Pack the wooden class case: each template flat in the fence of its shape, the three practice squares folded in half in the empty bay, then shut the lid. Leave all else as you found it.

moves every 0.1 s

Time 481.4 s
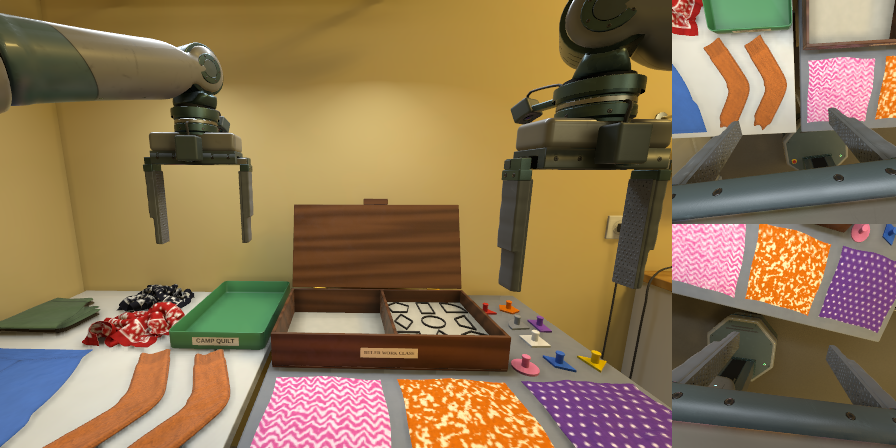C510 R565530325500600500600500504128e624491270 L445527369500600500600500505128e414486294 E496509

R499499499 L499499499
E490510
E465535
E432568
E406594
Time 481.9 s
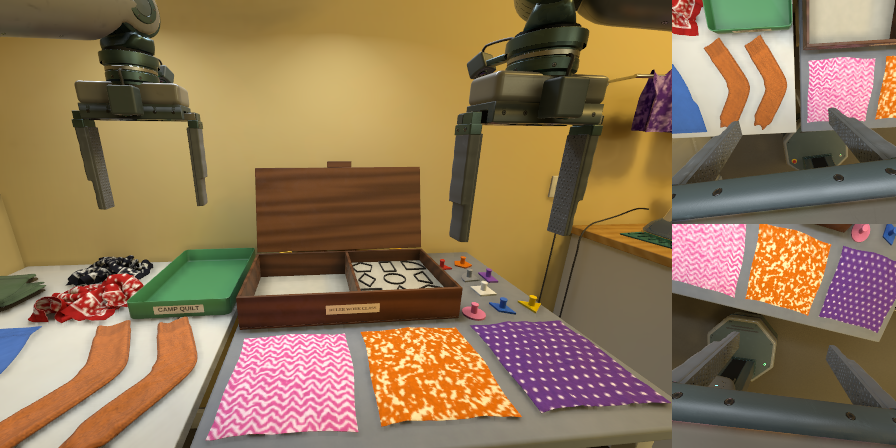C519 R548526335500600500598500521128e615487290 L422523359500600500598500521128e404482279 E487519

E398602
E411588
E442558
hold
hold
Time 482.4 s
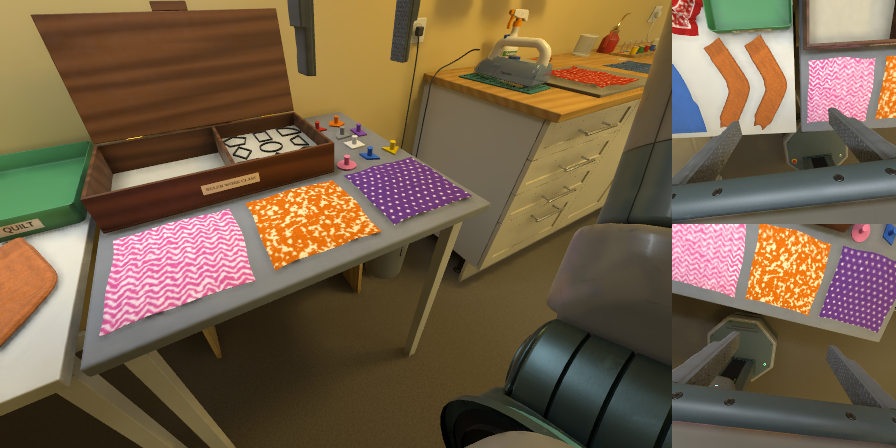C540 R506518348500600500584500554128e585479330 L380515325500600500584500554128e391474245 E466540

hold
hold
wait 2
E502502
E515519
E539548
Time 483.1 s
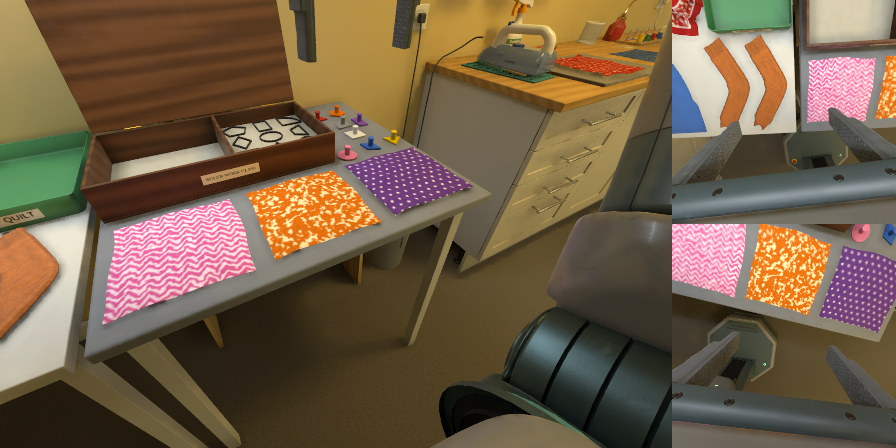C543 R509517348500600500585500552128e587478328 L382514328500600500585500552128e392473248 E467542

E563579
E577597
E574593
E554567
hold
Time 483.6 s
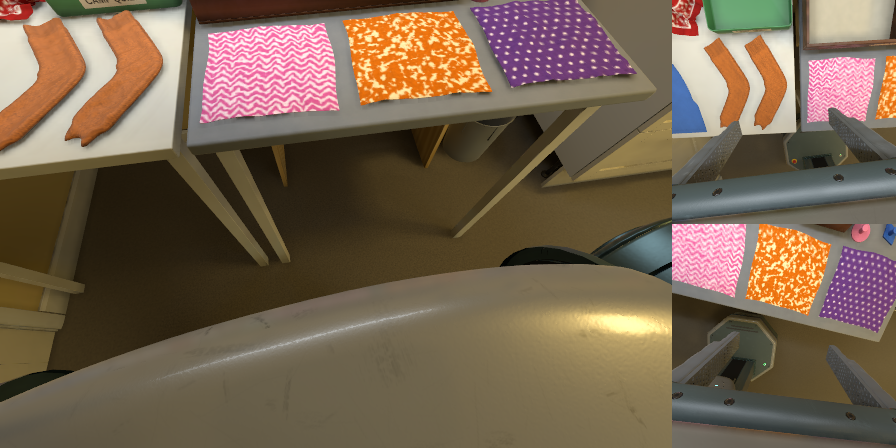C567 R549509344500600500598500521128e615470299 L422506368500600500598500521128e404465289 E487567

hold
hold
hold
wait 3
R500497498 L500497498
R500491498e499492502 L500491498e501493502
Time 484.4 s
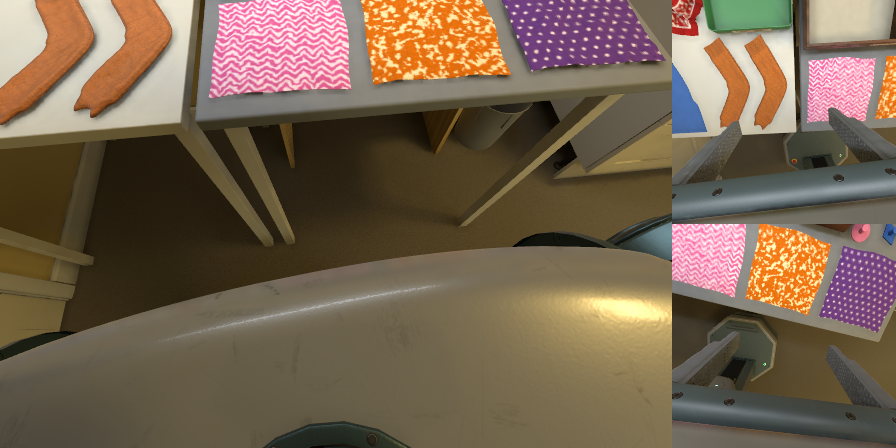C569 R552508343500600500598500518128e617470297 L426505371500600500598500518128e406465292 E489569

R500482499e499483502 L500483498e500484502
R499473499e498475502 L500474498e501476502
R499466499e497471502 L499467498e503474504
R499465498e497470502 L499465499e504474504
R499468498e498471502 L499467499e503474504
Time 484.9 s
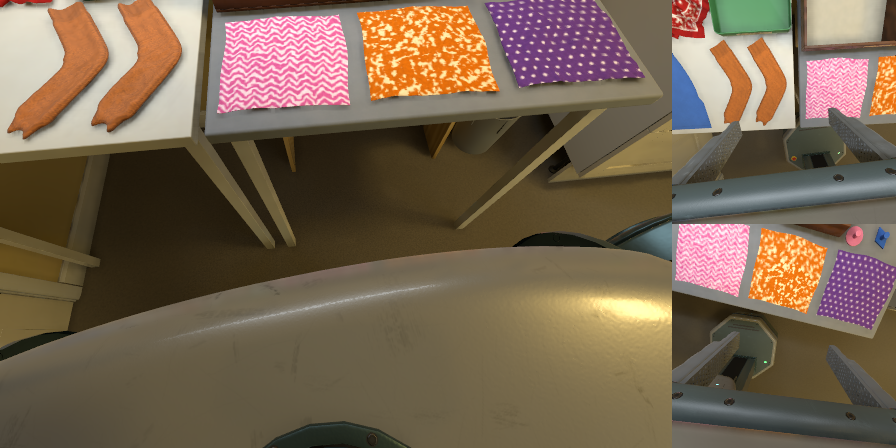C569 R552507343500600500598500518128e617470297 L426504371500600500598500518128e406466292 E489569

R500471499e499472502 L500471499e501474503
R500471499e499472502 L499471499e501473503
R500470499e499471502 L499471498e501473503
R499470499e499471502 L499471498e501473502
R499471498e499471502 L500471498e501473503
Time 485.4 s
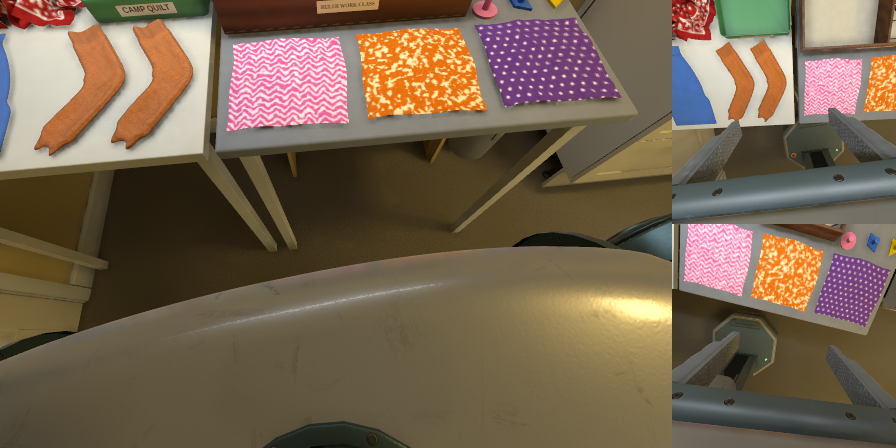C569 R552507343500600500598500518128e617470297 L426504371500600500598500518128e407466292 E489569

R499472498e499472502 L499472499e500473502
R499476499e501473502 L499476499e498473502
R500484499e501480502 L499484499e498480501
hold
hold
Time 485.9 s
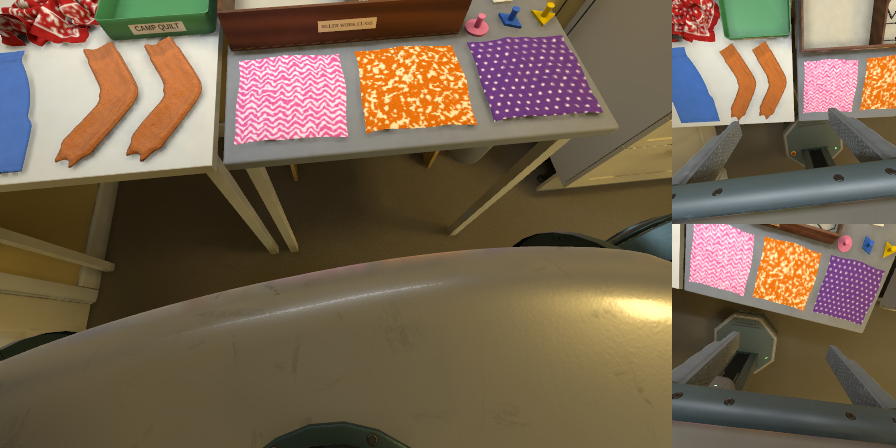C569 R552509343500600500598500518128e617470297 L426506371500600500598500518128e406465292 E489569

hold
L500498498
R499498498
hold
hold
B504495500
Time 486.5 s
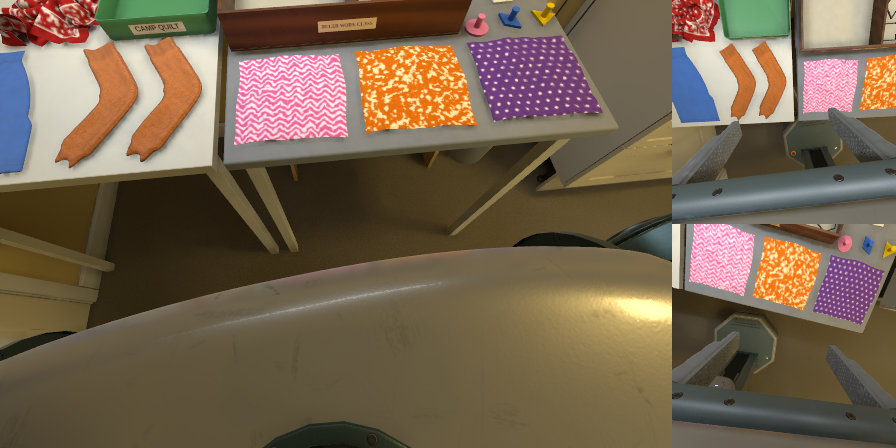C569 R552509343500600500598500518128e617470297 L426506370500600500598500518128e406464292 E489569

B512487500
B520477500
B527469500
B533462500
B539457500
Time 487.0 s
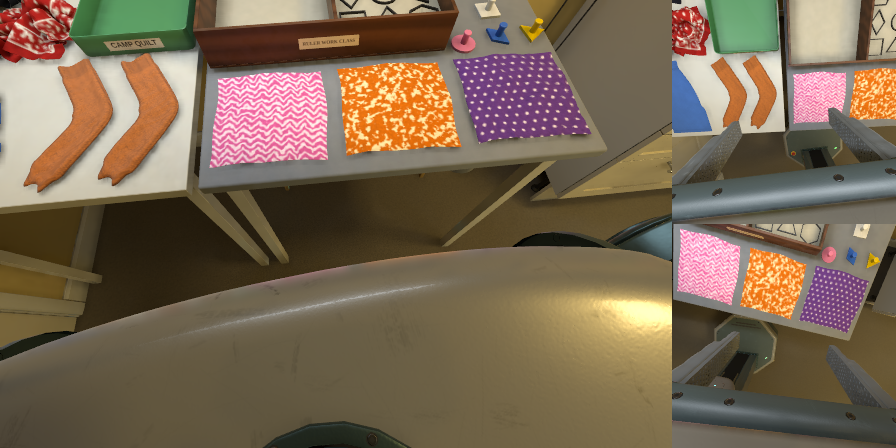C569 R552509343500600500598500518128e615470295 L426506371500600500598500518128e404465290 E489569

B542453500
B544451500
B544450500
B544451500
B542453500
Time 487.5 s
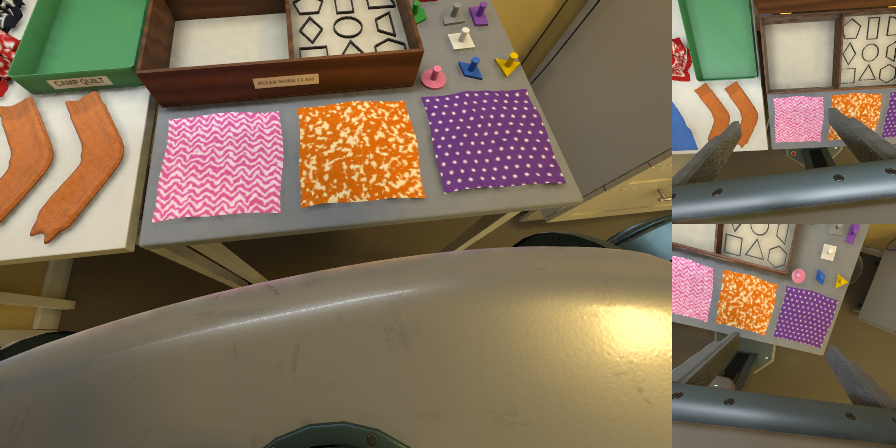C569 R552509343500600500598500518128e615470294 L426506371500600500598500518128e403464289 E489569

B538457500
B533463500
B527470500
B520478500
B512486500
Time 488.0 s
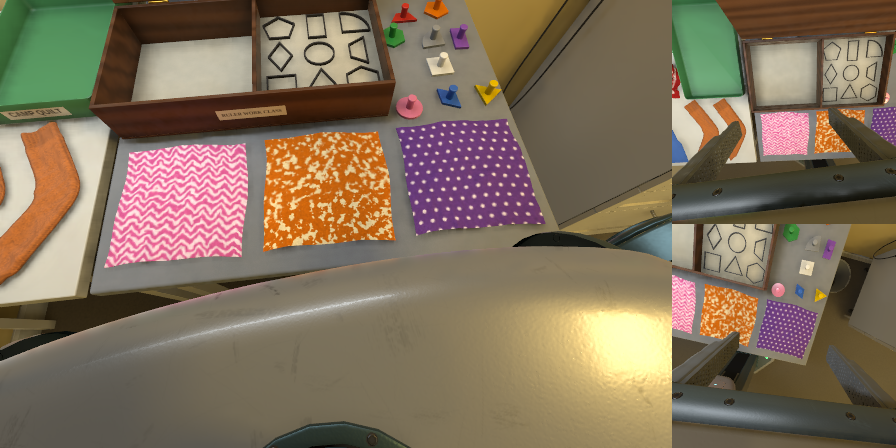C569 R551509342500600500598500518128e616469295 L426506370500600499598500518128e404464290 E489569

hold
hold
hold
hold
hold
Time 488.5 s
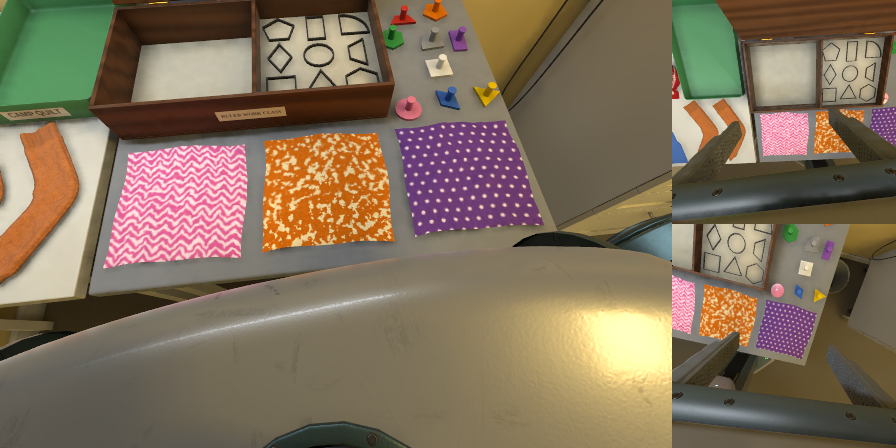C569 R552509343500600500598500518128e617470297 L426506370500600500598500518128e406464292 E489569

hold
hold
hold
hold
hold
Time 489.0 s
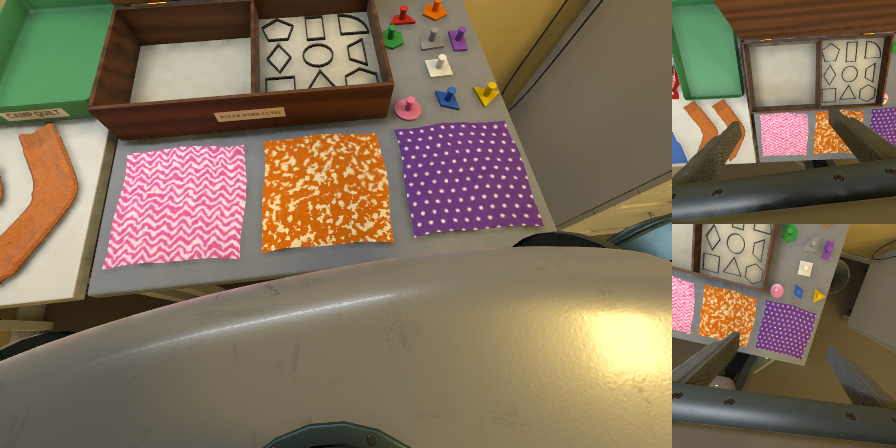C569 R552509343500600500598500518128e617470297 L426506370500600500598500518128e406464292 E489569

hold
hold
E500490
E500465
E500433
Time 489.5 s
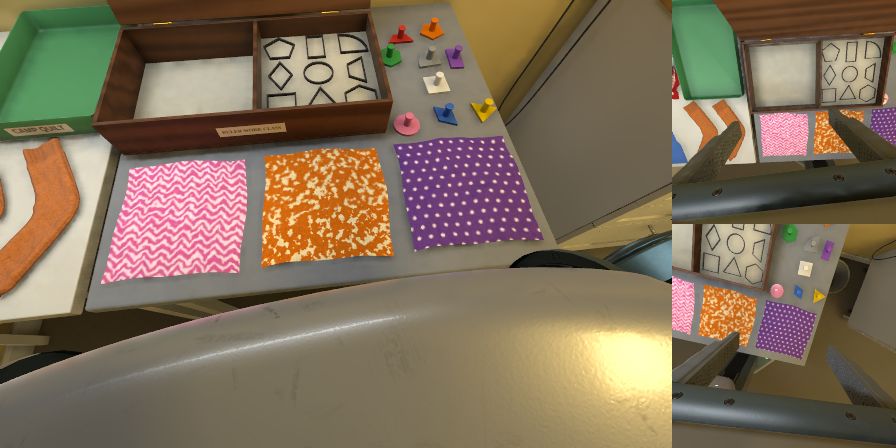C565 R552510341500600500598500518128e617471295 L426507369500600500598500518128e406466290 E489565

E500410
E500406
E500425
hold
hold
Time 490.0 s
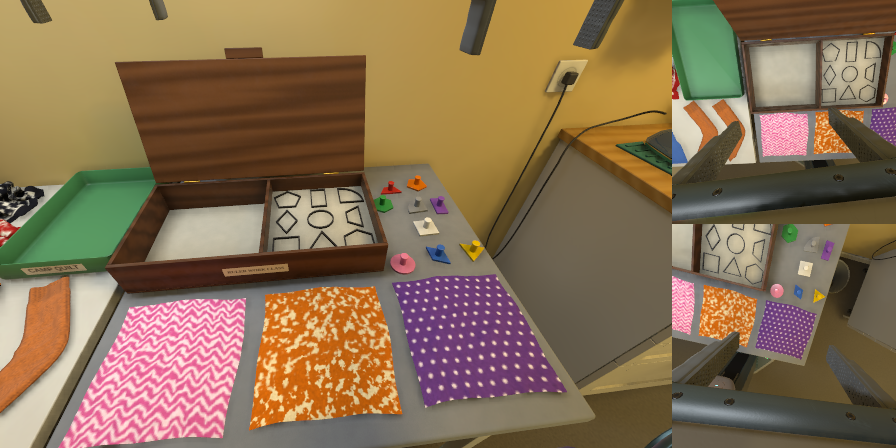C542 R552517336500600500598500518128e617478289 L426514363500600500598500518128e406473285 E489542

hold
hold
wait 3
R498506500500500500487
R496513503500501500474
R494525507
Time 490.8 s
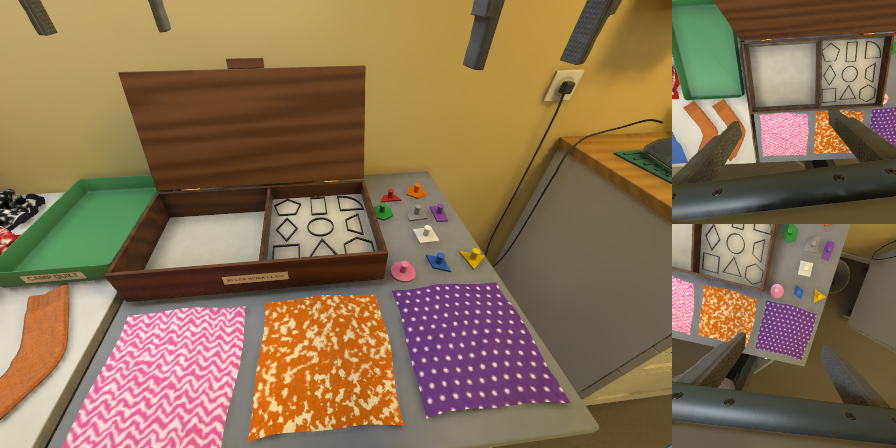C542 R551519336500600500598500518102e617479290 L426514363500600500598500518128e406473285 E489541

R492534510500502500488e501509512
R491543512e501511515
R490549513500502500487e501516520
R489551514500502500500
R488553515501503500487
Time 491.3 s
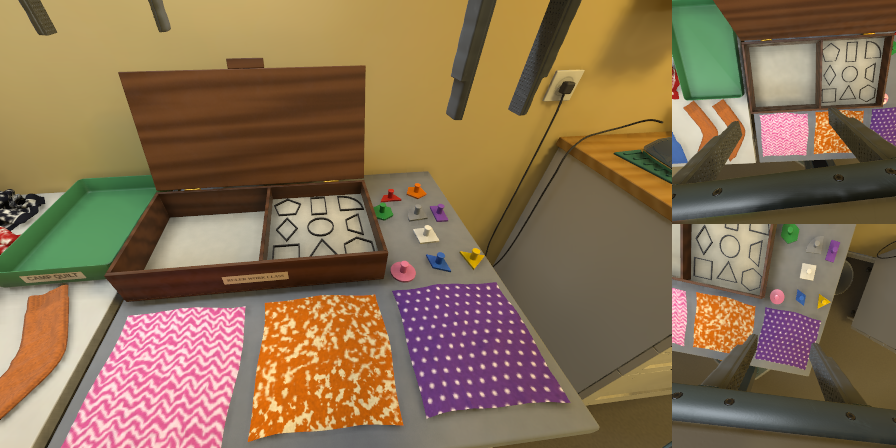C542 R548536341500600499599500515077e618484296 L426514363500600500598500518128e406473284 E489541

R488553516501503500500
R488554515501503500487e496516523
R488554515e494515523
R488553515500502501488e492515523
R488553515500502501500e491516524
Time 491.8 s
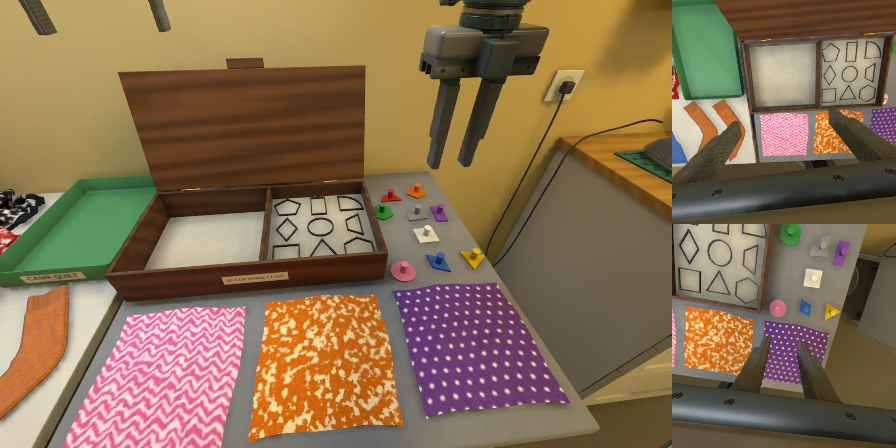C542 R543557348501600500599499512039e617490305 L426514363500600500598500518128e406473284 E489541

R488553515500503500497e490516524
R489548514
R491542512501502500500e492520523
R493532509e496521520
R494524506e499520517
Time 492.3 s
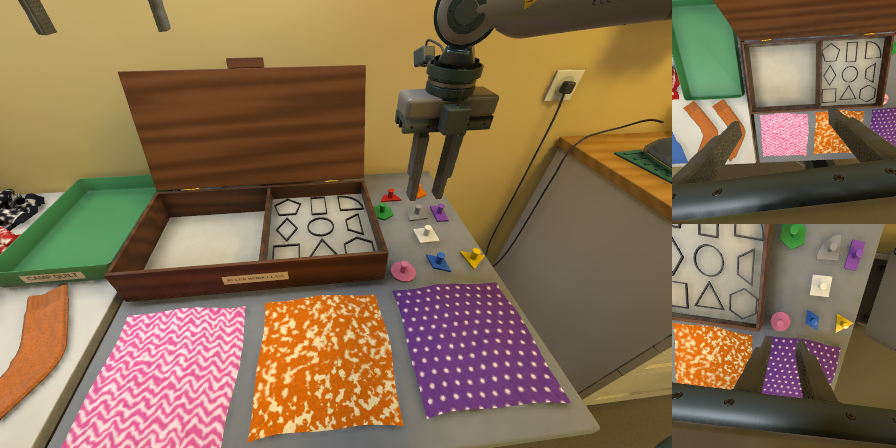C542 R540576354501600500600499509036e614497314 L426514363500600500598500518128e406473284 E489541

R496514503
hold
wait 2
R500499499
hold
hold
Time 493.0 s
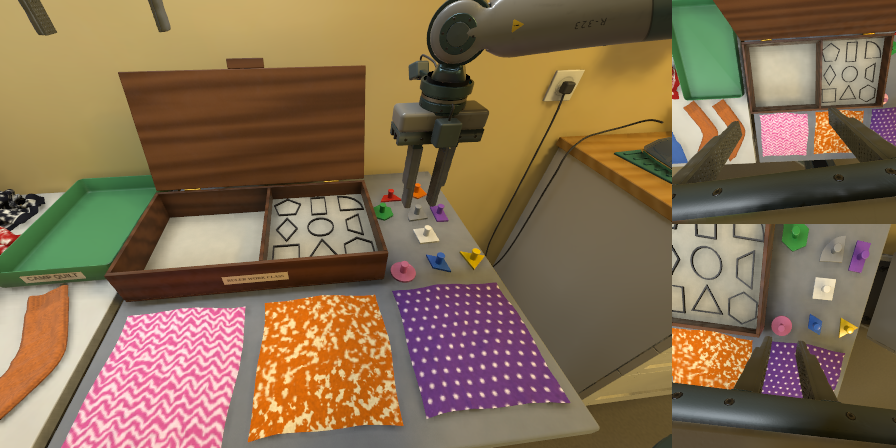C542 R539580355500600500600500508036e614500316 L426514363500600500598500518128e406473284 E489541

hold
R500498498
R500498498500501500500
hold
hold
R499499499500500500500
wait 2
R499505498
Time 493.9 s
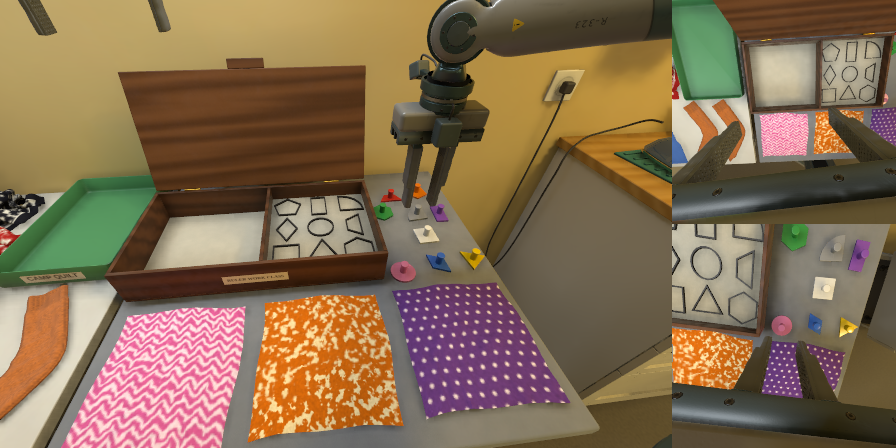C542 R539580355500600500600500508036e614500316 L426514363500600500598500518128e406473284 E489541

R499513497
R499524495
R499533494
R498541493e498516512
R498546492
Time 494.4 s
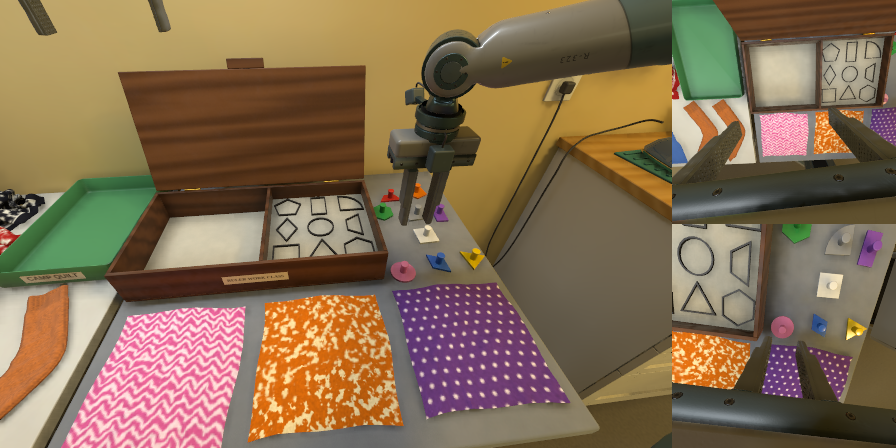C542 R538591353500600500600500508036e614504319 L426514363500600500598500518128e406473284 E489541

R498549492e500529517
R498551493e501536519
R499551495e500535518
R499551497e498529516
R500546498
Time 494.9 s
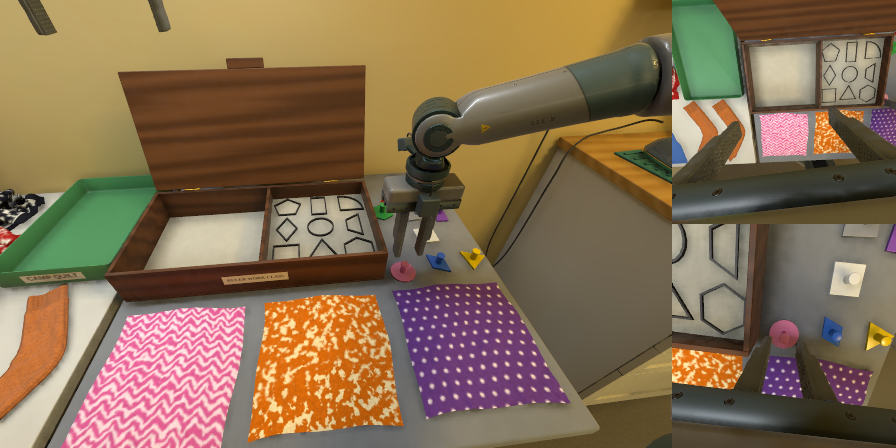C542 R538612351500600500600500508036e614515325 L426514363500600500598500518128e406473284 E489541

R499540498e498528513
R499531499e500528511
R500523499e502526508
R500514499
hold
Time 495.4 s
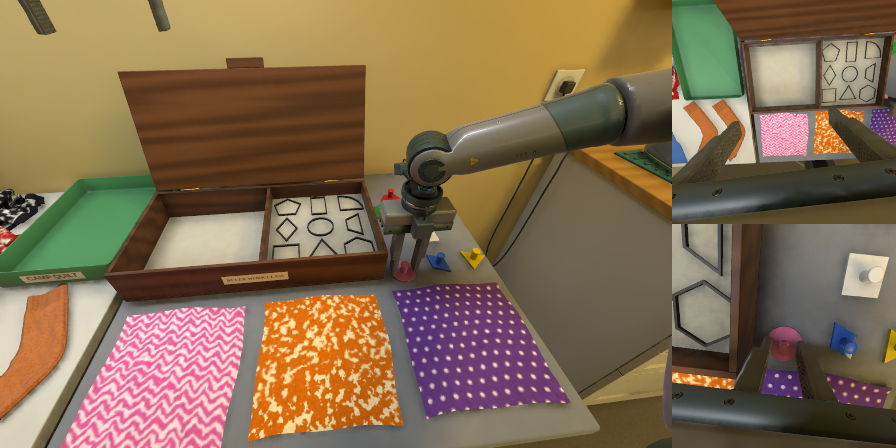C542 R538623351500600500600500508036e614525329 L426514363500600500598500518128e406473284 E489541

hold
hold
hold
R500499499500500500496
hold
R500499499500500500496
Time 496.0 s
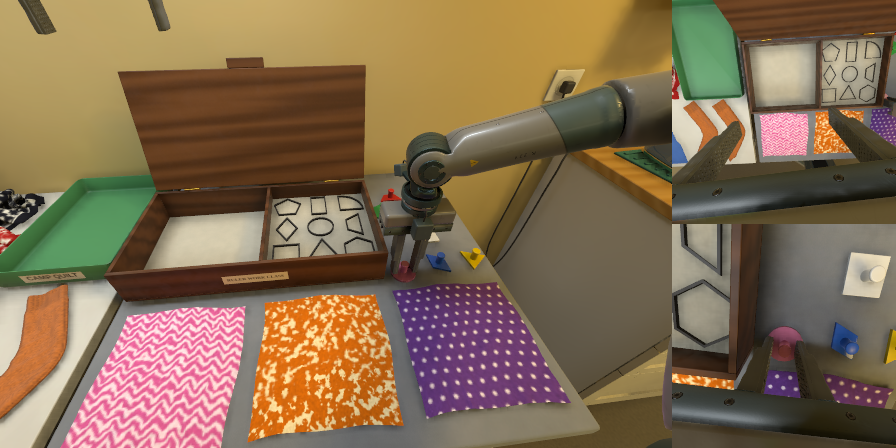C542 R538623351500600500600500508032e614525329 L426514363500600500598500518128e406473284 E489541

R500499499500500500496
R499499499500500500496
R499499499500500500496
R499499499500500500496
R500499499500500500496
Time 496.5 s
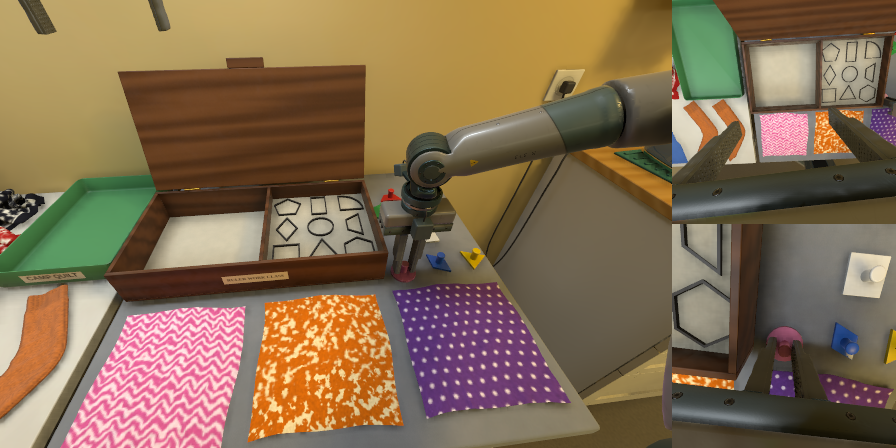C542 R538623351500600500600500508022e614525329 L426514363500600500598500518128e406473284 E489541

R500499499500500500496
R500499499500500500496
R500499499500500500496
hold
R500499499500500500496
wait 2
R499492499500500500505
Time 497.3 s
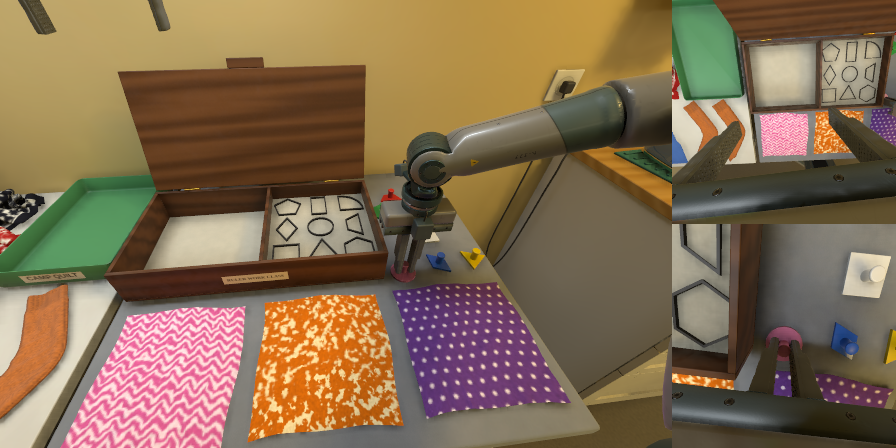C542 R538623351500600500600500508017e614526329 L426514363500600500598500518128e406473284 E489541

R499484499
R499473499
R500463499
R500455499e501478491
R499449499
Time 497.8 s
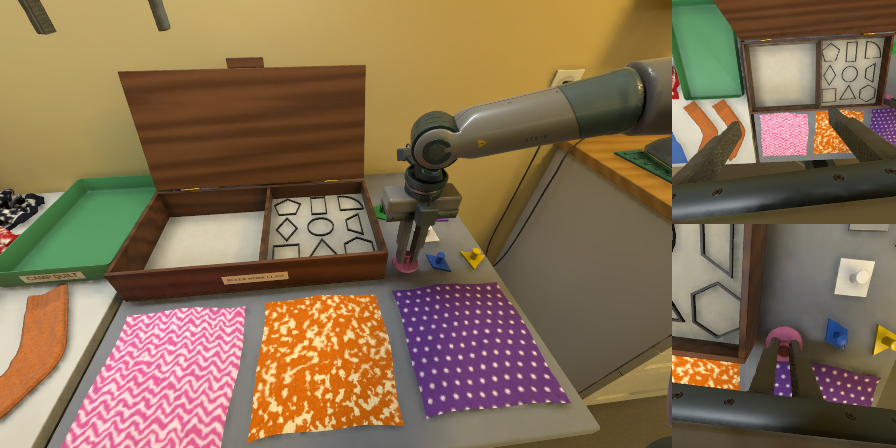C542 R538613351500600500600500508017e616521326 L426514363500600500598500518128e406473284 E489541

R498447499
R495449500
R486459506
R476471512e474483509
R465484518e462486517
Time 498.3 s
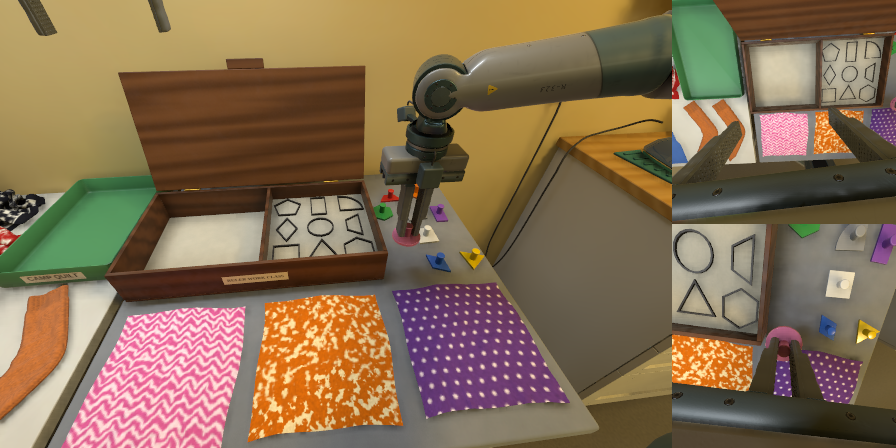C542 R535596353500600500600500508017e613513324 L426514363500600500598500518128e405473284 E489541

R457492522
R453497524501500500500
R451499524
R451499524
R452499524
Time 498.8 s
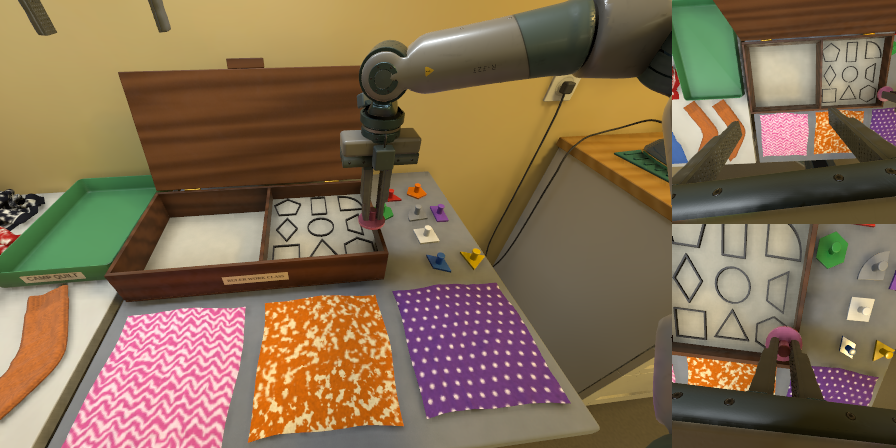C542 R517594363500600499600500508017e595510333 L426515363500600500598500518128e406473284 E489541

R452499525e449503518
R451499525e448503516
R451500525e447504514
R454503523
R463512519
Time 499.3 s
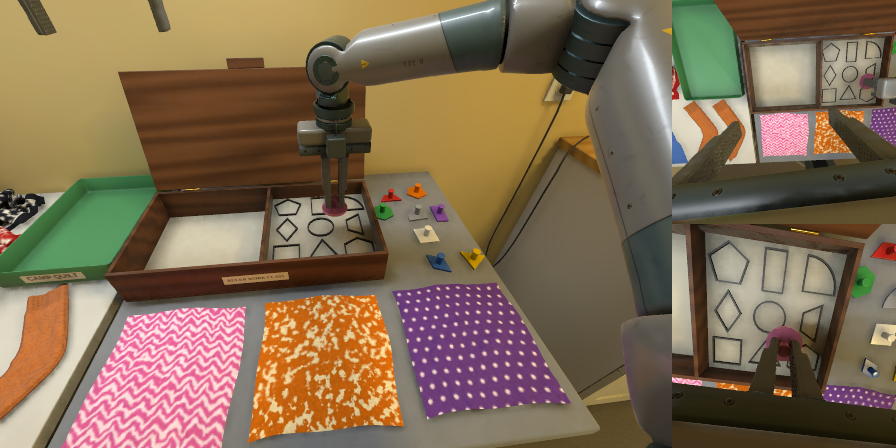C542 R499594373500600499600500508017e575511340 L426514363500600500598500518128e406473284 E489541

R474523513
R486531508
R494534503
R498530500
R500524499
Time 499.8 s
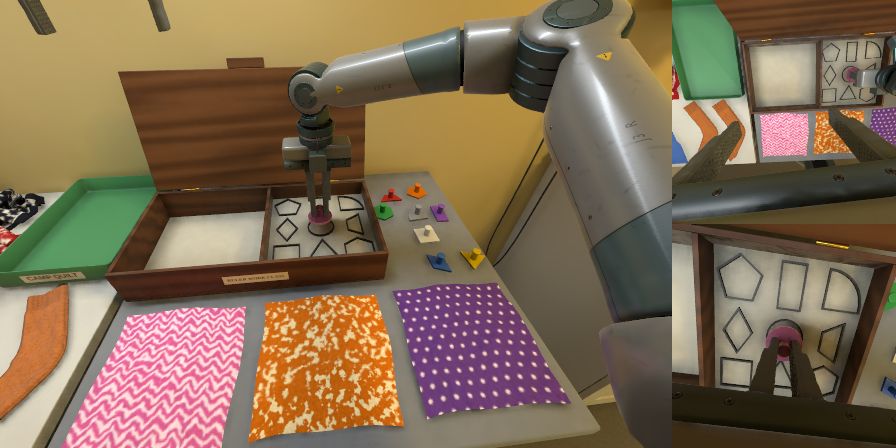C542 R492605377500600500600500508017e568518343 L426514363500600500598500518128e406473284 E489541

R500514499
R500507499
hold
hold
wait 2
R501500499
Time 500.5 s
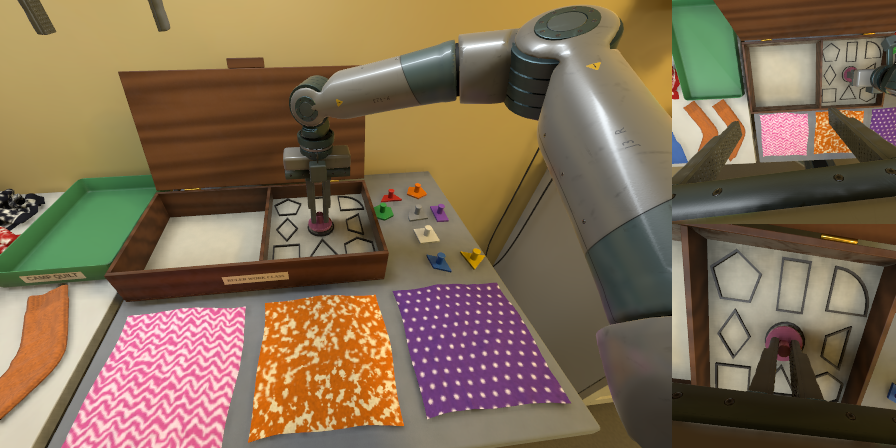C542 R492609377500600500600500508017e568520344 L426514363500600500598500518128e406473284 E489541

R501502500
R501503500
R501503500
R501503499
R501503499
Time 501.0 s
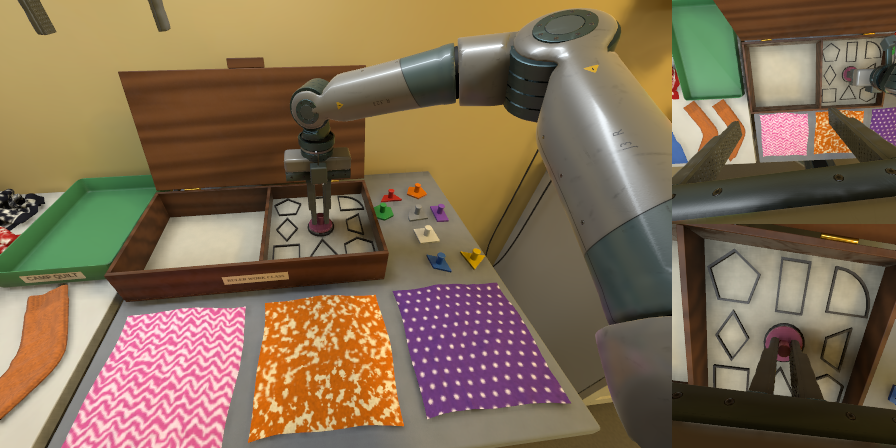C542 R492610378500600500600500508017e568521344 L426514363500600500598500518128e406473284 E489541

R501504499
R500504499
R500504499
R500505499
R500499500
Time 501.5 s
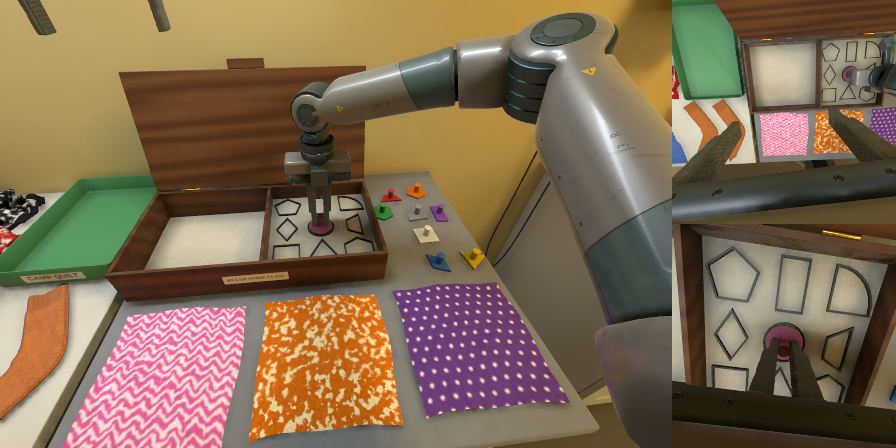C542 R492612378500600500600500508017e568522345 L426514363500600500598500518128e406473284 E489541

hold
hold
hold
hold
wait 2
R500499499501500500500
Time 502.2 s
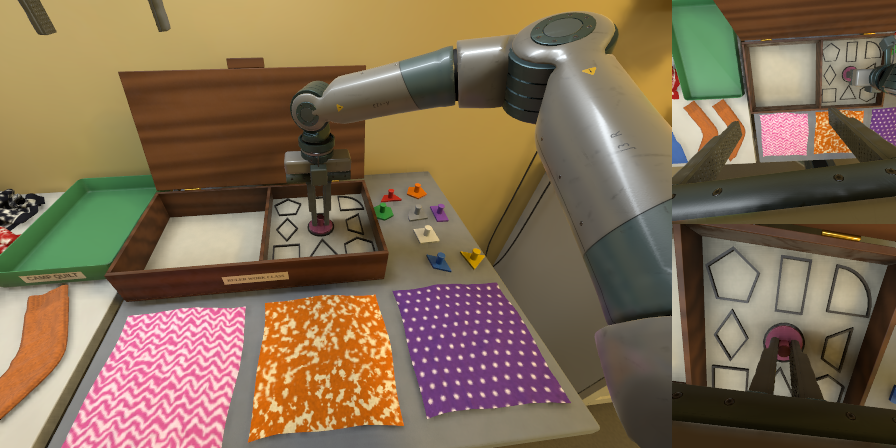C542 R492611377500600500600500508017e568522345 L426514363500600500598500518128e406473284 E489541

R500500498
hold
hold
R501500499
R501501499
hold
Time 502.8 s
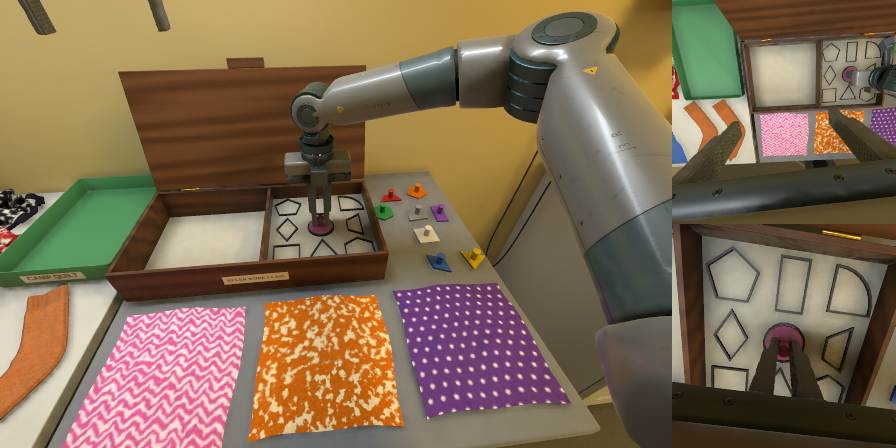C542 R492612377500600500600500508017e568522345 L426514363500600500598500518128e406473284 E489541

hold
R500501499
hold
R500502499
hold
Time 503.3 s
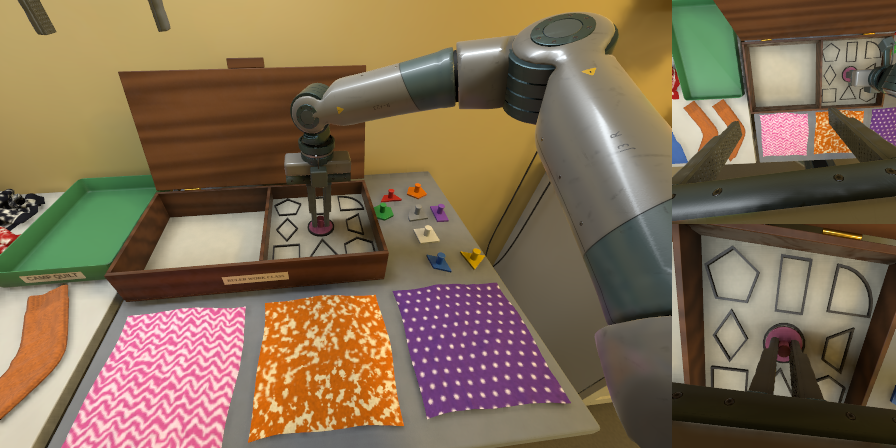C542 R492612377500600500600500508017e568522345 L426514363500600500598500518128e406473284 E489541

hold
R500499499
hold
hold
hold
R500499499500500500517
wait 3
R501499499
hold
hold
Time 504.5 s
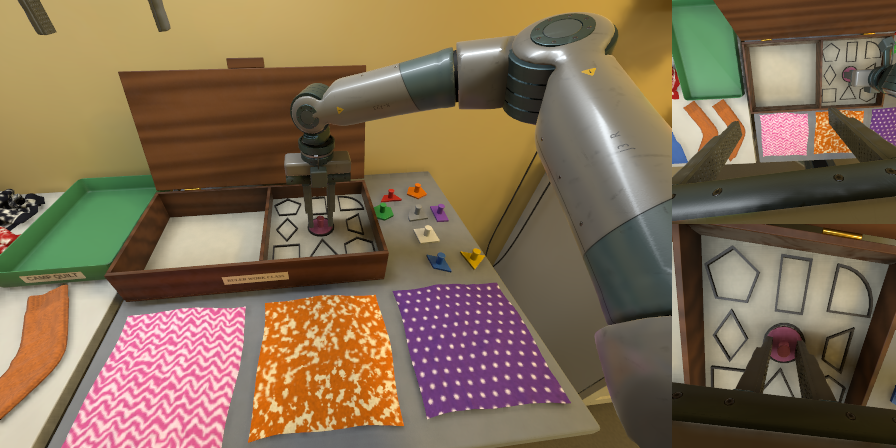C542 R492612377500600500600500508034e568522345 L426514363500600500598500518128e406473284 E489541

hold
R500492499
R500485498
R500472498
R503463498500499501500
R512463496500497501500
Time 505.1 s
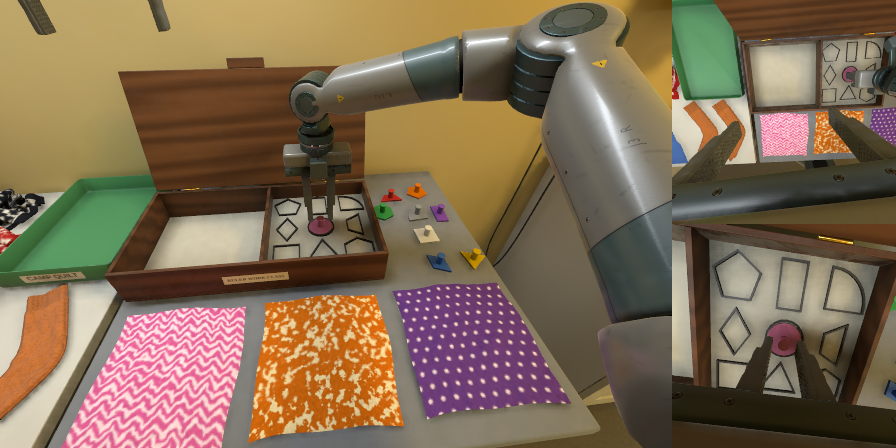C542 R492605377500600500600500508034e569519344 L426514363500600500598500518128e406473284 E489541

R525470493500495500500
R539482488500492500500e537492491
R550492485500490500500e547495489
R557499483500488500500e554500487
R559501483500488500500e556503485
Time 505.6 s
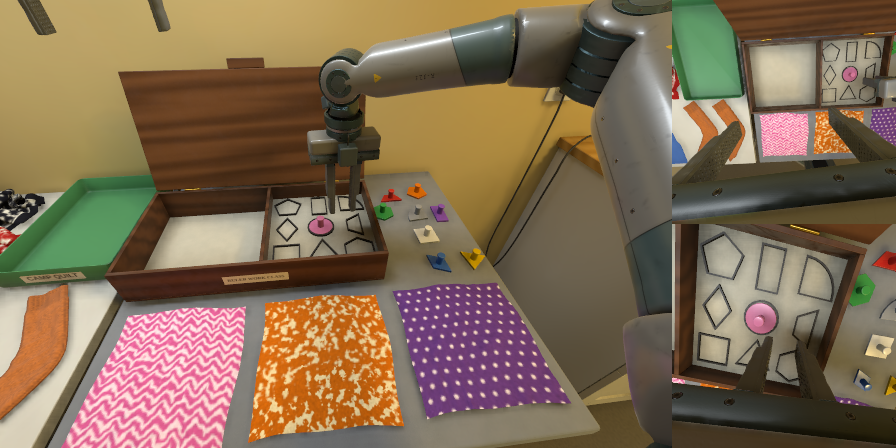C542 R507598373499600501598500519034e584515339 L426514363500600500598500518128e406473284 E489541

R559502483500488500500e555506483
R558503483499488499500e554508482
R559503483499487499500e554509479
R559503483499487499500
R559503482500488500500
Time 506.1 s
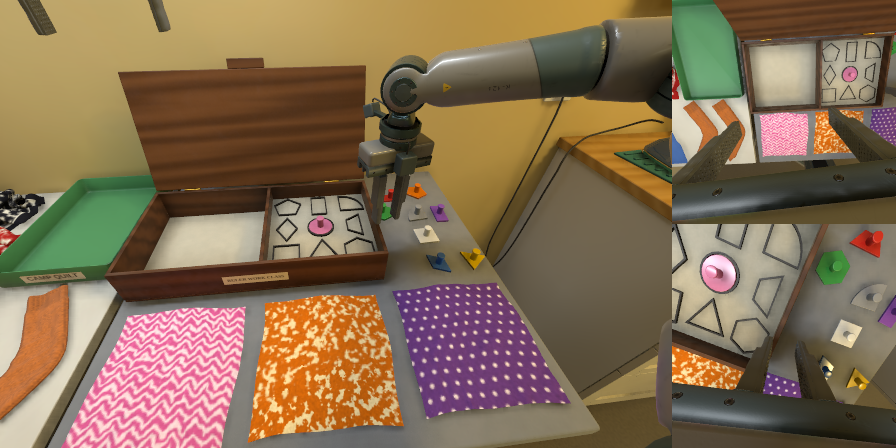C542 R530600366499600500593500536034e607517331 L426514363500600500598500518128e406473284 E489541

R558503482500488500500
R558502482500488500500e550515470
R557503483500488499500e546514469
R552509485500489499500e541516471
R544518487500491499500e533519477
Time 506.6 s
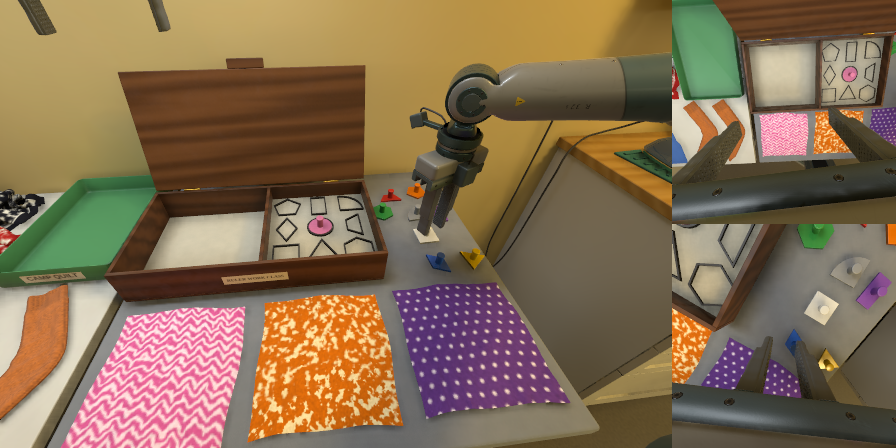C542 R553601360499600501586500550034e627523318 L426514363500600500598500518128e405473284 E489541

R529532491500494499500e521521488
R515543495e509522499
R505548497e501521506
R500545498e498519508
R499536498e496515508
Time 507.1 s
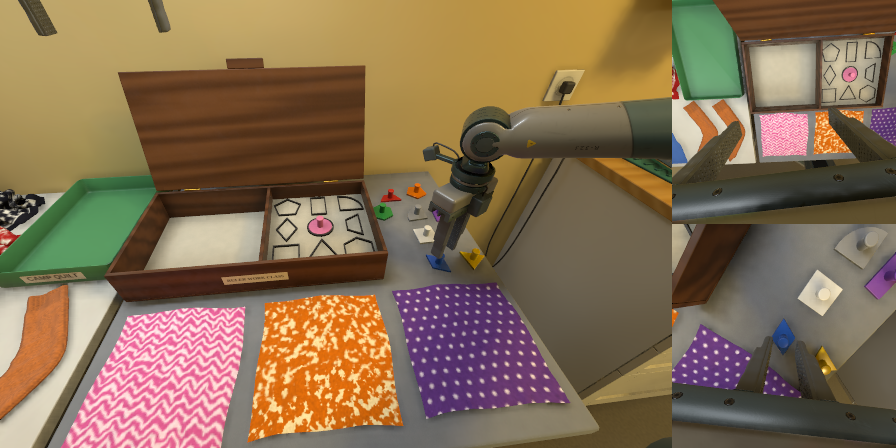C542 R560617357500600501584500555034e632532315 L426515363500600500598500518128e405473284 E489541

R499527498500500500500
R499516499
hold
hold
hold
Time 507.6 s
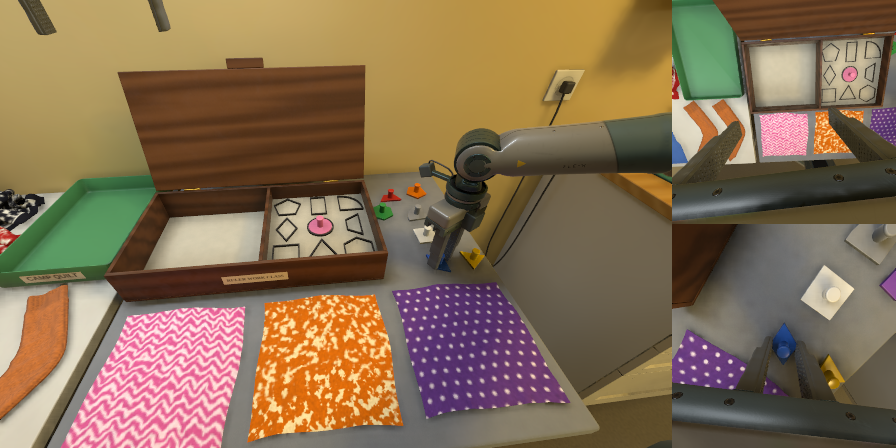C542 R560624357500600500584500555034e632534317 L426514363500600500598500518128e405473284 E489541

hold
R500499499500500500495
hold
R499499499500500500495
hold
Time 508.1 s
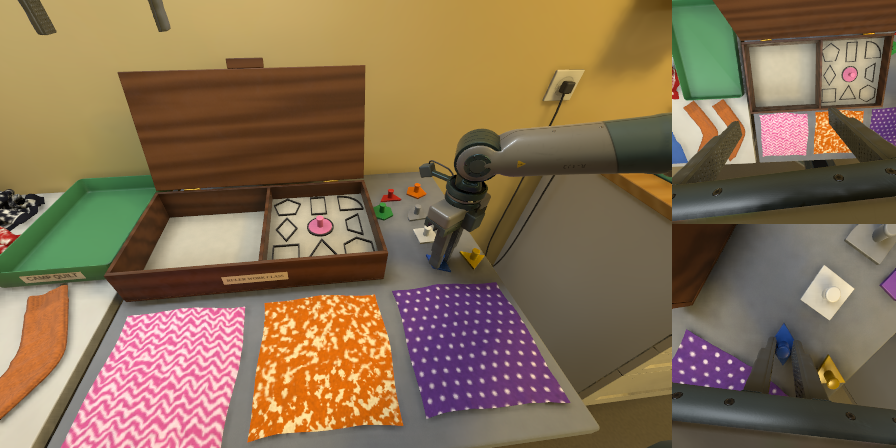C542 R560625357500600500584500555024e632535317 L426514363500600500598500518128e405473284 E489541

R499498499500500500495
hold
R500498499500500500495
hold
hold
R499499499
R499499499500500500495
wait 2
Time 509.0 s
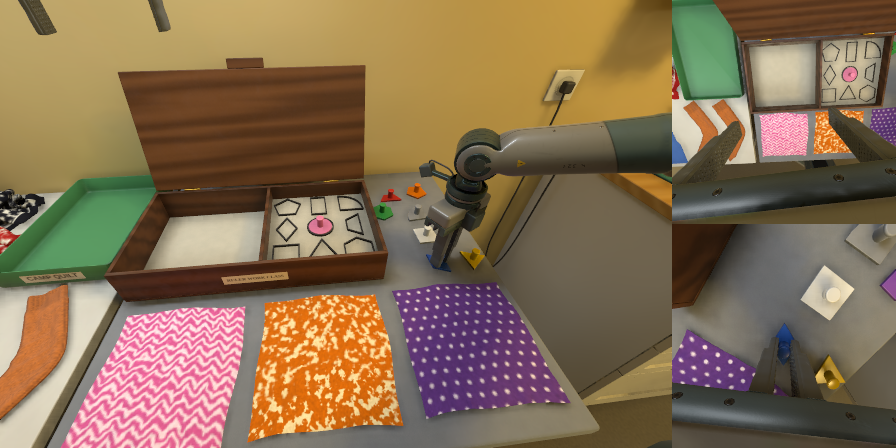C542 R560624357499600500584501555017e632535317 L426514363500600500598500518128e405473284 E489541

hold
hold
hold
R499499498
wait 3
R499492499
R499484499
R499472499
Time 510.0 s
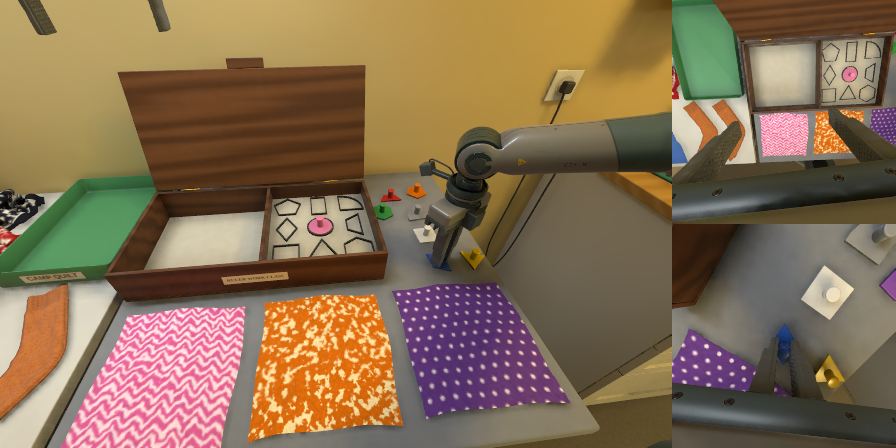C542 R560623357499600500584501555017e632534316 L426514363500600500598500518128e405473284 E489541

R499462499
R499453499e500480494
R499448499e499477494
R498445500e497476495
R496447500e495478497
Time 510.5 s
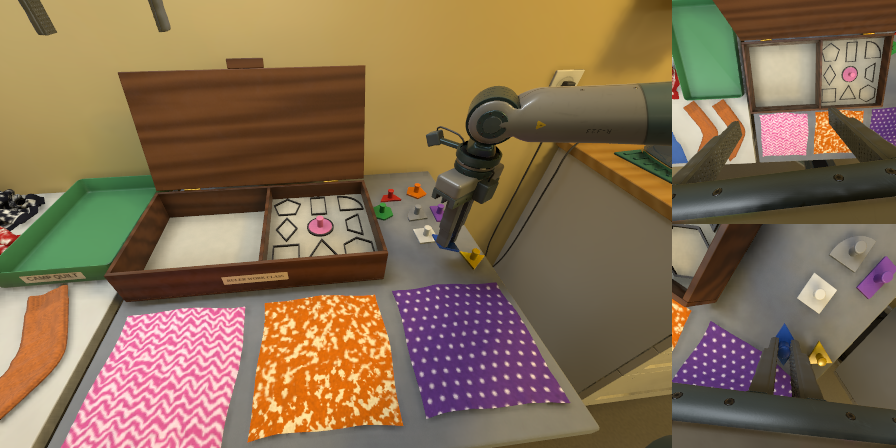C542 R560606357499600500584501555017e633527314 L426514363500600500598500518128e405473284 E489541

R486459501500503499500e486478505
R473471503500505499500
R460484506500508499500
R451493508500510500500
R446498509500511500500
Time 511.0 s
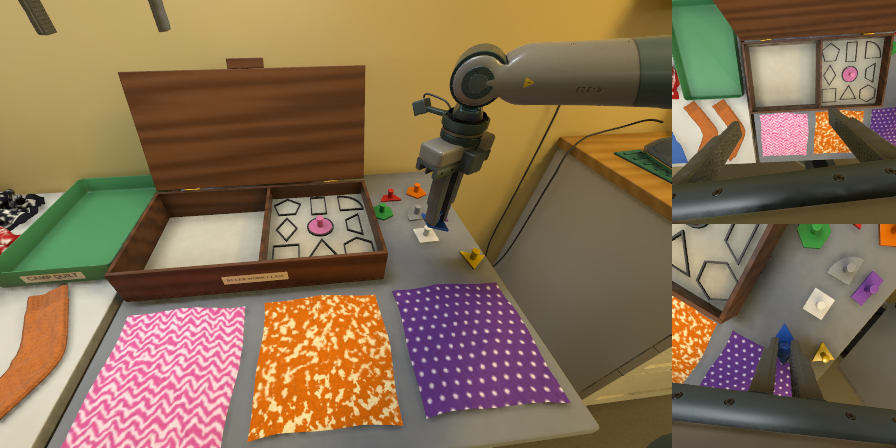C542 R549594359500600500587500549017e624519319 L426514363500600500598500518128e406473284 E489541

R444499509500511501500e452487530
R443499508500511501500e450487528
R444500508500511501500
R445500508501511500500
R445500509501511500500
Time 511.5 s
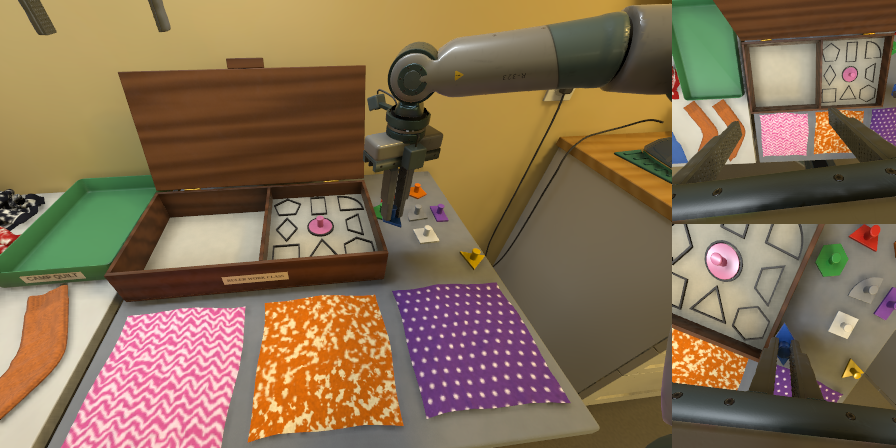C542 R528595364500600500594500535017e605514330 L426514363500600500598500518128e406473284 E489541

R445500509501511500500e447494521
R445500509500511501500e447494518
R444499509500511501500e446495516
R444499509500512501500
R444500508501512500500
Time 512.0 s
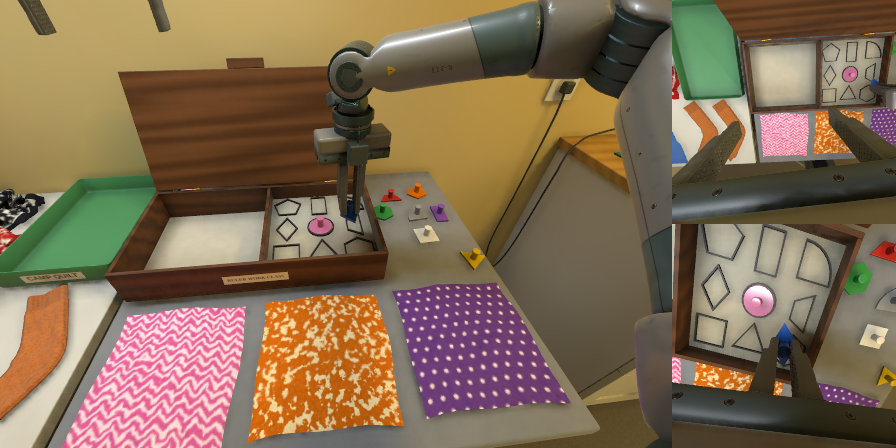C542 R506595368500600499598500520017e584511338 L426514363500600500598500518128e406473284 E489541

R445500508501511500500
R445500508501511500500
R445500509500511501500
R446500509500511501500e444505505
R448503508500511501500
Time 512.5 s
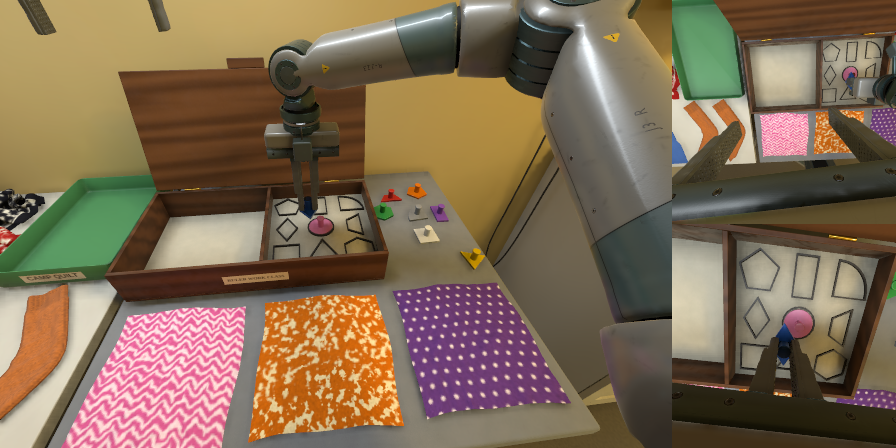C542 R484595372500600499600500504017e562513342 L426514363500600500598500518128e406473284 E489541

R458512506501509500500
R469523505501506500500
R483531503
R492534501
R498530500
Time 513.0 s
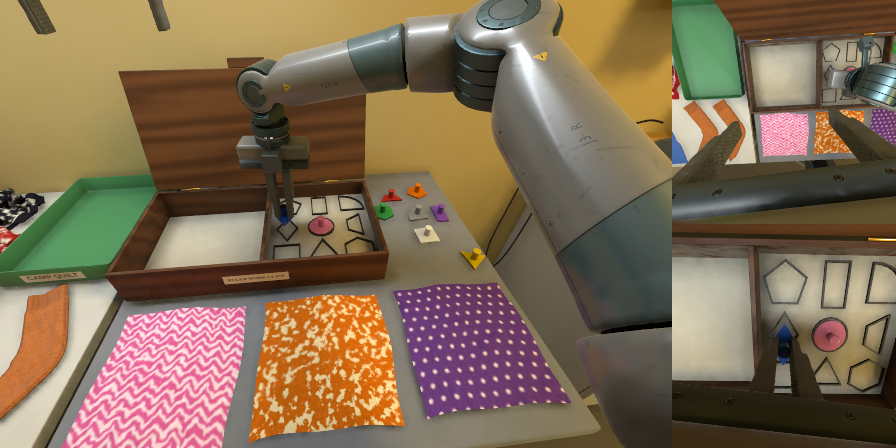C542 R472604375500600500600500496017e549518344 L426514363500600500598500518128e406473284 E489541

R500524499
R501514499
R501507498
hold
R501500499
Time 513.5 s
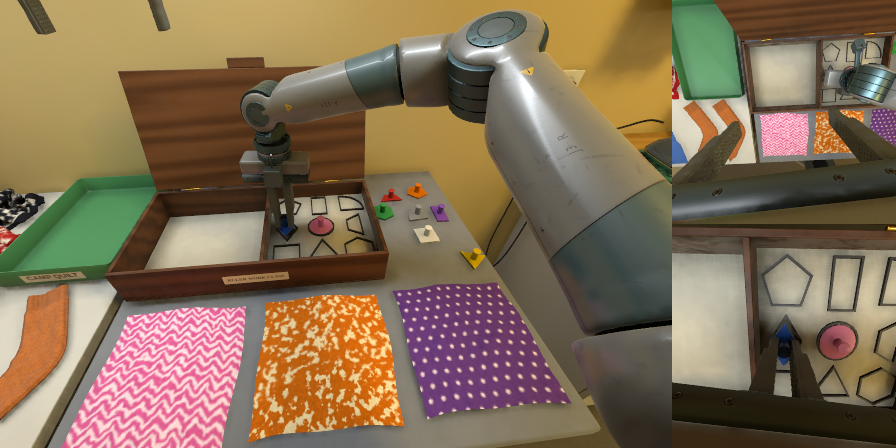C542 R472610375500600500600500496017e549522345 L426514363500600500598500518128e406473284 E489541

hold
hold
hold
hold
R502499499
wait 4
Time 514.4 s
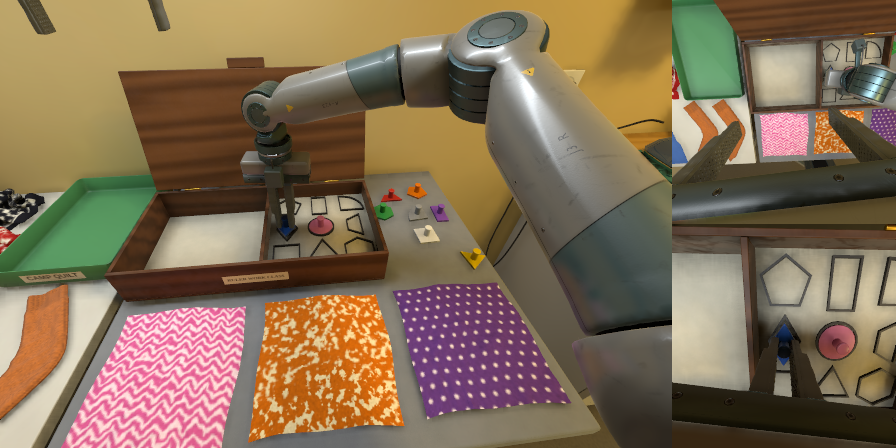C542 R472610375500600500600500496017e549522345 L426514363500600500598500518128e406473284 E489541

R501499500
R501499501
R501500502
R501501501
R501502501
R501502500
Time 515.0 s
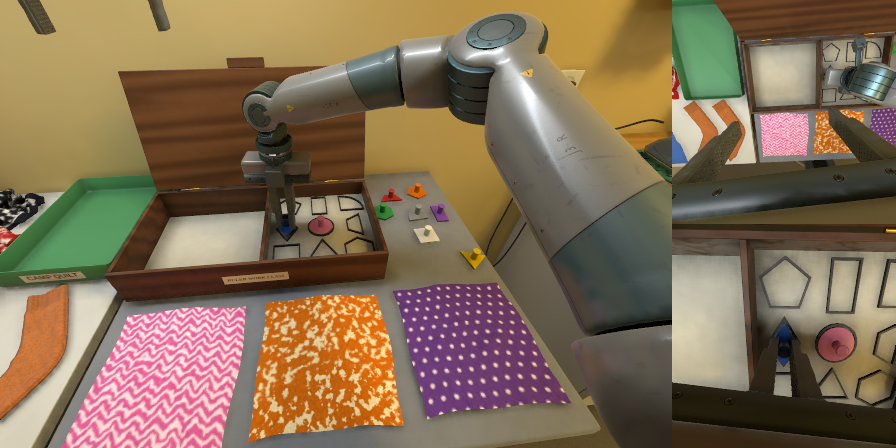C542 R472611376500600500600500496017e549522345 L426514363500600500598500518128e406473284 E489541

R501502499
R500502499
R500503499
R500503499
R501503499
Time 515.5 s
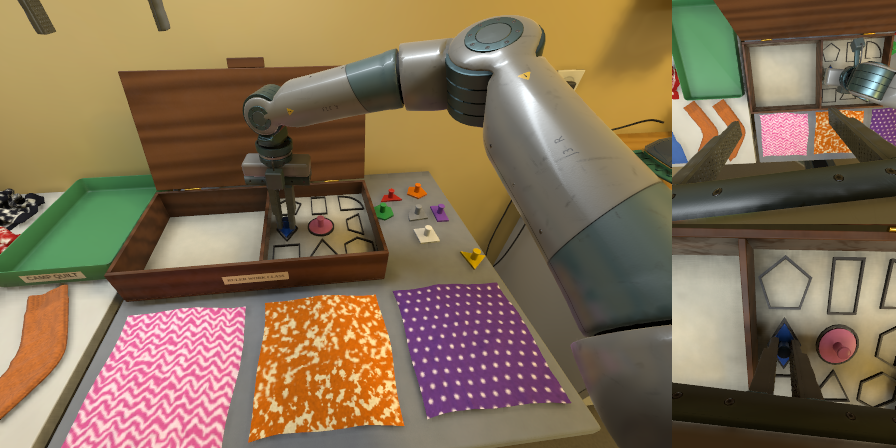C542 R472612376500600500600500496017e549523345 L426514363500600500598500518128e406473284 E489541

R501502499
hold
hold
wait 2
R501500499500501500517
hold
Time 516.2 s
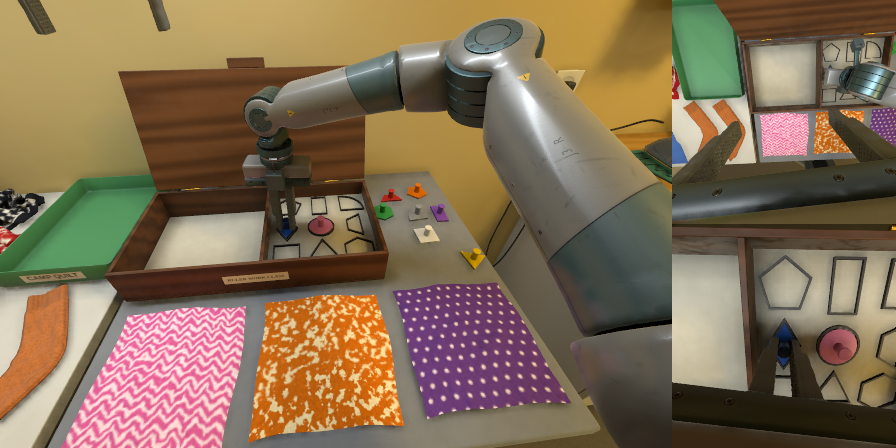C542 R472613376500600500600500496022e549523346 L426514363500600500598500518128e406473284 E489541

hold
hold
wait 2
R500492499
R500483499e498491497
R500470499
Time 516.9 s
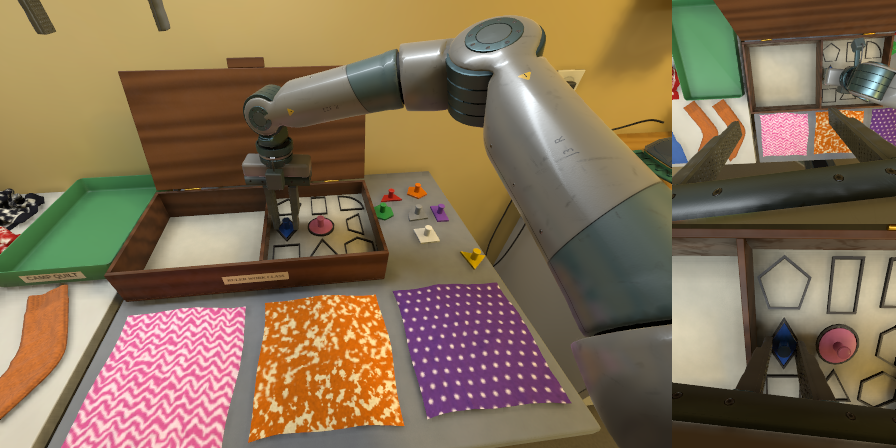C542 R472611376500600500600500495034e549522345 L426514363500600500598500518128e406473284 E489541

R502460498
R511459497500498500500
R522464496500497500500
R537477494500495500500
R549488493500493500500e546491497
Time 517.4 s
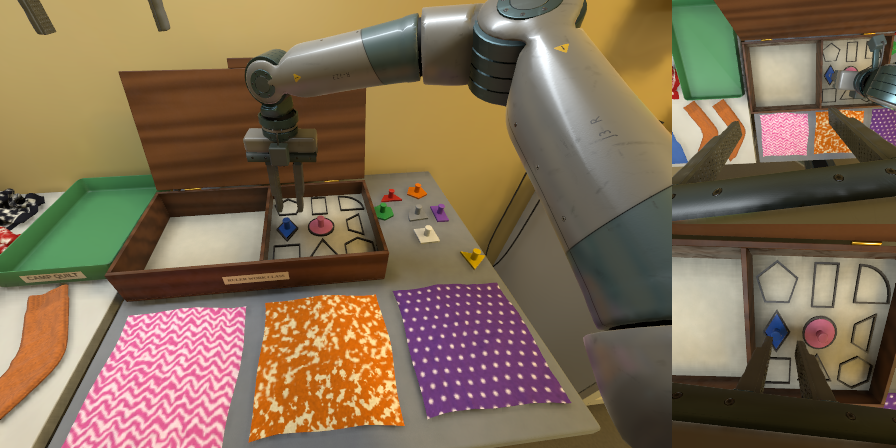C542 R477598375500600500600500498034e555515343 L426514363500600500598500518128e406473284 E489541

R557497492500492500500e554495496
R561500491500491500500e556498495
R561501491500492500500e557501493
R561501491499492500500e557503491
R562502491499492500500e556504489
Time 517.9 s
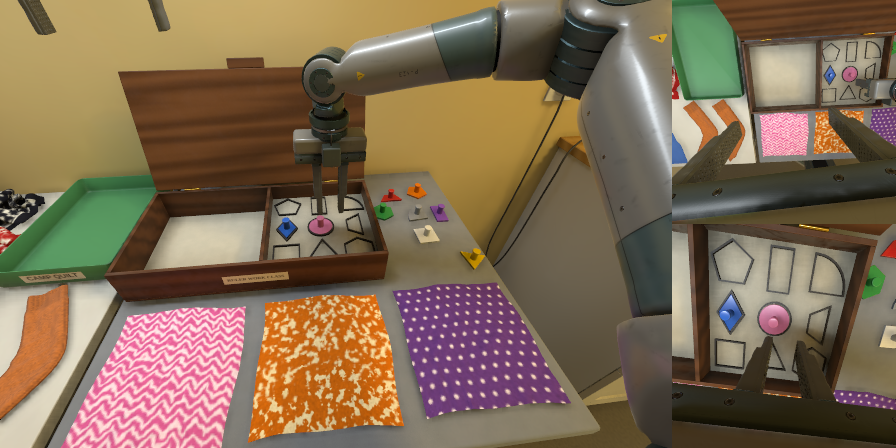C542 R500597371499600500600501509034e578513340 L426514363500600500598500518128e406473284 E489541

R562501491499491499500
R562501491500491499500
R561501491500491499500
R561502491500492500500
R561502491500492500500e552510478
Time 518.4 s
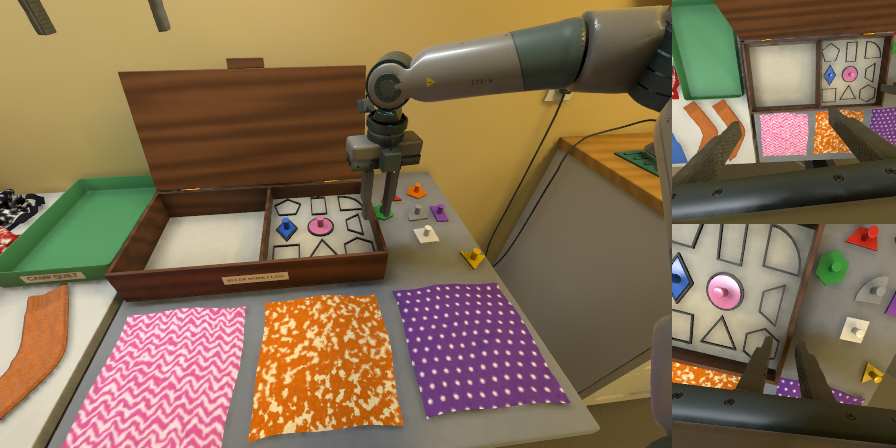C542 R525598368500600500598500521034e601515333 L426514363500600500598500518128e406473284 E489541

R561501492500492500500e551509475
R561501492500491499500
R561501491500491499500
R562501491500491499500
R562501491500492499500
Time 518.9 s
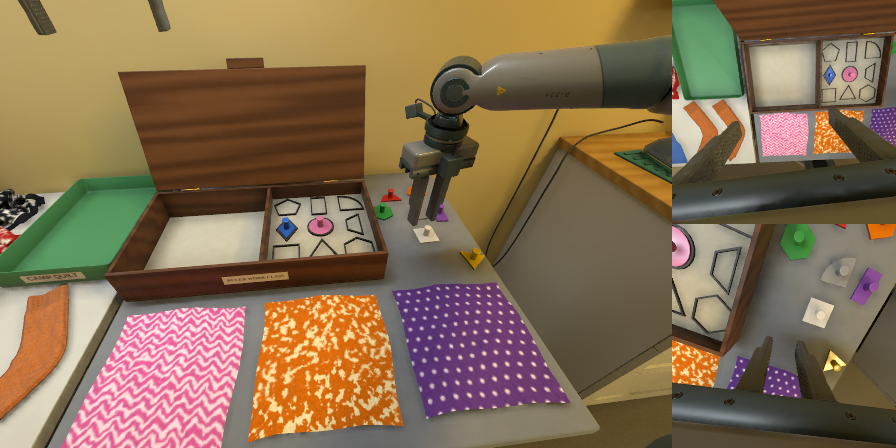C542 R549599365499600501595500532034e622520321 L426514363500600500598500518128e406473284 E489541

R561501491499492500500e543517467
R560502491499492499500e540517467
R559503491500492499500e537517466
R553507492500492499500
R545515493500493499500
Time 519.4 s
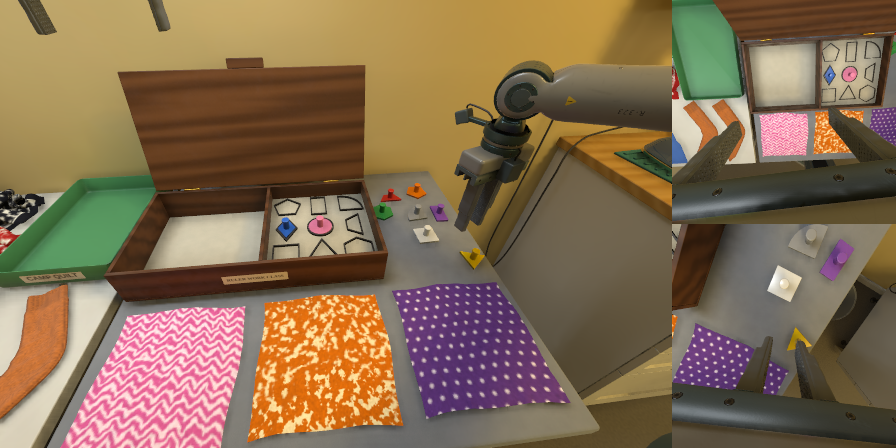C542 R573601361499600500590501543034e638527307 L426514363500600500598500518128e405473284 E489541

R531530495
R516544497
R506548498e502516503
R501545498
R500535498
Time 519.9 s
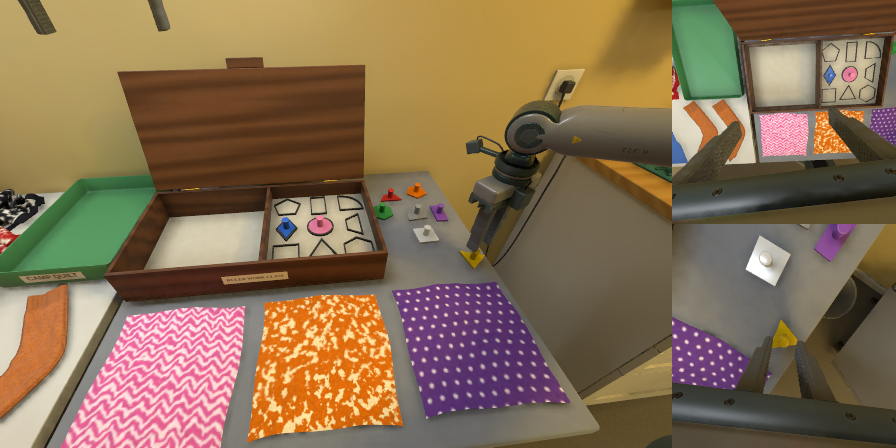C542 R581616360500600500589500546034e643535303 L426514363500600500598500518128e405473284 E489541

R500527498
R500516499
R499508499
hold
hold
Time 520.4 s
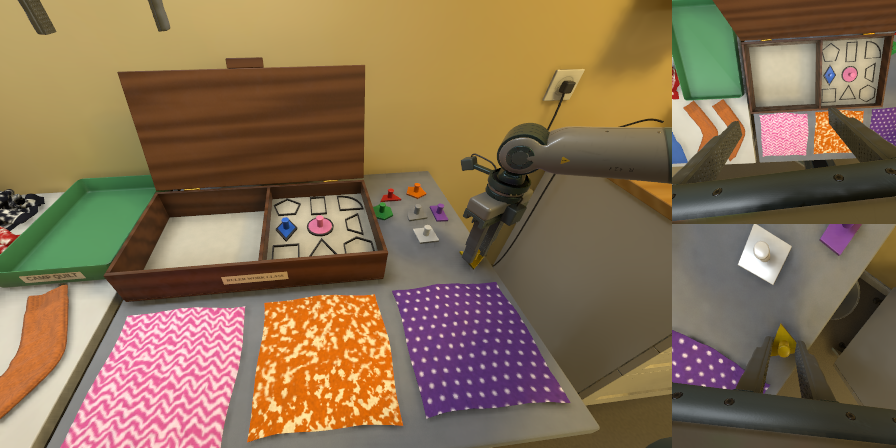C542 R581623360500600500589500546034e642537304 L426514363500600500598500518128e405473284 E489541

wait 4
R499498499
hold
hold
R499499499500500500495
hold
hold
R499499499500500500495
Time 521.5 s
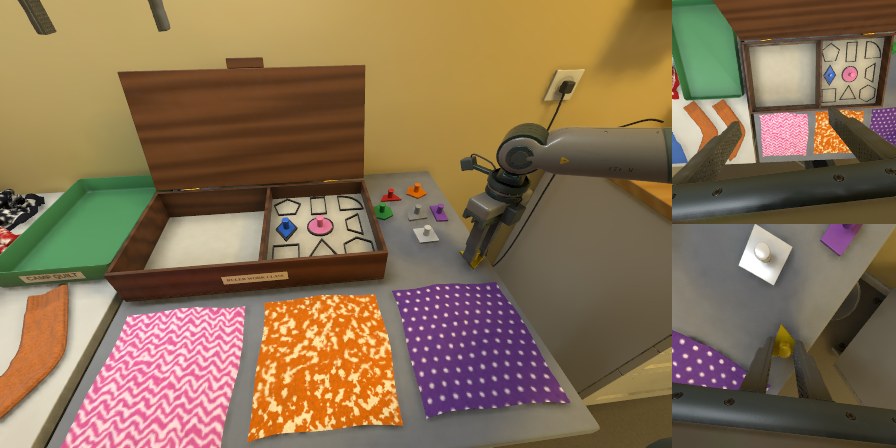C542 R581623360500600500589500546029e642537305 L426514363500600500598500518128e405473284 E489541

hold
R499498499500500500495
hold
R500498499500500500495
hold
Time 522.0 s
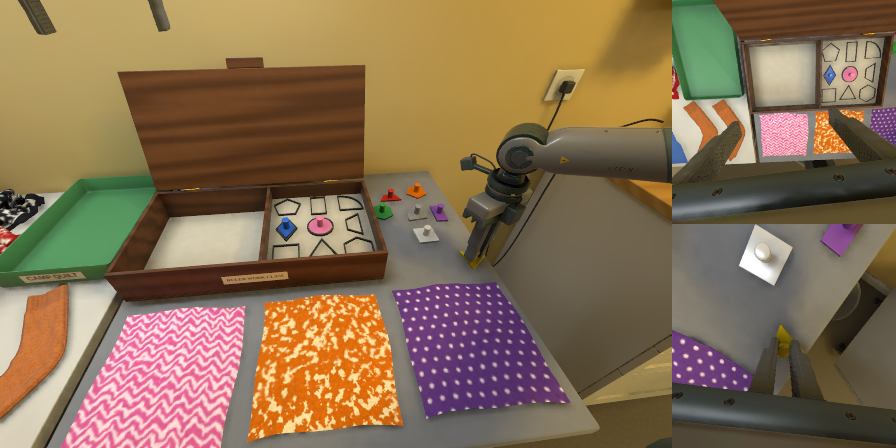C542 R580623360500600500589500546017e642537305 L426514363500600500598500518128e405473284 E489541

R500499499500500500495
hold
R499499498
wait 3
R499492499
R499484499
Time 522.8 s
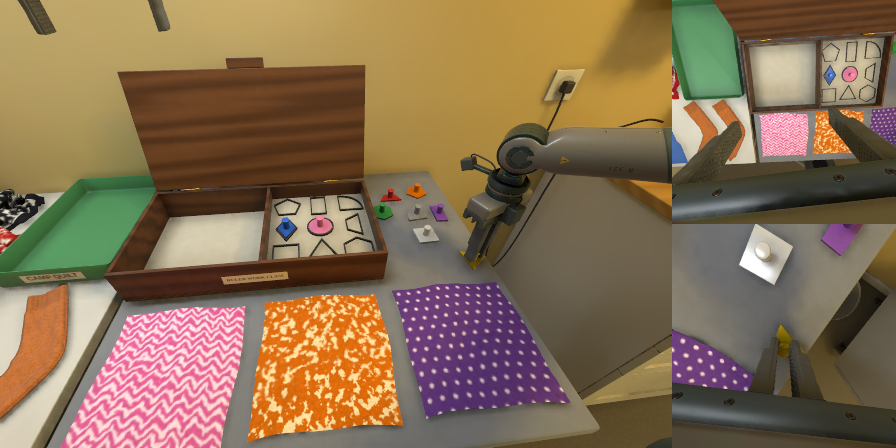C542 R580623360500600499589500546017e642537305 L426514363500600500598500518128e405473284 E489541

R499471499
R499461499e500485496
R500452499
R499446499
R497445499
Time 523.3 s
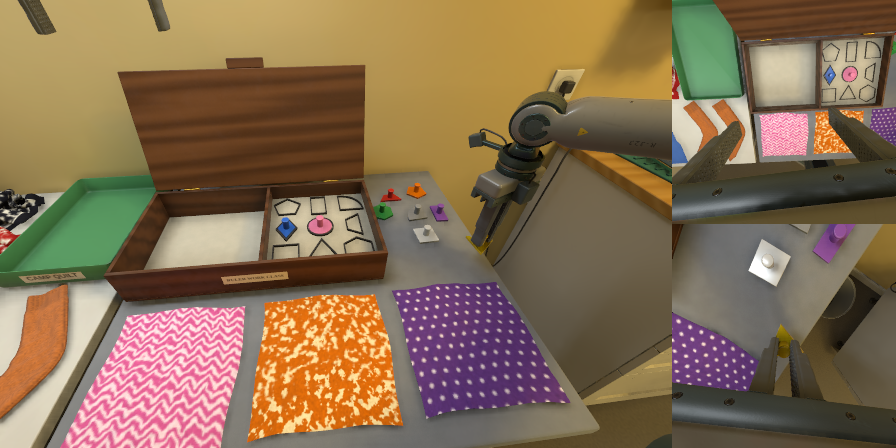C542 R580608360500600500589500546017e643533302 L426514363500600500598500518128e405473284 E489541

R493449499
R480462498500504500500
R465476497500508500500e480479518
R453488496500511500500e472477525
R446495496500512500500e467477529
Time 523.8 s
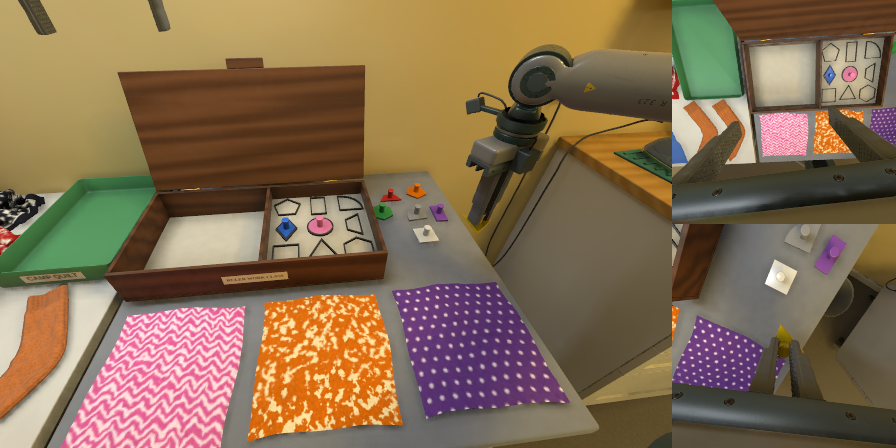C542 R572595360500600500591500540017e638525306 L426514363500600500598500518128e405473284 E489541

R443498496500513500500
R442499495500513500500
R442500495500513501500
R442500495500513501500e457484530
R442500495500513501500e455483528
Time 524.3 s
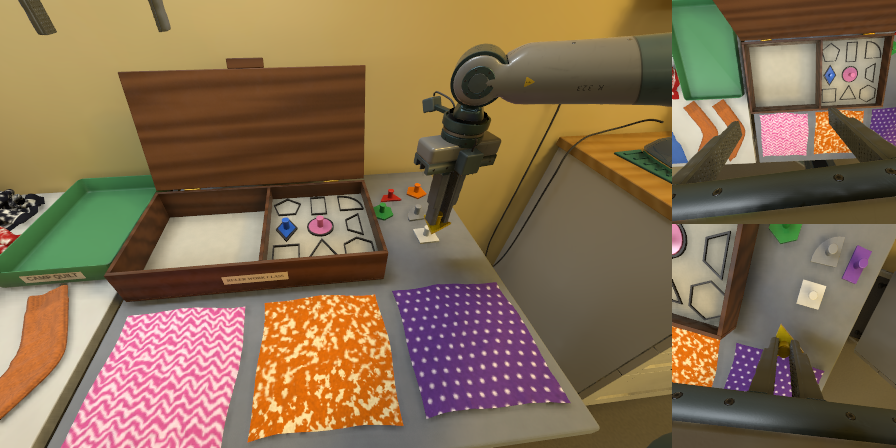C542 R549595359500600500597500523017e623518318 L426514363500600500598500518128e406473284 E489541

R441499495500513500500e452483528
R441500495500513500500e451485527
R441500495500513500500e449486525
R441500495501513501500e448488523
R441500496501513501500e448490521
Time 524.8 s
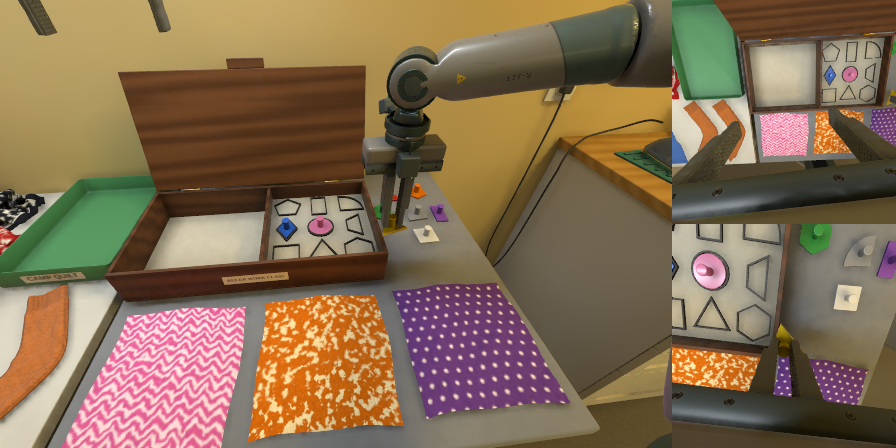C542 R526595358501600499600499506017e604511329 L426515363500600500598500518128e406473284 E489541

R442499496501513501500e447491519
R442500496500513501500e446492517
R443500495500513500500
R444502495500512500500
R452509496500510500500
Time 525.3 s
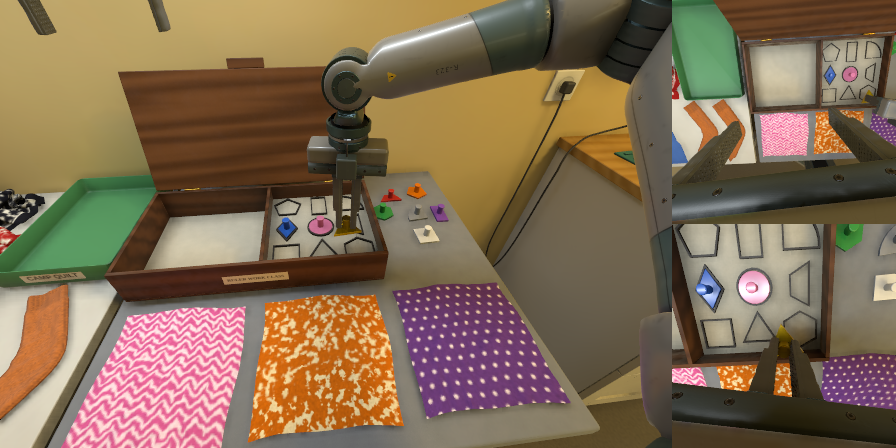C542 R504595357501600500599499488017e583507336 L426514363500600500598500518128e406473284 E489541

R463519497500508501500
R478528498
R489533498e485516510
R496530498
R500524499
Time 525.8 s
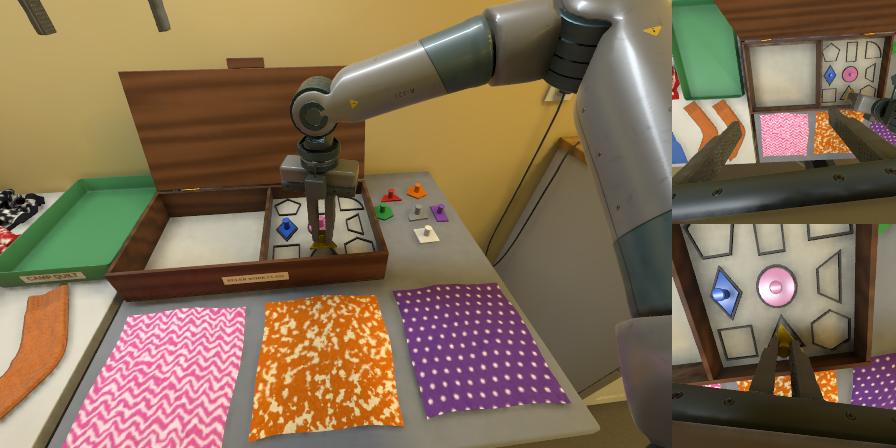C542 R494606357500600499598500481017e573511340 L426515363500600500598500518128e406473284 E489541

R501515499
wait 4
R500499499
hold
hold
R500500499500501500500
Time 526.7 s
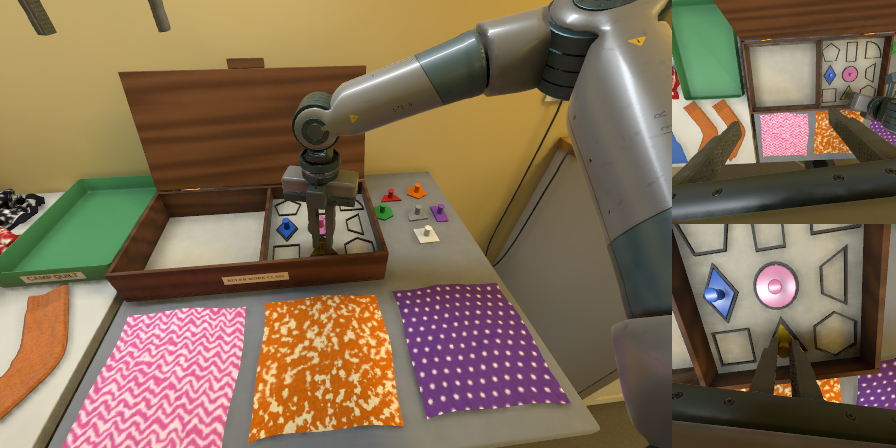C542 R494610357500600500598500481017e573513341 L426515363500600500598500518128e406473284 E489541

R501501500
hold
R501502500
R500502499
R500502499
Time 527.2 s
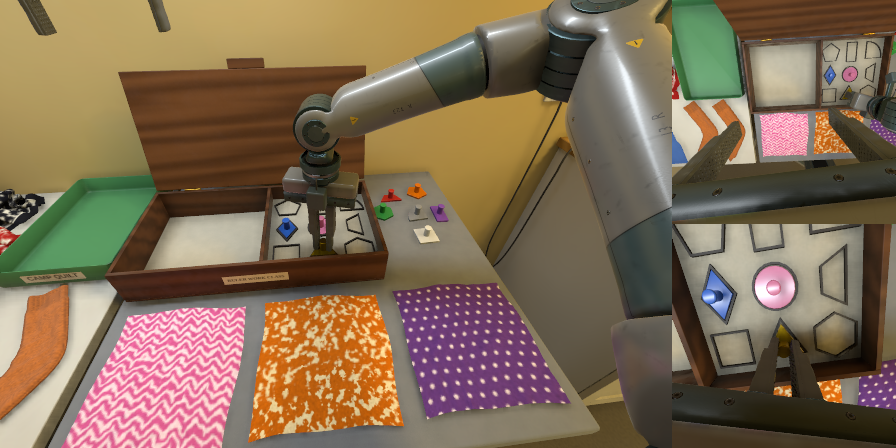C542 R494611357500600499598500480017e573514341 L426515363500600500598500518128e406473284 E489541

R500502499
R500502499
R500503499
R500503499
hold
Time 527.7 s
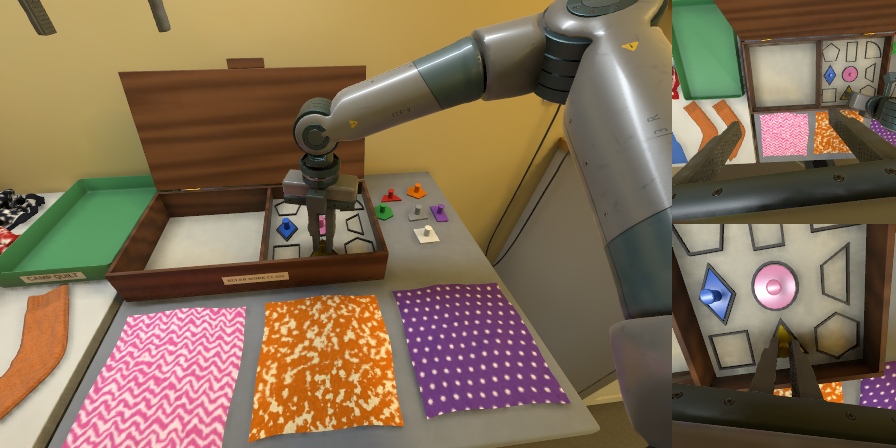C542 R494612357500600499598500480017e572515342 L426515363500600500598500518128e406473284 E489541

R501501499
hold
hold
hold
R500500499501500500517
hold
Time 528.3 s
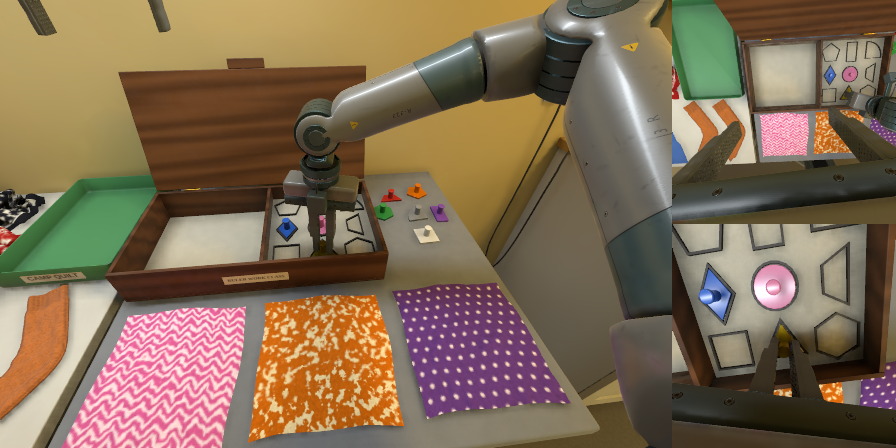C542 R494612357500600500598500480021e573515342 L426515363500600500598500518128e406473284 E489541

hold
hold
hold
hold
R500492499
R500483499
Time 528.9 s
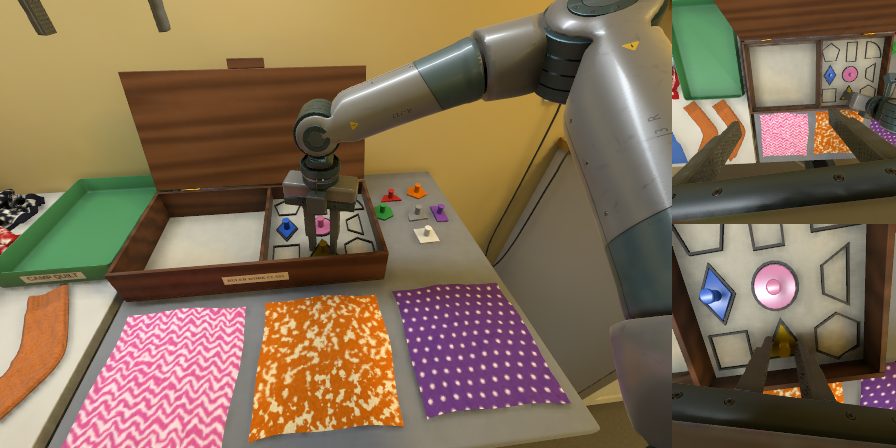C542 R494611357500600500598500480034e572514341 L426515363500600500598500518128e406473284 E489541

R500470499
R502462499e503481491
R509462502500499500500e510484491
R520468506e519488491
R534480512499498500500e531498493
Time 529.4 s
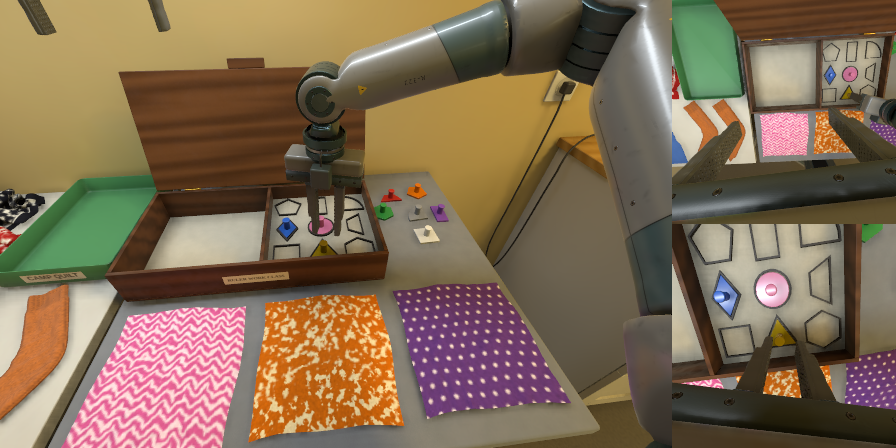C542 R497598358500600500598501481034e576508338 L426514363500600500598500518128e406473284 E489541

R546491517500497500500e539505493
R554499520500497500500e544509492
R556502520500496500500
R557502520
R556502520500497499500
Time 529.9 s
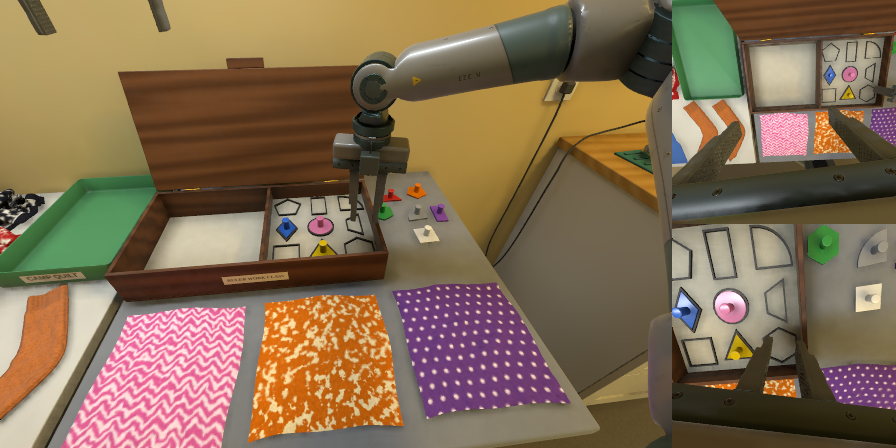C542 R518598366499600500599501485034e593511334 L426514363500600500598500518128e406473284 E489541

R556503520500497499500
R556503521500496499500e537513488
R556503521e535512487
R556502520500497500500e534512486
R556502520500497500500e532513486
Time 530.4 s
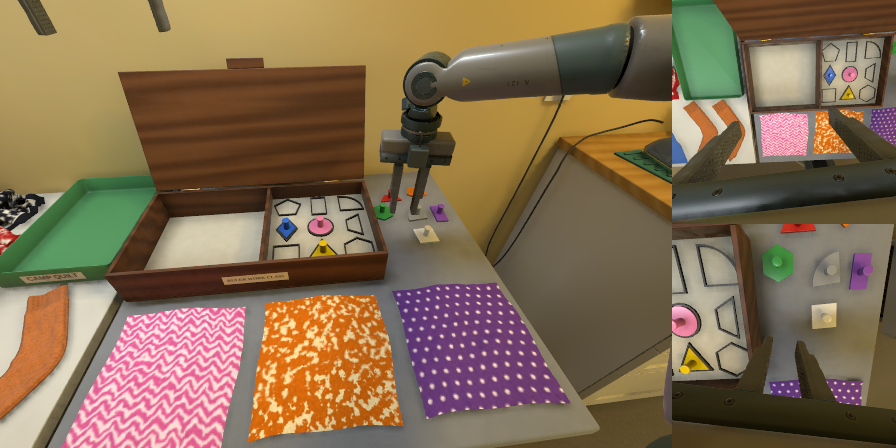C542 R540599374499600499599501489034e609516328 L426515363500600500598500518128e406473284 E489541

R555503520501496499500
R549510518
R541518515501497499500
R527532509
R514543505
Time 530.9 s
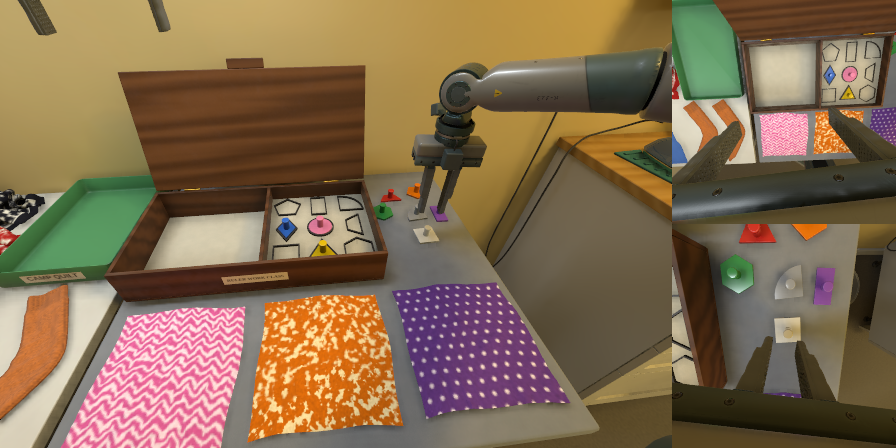C542 R557606380500600500600500494034e620522324 L426514363500600500598500518128e405473284 E489541

R505547501e499521508
R501545499e496518509
R499536498
R499526499
R499516498
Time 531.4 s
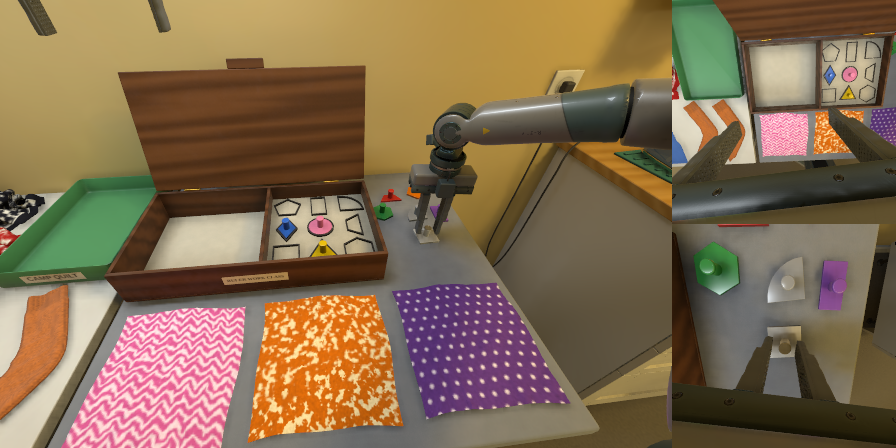C542 R558622380500600500600500494034e620530326 L426515363500600500598500518128e405473284 E489541

hold
hold
hold
hold
R500499499500500500495
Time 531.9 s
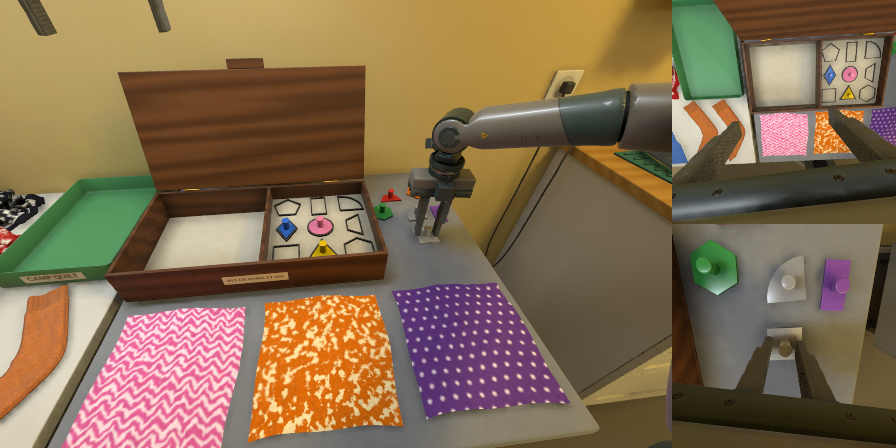C542 R558624380500600500600500494032e620531326 L426515363500600500598500518128e405473284 E489541

hold
R500498499500500500495
R499498499
R499498499500500500495
hold
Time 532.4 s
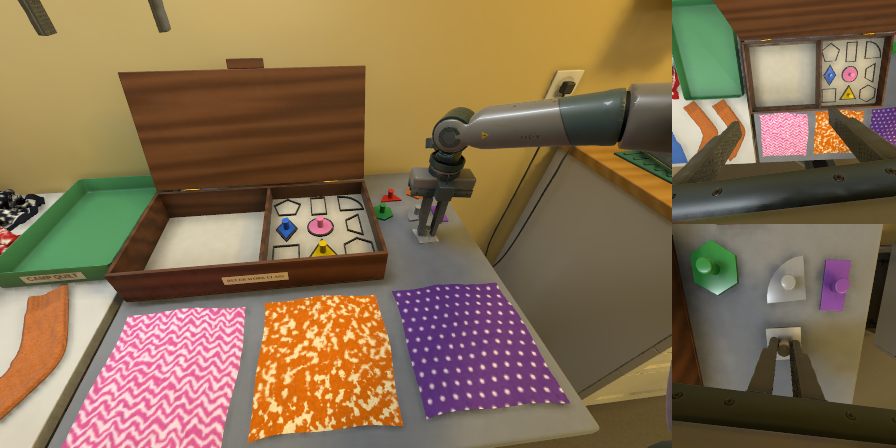C542 R558624380500600500600500494019e620531326 L426515363500600500598500518128e405473284 E489541

R499499499500500500495
hold
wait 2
R500492499500500500495
R500484499
R500471499
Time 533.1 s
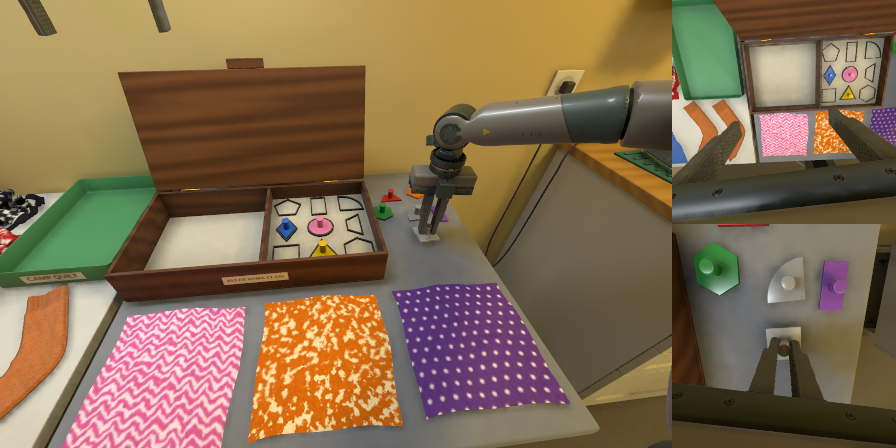C542 R558621380500600500600500494017e620530326 L426515363500600500598500518128e405473284 E489541

R499461499
R499451499e498478494
R499446499
R497444498
R492448497
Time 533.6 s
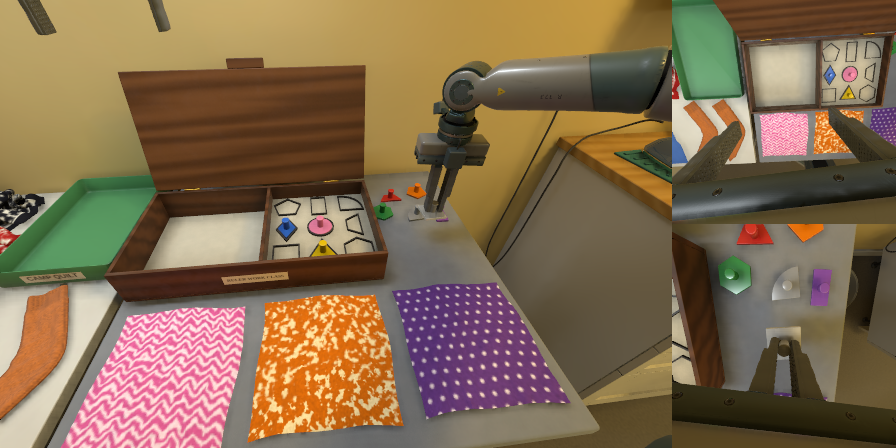C542 R558602380499600500600501494017e620522323 L426514363500600500598500518128e405473284 E489541

R479462492
R466477488e478483509
R454489484500501500500
R448495482
R445498481500501500500
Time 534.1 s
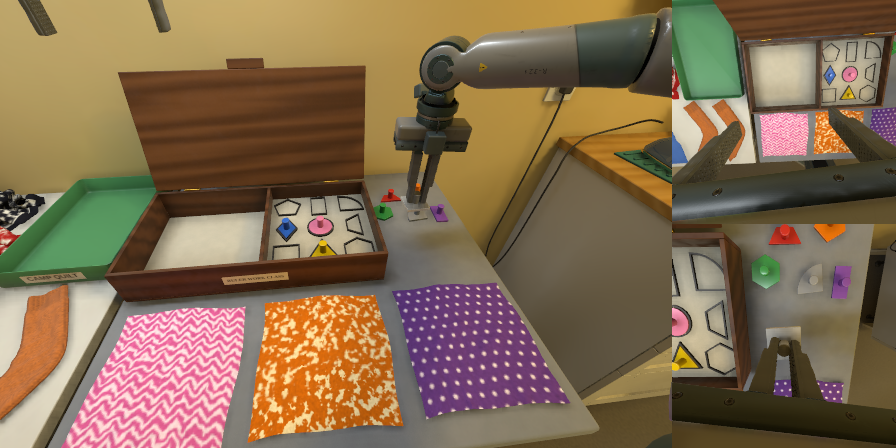C542 R543594376500600500600500493017e613516326 L426515363500600500598500518128e406473284 E489541

R445500481e462490517
R444500481
R444500481500501500500
R444499480
R445500480e456492515
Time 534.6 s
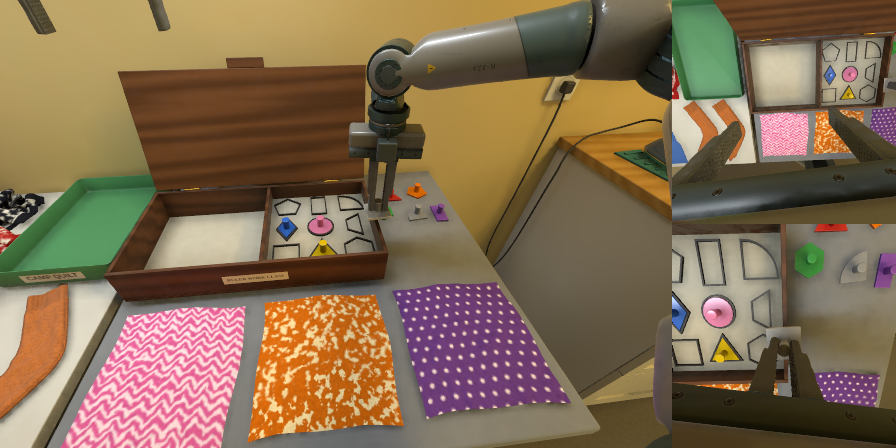C542 R521594369501600500600499492017e598511332 L426514363500600500598500518128e406473284 E489541

R444500481e455492513
R444499481e453493512
R443499481500501501500e452495511
R444500480e451496510
R445500480e451497509
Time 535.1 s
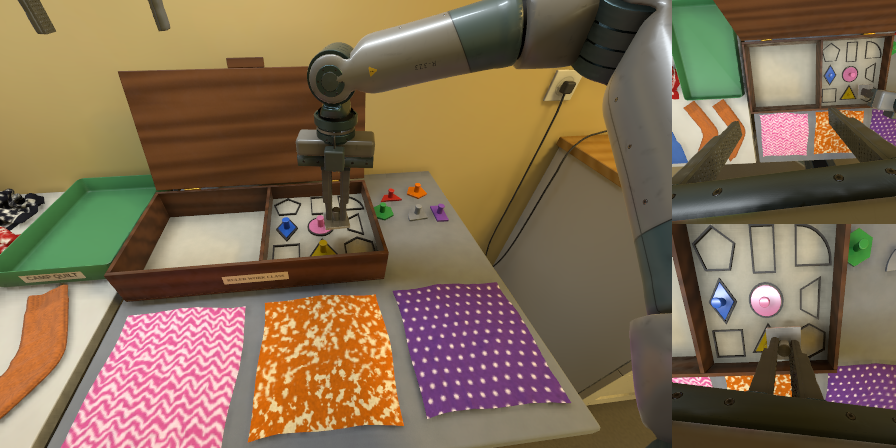C542 R499595362500600500600500491017e580508337 L426514363500600500598500518128e406473284 E489541

R445500481e450498507
R445500481e449498505
R446502481
R454509484500501500500
R464518487
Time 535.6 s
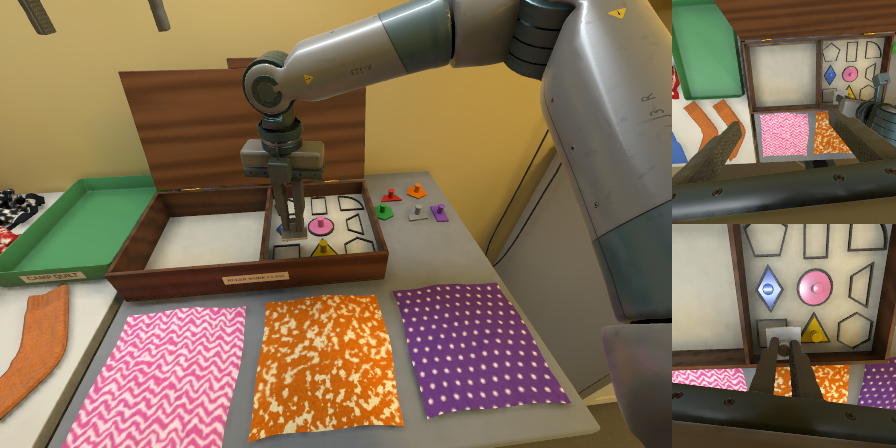C542 R478597356501600500600499490017e560507339 L426514363500600500598500518128e406473284 E489541

R478528492
R489533495
R497531498
R500524499
R501515499
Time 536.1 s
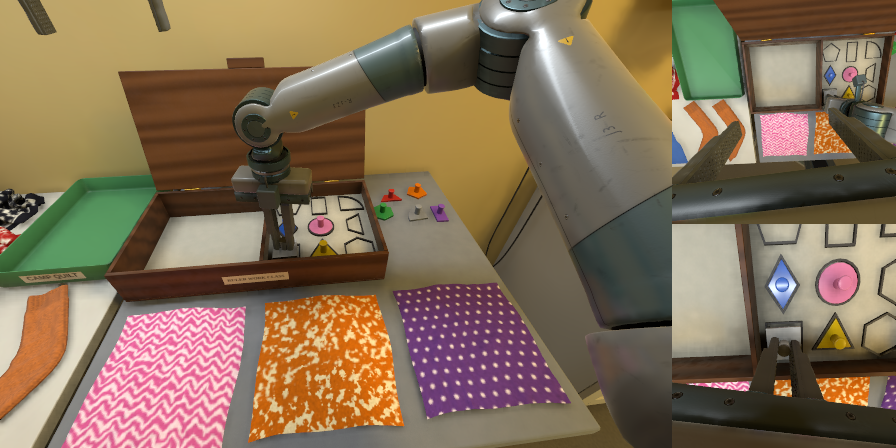C542 R474608355500600500599500490017e553513342 L426514363500600500598500518128e406473284 E489541

hold
hold
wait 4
R501499499
R502499499
hold
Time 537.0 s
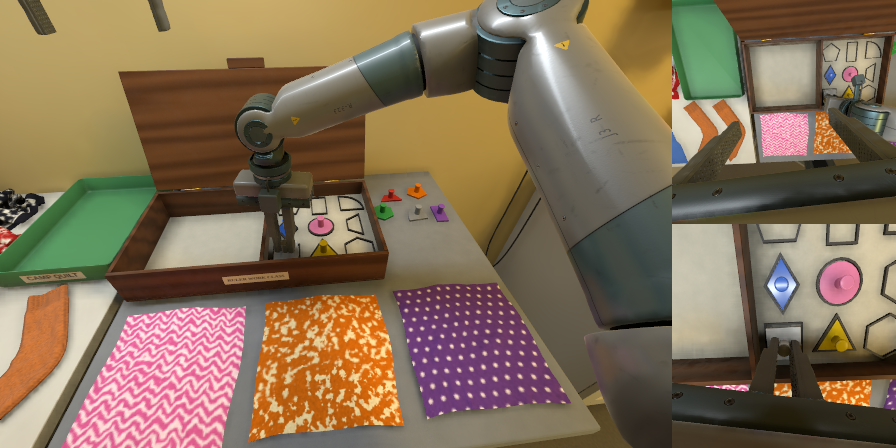C542 R474609355500600500599500490017e553514343 L426514363500600500598500518128e406473284 E489541

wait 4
R500500499
R499501500
hold
R500502499
R501502499
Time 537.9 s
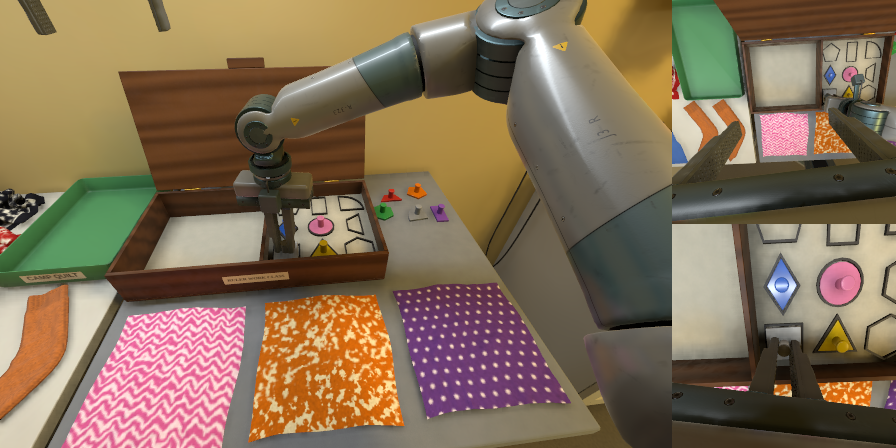C542 R474610355500600500599500490017e553515343 L426514363500600500598500518128e406473284 E489541

R501502499
R501502499
R500502499e498501500
R500503499
R500502499
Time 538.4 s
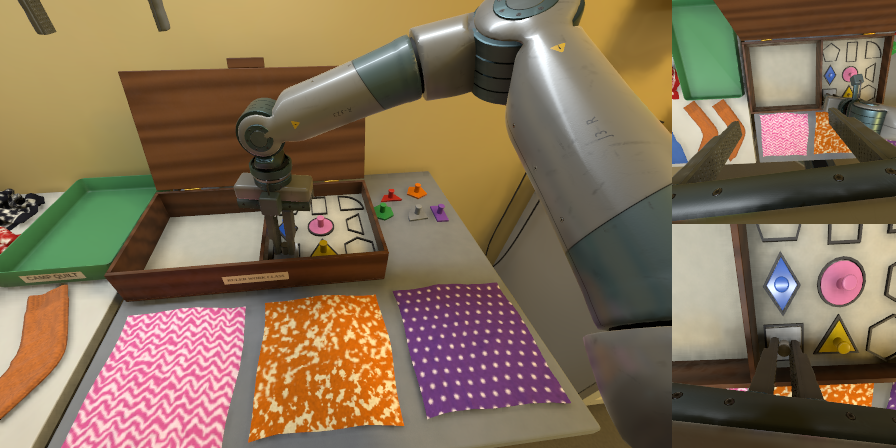C542 R474611355500600500599500490017e553515343 L426514363500600500598500518128e406473284 E489541

R501502499
hold
R501501499
hold
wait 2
R501500499500500500517
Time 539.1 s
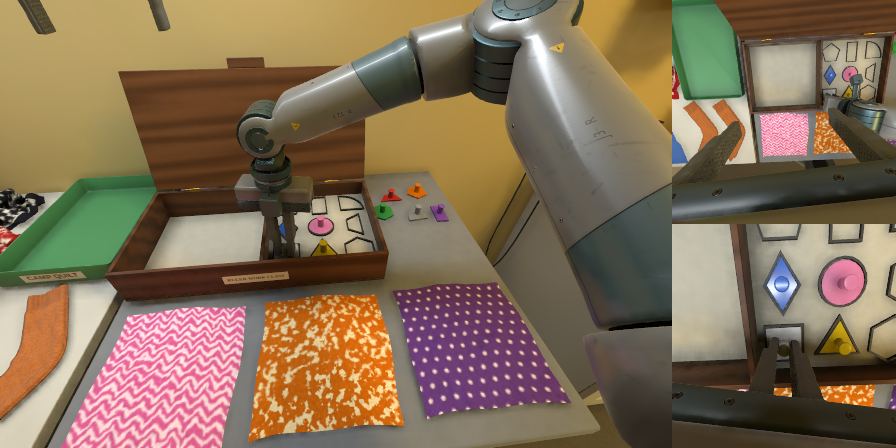C542 R474612355500600500599500490017e553515343 L426514363500600500598500518128e406473284 E489541

hold
hold
hold
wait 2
R500492499
R500483499
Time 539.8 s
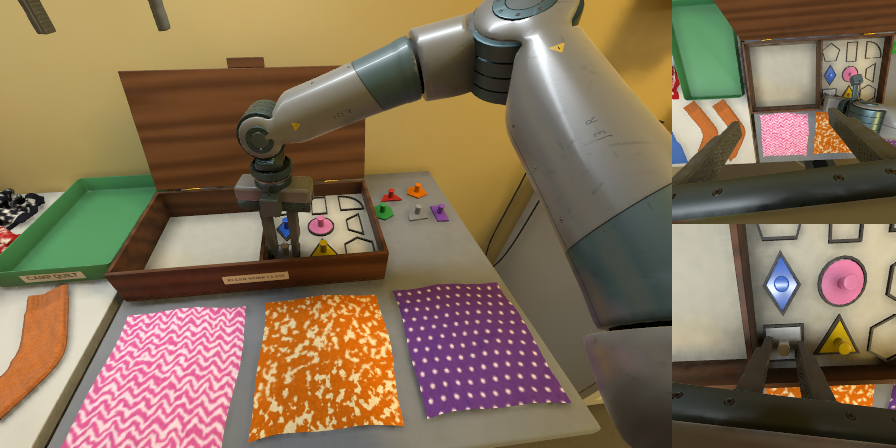C542 R474611355500600500599500490034e553515343 L426514363500600500598500518128e406473284 E489541

R501470499
R503461499
R511461504
R522468509500499500500e522487495
R535481516e532493497
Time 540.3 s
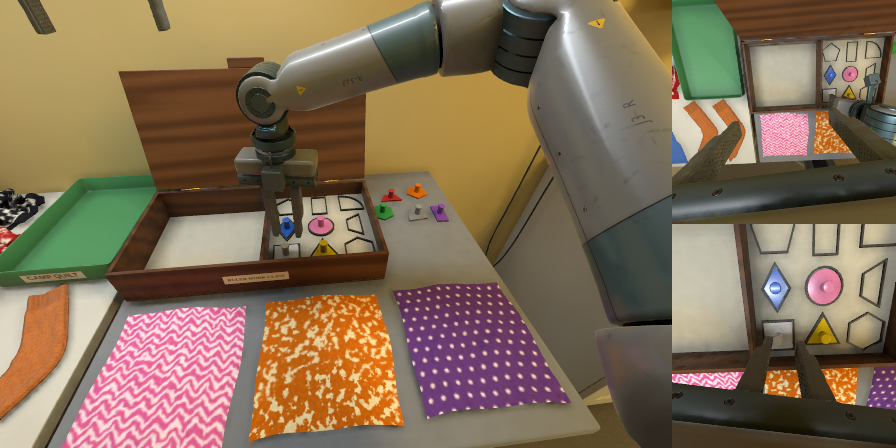C542 R478598356500600500600500490034e557509341 L426514363500600500598500518128e406473284 E489541

R546491522e540499498
R552498524500499500500
R554500526500498500500
R555501526
R555501526e544511497
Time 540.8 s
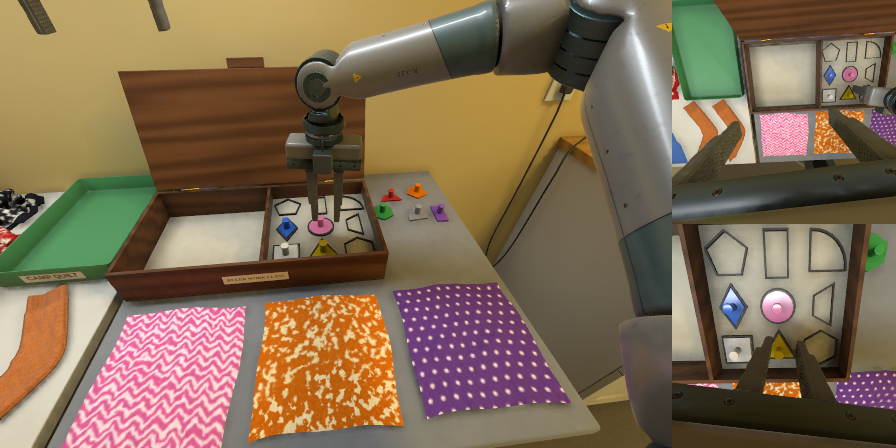C542 R498597366500600500600500492034e575510339 L426514363500600500598500518128e406473284 E489541

R556502526500499500500e542510495
R556502527
R556502527500499499500
R555501527501498499500
R555501527e534511492
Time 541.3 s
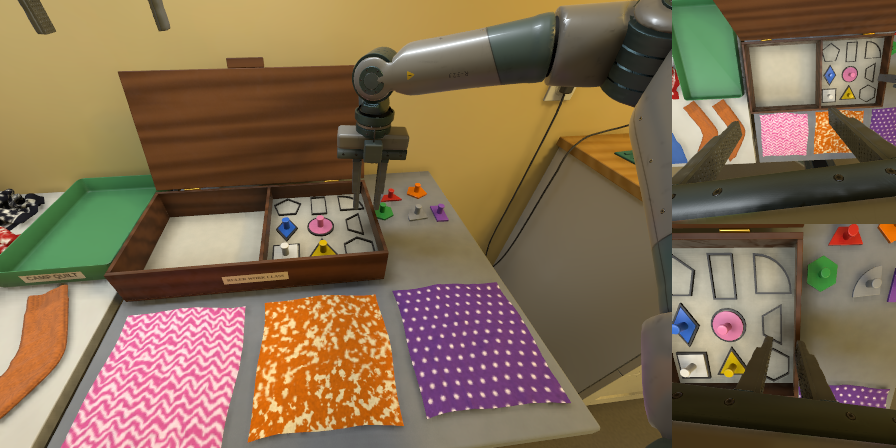C542 R520598377500600500600500494034e592514336 L426514363500600500598500518128e406473284 E489541

R555501526e532511492
R555501526500499500500e530511492
R555501526500499500500e528512492
R555502527e525512492
R555502527500499499500
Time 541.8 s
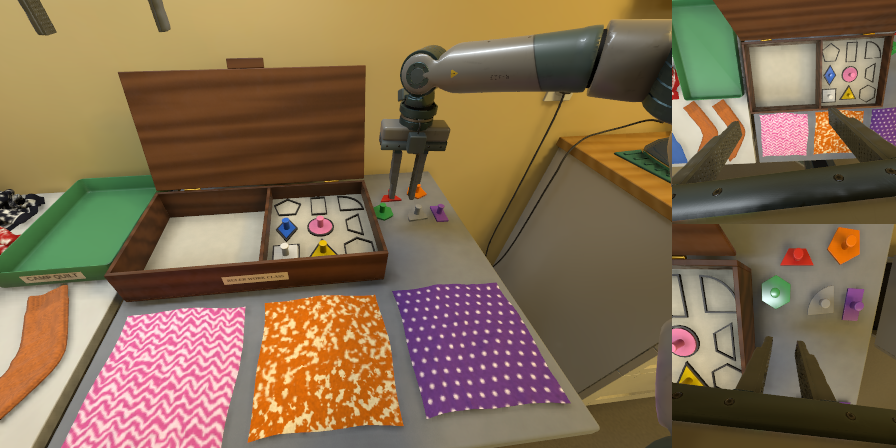C542 R542599387499600500600501496034e605518332 L426514363500600500598500518128e405473284 E489541

R555501527501499499500
R555501526501498499500
R555501526
R553502525e512511497
R548507523500499500500e509511498
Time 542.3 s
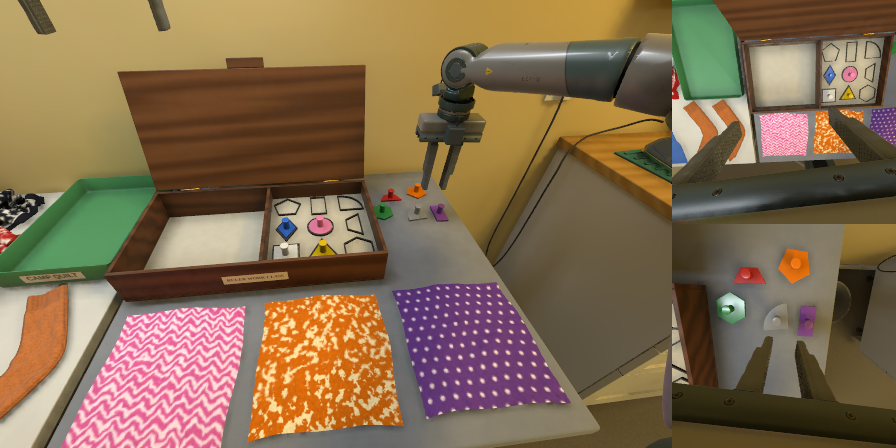C542 R564600398499600500600501498034e613523329 L426514363500600500598500518128e405473284 E489541

R540515519
R527531513
R515543507
R505548502
R501544500
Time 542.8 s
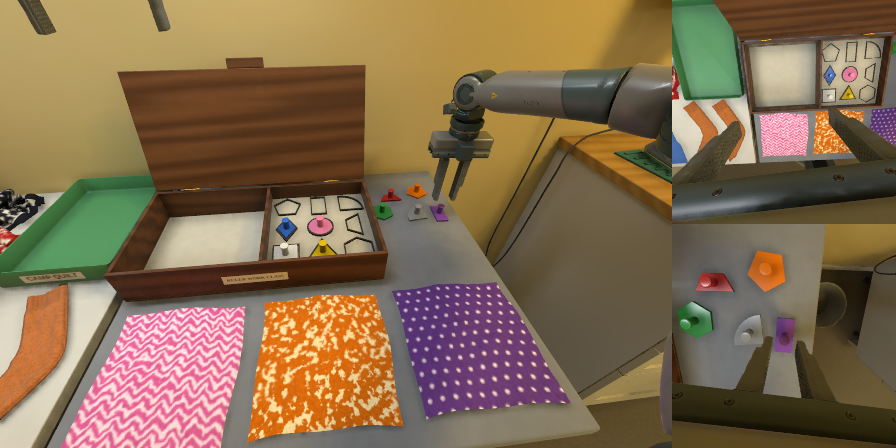C542 R573614402499600499600501498034e615530329 L426514363500600500598500518128e405473284 E489541

R499535499
R499527498
R499516498
hold
hold
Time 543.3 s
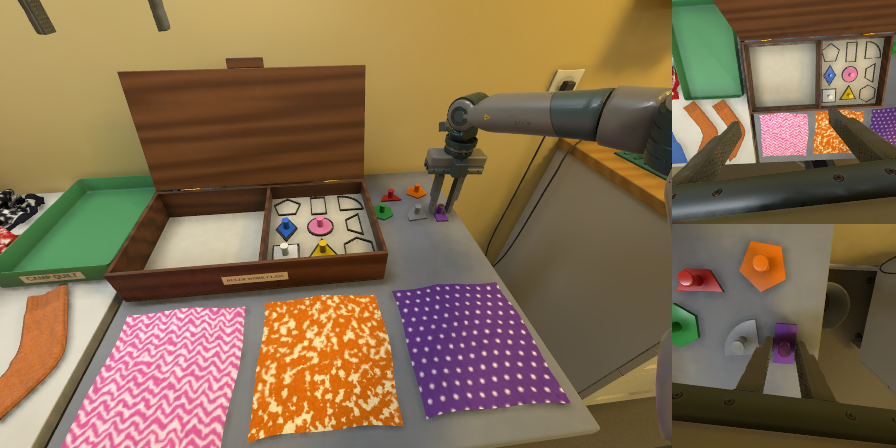C542 R573623402499600500600501498034e615536330 L426514363500600500598500518128e405473284 E489541

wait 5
R498498498
hold
hold
hold
hold
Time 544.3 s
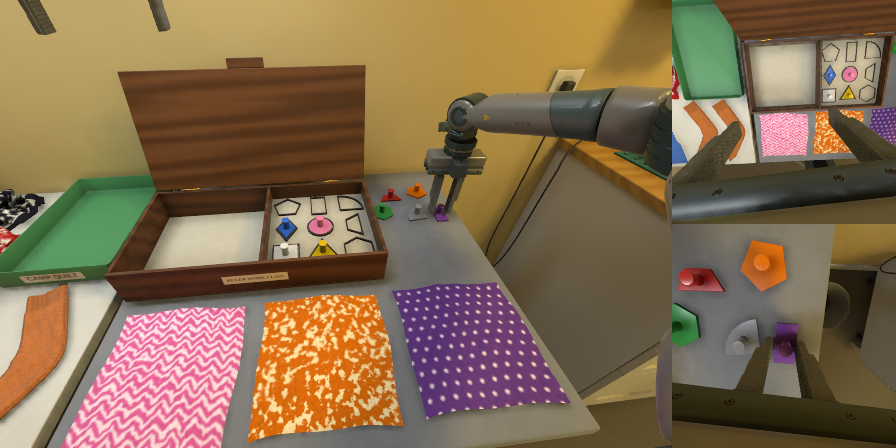C542 R573623402500600500600500498034e615536330 L426514363500600500598500518128e405473284 E489541

R500499499500500500495
hold
R500499499500500500495
hold
R499498499500500500495
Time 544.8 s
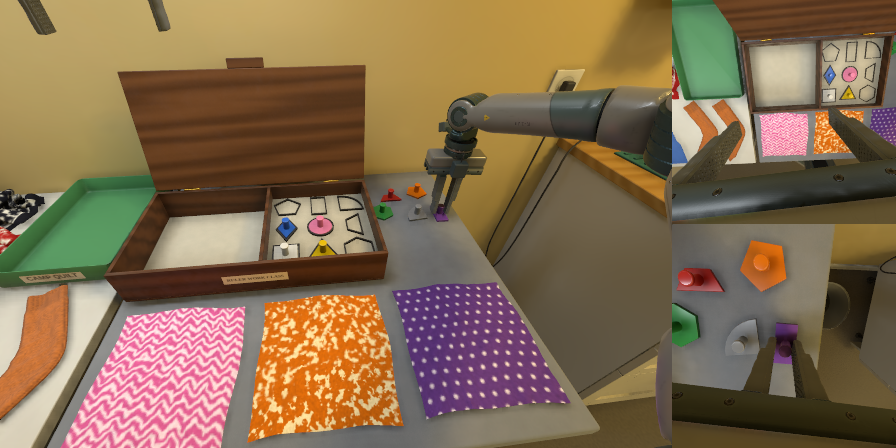C542 R573623402499600500600501498019e615536330 L426514363500600500598500518128e405473284 E489541

hold
R499499499501500499495
R499499499
R499499499500500500495
R499499499500500500500
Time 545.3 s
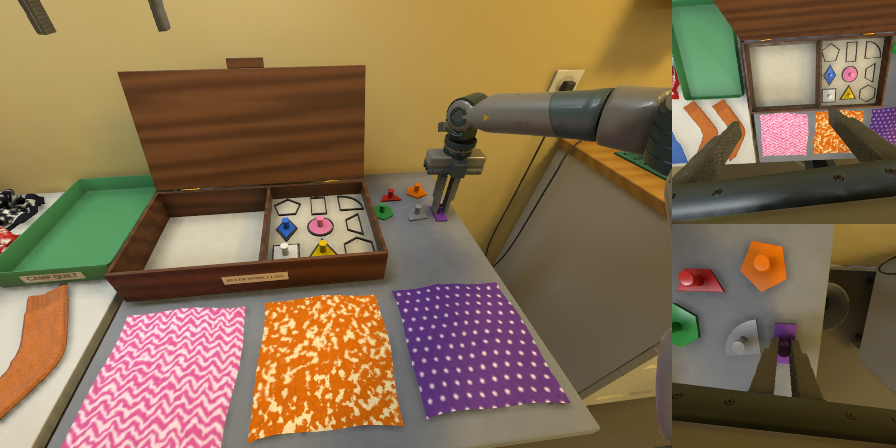C542 R573623402500600500600500498016e615535331 L426514363500600500598500518128e406473284 E489541

R499499499500500500495
hold
hold
R500492499e497496501
R500484499e497491500
R500472499
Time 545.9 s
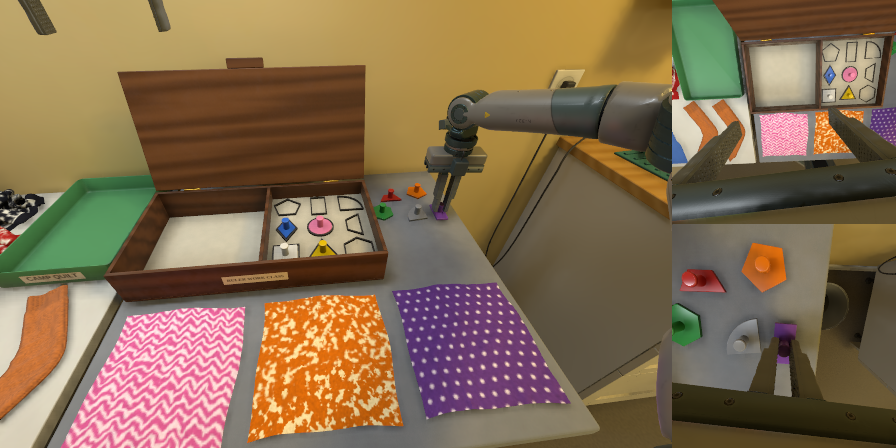C542 R573621402500600500600500498016e615534330 L426514363500600500598500518128e405473284 E489541

R499462498
R499453498
R499447499
R498446499
R494448499e490477499
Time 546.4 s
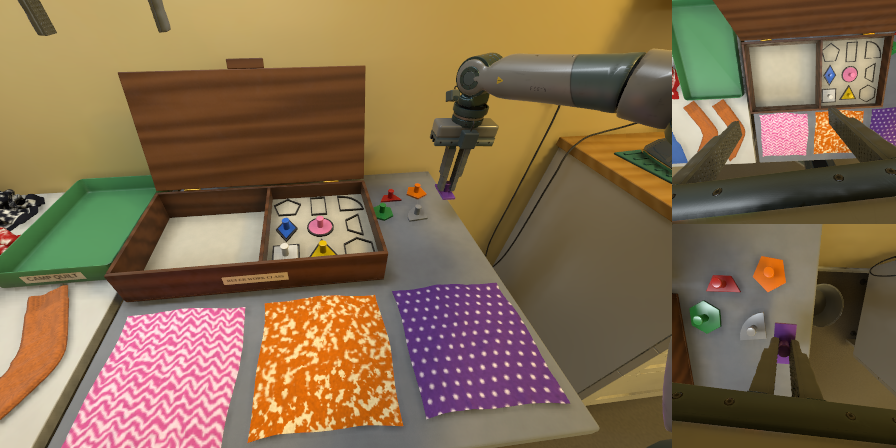C542 R573603402500600500600500498016e615527328 L426515363500600500598500518128e405473284 E489541

R482460497
R469474496500499500500
R457487496
R449494495500499500500
R445498495500499500500
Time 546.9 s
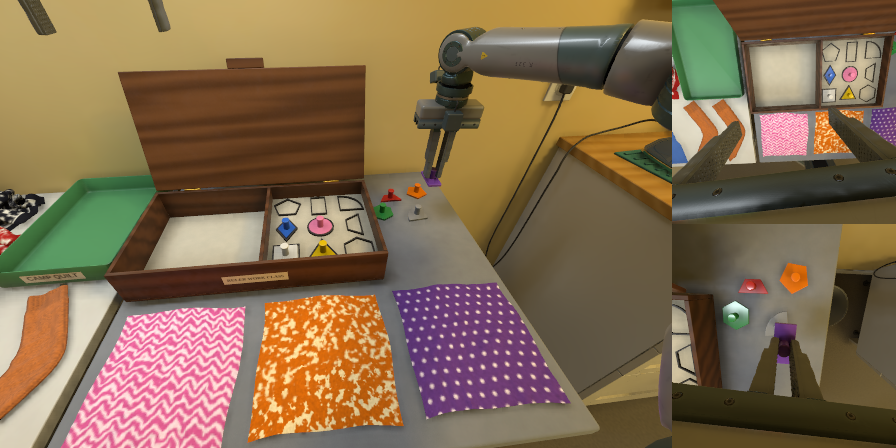C542 R559594401500600500600500499016e609521331 L426514363500600500598500518128e405473284 E489541

R444499495e465495516
R444500495500499500500e462495516
R444499495500499500500
R444499495500498501500
R443499495
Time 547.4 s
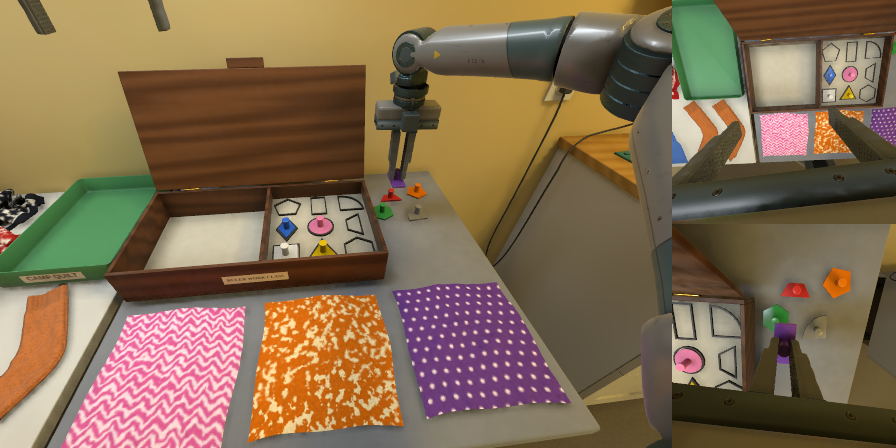C542 R537594400500600500600500501016e595519337 L426514363500600500598500518128e406473284 E489541

R443500495
R443500494e456499513
R443500494500499500500
R444500494
R444500495
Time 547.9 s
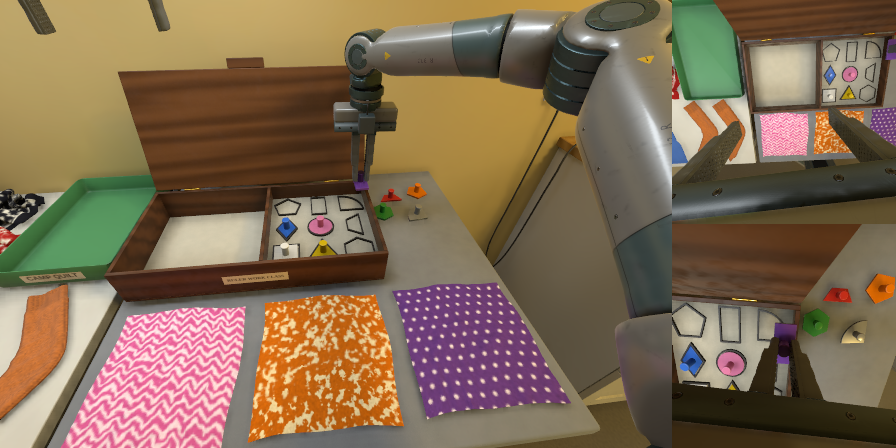C542 R514595399500600499600500502016e579518342 L426514363500600500598500518128e406473284 E489541

R444499496501499500500
R444499495
R446501495501498501500e451505506
R455510495
R466520496
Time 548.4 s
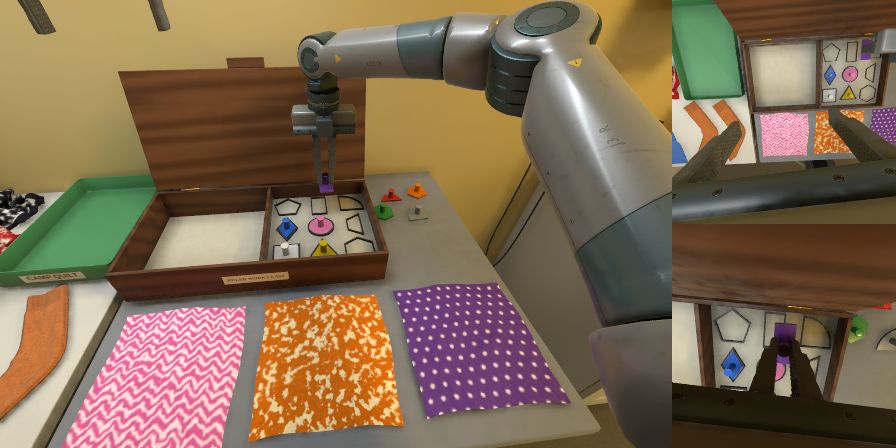C542 R494597398500600500600500504016e561519344 L426514363500600500598500518128e406473284 E489541

R480529497
R491533499
R497530499500500500500
R499523499
R500514498
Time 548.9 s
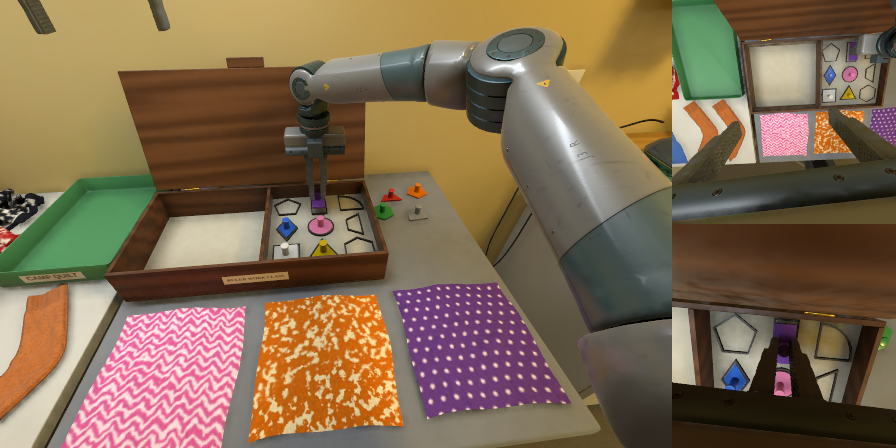C542 R490608398500600500600500504016e557526346 L426514363500600500598500518128e406473284 E489541

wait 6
R501499499
hold
hold
R501499499
R502500500500501500500
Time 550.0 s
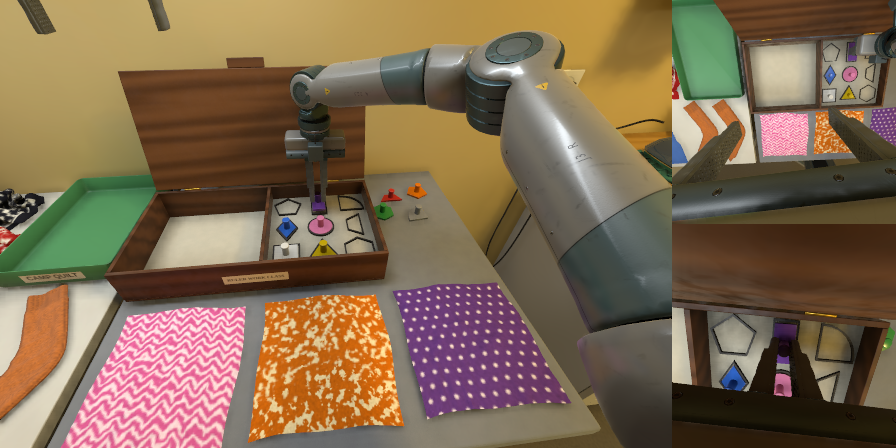C542 R490609398500600500600500504016e557527347 L426514363500600500598500518128e406473284 E489541

hold
R502501499
R501502499
R501502499
R501502499
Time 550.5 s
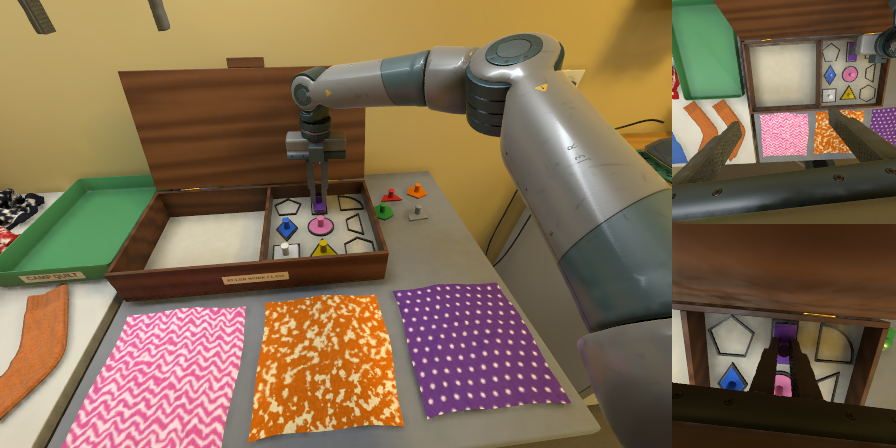C542 R490610398500600500600500503016e557527347 L426514363500600500598500518128e406473284 E489541

R500502499
R500503499
R500503499
hold
R501502499
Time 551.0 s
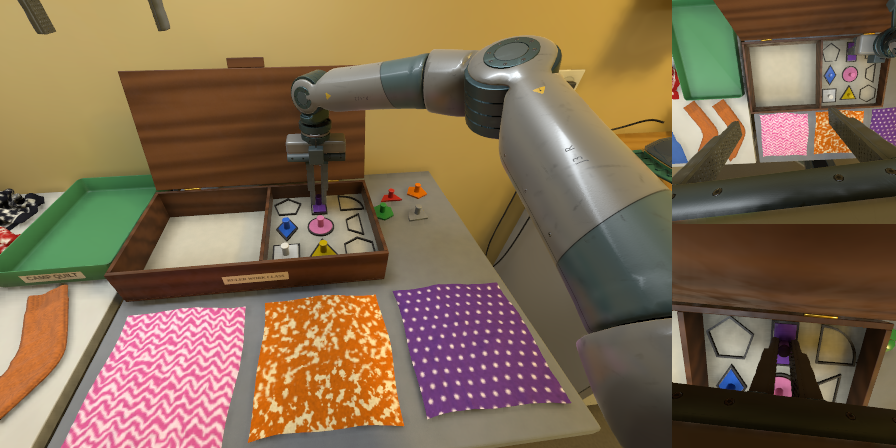C542 R490612398500600500600500503016e557528347 L426514363500600500598500518128e406473284 E489541

hold
hold
hold
R501500499500500500518
hold
hold
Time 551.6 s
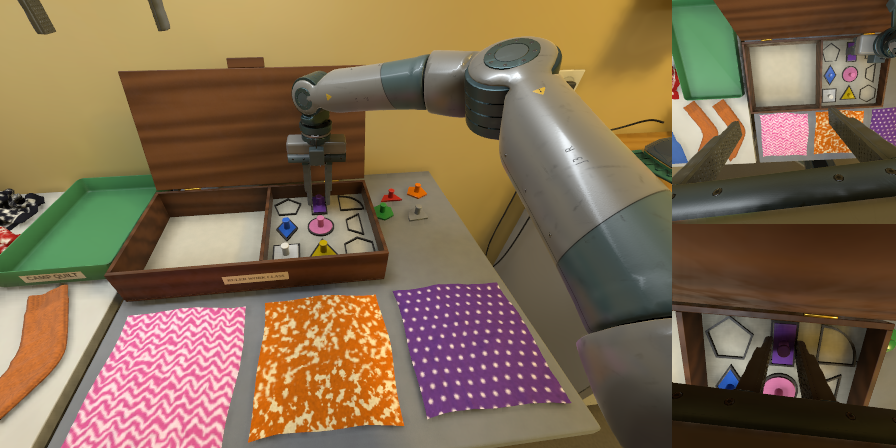C542 R491612398500600500600500503034e558528347 L426514363500600500598500518128e406473284 E489541

R500499499
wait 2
R500492499
R500484499
R500472498
R502464498e498482495
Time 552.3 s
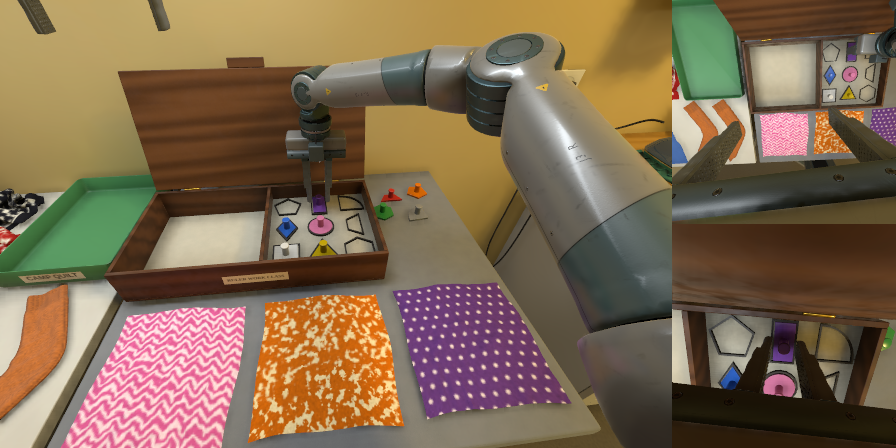C542 R490608398500600500600500503034e558526347 L426514363500600500598500518128e406473284 E489541

R508462499
R517466501500499500500
R531479504
R543490506500498500500
R552500507
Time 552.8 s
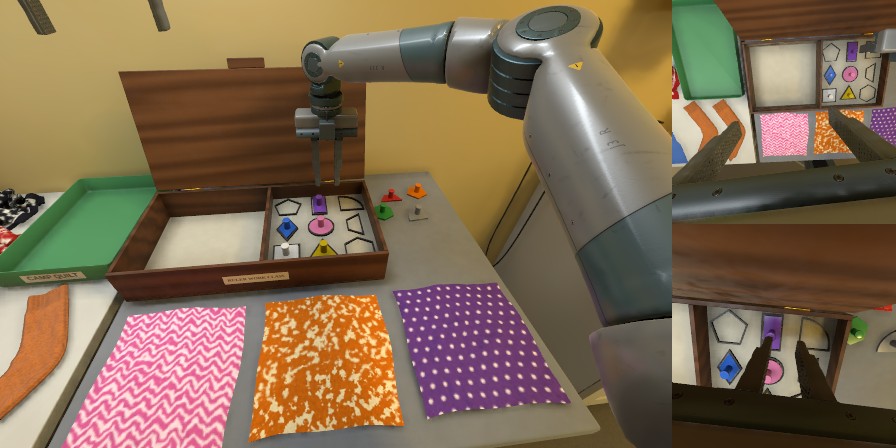C542 R498598399500600500600500504034e564520345 L426514363500600500598500518128e406473284 E489541

R555503507500498500500
R556504507e539504496
R556503507500498500500e538504495
R556503507e535504495
R554505507500498499500
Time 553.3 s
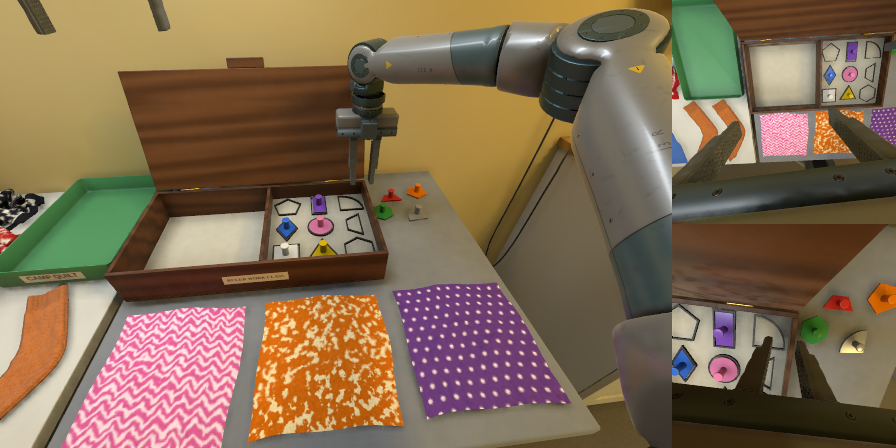C542 R520599402499600500600501507034e581521342 L426514363500600500598500518128e406473284 E489541

R546513506
R535523504
R521536502
R510545501
R504546500
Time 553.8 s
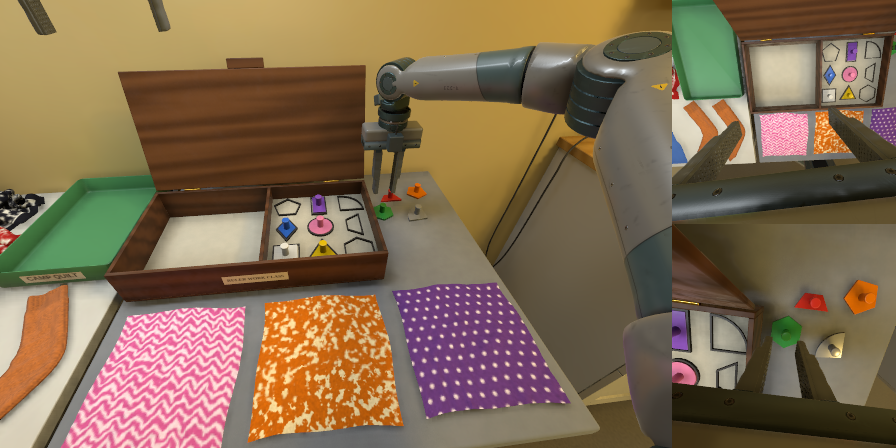C542 R533609404500600500600500508034e590527341 L426514363500600500598500518128e406473284 E489541

R501542499
R500533498e496517505
R500525498e496513504
Re496508503
R499506499
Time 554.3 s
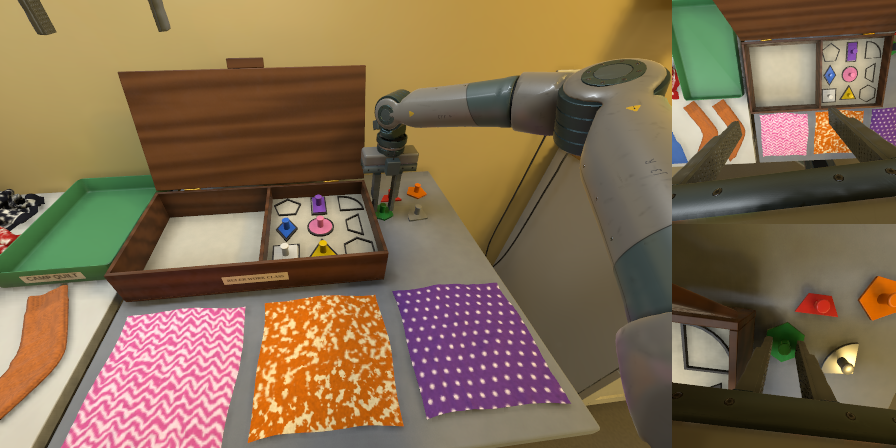C542 R534623404500600500600500508034e590533343 L426514363500600500598500518128e406473284 E489541

hold
hold
hold
R500499499500500500495
hold
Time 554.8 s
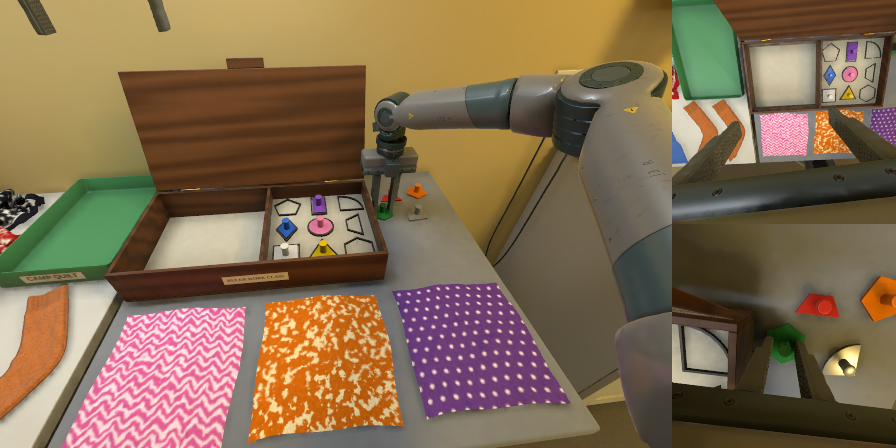C542 R534624404500600500600500508029e590534343 L426514363500600500598500518128e406473284 E489541

hold
R500499499500500500495
hold
R500499499500500500495
hold
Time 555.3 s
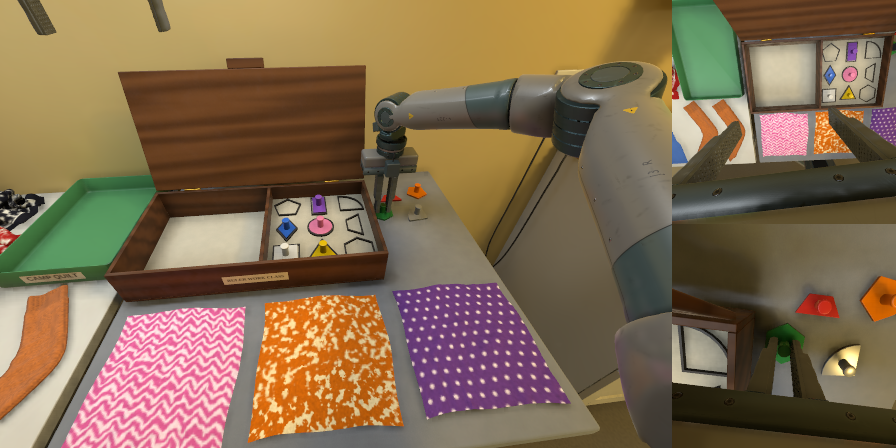C542 R534624404500600500600500508019e589534343 L426514363500600500598500518128e406473284 E489541

R500499499500500500495
hold
R500499499500500500495
hold
R499499498500500500495
hold
hold
R500499499
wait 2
R500491499
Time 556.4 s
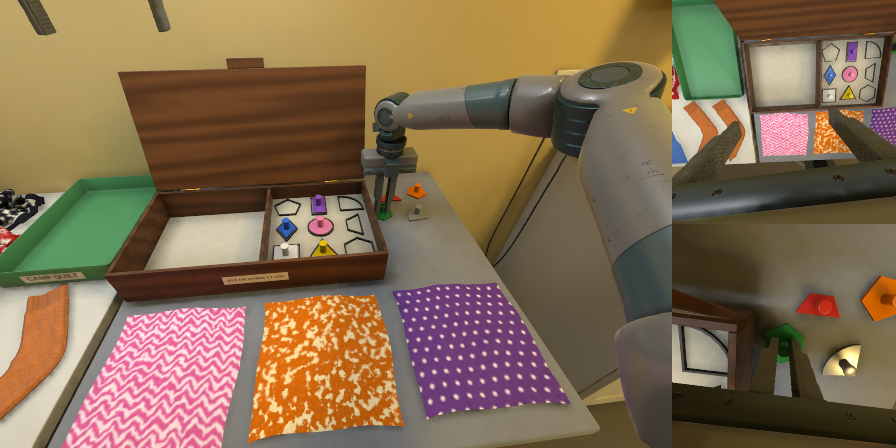C542 R534624404500600500600500508017e589534343 L426514363500600500598500518128e406473284 E489541

R500483499
R500471499
R500462499
R499453499e497478495
R499447499e496475494
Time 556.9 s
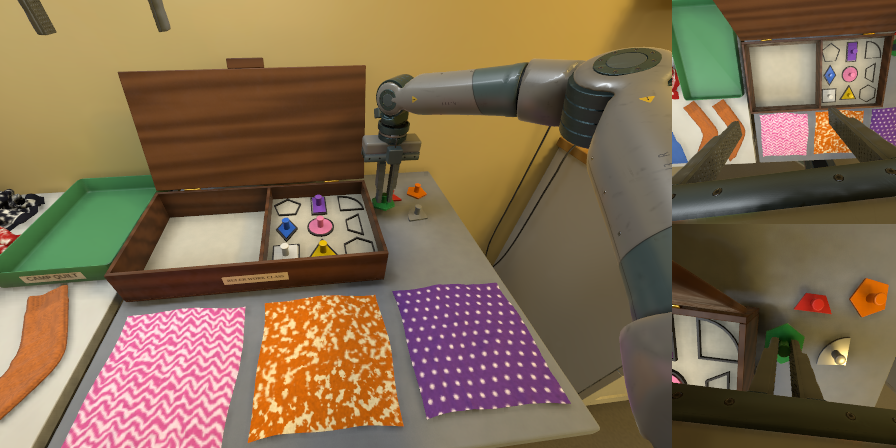C542 R534613404500600500600500508017e590529342 L426514363500600500598500518128e406473284 E489541

R499445497e495474494
R497448493e497476493
R493461481500499500500e502480493
R488476468e506483492
R483489457
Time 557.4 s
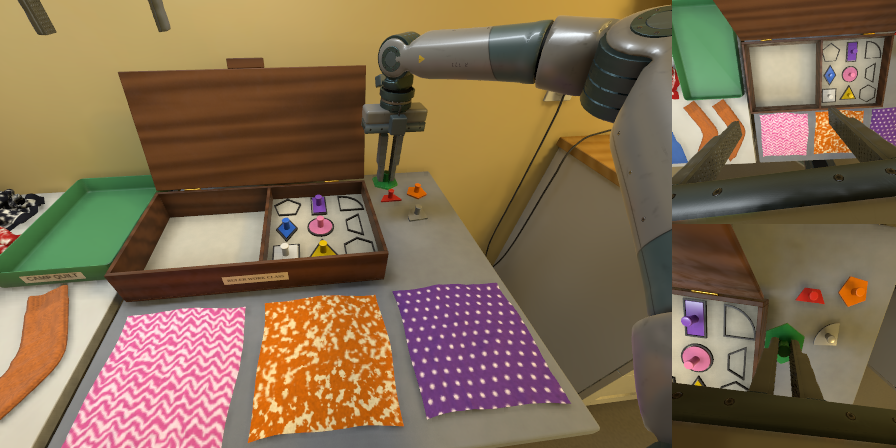C542 R532596400500600500600500509017e591519338 L426514363500600500598500518128e406473284 E489541

R480495450
R479498447
R479500445
R478500445499499500500e503490495
R478501445e499489496
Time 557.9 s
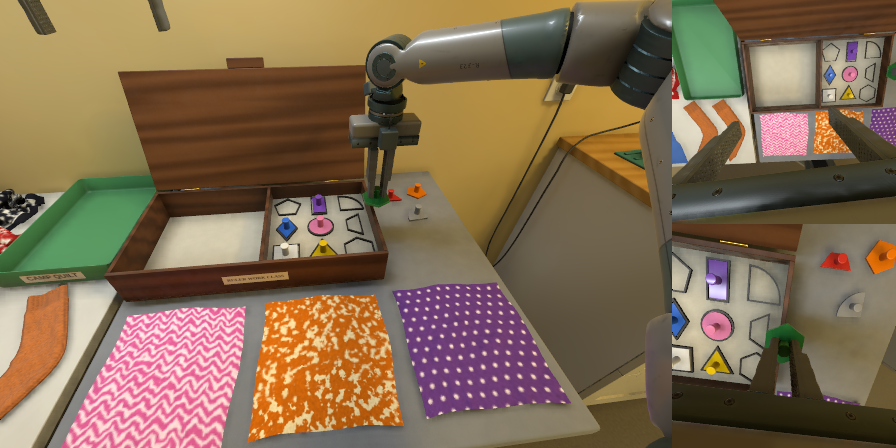C542 R523595380500600501600500509017e595514335 L426514363500600500598500518128e406473284 E489541

R478501446e497489496
R479502447e494491498
R482510455e494497501
R487519465e494503504
R492529478e494511507
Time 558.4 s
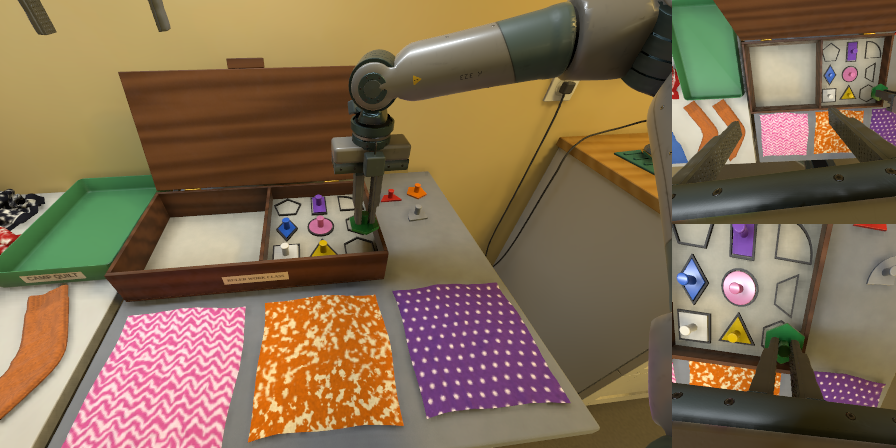C542 R515598361500600500600500510017e593510334 L426514363500600500598500518128e406473284 E489541

R496533489e495515509
R498530495
R500524498500499500500
R500515498
hold
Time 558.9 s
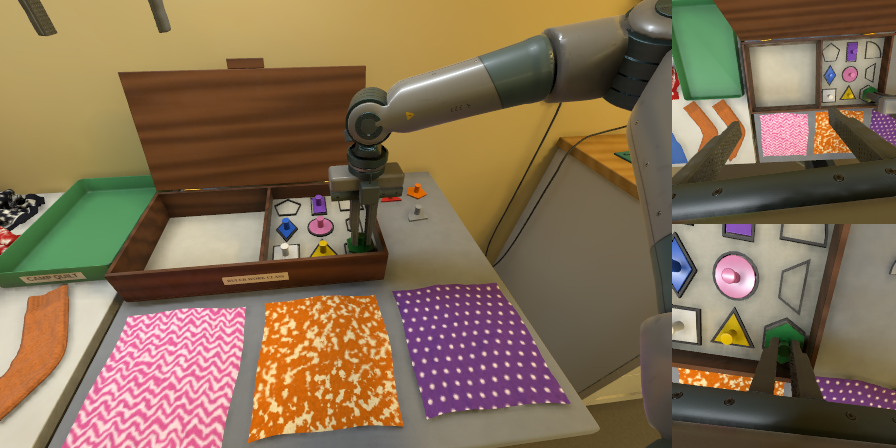C542 R514609358500600499599500510017e592516337 L426515363500600500598500518128e406473284 E489541

hold
hold
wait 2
R500500500500501501500
hold
R500501500
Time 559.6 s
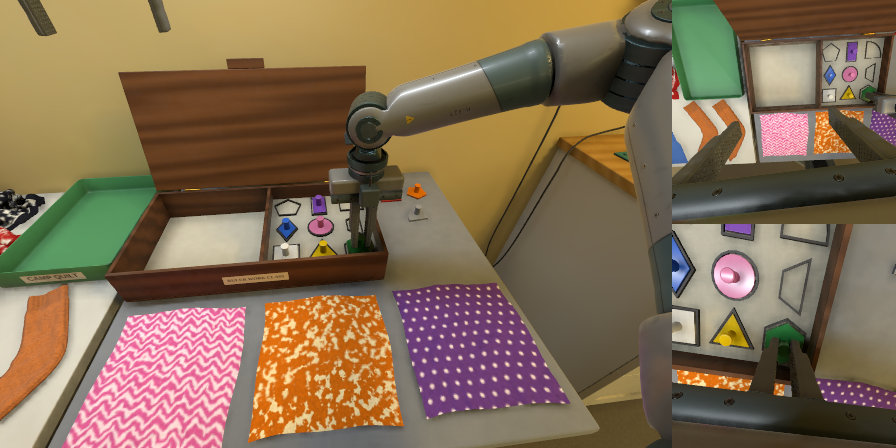C542 R514610359500600500599500510017e592516337 L426515363500600500598500518128e406473284 E489541

R500501499
R500502499
R500502499
R500503499
R500503499
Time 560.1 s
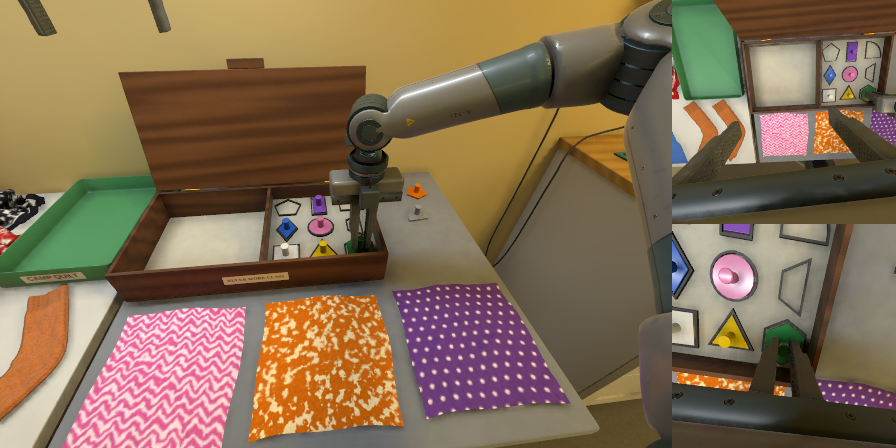C542 R514611359499600500600501510017e592517337 L426515363500600500598500518128e406473284 E489541

R500503499
R500502499
R500502499
hold
hold
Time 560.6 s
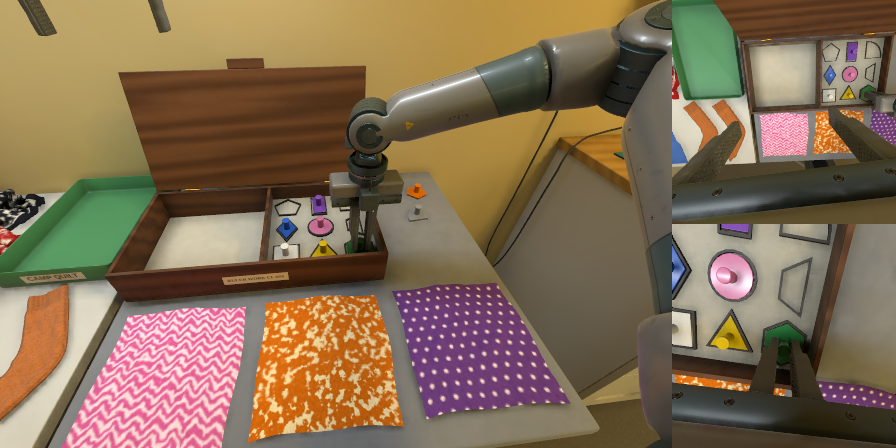C542 R514612359499600500600501510017e592518337 L426515363500600500598500518128e406473284 E489541

R500500499500500500517
hold
hold
hold
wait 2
R500492499
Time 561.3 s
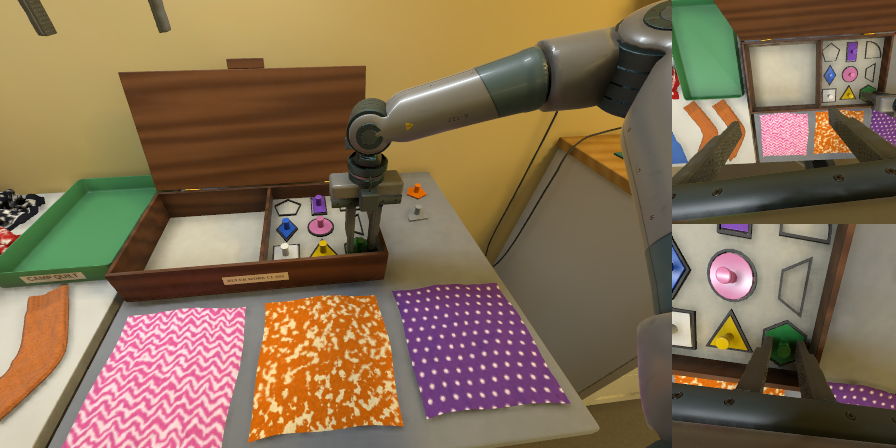C542 R514613359499600499600501510034e592518338 L426515363500600500598500518128e406473284 E489541

R500484499
R500471499
R501463500e501482492
R505462507
R512467516
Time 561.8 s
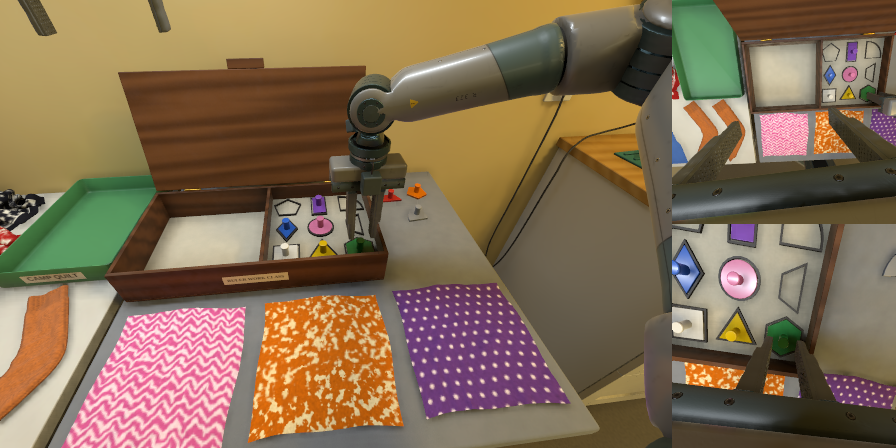C542 R514603359499600500600501510034e593513335 L426515363500600500598500518128e406473284 E489541

R520478527
R526490537
R530497543
R532501546e509512501
R533502547501500499500
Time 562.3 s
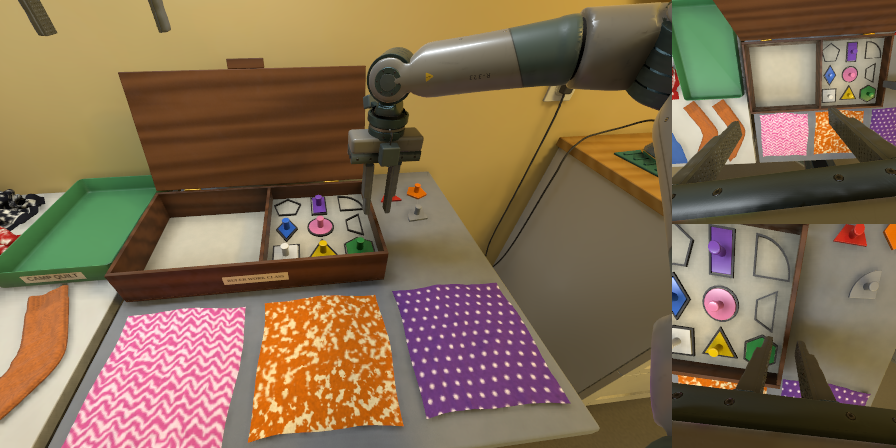C542 R524598373499600499600501510034e598515334 L426515363500600500598500518128e405473284 E489541

R533502547
R533502547
R533502547
R533502548501501500500
R533501548
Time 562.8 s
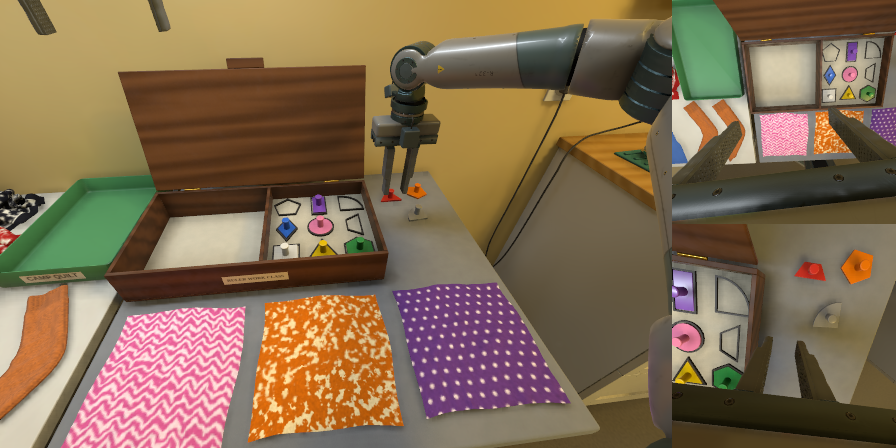C542 R538599392499600499600501510034e600520335 L426514363500600500598500518128e406473284 E489541

R533502548
R533501548e485513511
R533502547
R533501547
R532502547
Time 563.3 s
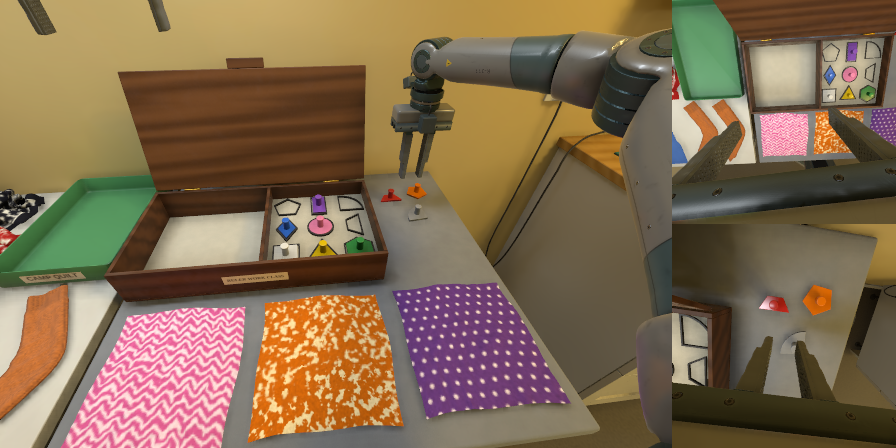C542 R551600411499600499600501509034e596525338 L426514363500600500598500518128e406473284 E489541

R531503546
R527510540501501499500
R522519532
R514533520
R507544510
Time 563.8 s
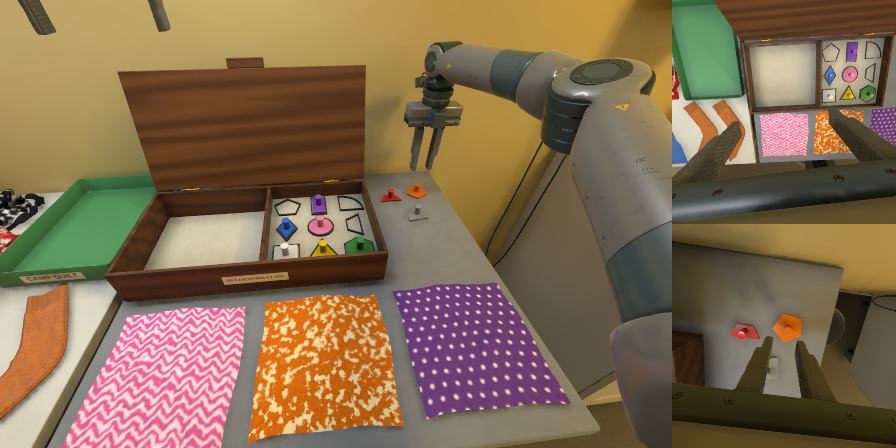C542 R562605427499600499600501508034e585534344 L426514363500600500598500518128e406473284 E489541

R502547503
R500543500
R500534499
R500525498
R500515498
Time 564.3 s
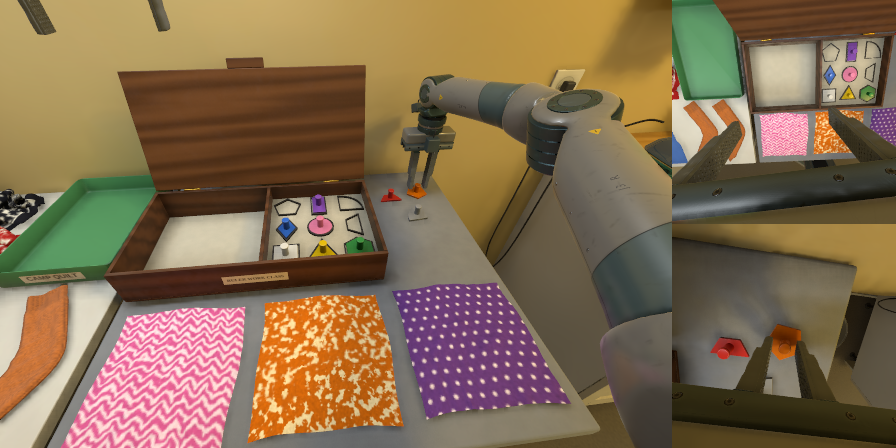C542 R563622428500600500600500508034e585543346 L426514363500600500598500518128e405473284 E489541

hold
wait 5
R499498498
hold
hold
R499499498500500500495
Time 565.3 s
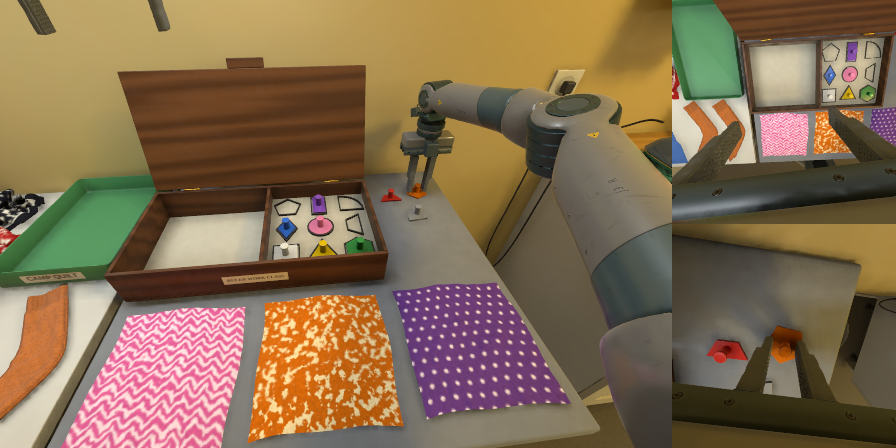C542 R563623428500600500600500508034e585544346 L426514363500600500598500518128e406473284 E489541

hold
R499499498
R499498498500500500495
hold
R500498498500500500495
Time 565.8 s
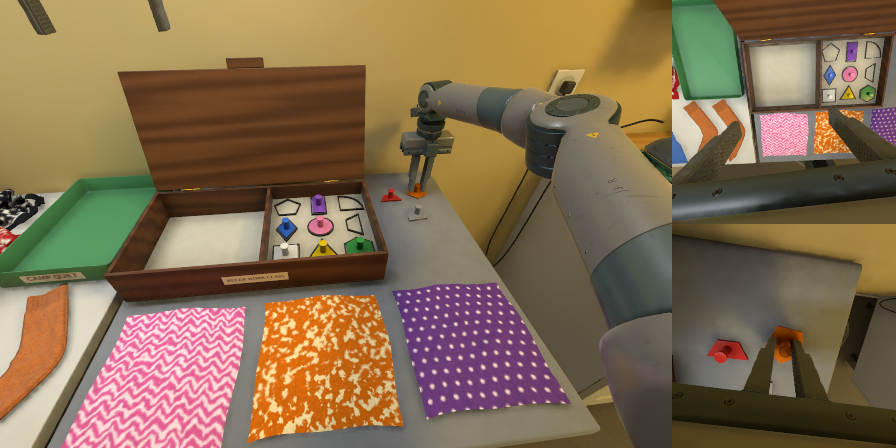C542 R563623428500600500600500508024e585544346 L426514363500600500598500518128e406473284 E489541

hold
R500499498500500500495
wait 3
R500499498500500500495
hold
hold
R500492499
R499483499
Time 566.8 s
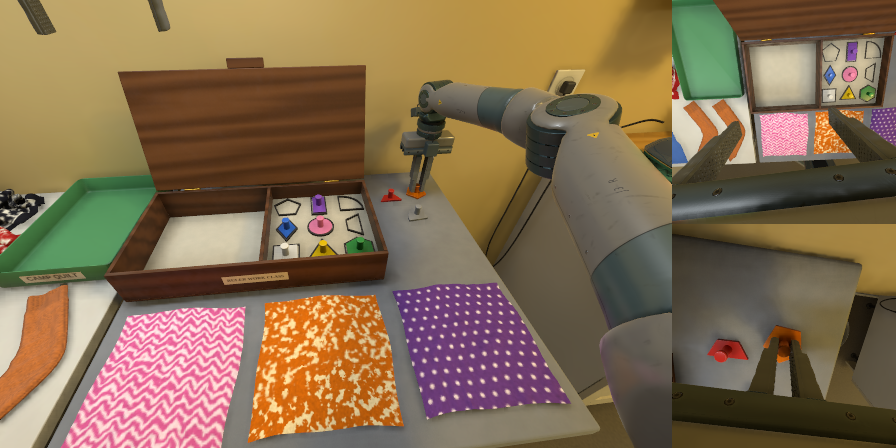C542 R563623427500600499600500508017e585544346 L426514363500600500598500518128e406473284 E489541

R499470499
R499460498e493480499
R499452498
R499448498
R498446497
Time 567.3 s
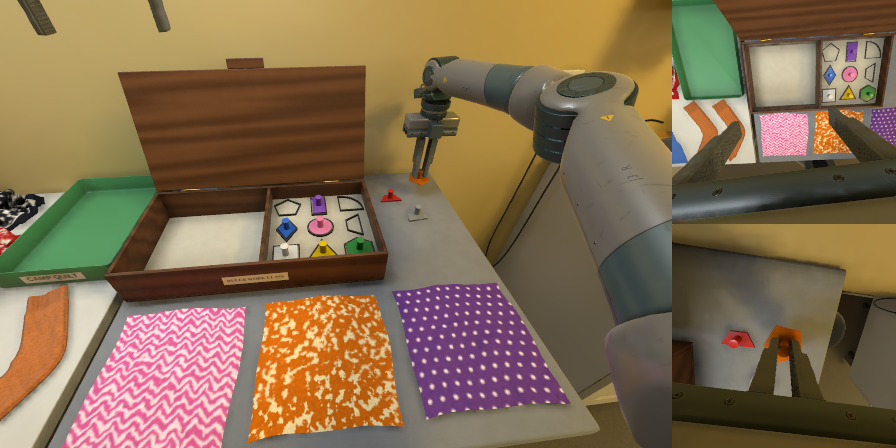C542 R563609428499600500600501508017e585536345 L426515363500600500598500518128e405473284 E489541

R496448494
R487460484500502499500
R478475473500504499500
R470487463500506500500
R466494458500507501500
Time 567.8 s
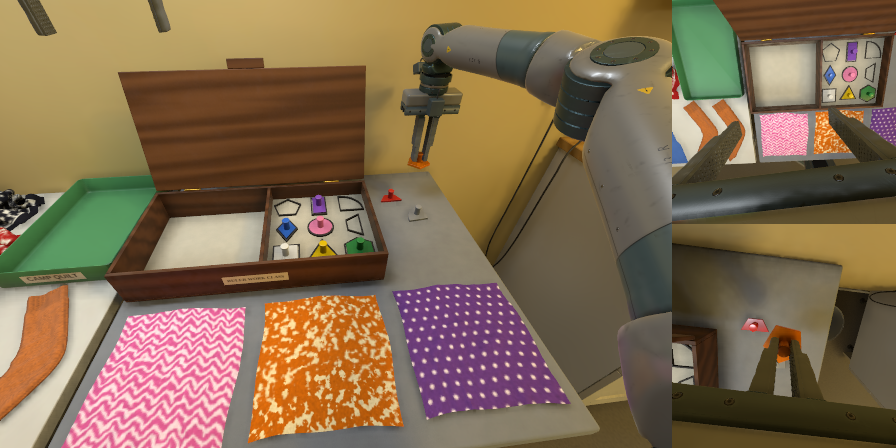C542 R557595422501600500600499505017e588526342 L426515363500600500598500518128e405473284 E489541

R463497455500507501500e516484490
R461498455499507501500e510485491
R460499457499507500500e502486494
R458499461499507500500e496489497
R454499470499507500500e484493503
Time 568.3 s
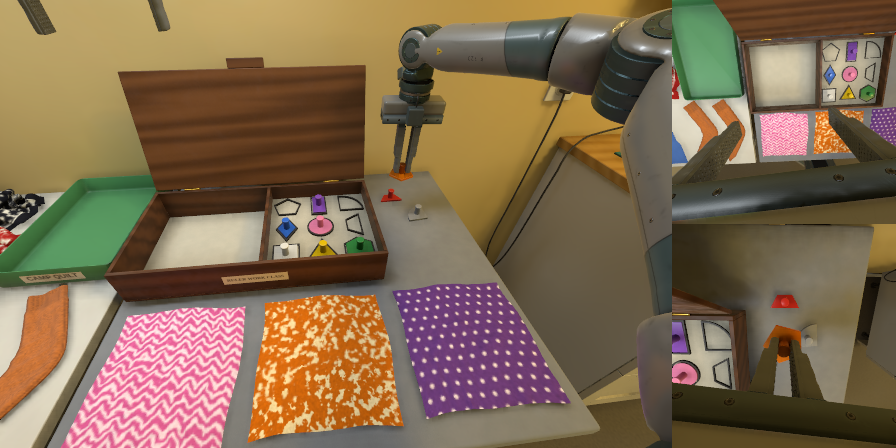C542 R541594405500600500600500495017e593519338 L426514363500600500598500518128e406473284 E489541

R449500479499508501500e473495507
R445500487500508501500
R443500491500509500500
R443500492500508500500
R443500493500508500500
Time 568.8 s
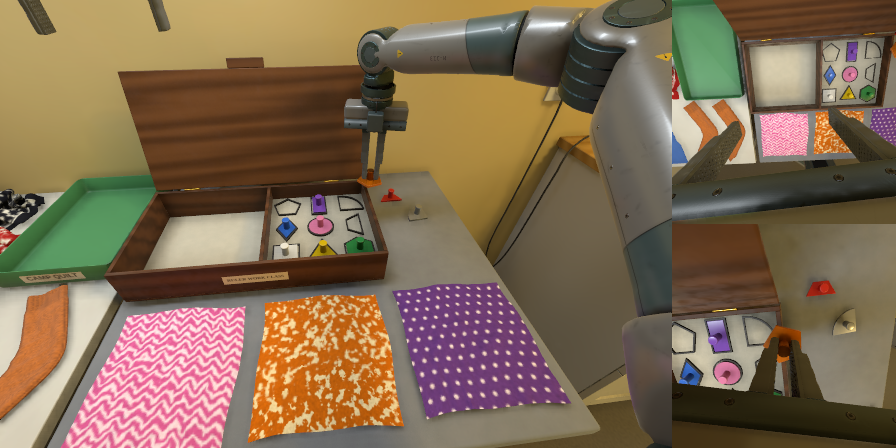C542 R520594400500600500599500484017e581517341 L426514363500600500598500518128e406473284 E489541

R443500493500508501500
R442500493500509501500e451501507
R443499493501509501500
R443500493501508500500
R443500492501508500500
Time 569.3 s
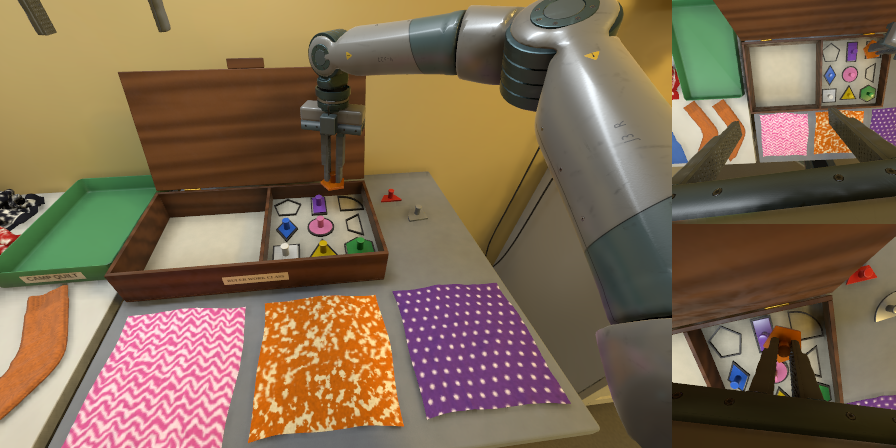C542 R498595398500600500596500472017e563517344 L426515363500600500598500518128e406473284 E489541

R443500493500508500500
R443500493500509500500
R445502493500508500500
R453509494501507501500
R464518495501505501500e462515499
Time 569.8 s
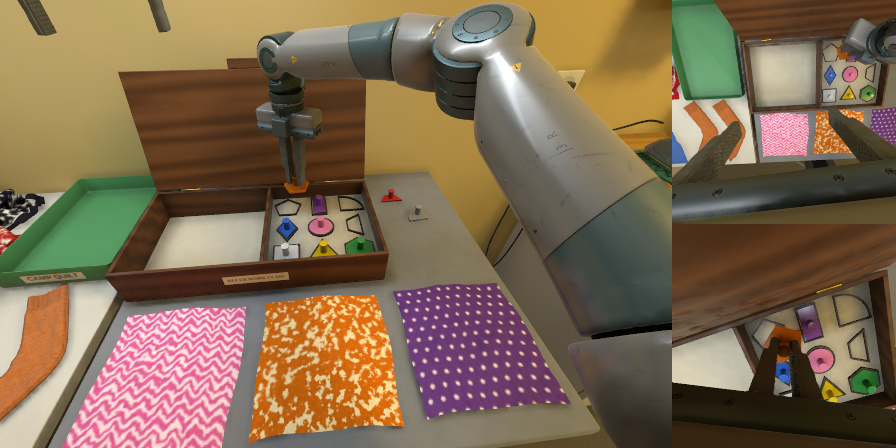C542 R476596396500600499592499462017e542520344 L426515363500600500598500518128e406473284 E489541

R478528496
R489533498
R497530499500501500500
R500524499
R501515498
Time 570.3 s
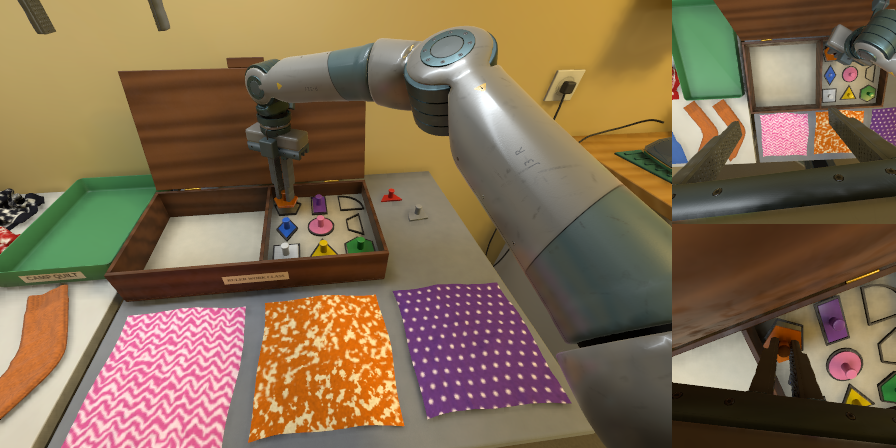C542 R470607396500600500591500459017e537526345 L426514363500600500598500518128e406473284 E489541

hold
hold
hold
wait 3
R502499500
hold
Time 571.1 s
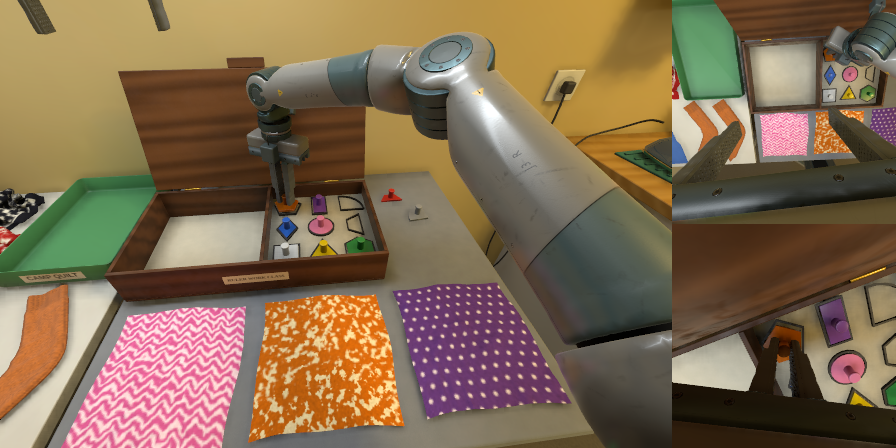C542 R470609396500600500591500459017e537527345 L426514363500600500598500518128e406473284 E489541

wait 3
R501499499
hold
R501500499
R501501499
R501502499
R501502499
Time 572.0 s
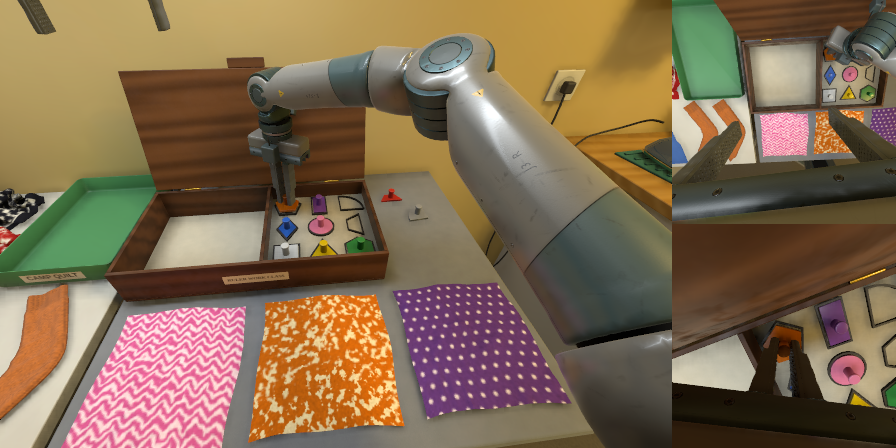C542 R470610396500600500591500459017e537527345 L426514363500600500598500518128e406473284 E489541

R501502499
R501502499
R501502499
R501502499
R501502499
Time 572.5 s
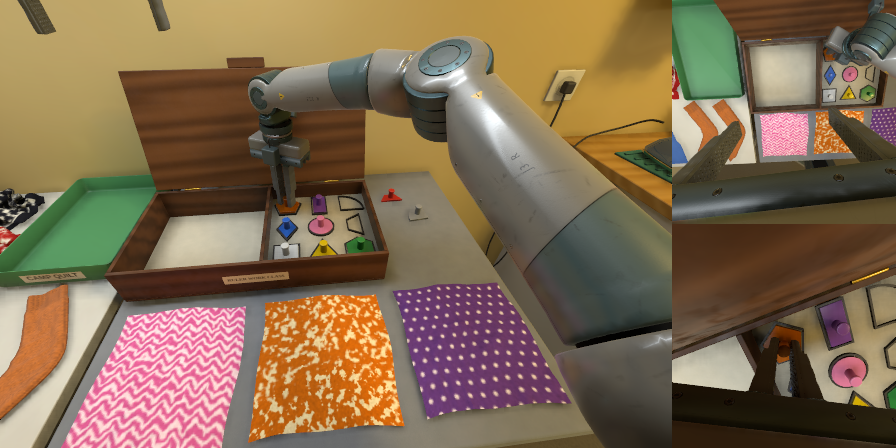C542 R470611396500600500591500459017e537528345 L426514363500600500598500518128e406473284 E489541

R501502499
hold
hold
R501500499
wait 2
R501500499500500500517
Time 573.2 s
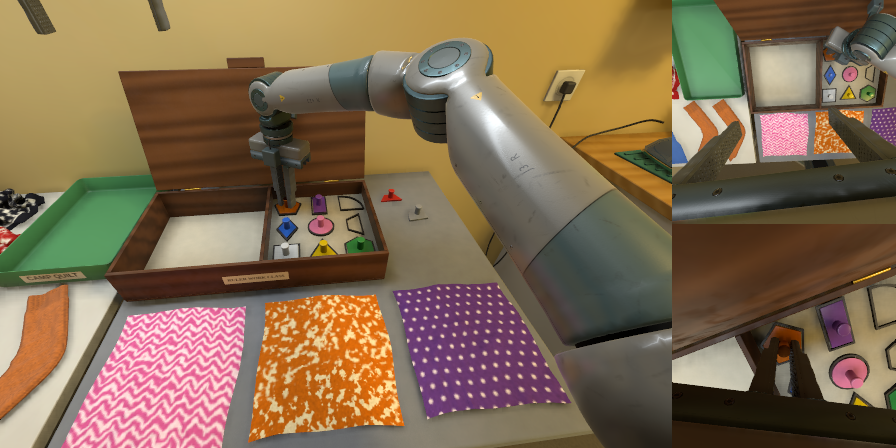C542 R470612396500600500591500459017e537529345 L426514363500600500598500518128e406473284 E489541

hold
hold
hold
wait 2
R501491499
R501483499
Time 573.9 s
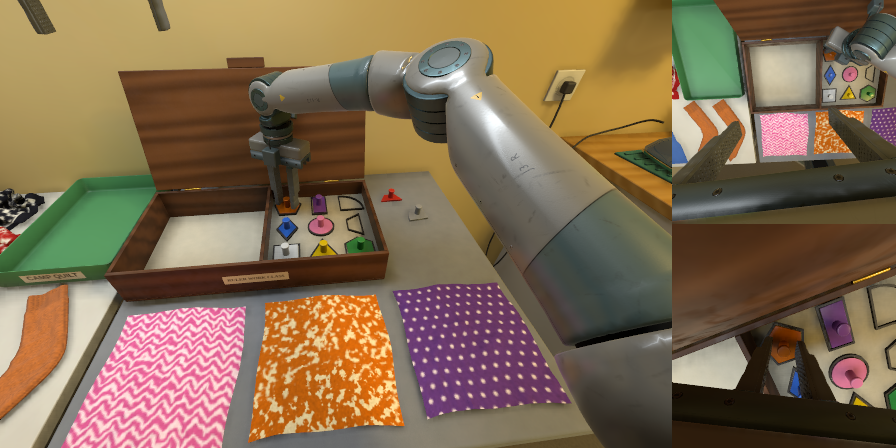C542 R470611396500600500591500459034e537529345 L426514363500600500598500518128e406473284 E489541

R500470499
R502463498
R511462499500501500500
R523467500500503500500
R538478502500505500500
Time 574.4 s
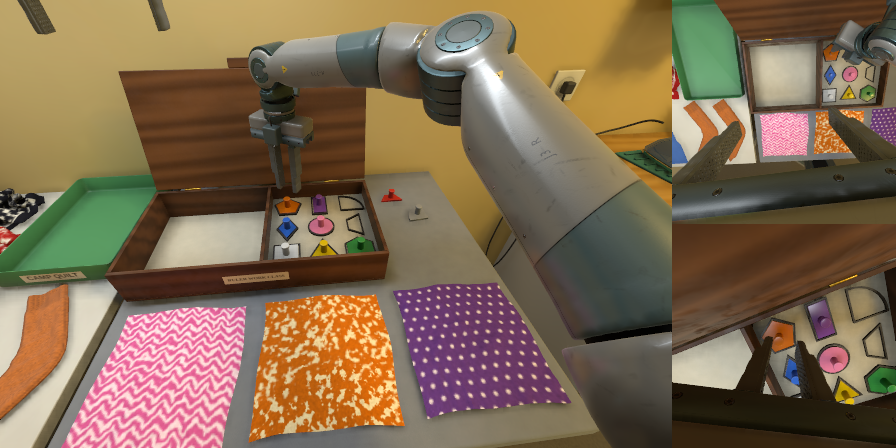C542 R474598396500600500590500457034e540522344 L426514363500600500598500518128e406473284 E489541

R550488504500507500500e541487501
R556495505500507500500e546489501
R559498505500508500500
R559498504500508500500
R560499504500508500500
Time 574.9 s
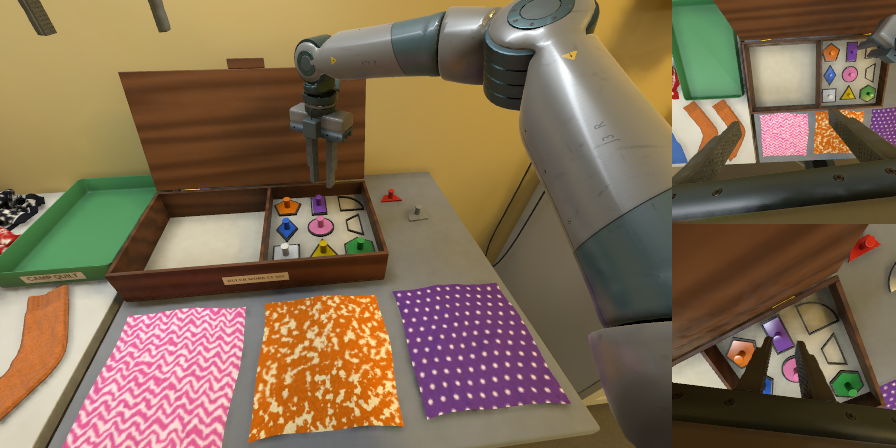C542 R496597398500600500585500448034e559517344 L426515363500600500598500518128e406473284 E489541

R560499504500508500500
R560499505500508500500
R561499505499508500500e542500494
R561499505499508500500
R560499505499508500500
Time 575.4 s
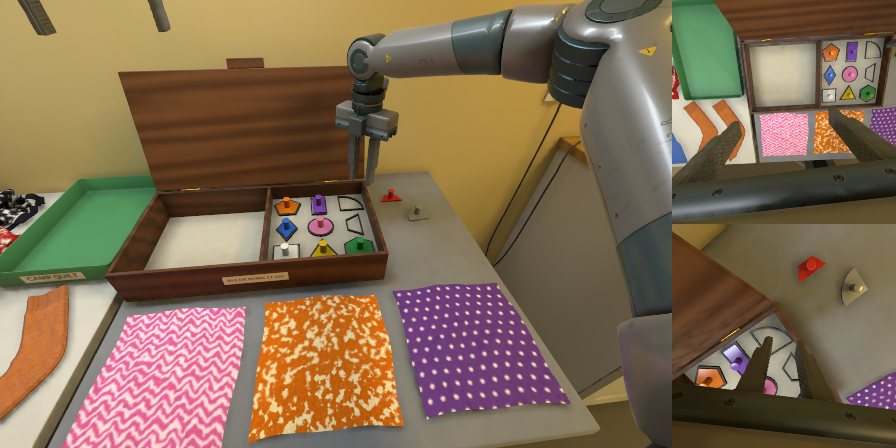C542 R520597400499600500579501439034e578516341 L426515363500600500598500518128e406473284 E489541

R558499506500508499500
R552501513500507499500
R544503522500506499500
R532506535500505500500
R522509544500504500500
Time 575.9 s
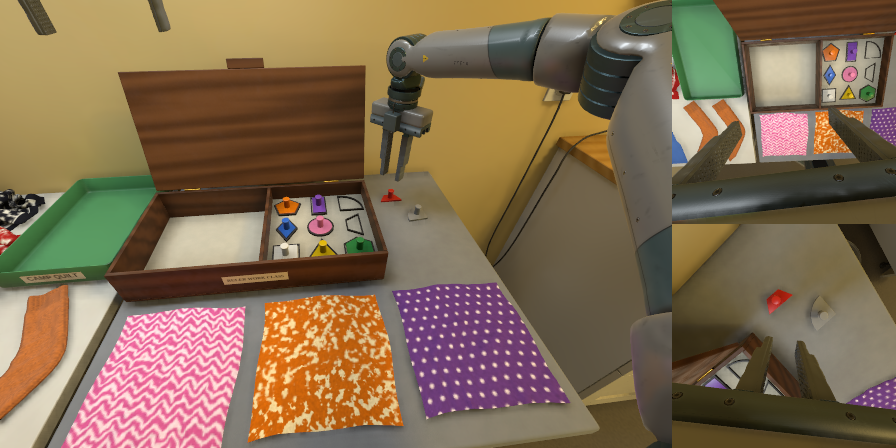C542 R538598408499600500574500432034e589519339 L426514363500600500598500518128e405473284 E489541

R515516545e468526517
R510525539501502499500
R506537526
R503545514
R501547504
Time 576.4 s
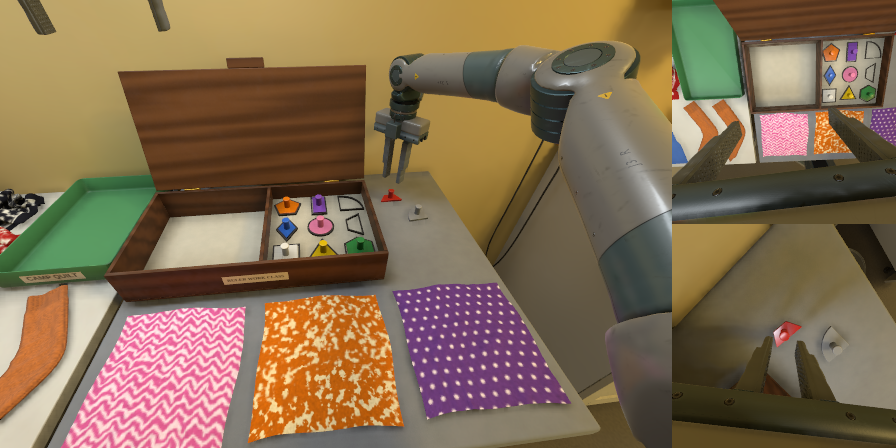C542 R542611421500600499572500431034e580529345 L426514363500600500598500518128e406473284 E489541

R500544500
R500535499
R500526499
R500516499
hold
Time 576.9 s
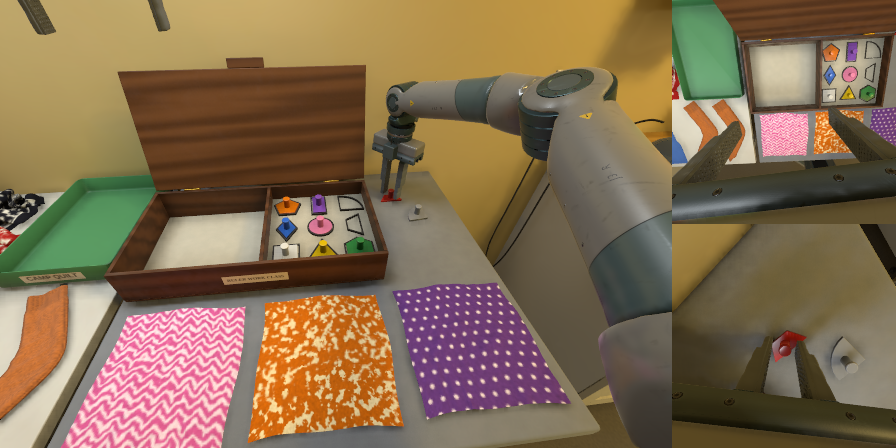C542 R542623421500600500572500431034e580536346 L426514363500600500598500518128e406473284 E489541

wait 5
R499498498
hold
hold
R499498499
hold
hold
hold
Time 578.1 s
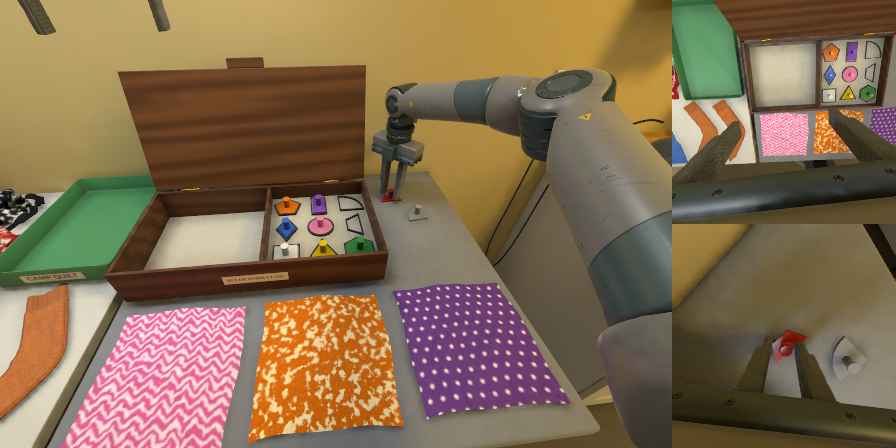C542 R542623421500600500572500431034e580537346 L426514363500600500598500518128e406473284 E489541

R500499498500500500495
hold
hold
R500499499500500500495
hold
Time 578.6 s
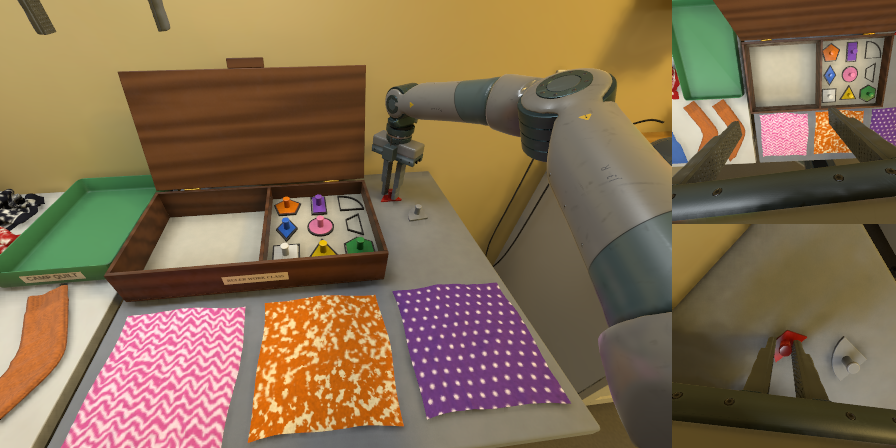C542 R542623421500600500572500431024e580537346 L426514363500600500598500518128e406473284 E489541

R500499499500500500495
hold
R500499499500500500495
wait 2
R499498498500500500495
hold
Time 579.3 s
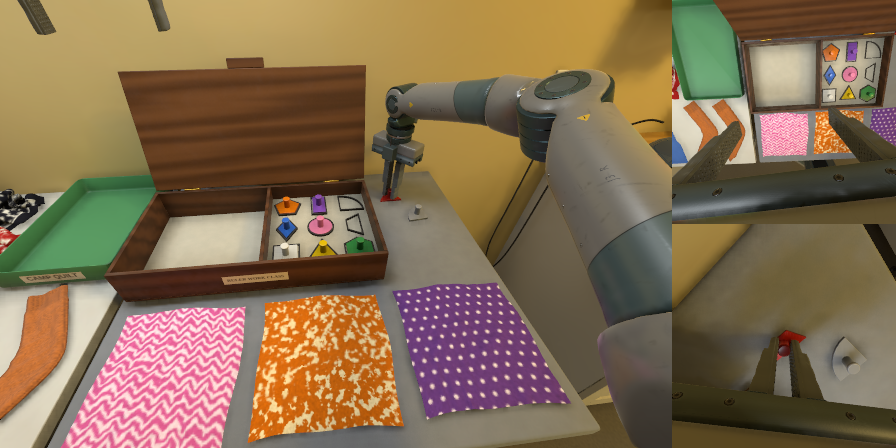C542 R542623421500600500572500431017e580537346 L426514363500600500598500518128e406473284 E489541

hold
R500499499
hold
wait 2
R500491499
R500483498
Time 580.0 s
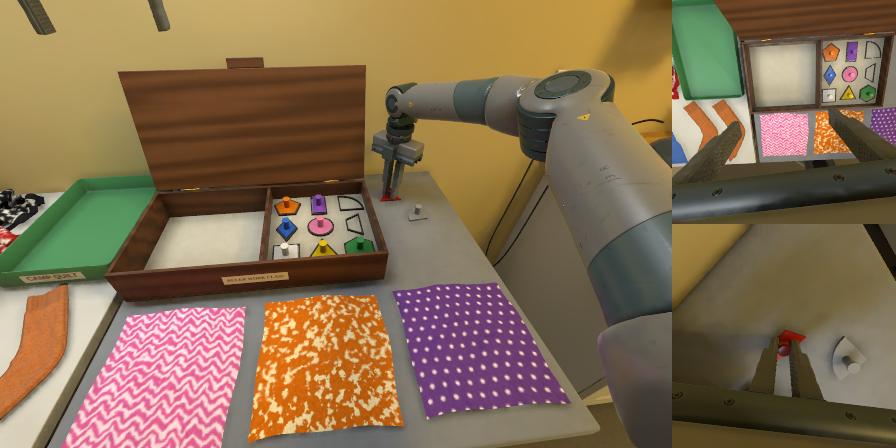C542 R542623421500600500572500431017e580537346 L426514363500600500598500518128e406473284 E489541

R500471499
R500462498
R500453499
R500446498e492475496
R499445497
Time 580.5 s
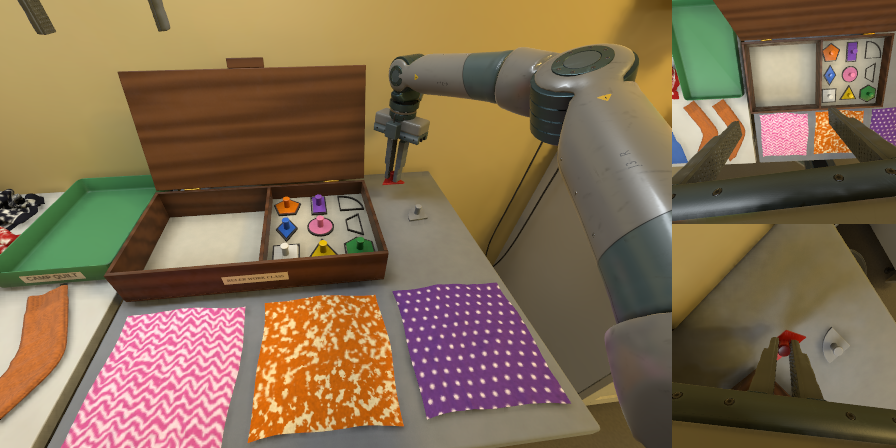C542 R542606421500600500572500431017e580530345 L426514363500600500598500518128e406473284 E489541

R498447496500498500500
R497461490500493500500
R495475484500487500500
R494488478500483500500
R493494475500480500500
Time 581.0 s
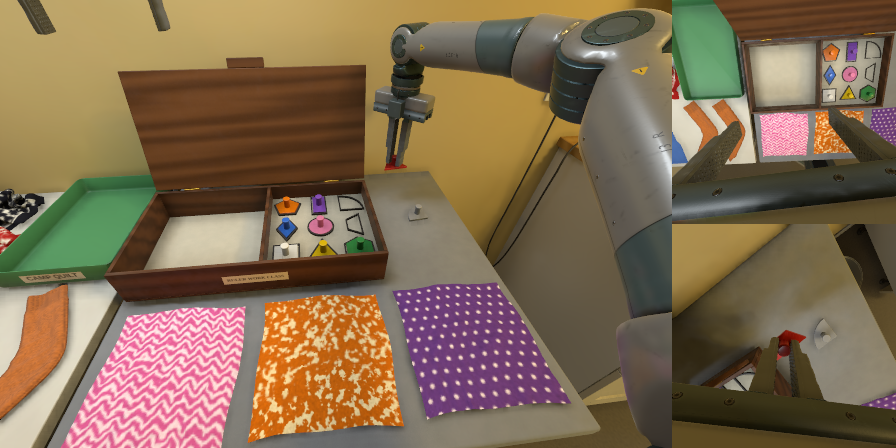C542 R540594416500600500581500441017e582521342 L426514363500600500598500518128e406473284 E489541

R492498473500479500500
R492499473500479500500
R491499474500479500500
R490499474499479500500
R488499476499479500500e505497497
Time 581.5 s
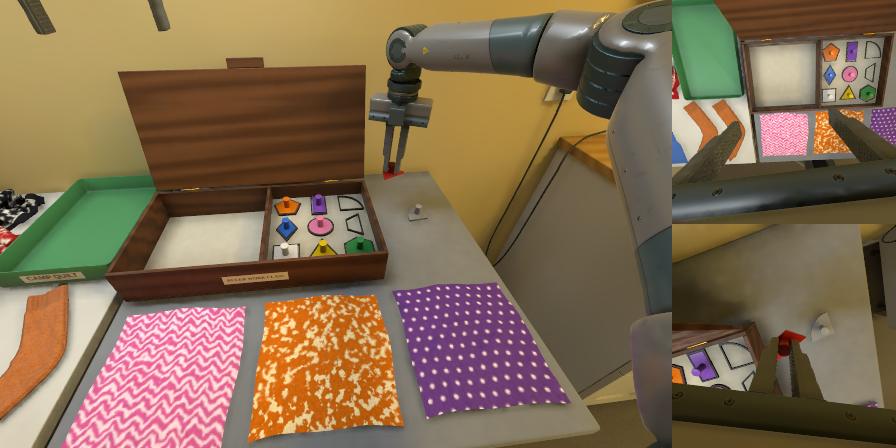C542 R536594406500600500594500467017e588519339 L426514363500600500598500518128e406473284 E489541

R487499478500480500500e501496499
R486499480500480500500
R485499481500480500500
R485500481500479500500
R485500481500479500500
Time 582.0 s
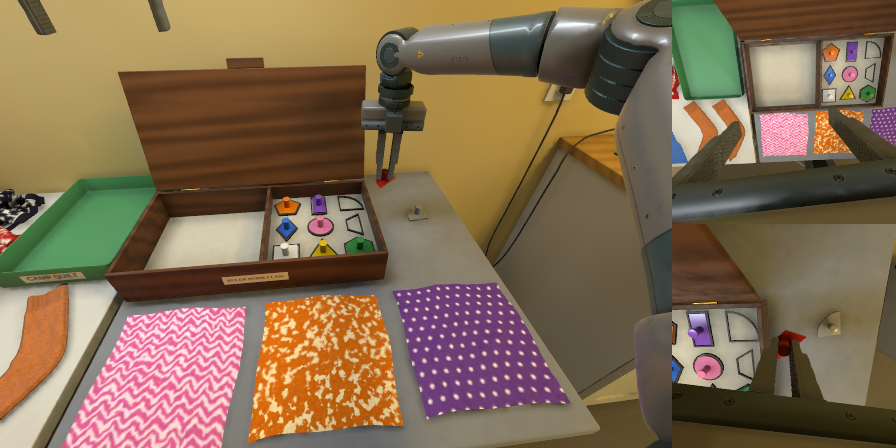C542 R531594399500600500600500495017e590517338 L426514363500600500598500518128e406473284 E489541

R484500481499479500500
R484500481499479500500
R484500482499479500500
R485499482500480501500
R485499482500480501500e496499501
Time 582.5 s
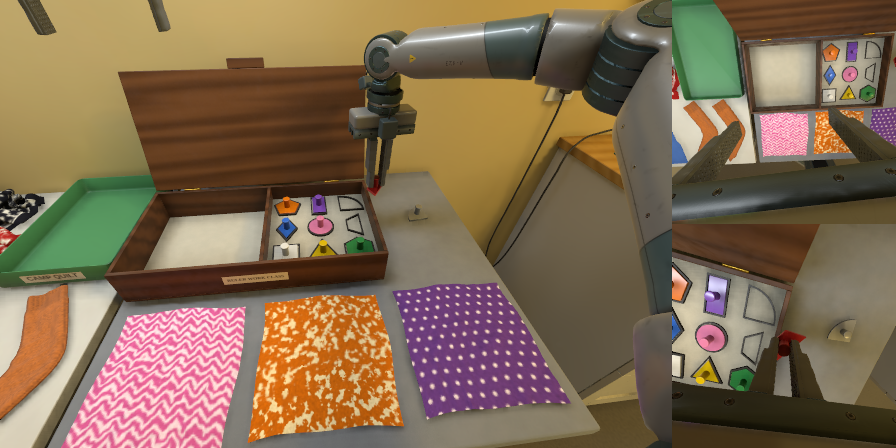C542 R524595392500600500597500523017e590517338 L426514363500600500598500518128e406473284 E489541

R485499482500480501500
R485499482500479500500
R485500481500479500500
R485500481500479500500
R485500481500479500500
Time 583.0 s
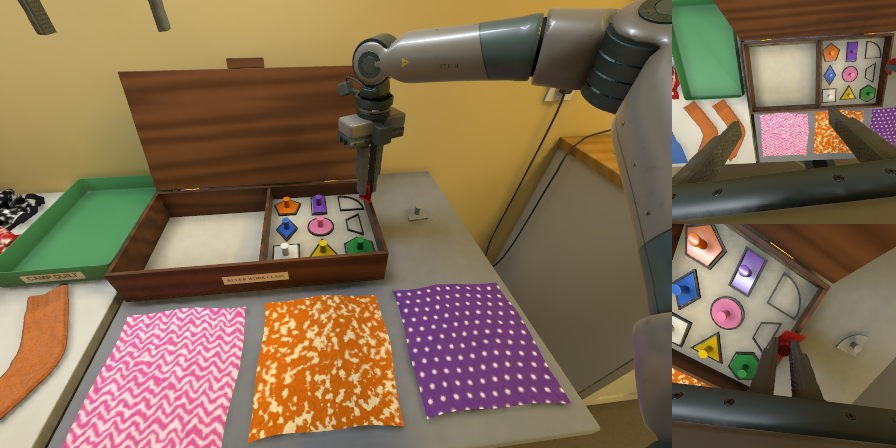C542 R518595386500600500587500550017e589517338 L426514363500600500598500518128e406473284 E489541

R485500481500479500500
R485501482500480500500
R486509484500483500500
R489519488500487500500e493509505
R493529492500492500500e495513506
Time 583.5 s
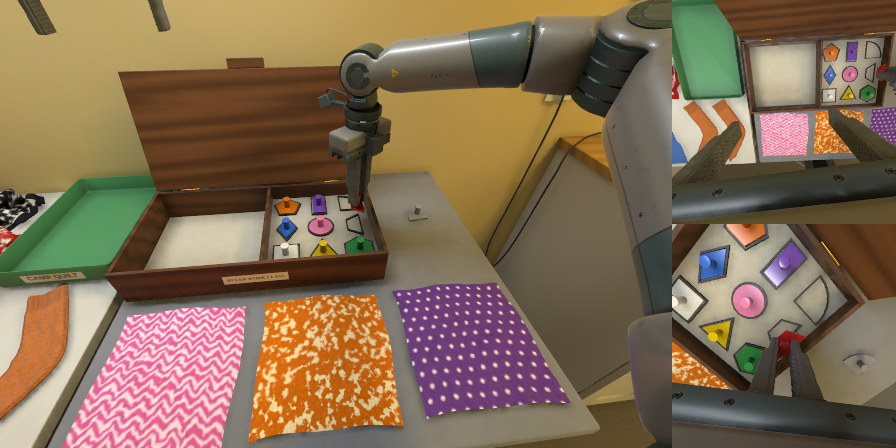C542 R513599380500600500572500569017e587518339 L426514363500600500598500518128e406473284 E489541

R497533495
R499530498
R500524498
R500515498
hold
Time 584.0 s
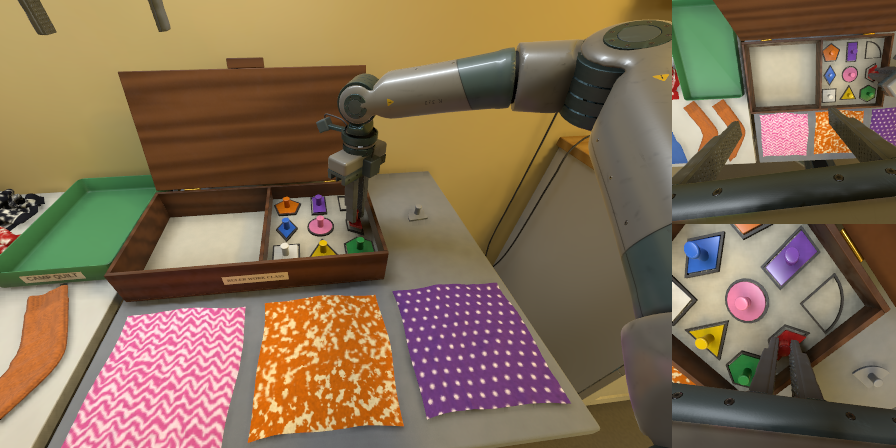C542 R512609379500600500571500571017e587523341 L426514363500600500598500518128e406473284 E489541

hold
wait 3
R500500500
hold
R500501499
R500502499
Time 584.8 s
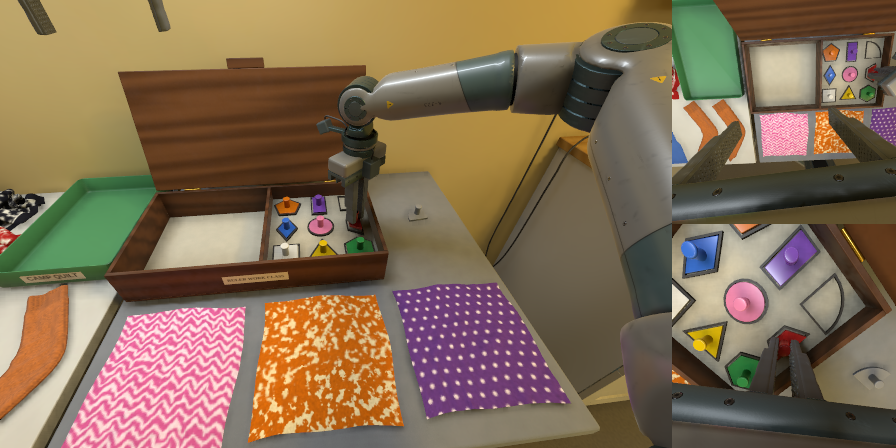C542 R512610379500600500571500571017e587524341 L426514363500600500598500518128e406473284 E489541

R500502499
R500502499
R500502499
R500503499
R500503499
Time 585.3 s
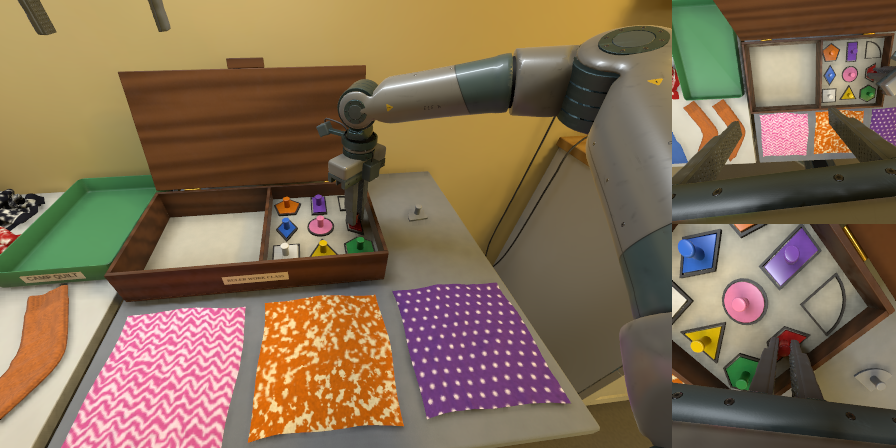C542 R512611379500600500571500571017e587525342 L426514363500600500598500518128e406473284 E489541

R500502499
R500502499
hold
hold
hold
R500500499500500500517
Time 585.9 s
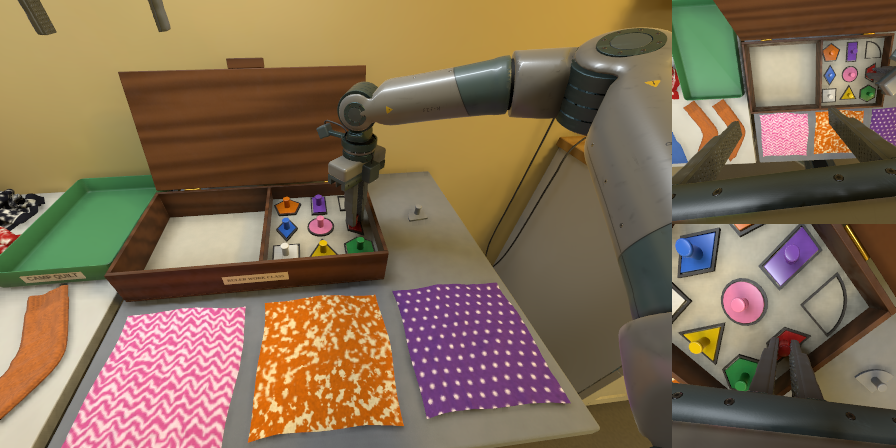C542 R512612379500600500571500571017e587525342 L426514363500600500598500518128e406473284 E489541

hold
hold
hold
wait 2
R500491499
R500483499
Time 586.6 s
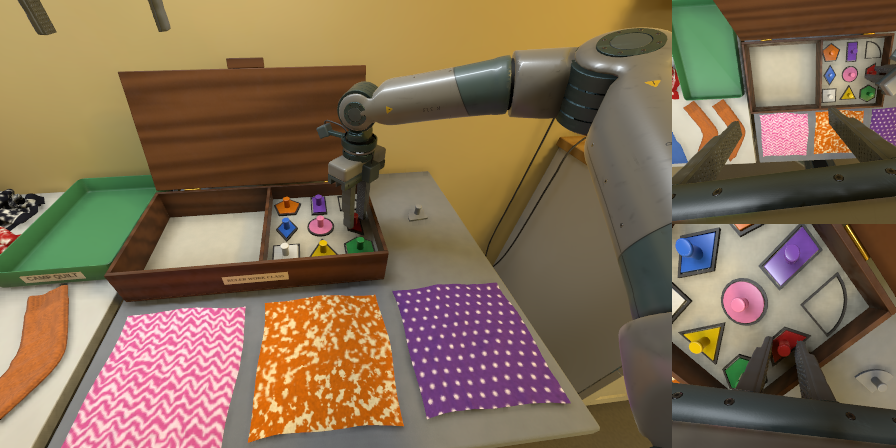C542 R512611379500600500571500571034e587525342 L426514363500600500598500518128e406473284 E489541

R500470499
R501462499e500482494
R508462503500503500500e504482493
R519468509500507500500e510486492
R533481516500513500500e518494492
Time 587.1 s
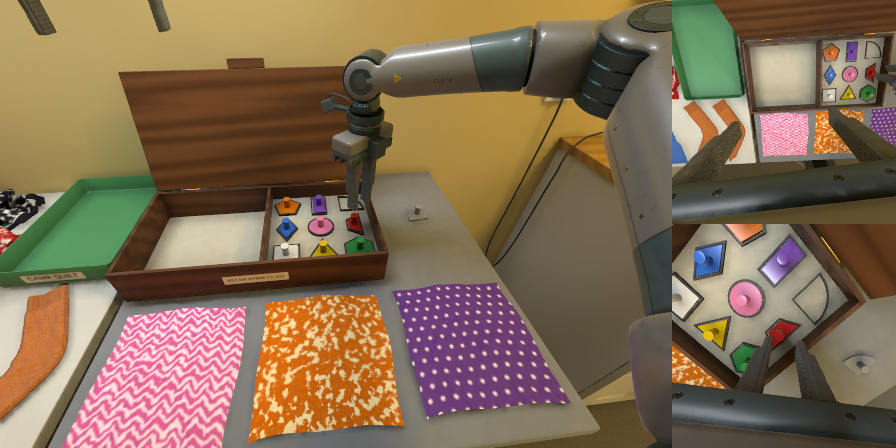C542 R516599381500600500574500568034e588519339 L426514363500600500598500518128e406473284 E489541

R544492522500517500500
R551499526500519500500
R553503527500520500500
R554504527500520500500
R554504527500520499500e520508494
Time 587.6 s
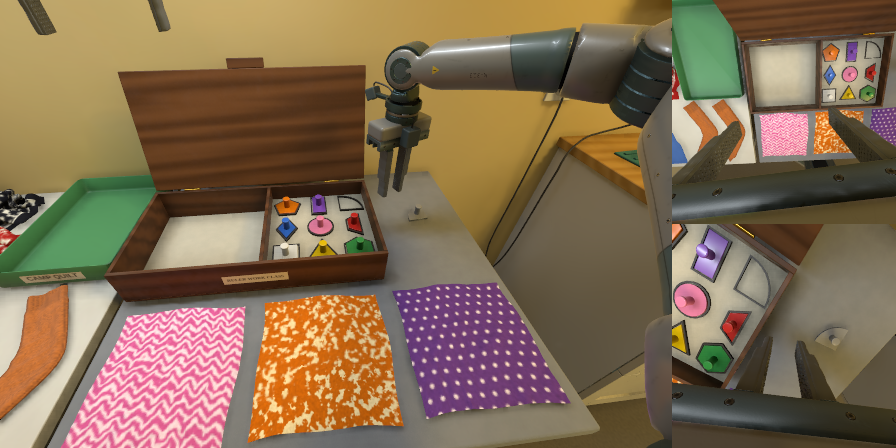C542 R536599391499600499589501546034e599521336 L426514363500600500598500518128e406473284 E489541

R554504527500520499500e518507494
R552504526501520499500
R547510523501518500500
R539518519501515500500
R527533513
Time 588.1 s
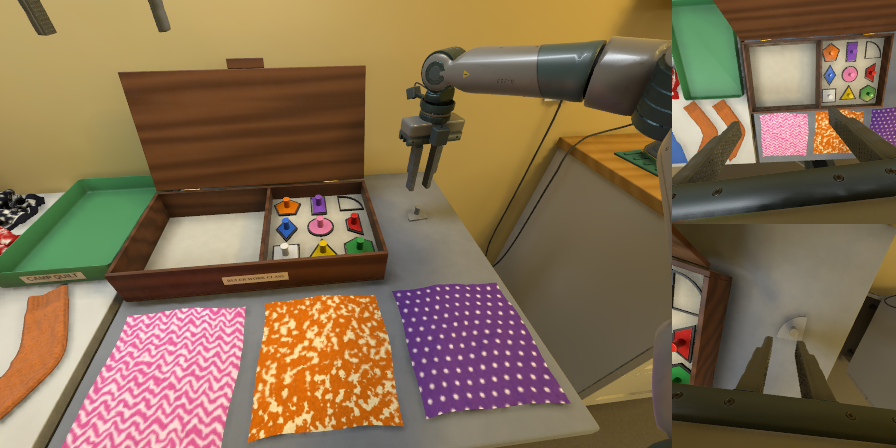C542 R555603400499600500597501523034e606524333 L426514363500600500598500518128e405473284 E489541

R514544507500505499500
R505548502e497522507
R501545499
R500535499
R500526498
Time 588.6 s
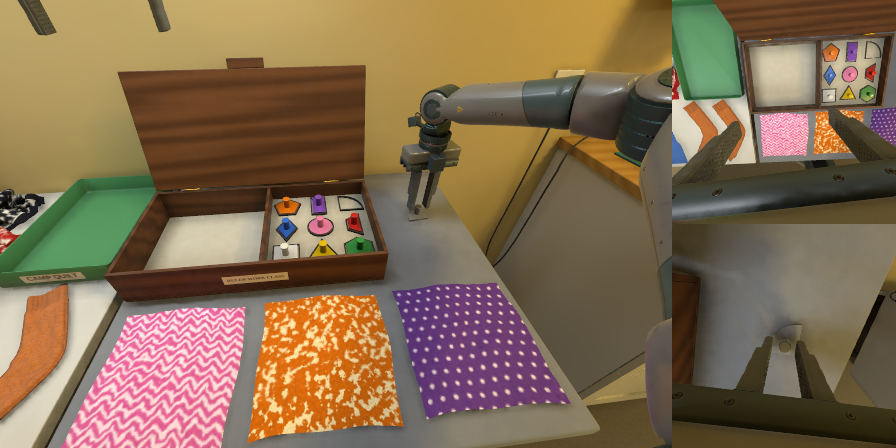C542 R557620402500600499598500520034e607532335 L426514363500600500598500518128e406473284 E489541

R499515499
hold
R499502499
hold
hold
hold
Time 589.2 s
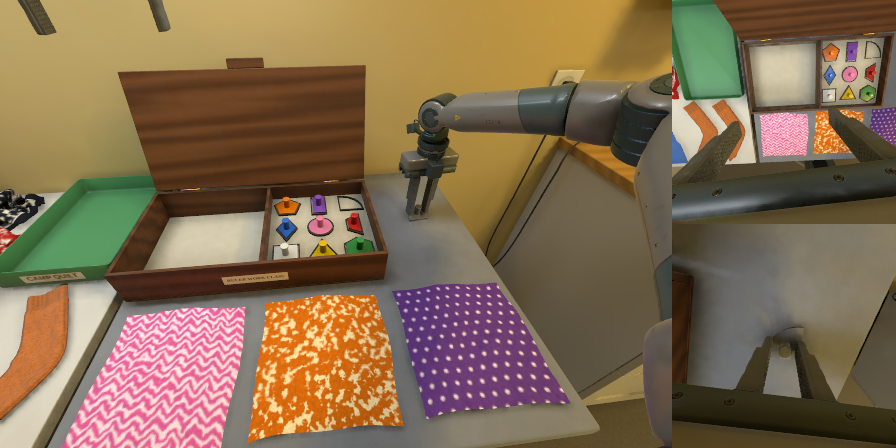C542 R557624402500600500598500520034e607534336 L426514363500600500598500518128e405473284 E489541

R499499499500500500495
hold
R499498499500500500495
hold
R500498498501500500495
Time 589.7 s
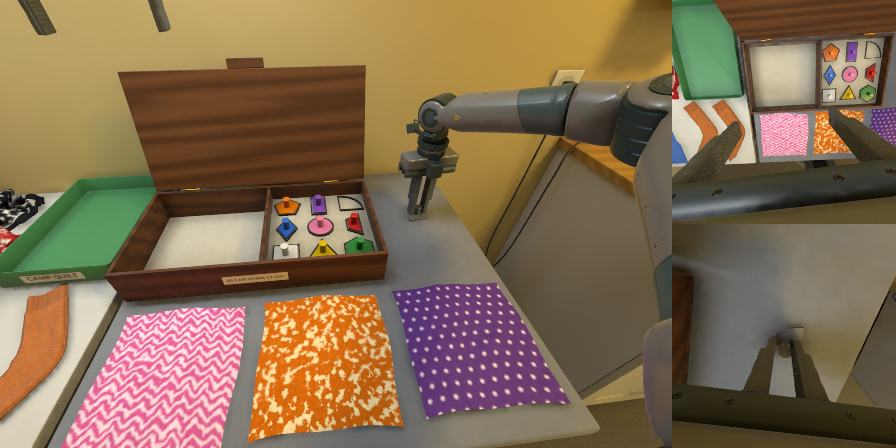C542 R557623402500600499598500520019e607534336 L426514363500600500598500518128e405473284 E489541

hold
R500499499500500500495
R500499499500500500500
hold
R499499499500500500495
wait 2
R500492499
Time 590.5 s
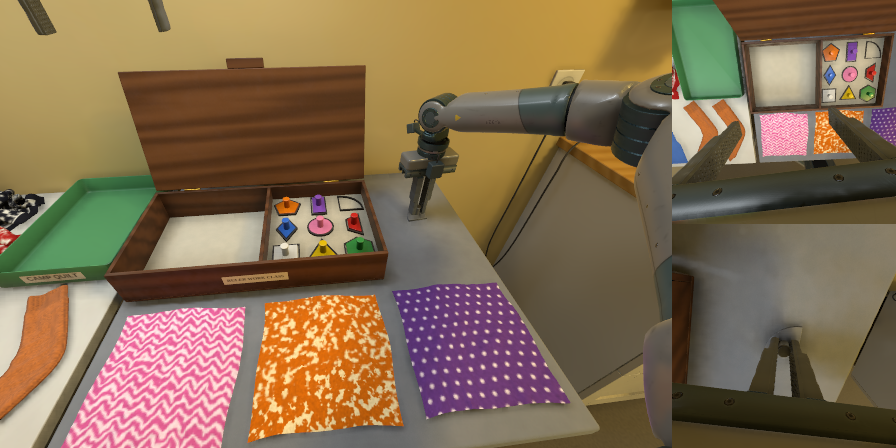C542 R557623402500600500598500520017e607534336 L426514363500600500598500518128e405473284 E489541

R500484499
R500471499
R499461498
R499451498
R499445499e495476496
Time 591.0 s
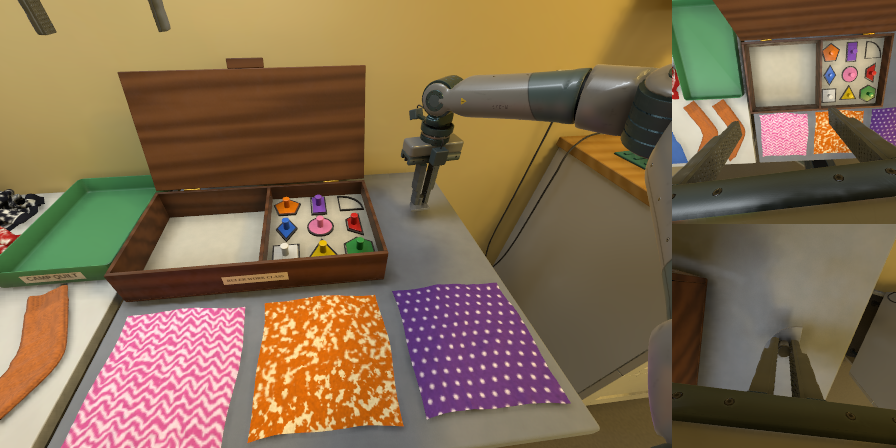C542 R557613402500600500598500520017e608530334 L426514363500600500598500518128e405473284 E489541

R499444499e493474496
R498448499500502500500
R494461498500507500500
R490476497500513500500
R486489497500517499500
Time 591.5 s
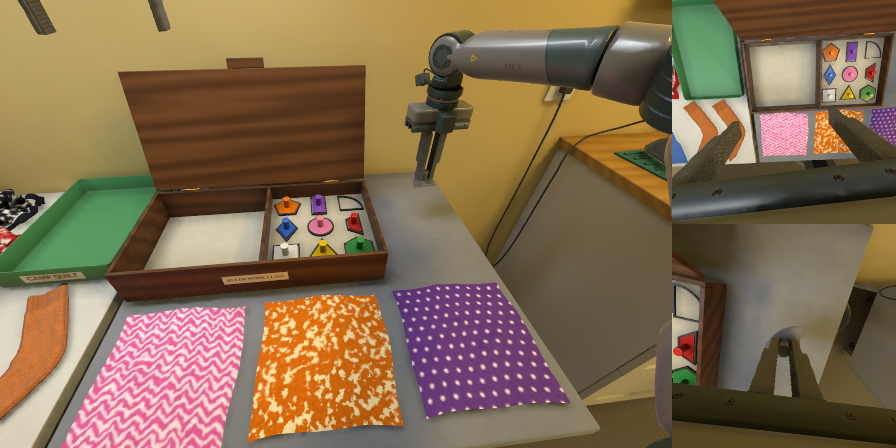C542 R556595402499600500599501514017e606521332 L426514363500600500598500518128e406473284 E489541

R484495497500520499500
R483498496500521500500
R483498496500521500500
R483499496500521500500
R483499496500520500500
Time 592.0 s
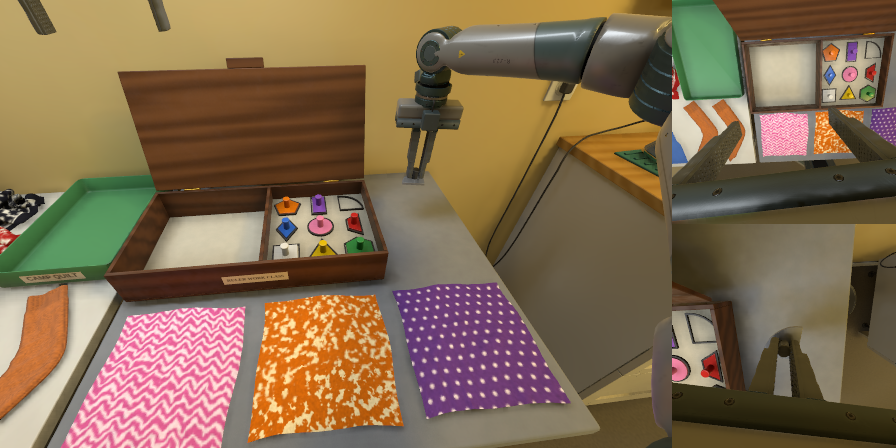C542 R549594401500600500599500486017e602519334 L426514363500600500598500518128e406473284 E489541

R483499497500520500500e486495504
R483499497500520500500e486495504
R483498497500521500500e485494504
R484498496500521500500
R483498496500521500500
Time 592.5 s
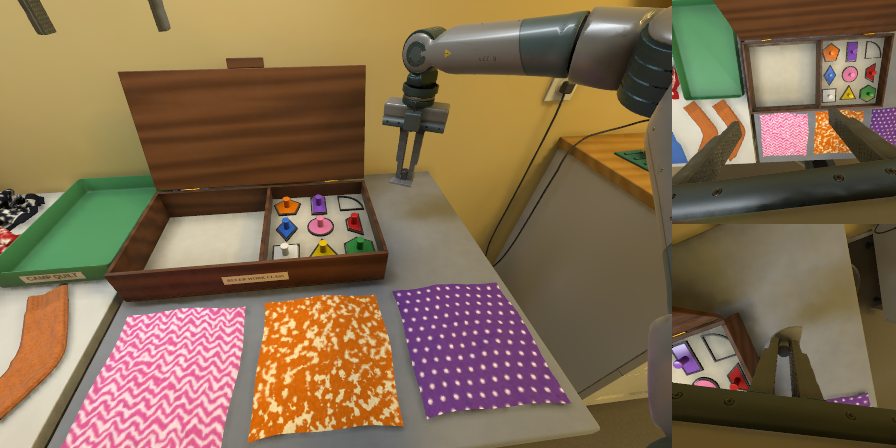C542 R543594400500600500591500459017e597517335 L426514363500600500598500518128e406473284 E489541

R483499496500521500500
R483499497500521500500
R484499497500521500500
R484499496500521500500
R483499496501521500500
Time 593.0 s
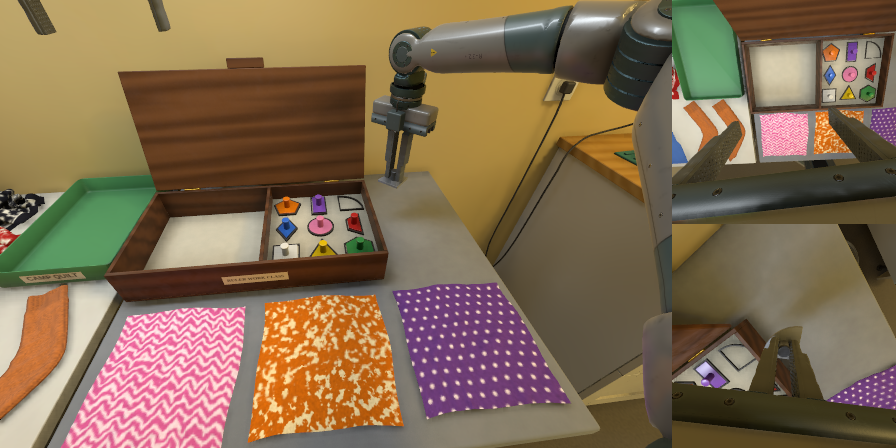C542 R536594399500600499576500434017e593515336 L426514363500600500598500518128e406473284 E489541

R482499496501520500500
R480499497501520500500
R477499498500520500500e477495505
R475500499500521500500
R472500500500521500500
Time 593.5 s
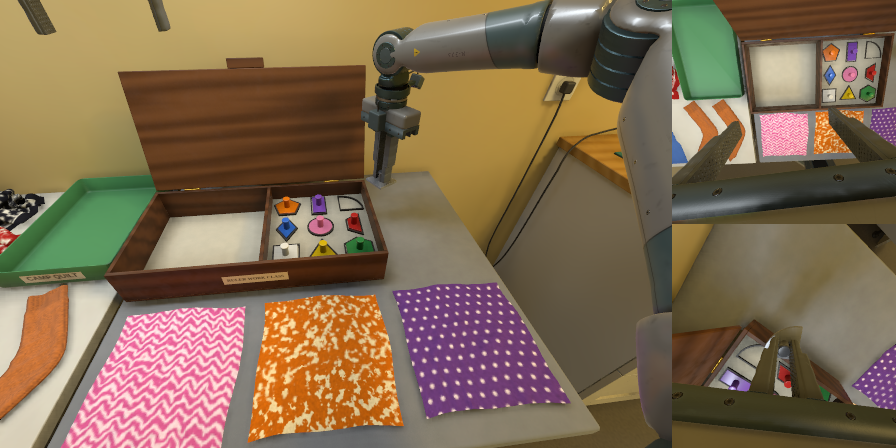C542 R528594399500600500554500416017e586513337 L426514363500600500598500518128e406473284 E489541

R471500500500521500500
R470500500500521501500
R471500500500521501500
R472501500501520500500
R473502500501519500500
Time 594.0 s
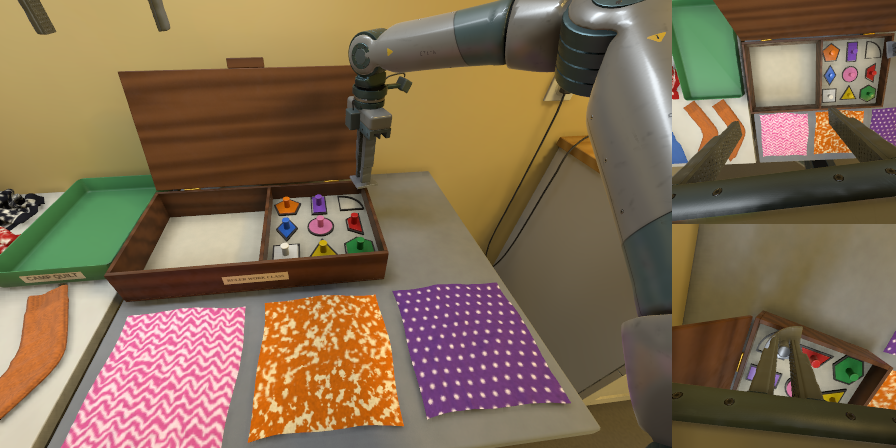C542 R517595399500600500528500404017e576512340 L426514363500600500598500518128e406473284 E489541

R476510499500517500500
R481519499500514500500
R488528499
R494532500
R498530499e498522509
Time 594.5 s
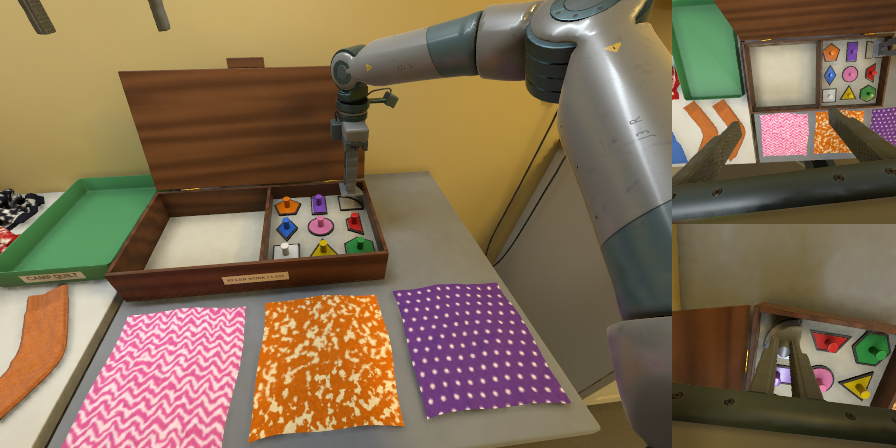C542 R510603400500600500511500401017e570515342 L426514363500600500598500518128e406473284 E489541

R500525499e501522508
R500515498
hold
hold
hold
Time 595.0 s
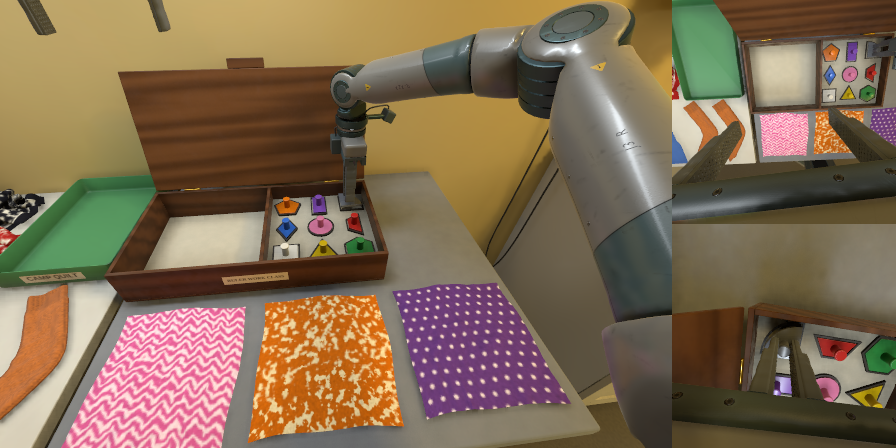C542 R510609400500600500510500401017e571520344 L426514363500600500598500518128e406473284 E489541

R500499499
hold
R501499500
R502500500500501500500
hold
R502501499
R501501499
R501502499
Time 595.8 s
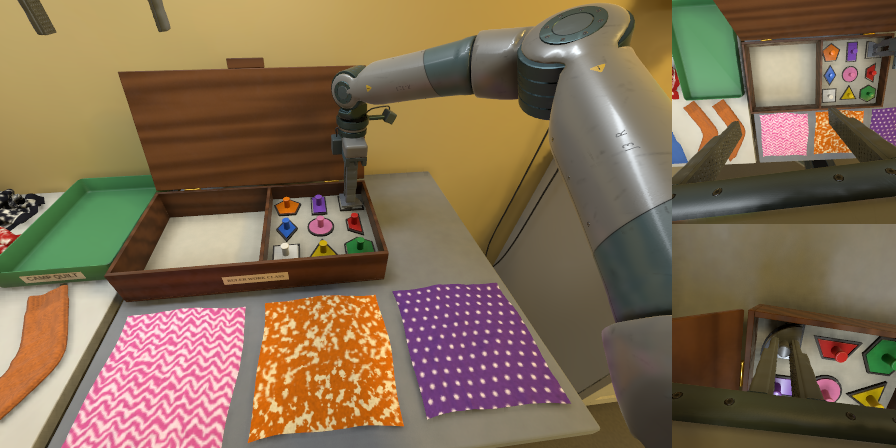C542 R510610400500600500510500400017e571520344 L426514363500600500598500518128e406473284 E489541

R500502499
R500502499
R500502499
R500502499
R500502499
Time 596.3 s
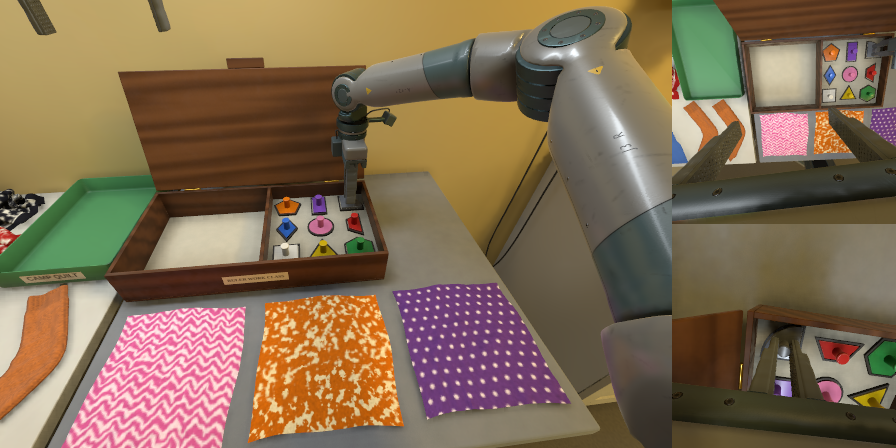C542 R510611400500600500510500400017e571521344 L426514363500600500598500518128e406473284 E489541

R500502499
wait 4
R501500498
R501501498
hold
hold
R500499499
hold
hold
hold
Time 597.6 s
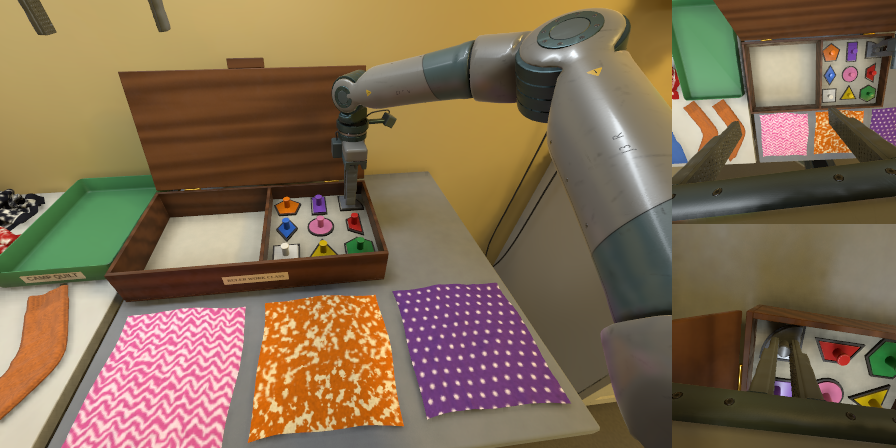C542 R510612400500600500510500400017e571521344 L426514363500600500598500518128e406473284 E489541

R500499499500500500517
hold
hold
hold
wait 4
R501493499 L499503495500503500494
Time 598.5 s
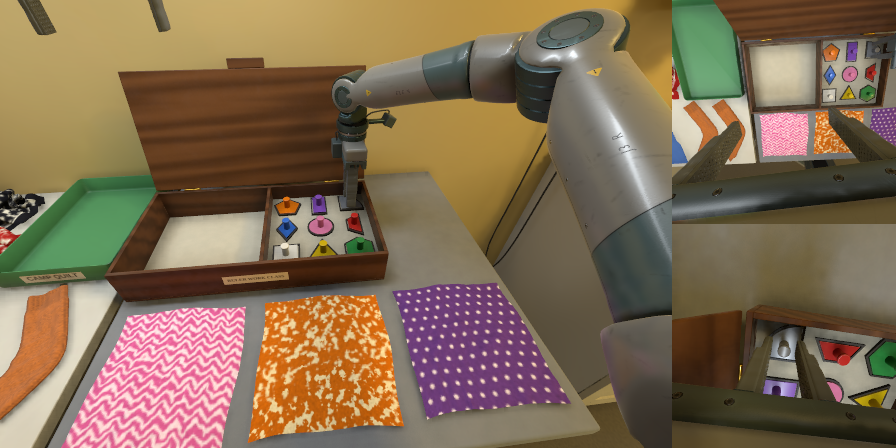C542 R510612400500600500510500400034e571521344 L426514363500600500598500518128e406473284 E489541

R501486499 L498507491500506500488e486505498
R501473499 L496514484500511500500e474508495
R499463498 L494519479500515500494e464512492
R497457495 L492524475500519500500
R495457490 L491526473500522500494
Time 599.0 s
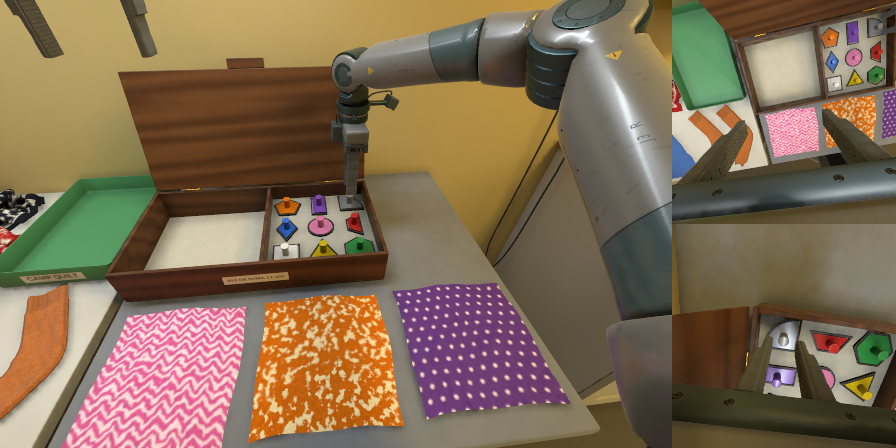C542 R510600399500600500510500400034e572517342 L424521356499600500600501500104e395475280 E489541

R489467479 L491528471500523500500
R483479467 L491528471500524499494
R478489458 L492529470500524499500
R474494453e494483493 L491529471500524499494e467515484
R473497450e491483493 L491530470500524500500
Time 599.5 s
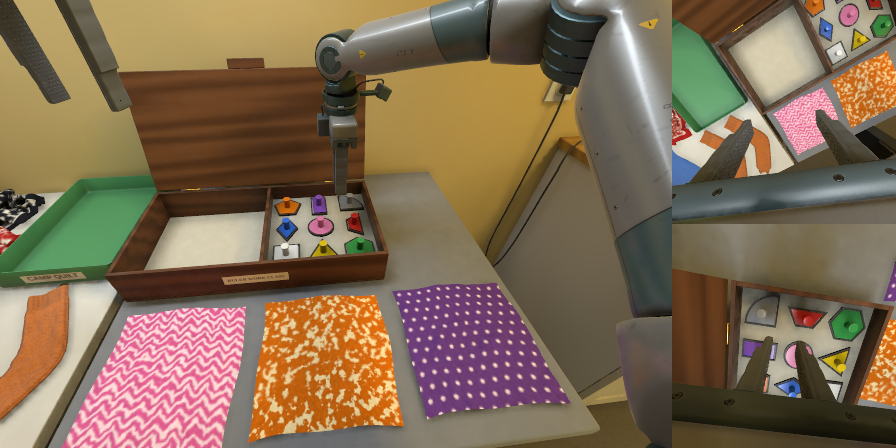C542 R502594386500600500510500400034e572509339 L420533346500600500595500468092e380480273 E489541

R472498448 L491529470500524500494
R473499448 L491529469500524500500
R473498449 L492529470500524500493
R473499449 L492530470499524500500
R473498449 L492529471499523500494e474520487
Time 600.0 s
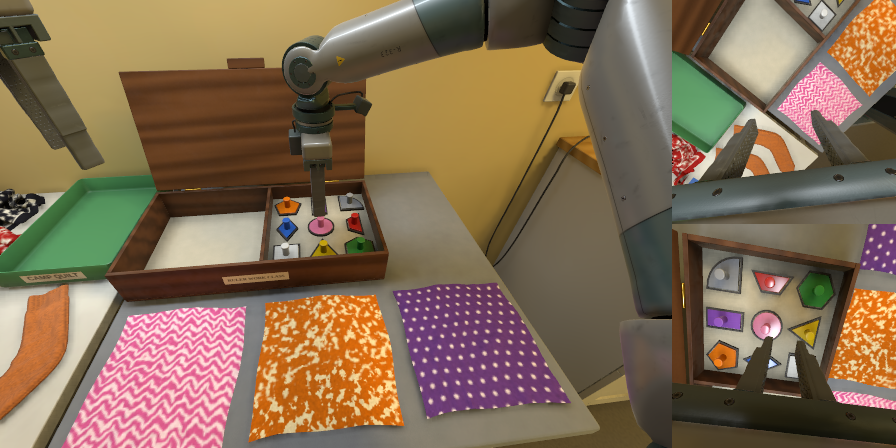C542 R491593366500600500510500400034e567502336 L416545334500600500579500438073e368487266 E489541

R473499449 L492529471499523500500e475520486
R473498449 L492528471500523500494e476520485
R473498450 L492529470500524500500
R473498450e473486491 L492529470500524500494
R473499449 L492529470500524500500
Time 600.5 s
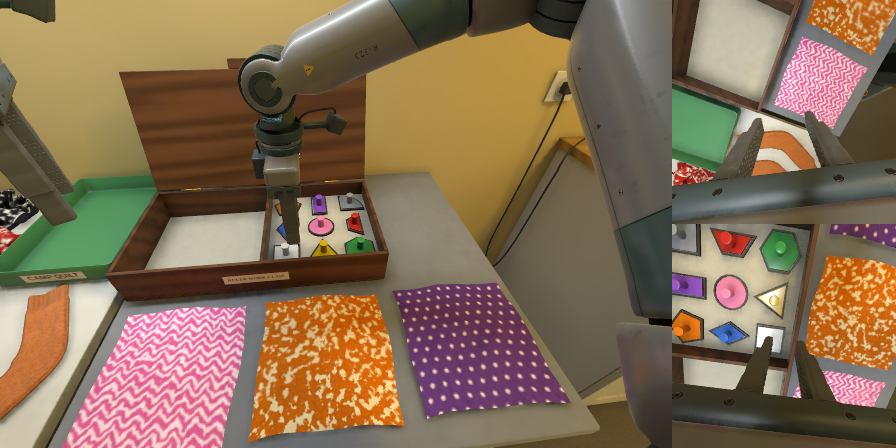C542 R479593347500600500510500400034e559496334 L412557323500600500555501416061e357495260 E489541

R473499449 L492530470500524500494
R473499448 L492530470499524500500
R473499449 L492529471499524500494
R474499450 L492529471499524500500e481524484
R473502451500500500503 L493530471500523500494e482524483
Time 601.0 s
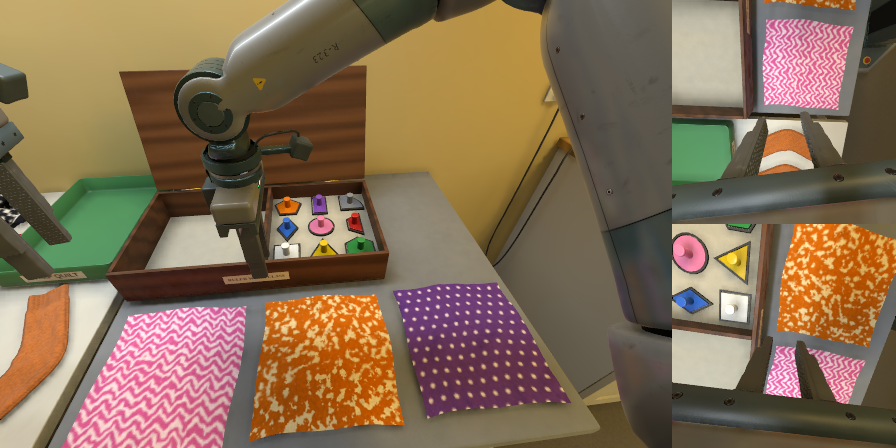C542 R468593327500600500510500400034e546490329 L408569312500600500524500403043e349506254 E489541

R473507452 L495536473500519500500e482525484
R472512453 L497542475500514500494e484527488
R472517455 L499551478e486528493
R472520458 L501557481e488528497
R475525461 L503561482e489529500
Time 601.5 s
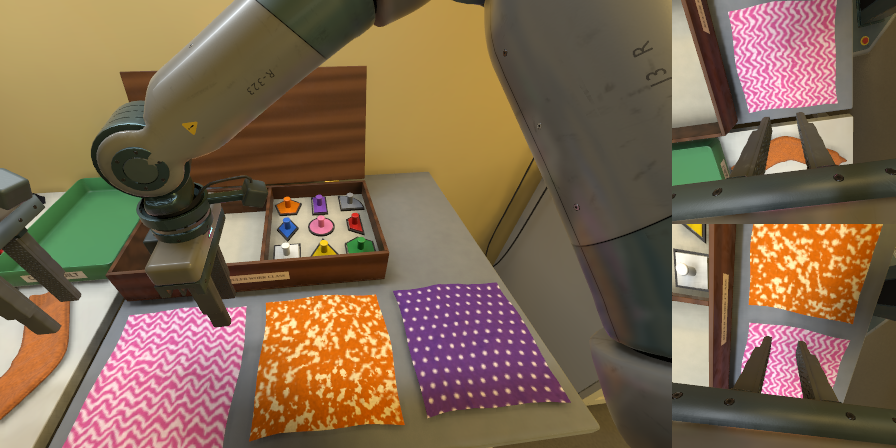C542 R456599310501600501509501400037e530488324 L407589303500600500509500400037e342516249 E489541

R478530466499500501500 L503563484e491529503
R485539476 L503564487e492529506
R492545486 L502563492e494529510
R498546493 L502557495e496526511
R500541497 L502549497
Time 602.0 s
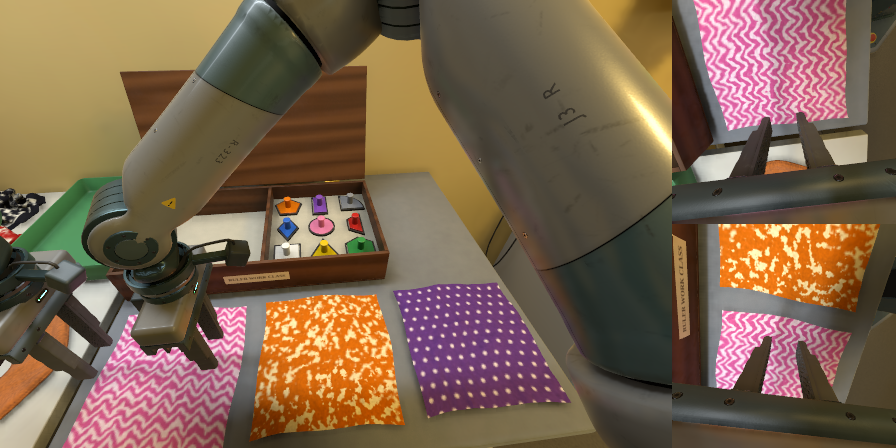C542 R451615303500600500509500400037e516494323 L407614299500600500509500400037e340527252 E489541

R501533499e482515501 L502539498e497524509
R501525499e486512500 L502529499e495524507
R501515499e491507500 L501518499e497519503
Re495506501
hold
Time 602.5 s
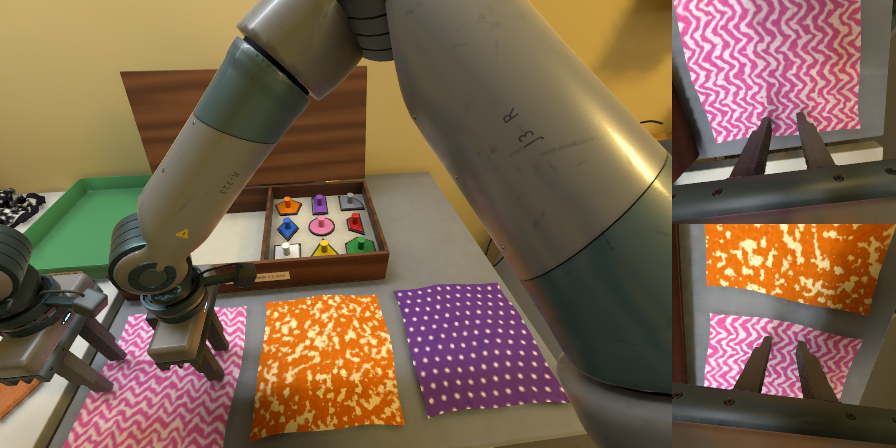C542 R451623303500600500509500400037e511499323 L408624299500600500509500400037e339535255 E489541

hold
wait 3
L502498499
R502499500
hold
hold
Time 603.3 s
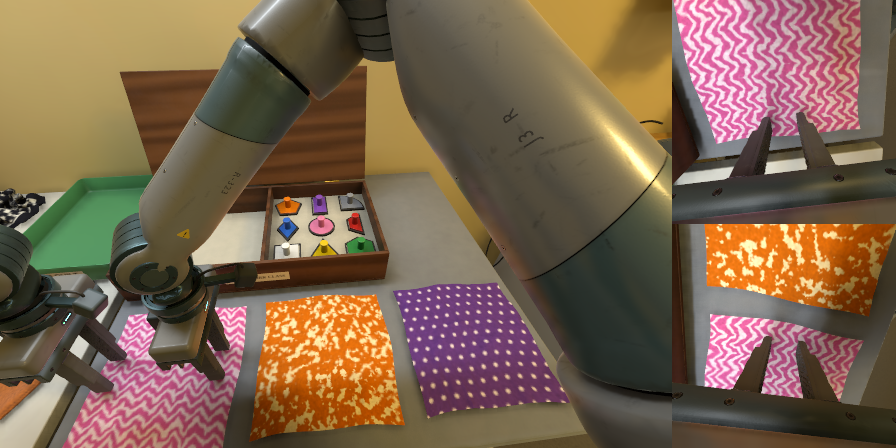C542 R451623303500600500509500400037e511499323 L408623299500600500509500400037e339535255 E489541

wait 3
R501500499 L501500499
R501501499 L501501499
R501502499 L501502499
L501502499
R501502499 L501502499
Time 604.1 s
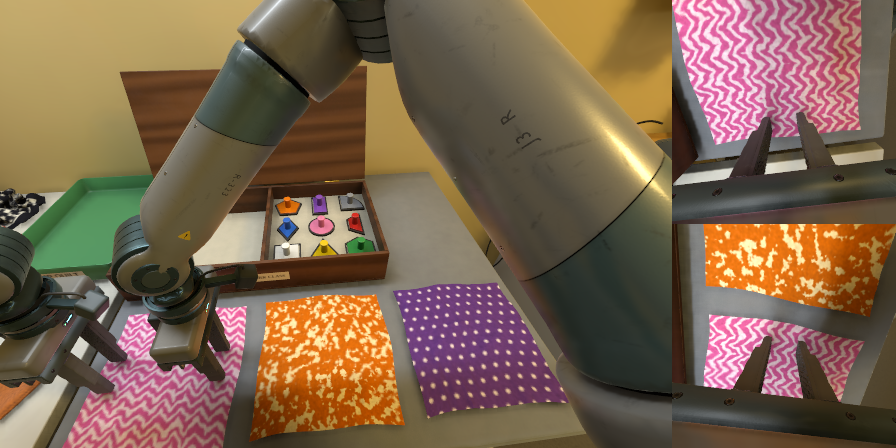C542 R451624303500600500509500400037e510499323 L408624299500600500509500400037e339535255 E489541

hold
R501502499 L501502500
R501502500
R501502500 L501502500
R501502500 L501502499
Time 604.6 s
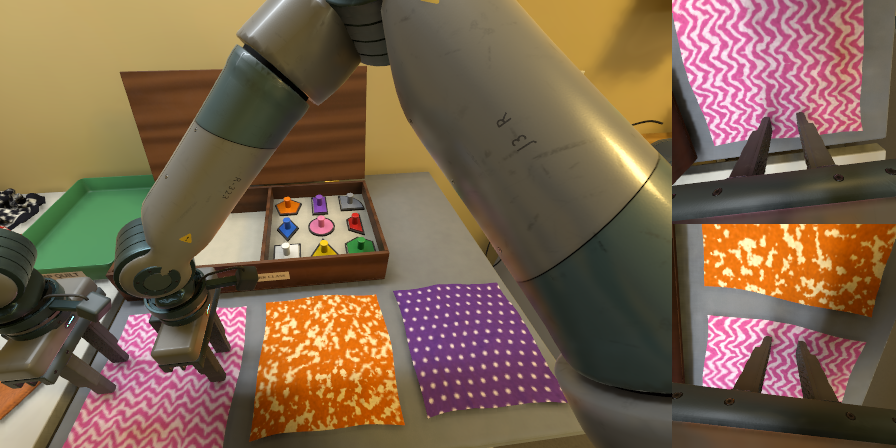C542 R451625303500600500509500400037e510500323 L408625299500600500509500400037e339536255 E489541

L501502499
R501501499500500500483 L501501499500500500483
hold
L501500499
L501500499
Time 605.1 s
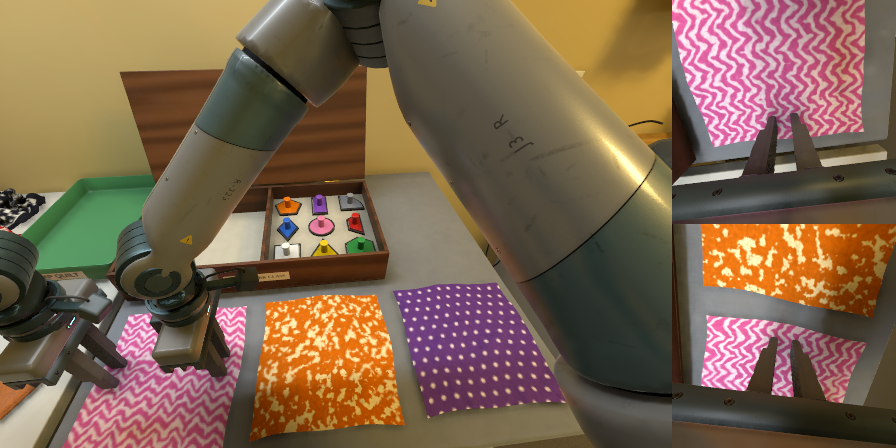C542 R451626303500600500509500400020e510500323 L408626299500600500509500400020e339536256 E489541

R501500499500500500480 L501500499500500500480
L501500499
hold
R501500500 L501500499
R501501500 L501501499
hold
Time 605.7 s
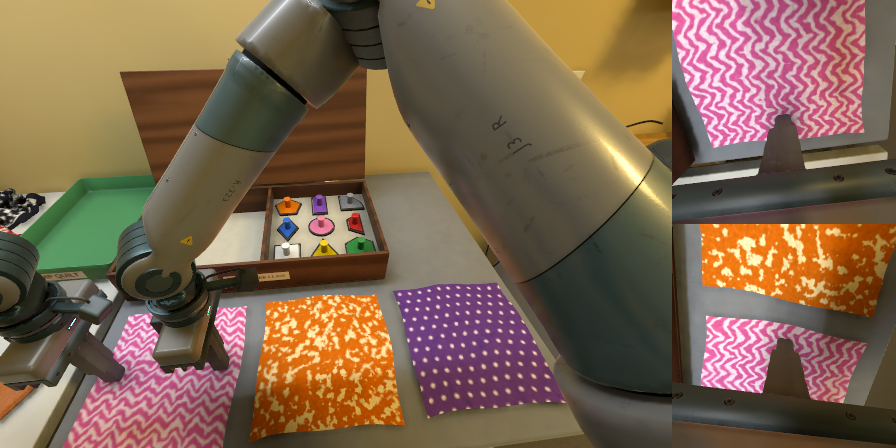C542 R451626303500600499509499400000e509500323 L408626299500600500509500400000e339536256 E489541

R501501499 L501502499
hold
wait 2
R501496499e502502503 L501498500
R501492499e506503506 L501494500
R501486500501501501500e511504509 L502487500
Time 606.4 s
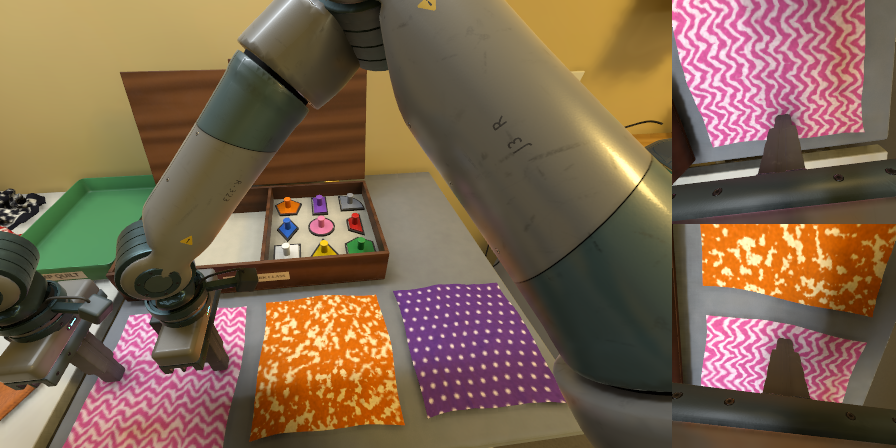C542 R451625303500600500509500400000e510501324 L408626299500600500509500400000e339536256 E489541

R501481501 L502481500
R501479500 L502478500
R501479500 L502478500500501500500
R501483499 L501482499
R501486500 L501486499
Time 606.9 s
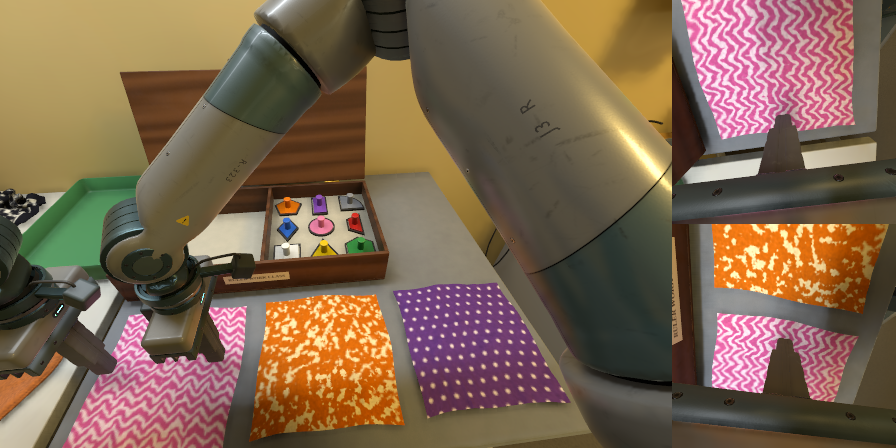C542 R451618303499600500508501400000e515499325 L408618299500600500508500400000e339533254 E489541

L501491500
hold
hold
hold
R502500499500500500515 L500500499500500501515
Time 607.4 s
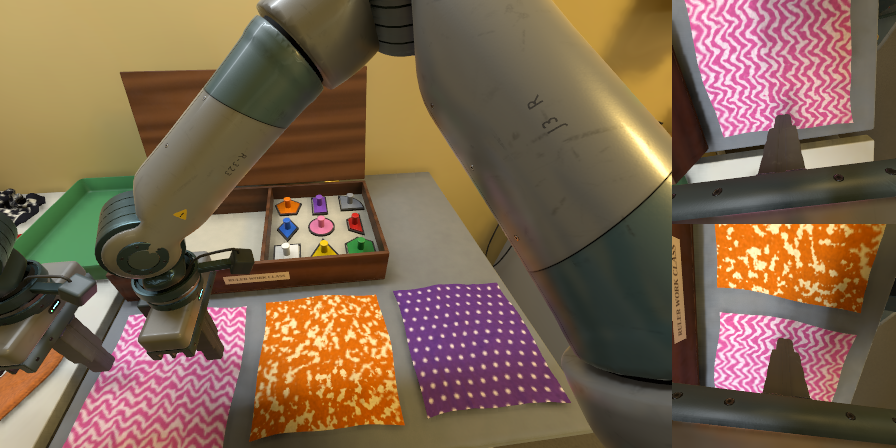C542 R451616303500600500509500400000e516498325 L408617299500600500508500400000e339533254 E489541

R504502499500500500529 L498502499500500501529
R507504500 L496504499
R509506500500500500515 L495506499500500500515
R510508500 L493508498
R510509500500500500514 L493509498501500500514
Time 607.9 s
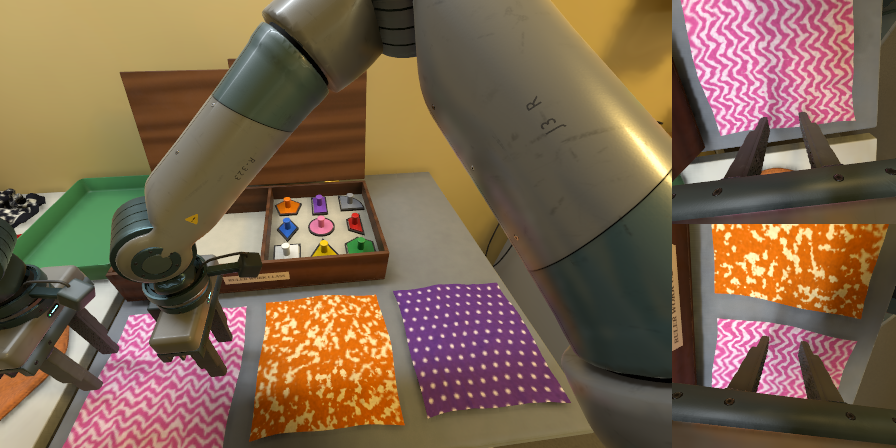C542 R453619303500600500509500400057e516498326 L406619299500600499508499400057e338534252 E489541

R508511500 L494510499
R506512500500500500512 L496511499500500500512
R504512500 L499511499500500500500
R503511500 L500511499
R502508499 L501508499
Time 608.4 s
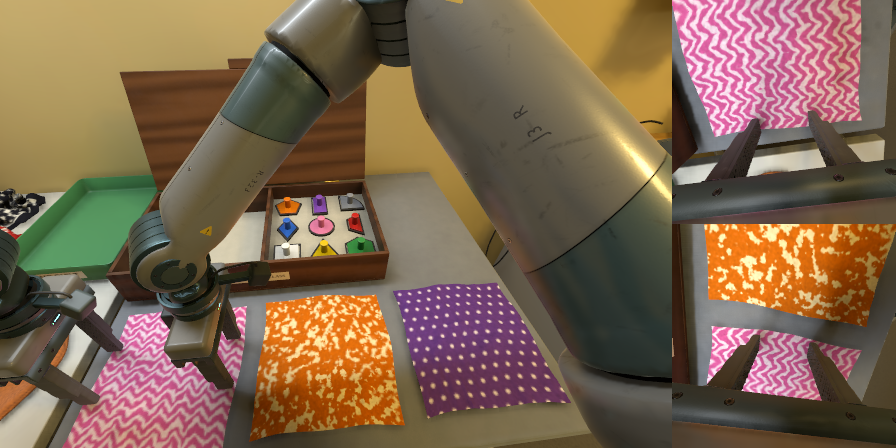C542 R455624303500600500509500400070e516500327 L404624299500600500508500400070e337537251 E489541

R501506499 L501506499
R501503499
hold
hold
R501500499
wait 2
L501500499
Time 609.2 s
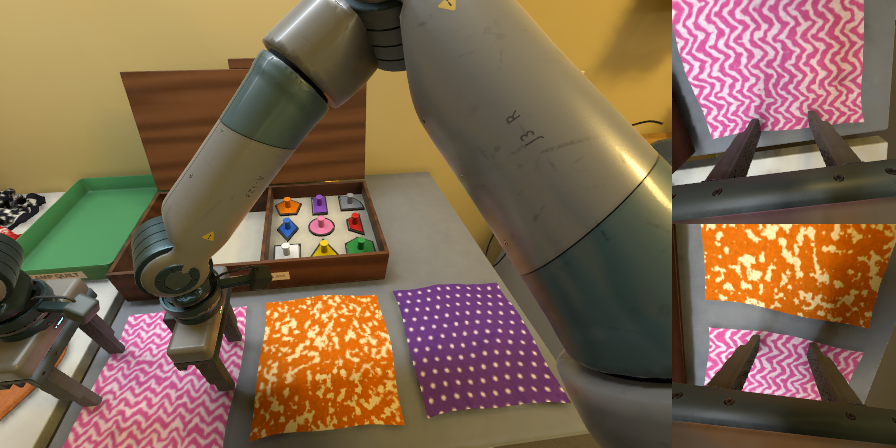C542 R455625303500600500509500400070e515501327 L404625299500600500508500400070e337538251 E489541

R501501499 L501501500
R501502499 L501502499
R501503499 L501502500
R501503500 L501503499
R501503500 L501503499
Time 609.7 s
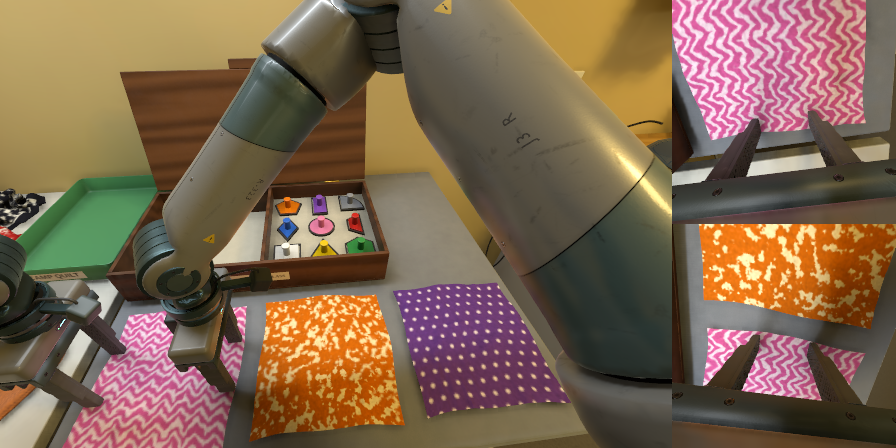C542 R455626303500600500509500400070e514502327 L404626299500600500508500400070e337538252 E489541

R501503500 L501503499
R501503499
R501504499
hold
R501503499
R501502499 L501502499
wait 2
R501502499500500500490 L501502499500500500490
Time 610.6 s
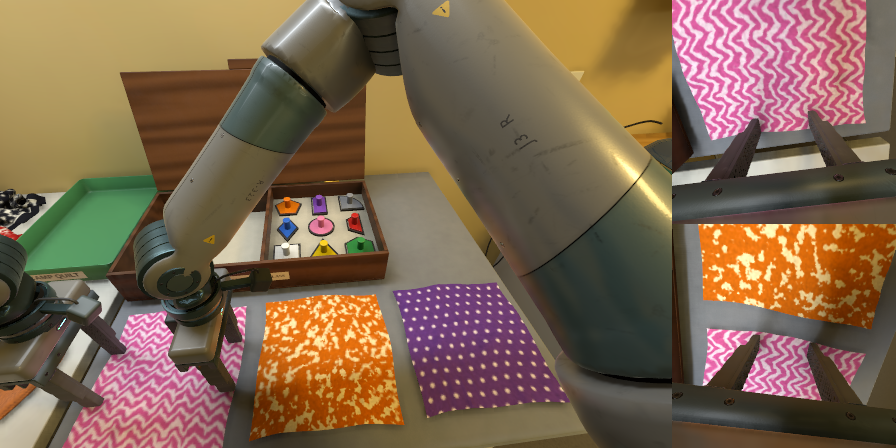C542 R455626304500600500509500400070e514503328 L404627299500600500508500400070e337538252 E489541

R501502499500500500490 L501502499500500500490
L501501500
hold
R501501500500500500494 L501502500500500500494
hold
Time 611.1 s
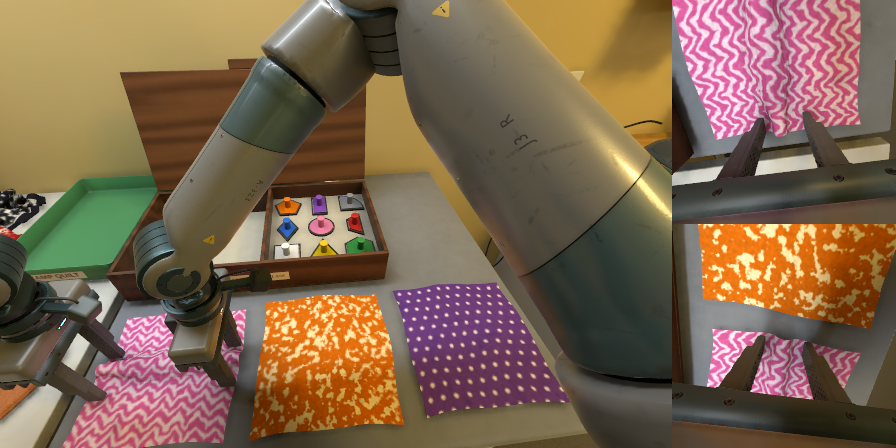C542 R455626304500600500509500400055e514503328 L404627299500600500508500400055e337538252 E489541

L501502499
R501502499
R501502499500500500492 L501501499500500500492
hold
L501502499
hold
R502502499500500500493 L501502499500500500493
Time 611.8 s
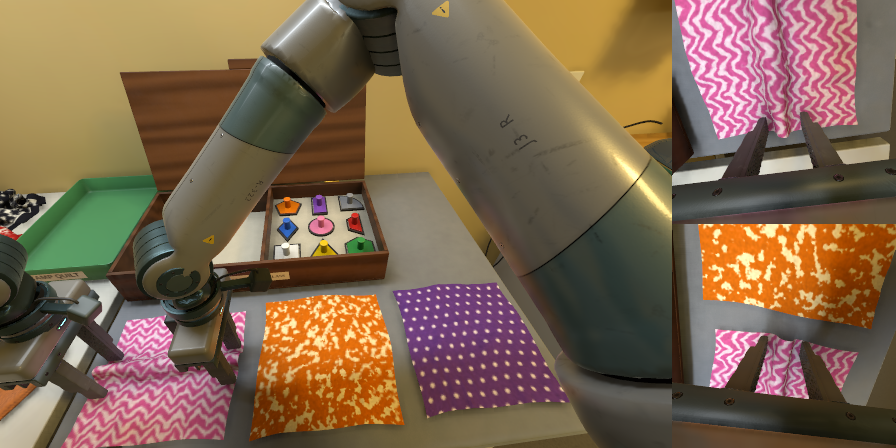C542 R455626304500600500509500400047e514503328 L404627299500600500508500400047e337538252 E489541

hold
hold
hold
R501502500500500500492 L501502499500500500492
hold
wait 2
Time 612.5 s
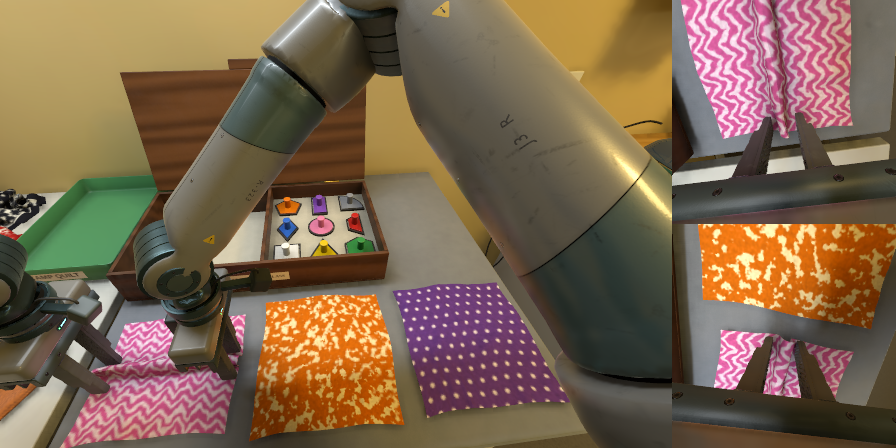C542 R455626304500600500509500400033e514503328 L404627299500600500508500400033e337538252 E489541

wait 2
R501502500500500500492 L501502499500500500492
L501501499
R502501499
hold
R502501499500500500492 L500501499500500500490
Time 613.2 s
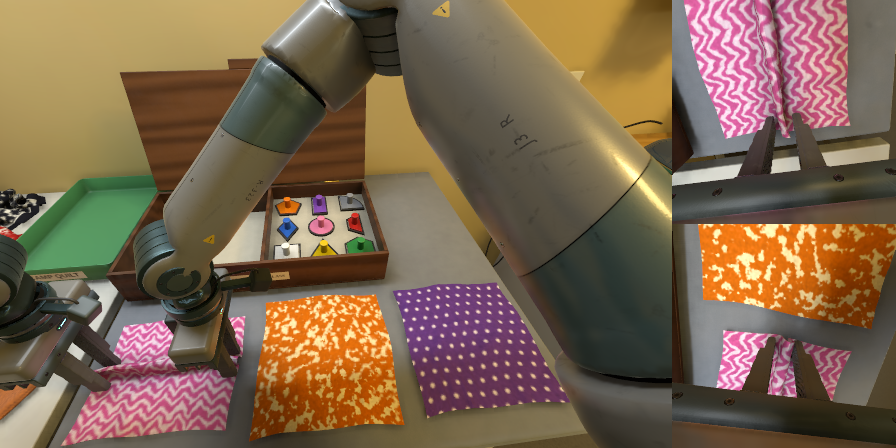C542 R455626304500600500509500400025e514503328 L404626299500600500508500400026e337538252 E489541

L500501499500500500490
L501501499500500500503
R501502500
R501502500500500500491 L501502500500500500491
R501501500500500500491 L501501499500500500491
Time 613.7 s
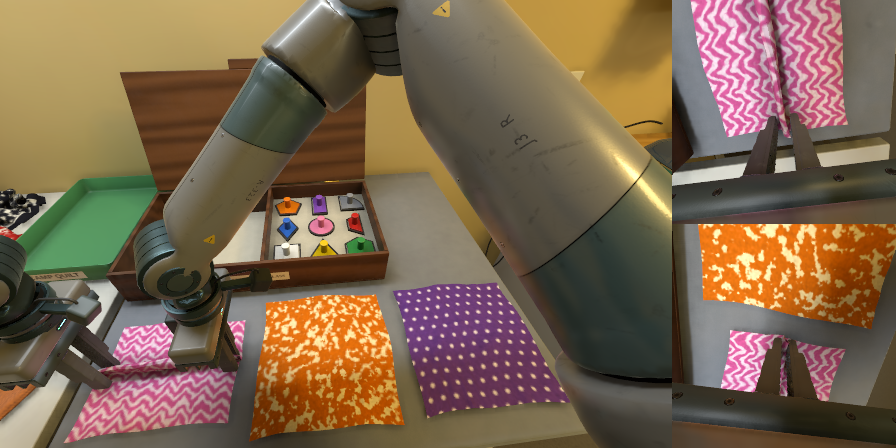C542 R455626304500600500509500400008e514503328 L404627299500600500508500400011e337539252 E489541

R501501499500500500495 L500501500500500500494
L500501499500500500495
hold
L501502499
hold
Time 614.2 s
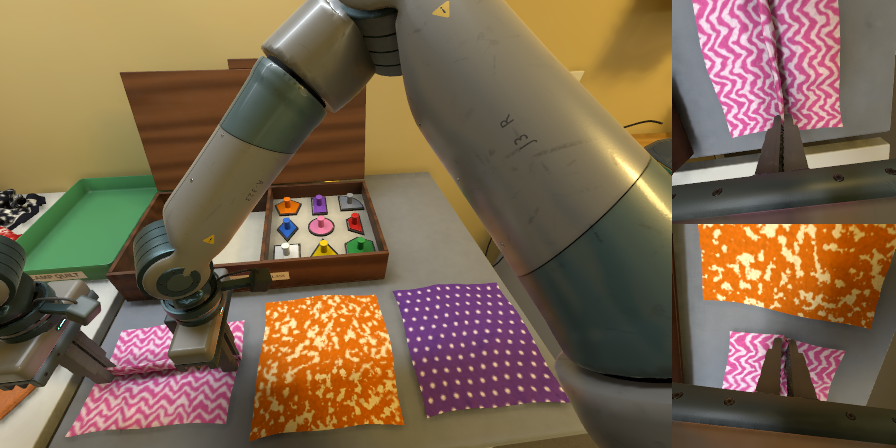C542 R455626303500600500509500400003e514503328 L404627299500600500508500400002e337539252 E489541

R502502500 L501501499
hold
R502502500
R502501500
L500502499
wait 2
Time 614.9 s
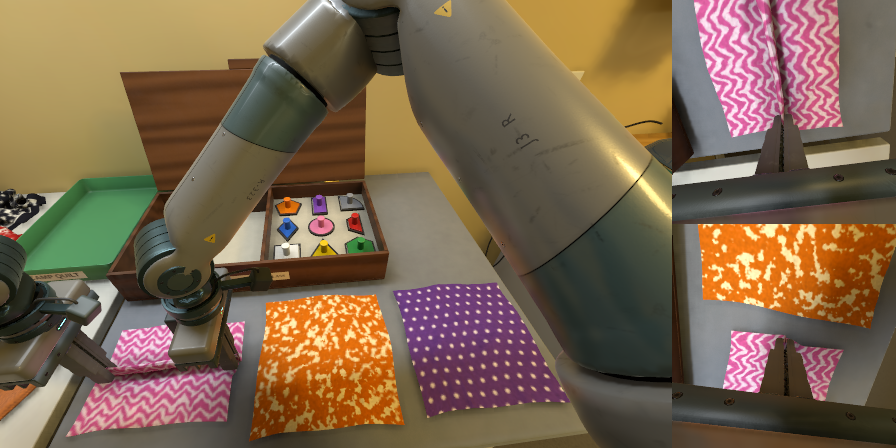C542 R455626304499600500509500400002e514503328 L404627299500600500508500400002e337539252 E489541

L501501499
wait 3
L500502499
hold
hold
L501501499
hold
R502501500
L501502499
hold
L500501499
hold
R502502500
hold
L501502499
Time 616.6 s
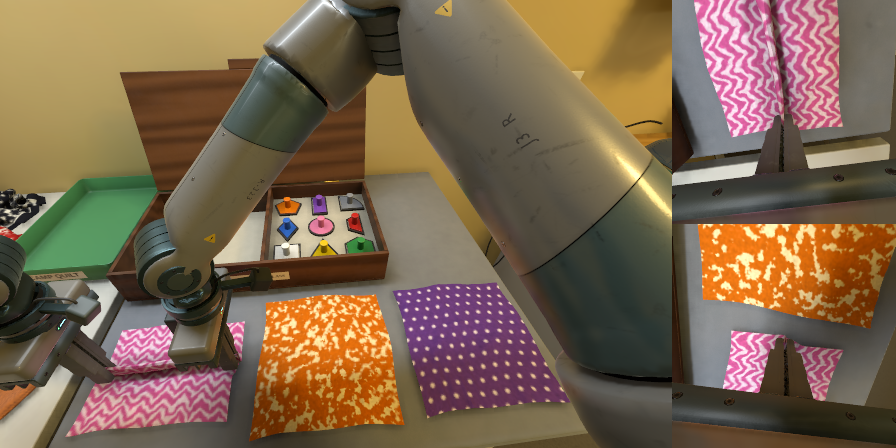C542 R455626303499600500509500400002e514503328 L404627299500600500508500400002e337539252 E489541

R502501500
hold
L501501499
hold
R502502500
hold
L500502499
R502501500
hold
L501501499
hold
hold
R502502500 L501502499
hold
hold
R502501500 L500501499
hold
hold
hold
R502502500 L501502499
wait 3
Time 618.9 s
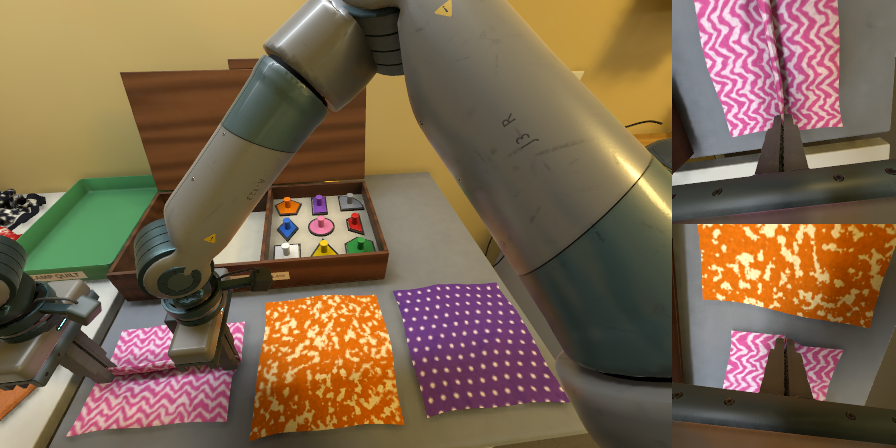C542 R455626303499600500509500400002e514503328 L404627299500600500508500400002e337539252 E489541

R502498500 L500498499
R502493500 L500493499
R502486500 L501486499
R502480500501500500500 L501479499500500501500
R502474500 L501473499
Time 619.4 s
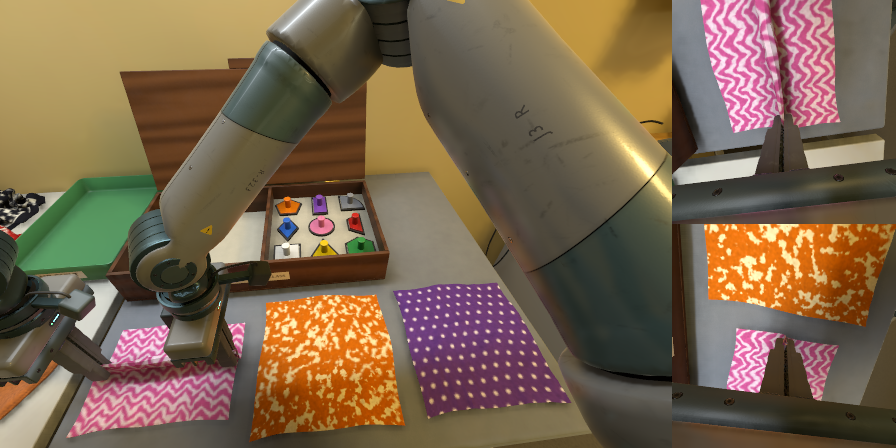C542 R455622303500600500509500400002e516501327 L404622299500600500508500400002e337538251 E489541

R502471500 L501470499
R501469500 L501469500
R501469500 L501468500
R501468499 L501468500
R502468500500500499500 L501468499e502485495
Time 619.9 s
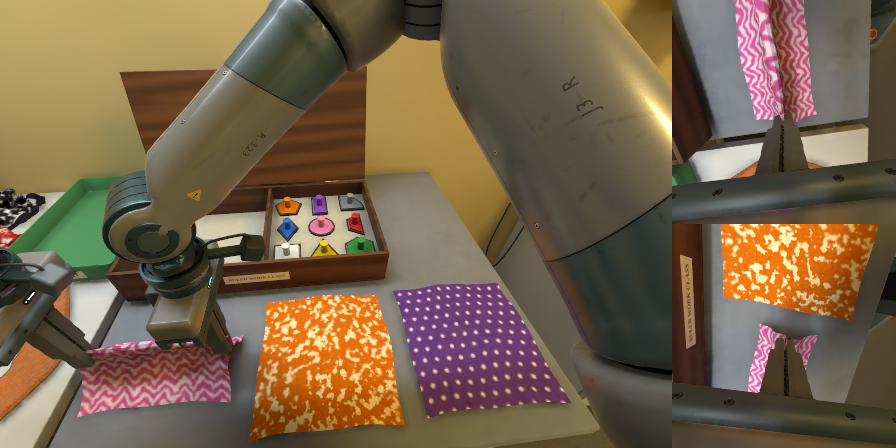C542 R455610304500600501509501400002e521495326 L404610299500600500508500400002e337533249 E489541

R502469501 L501468500
R501470503 L501469502
R501472508 L500472507
R501474513e513493500 L500474513
R501476517 L500476518
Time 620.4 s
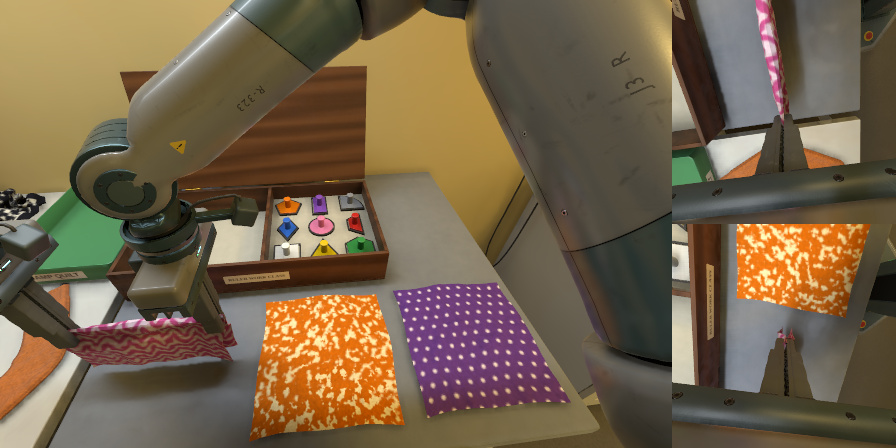C542 R455599307500600501509500400002e527491325 L404599302500600500508500400002e339528248 E489541

R501478520 L501477520
R501479521 L501478521
R501479522 L501478522
R501478523 L501478523
R501478523 L501478523
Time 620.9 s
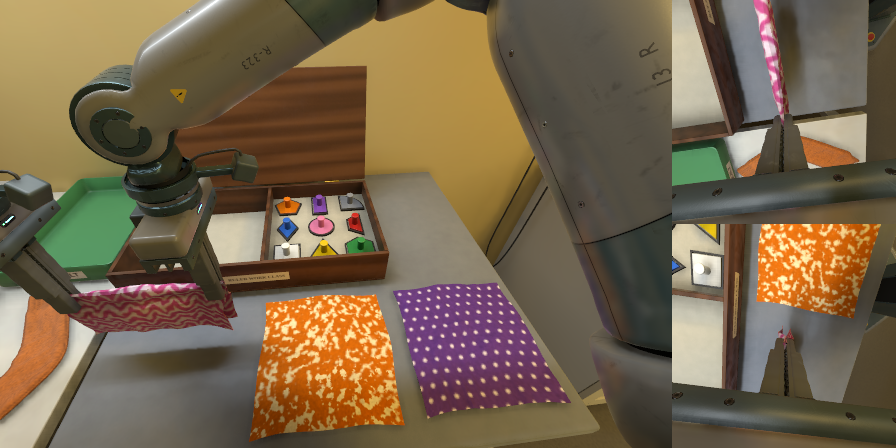C542 R455590315500600500509500400002e532490326 L404590311500600500508500400002e341523254 E489541

R501478522 L501478523
R501479522 L501478522e510486514
R501481520 L500480520
R501483517 L500483517
R501486513 L501486513
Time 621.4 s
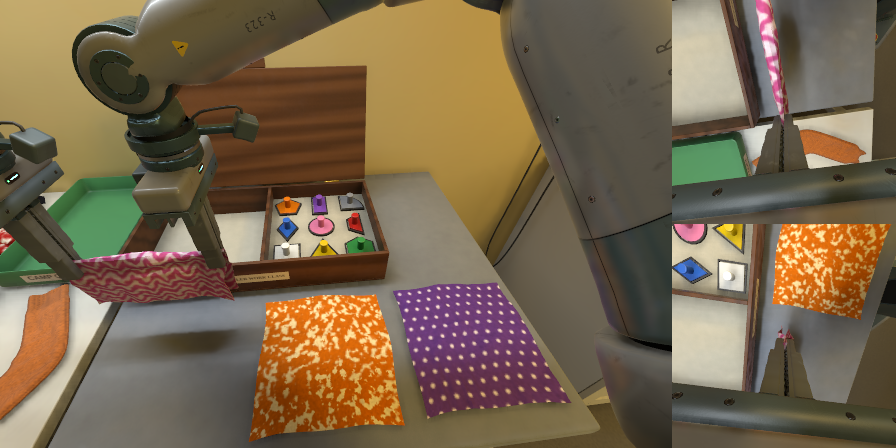C542 R455582323500600500509500400002e536490327 L404583319500600500508500400002e345518258 E489541

R501489510 L501489510
L501493506
hold
hold
hold
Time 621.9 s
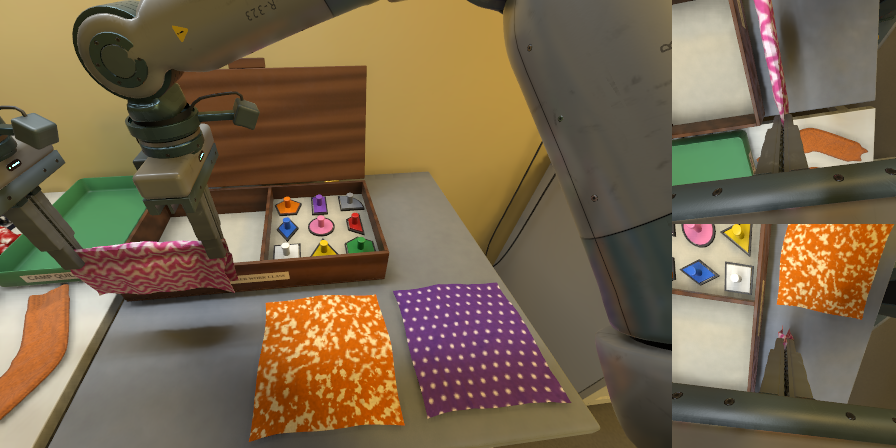C542 R455581326501600500509500400002e537490327 L404581321500600500508500400002e346516260 E489541

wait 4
R501499503 L501499503
R501499506 L500499506
R500500512 L500500512
R500501517 L500500517
R500501521e499507505 L499500522
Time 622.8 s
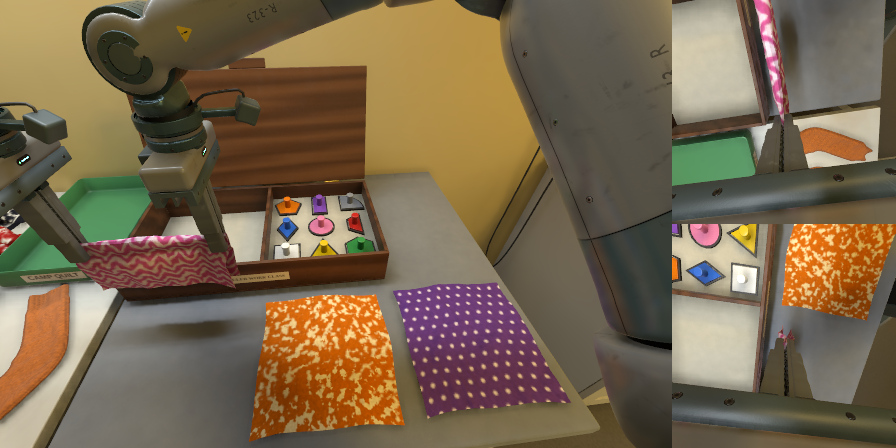C542 R455581330501600500509500400002e537491328 L404581325500600500508500400002e347516262 E489541

R500500524 L499500524
R500500525 L499500525
R500501526 L499500525e510497518
R500501526 L499501526
R500502526 L499501526
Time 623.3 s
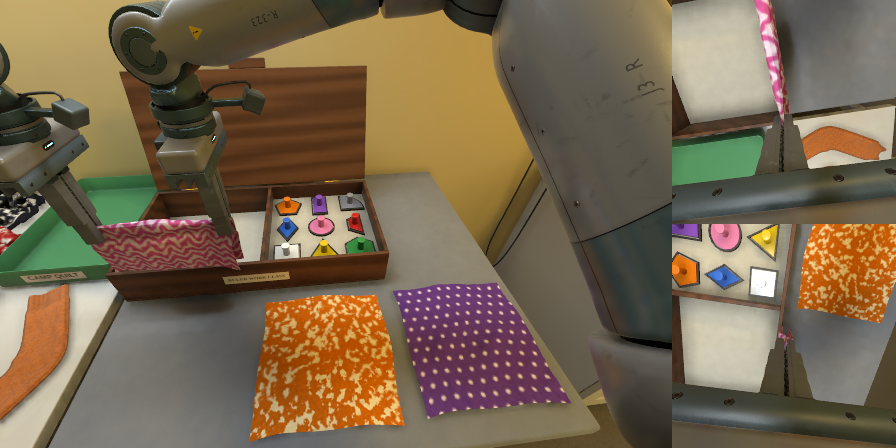C542 R454581340500600500509500400002e537494330 L403582336500600499508499400002e351515269 E489541

R500503525 L499504524
R499507522 L499507522
R500513518 L499513517
R500518514 L499517514
R500521511 L499521510
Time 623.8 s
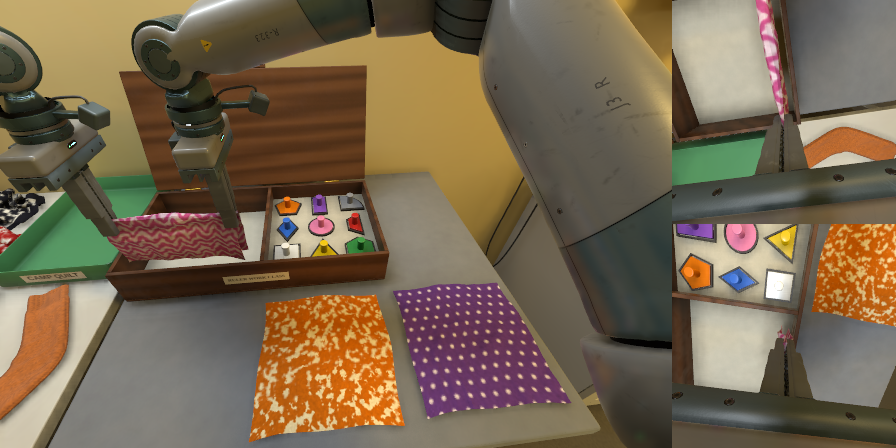C542 R454586348501600500509500400002e536499333 L403586344500600500508500400002e353517274 E489541

R500523509 L500523509e502509510
R501524508 L499524508
R501525508 L500524508
R501524509 L500524508
R500523510 L499523509
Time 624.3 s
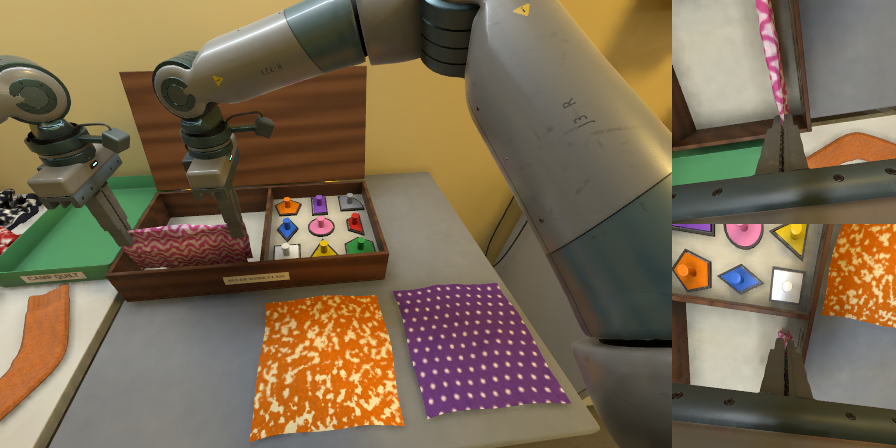C542 R453596352501600500509500400002e534505336 L403596347500600500508500400002e354521278 E489541

R500522512 L499522512
R500521515e494517506 L499520514
R500519517e493516505 L499519517
R500517519 L498517519
R500516520 L498517520
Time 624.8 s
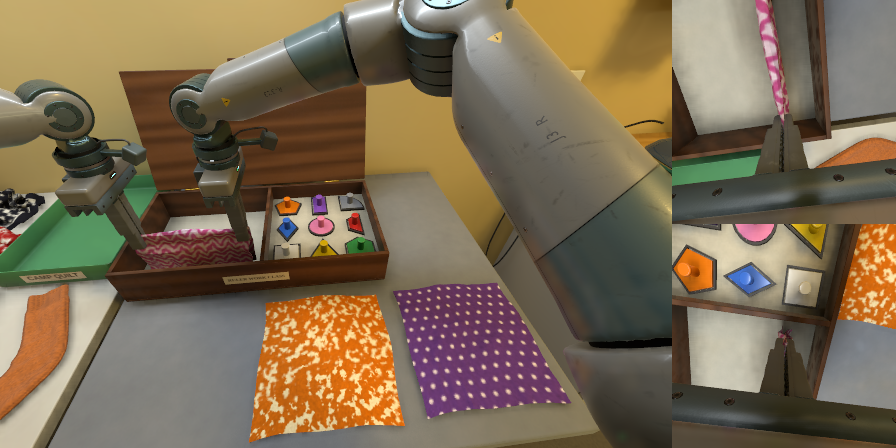C542 R453604358500600500509500400002e532511338 L402604354500600500508500400002e356525283 E489541

R500516521 L498516520e510507517
R500516521 L498516520
R500516520 L498516520
R499517520 L498516519
R499517520 L498516519
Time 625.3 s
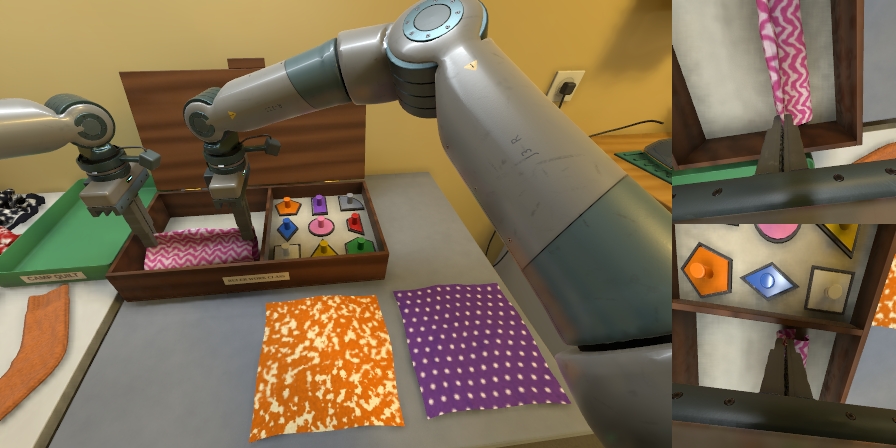C542 R452611367500600500509500400002e530518340 L401612362500600499508499400002e359529289 E489541

R500517520 L498517520
R500517521 L498517520
R500517521 L498517520
R500517520 L498516520
R500515518 L498515517
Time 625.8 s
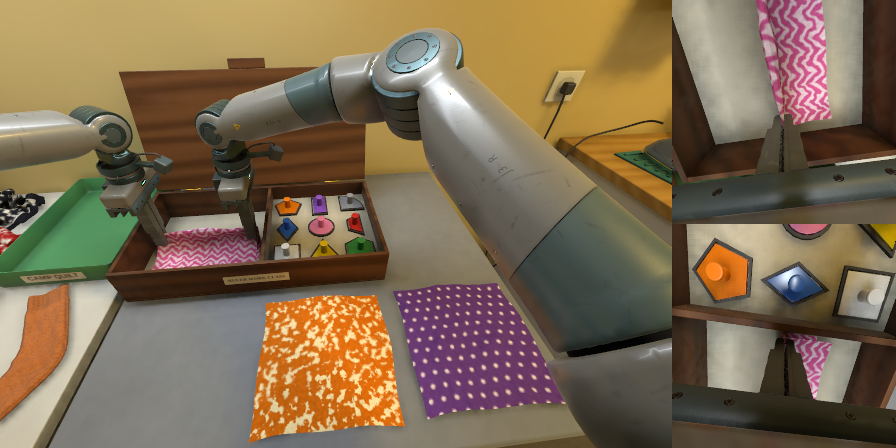C542 R451618375500600500509500400002e527526342 L400619370500600499508499400002e363534294 E489541

R500512515 L498512515
R501509512 L499509511
R501507509 L499506509
hold
L500501502
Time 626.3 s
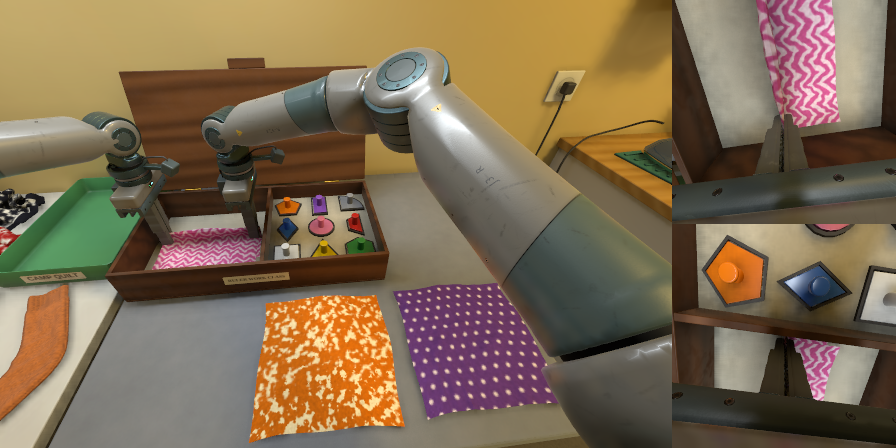C542 R451622379500600500509500400002e525531343 L400623374500600500508500400002e366537298 E489541

L500500500
Le504499504
L500498499500499501500
L500498499
hold
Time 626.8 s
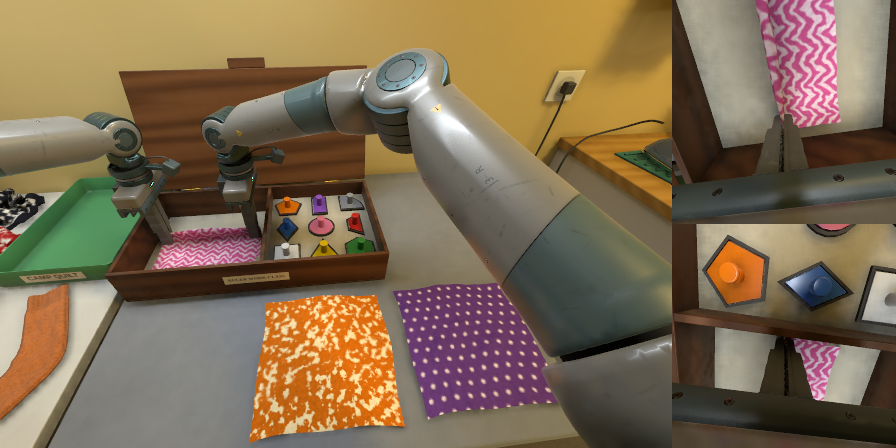C542 R451622379500600500509500400002e525531343 L400623374500600500509500400002e366536298 E489541

hold
R502498500500500500514 L500498499500500500514
hold
hold
hold
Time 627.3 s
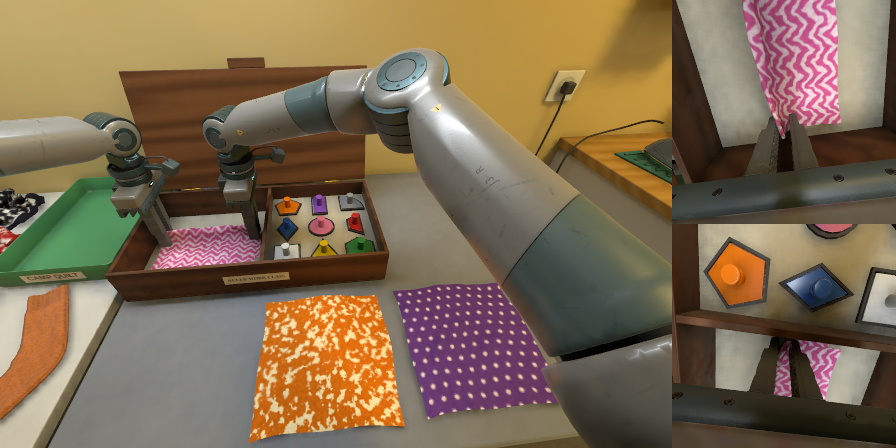C542 R451622379500600500509500400016e525531343 L400623374500600500509500400016e366536298 E489541

R500499501500500500514 L501498501500500500514
R500499504 L501498505
R500499508500500500510 L500499508500500500510
R500499510 L500499511
R500498512 L500499511
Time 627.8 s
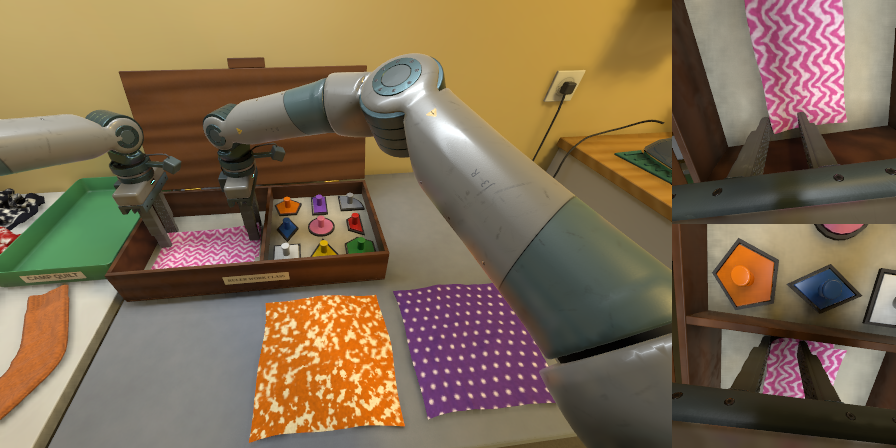C542 R451622382501600500509500400040e524532343 L400623377500600499509499400040e368536300 E489541

R499498512 L500498512
R500497512 L499497512
R500496512 L500495513
R500494512 L500493513
R500492512 L500491512
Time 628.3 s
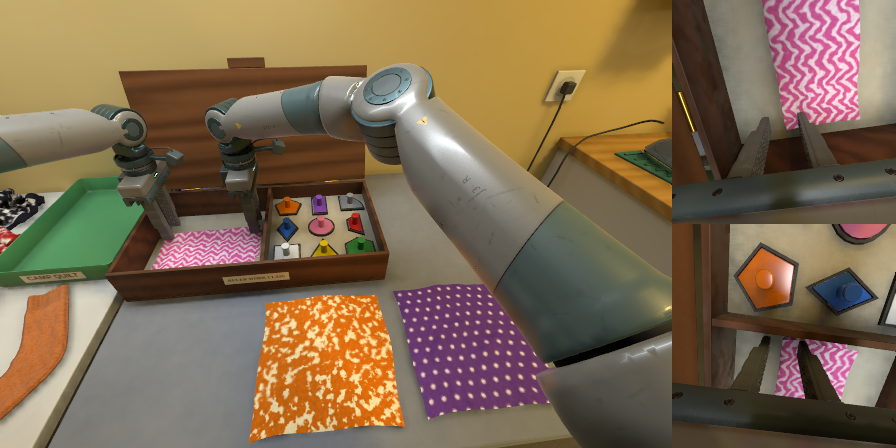C542 R450621387500600500509500400040e521535342 L399621382500600499509499400040e371538303 E489541

R500488510 L500488510
R500483507 L500483507
R501478503 L501478503
R502473499 L501473499e504487500
R502475497 L501475497
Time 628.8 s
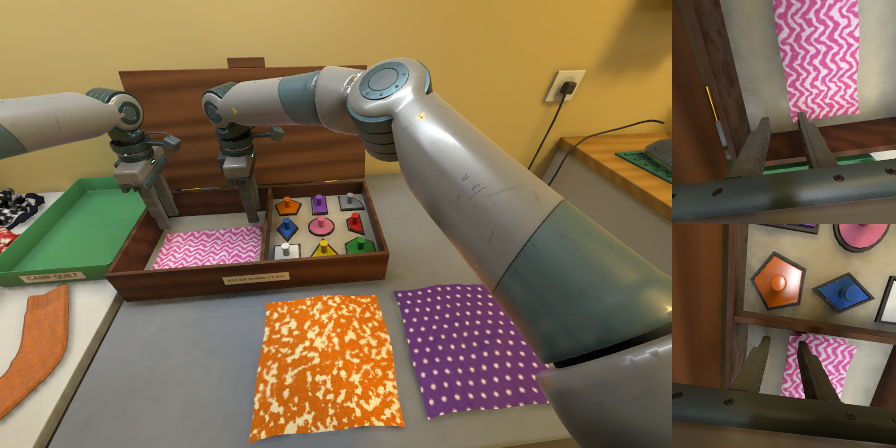C542 R450614390501600500509500400040e520533341 L399614385500600500509500400040e374535304 E489541

R501482497 L501482497
hold
R501497498
hold
hold
hold
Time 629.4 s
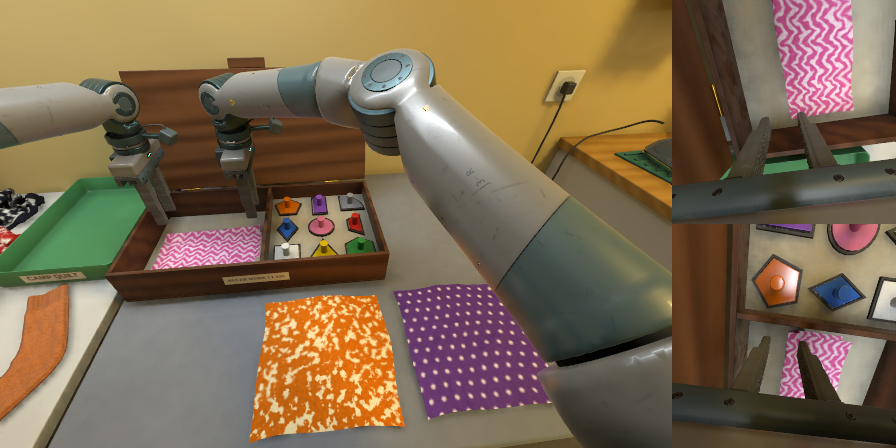C542 R450611389501600500509500400040e520531341 L399611384500600500509500400040e374532303 E489541

hold
hold
R502499498 L501499498
hold
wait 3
R501498499 L501497499
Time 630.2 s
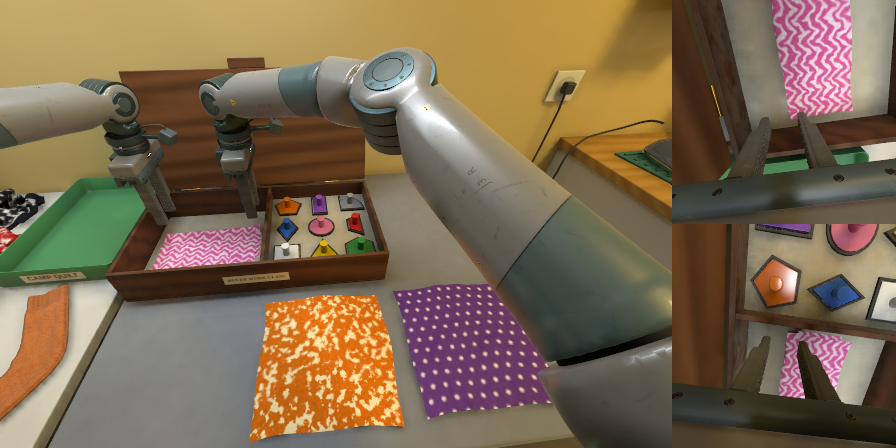C542 R450611389501600500509500400040e520530341 L399611384500600500509500400040e373532303 E489541

R501494499e496497499 L501494499e503497503
R501488499e496491499 L502488499e503491503
R502481499e497484499 L502481499e503485503
R502476499e497480499 L502475499e503479503
R502470499e497476499 L501469499e503474503
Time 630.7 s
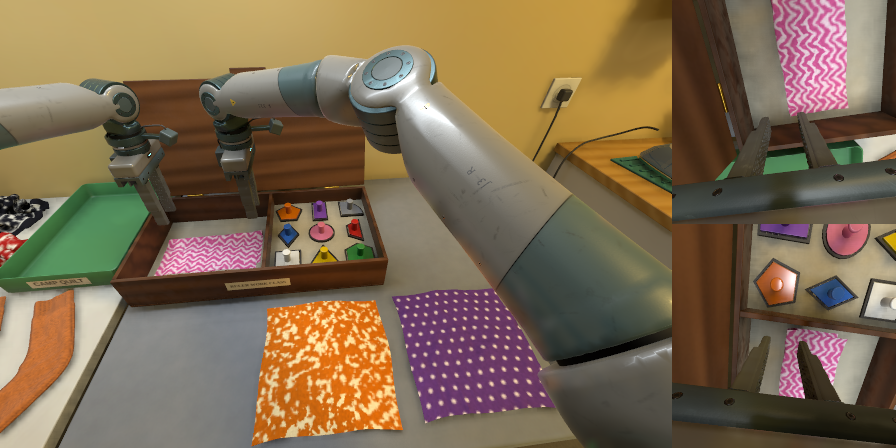C542 R450611389501600500509500400040e520531341 L399611384500600500509500400040e373534303 E489541

R501464499e497472499 L501464499e503470503
R501462499e497471499 L501462499e503469503
R501463499e497471499 L501463499e503470503
R502466499e497472499 L501466499e503471503
R501466499e497472499 L501466499e503471503
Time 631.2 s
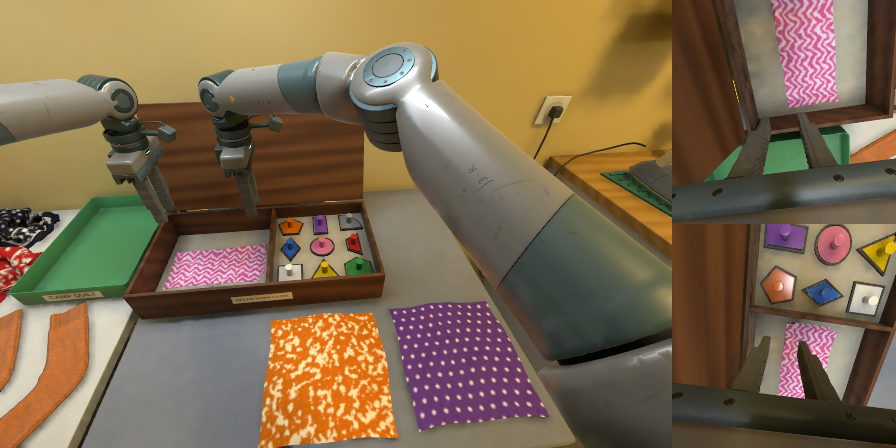C542 R450609389500600500509500400040e520530341 L399610384500600500509500400040e373533303 E489541

R501467499e496473499 L501467499e503471503
R501467499e496473500 L501467499e503471503
R502468499e497474500 L501468499e503472503
R502469499e497474500 L501469499e503472503
R502468499e497474500 L501468499e503472503
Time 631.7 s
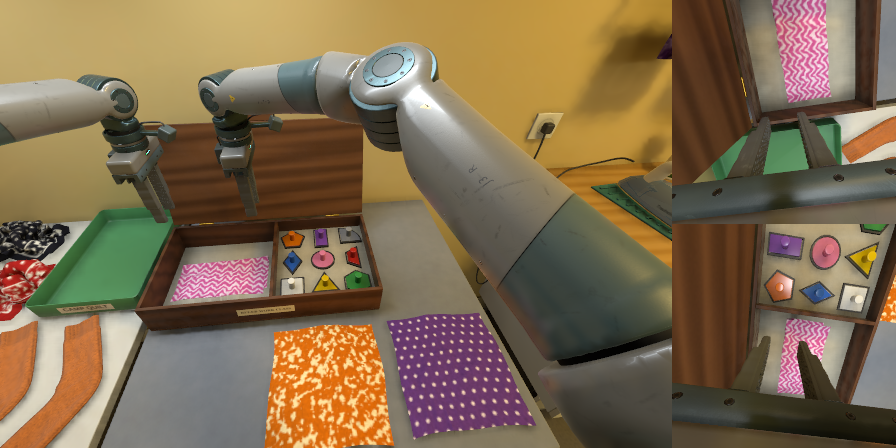C542 R450609389500600500509500400040e520530340 L399610384500600500509500400040e373533303 E489541

R501469499e496474500 L501468499e503472503
R501468498e496473500 L501468499e503472503
R501467498e496473499 L501467499e503471503
R502467498e497473499 L502467499e503471503
R502467499e497473500 L502467499e503471503
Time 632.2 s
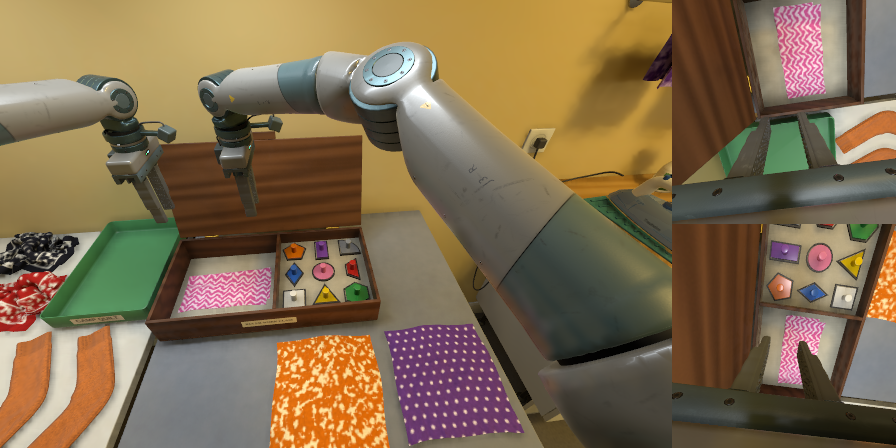C542 R450609389501600500509500400040e520530340 L399610384500600500509500400040e373533303 E489541

R502468499e497474500 L502468498e503472503
R502471499e496476500 L501471499e503473503
R501476499e496479500 L501476499e503476504
R501483499e496486500 L501483499e504483503
hold
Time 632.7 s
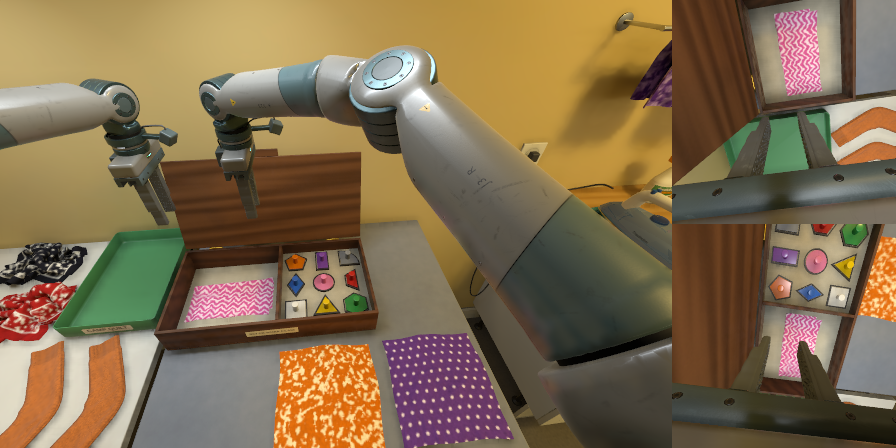C542 R450611389500600500509500400040e520530341 L399612384500600500509500400040e373533303 E489541

hold
hold
hold
hold
R506501493500500500503 L506500493500500500503
R512504487500500500505 L511503488500500500505
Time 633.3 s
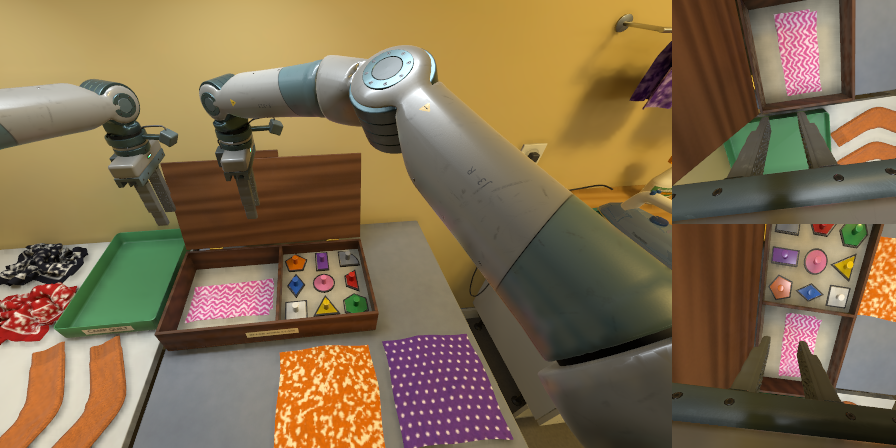C542 R451611388500600500509500400041e521530341 L399612384500600500509500400043e373532303 E489541

R519509479 L519509479
R526513472 L526513473
R532517466 L532517466
R535520462500500500504 L535519462500500500504e492501493
R537522459 L537521459500500500500
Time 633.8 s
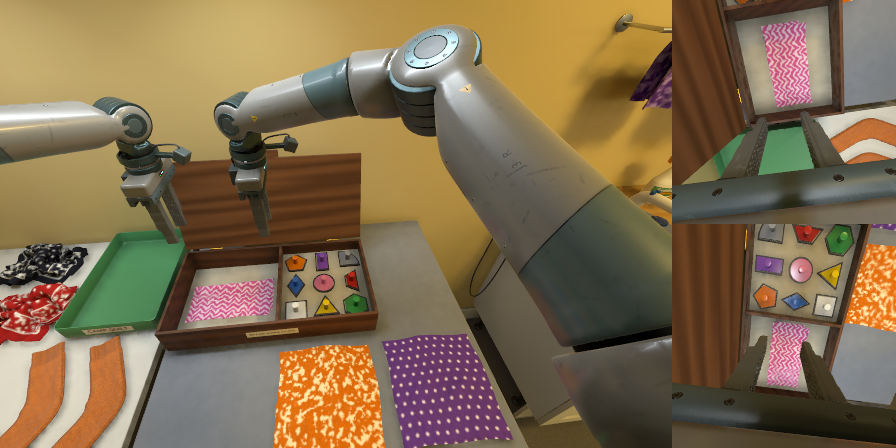C542 R460617378501600501509501400049e534525343 L408617373500600500509500400049e369533299 E489541

R537522458 L537521458
R538523457e533492503 L537522458
R538522458499500500505e530492502 L538522458500500500505
R538522458 L538522458
R538522458 L538522458
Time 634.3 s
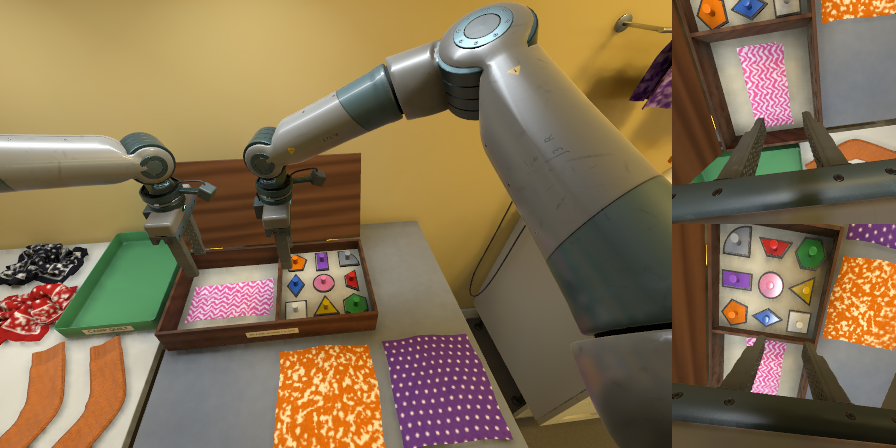C542 R474626362501600501509501400054e548520344 L423627357499600501509501400054e367533298 E489541

R538522458 L538522458
R537522458500500500505 L538522458499500499505e508507509
R538523458 L538522458
R538523458e528514505 L538521459
R538523458499500500500 L537522458
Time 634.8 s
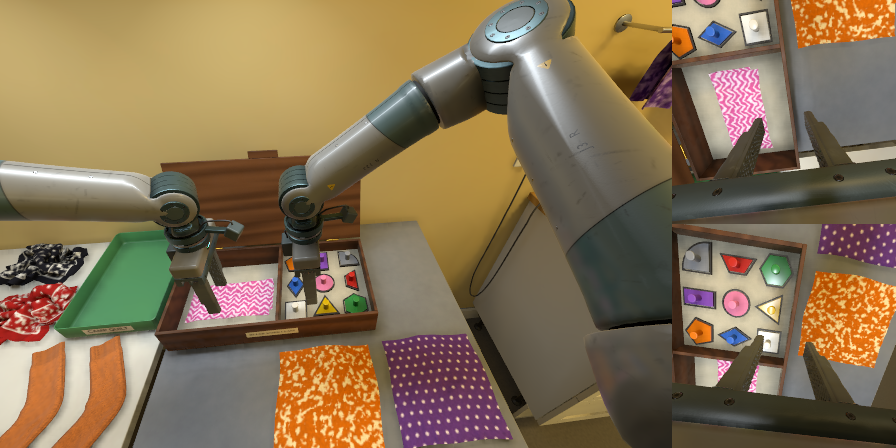C542 R488636346501600502509502400059e557519344 L437636341499600500509500400059e369536301 E489541

R538523458499500500504e530524507 L538522458499500500504
R537524458e531530507 L537524458
R537525458499500500503e532538507 L537525459
R535529460e529539507 L536528460
R534531462e528541506 L535531462500500500505
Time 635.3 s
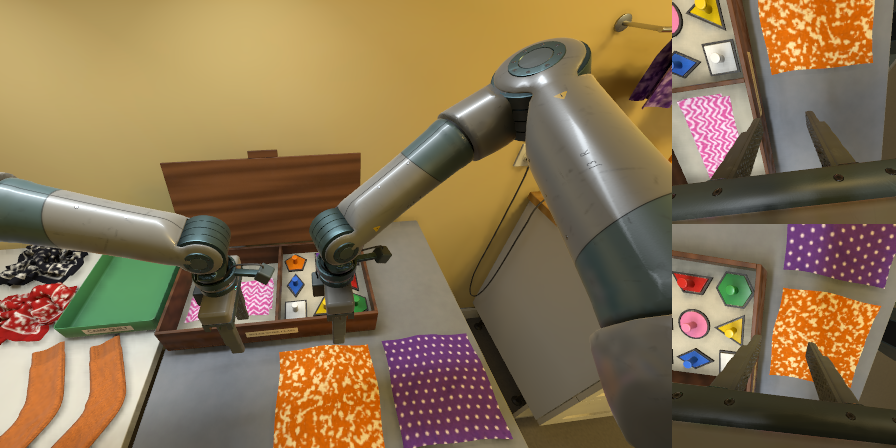C542 R502646329500600501509501400066e569530347 L451646325499600500509500400063e377542308 E489541

R533534463e526545505 L533533463
R533535464500500500504e529556502 L532535464
R532535464e530557500 L532535464
R531536465 L532536465
R529538468e529561493 L529538467
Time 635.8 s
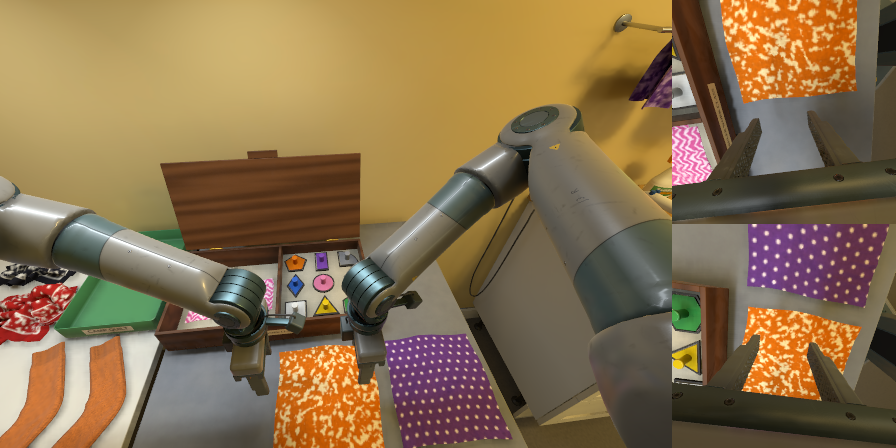C542 R514660315500600501509501400070e580551347 L463660310499600500509500400068e388555316 E489541

R525540473e526559491 L524540472500500499503
R517541481e525561488 L516541480
R509539489e517553488 L509539488
R504533494 L503533494
R501525497 L501525497
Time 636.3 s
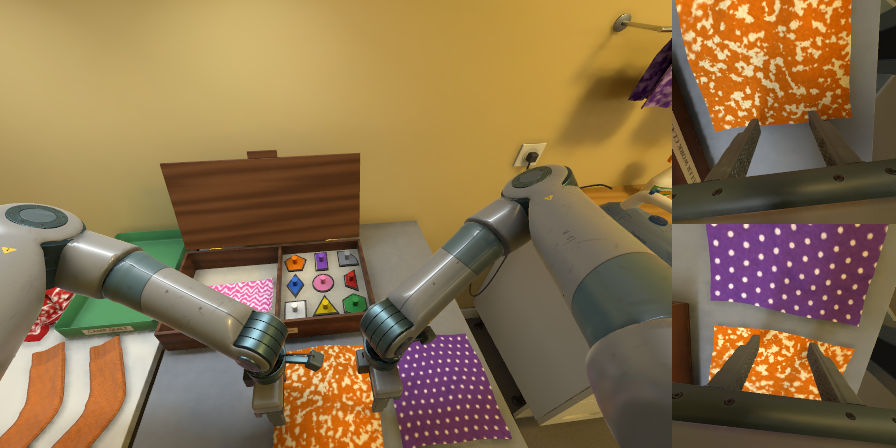C542 R521676308500600500509500400070e588573343 L469676303499600500509500400071e396571318 E489541

R500515498 L500515499
hold
hold
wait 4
R499499500 L499500499
R498499500 L498500499
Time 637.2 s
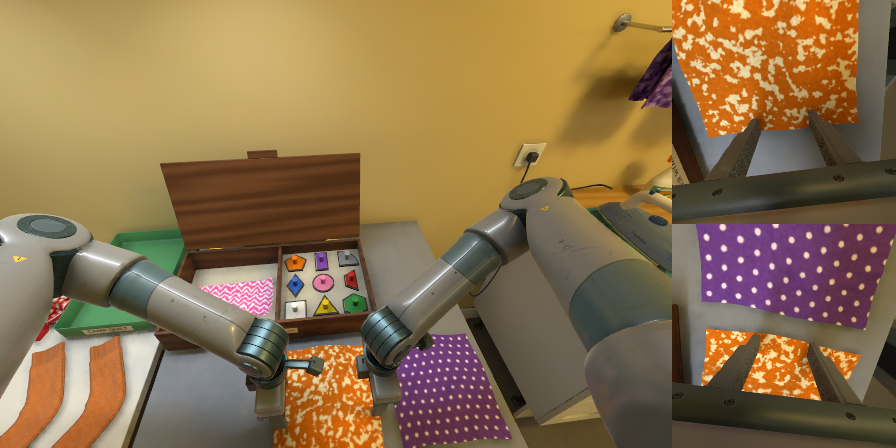C542 R521680308500600501509501400070e589577343 L470680303500600500509500400071e396574318 E489541

hold
hold
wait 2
R500500499
R500501499 L500501499
R500502499 L500502499
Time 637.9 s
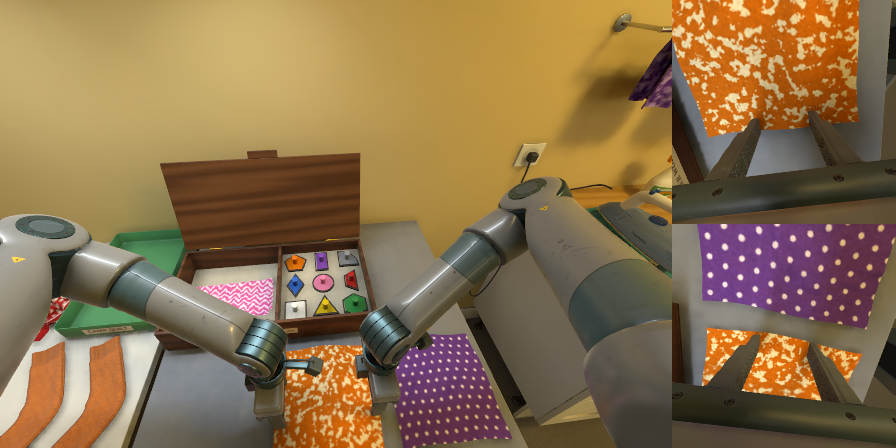C542 R521680308500600501509501400070e588577343 L469680303500600500509500400071e396574318 E489541

R500503499 L500503499
R499503499 L500503499
R499504499 L500503499
R500503499 L500503499
R500503499 L500503499
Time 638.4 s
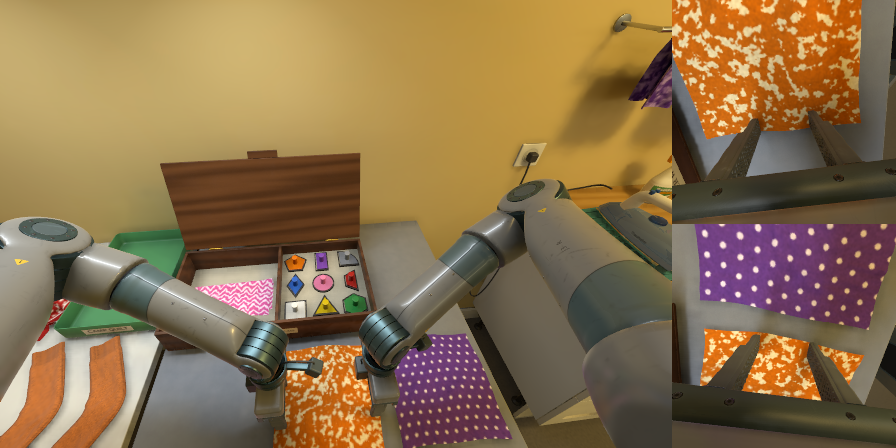C542 R520681308500600500509500400070e588578343 L469681303500600500509500400071e396575318 E489541

R500504499 L500503499
R500503499 L500504499500501500497
hold
R500502499 L499503499
L499502499
hold
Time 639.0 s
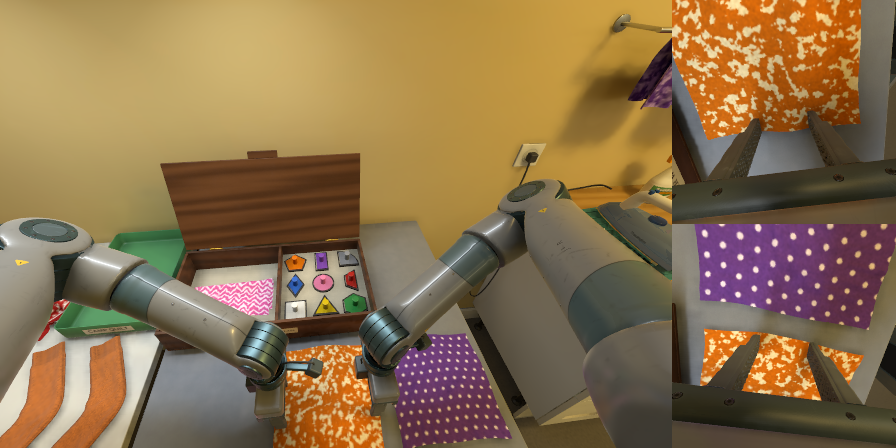C542 R520681308500600500509500400070e588578343 L469681303500600500509500400069e396575318 E489541

hold
R500502499501500500490 L500502499500500500493
R500502499501500500490
R500502499501500500497
hold
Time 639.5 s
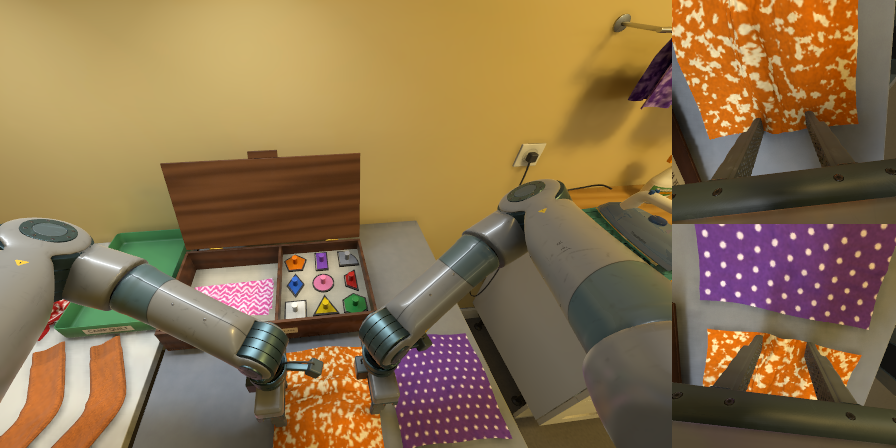C542 R520681308500600500509500400062e588578343 L469681303500600500509500400062e396575318 E489541

R500502499500500500492 L499502499500500500492
hold
hold
hold
R500502500501500500492 L499502499500500501493
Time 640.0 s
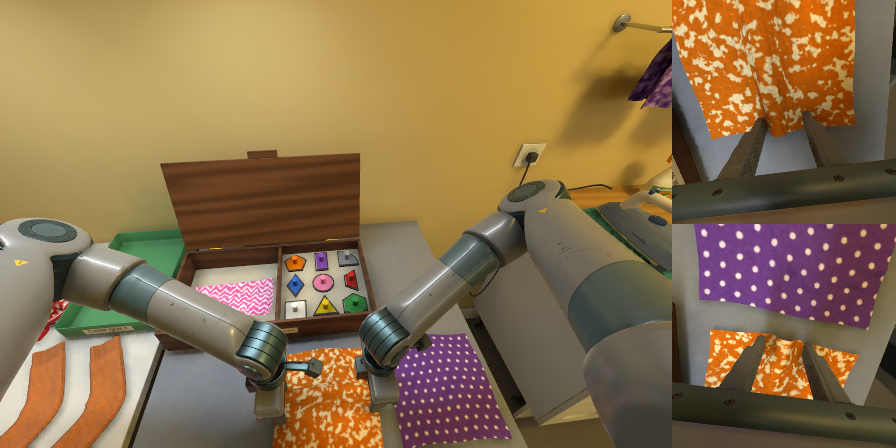C542 R520681308500600500509500400047e588578343 L469681303500600500509500400048e396575318 E489541

hold
hold
hold
R500502500500500500493 L499503499500500500492
hold
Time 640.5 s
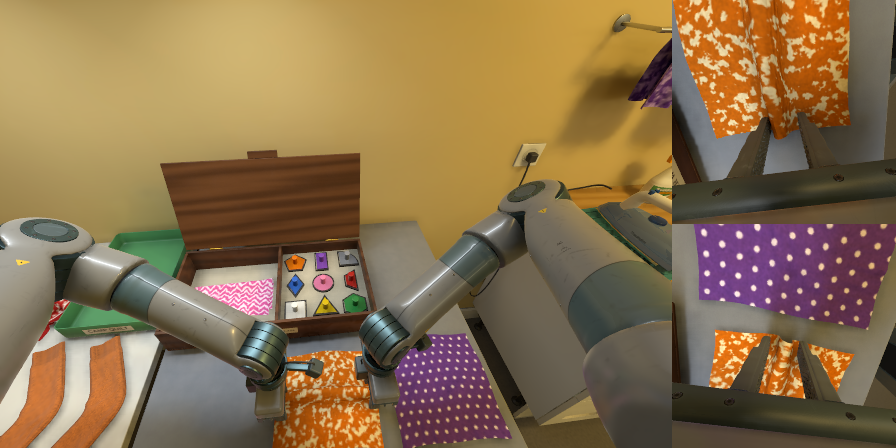C542 R520681308500600500509500400041e588578343 L469681303500600500509500400040e396575318 E489541

hold
L500502499
R500502500501500499493 L499502499500500500493
hold
hold
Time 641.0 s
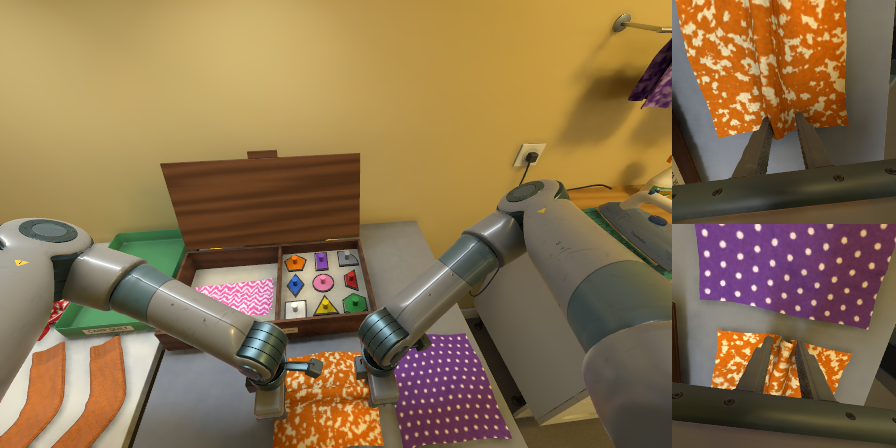C542 R520681308500600500509500400034e588578343 L469681303500600500509500400034e396575318 E489541

hold
R500502500500500500490 L499502500500500501490
R500502500500500500490 L499503500500500501490
R501502500500500500503
L500502499500500500503
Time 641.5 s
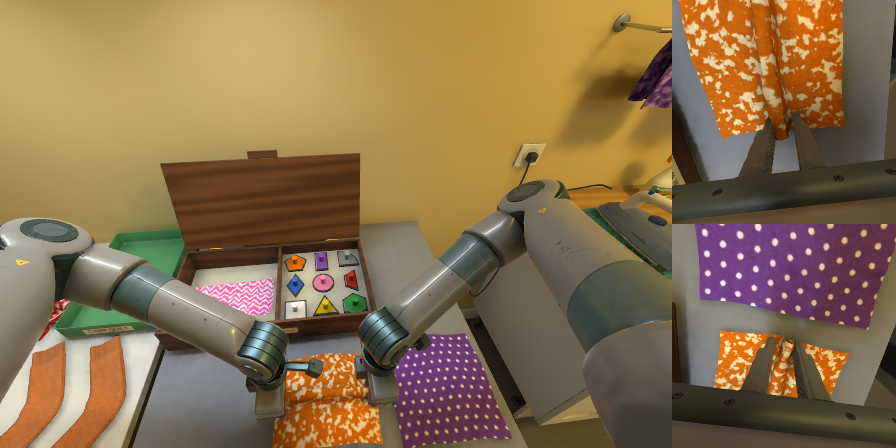C542 R520681308500600500509500400027e588578343 L469681303499600500509500400027e396575318 E489541

R501503500501500500490 L500502499500500500493
R500502499501500500490 L500502499500500500490
hold
hold
R500503500500500500491 L499503499500500500491
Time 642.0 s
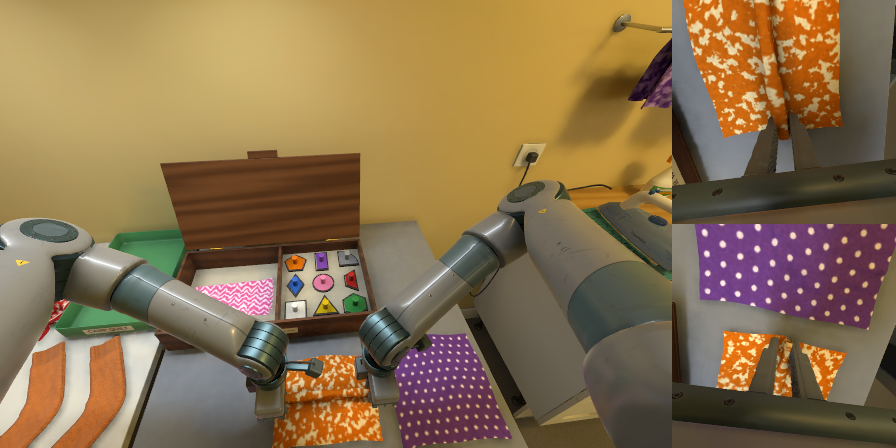C542 R520681308500600501509501400017e588578343 L469681303500600500509500400008e396575318 E489541

R500502500500500500491 L499503499500500500491
R500502500500501500492 L499502499
hold
hold
hold
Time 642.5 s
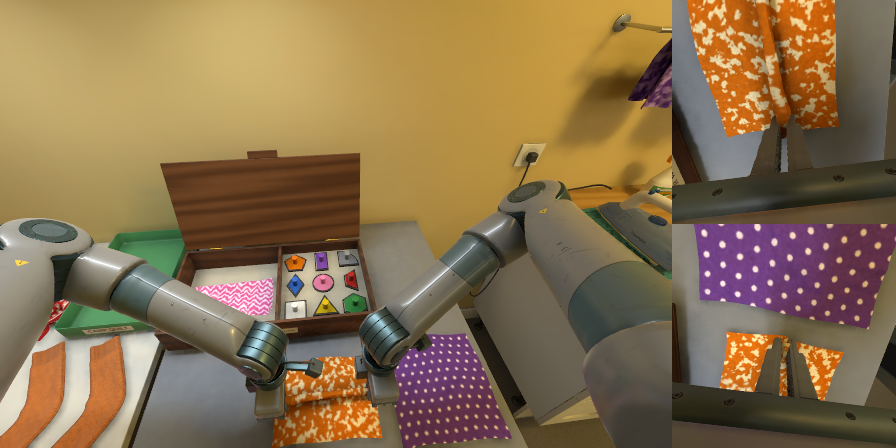C542 R520681308500600500508500400009e588578343 L469681303500600500509500400008e396575318 E489541

R501503499500500500495 L499503499
hold
hold
R501502500 L499502499
hold
hold
L499503499
hold
hold
R501503499 L499502499
hold
hold
L499503499
R501502500
hold
L499502499
hold
hold
R501503499 L499503499
hold
hold
R501502500 L499502499
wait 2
L499503499
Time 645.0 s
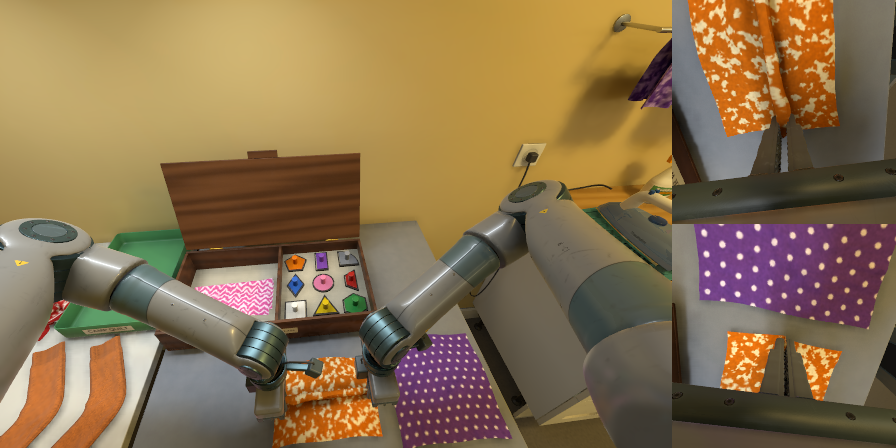C542 R520681308500600500509500400002e589578343 L469681303500600500509500400008e396575318 E489541

hold
R501503499
L499502499
hold
hold
R501502499 L499503499
hold
hold
L499502499
R501503500
hold
L499503499
hold
R501502499
hold
L499502499
hold
R501503499
hold
L499503499
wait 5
L500499499
hold
hold
hold
L500500500500500500497
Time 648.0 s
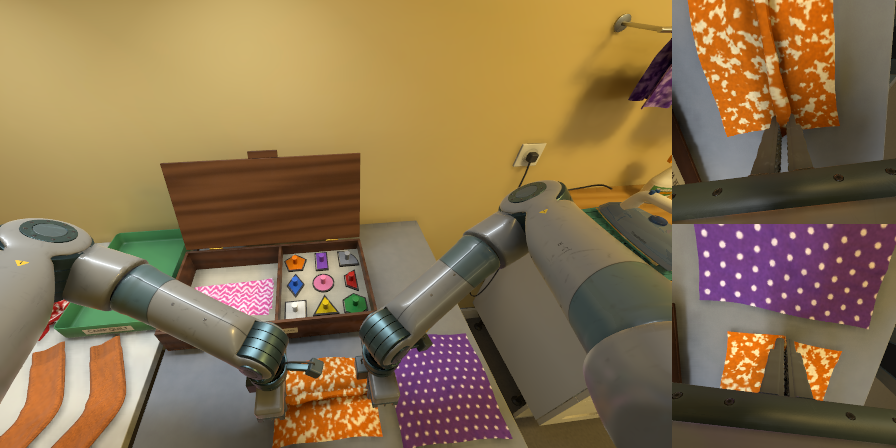C542 R520681308500600500509500400002e589578342 L469681303500600500509500400008e396575318 E489541

hold
hold
hold
hold
hold
L500500499
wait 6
R501498499 L500497499
R501492499 L500493499
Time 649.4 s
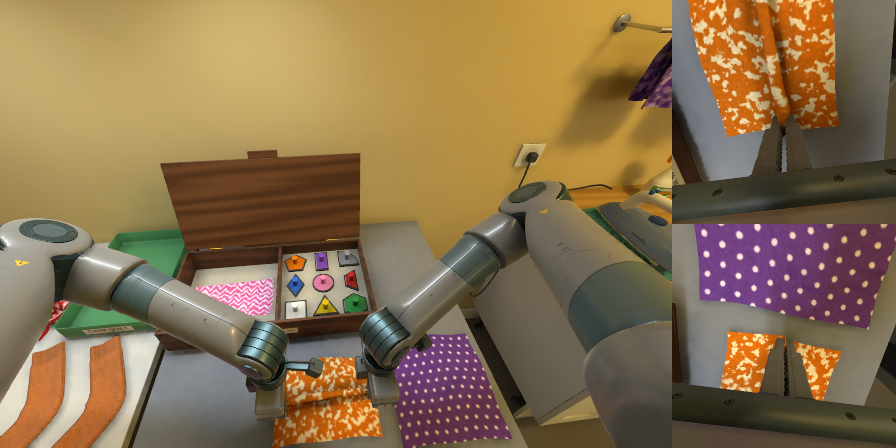C542 R520681308500600500509500400002e589578342 L469681303500600500509500400007e396575318 E489541

R500484499 L500484499
R500475499 L500476499
R500469499 L500469499
R500465499500500499500e499473505 L500466499
R500463498e499469506 L499463500
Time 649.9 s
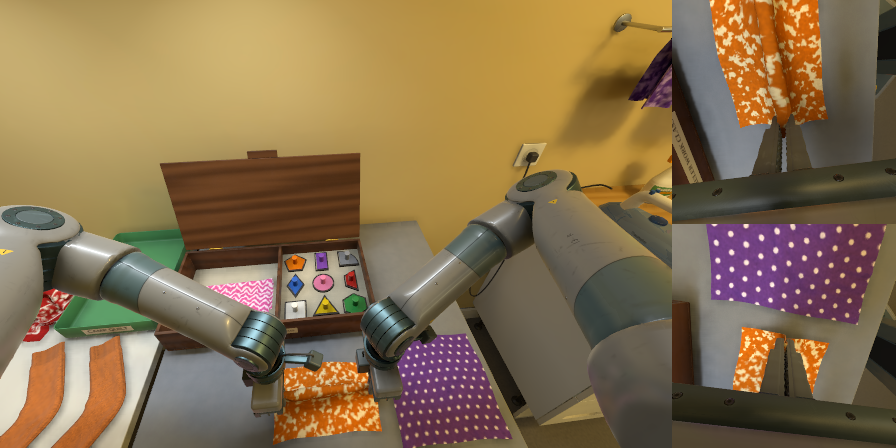C542 R521672308500600500508500400002e590572343 L470672303500600500509500400007e395569318 E489541

R498462499 L499463501
R496464502 L496464503
R493466506 L494466506
R488470510 L488470510
R483473515 L484473515
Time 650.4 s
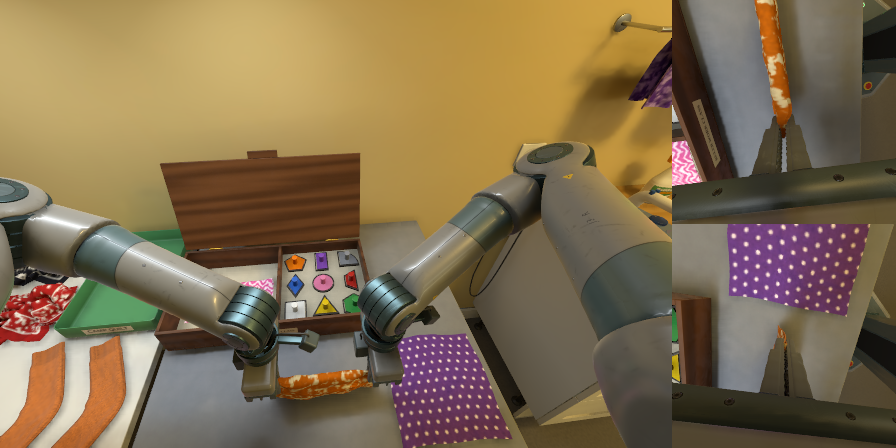C542 R519658310500600500508500400002e589561345 L468659305500600500509500400007e391558318 E489541

R479475518 L480475518e480470489
R478476520 L479476520
R477477520 L478477521
R478478520 L478478521
R477478520 L477478520
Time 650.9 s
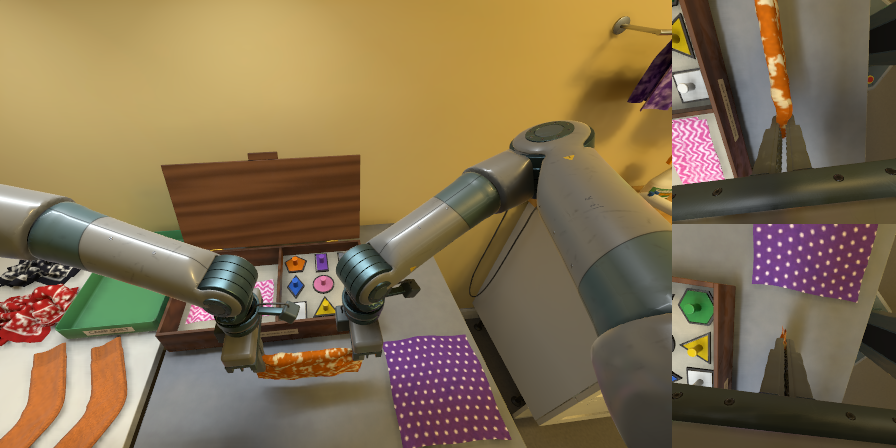C542 R511650318501600500508500400002e584553347 L460651313500600500509500400007e383548313 E489541

R476479519e484480503 L476478519
R473481516 L474481516
R470485513 L471484513
R467488508 L468488508
R465491505 L465491505
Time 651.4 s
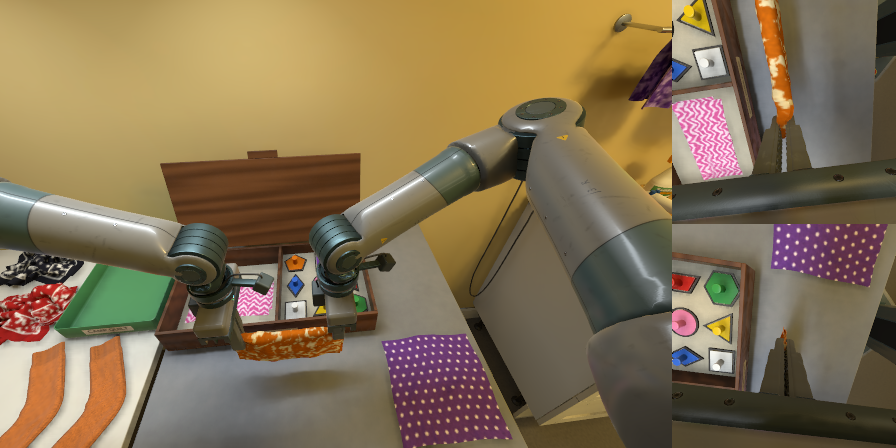C542 R500642324501600500508500400002e575546348 L449642320500600500509500400007e373541305 E489541

R464493502 L463493502e472493474
R463494501 L462494502
R463494501 L463494501
R463495501e464498501 L463494501
R463495501 L463494501
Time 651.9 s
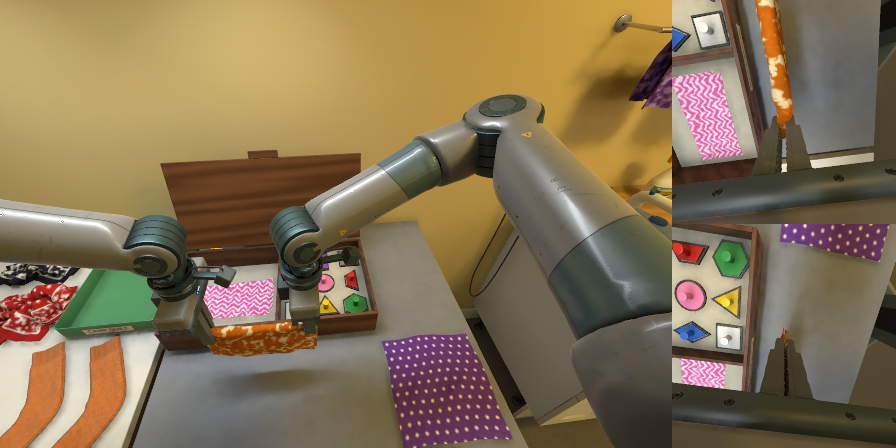C542 R485640326501600500508500400002e561545350 L435640322500600500509500400007e362538295 E489541

R462494501 L463494501
R462494501 L462494501
R462494501 L462494501e480497472
R463495501 L463494501
R464495501 L464494501
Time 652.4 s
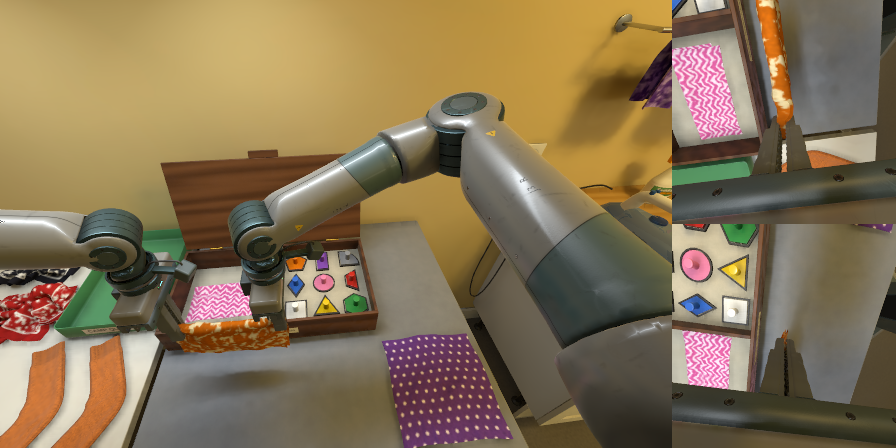C542 R470638327501600500508500400002e547545349 L420638323500600500509500400007e352537283 E489541

R468495501 L468494501
R472495501 L471494501
R478496501 L478495501
R484497500 L484497500
R491498499 L491498500
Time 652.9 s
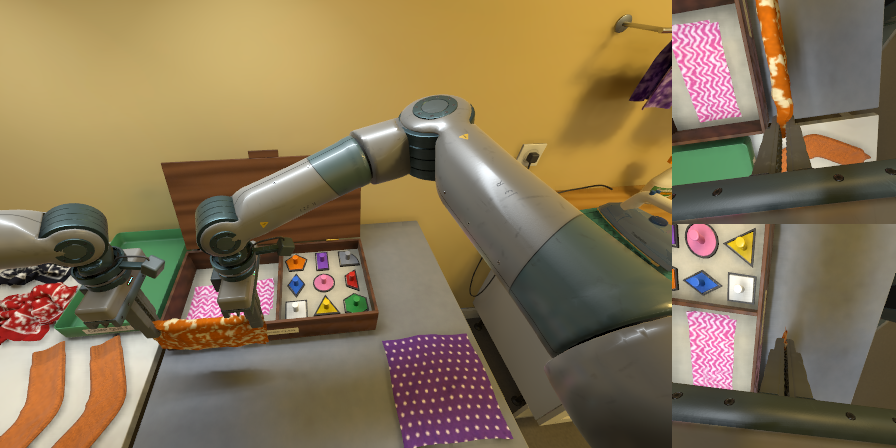C542 R459636328501600500508500400002e538545348 L409636324500600500509500400007e347538274 E489541

hold
R499499499
hold
hold
R501499499
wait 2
R503499499 L502498499
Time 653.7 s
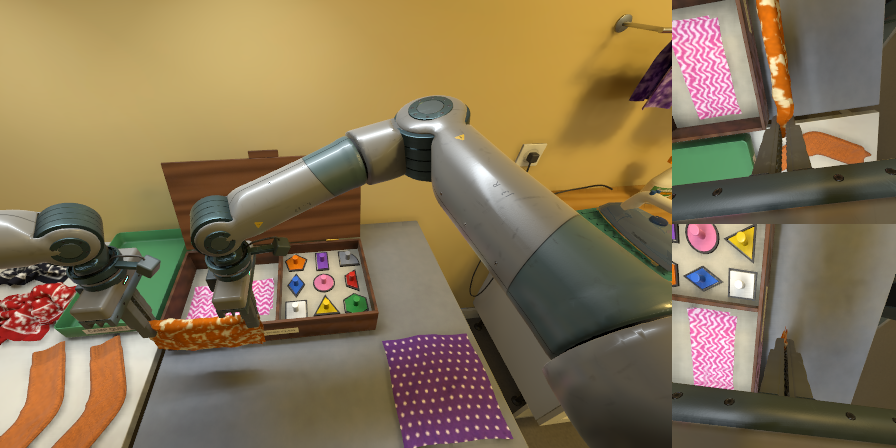C542 R458636328501600500508500400002e536545348 L407636324500600500509500400007e347538273 E489541

hold
hold
L502498499
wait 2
R501499503 L501499502
R500499507 L500499506
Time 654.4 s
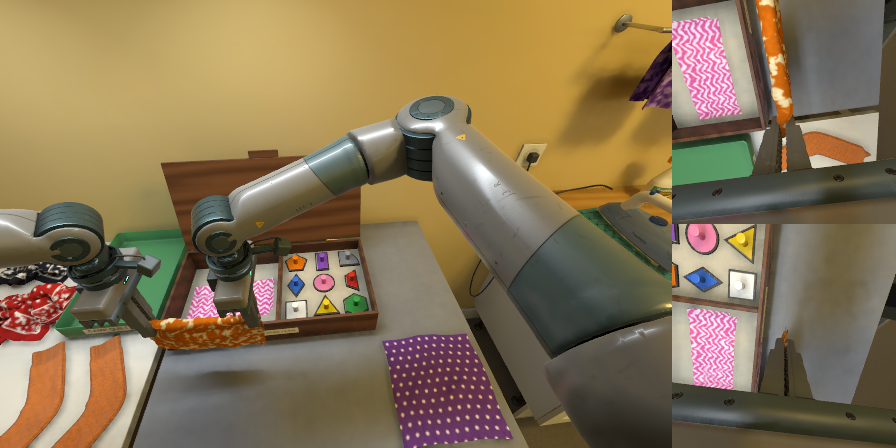C542 R458636328501600500508500400002e537545348 L407636324500600500509500400007e347538273 E489541

R499499512 L498499512
R497499516 L497499517
R496498521 L496498521e507498512
R495498523 L495498523e508498513
R495498525 L495498525e509497514
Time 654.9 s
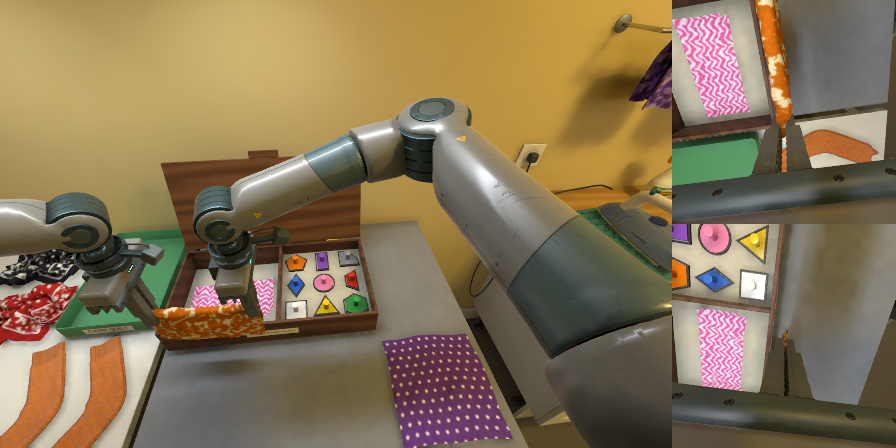C542 R457636335501600500508500400002e537546348 L406636331500600500509500400007e349537276 E489541

R495498525 L495499526
R495499525 L495500525
R496501523 L496502523
R497507519 L496507519
R498513515 L498512515
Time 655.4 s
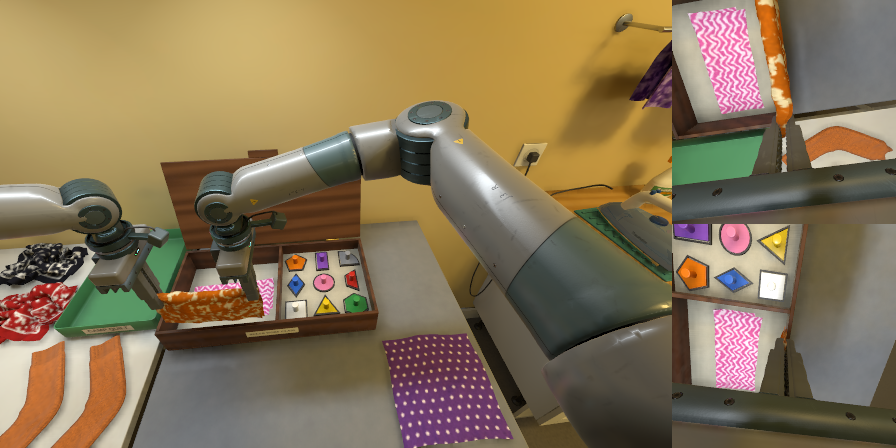C542 R454636345501600500508500400002e536547348 L404636340500600499509499400007e352537281 E489541

R499519510e494511499 L499518510
R500523507e495514499 L500523507e506513512
R500525505 L500525505
R501525505 L500524505
R501526506 L501525505
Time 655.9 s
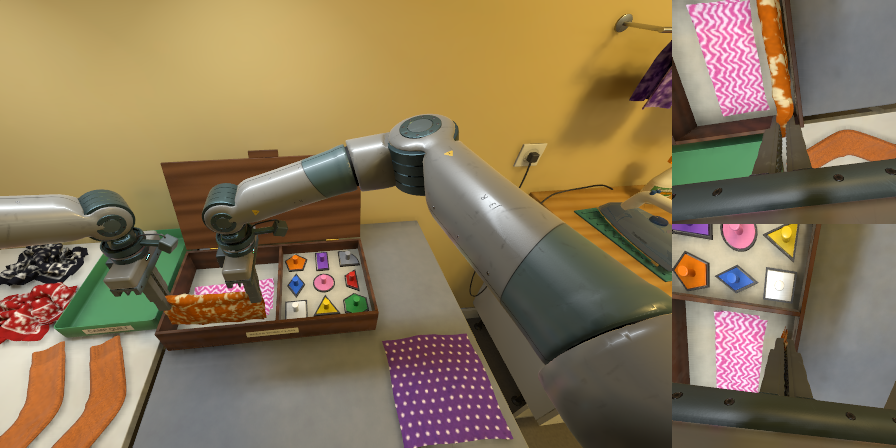C542 R454646348501600500509500400002e535553348 L403645344500600499509499400007e354542285 E489541

R501525507 L500525506
R500523510 L500523510
R500521513 L499521513
R500519516 L499519516
R499517518 L499517518
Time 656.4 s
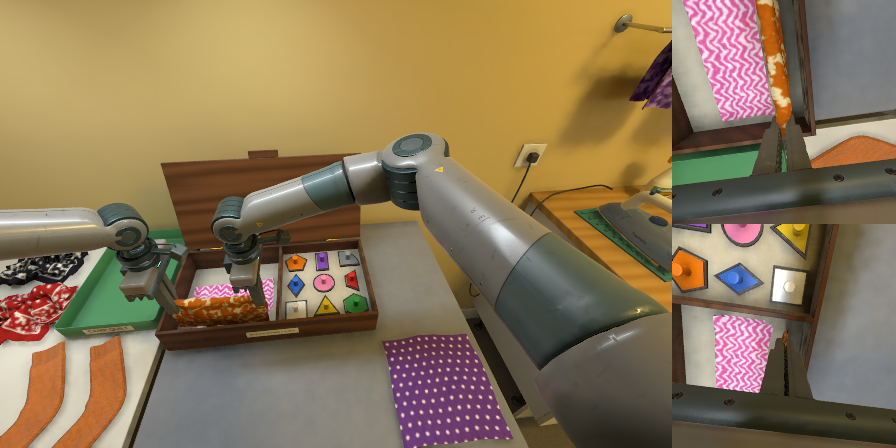C542 R454655353501600500508500400002e534560347 L403655348500600499509499400007e356548289 E489541

R499517519 L499517519
R499517519 L499516520
R499517520 L499517519e514513517
R499517519 L499516519e515511518
R499517520 L499517519
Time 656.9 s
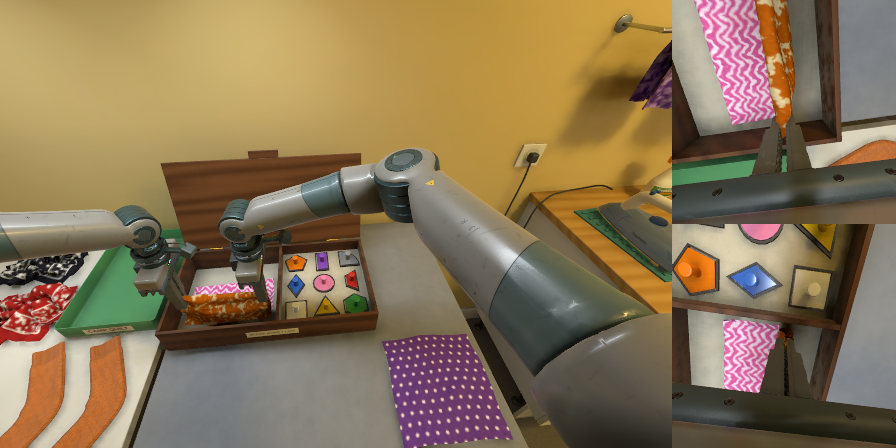C542 R453662361501600500508500400002e531565346 L402662356500600499509499400007e361553295 E489541

R499517520 L499517520
R499517520 L499517520
R499517519 L498517520
R499517519 L498517520
R500517519 L499517519
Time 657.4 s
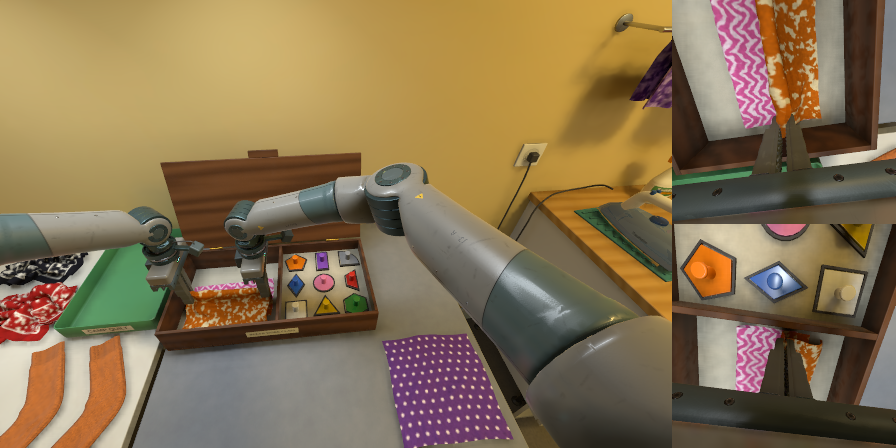C542 R452669369501600500508499400002e528571344 L401669364500600499509499400007e366558300 E489541

R500515518 L499516517
R500513515 L500513515
R500511511 L500510512
R500507508 L500506509
R500504505 L500504504
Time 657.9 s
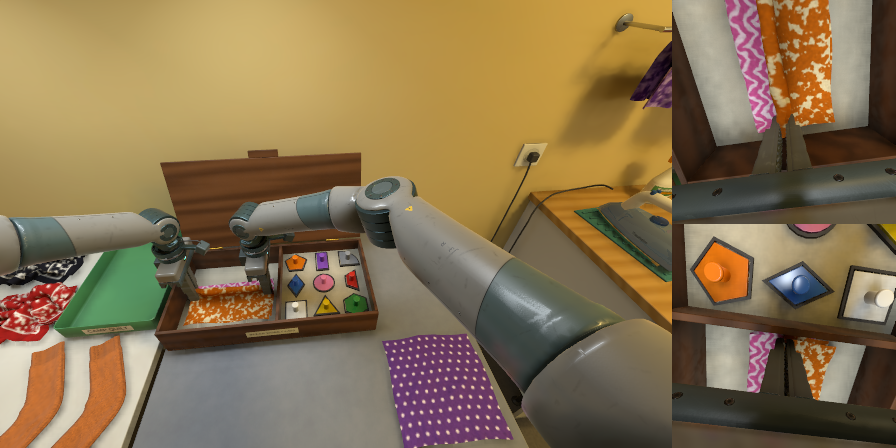C542 R452675375501600500508500400002e524576342 L401675370500600499509499400007e371564303 E489541

hold
hold
hold
hold
R502499499500499500514 L501498499500500500509
hold
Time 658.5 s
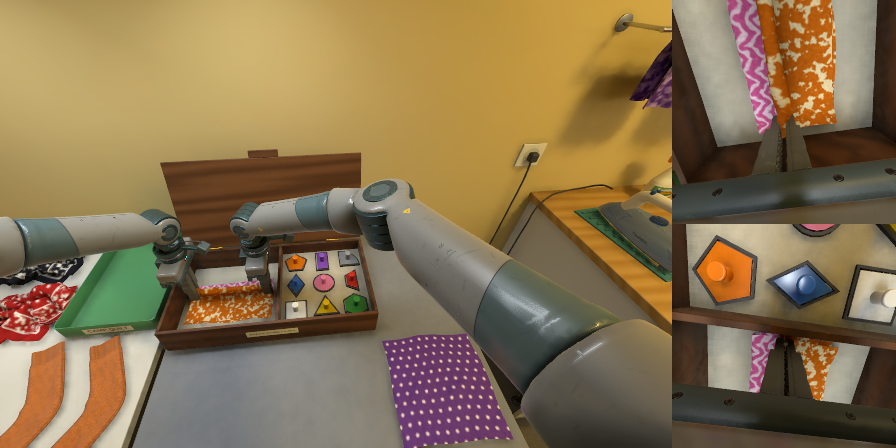C542 R451676376501600500509500400007e523577342 L401676371500600500509500400007e371564304 E489541

hold
hold
R501499501500500500514 L501499501500500500514
R500499504 L501499505
R500498508500501500510 L501499508500500500510
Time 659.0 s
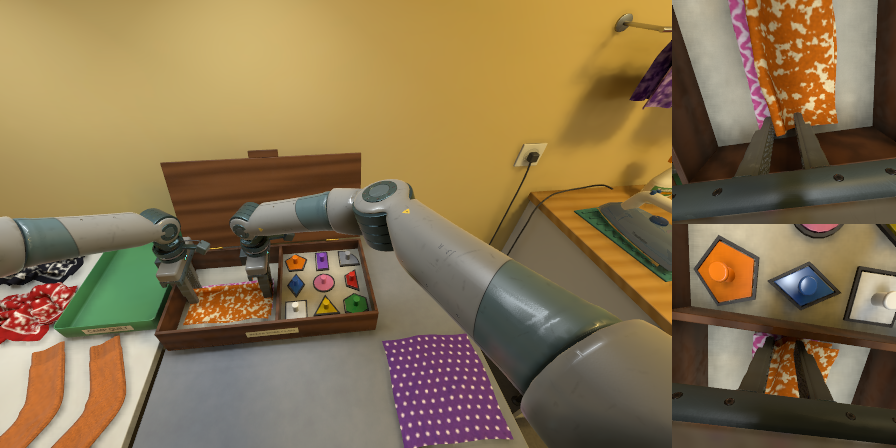C542 R452676376501600500509500400030e523577342 L400676372500600500509500400030e372565304 E489541

R500498510 L500499511
R500498512 L500498512
R500498512 L499498512
R500497512 L500497512
R500496512 L499496512e514502510
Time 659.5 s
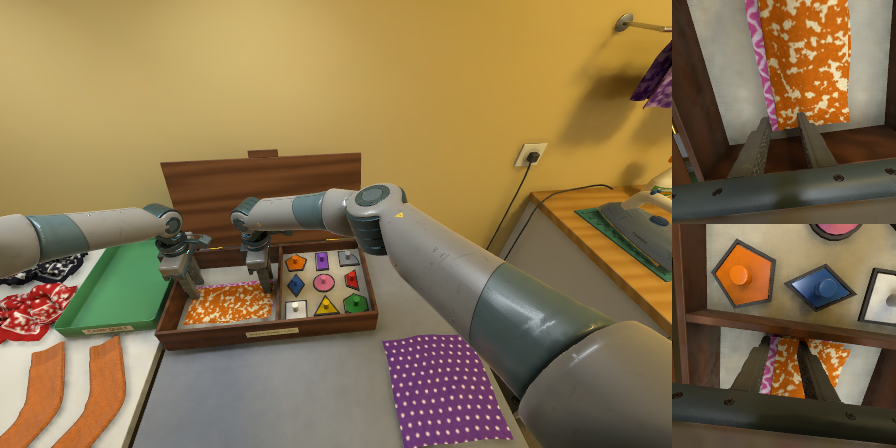C542 R451675381501600500508499400040e520578340 L400675377500600499509499400040e375566306 E489541

R500494512 L500494512e514501510
R500491512 L499491512e512499508
R500488509 L500487510e509501507
R500483506 L501483507e506496505
R501478503 L501477503
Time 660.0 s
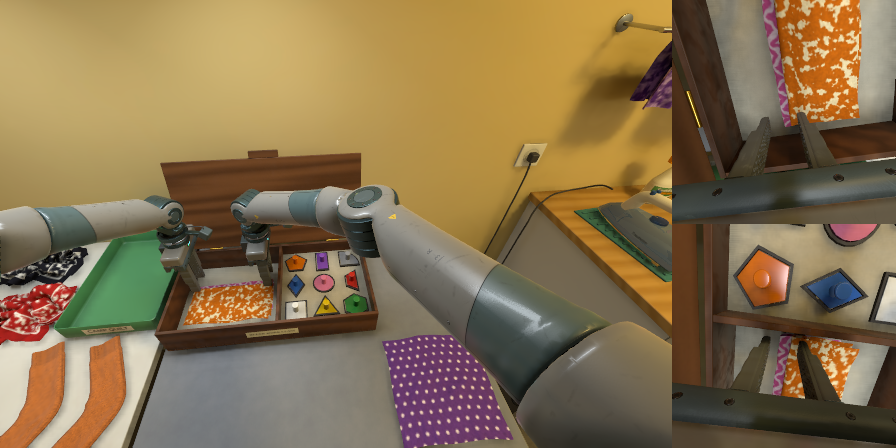C542 R451672386501600500508500400040e517577339 L400672381500600499509499400040e378565308 E489541

R502472499 L501473499
R502475497 L501474497
R502482496
hold
hold
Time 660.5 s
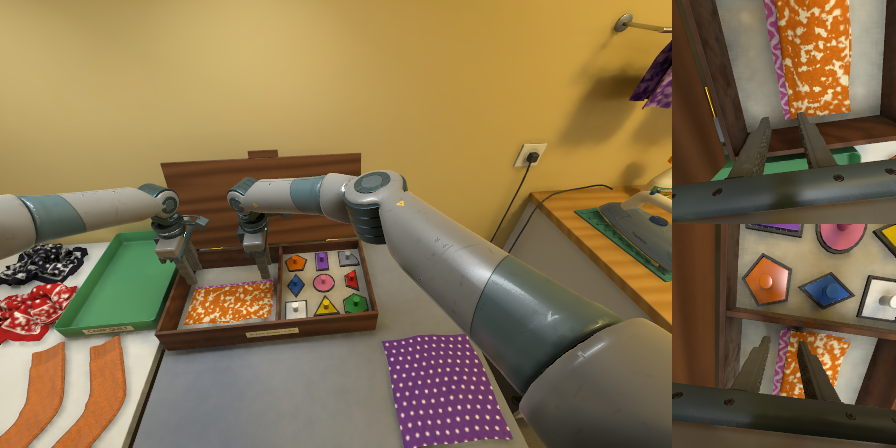C542 R450665386501600500509500400040e519572341 L400665381500600500509500400040e376560308 E489541

hold
hold
R502492497 L501491496500500501503
R502484494501500500503 L502483494500500501504
R502472491 L502471491
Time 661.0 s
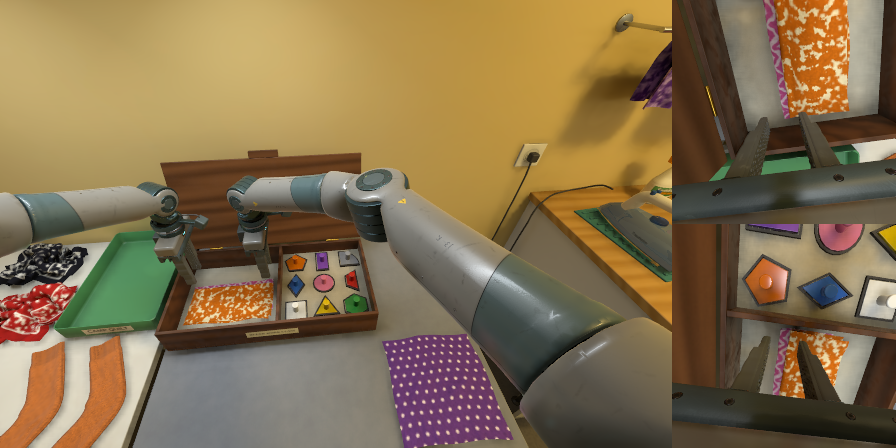C542 R451663385501600500508500400043e520571342 L400663381500600500509500400044e375559307 E489541

R504463487 L504463488
R511461483 L512461484
R521465481499500500504 L521465480500500500504e493477494
R534476478 L534476478e498480497
R545486476 L545486476e504484502
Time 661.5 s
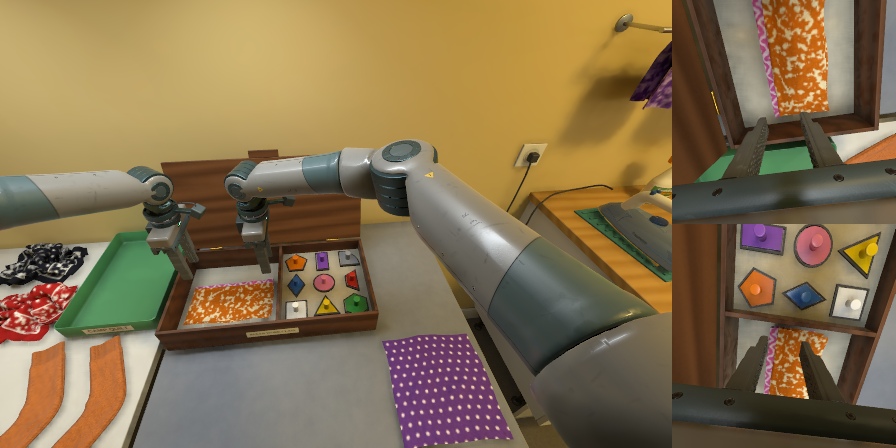C542 R456650379501600501509501400047e532560347 L405650375499600500509500400048e371549304 E489541

R552494475 L551495475e509491507
R555498474499500500504 L554498474499500499503e512495510
R555499473 L555500474e514496511
R556500473e555490504 L555500473
R556500472 L555500473500500500500
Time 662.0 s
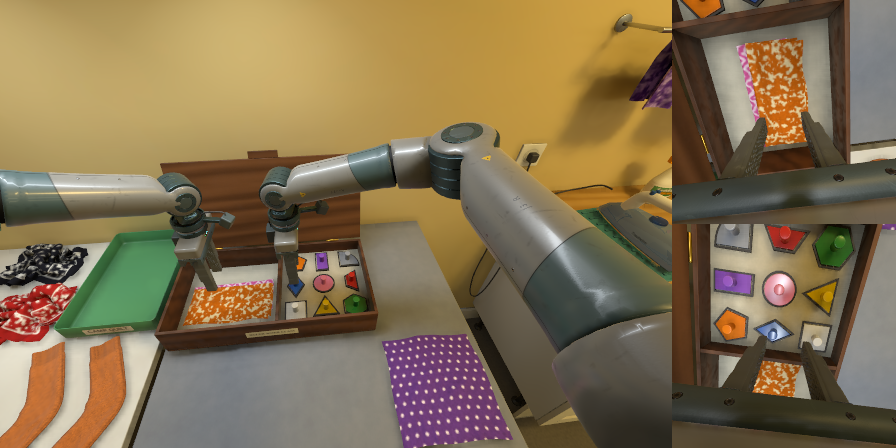C542 R476649369501600501509501400051e554555350 L425649365500600500509500400051e374546306 E489541

R556500473500500500503 L556499473500500500504
R556499473 L556500473
R556500473 L557500473
R556500474 L555500473e529499519
R555499474499500500504 L555500474500500500503e531497519
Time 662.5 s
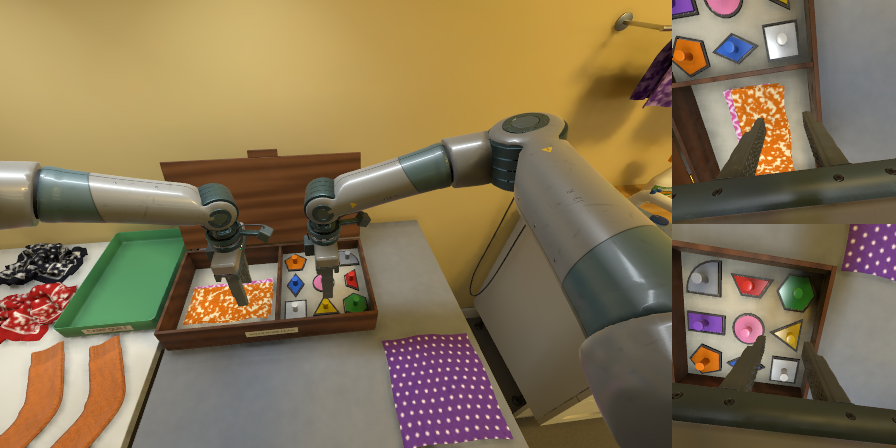C542 R497649359500600501509501400054e576551348 L446649354499600500509500400055e383544312 E489541

R555499474 L554500474
R555500473 L554500473
R555500473 L555500473
R555499473499500499503 L555500473499501499504
R555499473e551497479 L555500473e541505518
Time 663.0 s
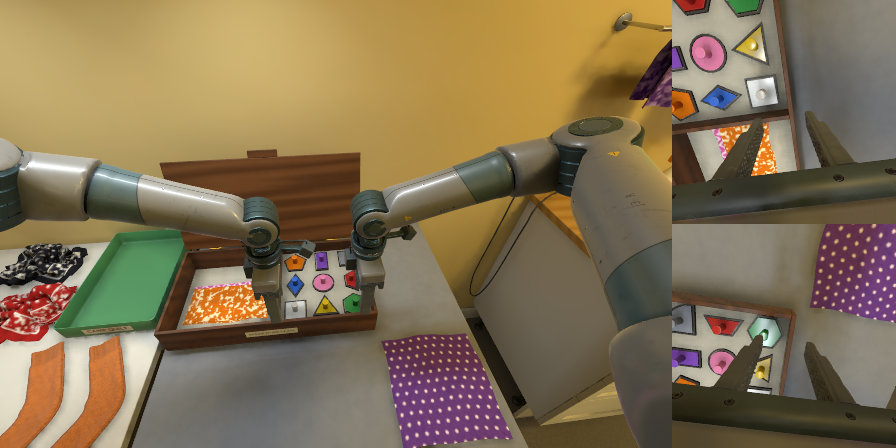C542 R519649348500600501509501400061e598551342 L468650344499600500509500400062e396544319 E489541

R555500473e551497476 L555500473e542503517
R555500473e552497473 L555500473500500500500
R554500473500500500504 L555500473500500500503
R553500473 L553501473
R552503474 L552503474
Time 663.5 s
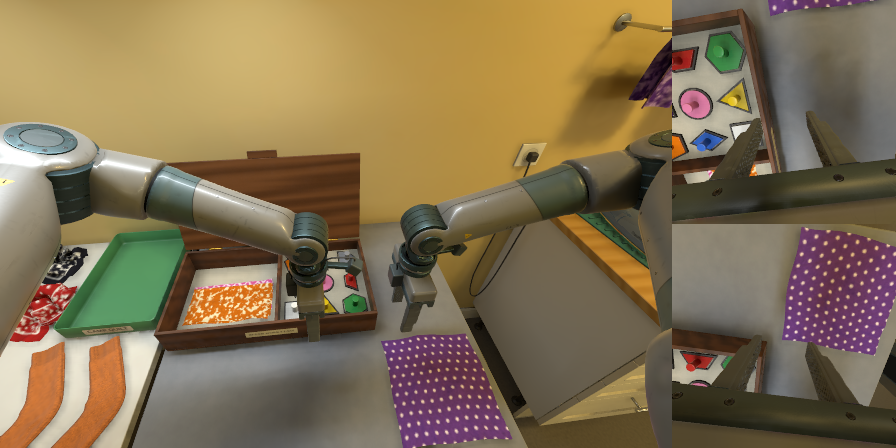C542 R540650338500600501509501400065e619551330 L489650333499600500509500400065e414545325 E489541

R551508474 L551509474
R550513473500500499503e543509462 L550514474500500499504
R550518473e542508461 L550519473
R549520473e541509457 L550520473
R549521473e542515451 L550522473
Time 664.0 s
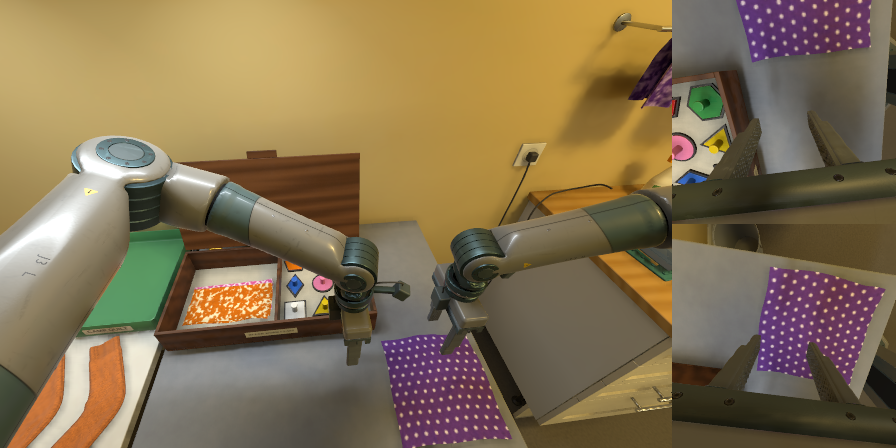C542 R560655327500600501509501400068e637554313 L509656323499600499509499400069e433552328 E489541

R549521473e541520446 L549522473
R549521474e537516446 L548522473
R548522474500500500503e533512446 L547522474e546530495
R544525476e528511451 L543525477e540540492
R538528479e521511460 L537528480e531549490
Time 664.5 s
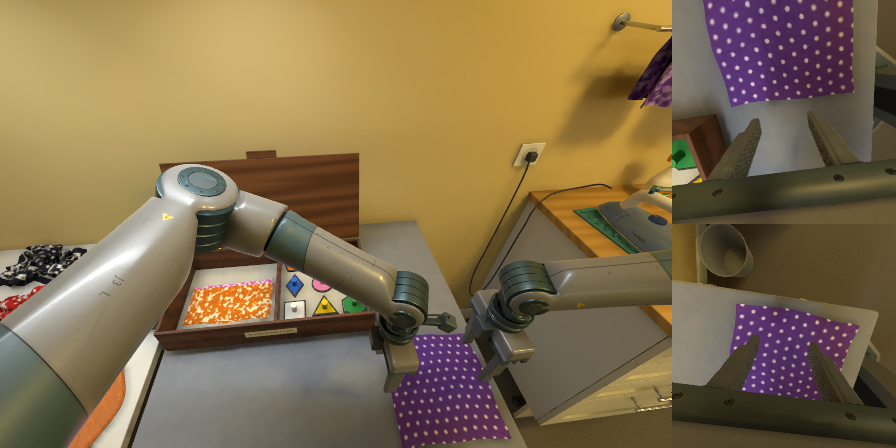C542 R579664317500600500509500400071e651560292 L528665313499600499509499400069e452563328 E489541

R526532486 L526533486e519555489
R515534491500500499500 L514535491e508556488
R506531496 L506531495e500549489
R501525498 L501525498e497537491
R500515499 L499516498e499523494
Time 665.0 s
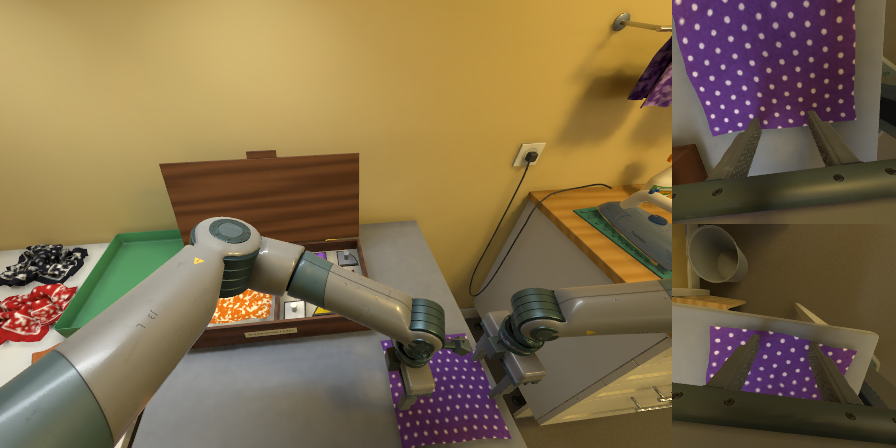C542 R586677314501600500509500400071e652564288 L535678309500600499509499400069e456582323 E489541

hold
hold
R499500499
hold
hold
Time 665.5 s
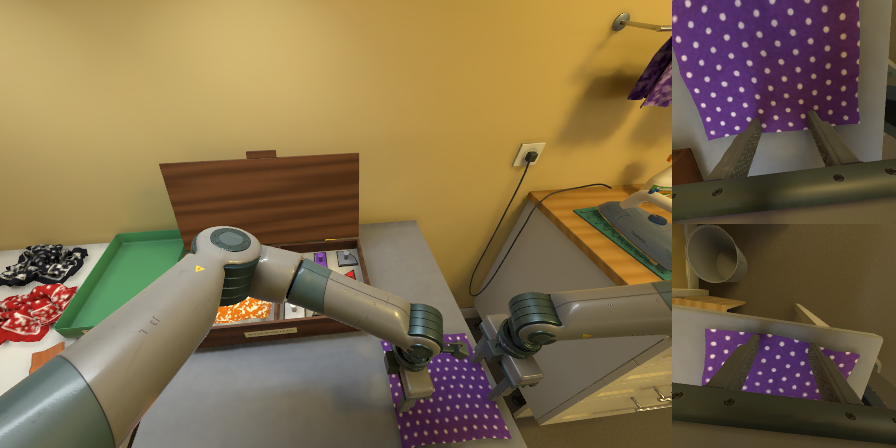C542 R586679314501600500509500400071e652564289 L535680309500600500509500400069e456585323 E489541

hold
hold
R498499499 L498499499
R497498499
hold
hold
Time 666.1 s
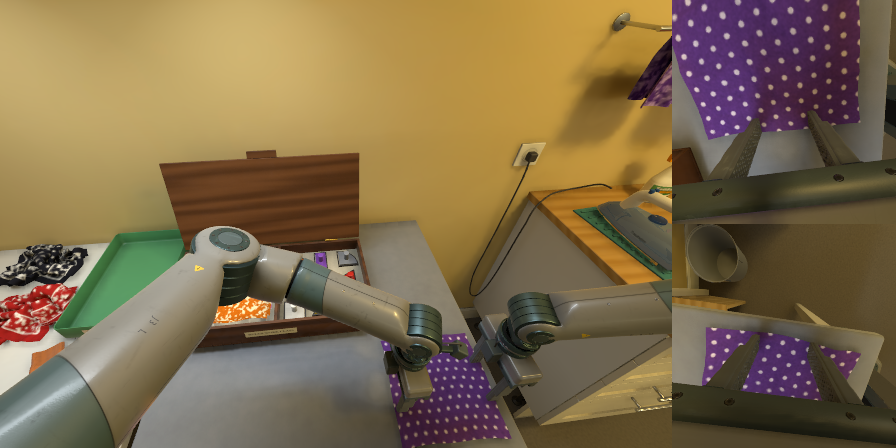C542 R586679314501600500509500400071e651564290 L535680309500600499509500400069e455585323 E489541

R499499499
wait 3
R499501499 L499501499
R499502499 L499502499
R499503499 L499503499
R500503499 L499503499
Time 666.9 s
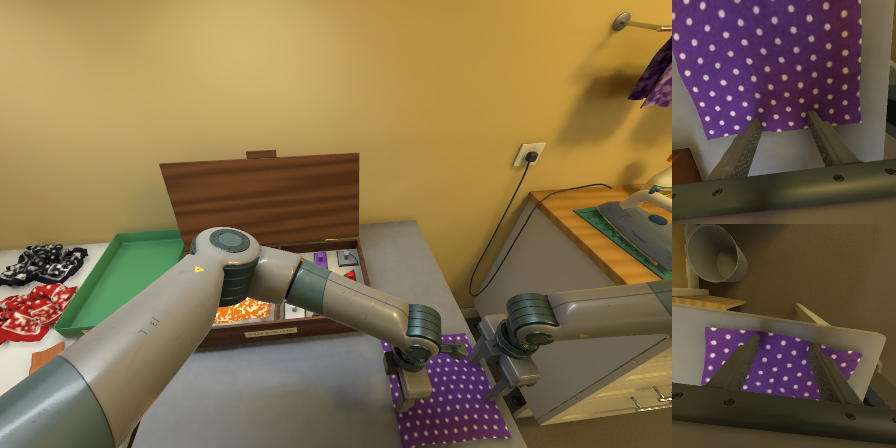C542 R586680314501600500509500400071e651565290 L534681309500600499509499400069e455585323 E489541

R500503498 L499503499
R500503498 L499504499
R499503498
R499503499
R499503500 L499503499
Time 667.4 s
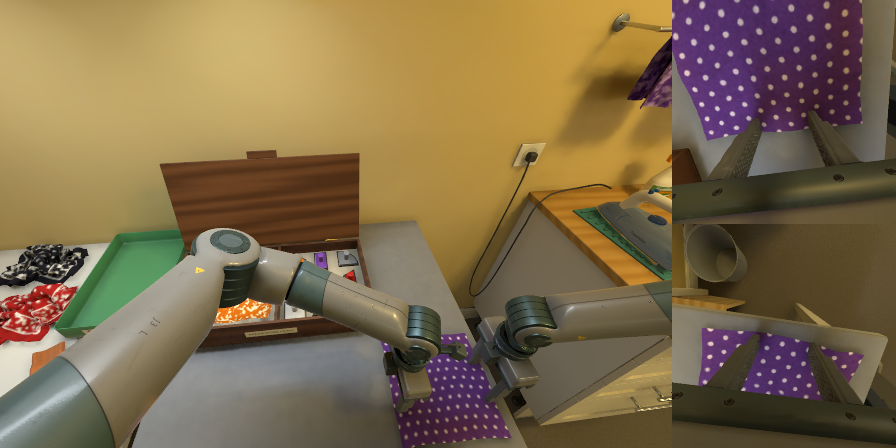C542 R586681314501600500509500400071e651566291 L535681310500600500509500400068e456586323 E489541

R500503500500500500497 L499502499
R500503500500500500496
hold
hold
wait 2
R500502499500500500494 L500502499500500500493
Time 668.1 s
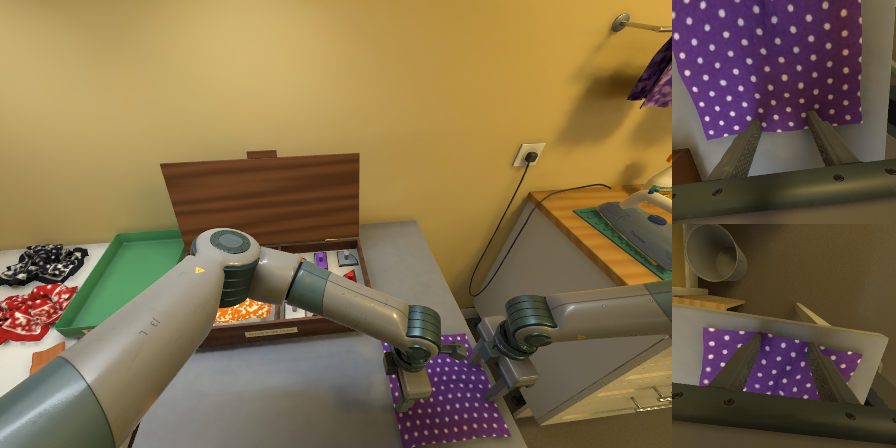C542 R586681314500600500509500400068e651565291 L535681310500600500509500400069e456586323 E489541

hold
hold
L499502499
R500501499500500500492 L499502499500500500492
hold
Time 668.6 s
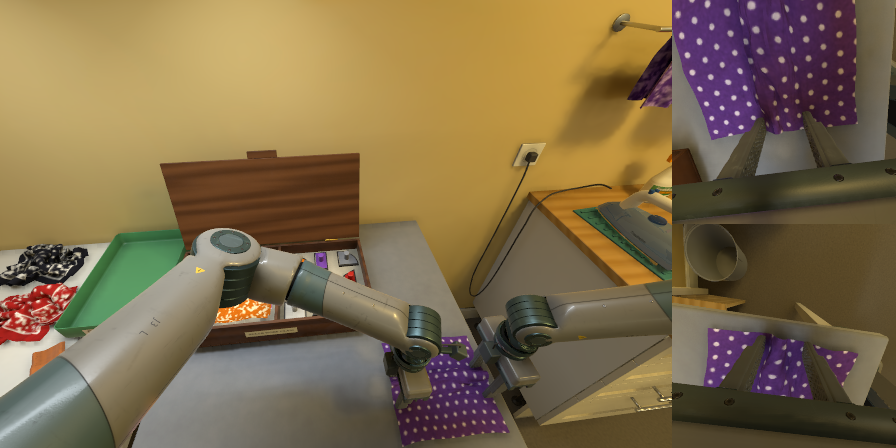C542 R586681314500600500509500400055e651565291 L535681310500600500509500400055e456586323 E489541

R500502499
hold
R500502499500500499492 L499502499500500500493
hold
L499503499
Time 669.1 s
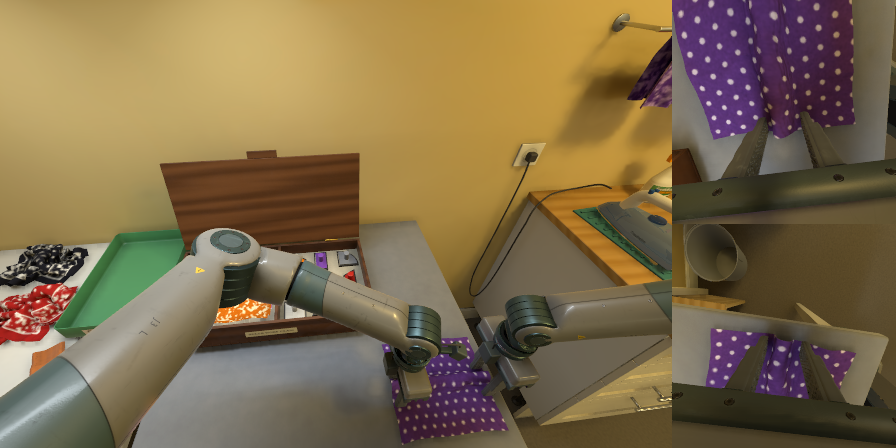C542 R586681314501600500509500400047e651566291 L535681310500600500509500400048e456586323 E489541

hold
R500501499500500500493 L499502499500500500492
hold
R500502499
L499503499
R500502499500500500493 L499503499500500500493
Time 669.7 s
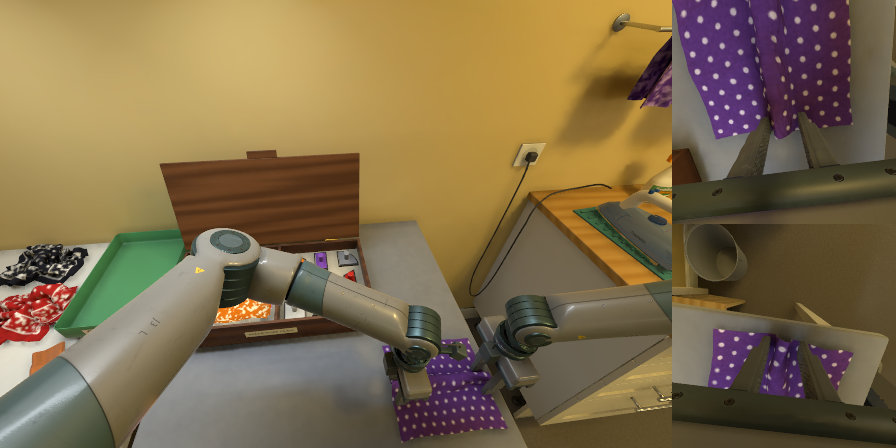C542 R586681314500600500509500400041e651565291 L535681310500600500509500400041e456586323 E489541

L499502499
hold
hold
R500502499500501499490 L499503499500500501490
R500502499500501499490 L499503499500500501490
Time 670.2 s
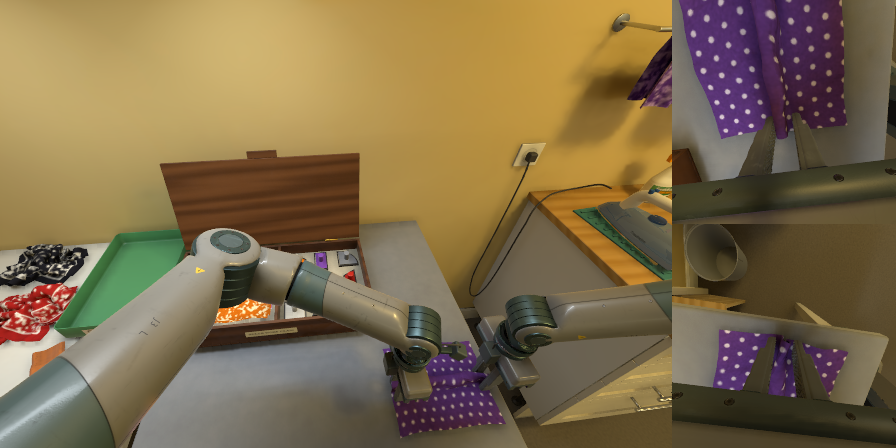C542 R586681314500600500509500400025e651566291 L535681310500600500509500400025e456586323 E489541

hold
R500502499500500500500 L499502499500500500500
R500501499500500500493 L499502499500500500492
R501502499
hold
hold
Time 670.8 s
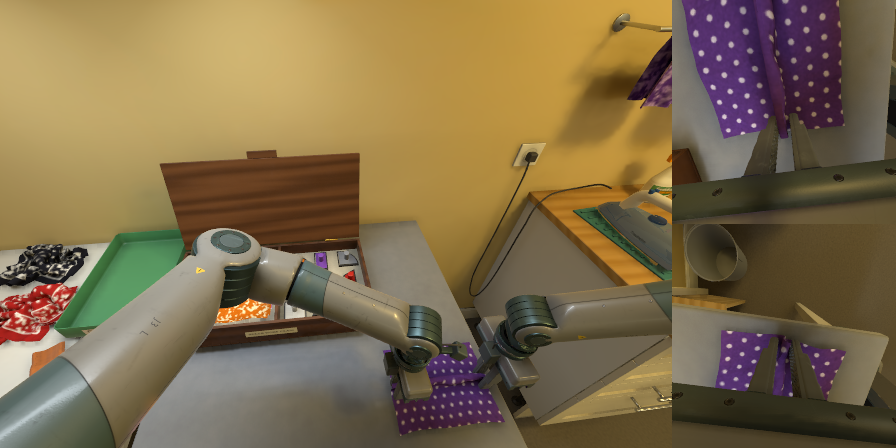C542 R586681314500600500509500400018e651566291 L535681310500600500509500400017e456586323 E489541

R501502499500500500491 L499503499500500500491
R501502499500500500491 L499503499500500500491
R500502499500500499495
R500502499500500499495 L499502499
hold
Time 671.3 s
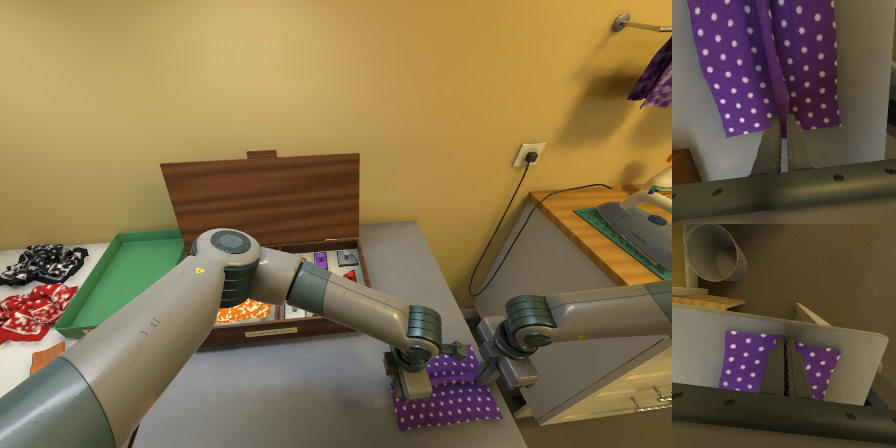C542 R586681314501600500509500400002e651566291 L535681310500600500509500400008e456586323 E489541

hold
L499503499
R500501499
L499502499
R500502499
hold
L499503499
hold
hold
L499502499
hold
hold
R500501499 L499503499
hold
R500502499
L499502499
hold
hold
hold
L499503499
R500501499
hold
R500502499 L499502499
hold
hold
L499503499
hold
hold
R500501499 L499502499
hold
R500502499
L499503499
hold
hold
L499502499
hold
hold
R500501499 L499503499
hold
R500502499
L499502499
hold
hold
L499503499
R500501499
hold
hold
L499499499
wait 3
L500499499500500500497
hold
hold
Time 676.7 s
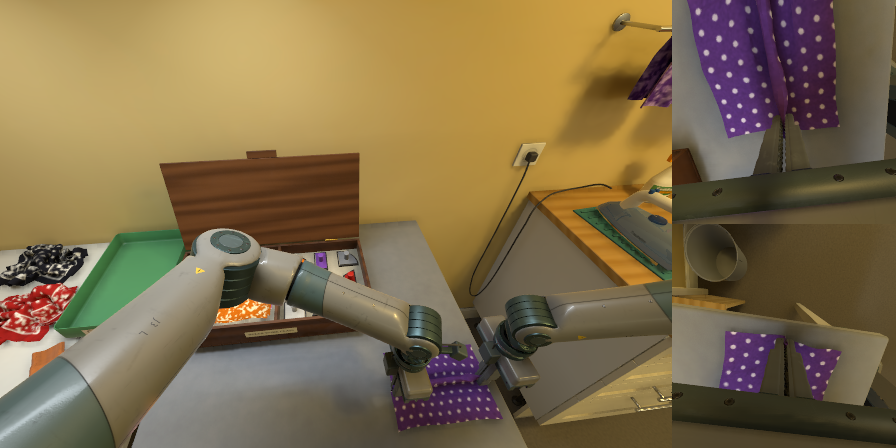C542 R586681314501600500509500400002e651566291 L535681309500600500509500400005e456586322 E489541

hold
L499500499
hold
L499500499500500500490
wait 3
R500497499 L499496499
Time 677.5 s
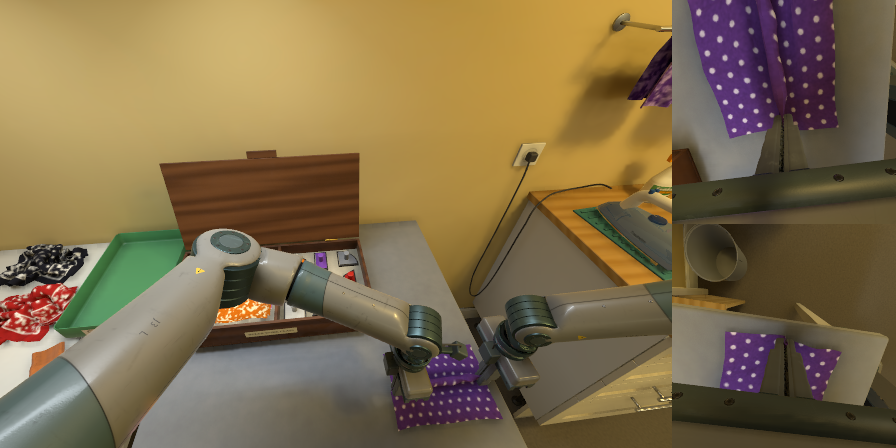C542 R586681314501600500509500400002e651566291 L535681309500600500509500400002e456586322 E489541

R500491499 L499492499
R500482499 L499484499
R500474499 L499476499
R499467499 L499468499
R499463499500500500500 L499463499
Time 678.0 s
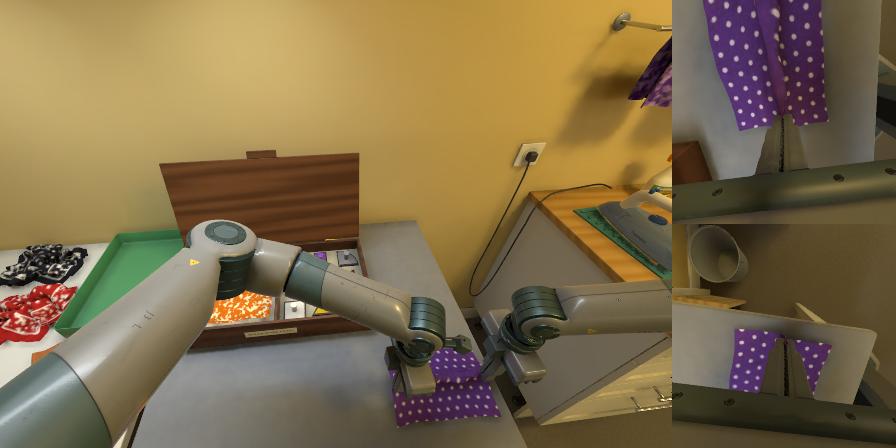C542 R586673314501600500509500400002e653563287 L535673309500600500509500400002e455582324 E489541

R499461499 L498461500
R498461500 L498461500
R495463503 L495463503
R491466507 L491466506e490475506
R486470512 L486470512
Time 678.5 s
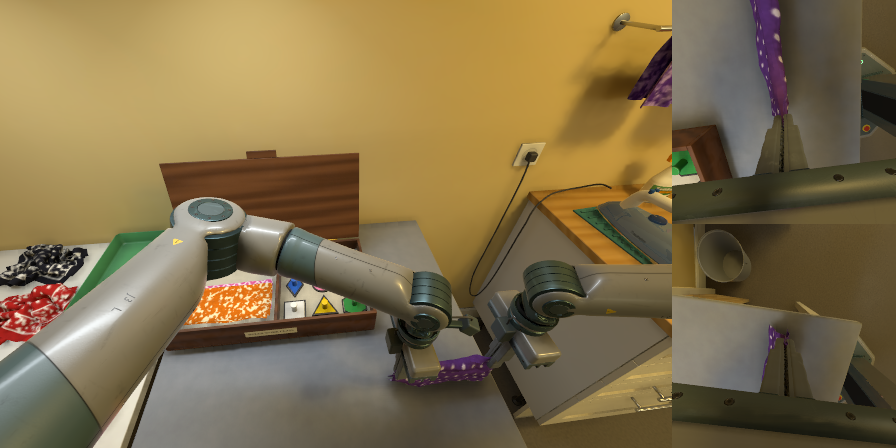C542 R584659316500600500509500400002e655560282 L533659311500600500509500400002e452573326 E489541

R482473516 L482473516
R479475519 L479475519
R478476520e487492528 L477476521
R476476521e485491530 L476477522
R476476521e485489530 L476476521
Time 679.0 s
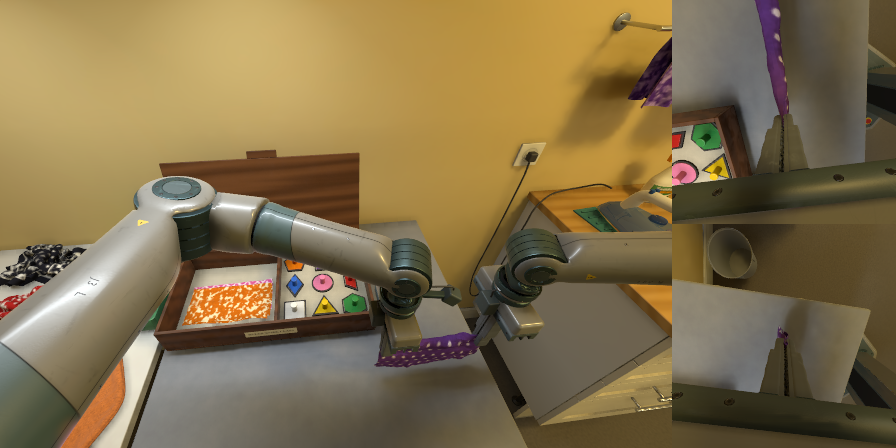C542 R576649323500600500509500400002e651557291 L525649319500600500509500400002e444565328 E489541

R475477520 L475477520
R474479518 L474479518
R471483514 L471483514
R468488509 L468487509
R465492504 L465492503
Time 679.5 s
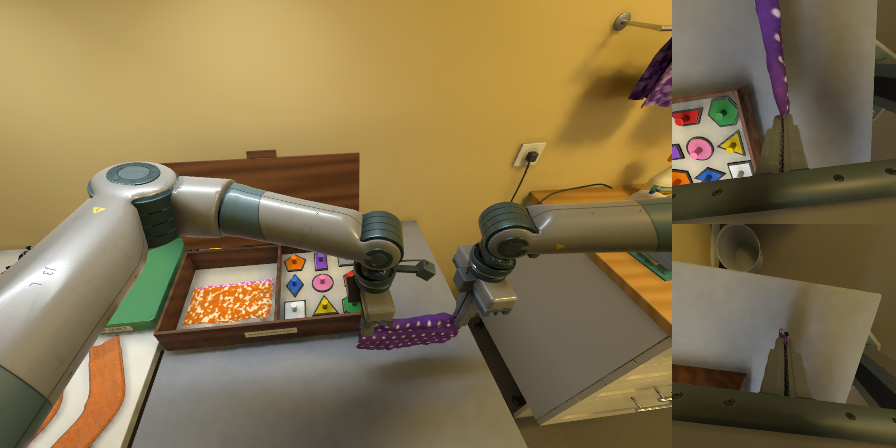C542 R565642330501600500509500400002e644553304 L515642326500600500509500400002e432560328 E489541

R463495500 L462494500
R460496498 L460496498
R459496497e467496536 L459497497
R459497497 L459497497
R460497497 L459497497
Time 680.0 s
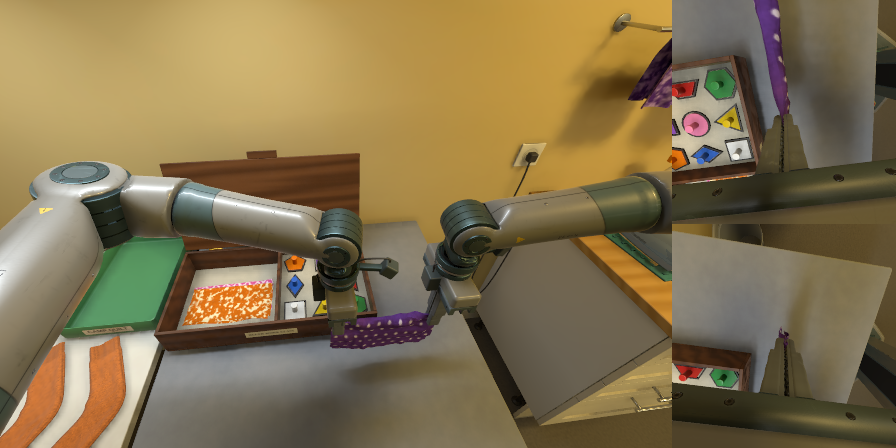C542 R550641330501600500509500400002e632553318 L499641326500600500509500400002e418558327 E489541

R460497497 L460497497
R463497497 L462497497
R472497498 L473498498
L484498498
R494499498 L494499498
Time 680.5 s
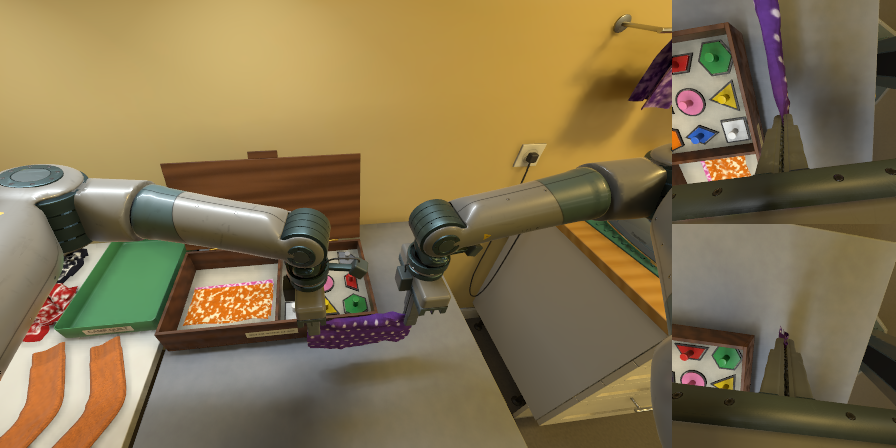C542 R539641330501600500509500400002e621553328 L488641325500600500509500400002e406557323 E489541

R499499498500500501500
hold
hold
hold
R487499498 L487499499e488497496
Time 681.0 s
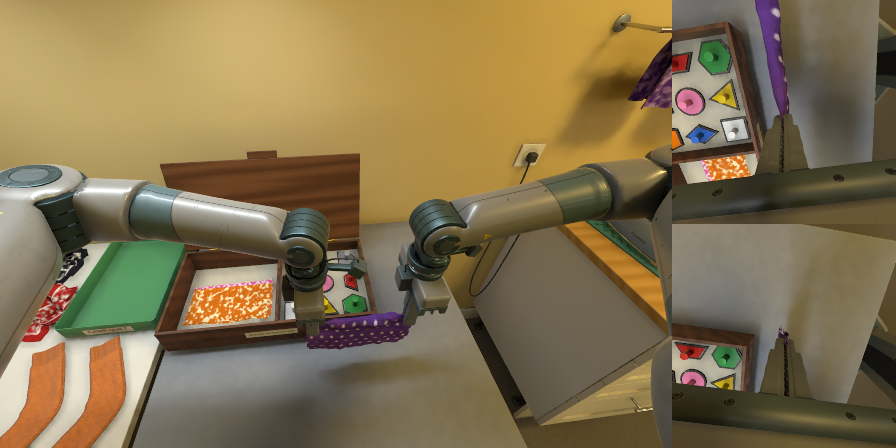C542 R539641330500600500509500400002e621553328 L488641325500600500509500400002e405557323 E489541

R475498498e474498518 L475498498e477495492
R465497498e464498524 L465497498
R460496498e460497525 L461496497e476495489
R459497497e459500523 L459497497
R460498497e458502522 L459497496
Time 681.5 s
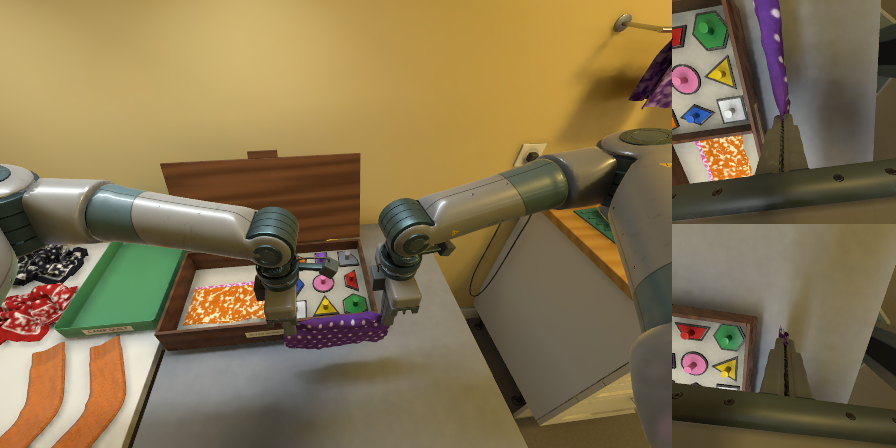C542 R526639330500600500509500400002e609552336 L475640325500600500509500400002e394554319 E489541

R460497497e458500520 L460497497e473496485
R460496497 L460496497e463498479
R461498497 L460498497e463500477
R461497497 L460497497e462501475
R461496497 L461496497e464496475
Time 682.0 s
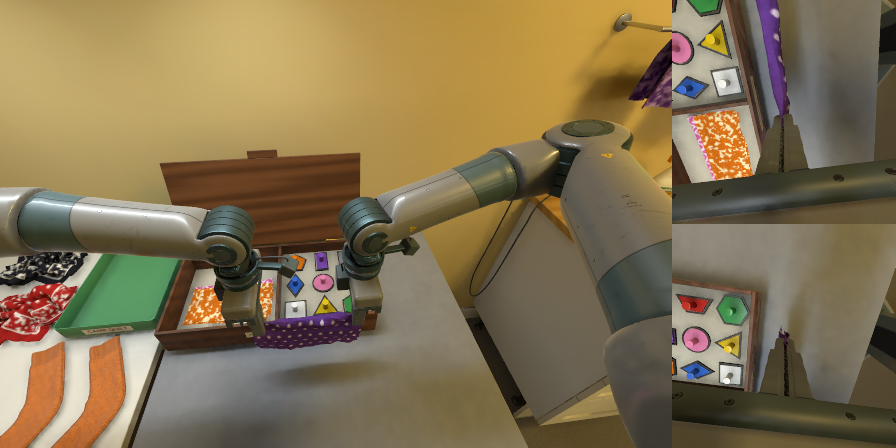C542 R510639329500600500509500400002e593552344 L459639325500600500509500400002e379553311 E489541

R461497497 L461497497
R461497497 L460497497
R460497497 L460497497
R460497497 L460497497
R460497497 L460497497
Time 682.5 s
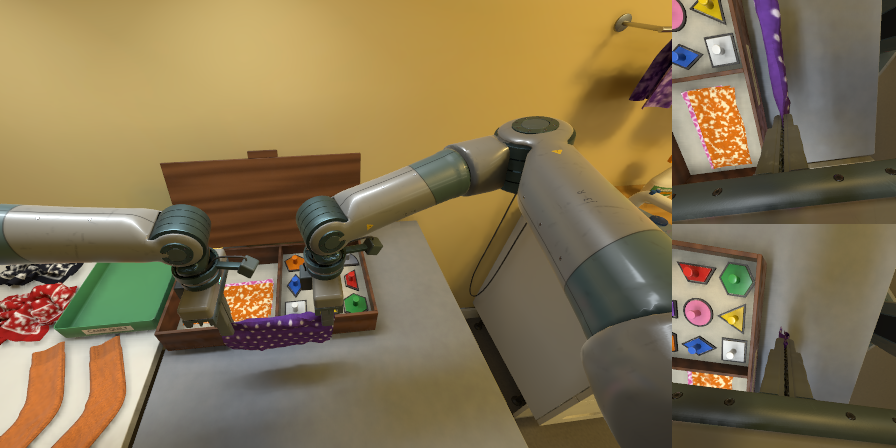C542 R494638329500600500509500400002e576553348 L443638324500600500509500400002e366552300 E489541

R461497497e460500505 L461497497
R462497498e461498503 L461497498
R462497498 L462497498
R462497498 L462497498
R461497498 L461496498
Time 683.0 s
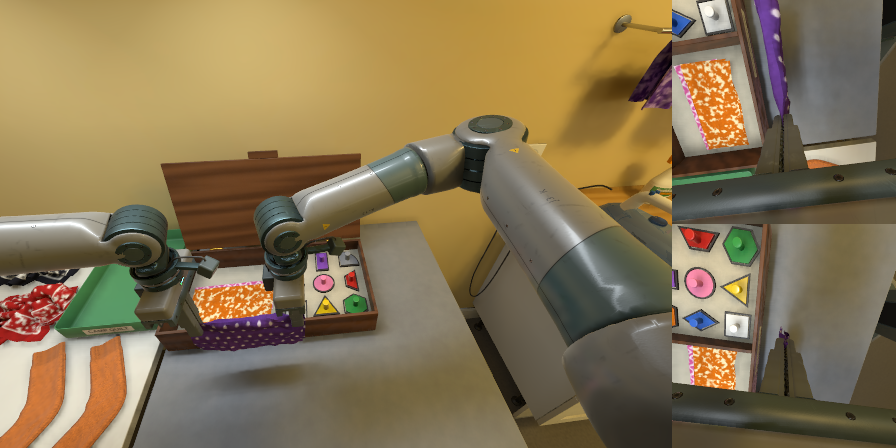C542 R479637329500600500509500400002e560553350 L428637324500600500509500400002e355552288 E489541

R461497498 L460496498
R461497497 L461497497
R462497497 L462497497
R466497497 L466497497e484496473
R471498498 L471497498
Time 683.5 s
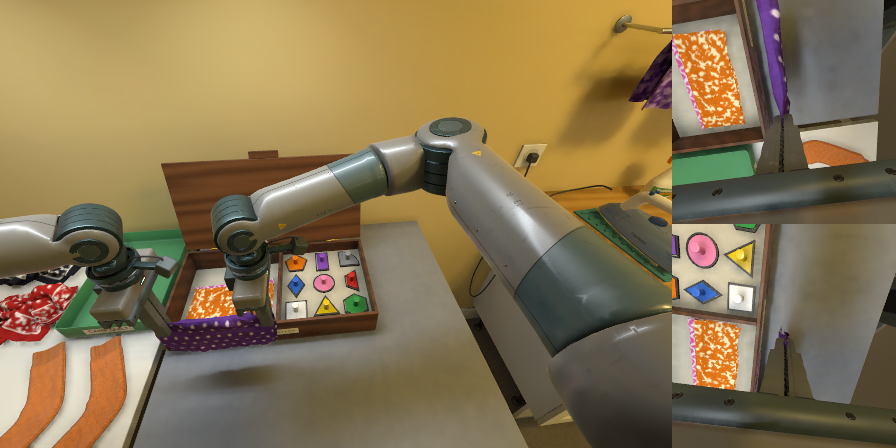C542 R464636328501600500509500400002e545553350 L413636324500600500509500400002e347551276 E489541

R478498498 L478497498
R484498499 L484497499
R491498499 L490498499
hold
hold
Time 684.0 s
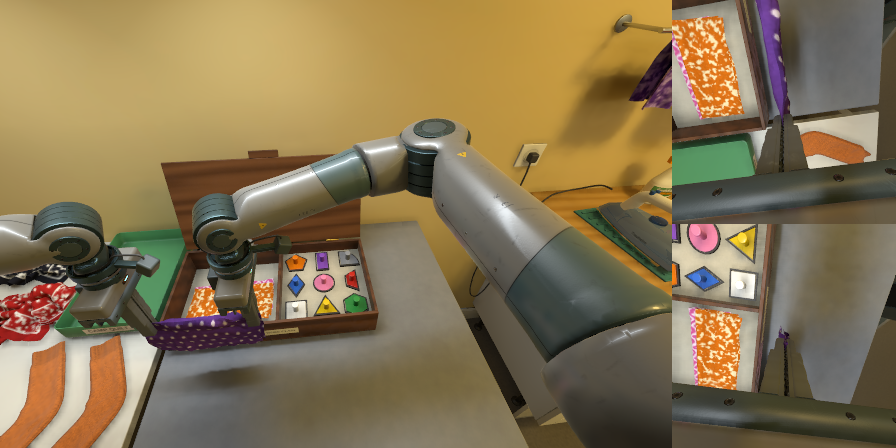C542 R458636328500600500509500400002e539553349 L407636324500600500509500400002e344550271 E489541

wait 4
R503499499 L502499499
L503499499
hold
hold
R502500499
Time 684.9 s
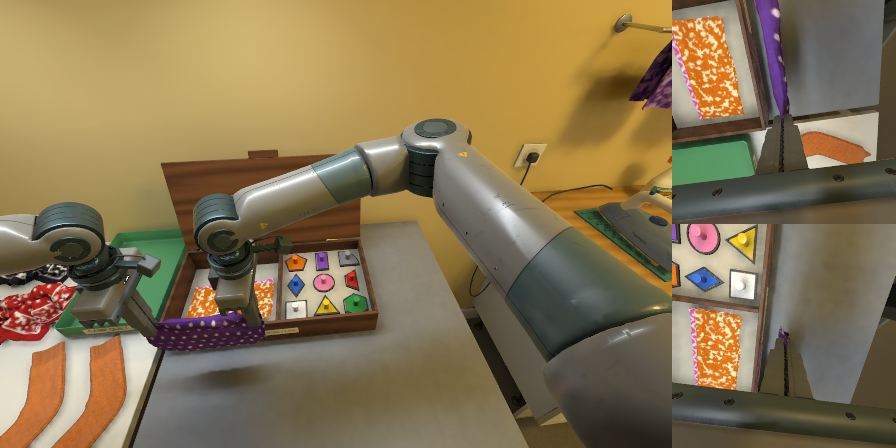C542 R458636328500600500509500400002e539553349 L407636324500600500509500400002e344550271 E489541

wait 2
R501499503 L500499503
R500499507 L499499507
R498499512 L498498512
R497499516 L497498516
R496499520 L496498520
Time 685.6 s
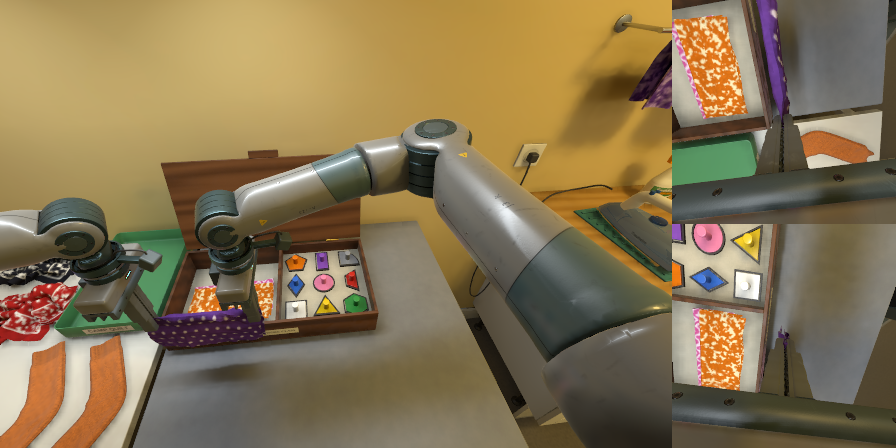C542 R458636332500600500509500400002e540554349 L407636327500600500509500400002e345550272 E489541

R496498523 L495499522
R496498524 L495499524
R495499525 L495499525
R495500524 L495499525
R496502522 L495501523
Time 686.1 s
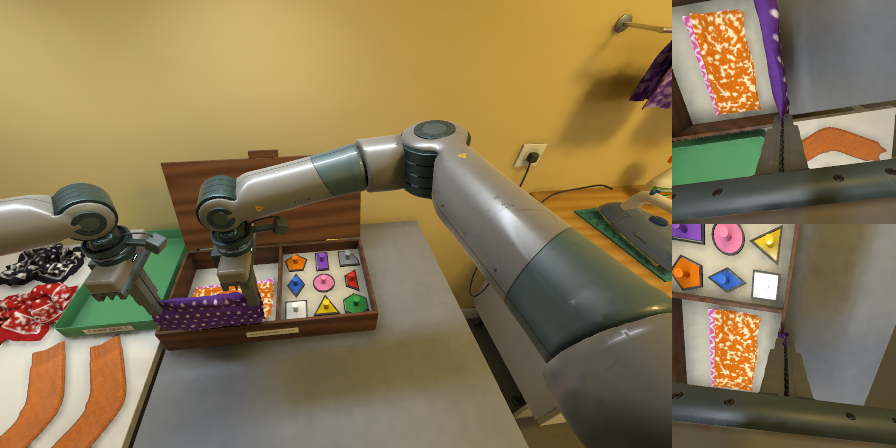C542 R455636341500600500509500400002e539554349 L404636337500600499509499400002e347550277 E489541

R497507518 L496507518
R498513513 L498513513e505505509
R500519508 L499519507e504507507
R501523505e497512499 L500522504
R501525502 L501524502
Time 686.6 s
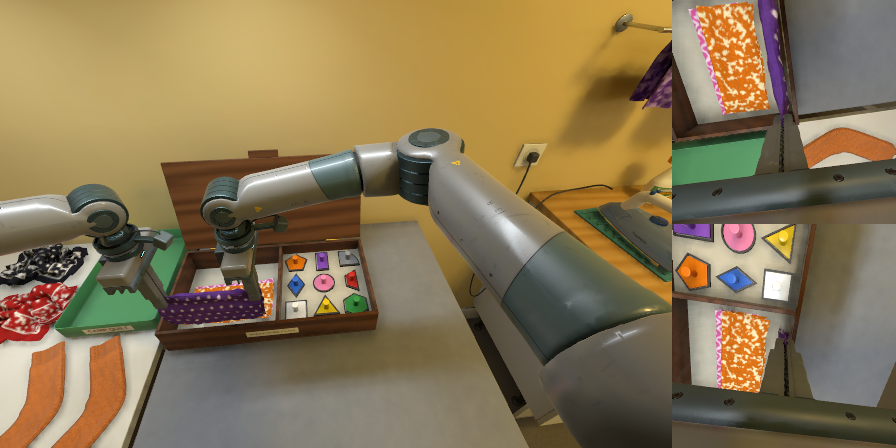C542 R454641347500600500509500400002e538557348 L403641342500600499509499400002e349552280 E489541

R501525502 L501524502
R501525502 L501525502
R501524504 L500524504
R500522508 L500522508
R500521512 L500520512
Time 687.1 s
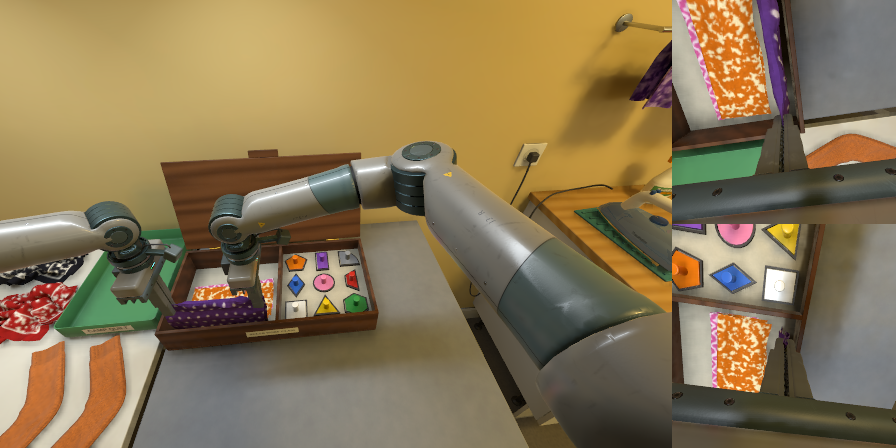C542 R454651349500600500509500400002e537563348 L403651344500600499509499400002e351557282 E489541

R500518515 L499518516
R500516518 L499516518
R499515520 L499515520
R499515521 L499515521
R499516521 L498515520
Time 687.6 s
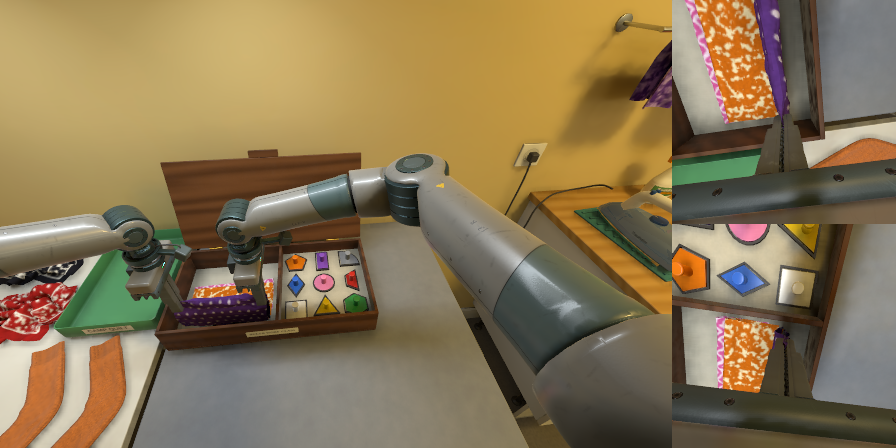C542 R453658356500600500509500400002e535568347 L402658351500600499509499400002e355561287 E489541

R499516520 L498516519
R499517519 L499516519
R500517519 L499517519e514509515
R500517519 L499517519
R500517519 L498516520
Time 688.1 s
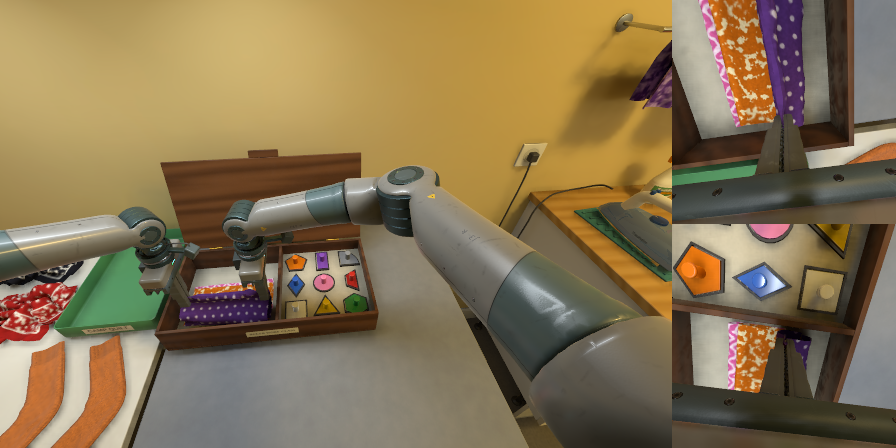C542 R453665364500600500509500400002e532573345 L402665359500600499509499400002e360565293 E489541

R499517519 L499516520
R499516519 L498516519
R499515517 L499515516
R500513514 L499513514
R501510511 L500510511
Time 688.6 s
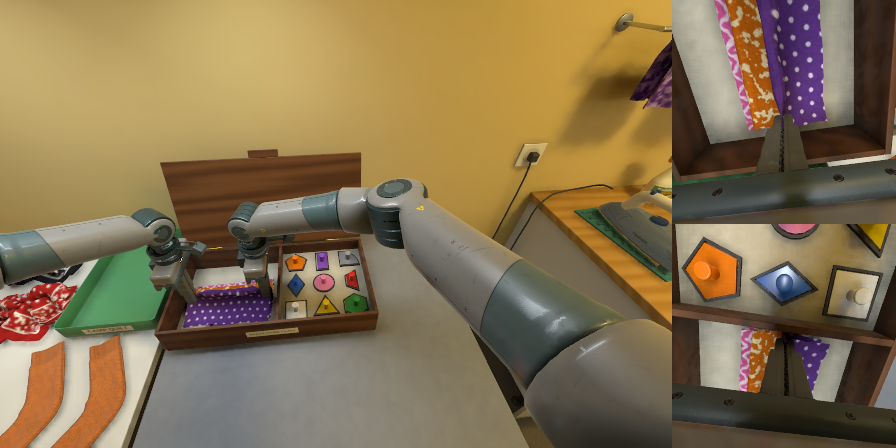C542 R452672371500600500509500400002e528577343 L401672366500600499509499400002e365570297 E489541

R501507509 L500507508
L500503505
hold
hold
hold
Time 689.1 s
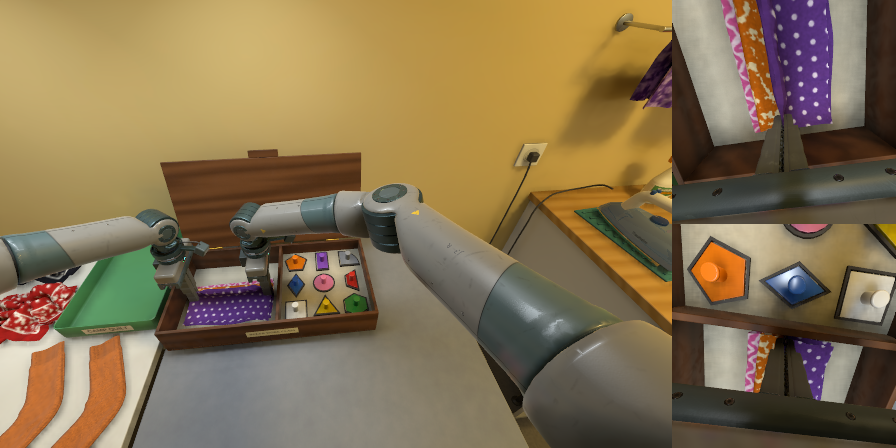C542 R452674374500600500509500400002e527579342 L401674369500600500509500400002e367572299 E489541

R502499499500500500514 L501499499500500500514
hold
R501499499
hold
R500499499500500500514 L501499500500500500514
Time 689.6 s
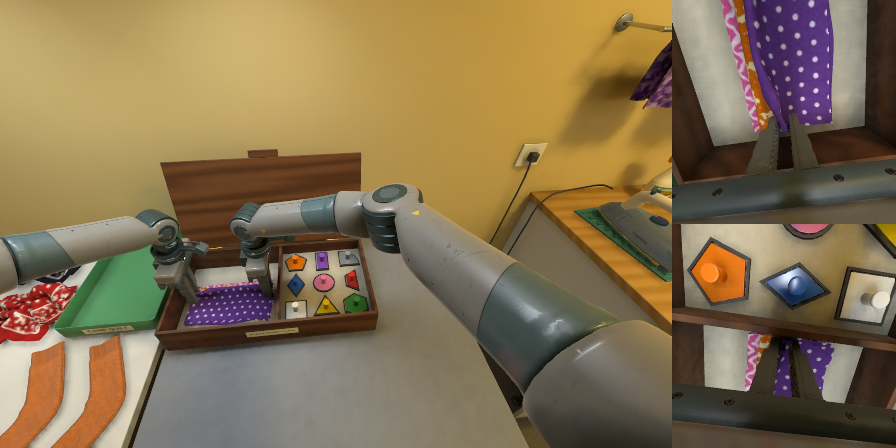C542 R452674374500600500509500400016e527579342 L401674369500600499509500400016e367572299 E489541

R501499503 L501499503
R500499506500500500510 L500499507500500500510
R500499510 L500498510
R500499511 L500498511
R500498512 L499498512
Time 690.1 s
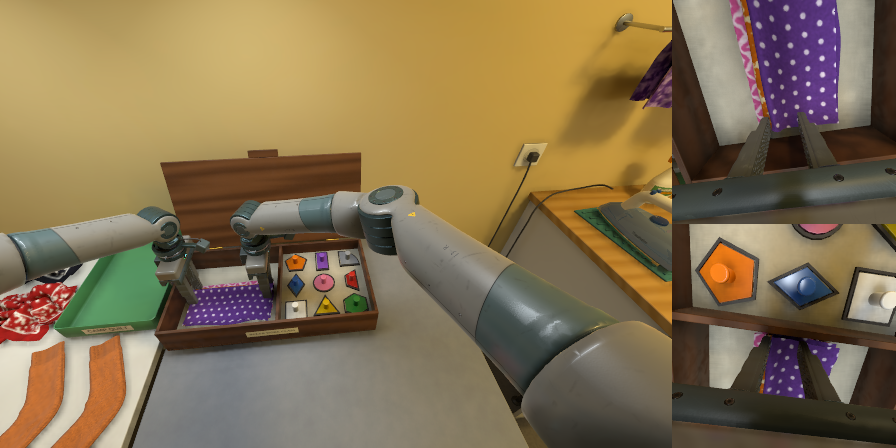C542 R452675376500600500509499400040e525579342 L400674372500600499509499400040e369572300 E489541

R500497512 L500498512
R500496512 L500496513
R500495513 L500495513
R500492512 L500492512
R500490511 L500490511
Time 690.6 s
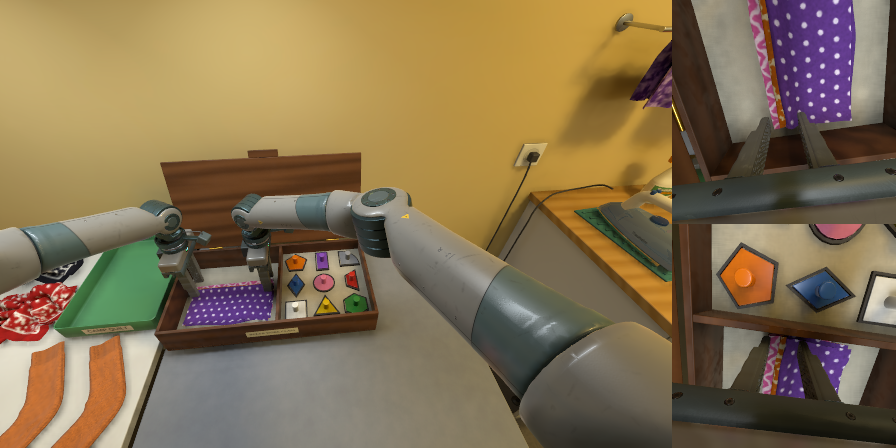C542 R451673382500600499509499400040e522580340 L400673377500600499509499400040e373573303 E489541

R500485508 L500485508
R500481505 L500481505e504490505
R501475501 L500475501
R502473497 L501472497
R502478497 L501478496
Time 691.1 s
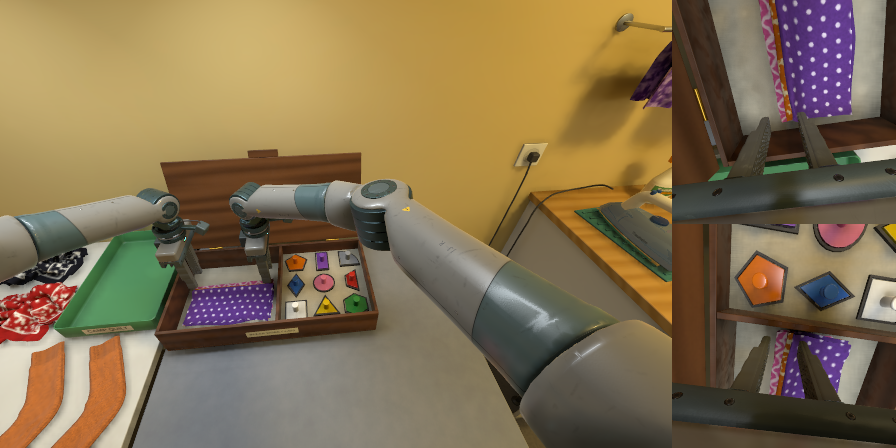C542 R451666384500600500509500400040e522575342 L400666379500600499509499400040e373568304 E489541

hold
hold
hold
hold
R502491496 L502492499
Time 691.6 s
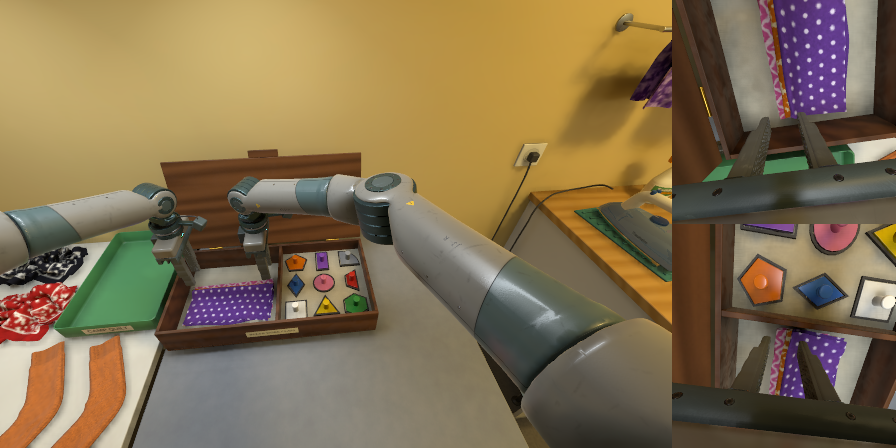C542 R451663384500600500509500400040e523573342 L400663379500600499509499400040e372567303 E489541

R502483493 L502484498
R503471490 L501473498
R503463487 L501465497
R507457484 L501457497e496478499
R513457482 L502453497e496475498
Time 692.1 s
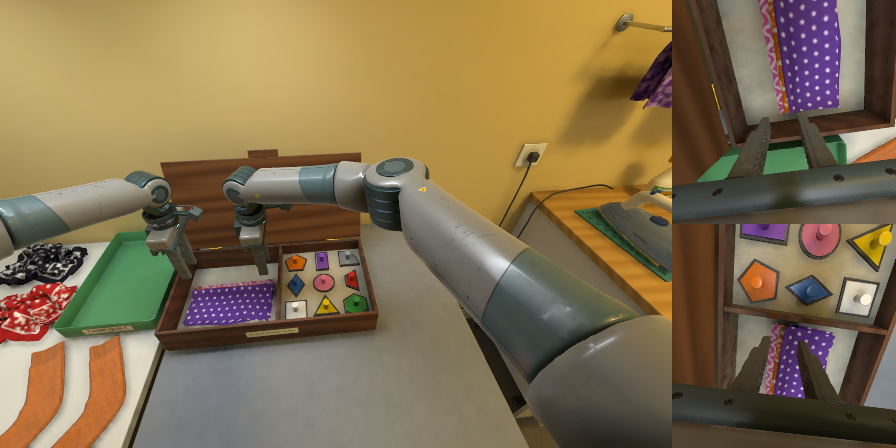C542 R452653380500600500509500400040e528567345 L400654378500600500509500400040e370562302 E489541

R526464480 L506450500501500500500
R538474480500500500503 L510451502502500500500
R549482480 L516453506504500501500
R554487480499500500510 L521455510506500501500
R556488479 L526457513508500501500
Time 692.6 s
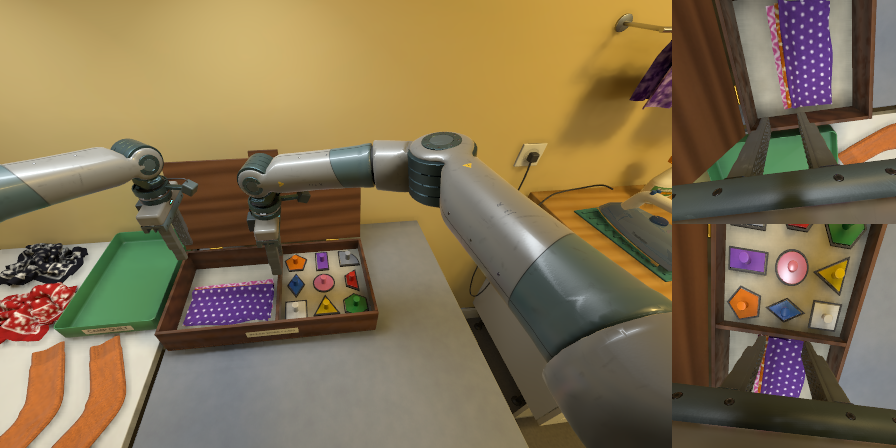C542 R465643373500600501509501400053e546558349 L404635380500600503509503400040e368552302 E489541

R556489479499500500511 L528458514509500501500e509477507
R556490479 L529458515509500501500e510478507
R557490479499500499511 L529458515508500501500e513478509
R557490480 L529457515508500501500
R557490479499501499511 L529458515508500501500
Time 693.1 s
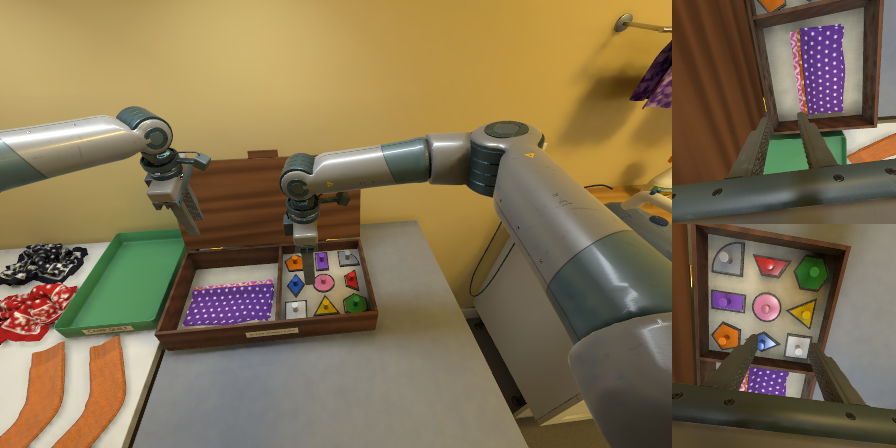C542 R487639364500600501509501400075e569555349 L414619386498599515509515402040e371543304 E489541

R557490479e555491491 L528457515509500501500
R556490479500500500511e554489489 L529458515509500501500
R556489479e555490486 L529457515509500501500
R557489479499500500511 L529457516509500501500
R557490479 L529459517509500501500e519482510
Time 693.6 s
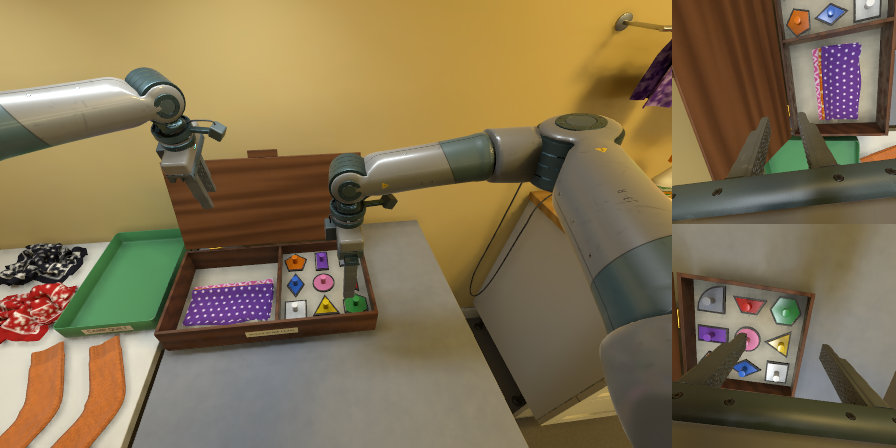C542 R508634356500600501509501400108e591550344 L425602393497596527509527404040e376534306 E489541

R556490480499500499511 L529462520509500501500e522482512
R556492480 L530469525508500501500e526487515
R556494480500500499509 L530477530508500500500e531492519
R556494481 L531483535508501500500e535496521
R556495482 L531486538508501501500
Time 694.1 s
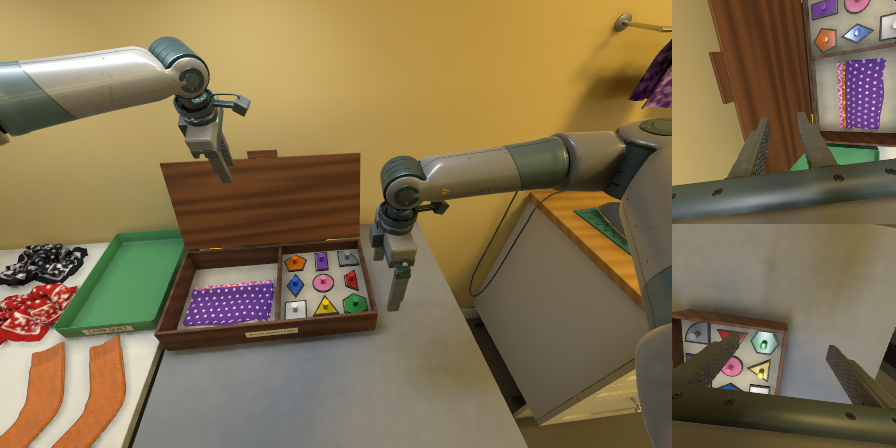C542 R531632348500600501509501400128e613548334 L437591403497593537508537408040e386529311 E489541

R556495481 L531488540508500501500
R555495481499500500500 L530488540508500501500
R550495482 L527490536508500501500
R543496485 L523491531507500501500
R533497488 L518492524506500500500
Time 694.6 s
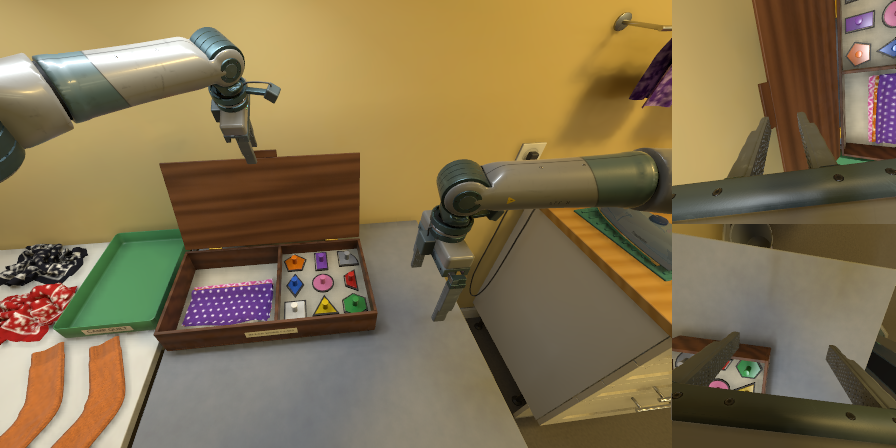C542 R551630342499600500509500400128e632549318 L449587418495589546507546412040e400529319 E489541

R524497491 L512494517505500500500
R514497494 L507496510
R507498496
hold
L499499499
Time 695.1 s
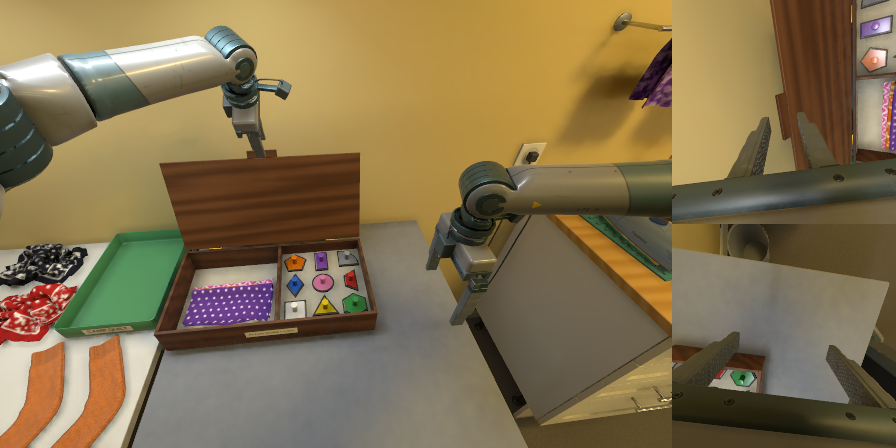C542 R558630339500600500509500400128e637550312 L453585423495587550507550414040e405530321 E489541

hold
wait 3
R497498499 L497499498
hold
hold
hold
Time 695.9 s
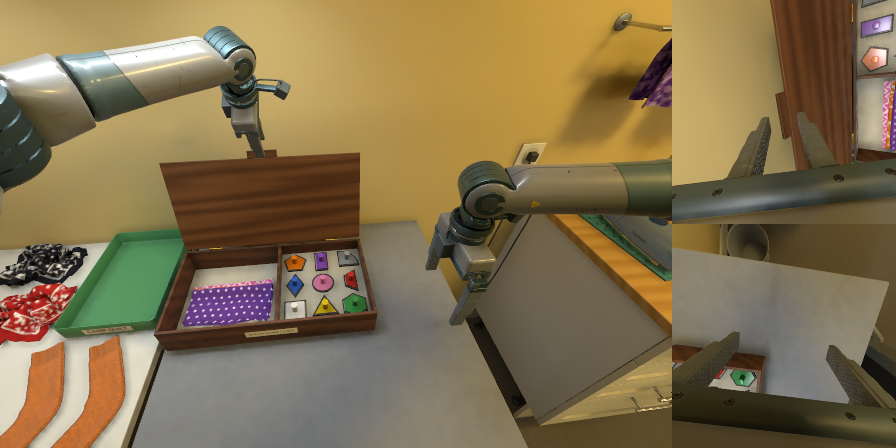C542 R558630339500600500509500400128e637550313 L452585423495587550507550414040e405530320 E489541

hold
L499502500
L499506502
L498512505
L498516508
L497518509
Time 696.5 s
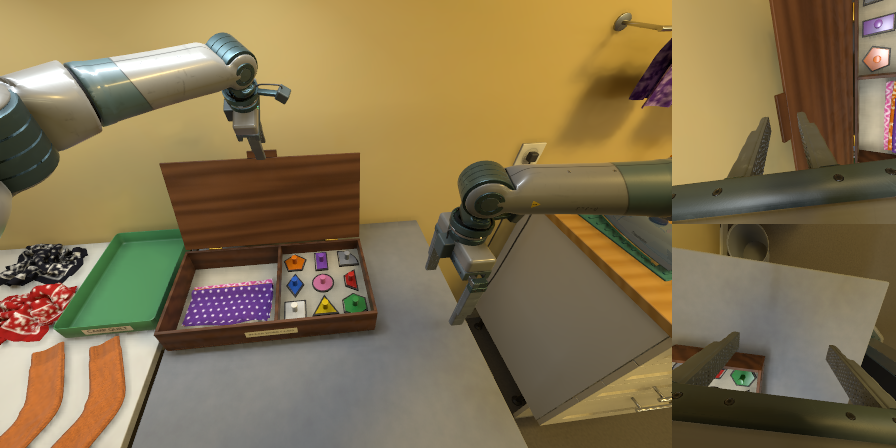C542 R557630339500600500509500400128e637550313 L452589425495587550507550414040e406532321 E489541

L498517510
L498514508e510511505
R499499498 L499511505e510507505
L499506502
hold
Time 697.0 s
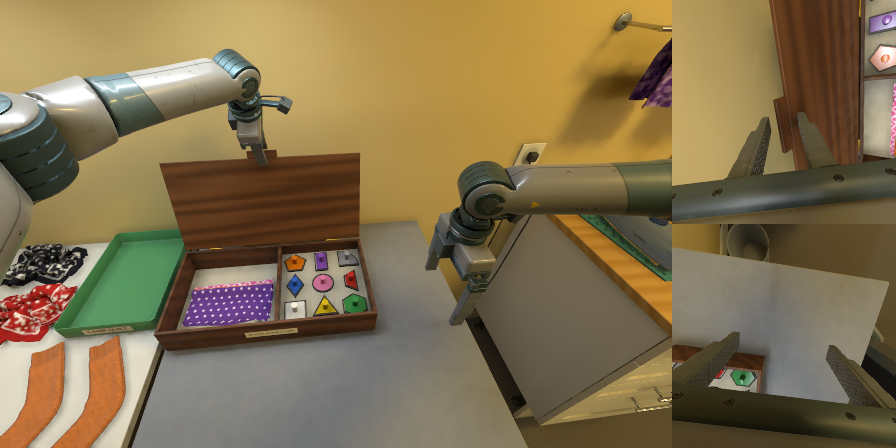C542 R557630339500600500509500400128e637550313 L452595429495587550507550414040e409536323 E489541

hold
hold
L498499498500500500497
L499499496500500500497
L499498494
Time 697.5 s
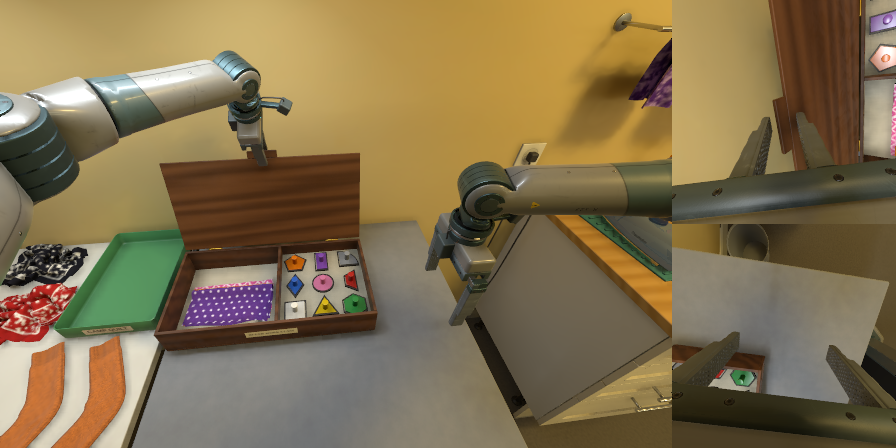C542 R557630339500600500509500400128e637550313 L452595428495587550507550414037e408536323 E489541

L500497492501500500500
L499496491
L500496491
L500496491
L500497491501500500500
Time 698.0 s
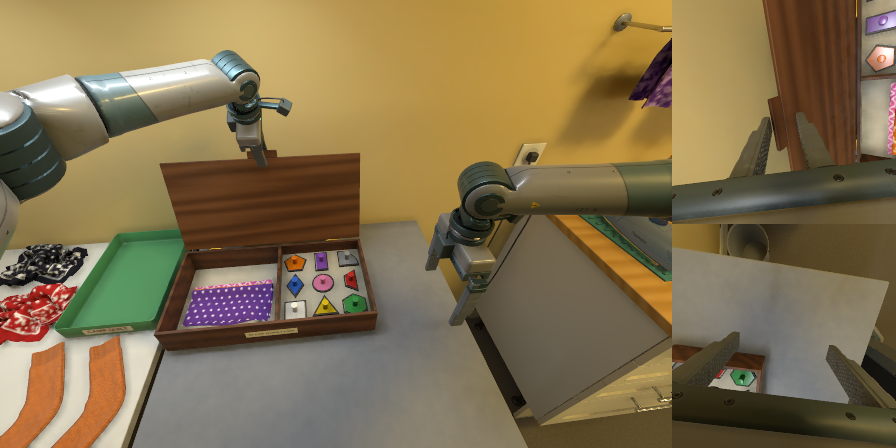C542 R557630339500600500509500400128e637550313 L452594426495586550507551414037e406535322 E489541

L500497491
L500498491
L500498490
L500498490
L500498490501500500497
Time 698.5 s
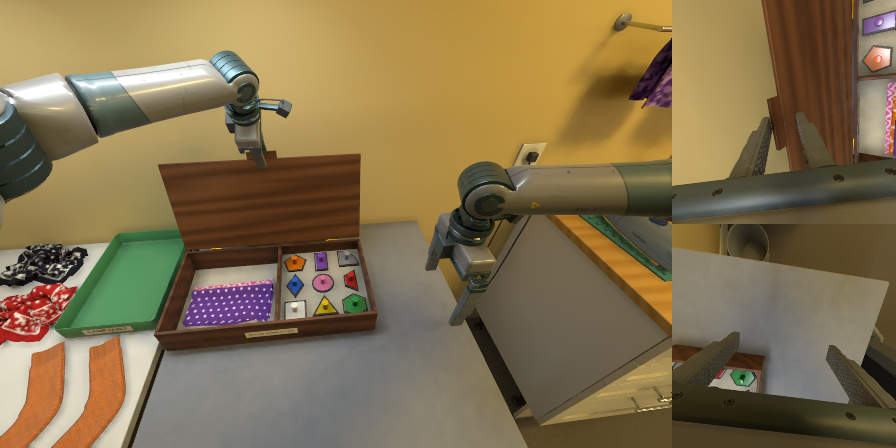C542 R557630339500600500509500400128e637550313 L452593423495586552507552415037e403534321 E489541

L500498490
L500499490
L500499490
L500498491500500500500
L500498491
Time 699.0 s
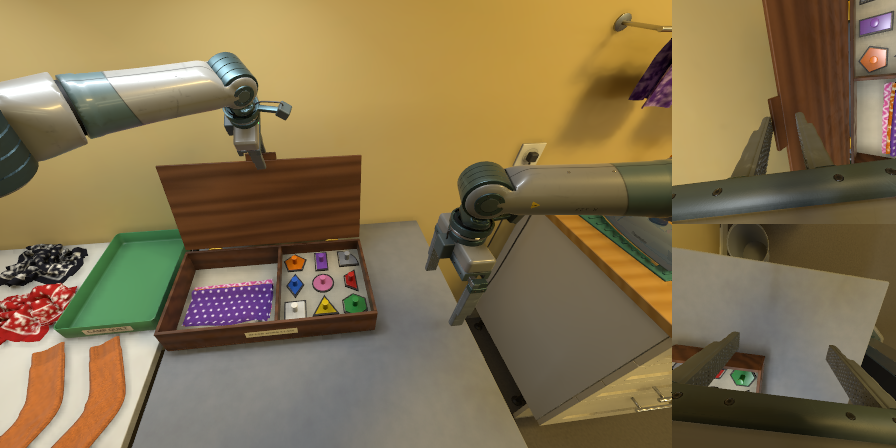C542 R557630339500600500509500400128e637550313 L452593420495585553507553415035e400533319 E489541

L500498491500500500497
L500498490
L500498490501500500500
L500499490
L500499491
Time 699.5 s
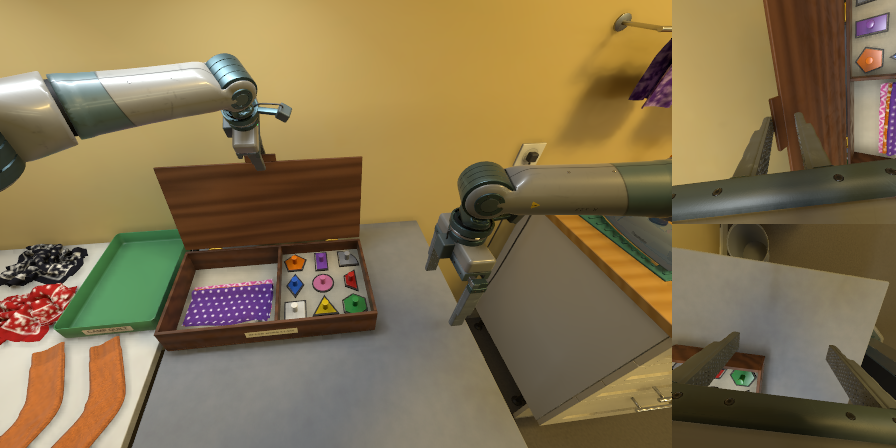C542 R557630339500600500509500400128e637550313 L453592417495584554508554416032e398532318 E489541

L500499491
L500499491500500500497
L500499490500500500497
L500499490
L500499490501500500500e497497498
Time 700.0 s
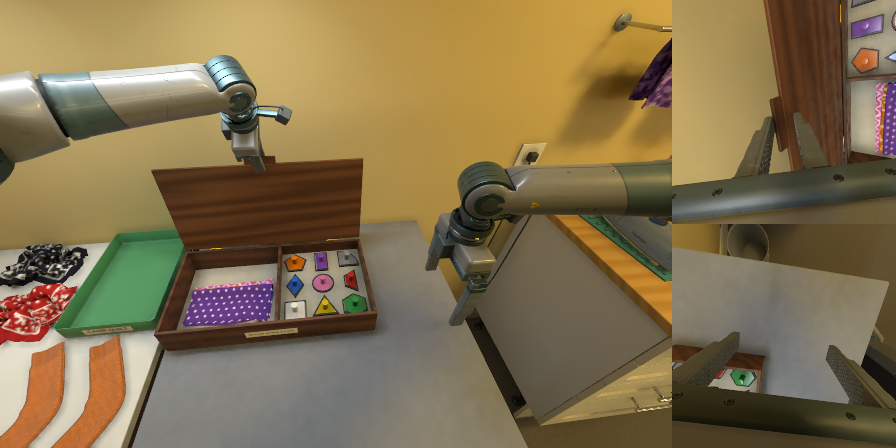C542 R557630339500600500509500400128e637550313 L453592414495584554507554416030e396531317 E489541

L500499491
L500498491
L500498491
L500498491
L500498491501501500500
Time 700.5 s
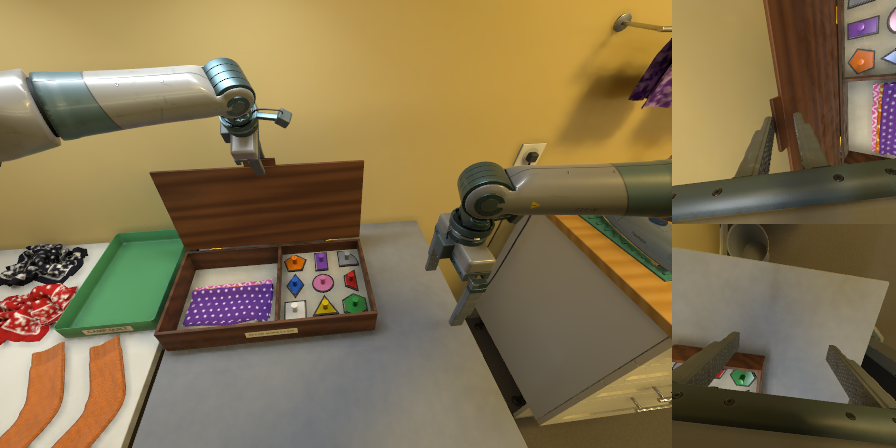C542 R557630339500600500509500400128e637550313 L453592411495584555508555417030e394530316 E489541

L500499490
L500499490501500500500
L500499490
L500499491
L500499491501500500500
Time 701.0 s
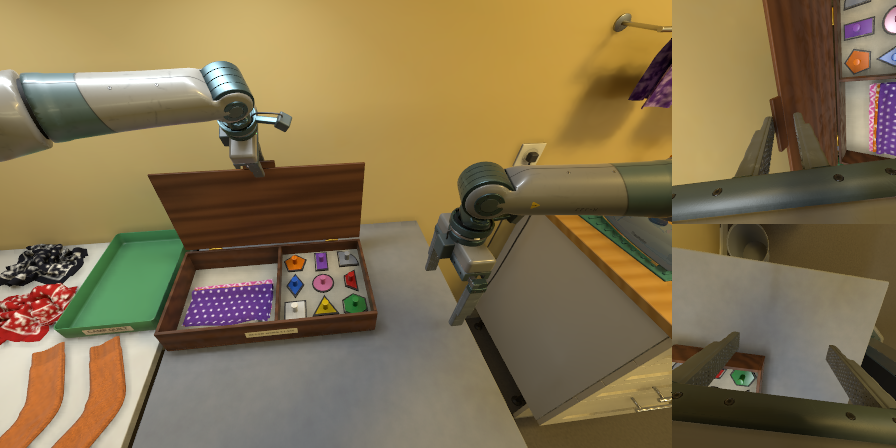C542 R557630339500600500509500400128e637550313 L454592408495583556507556417029e392530315 E489541

L500499491
L500500491
L500500490
L500500491
L500500491501500500500
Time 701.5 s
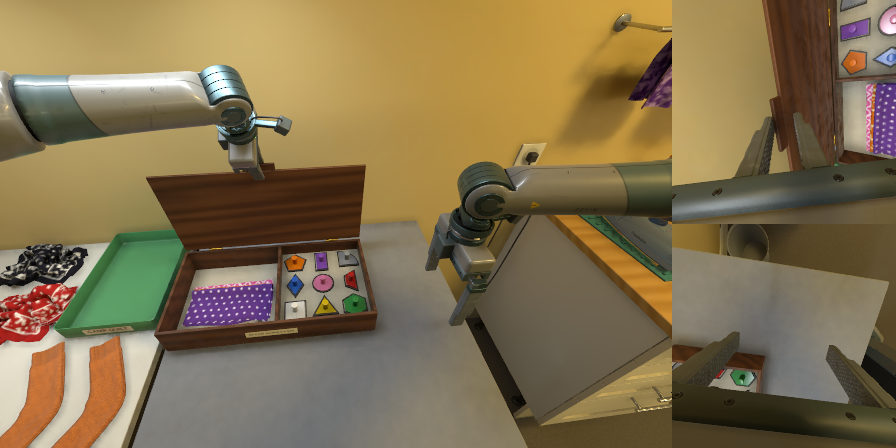C542 R557630339500600500509500400128e637550313 L454592405495582557507557418030e390529314 E489541

L500500492
L499499494
hold
hold
L499499498
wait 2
L500499495
L500500491501500500497
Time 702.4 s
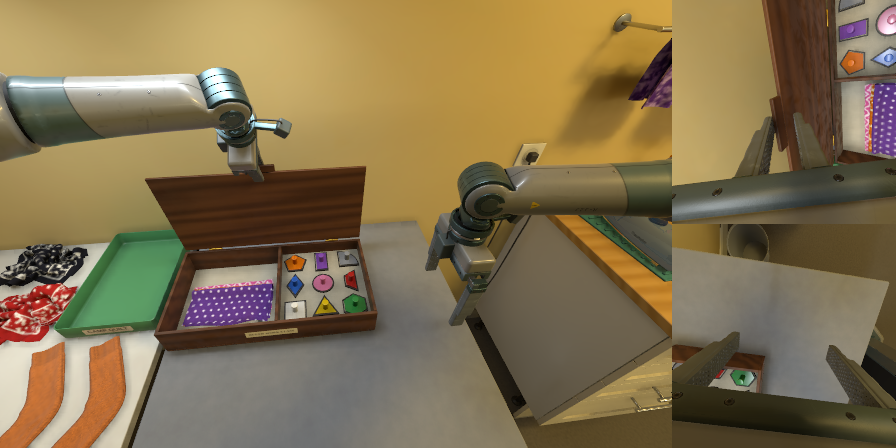C542 R557630339500600500509500400128e637550313 L454592403495582557507558419029e389529313 E489541

L501501485
L501502480502500500500
L501503476502500500500e493497495
L502504473502500500500
L502505472502500501500
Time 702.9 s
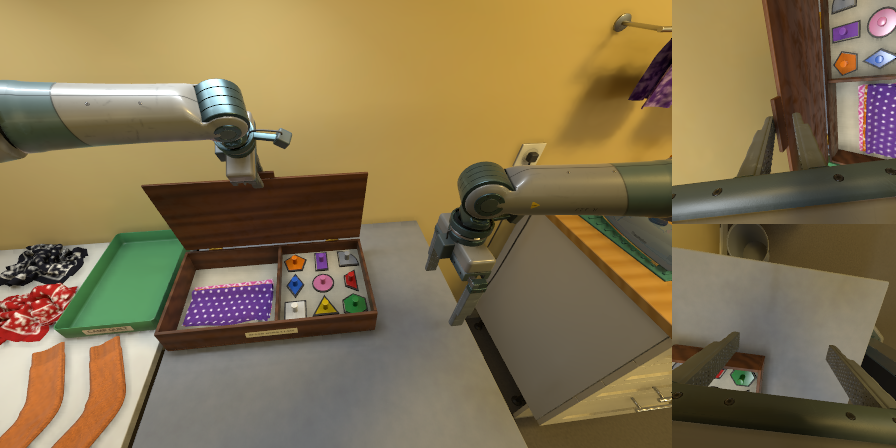C542 R557630339500600500509500400128e637550313 L455593396495580559507560420027e386528312 E489541

L502505471502500500500
L502506471503500500500
L502507471503500500500
L502509471
L502510471502500501500
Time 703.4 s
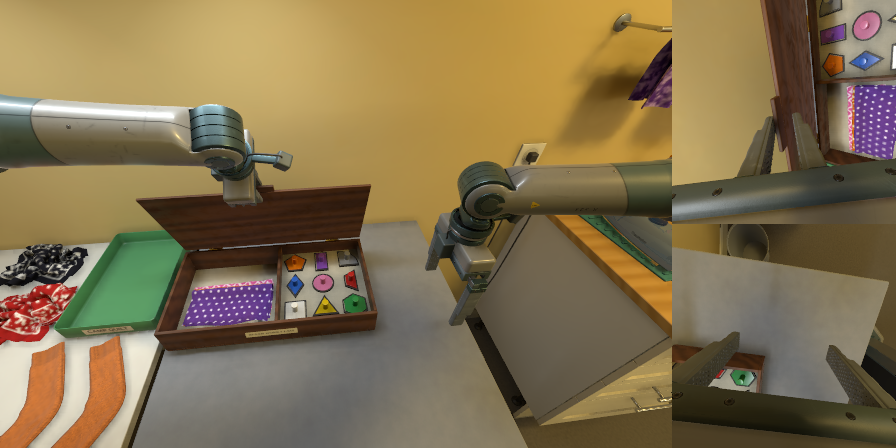C542 R558630339500600500509500400128e637550313 L456596385494578563507563423026e382529310 E489541

L502511472502500500500
L502512473503500500500
L502513473503500500500
L501513473
L502514474503500500500e499508501
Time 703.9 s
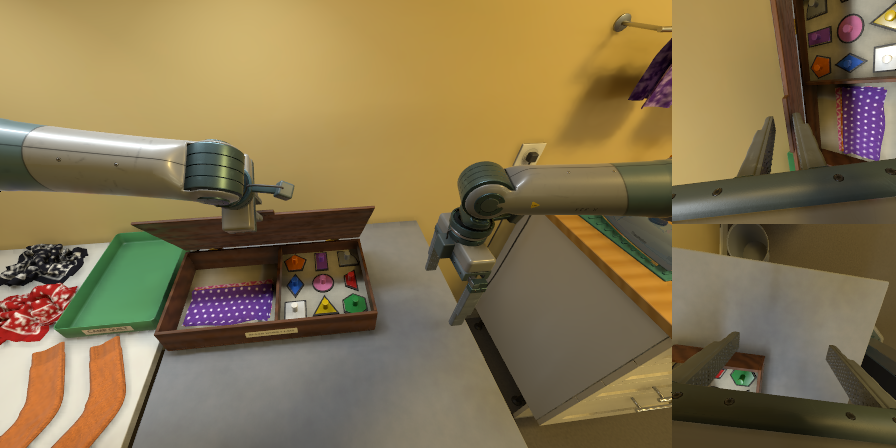C542 R558630339500600500509500400128e637550313 L457601375494576565507566425027e380532309 E489541

L502514475
L502516475503500501500
L502517475
L502518476503500501500
L502518477503500500500
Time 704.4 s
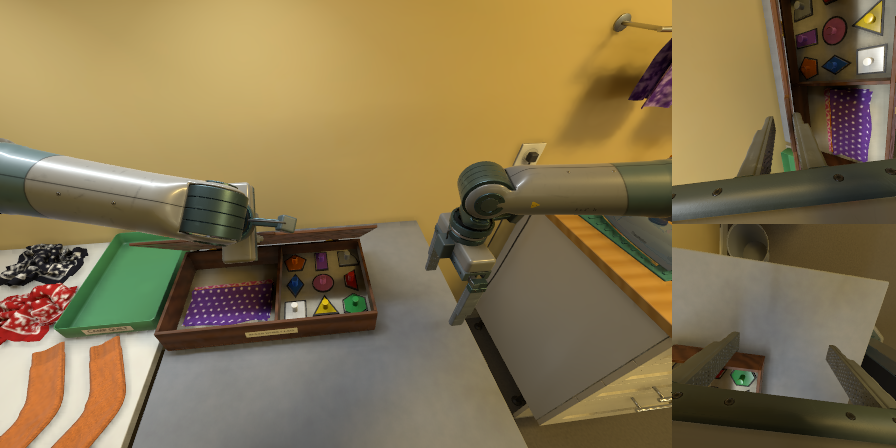C542 R558630339500600500509500400128e637550313 L457607365493573568506568427027e380536310 E489541

L501519477503500500500
L501519478503500500500
L501520479
L501521479503500500500
L501522480
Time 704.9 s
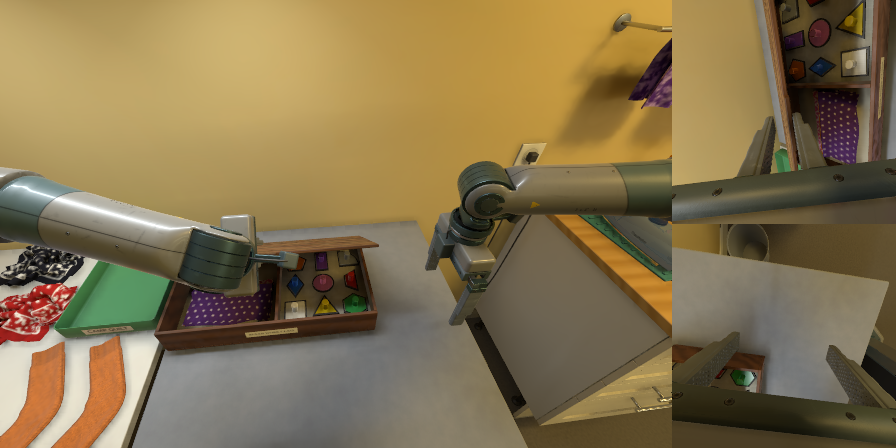C542 R558630340500600500509500400128e637550313 L458615357493570571506571430027e381543312 E489541

L501522481503500500500e505522505
L501522482e506520505
L501523482503500500500
L501524483503500501500
L501525484503500501500
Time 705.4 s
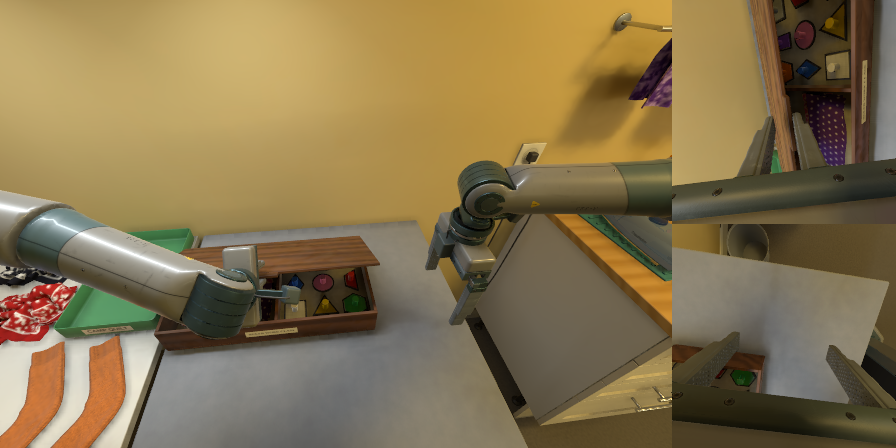C542 R557630340500600500509500400128e637550313 L459625350493567574506574433027e384552314 E489541

L501525485503500501500
L501525486503500500500
L501525486503500500500
L500525487503500500500e507526501
L500525488e506525500
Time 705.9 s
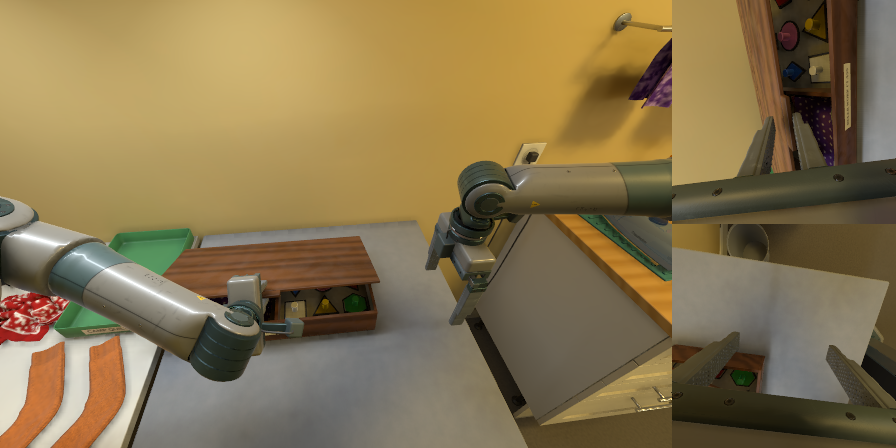C542 R558630340500600500509500400128e637550313 L459635345493564576506577436027e387564315 E489541

L500526488503500500500e506525500
L501526489503500500500
L500527490503500500500
L500524492
L500521494502500500500
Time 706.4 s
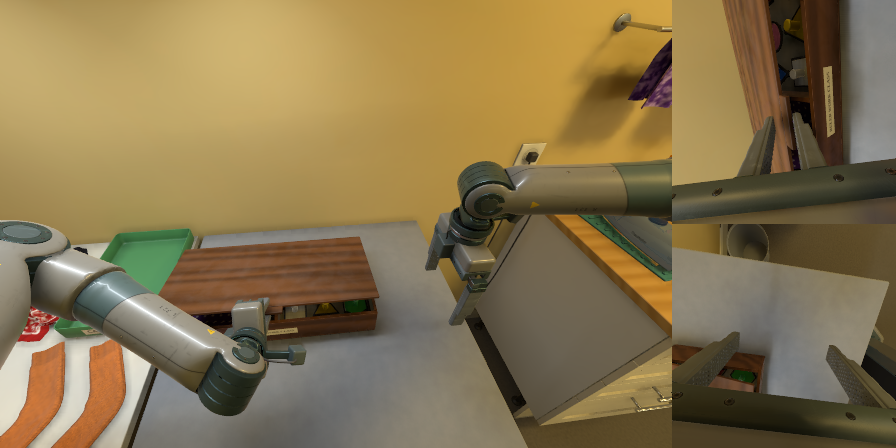C542 R557630340500600500509500400128e637550313 L459646341493561579506579439027e390575315 E489541

L500517495
L500513496502500501500
hold
L499503498
hold
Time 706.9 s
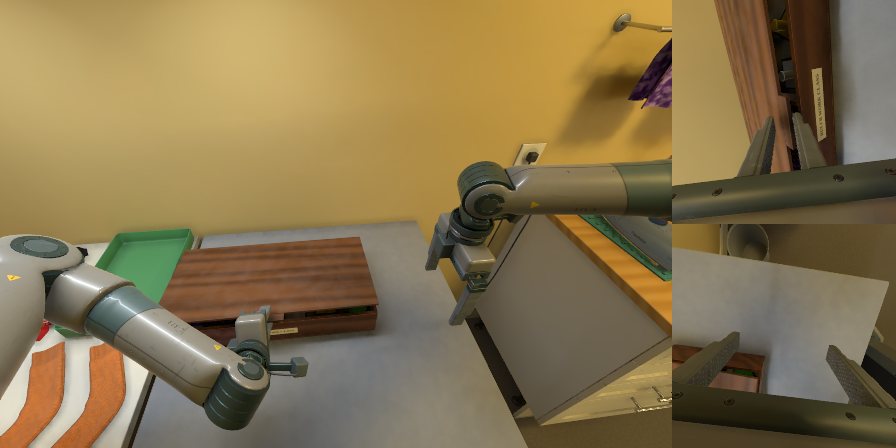C542 R557630340500600500509500400128e637550313 L459651340492560580505580440027e391580314 E489541

hold
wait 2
L499501499
L499503498
L500505498501501500500
L500506498
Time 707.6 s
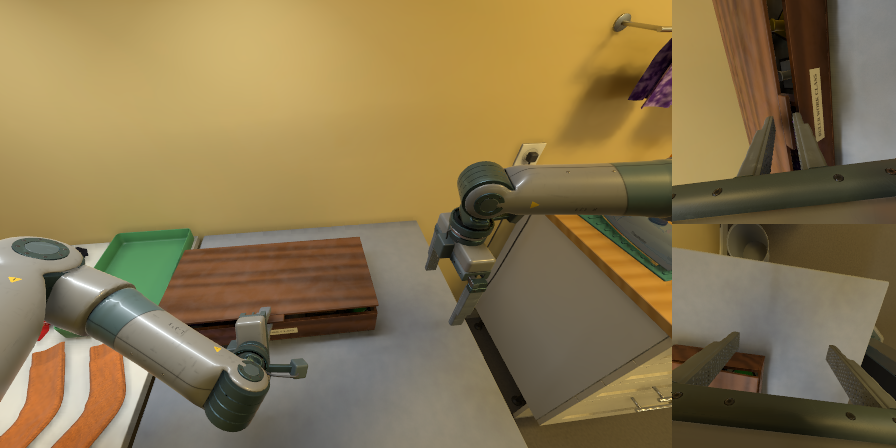C542 R557630340500600500509500400128e637550313 L459652340492560580505580440027e391581314 E489541

L500507498e502503500
L499506498501500500500e502503500
L499506498e502504500
L499506498e502505499
L499507498501500500500
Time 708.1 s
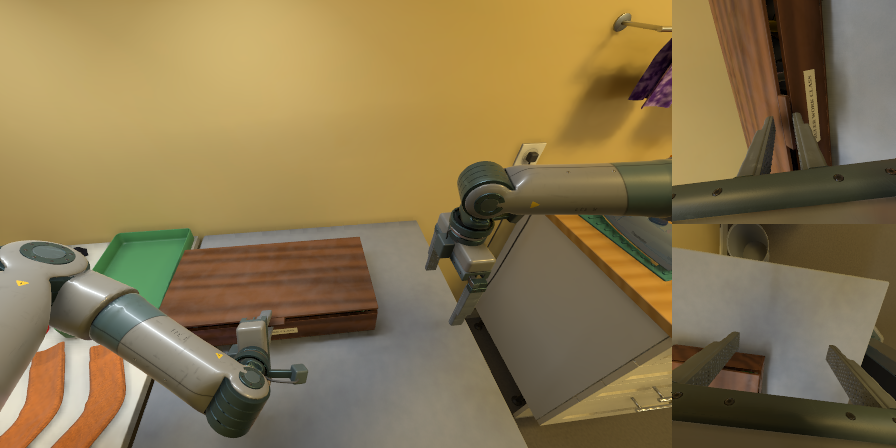C542 R557630340500600500509500400128e637550313 L459655340493559580505581441027e392583314 E489541

L499507498
L499507498501500500500e498511495
L500506498e496513493
L500506499501500500500e495514492
L499506499e495514491
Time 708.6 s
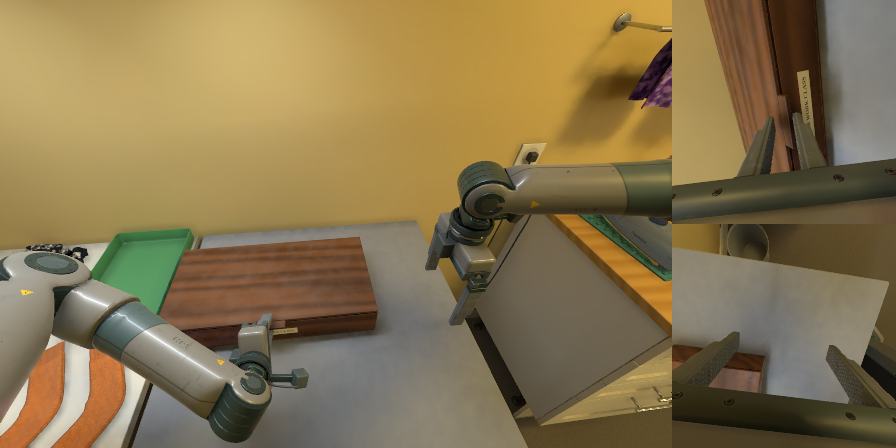C542 R557630340500600500509500400128e637550313 L459658340493558581505581442027e391587312 E489541

L499506499501500500500
L499506499
L499505498
L500505498
hold
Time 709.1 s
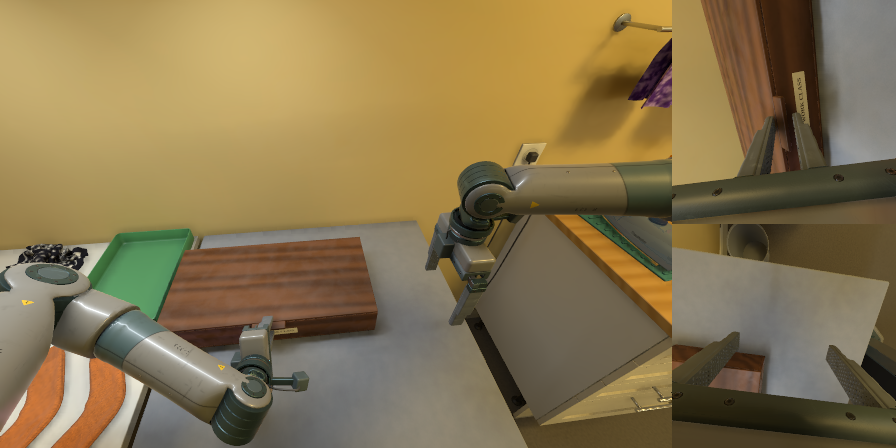C542 R557630340500600500509500400128e637550313 L459661340493558581505582443026e390591310 E489541

hold
L499501499
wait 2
L500496494
L500491487
L501483479
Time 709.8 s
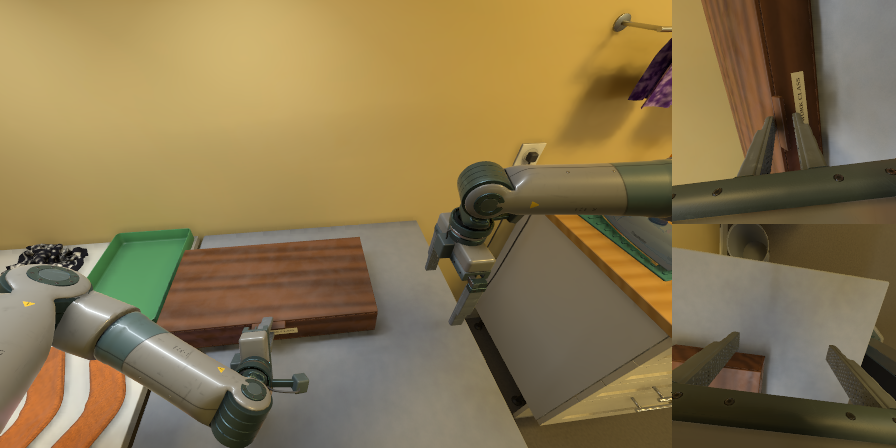C542 R557630340500600500509500400128e637550313 L459660338493557582505582443026e390591310 E489541

L502476474498500500500e503496503
L500474477493500499500e497485504
L498475483487500499520
L495477489483500498500
L495477492481500498540
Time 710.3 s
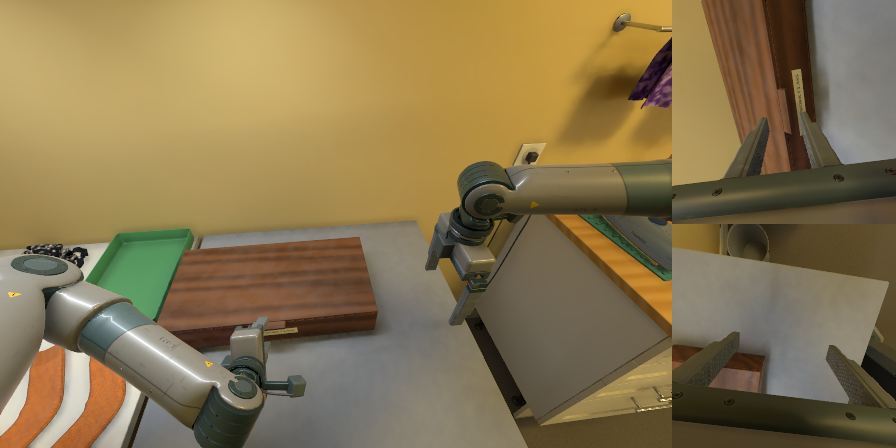C542 R557630340500600500509500400128e637550313 L459651331493566575505575434046e388585311 E489541

L495477492480500498526
L495476492479500498526
L495476492479500497500
L495475492479499497525
L495476491479499497500
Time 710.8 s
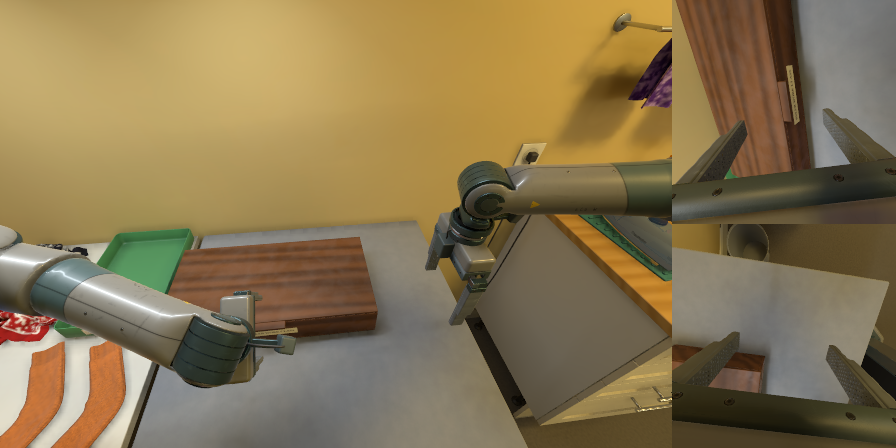C542 R557630340500600500509500400128e637550313 L457642328495585553507553416123e380569310 E489541

L495475491480500498505
L495477492481500498500e486462493
L496480493484500498500
L497484494487500498500
L498488495490500498500
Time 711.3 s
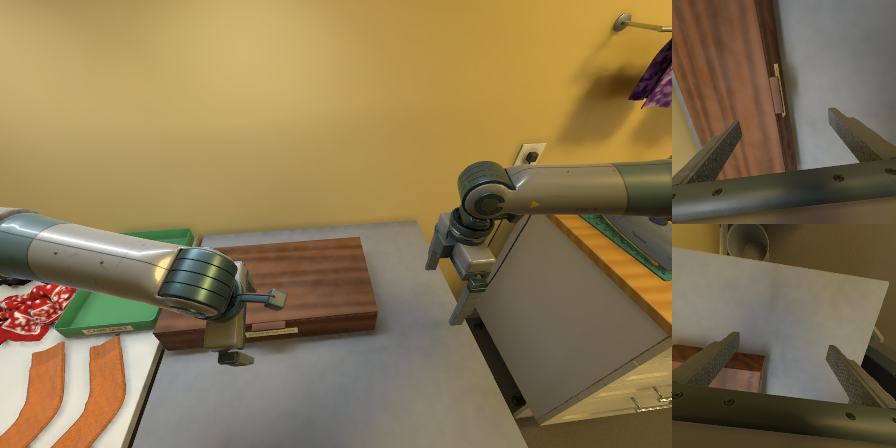C542 R558630340500600500509500400128e637550313 L456634326497595531508531405128e375555308 E489541

L498492496
hold
hold
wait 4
L500500500
hold
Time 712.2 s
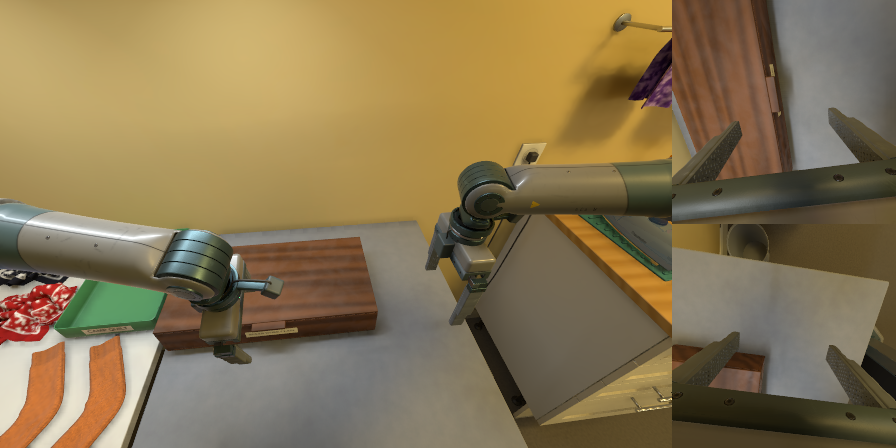C542 R558630340500600500509500400128e637550313 L456632325498597526508526404128e373553307 E489541

hold
hold
hold
hold
hold
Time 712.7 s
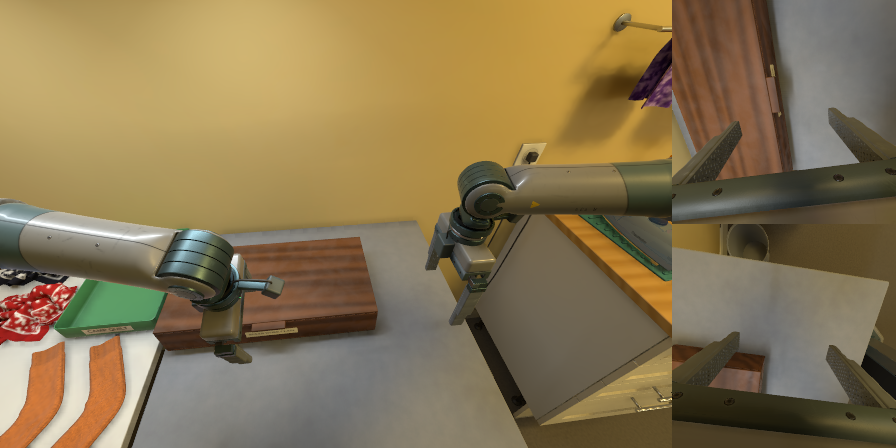C542 R558630340500600500509500400128e637550313 L456632326498597526508526404128e374553307 E489541

hold
hold
hold
hold
hold
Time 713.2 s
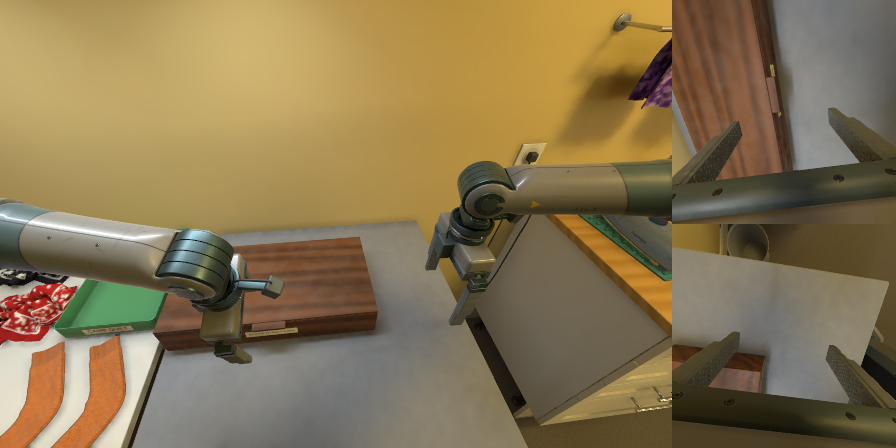C542 R558630340500600500509500400128e637550313 L456632326498597526508526404128e374553307 E489541

done
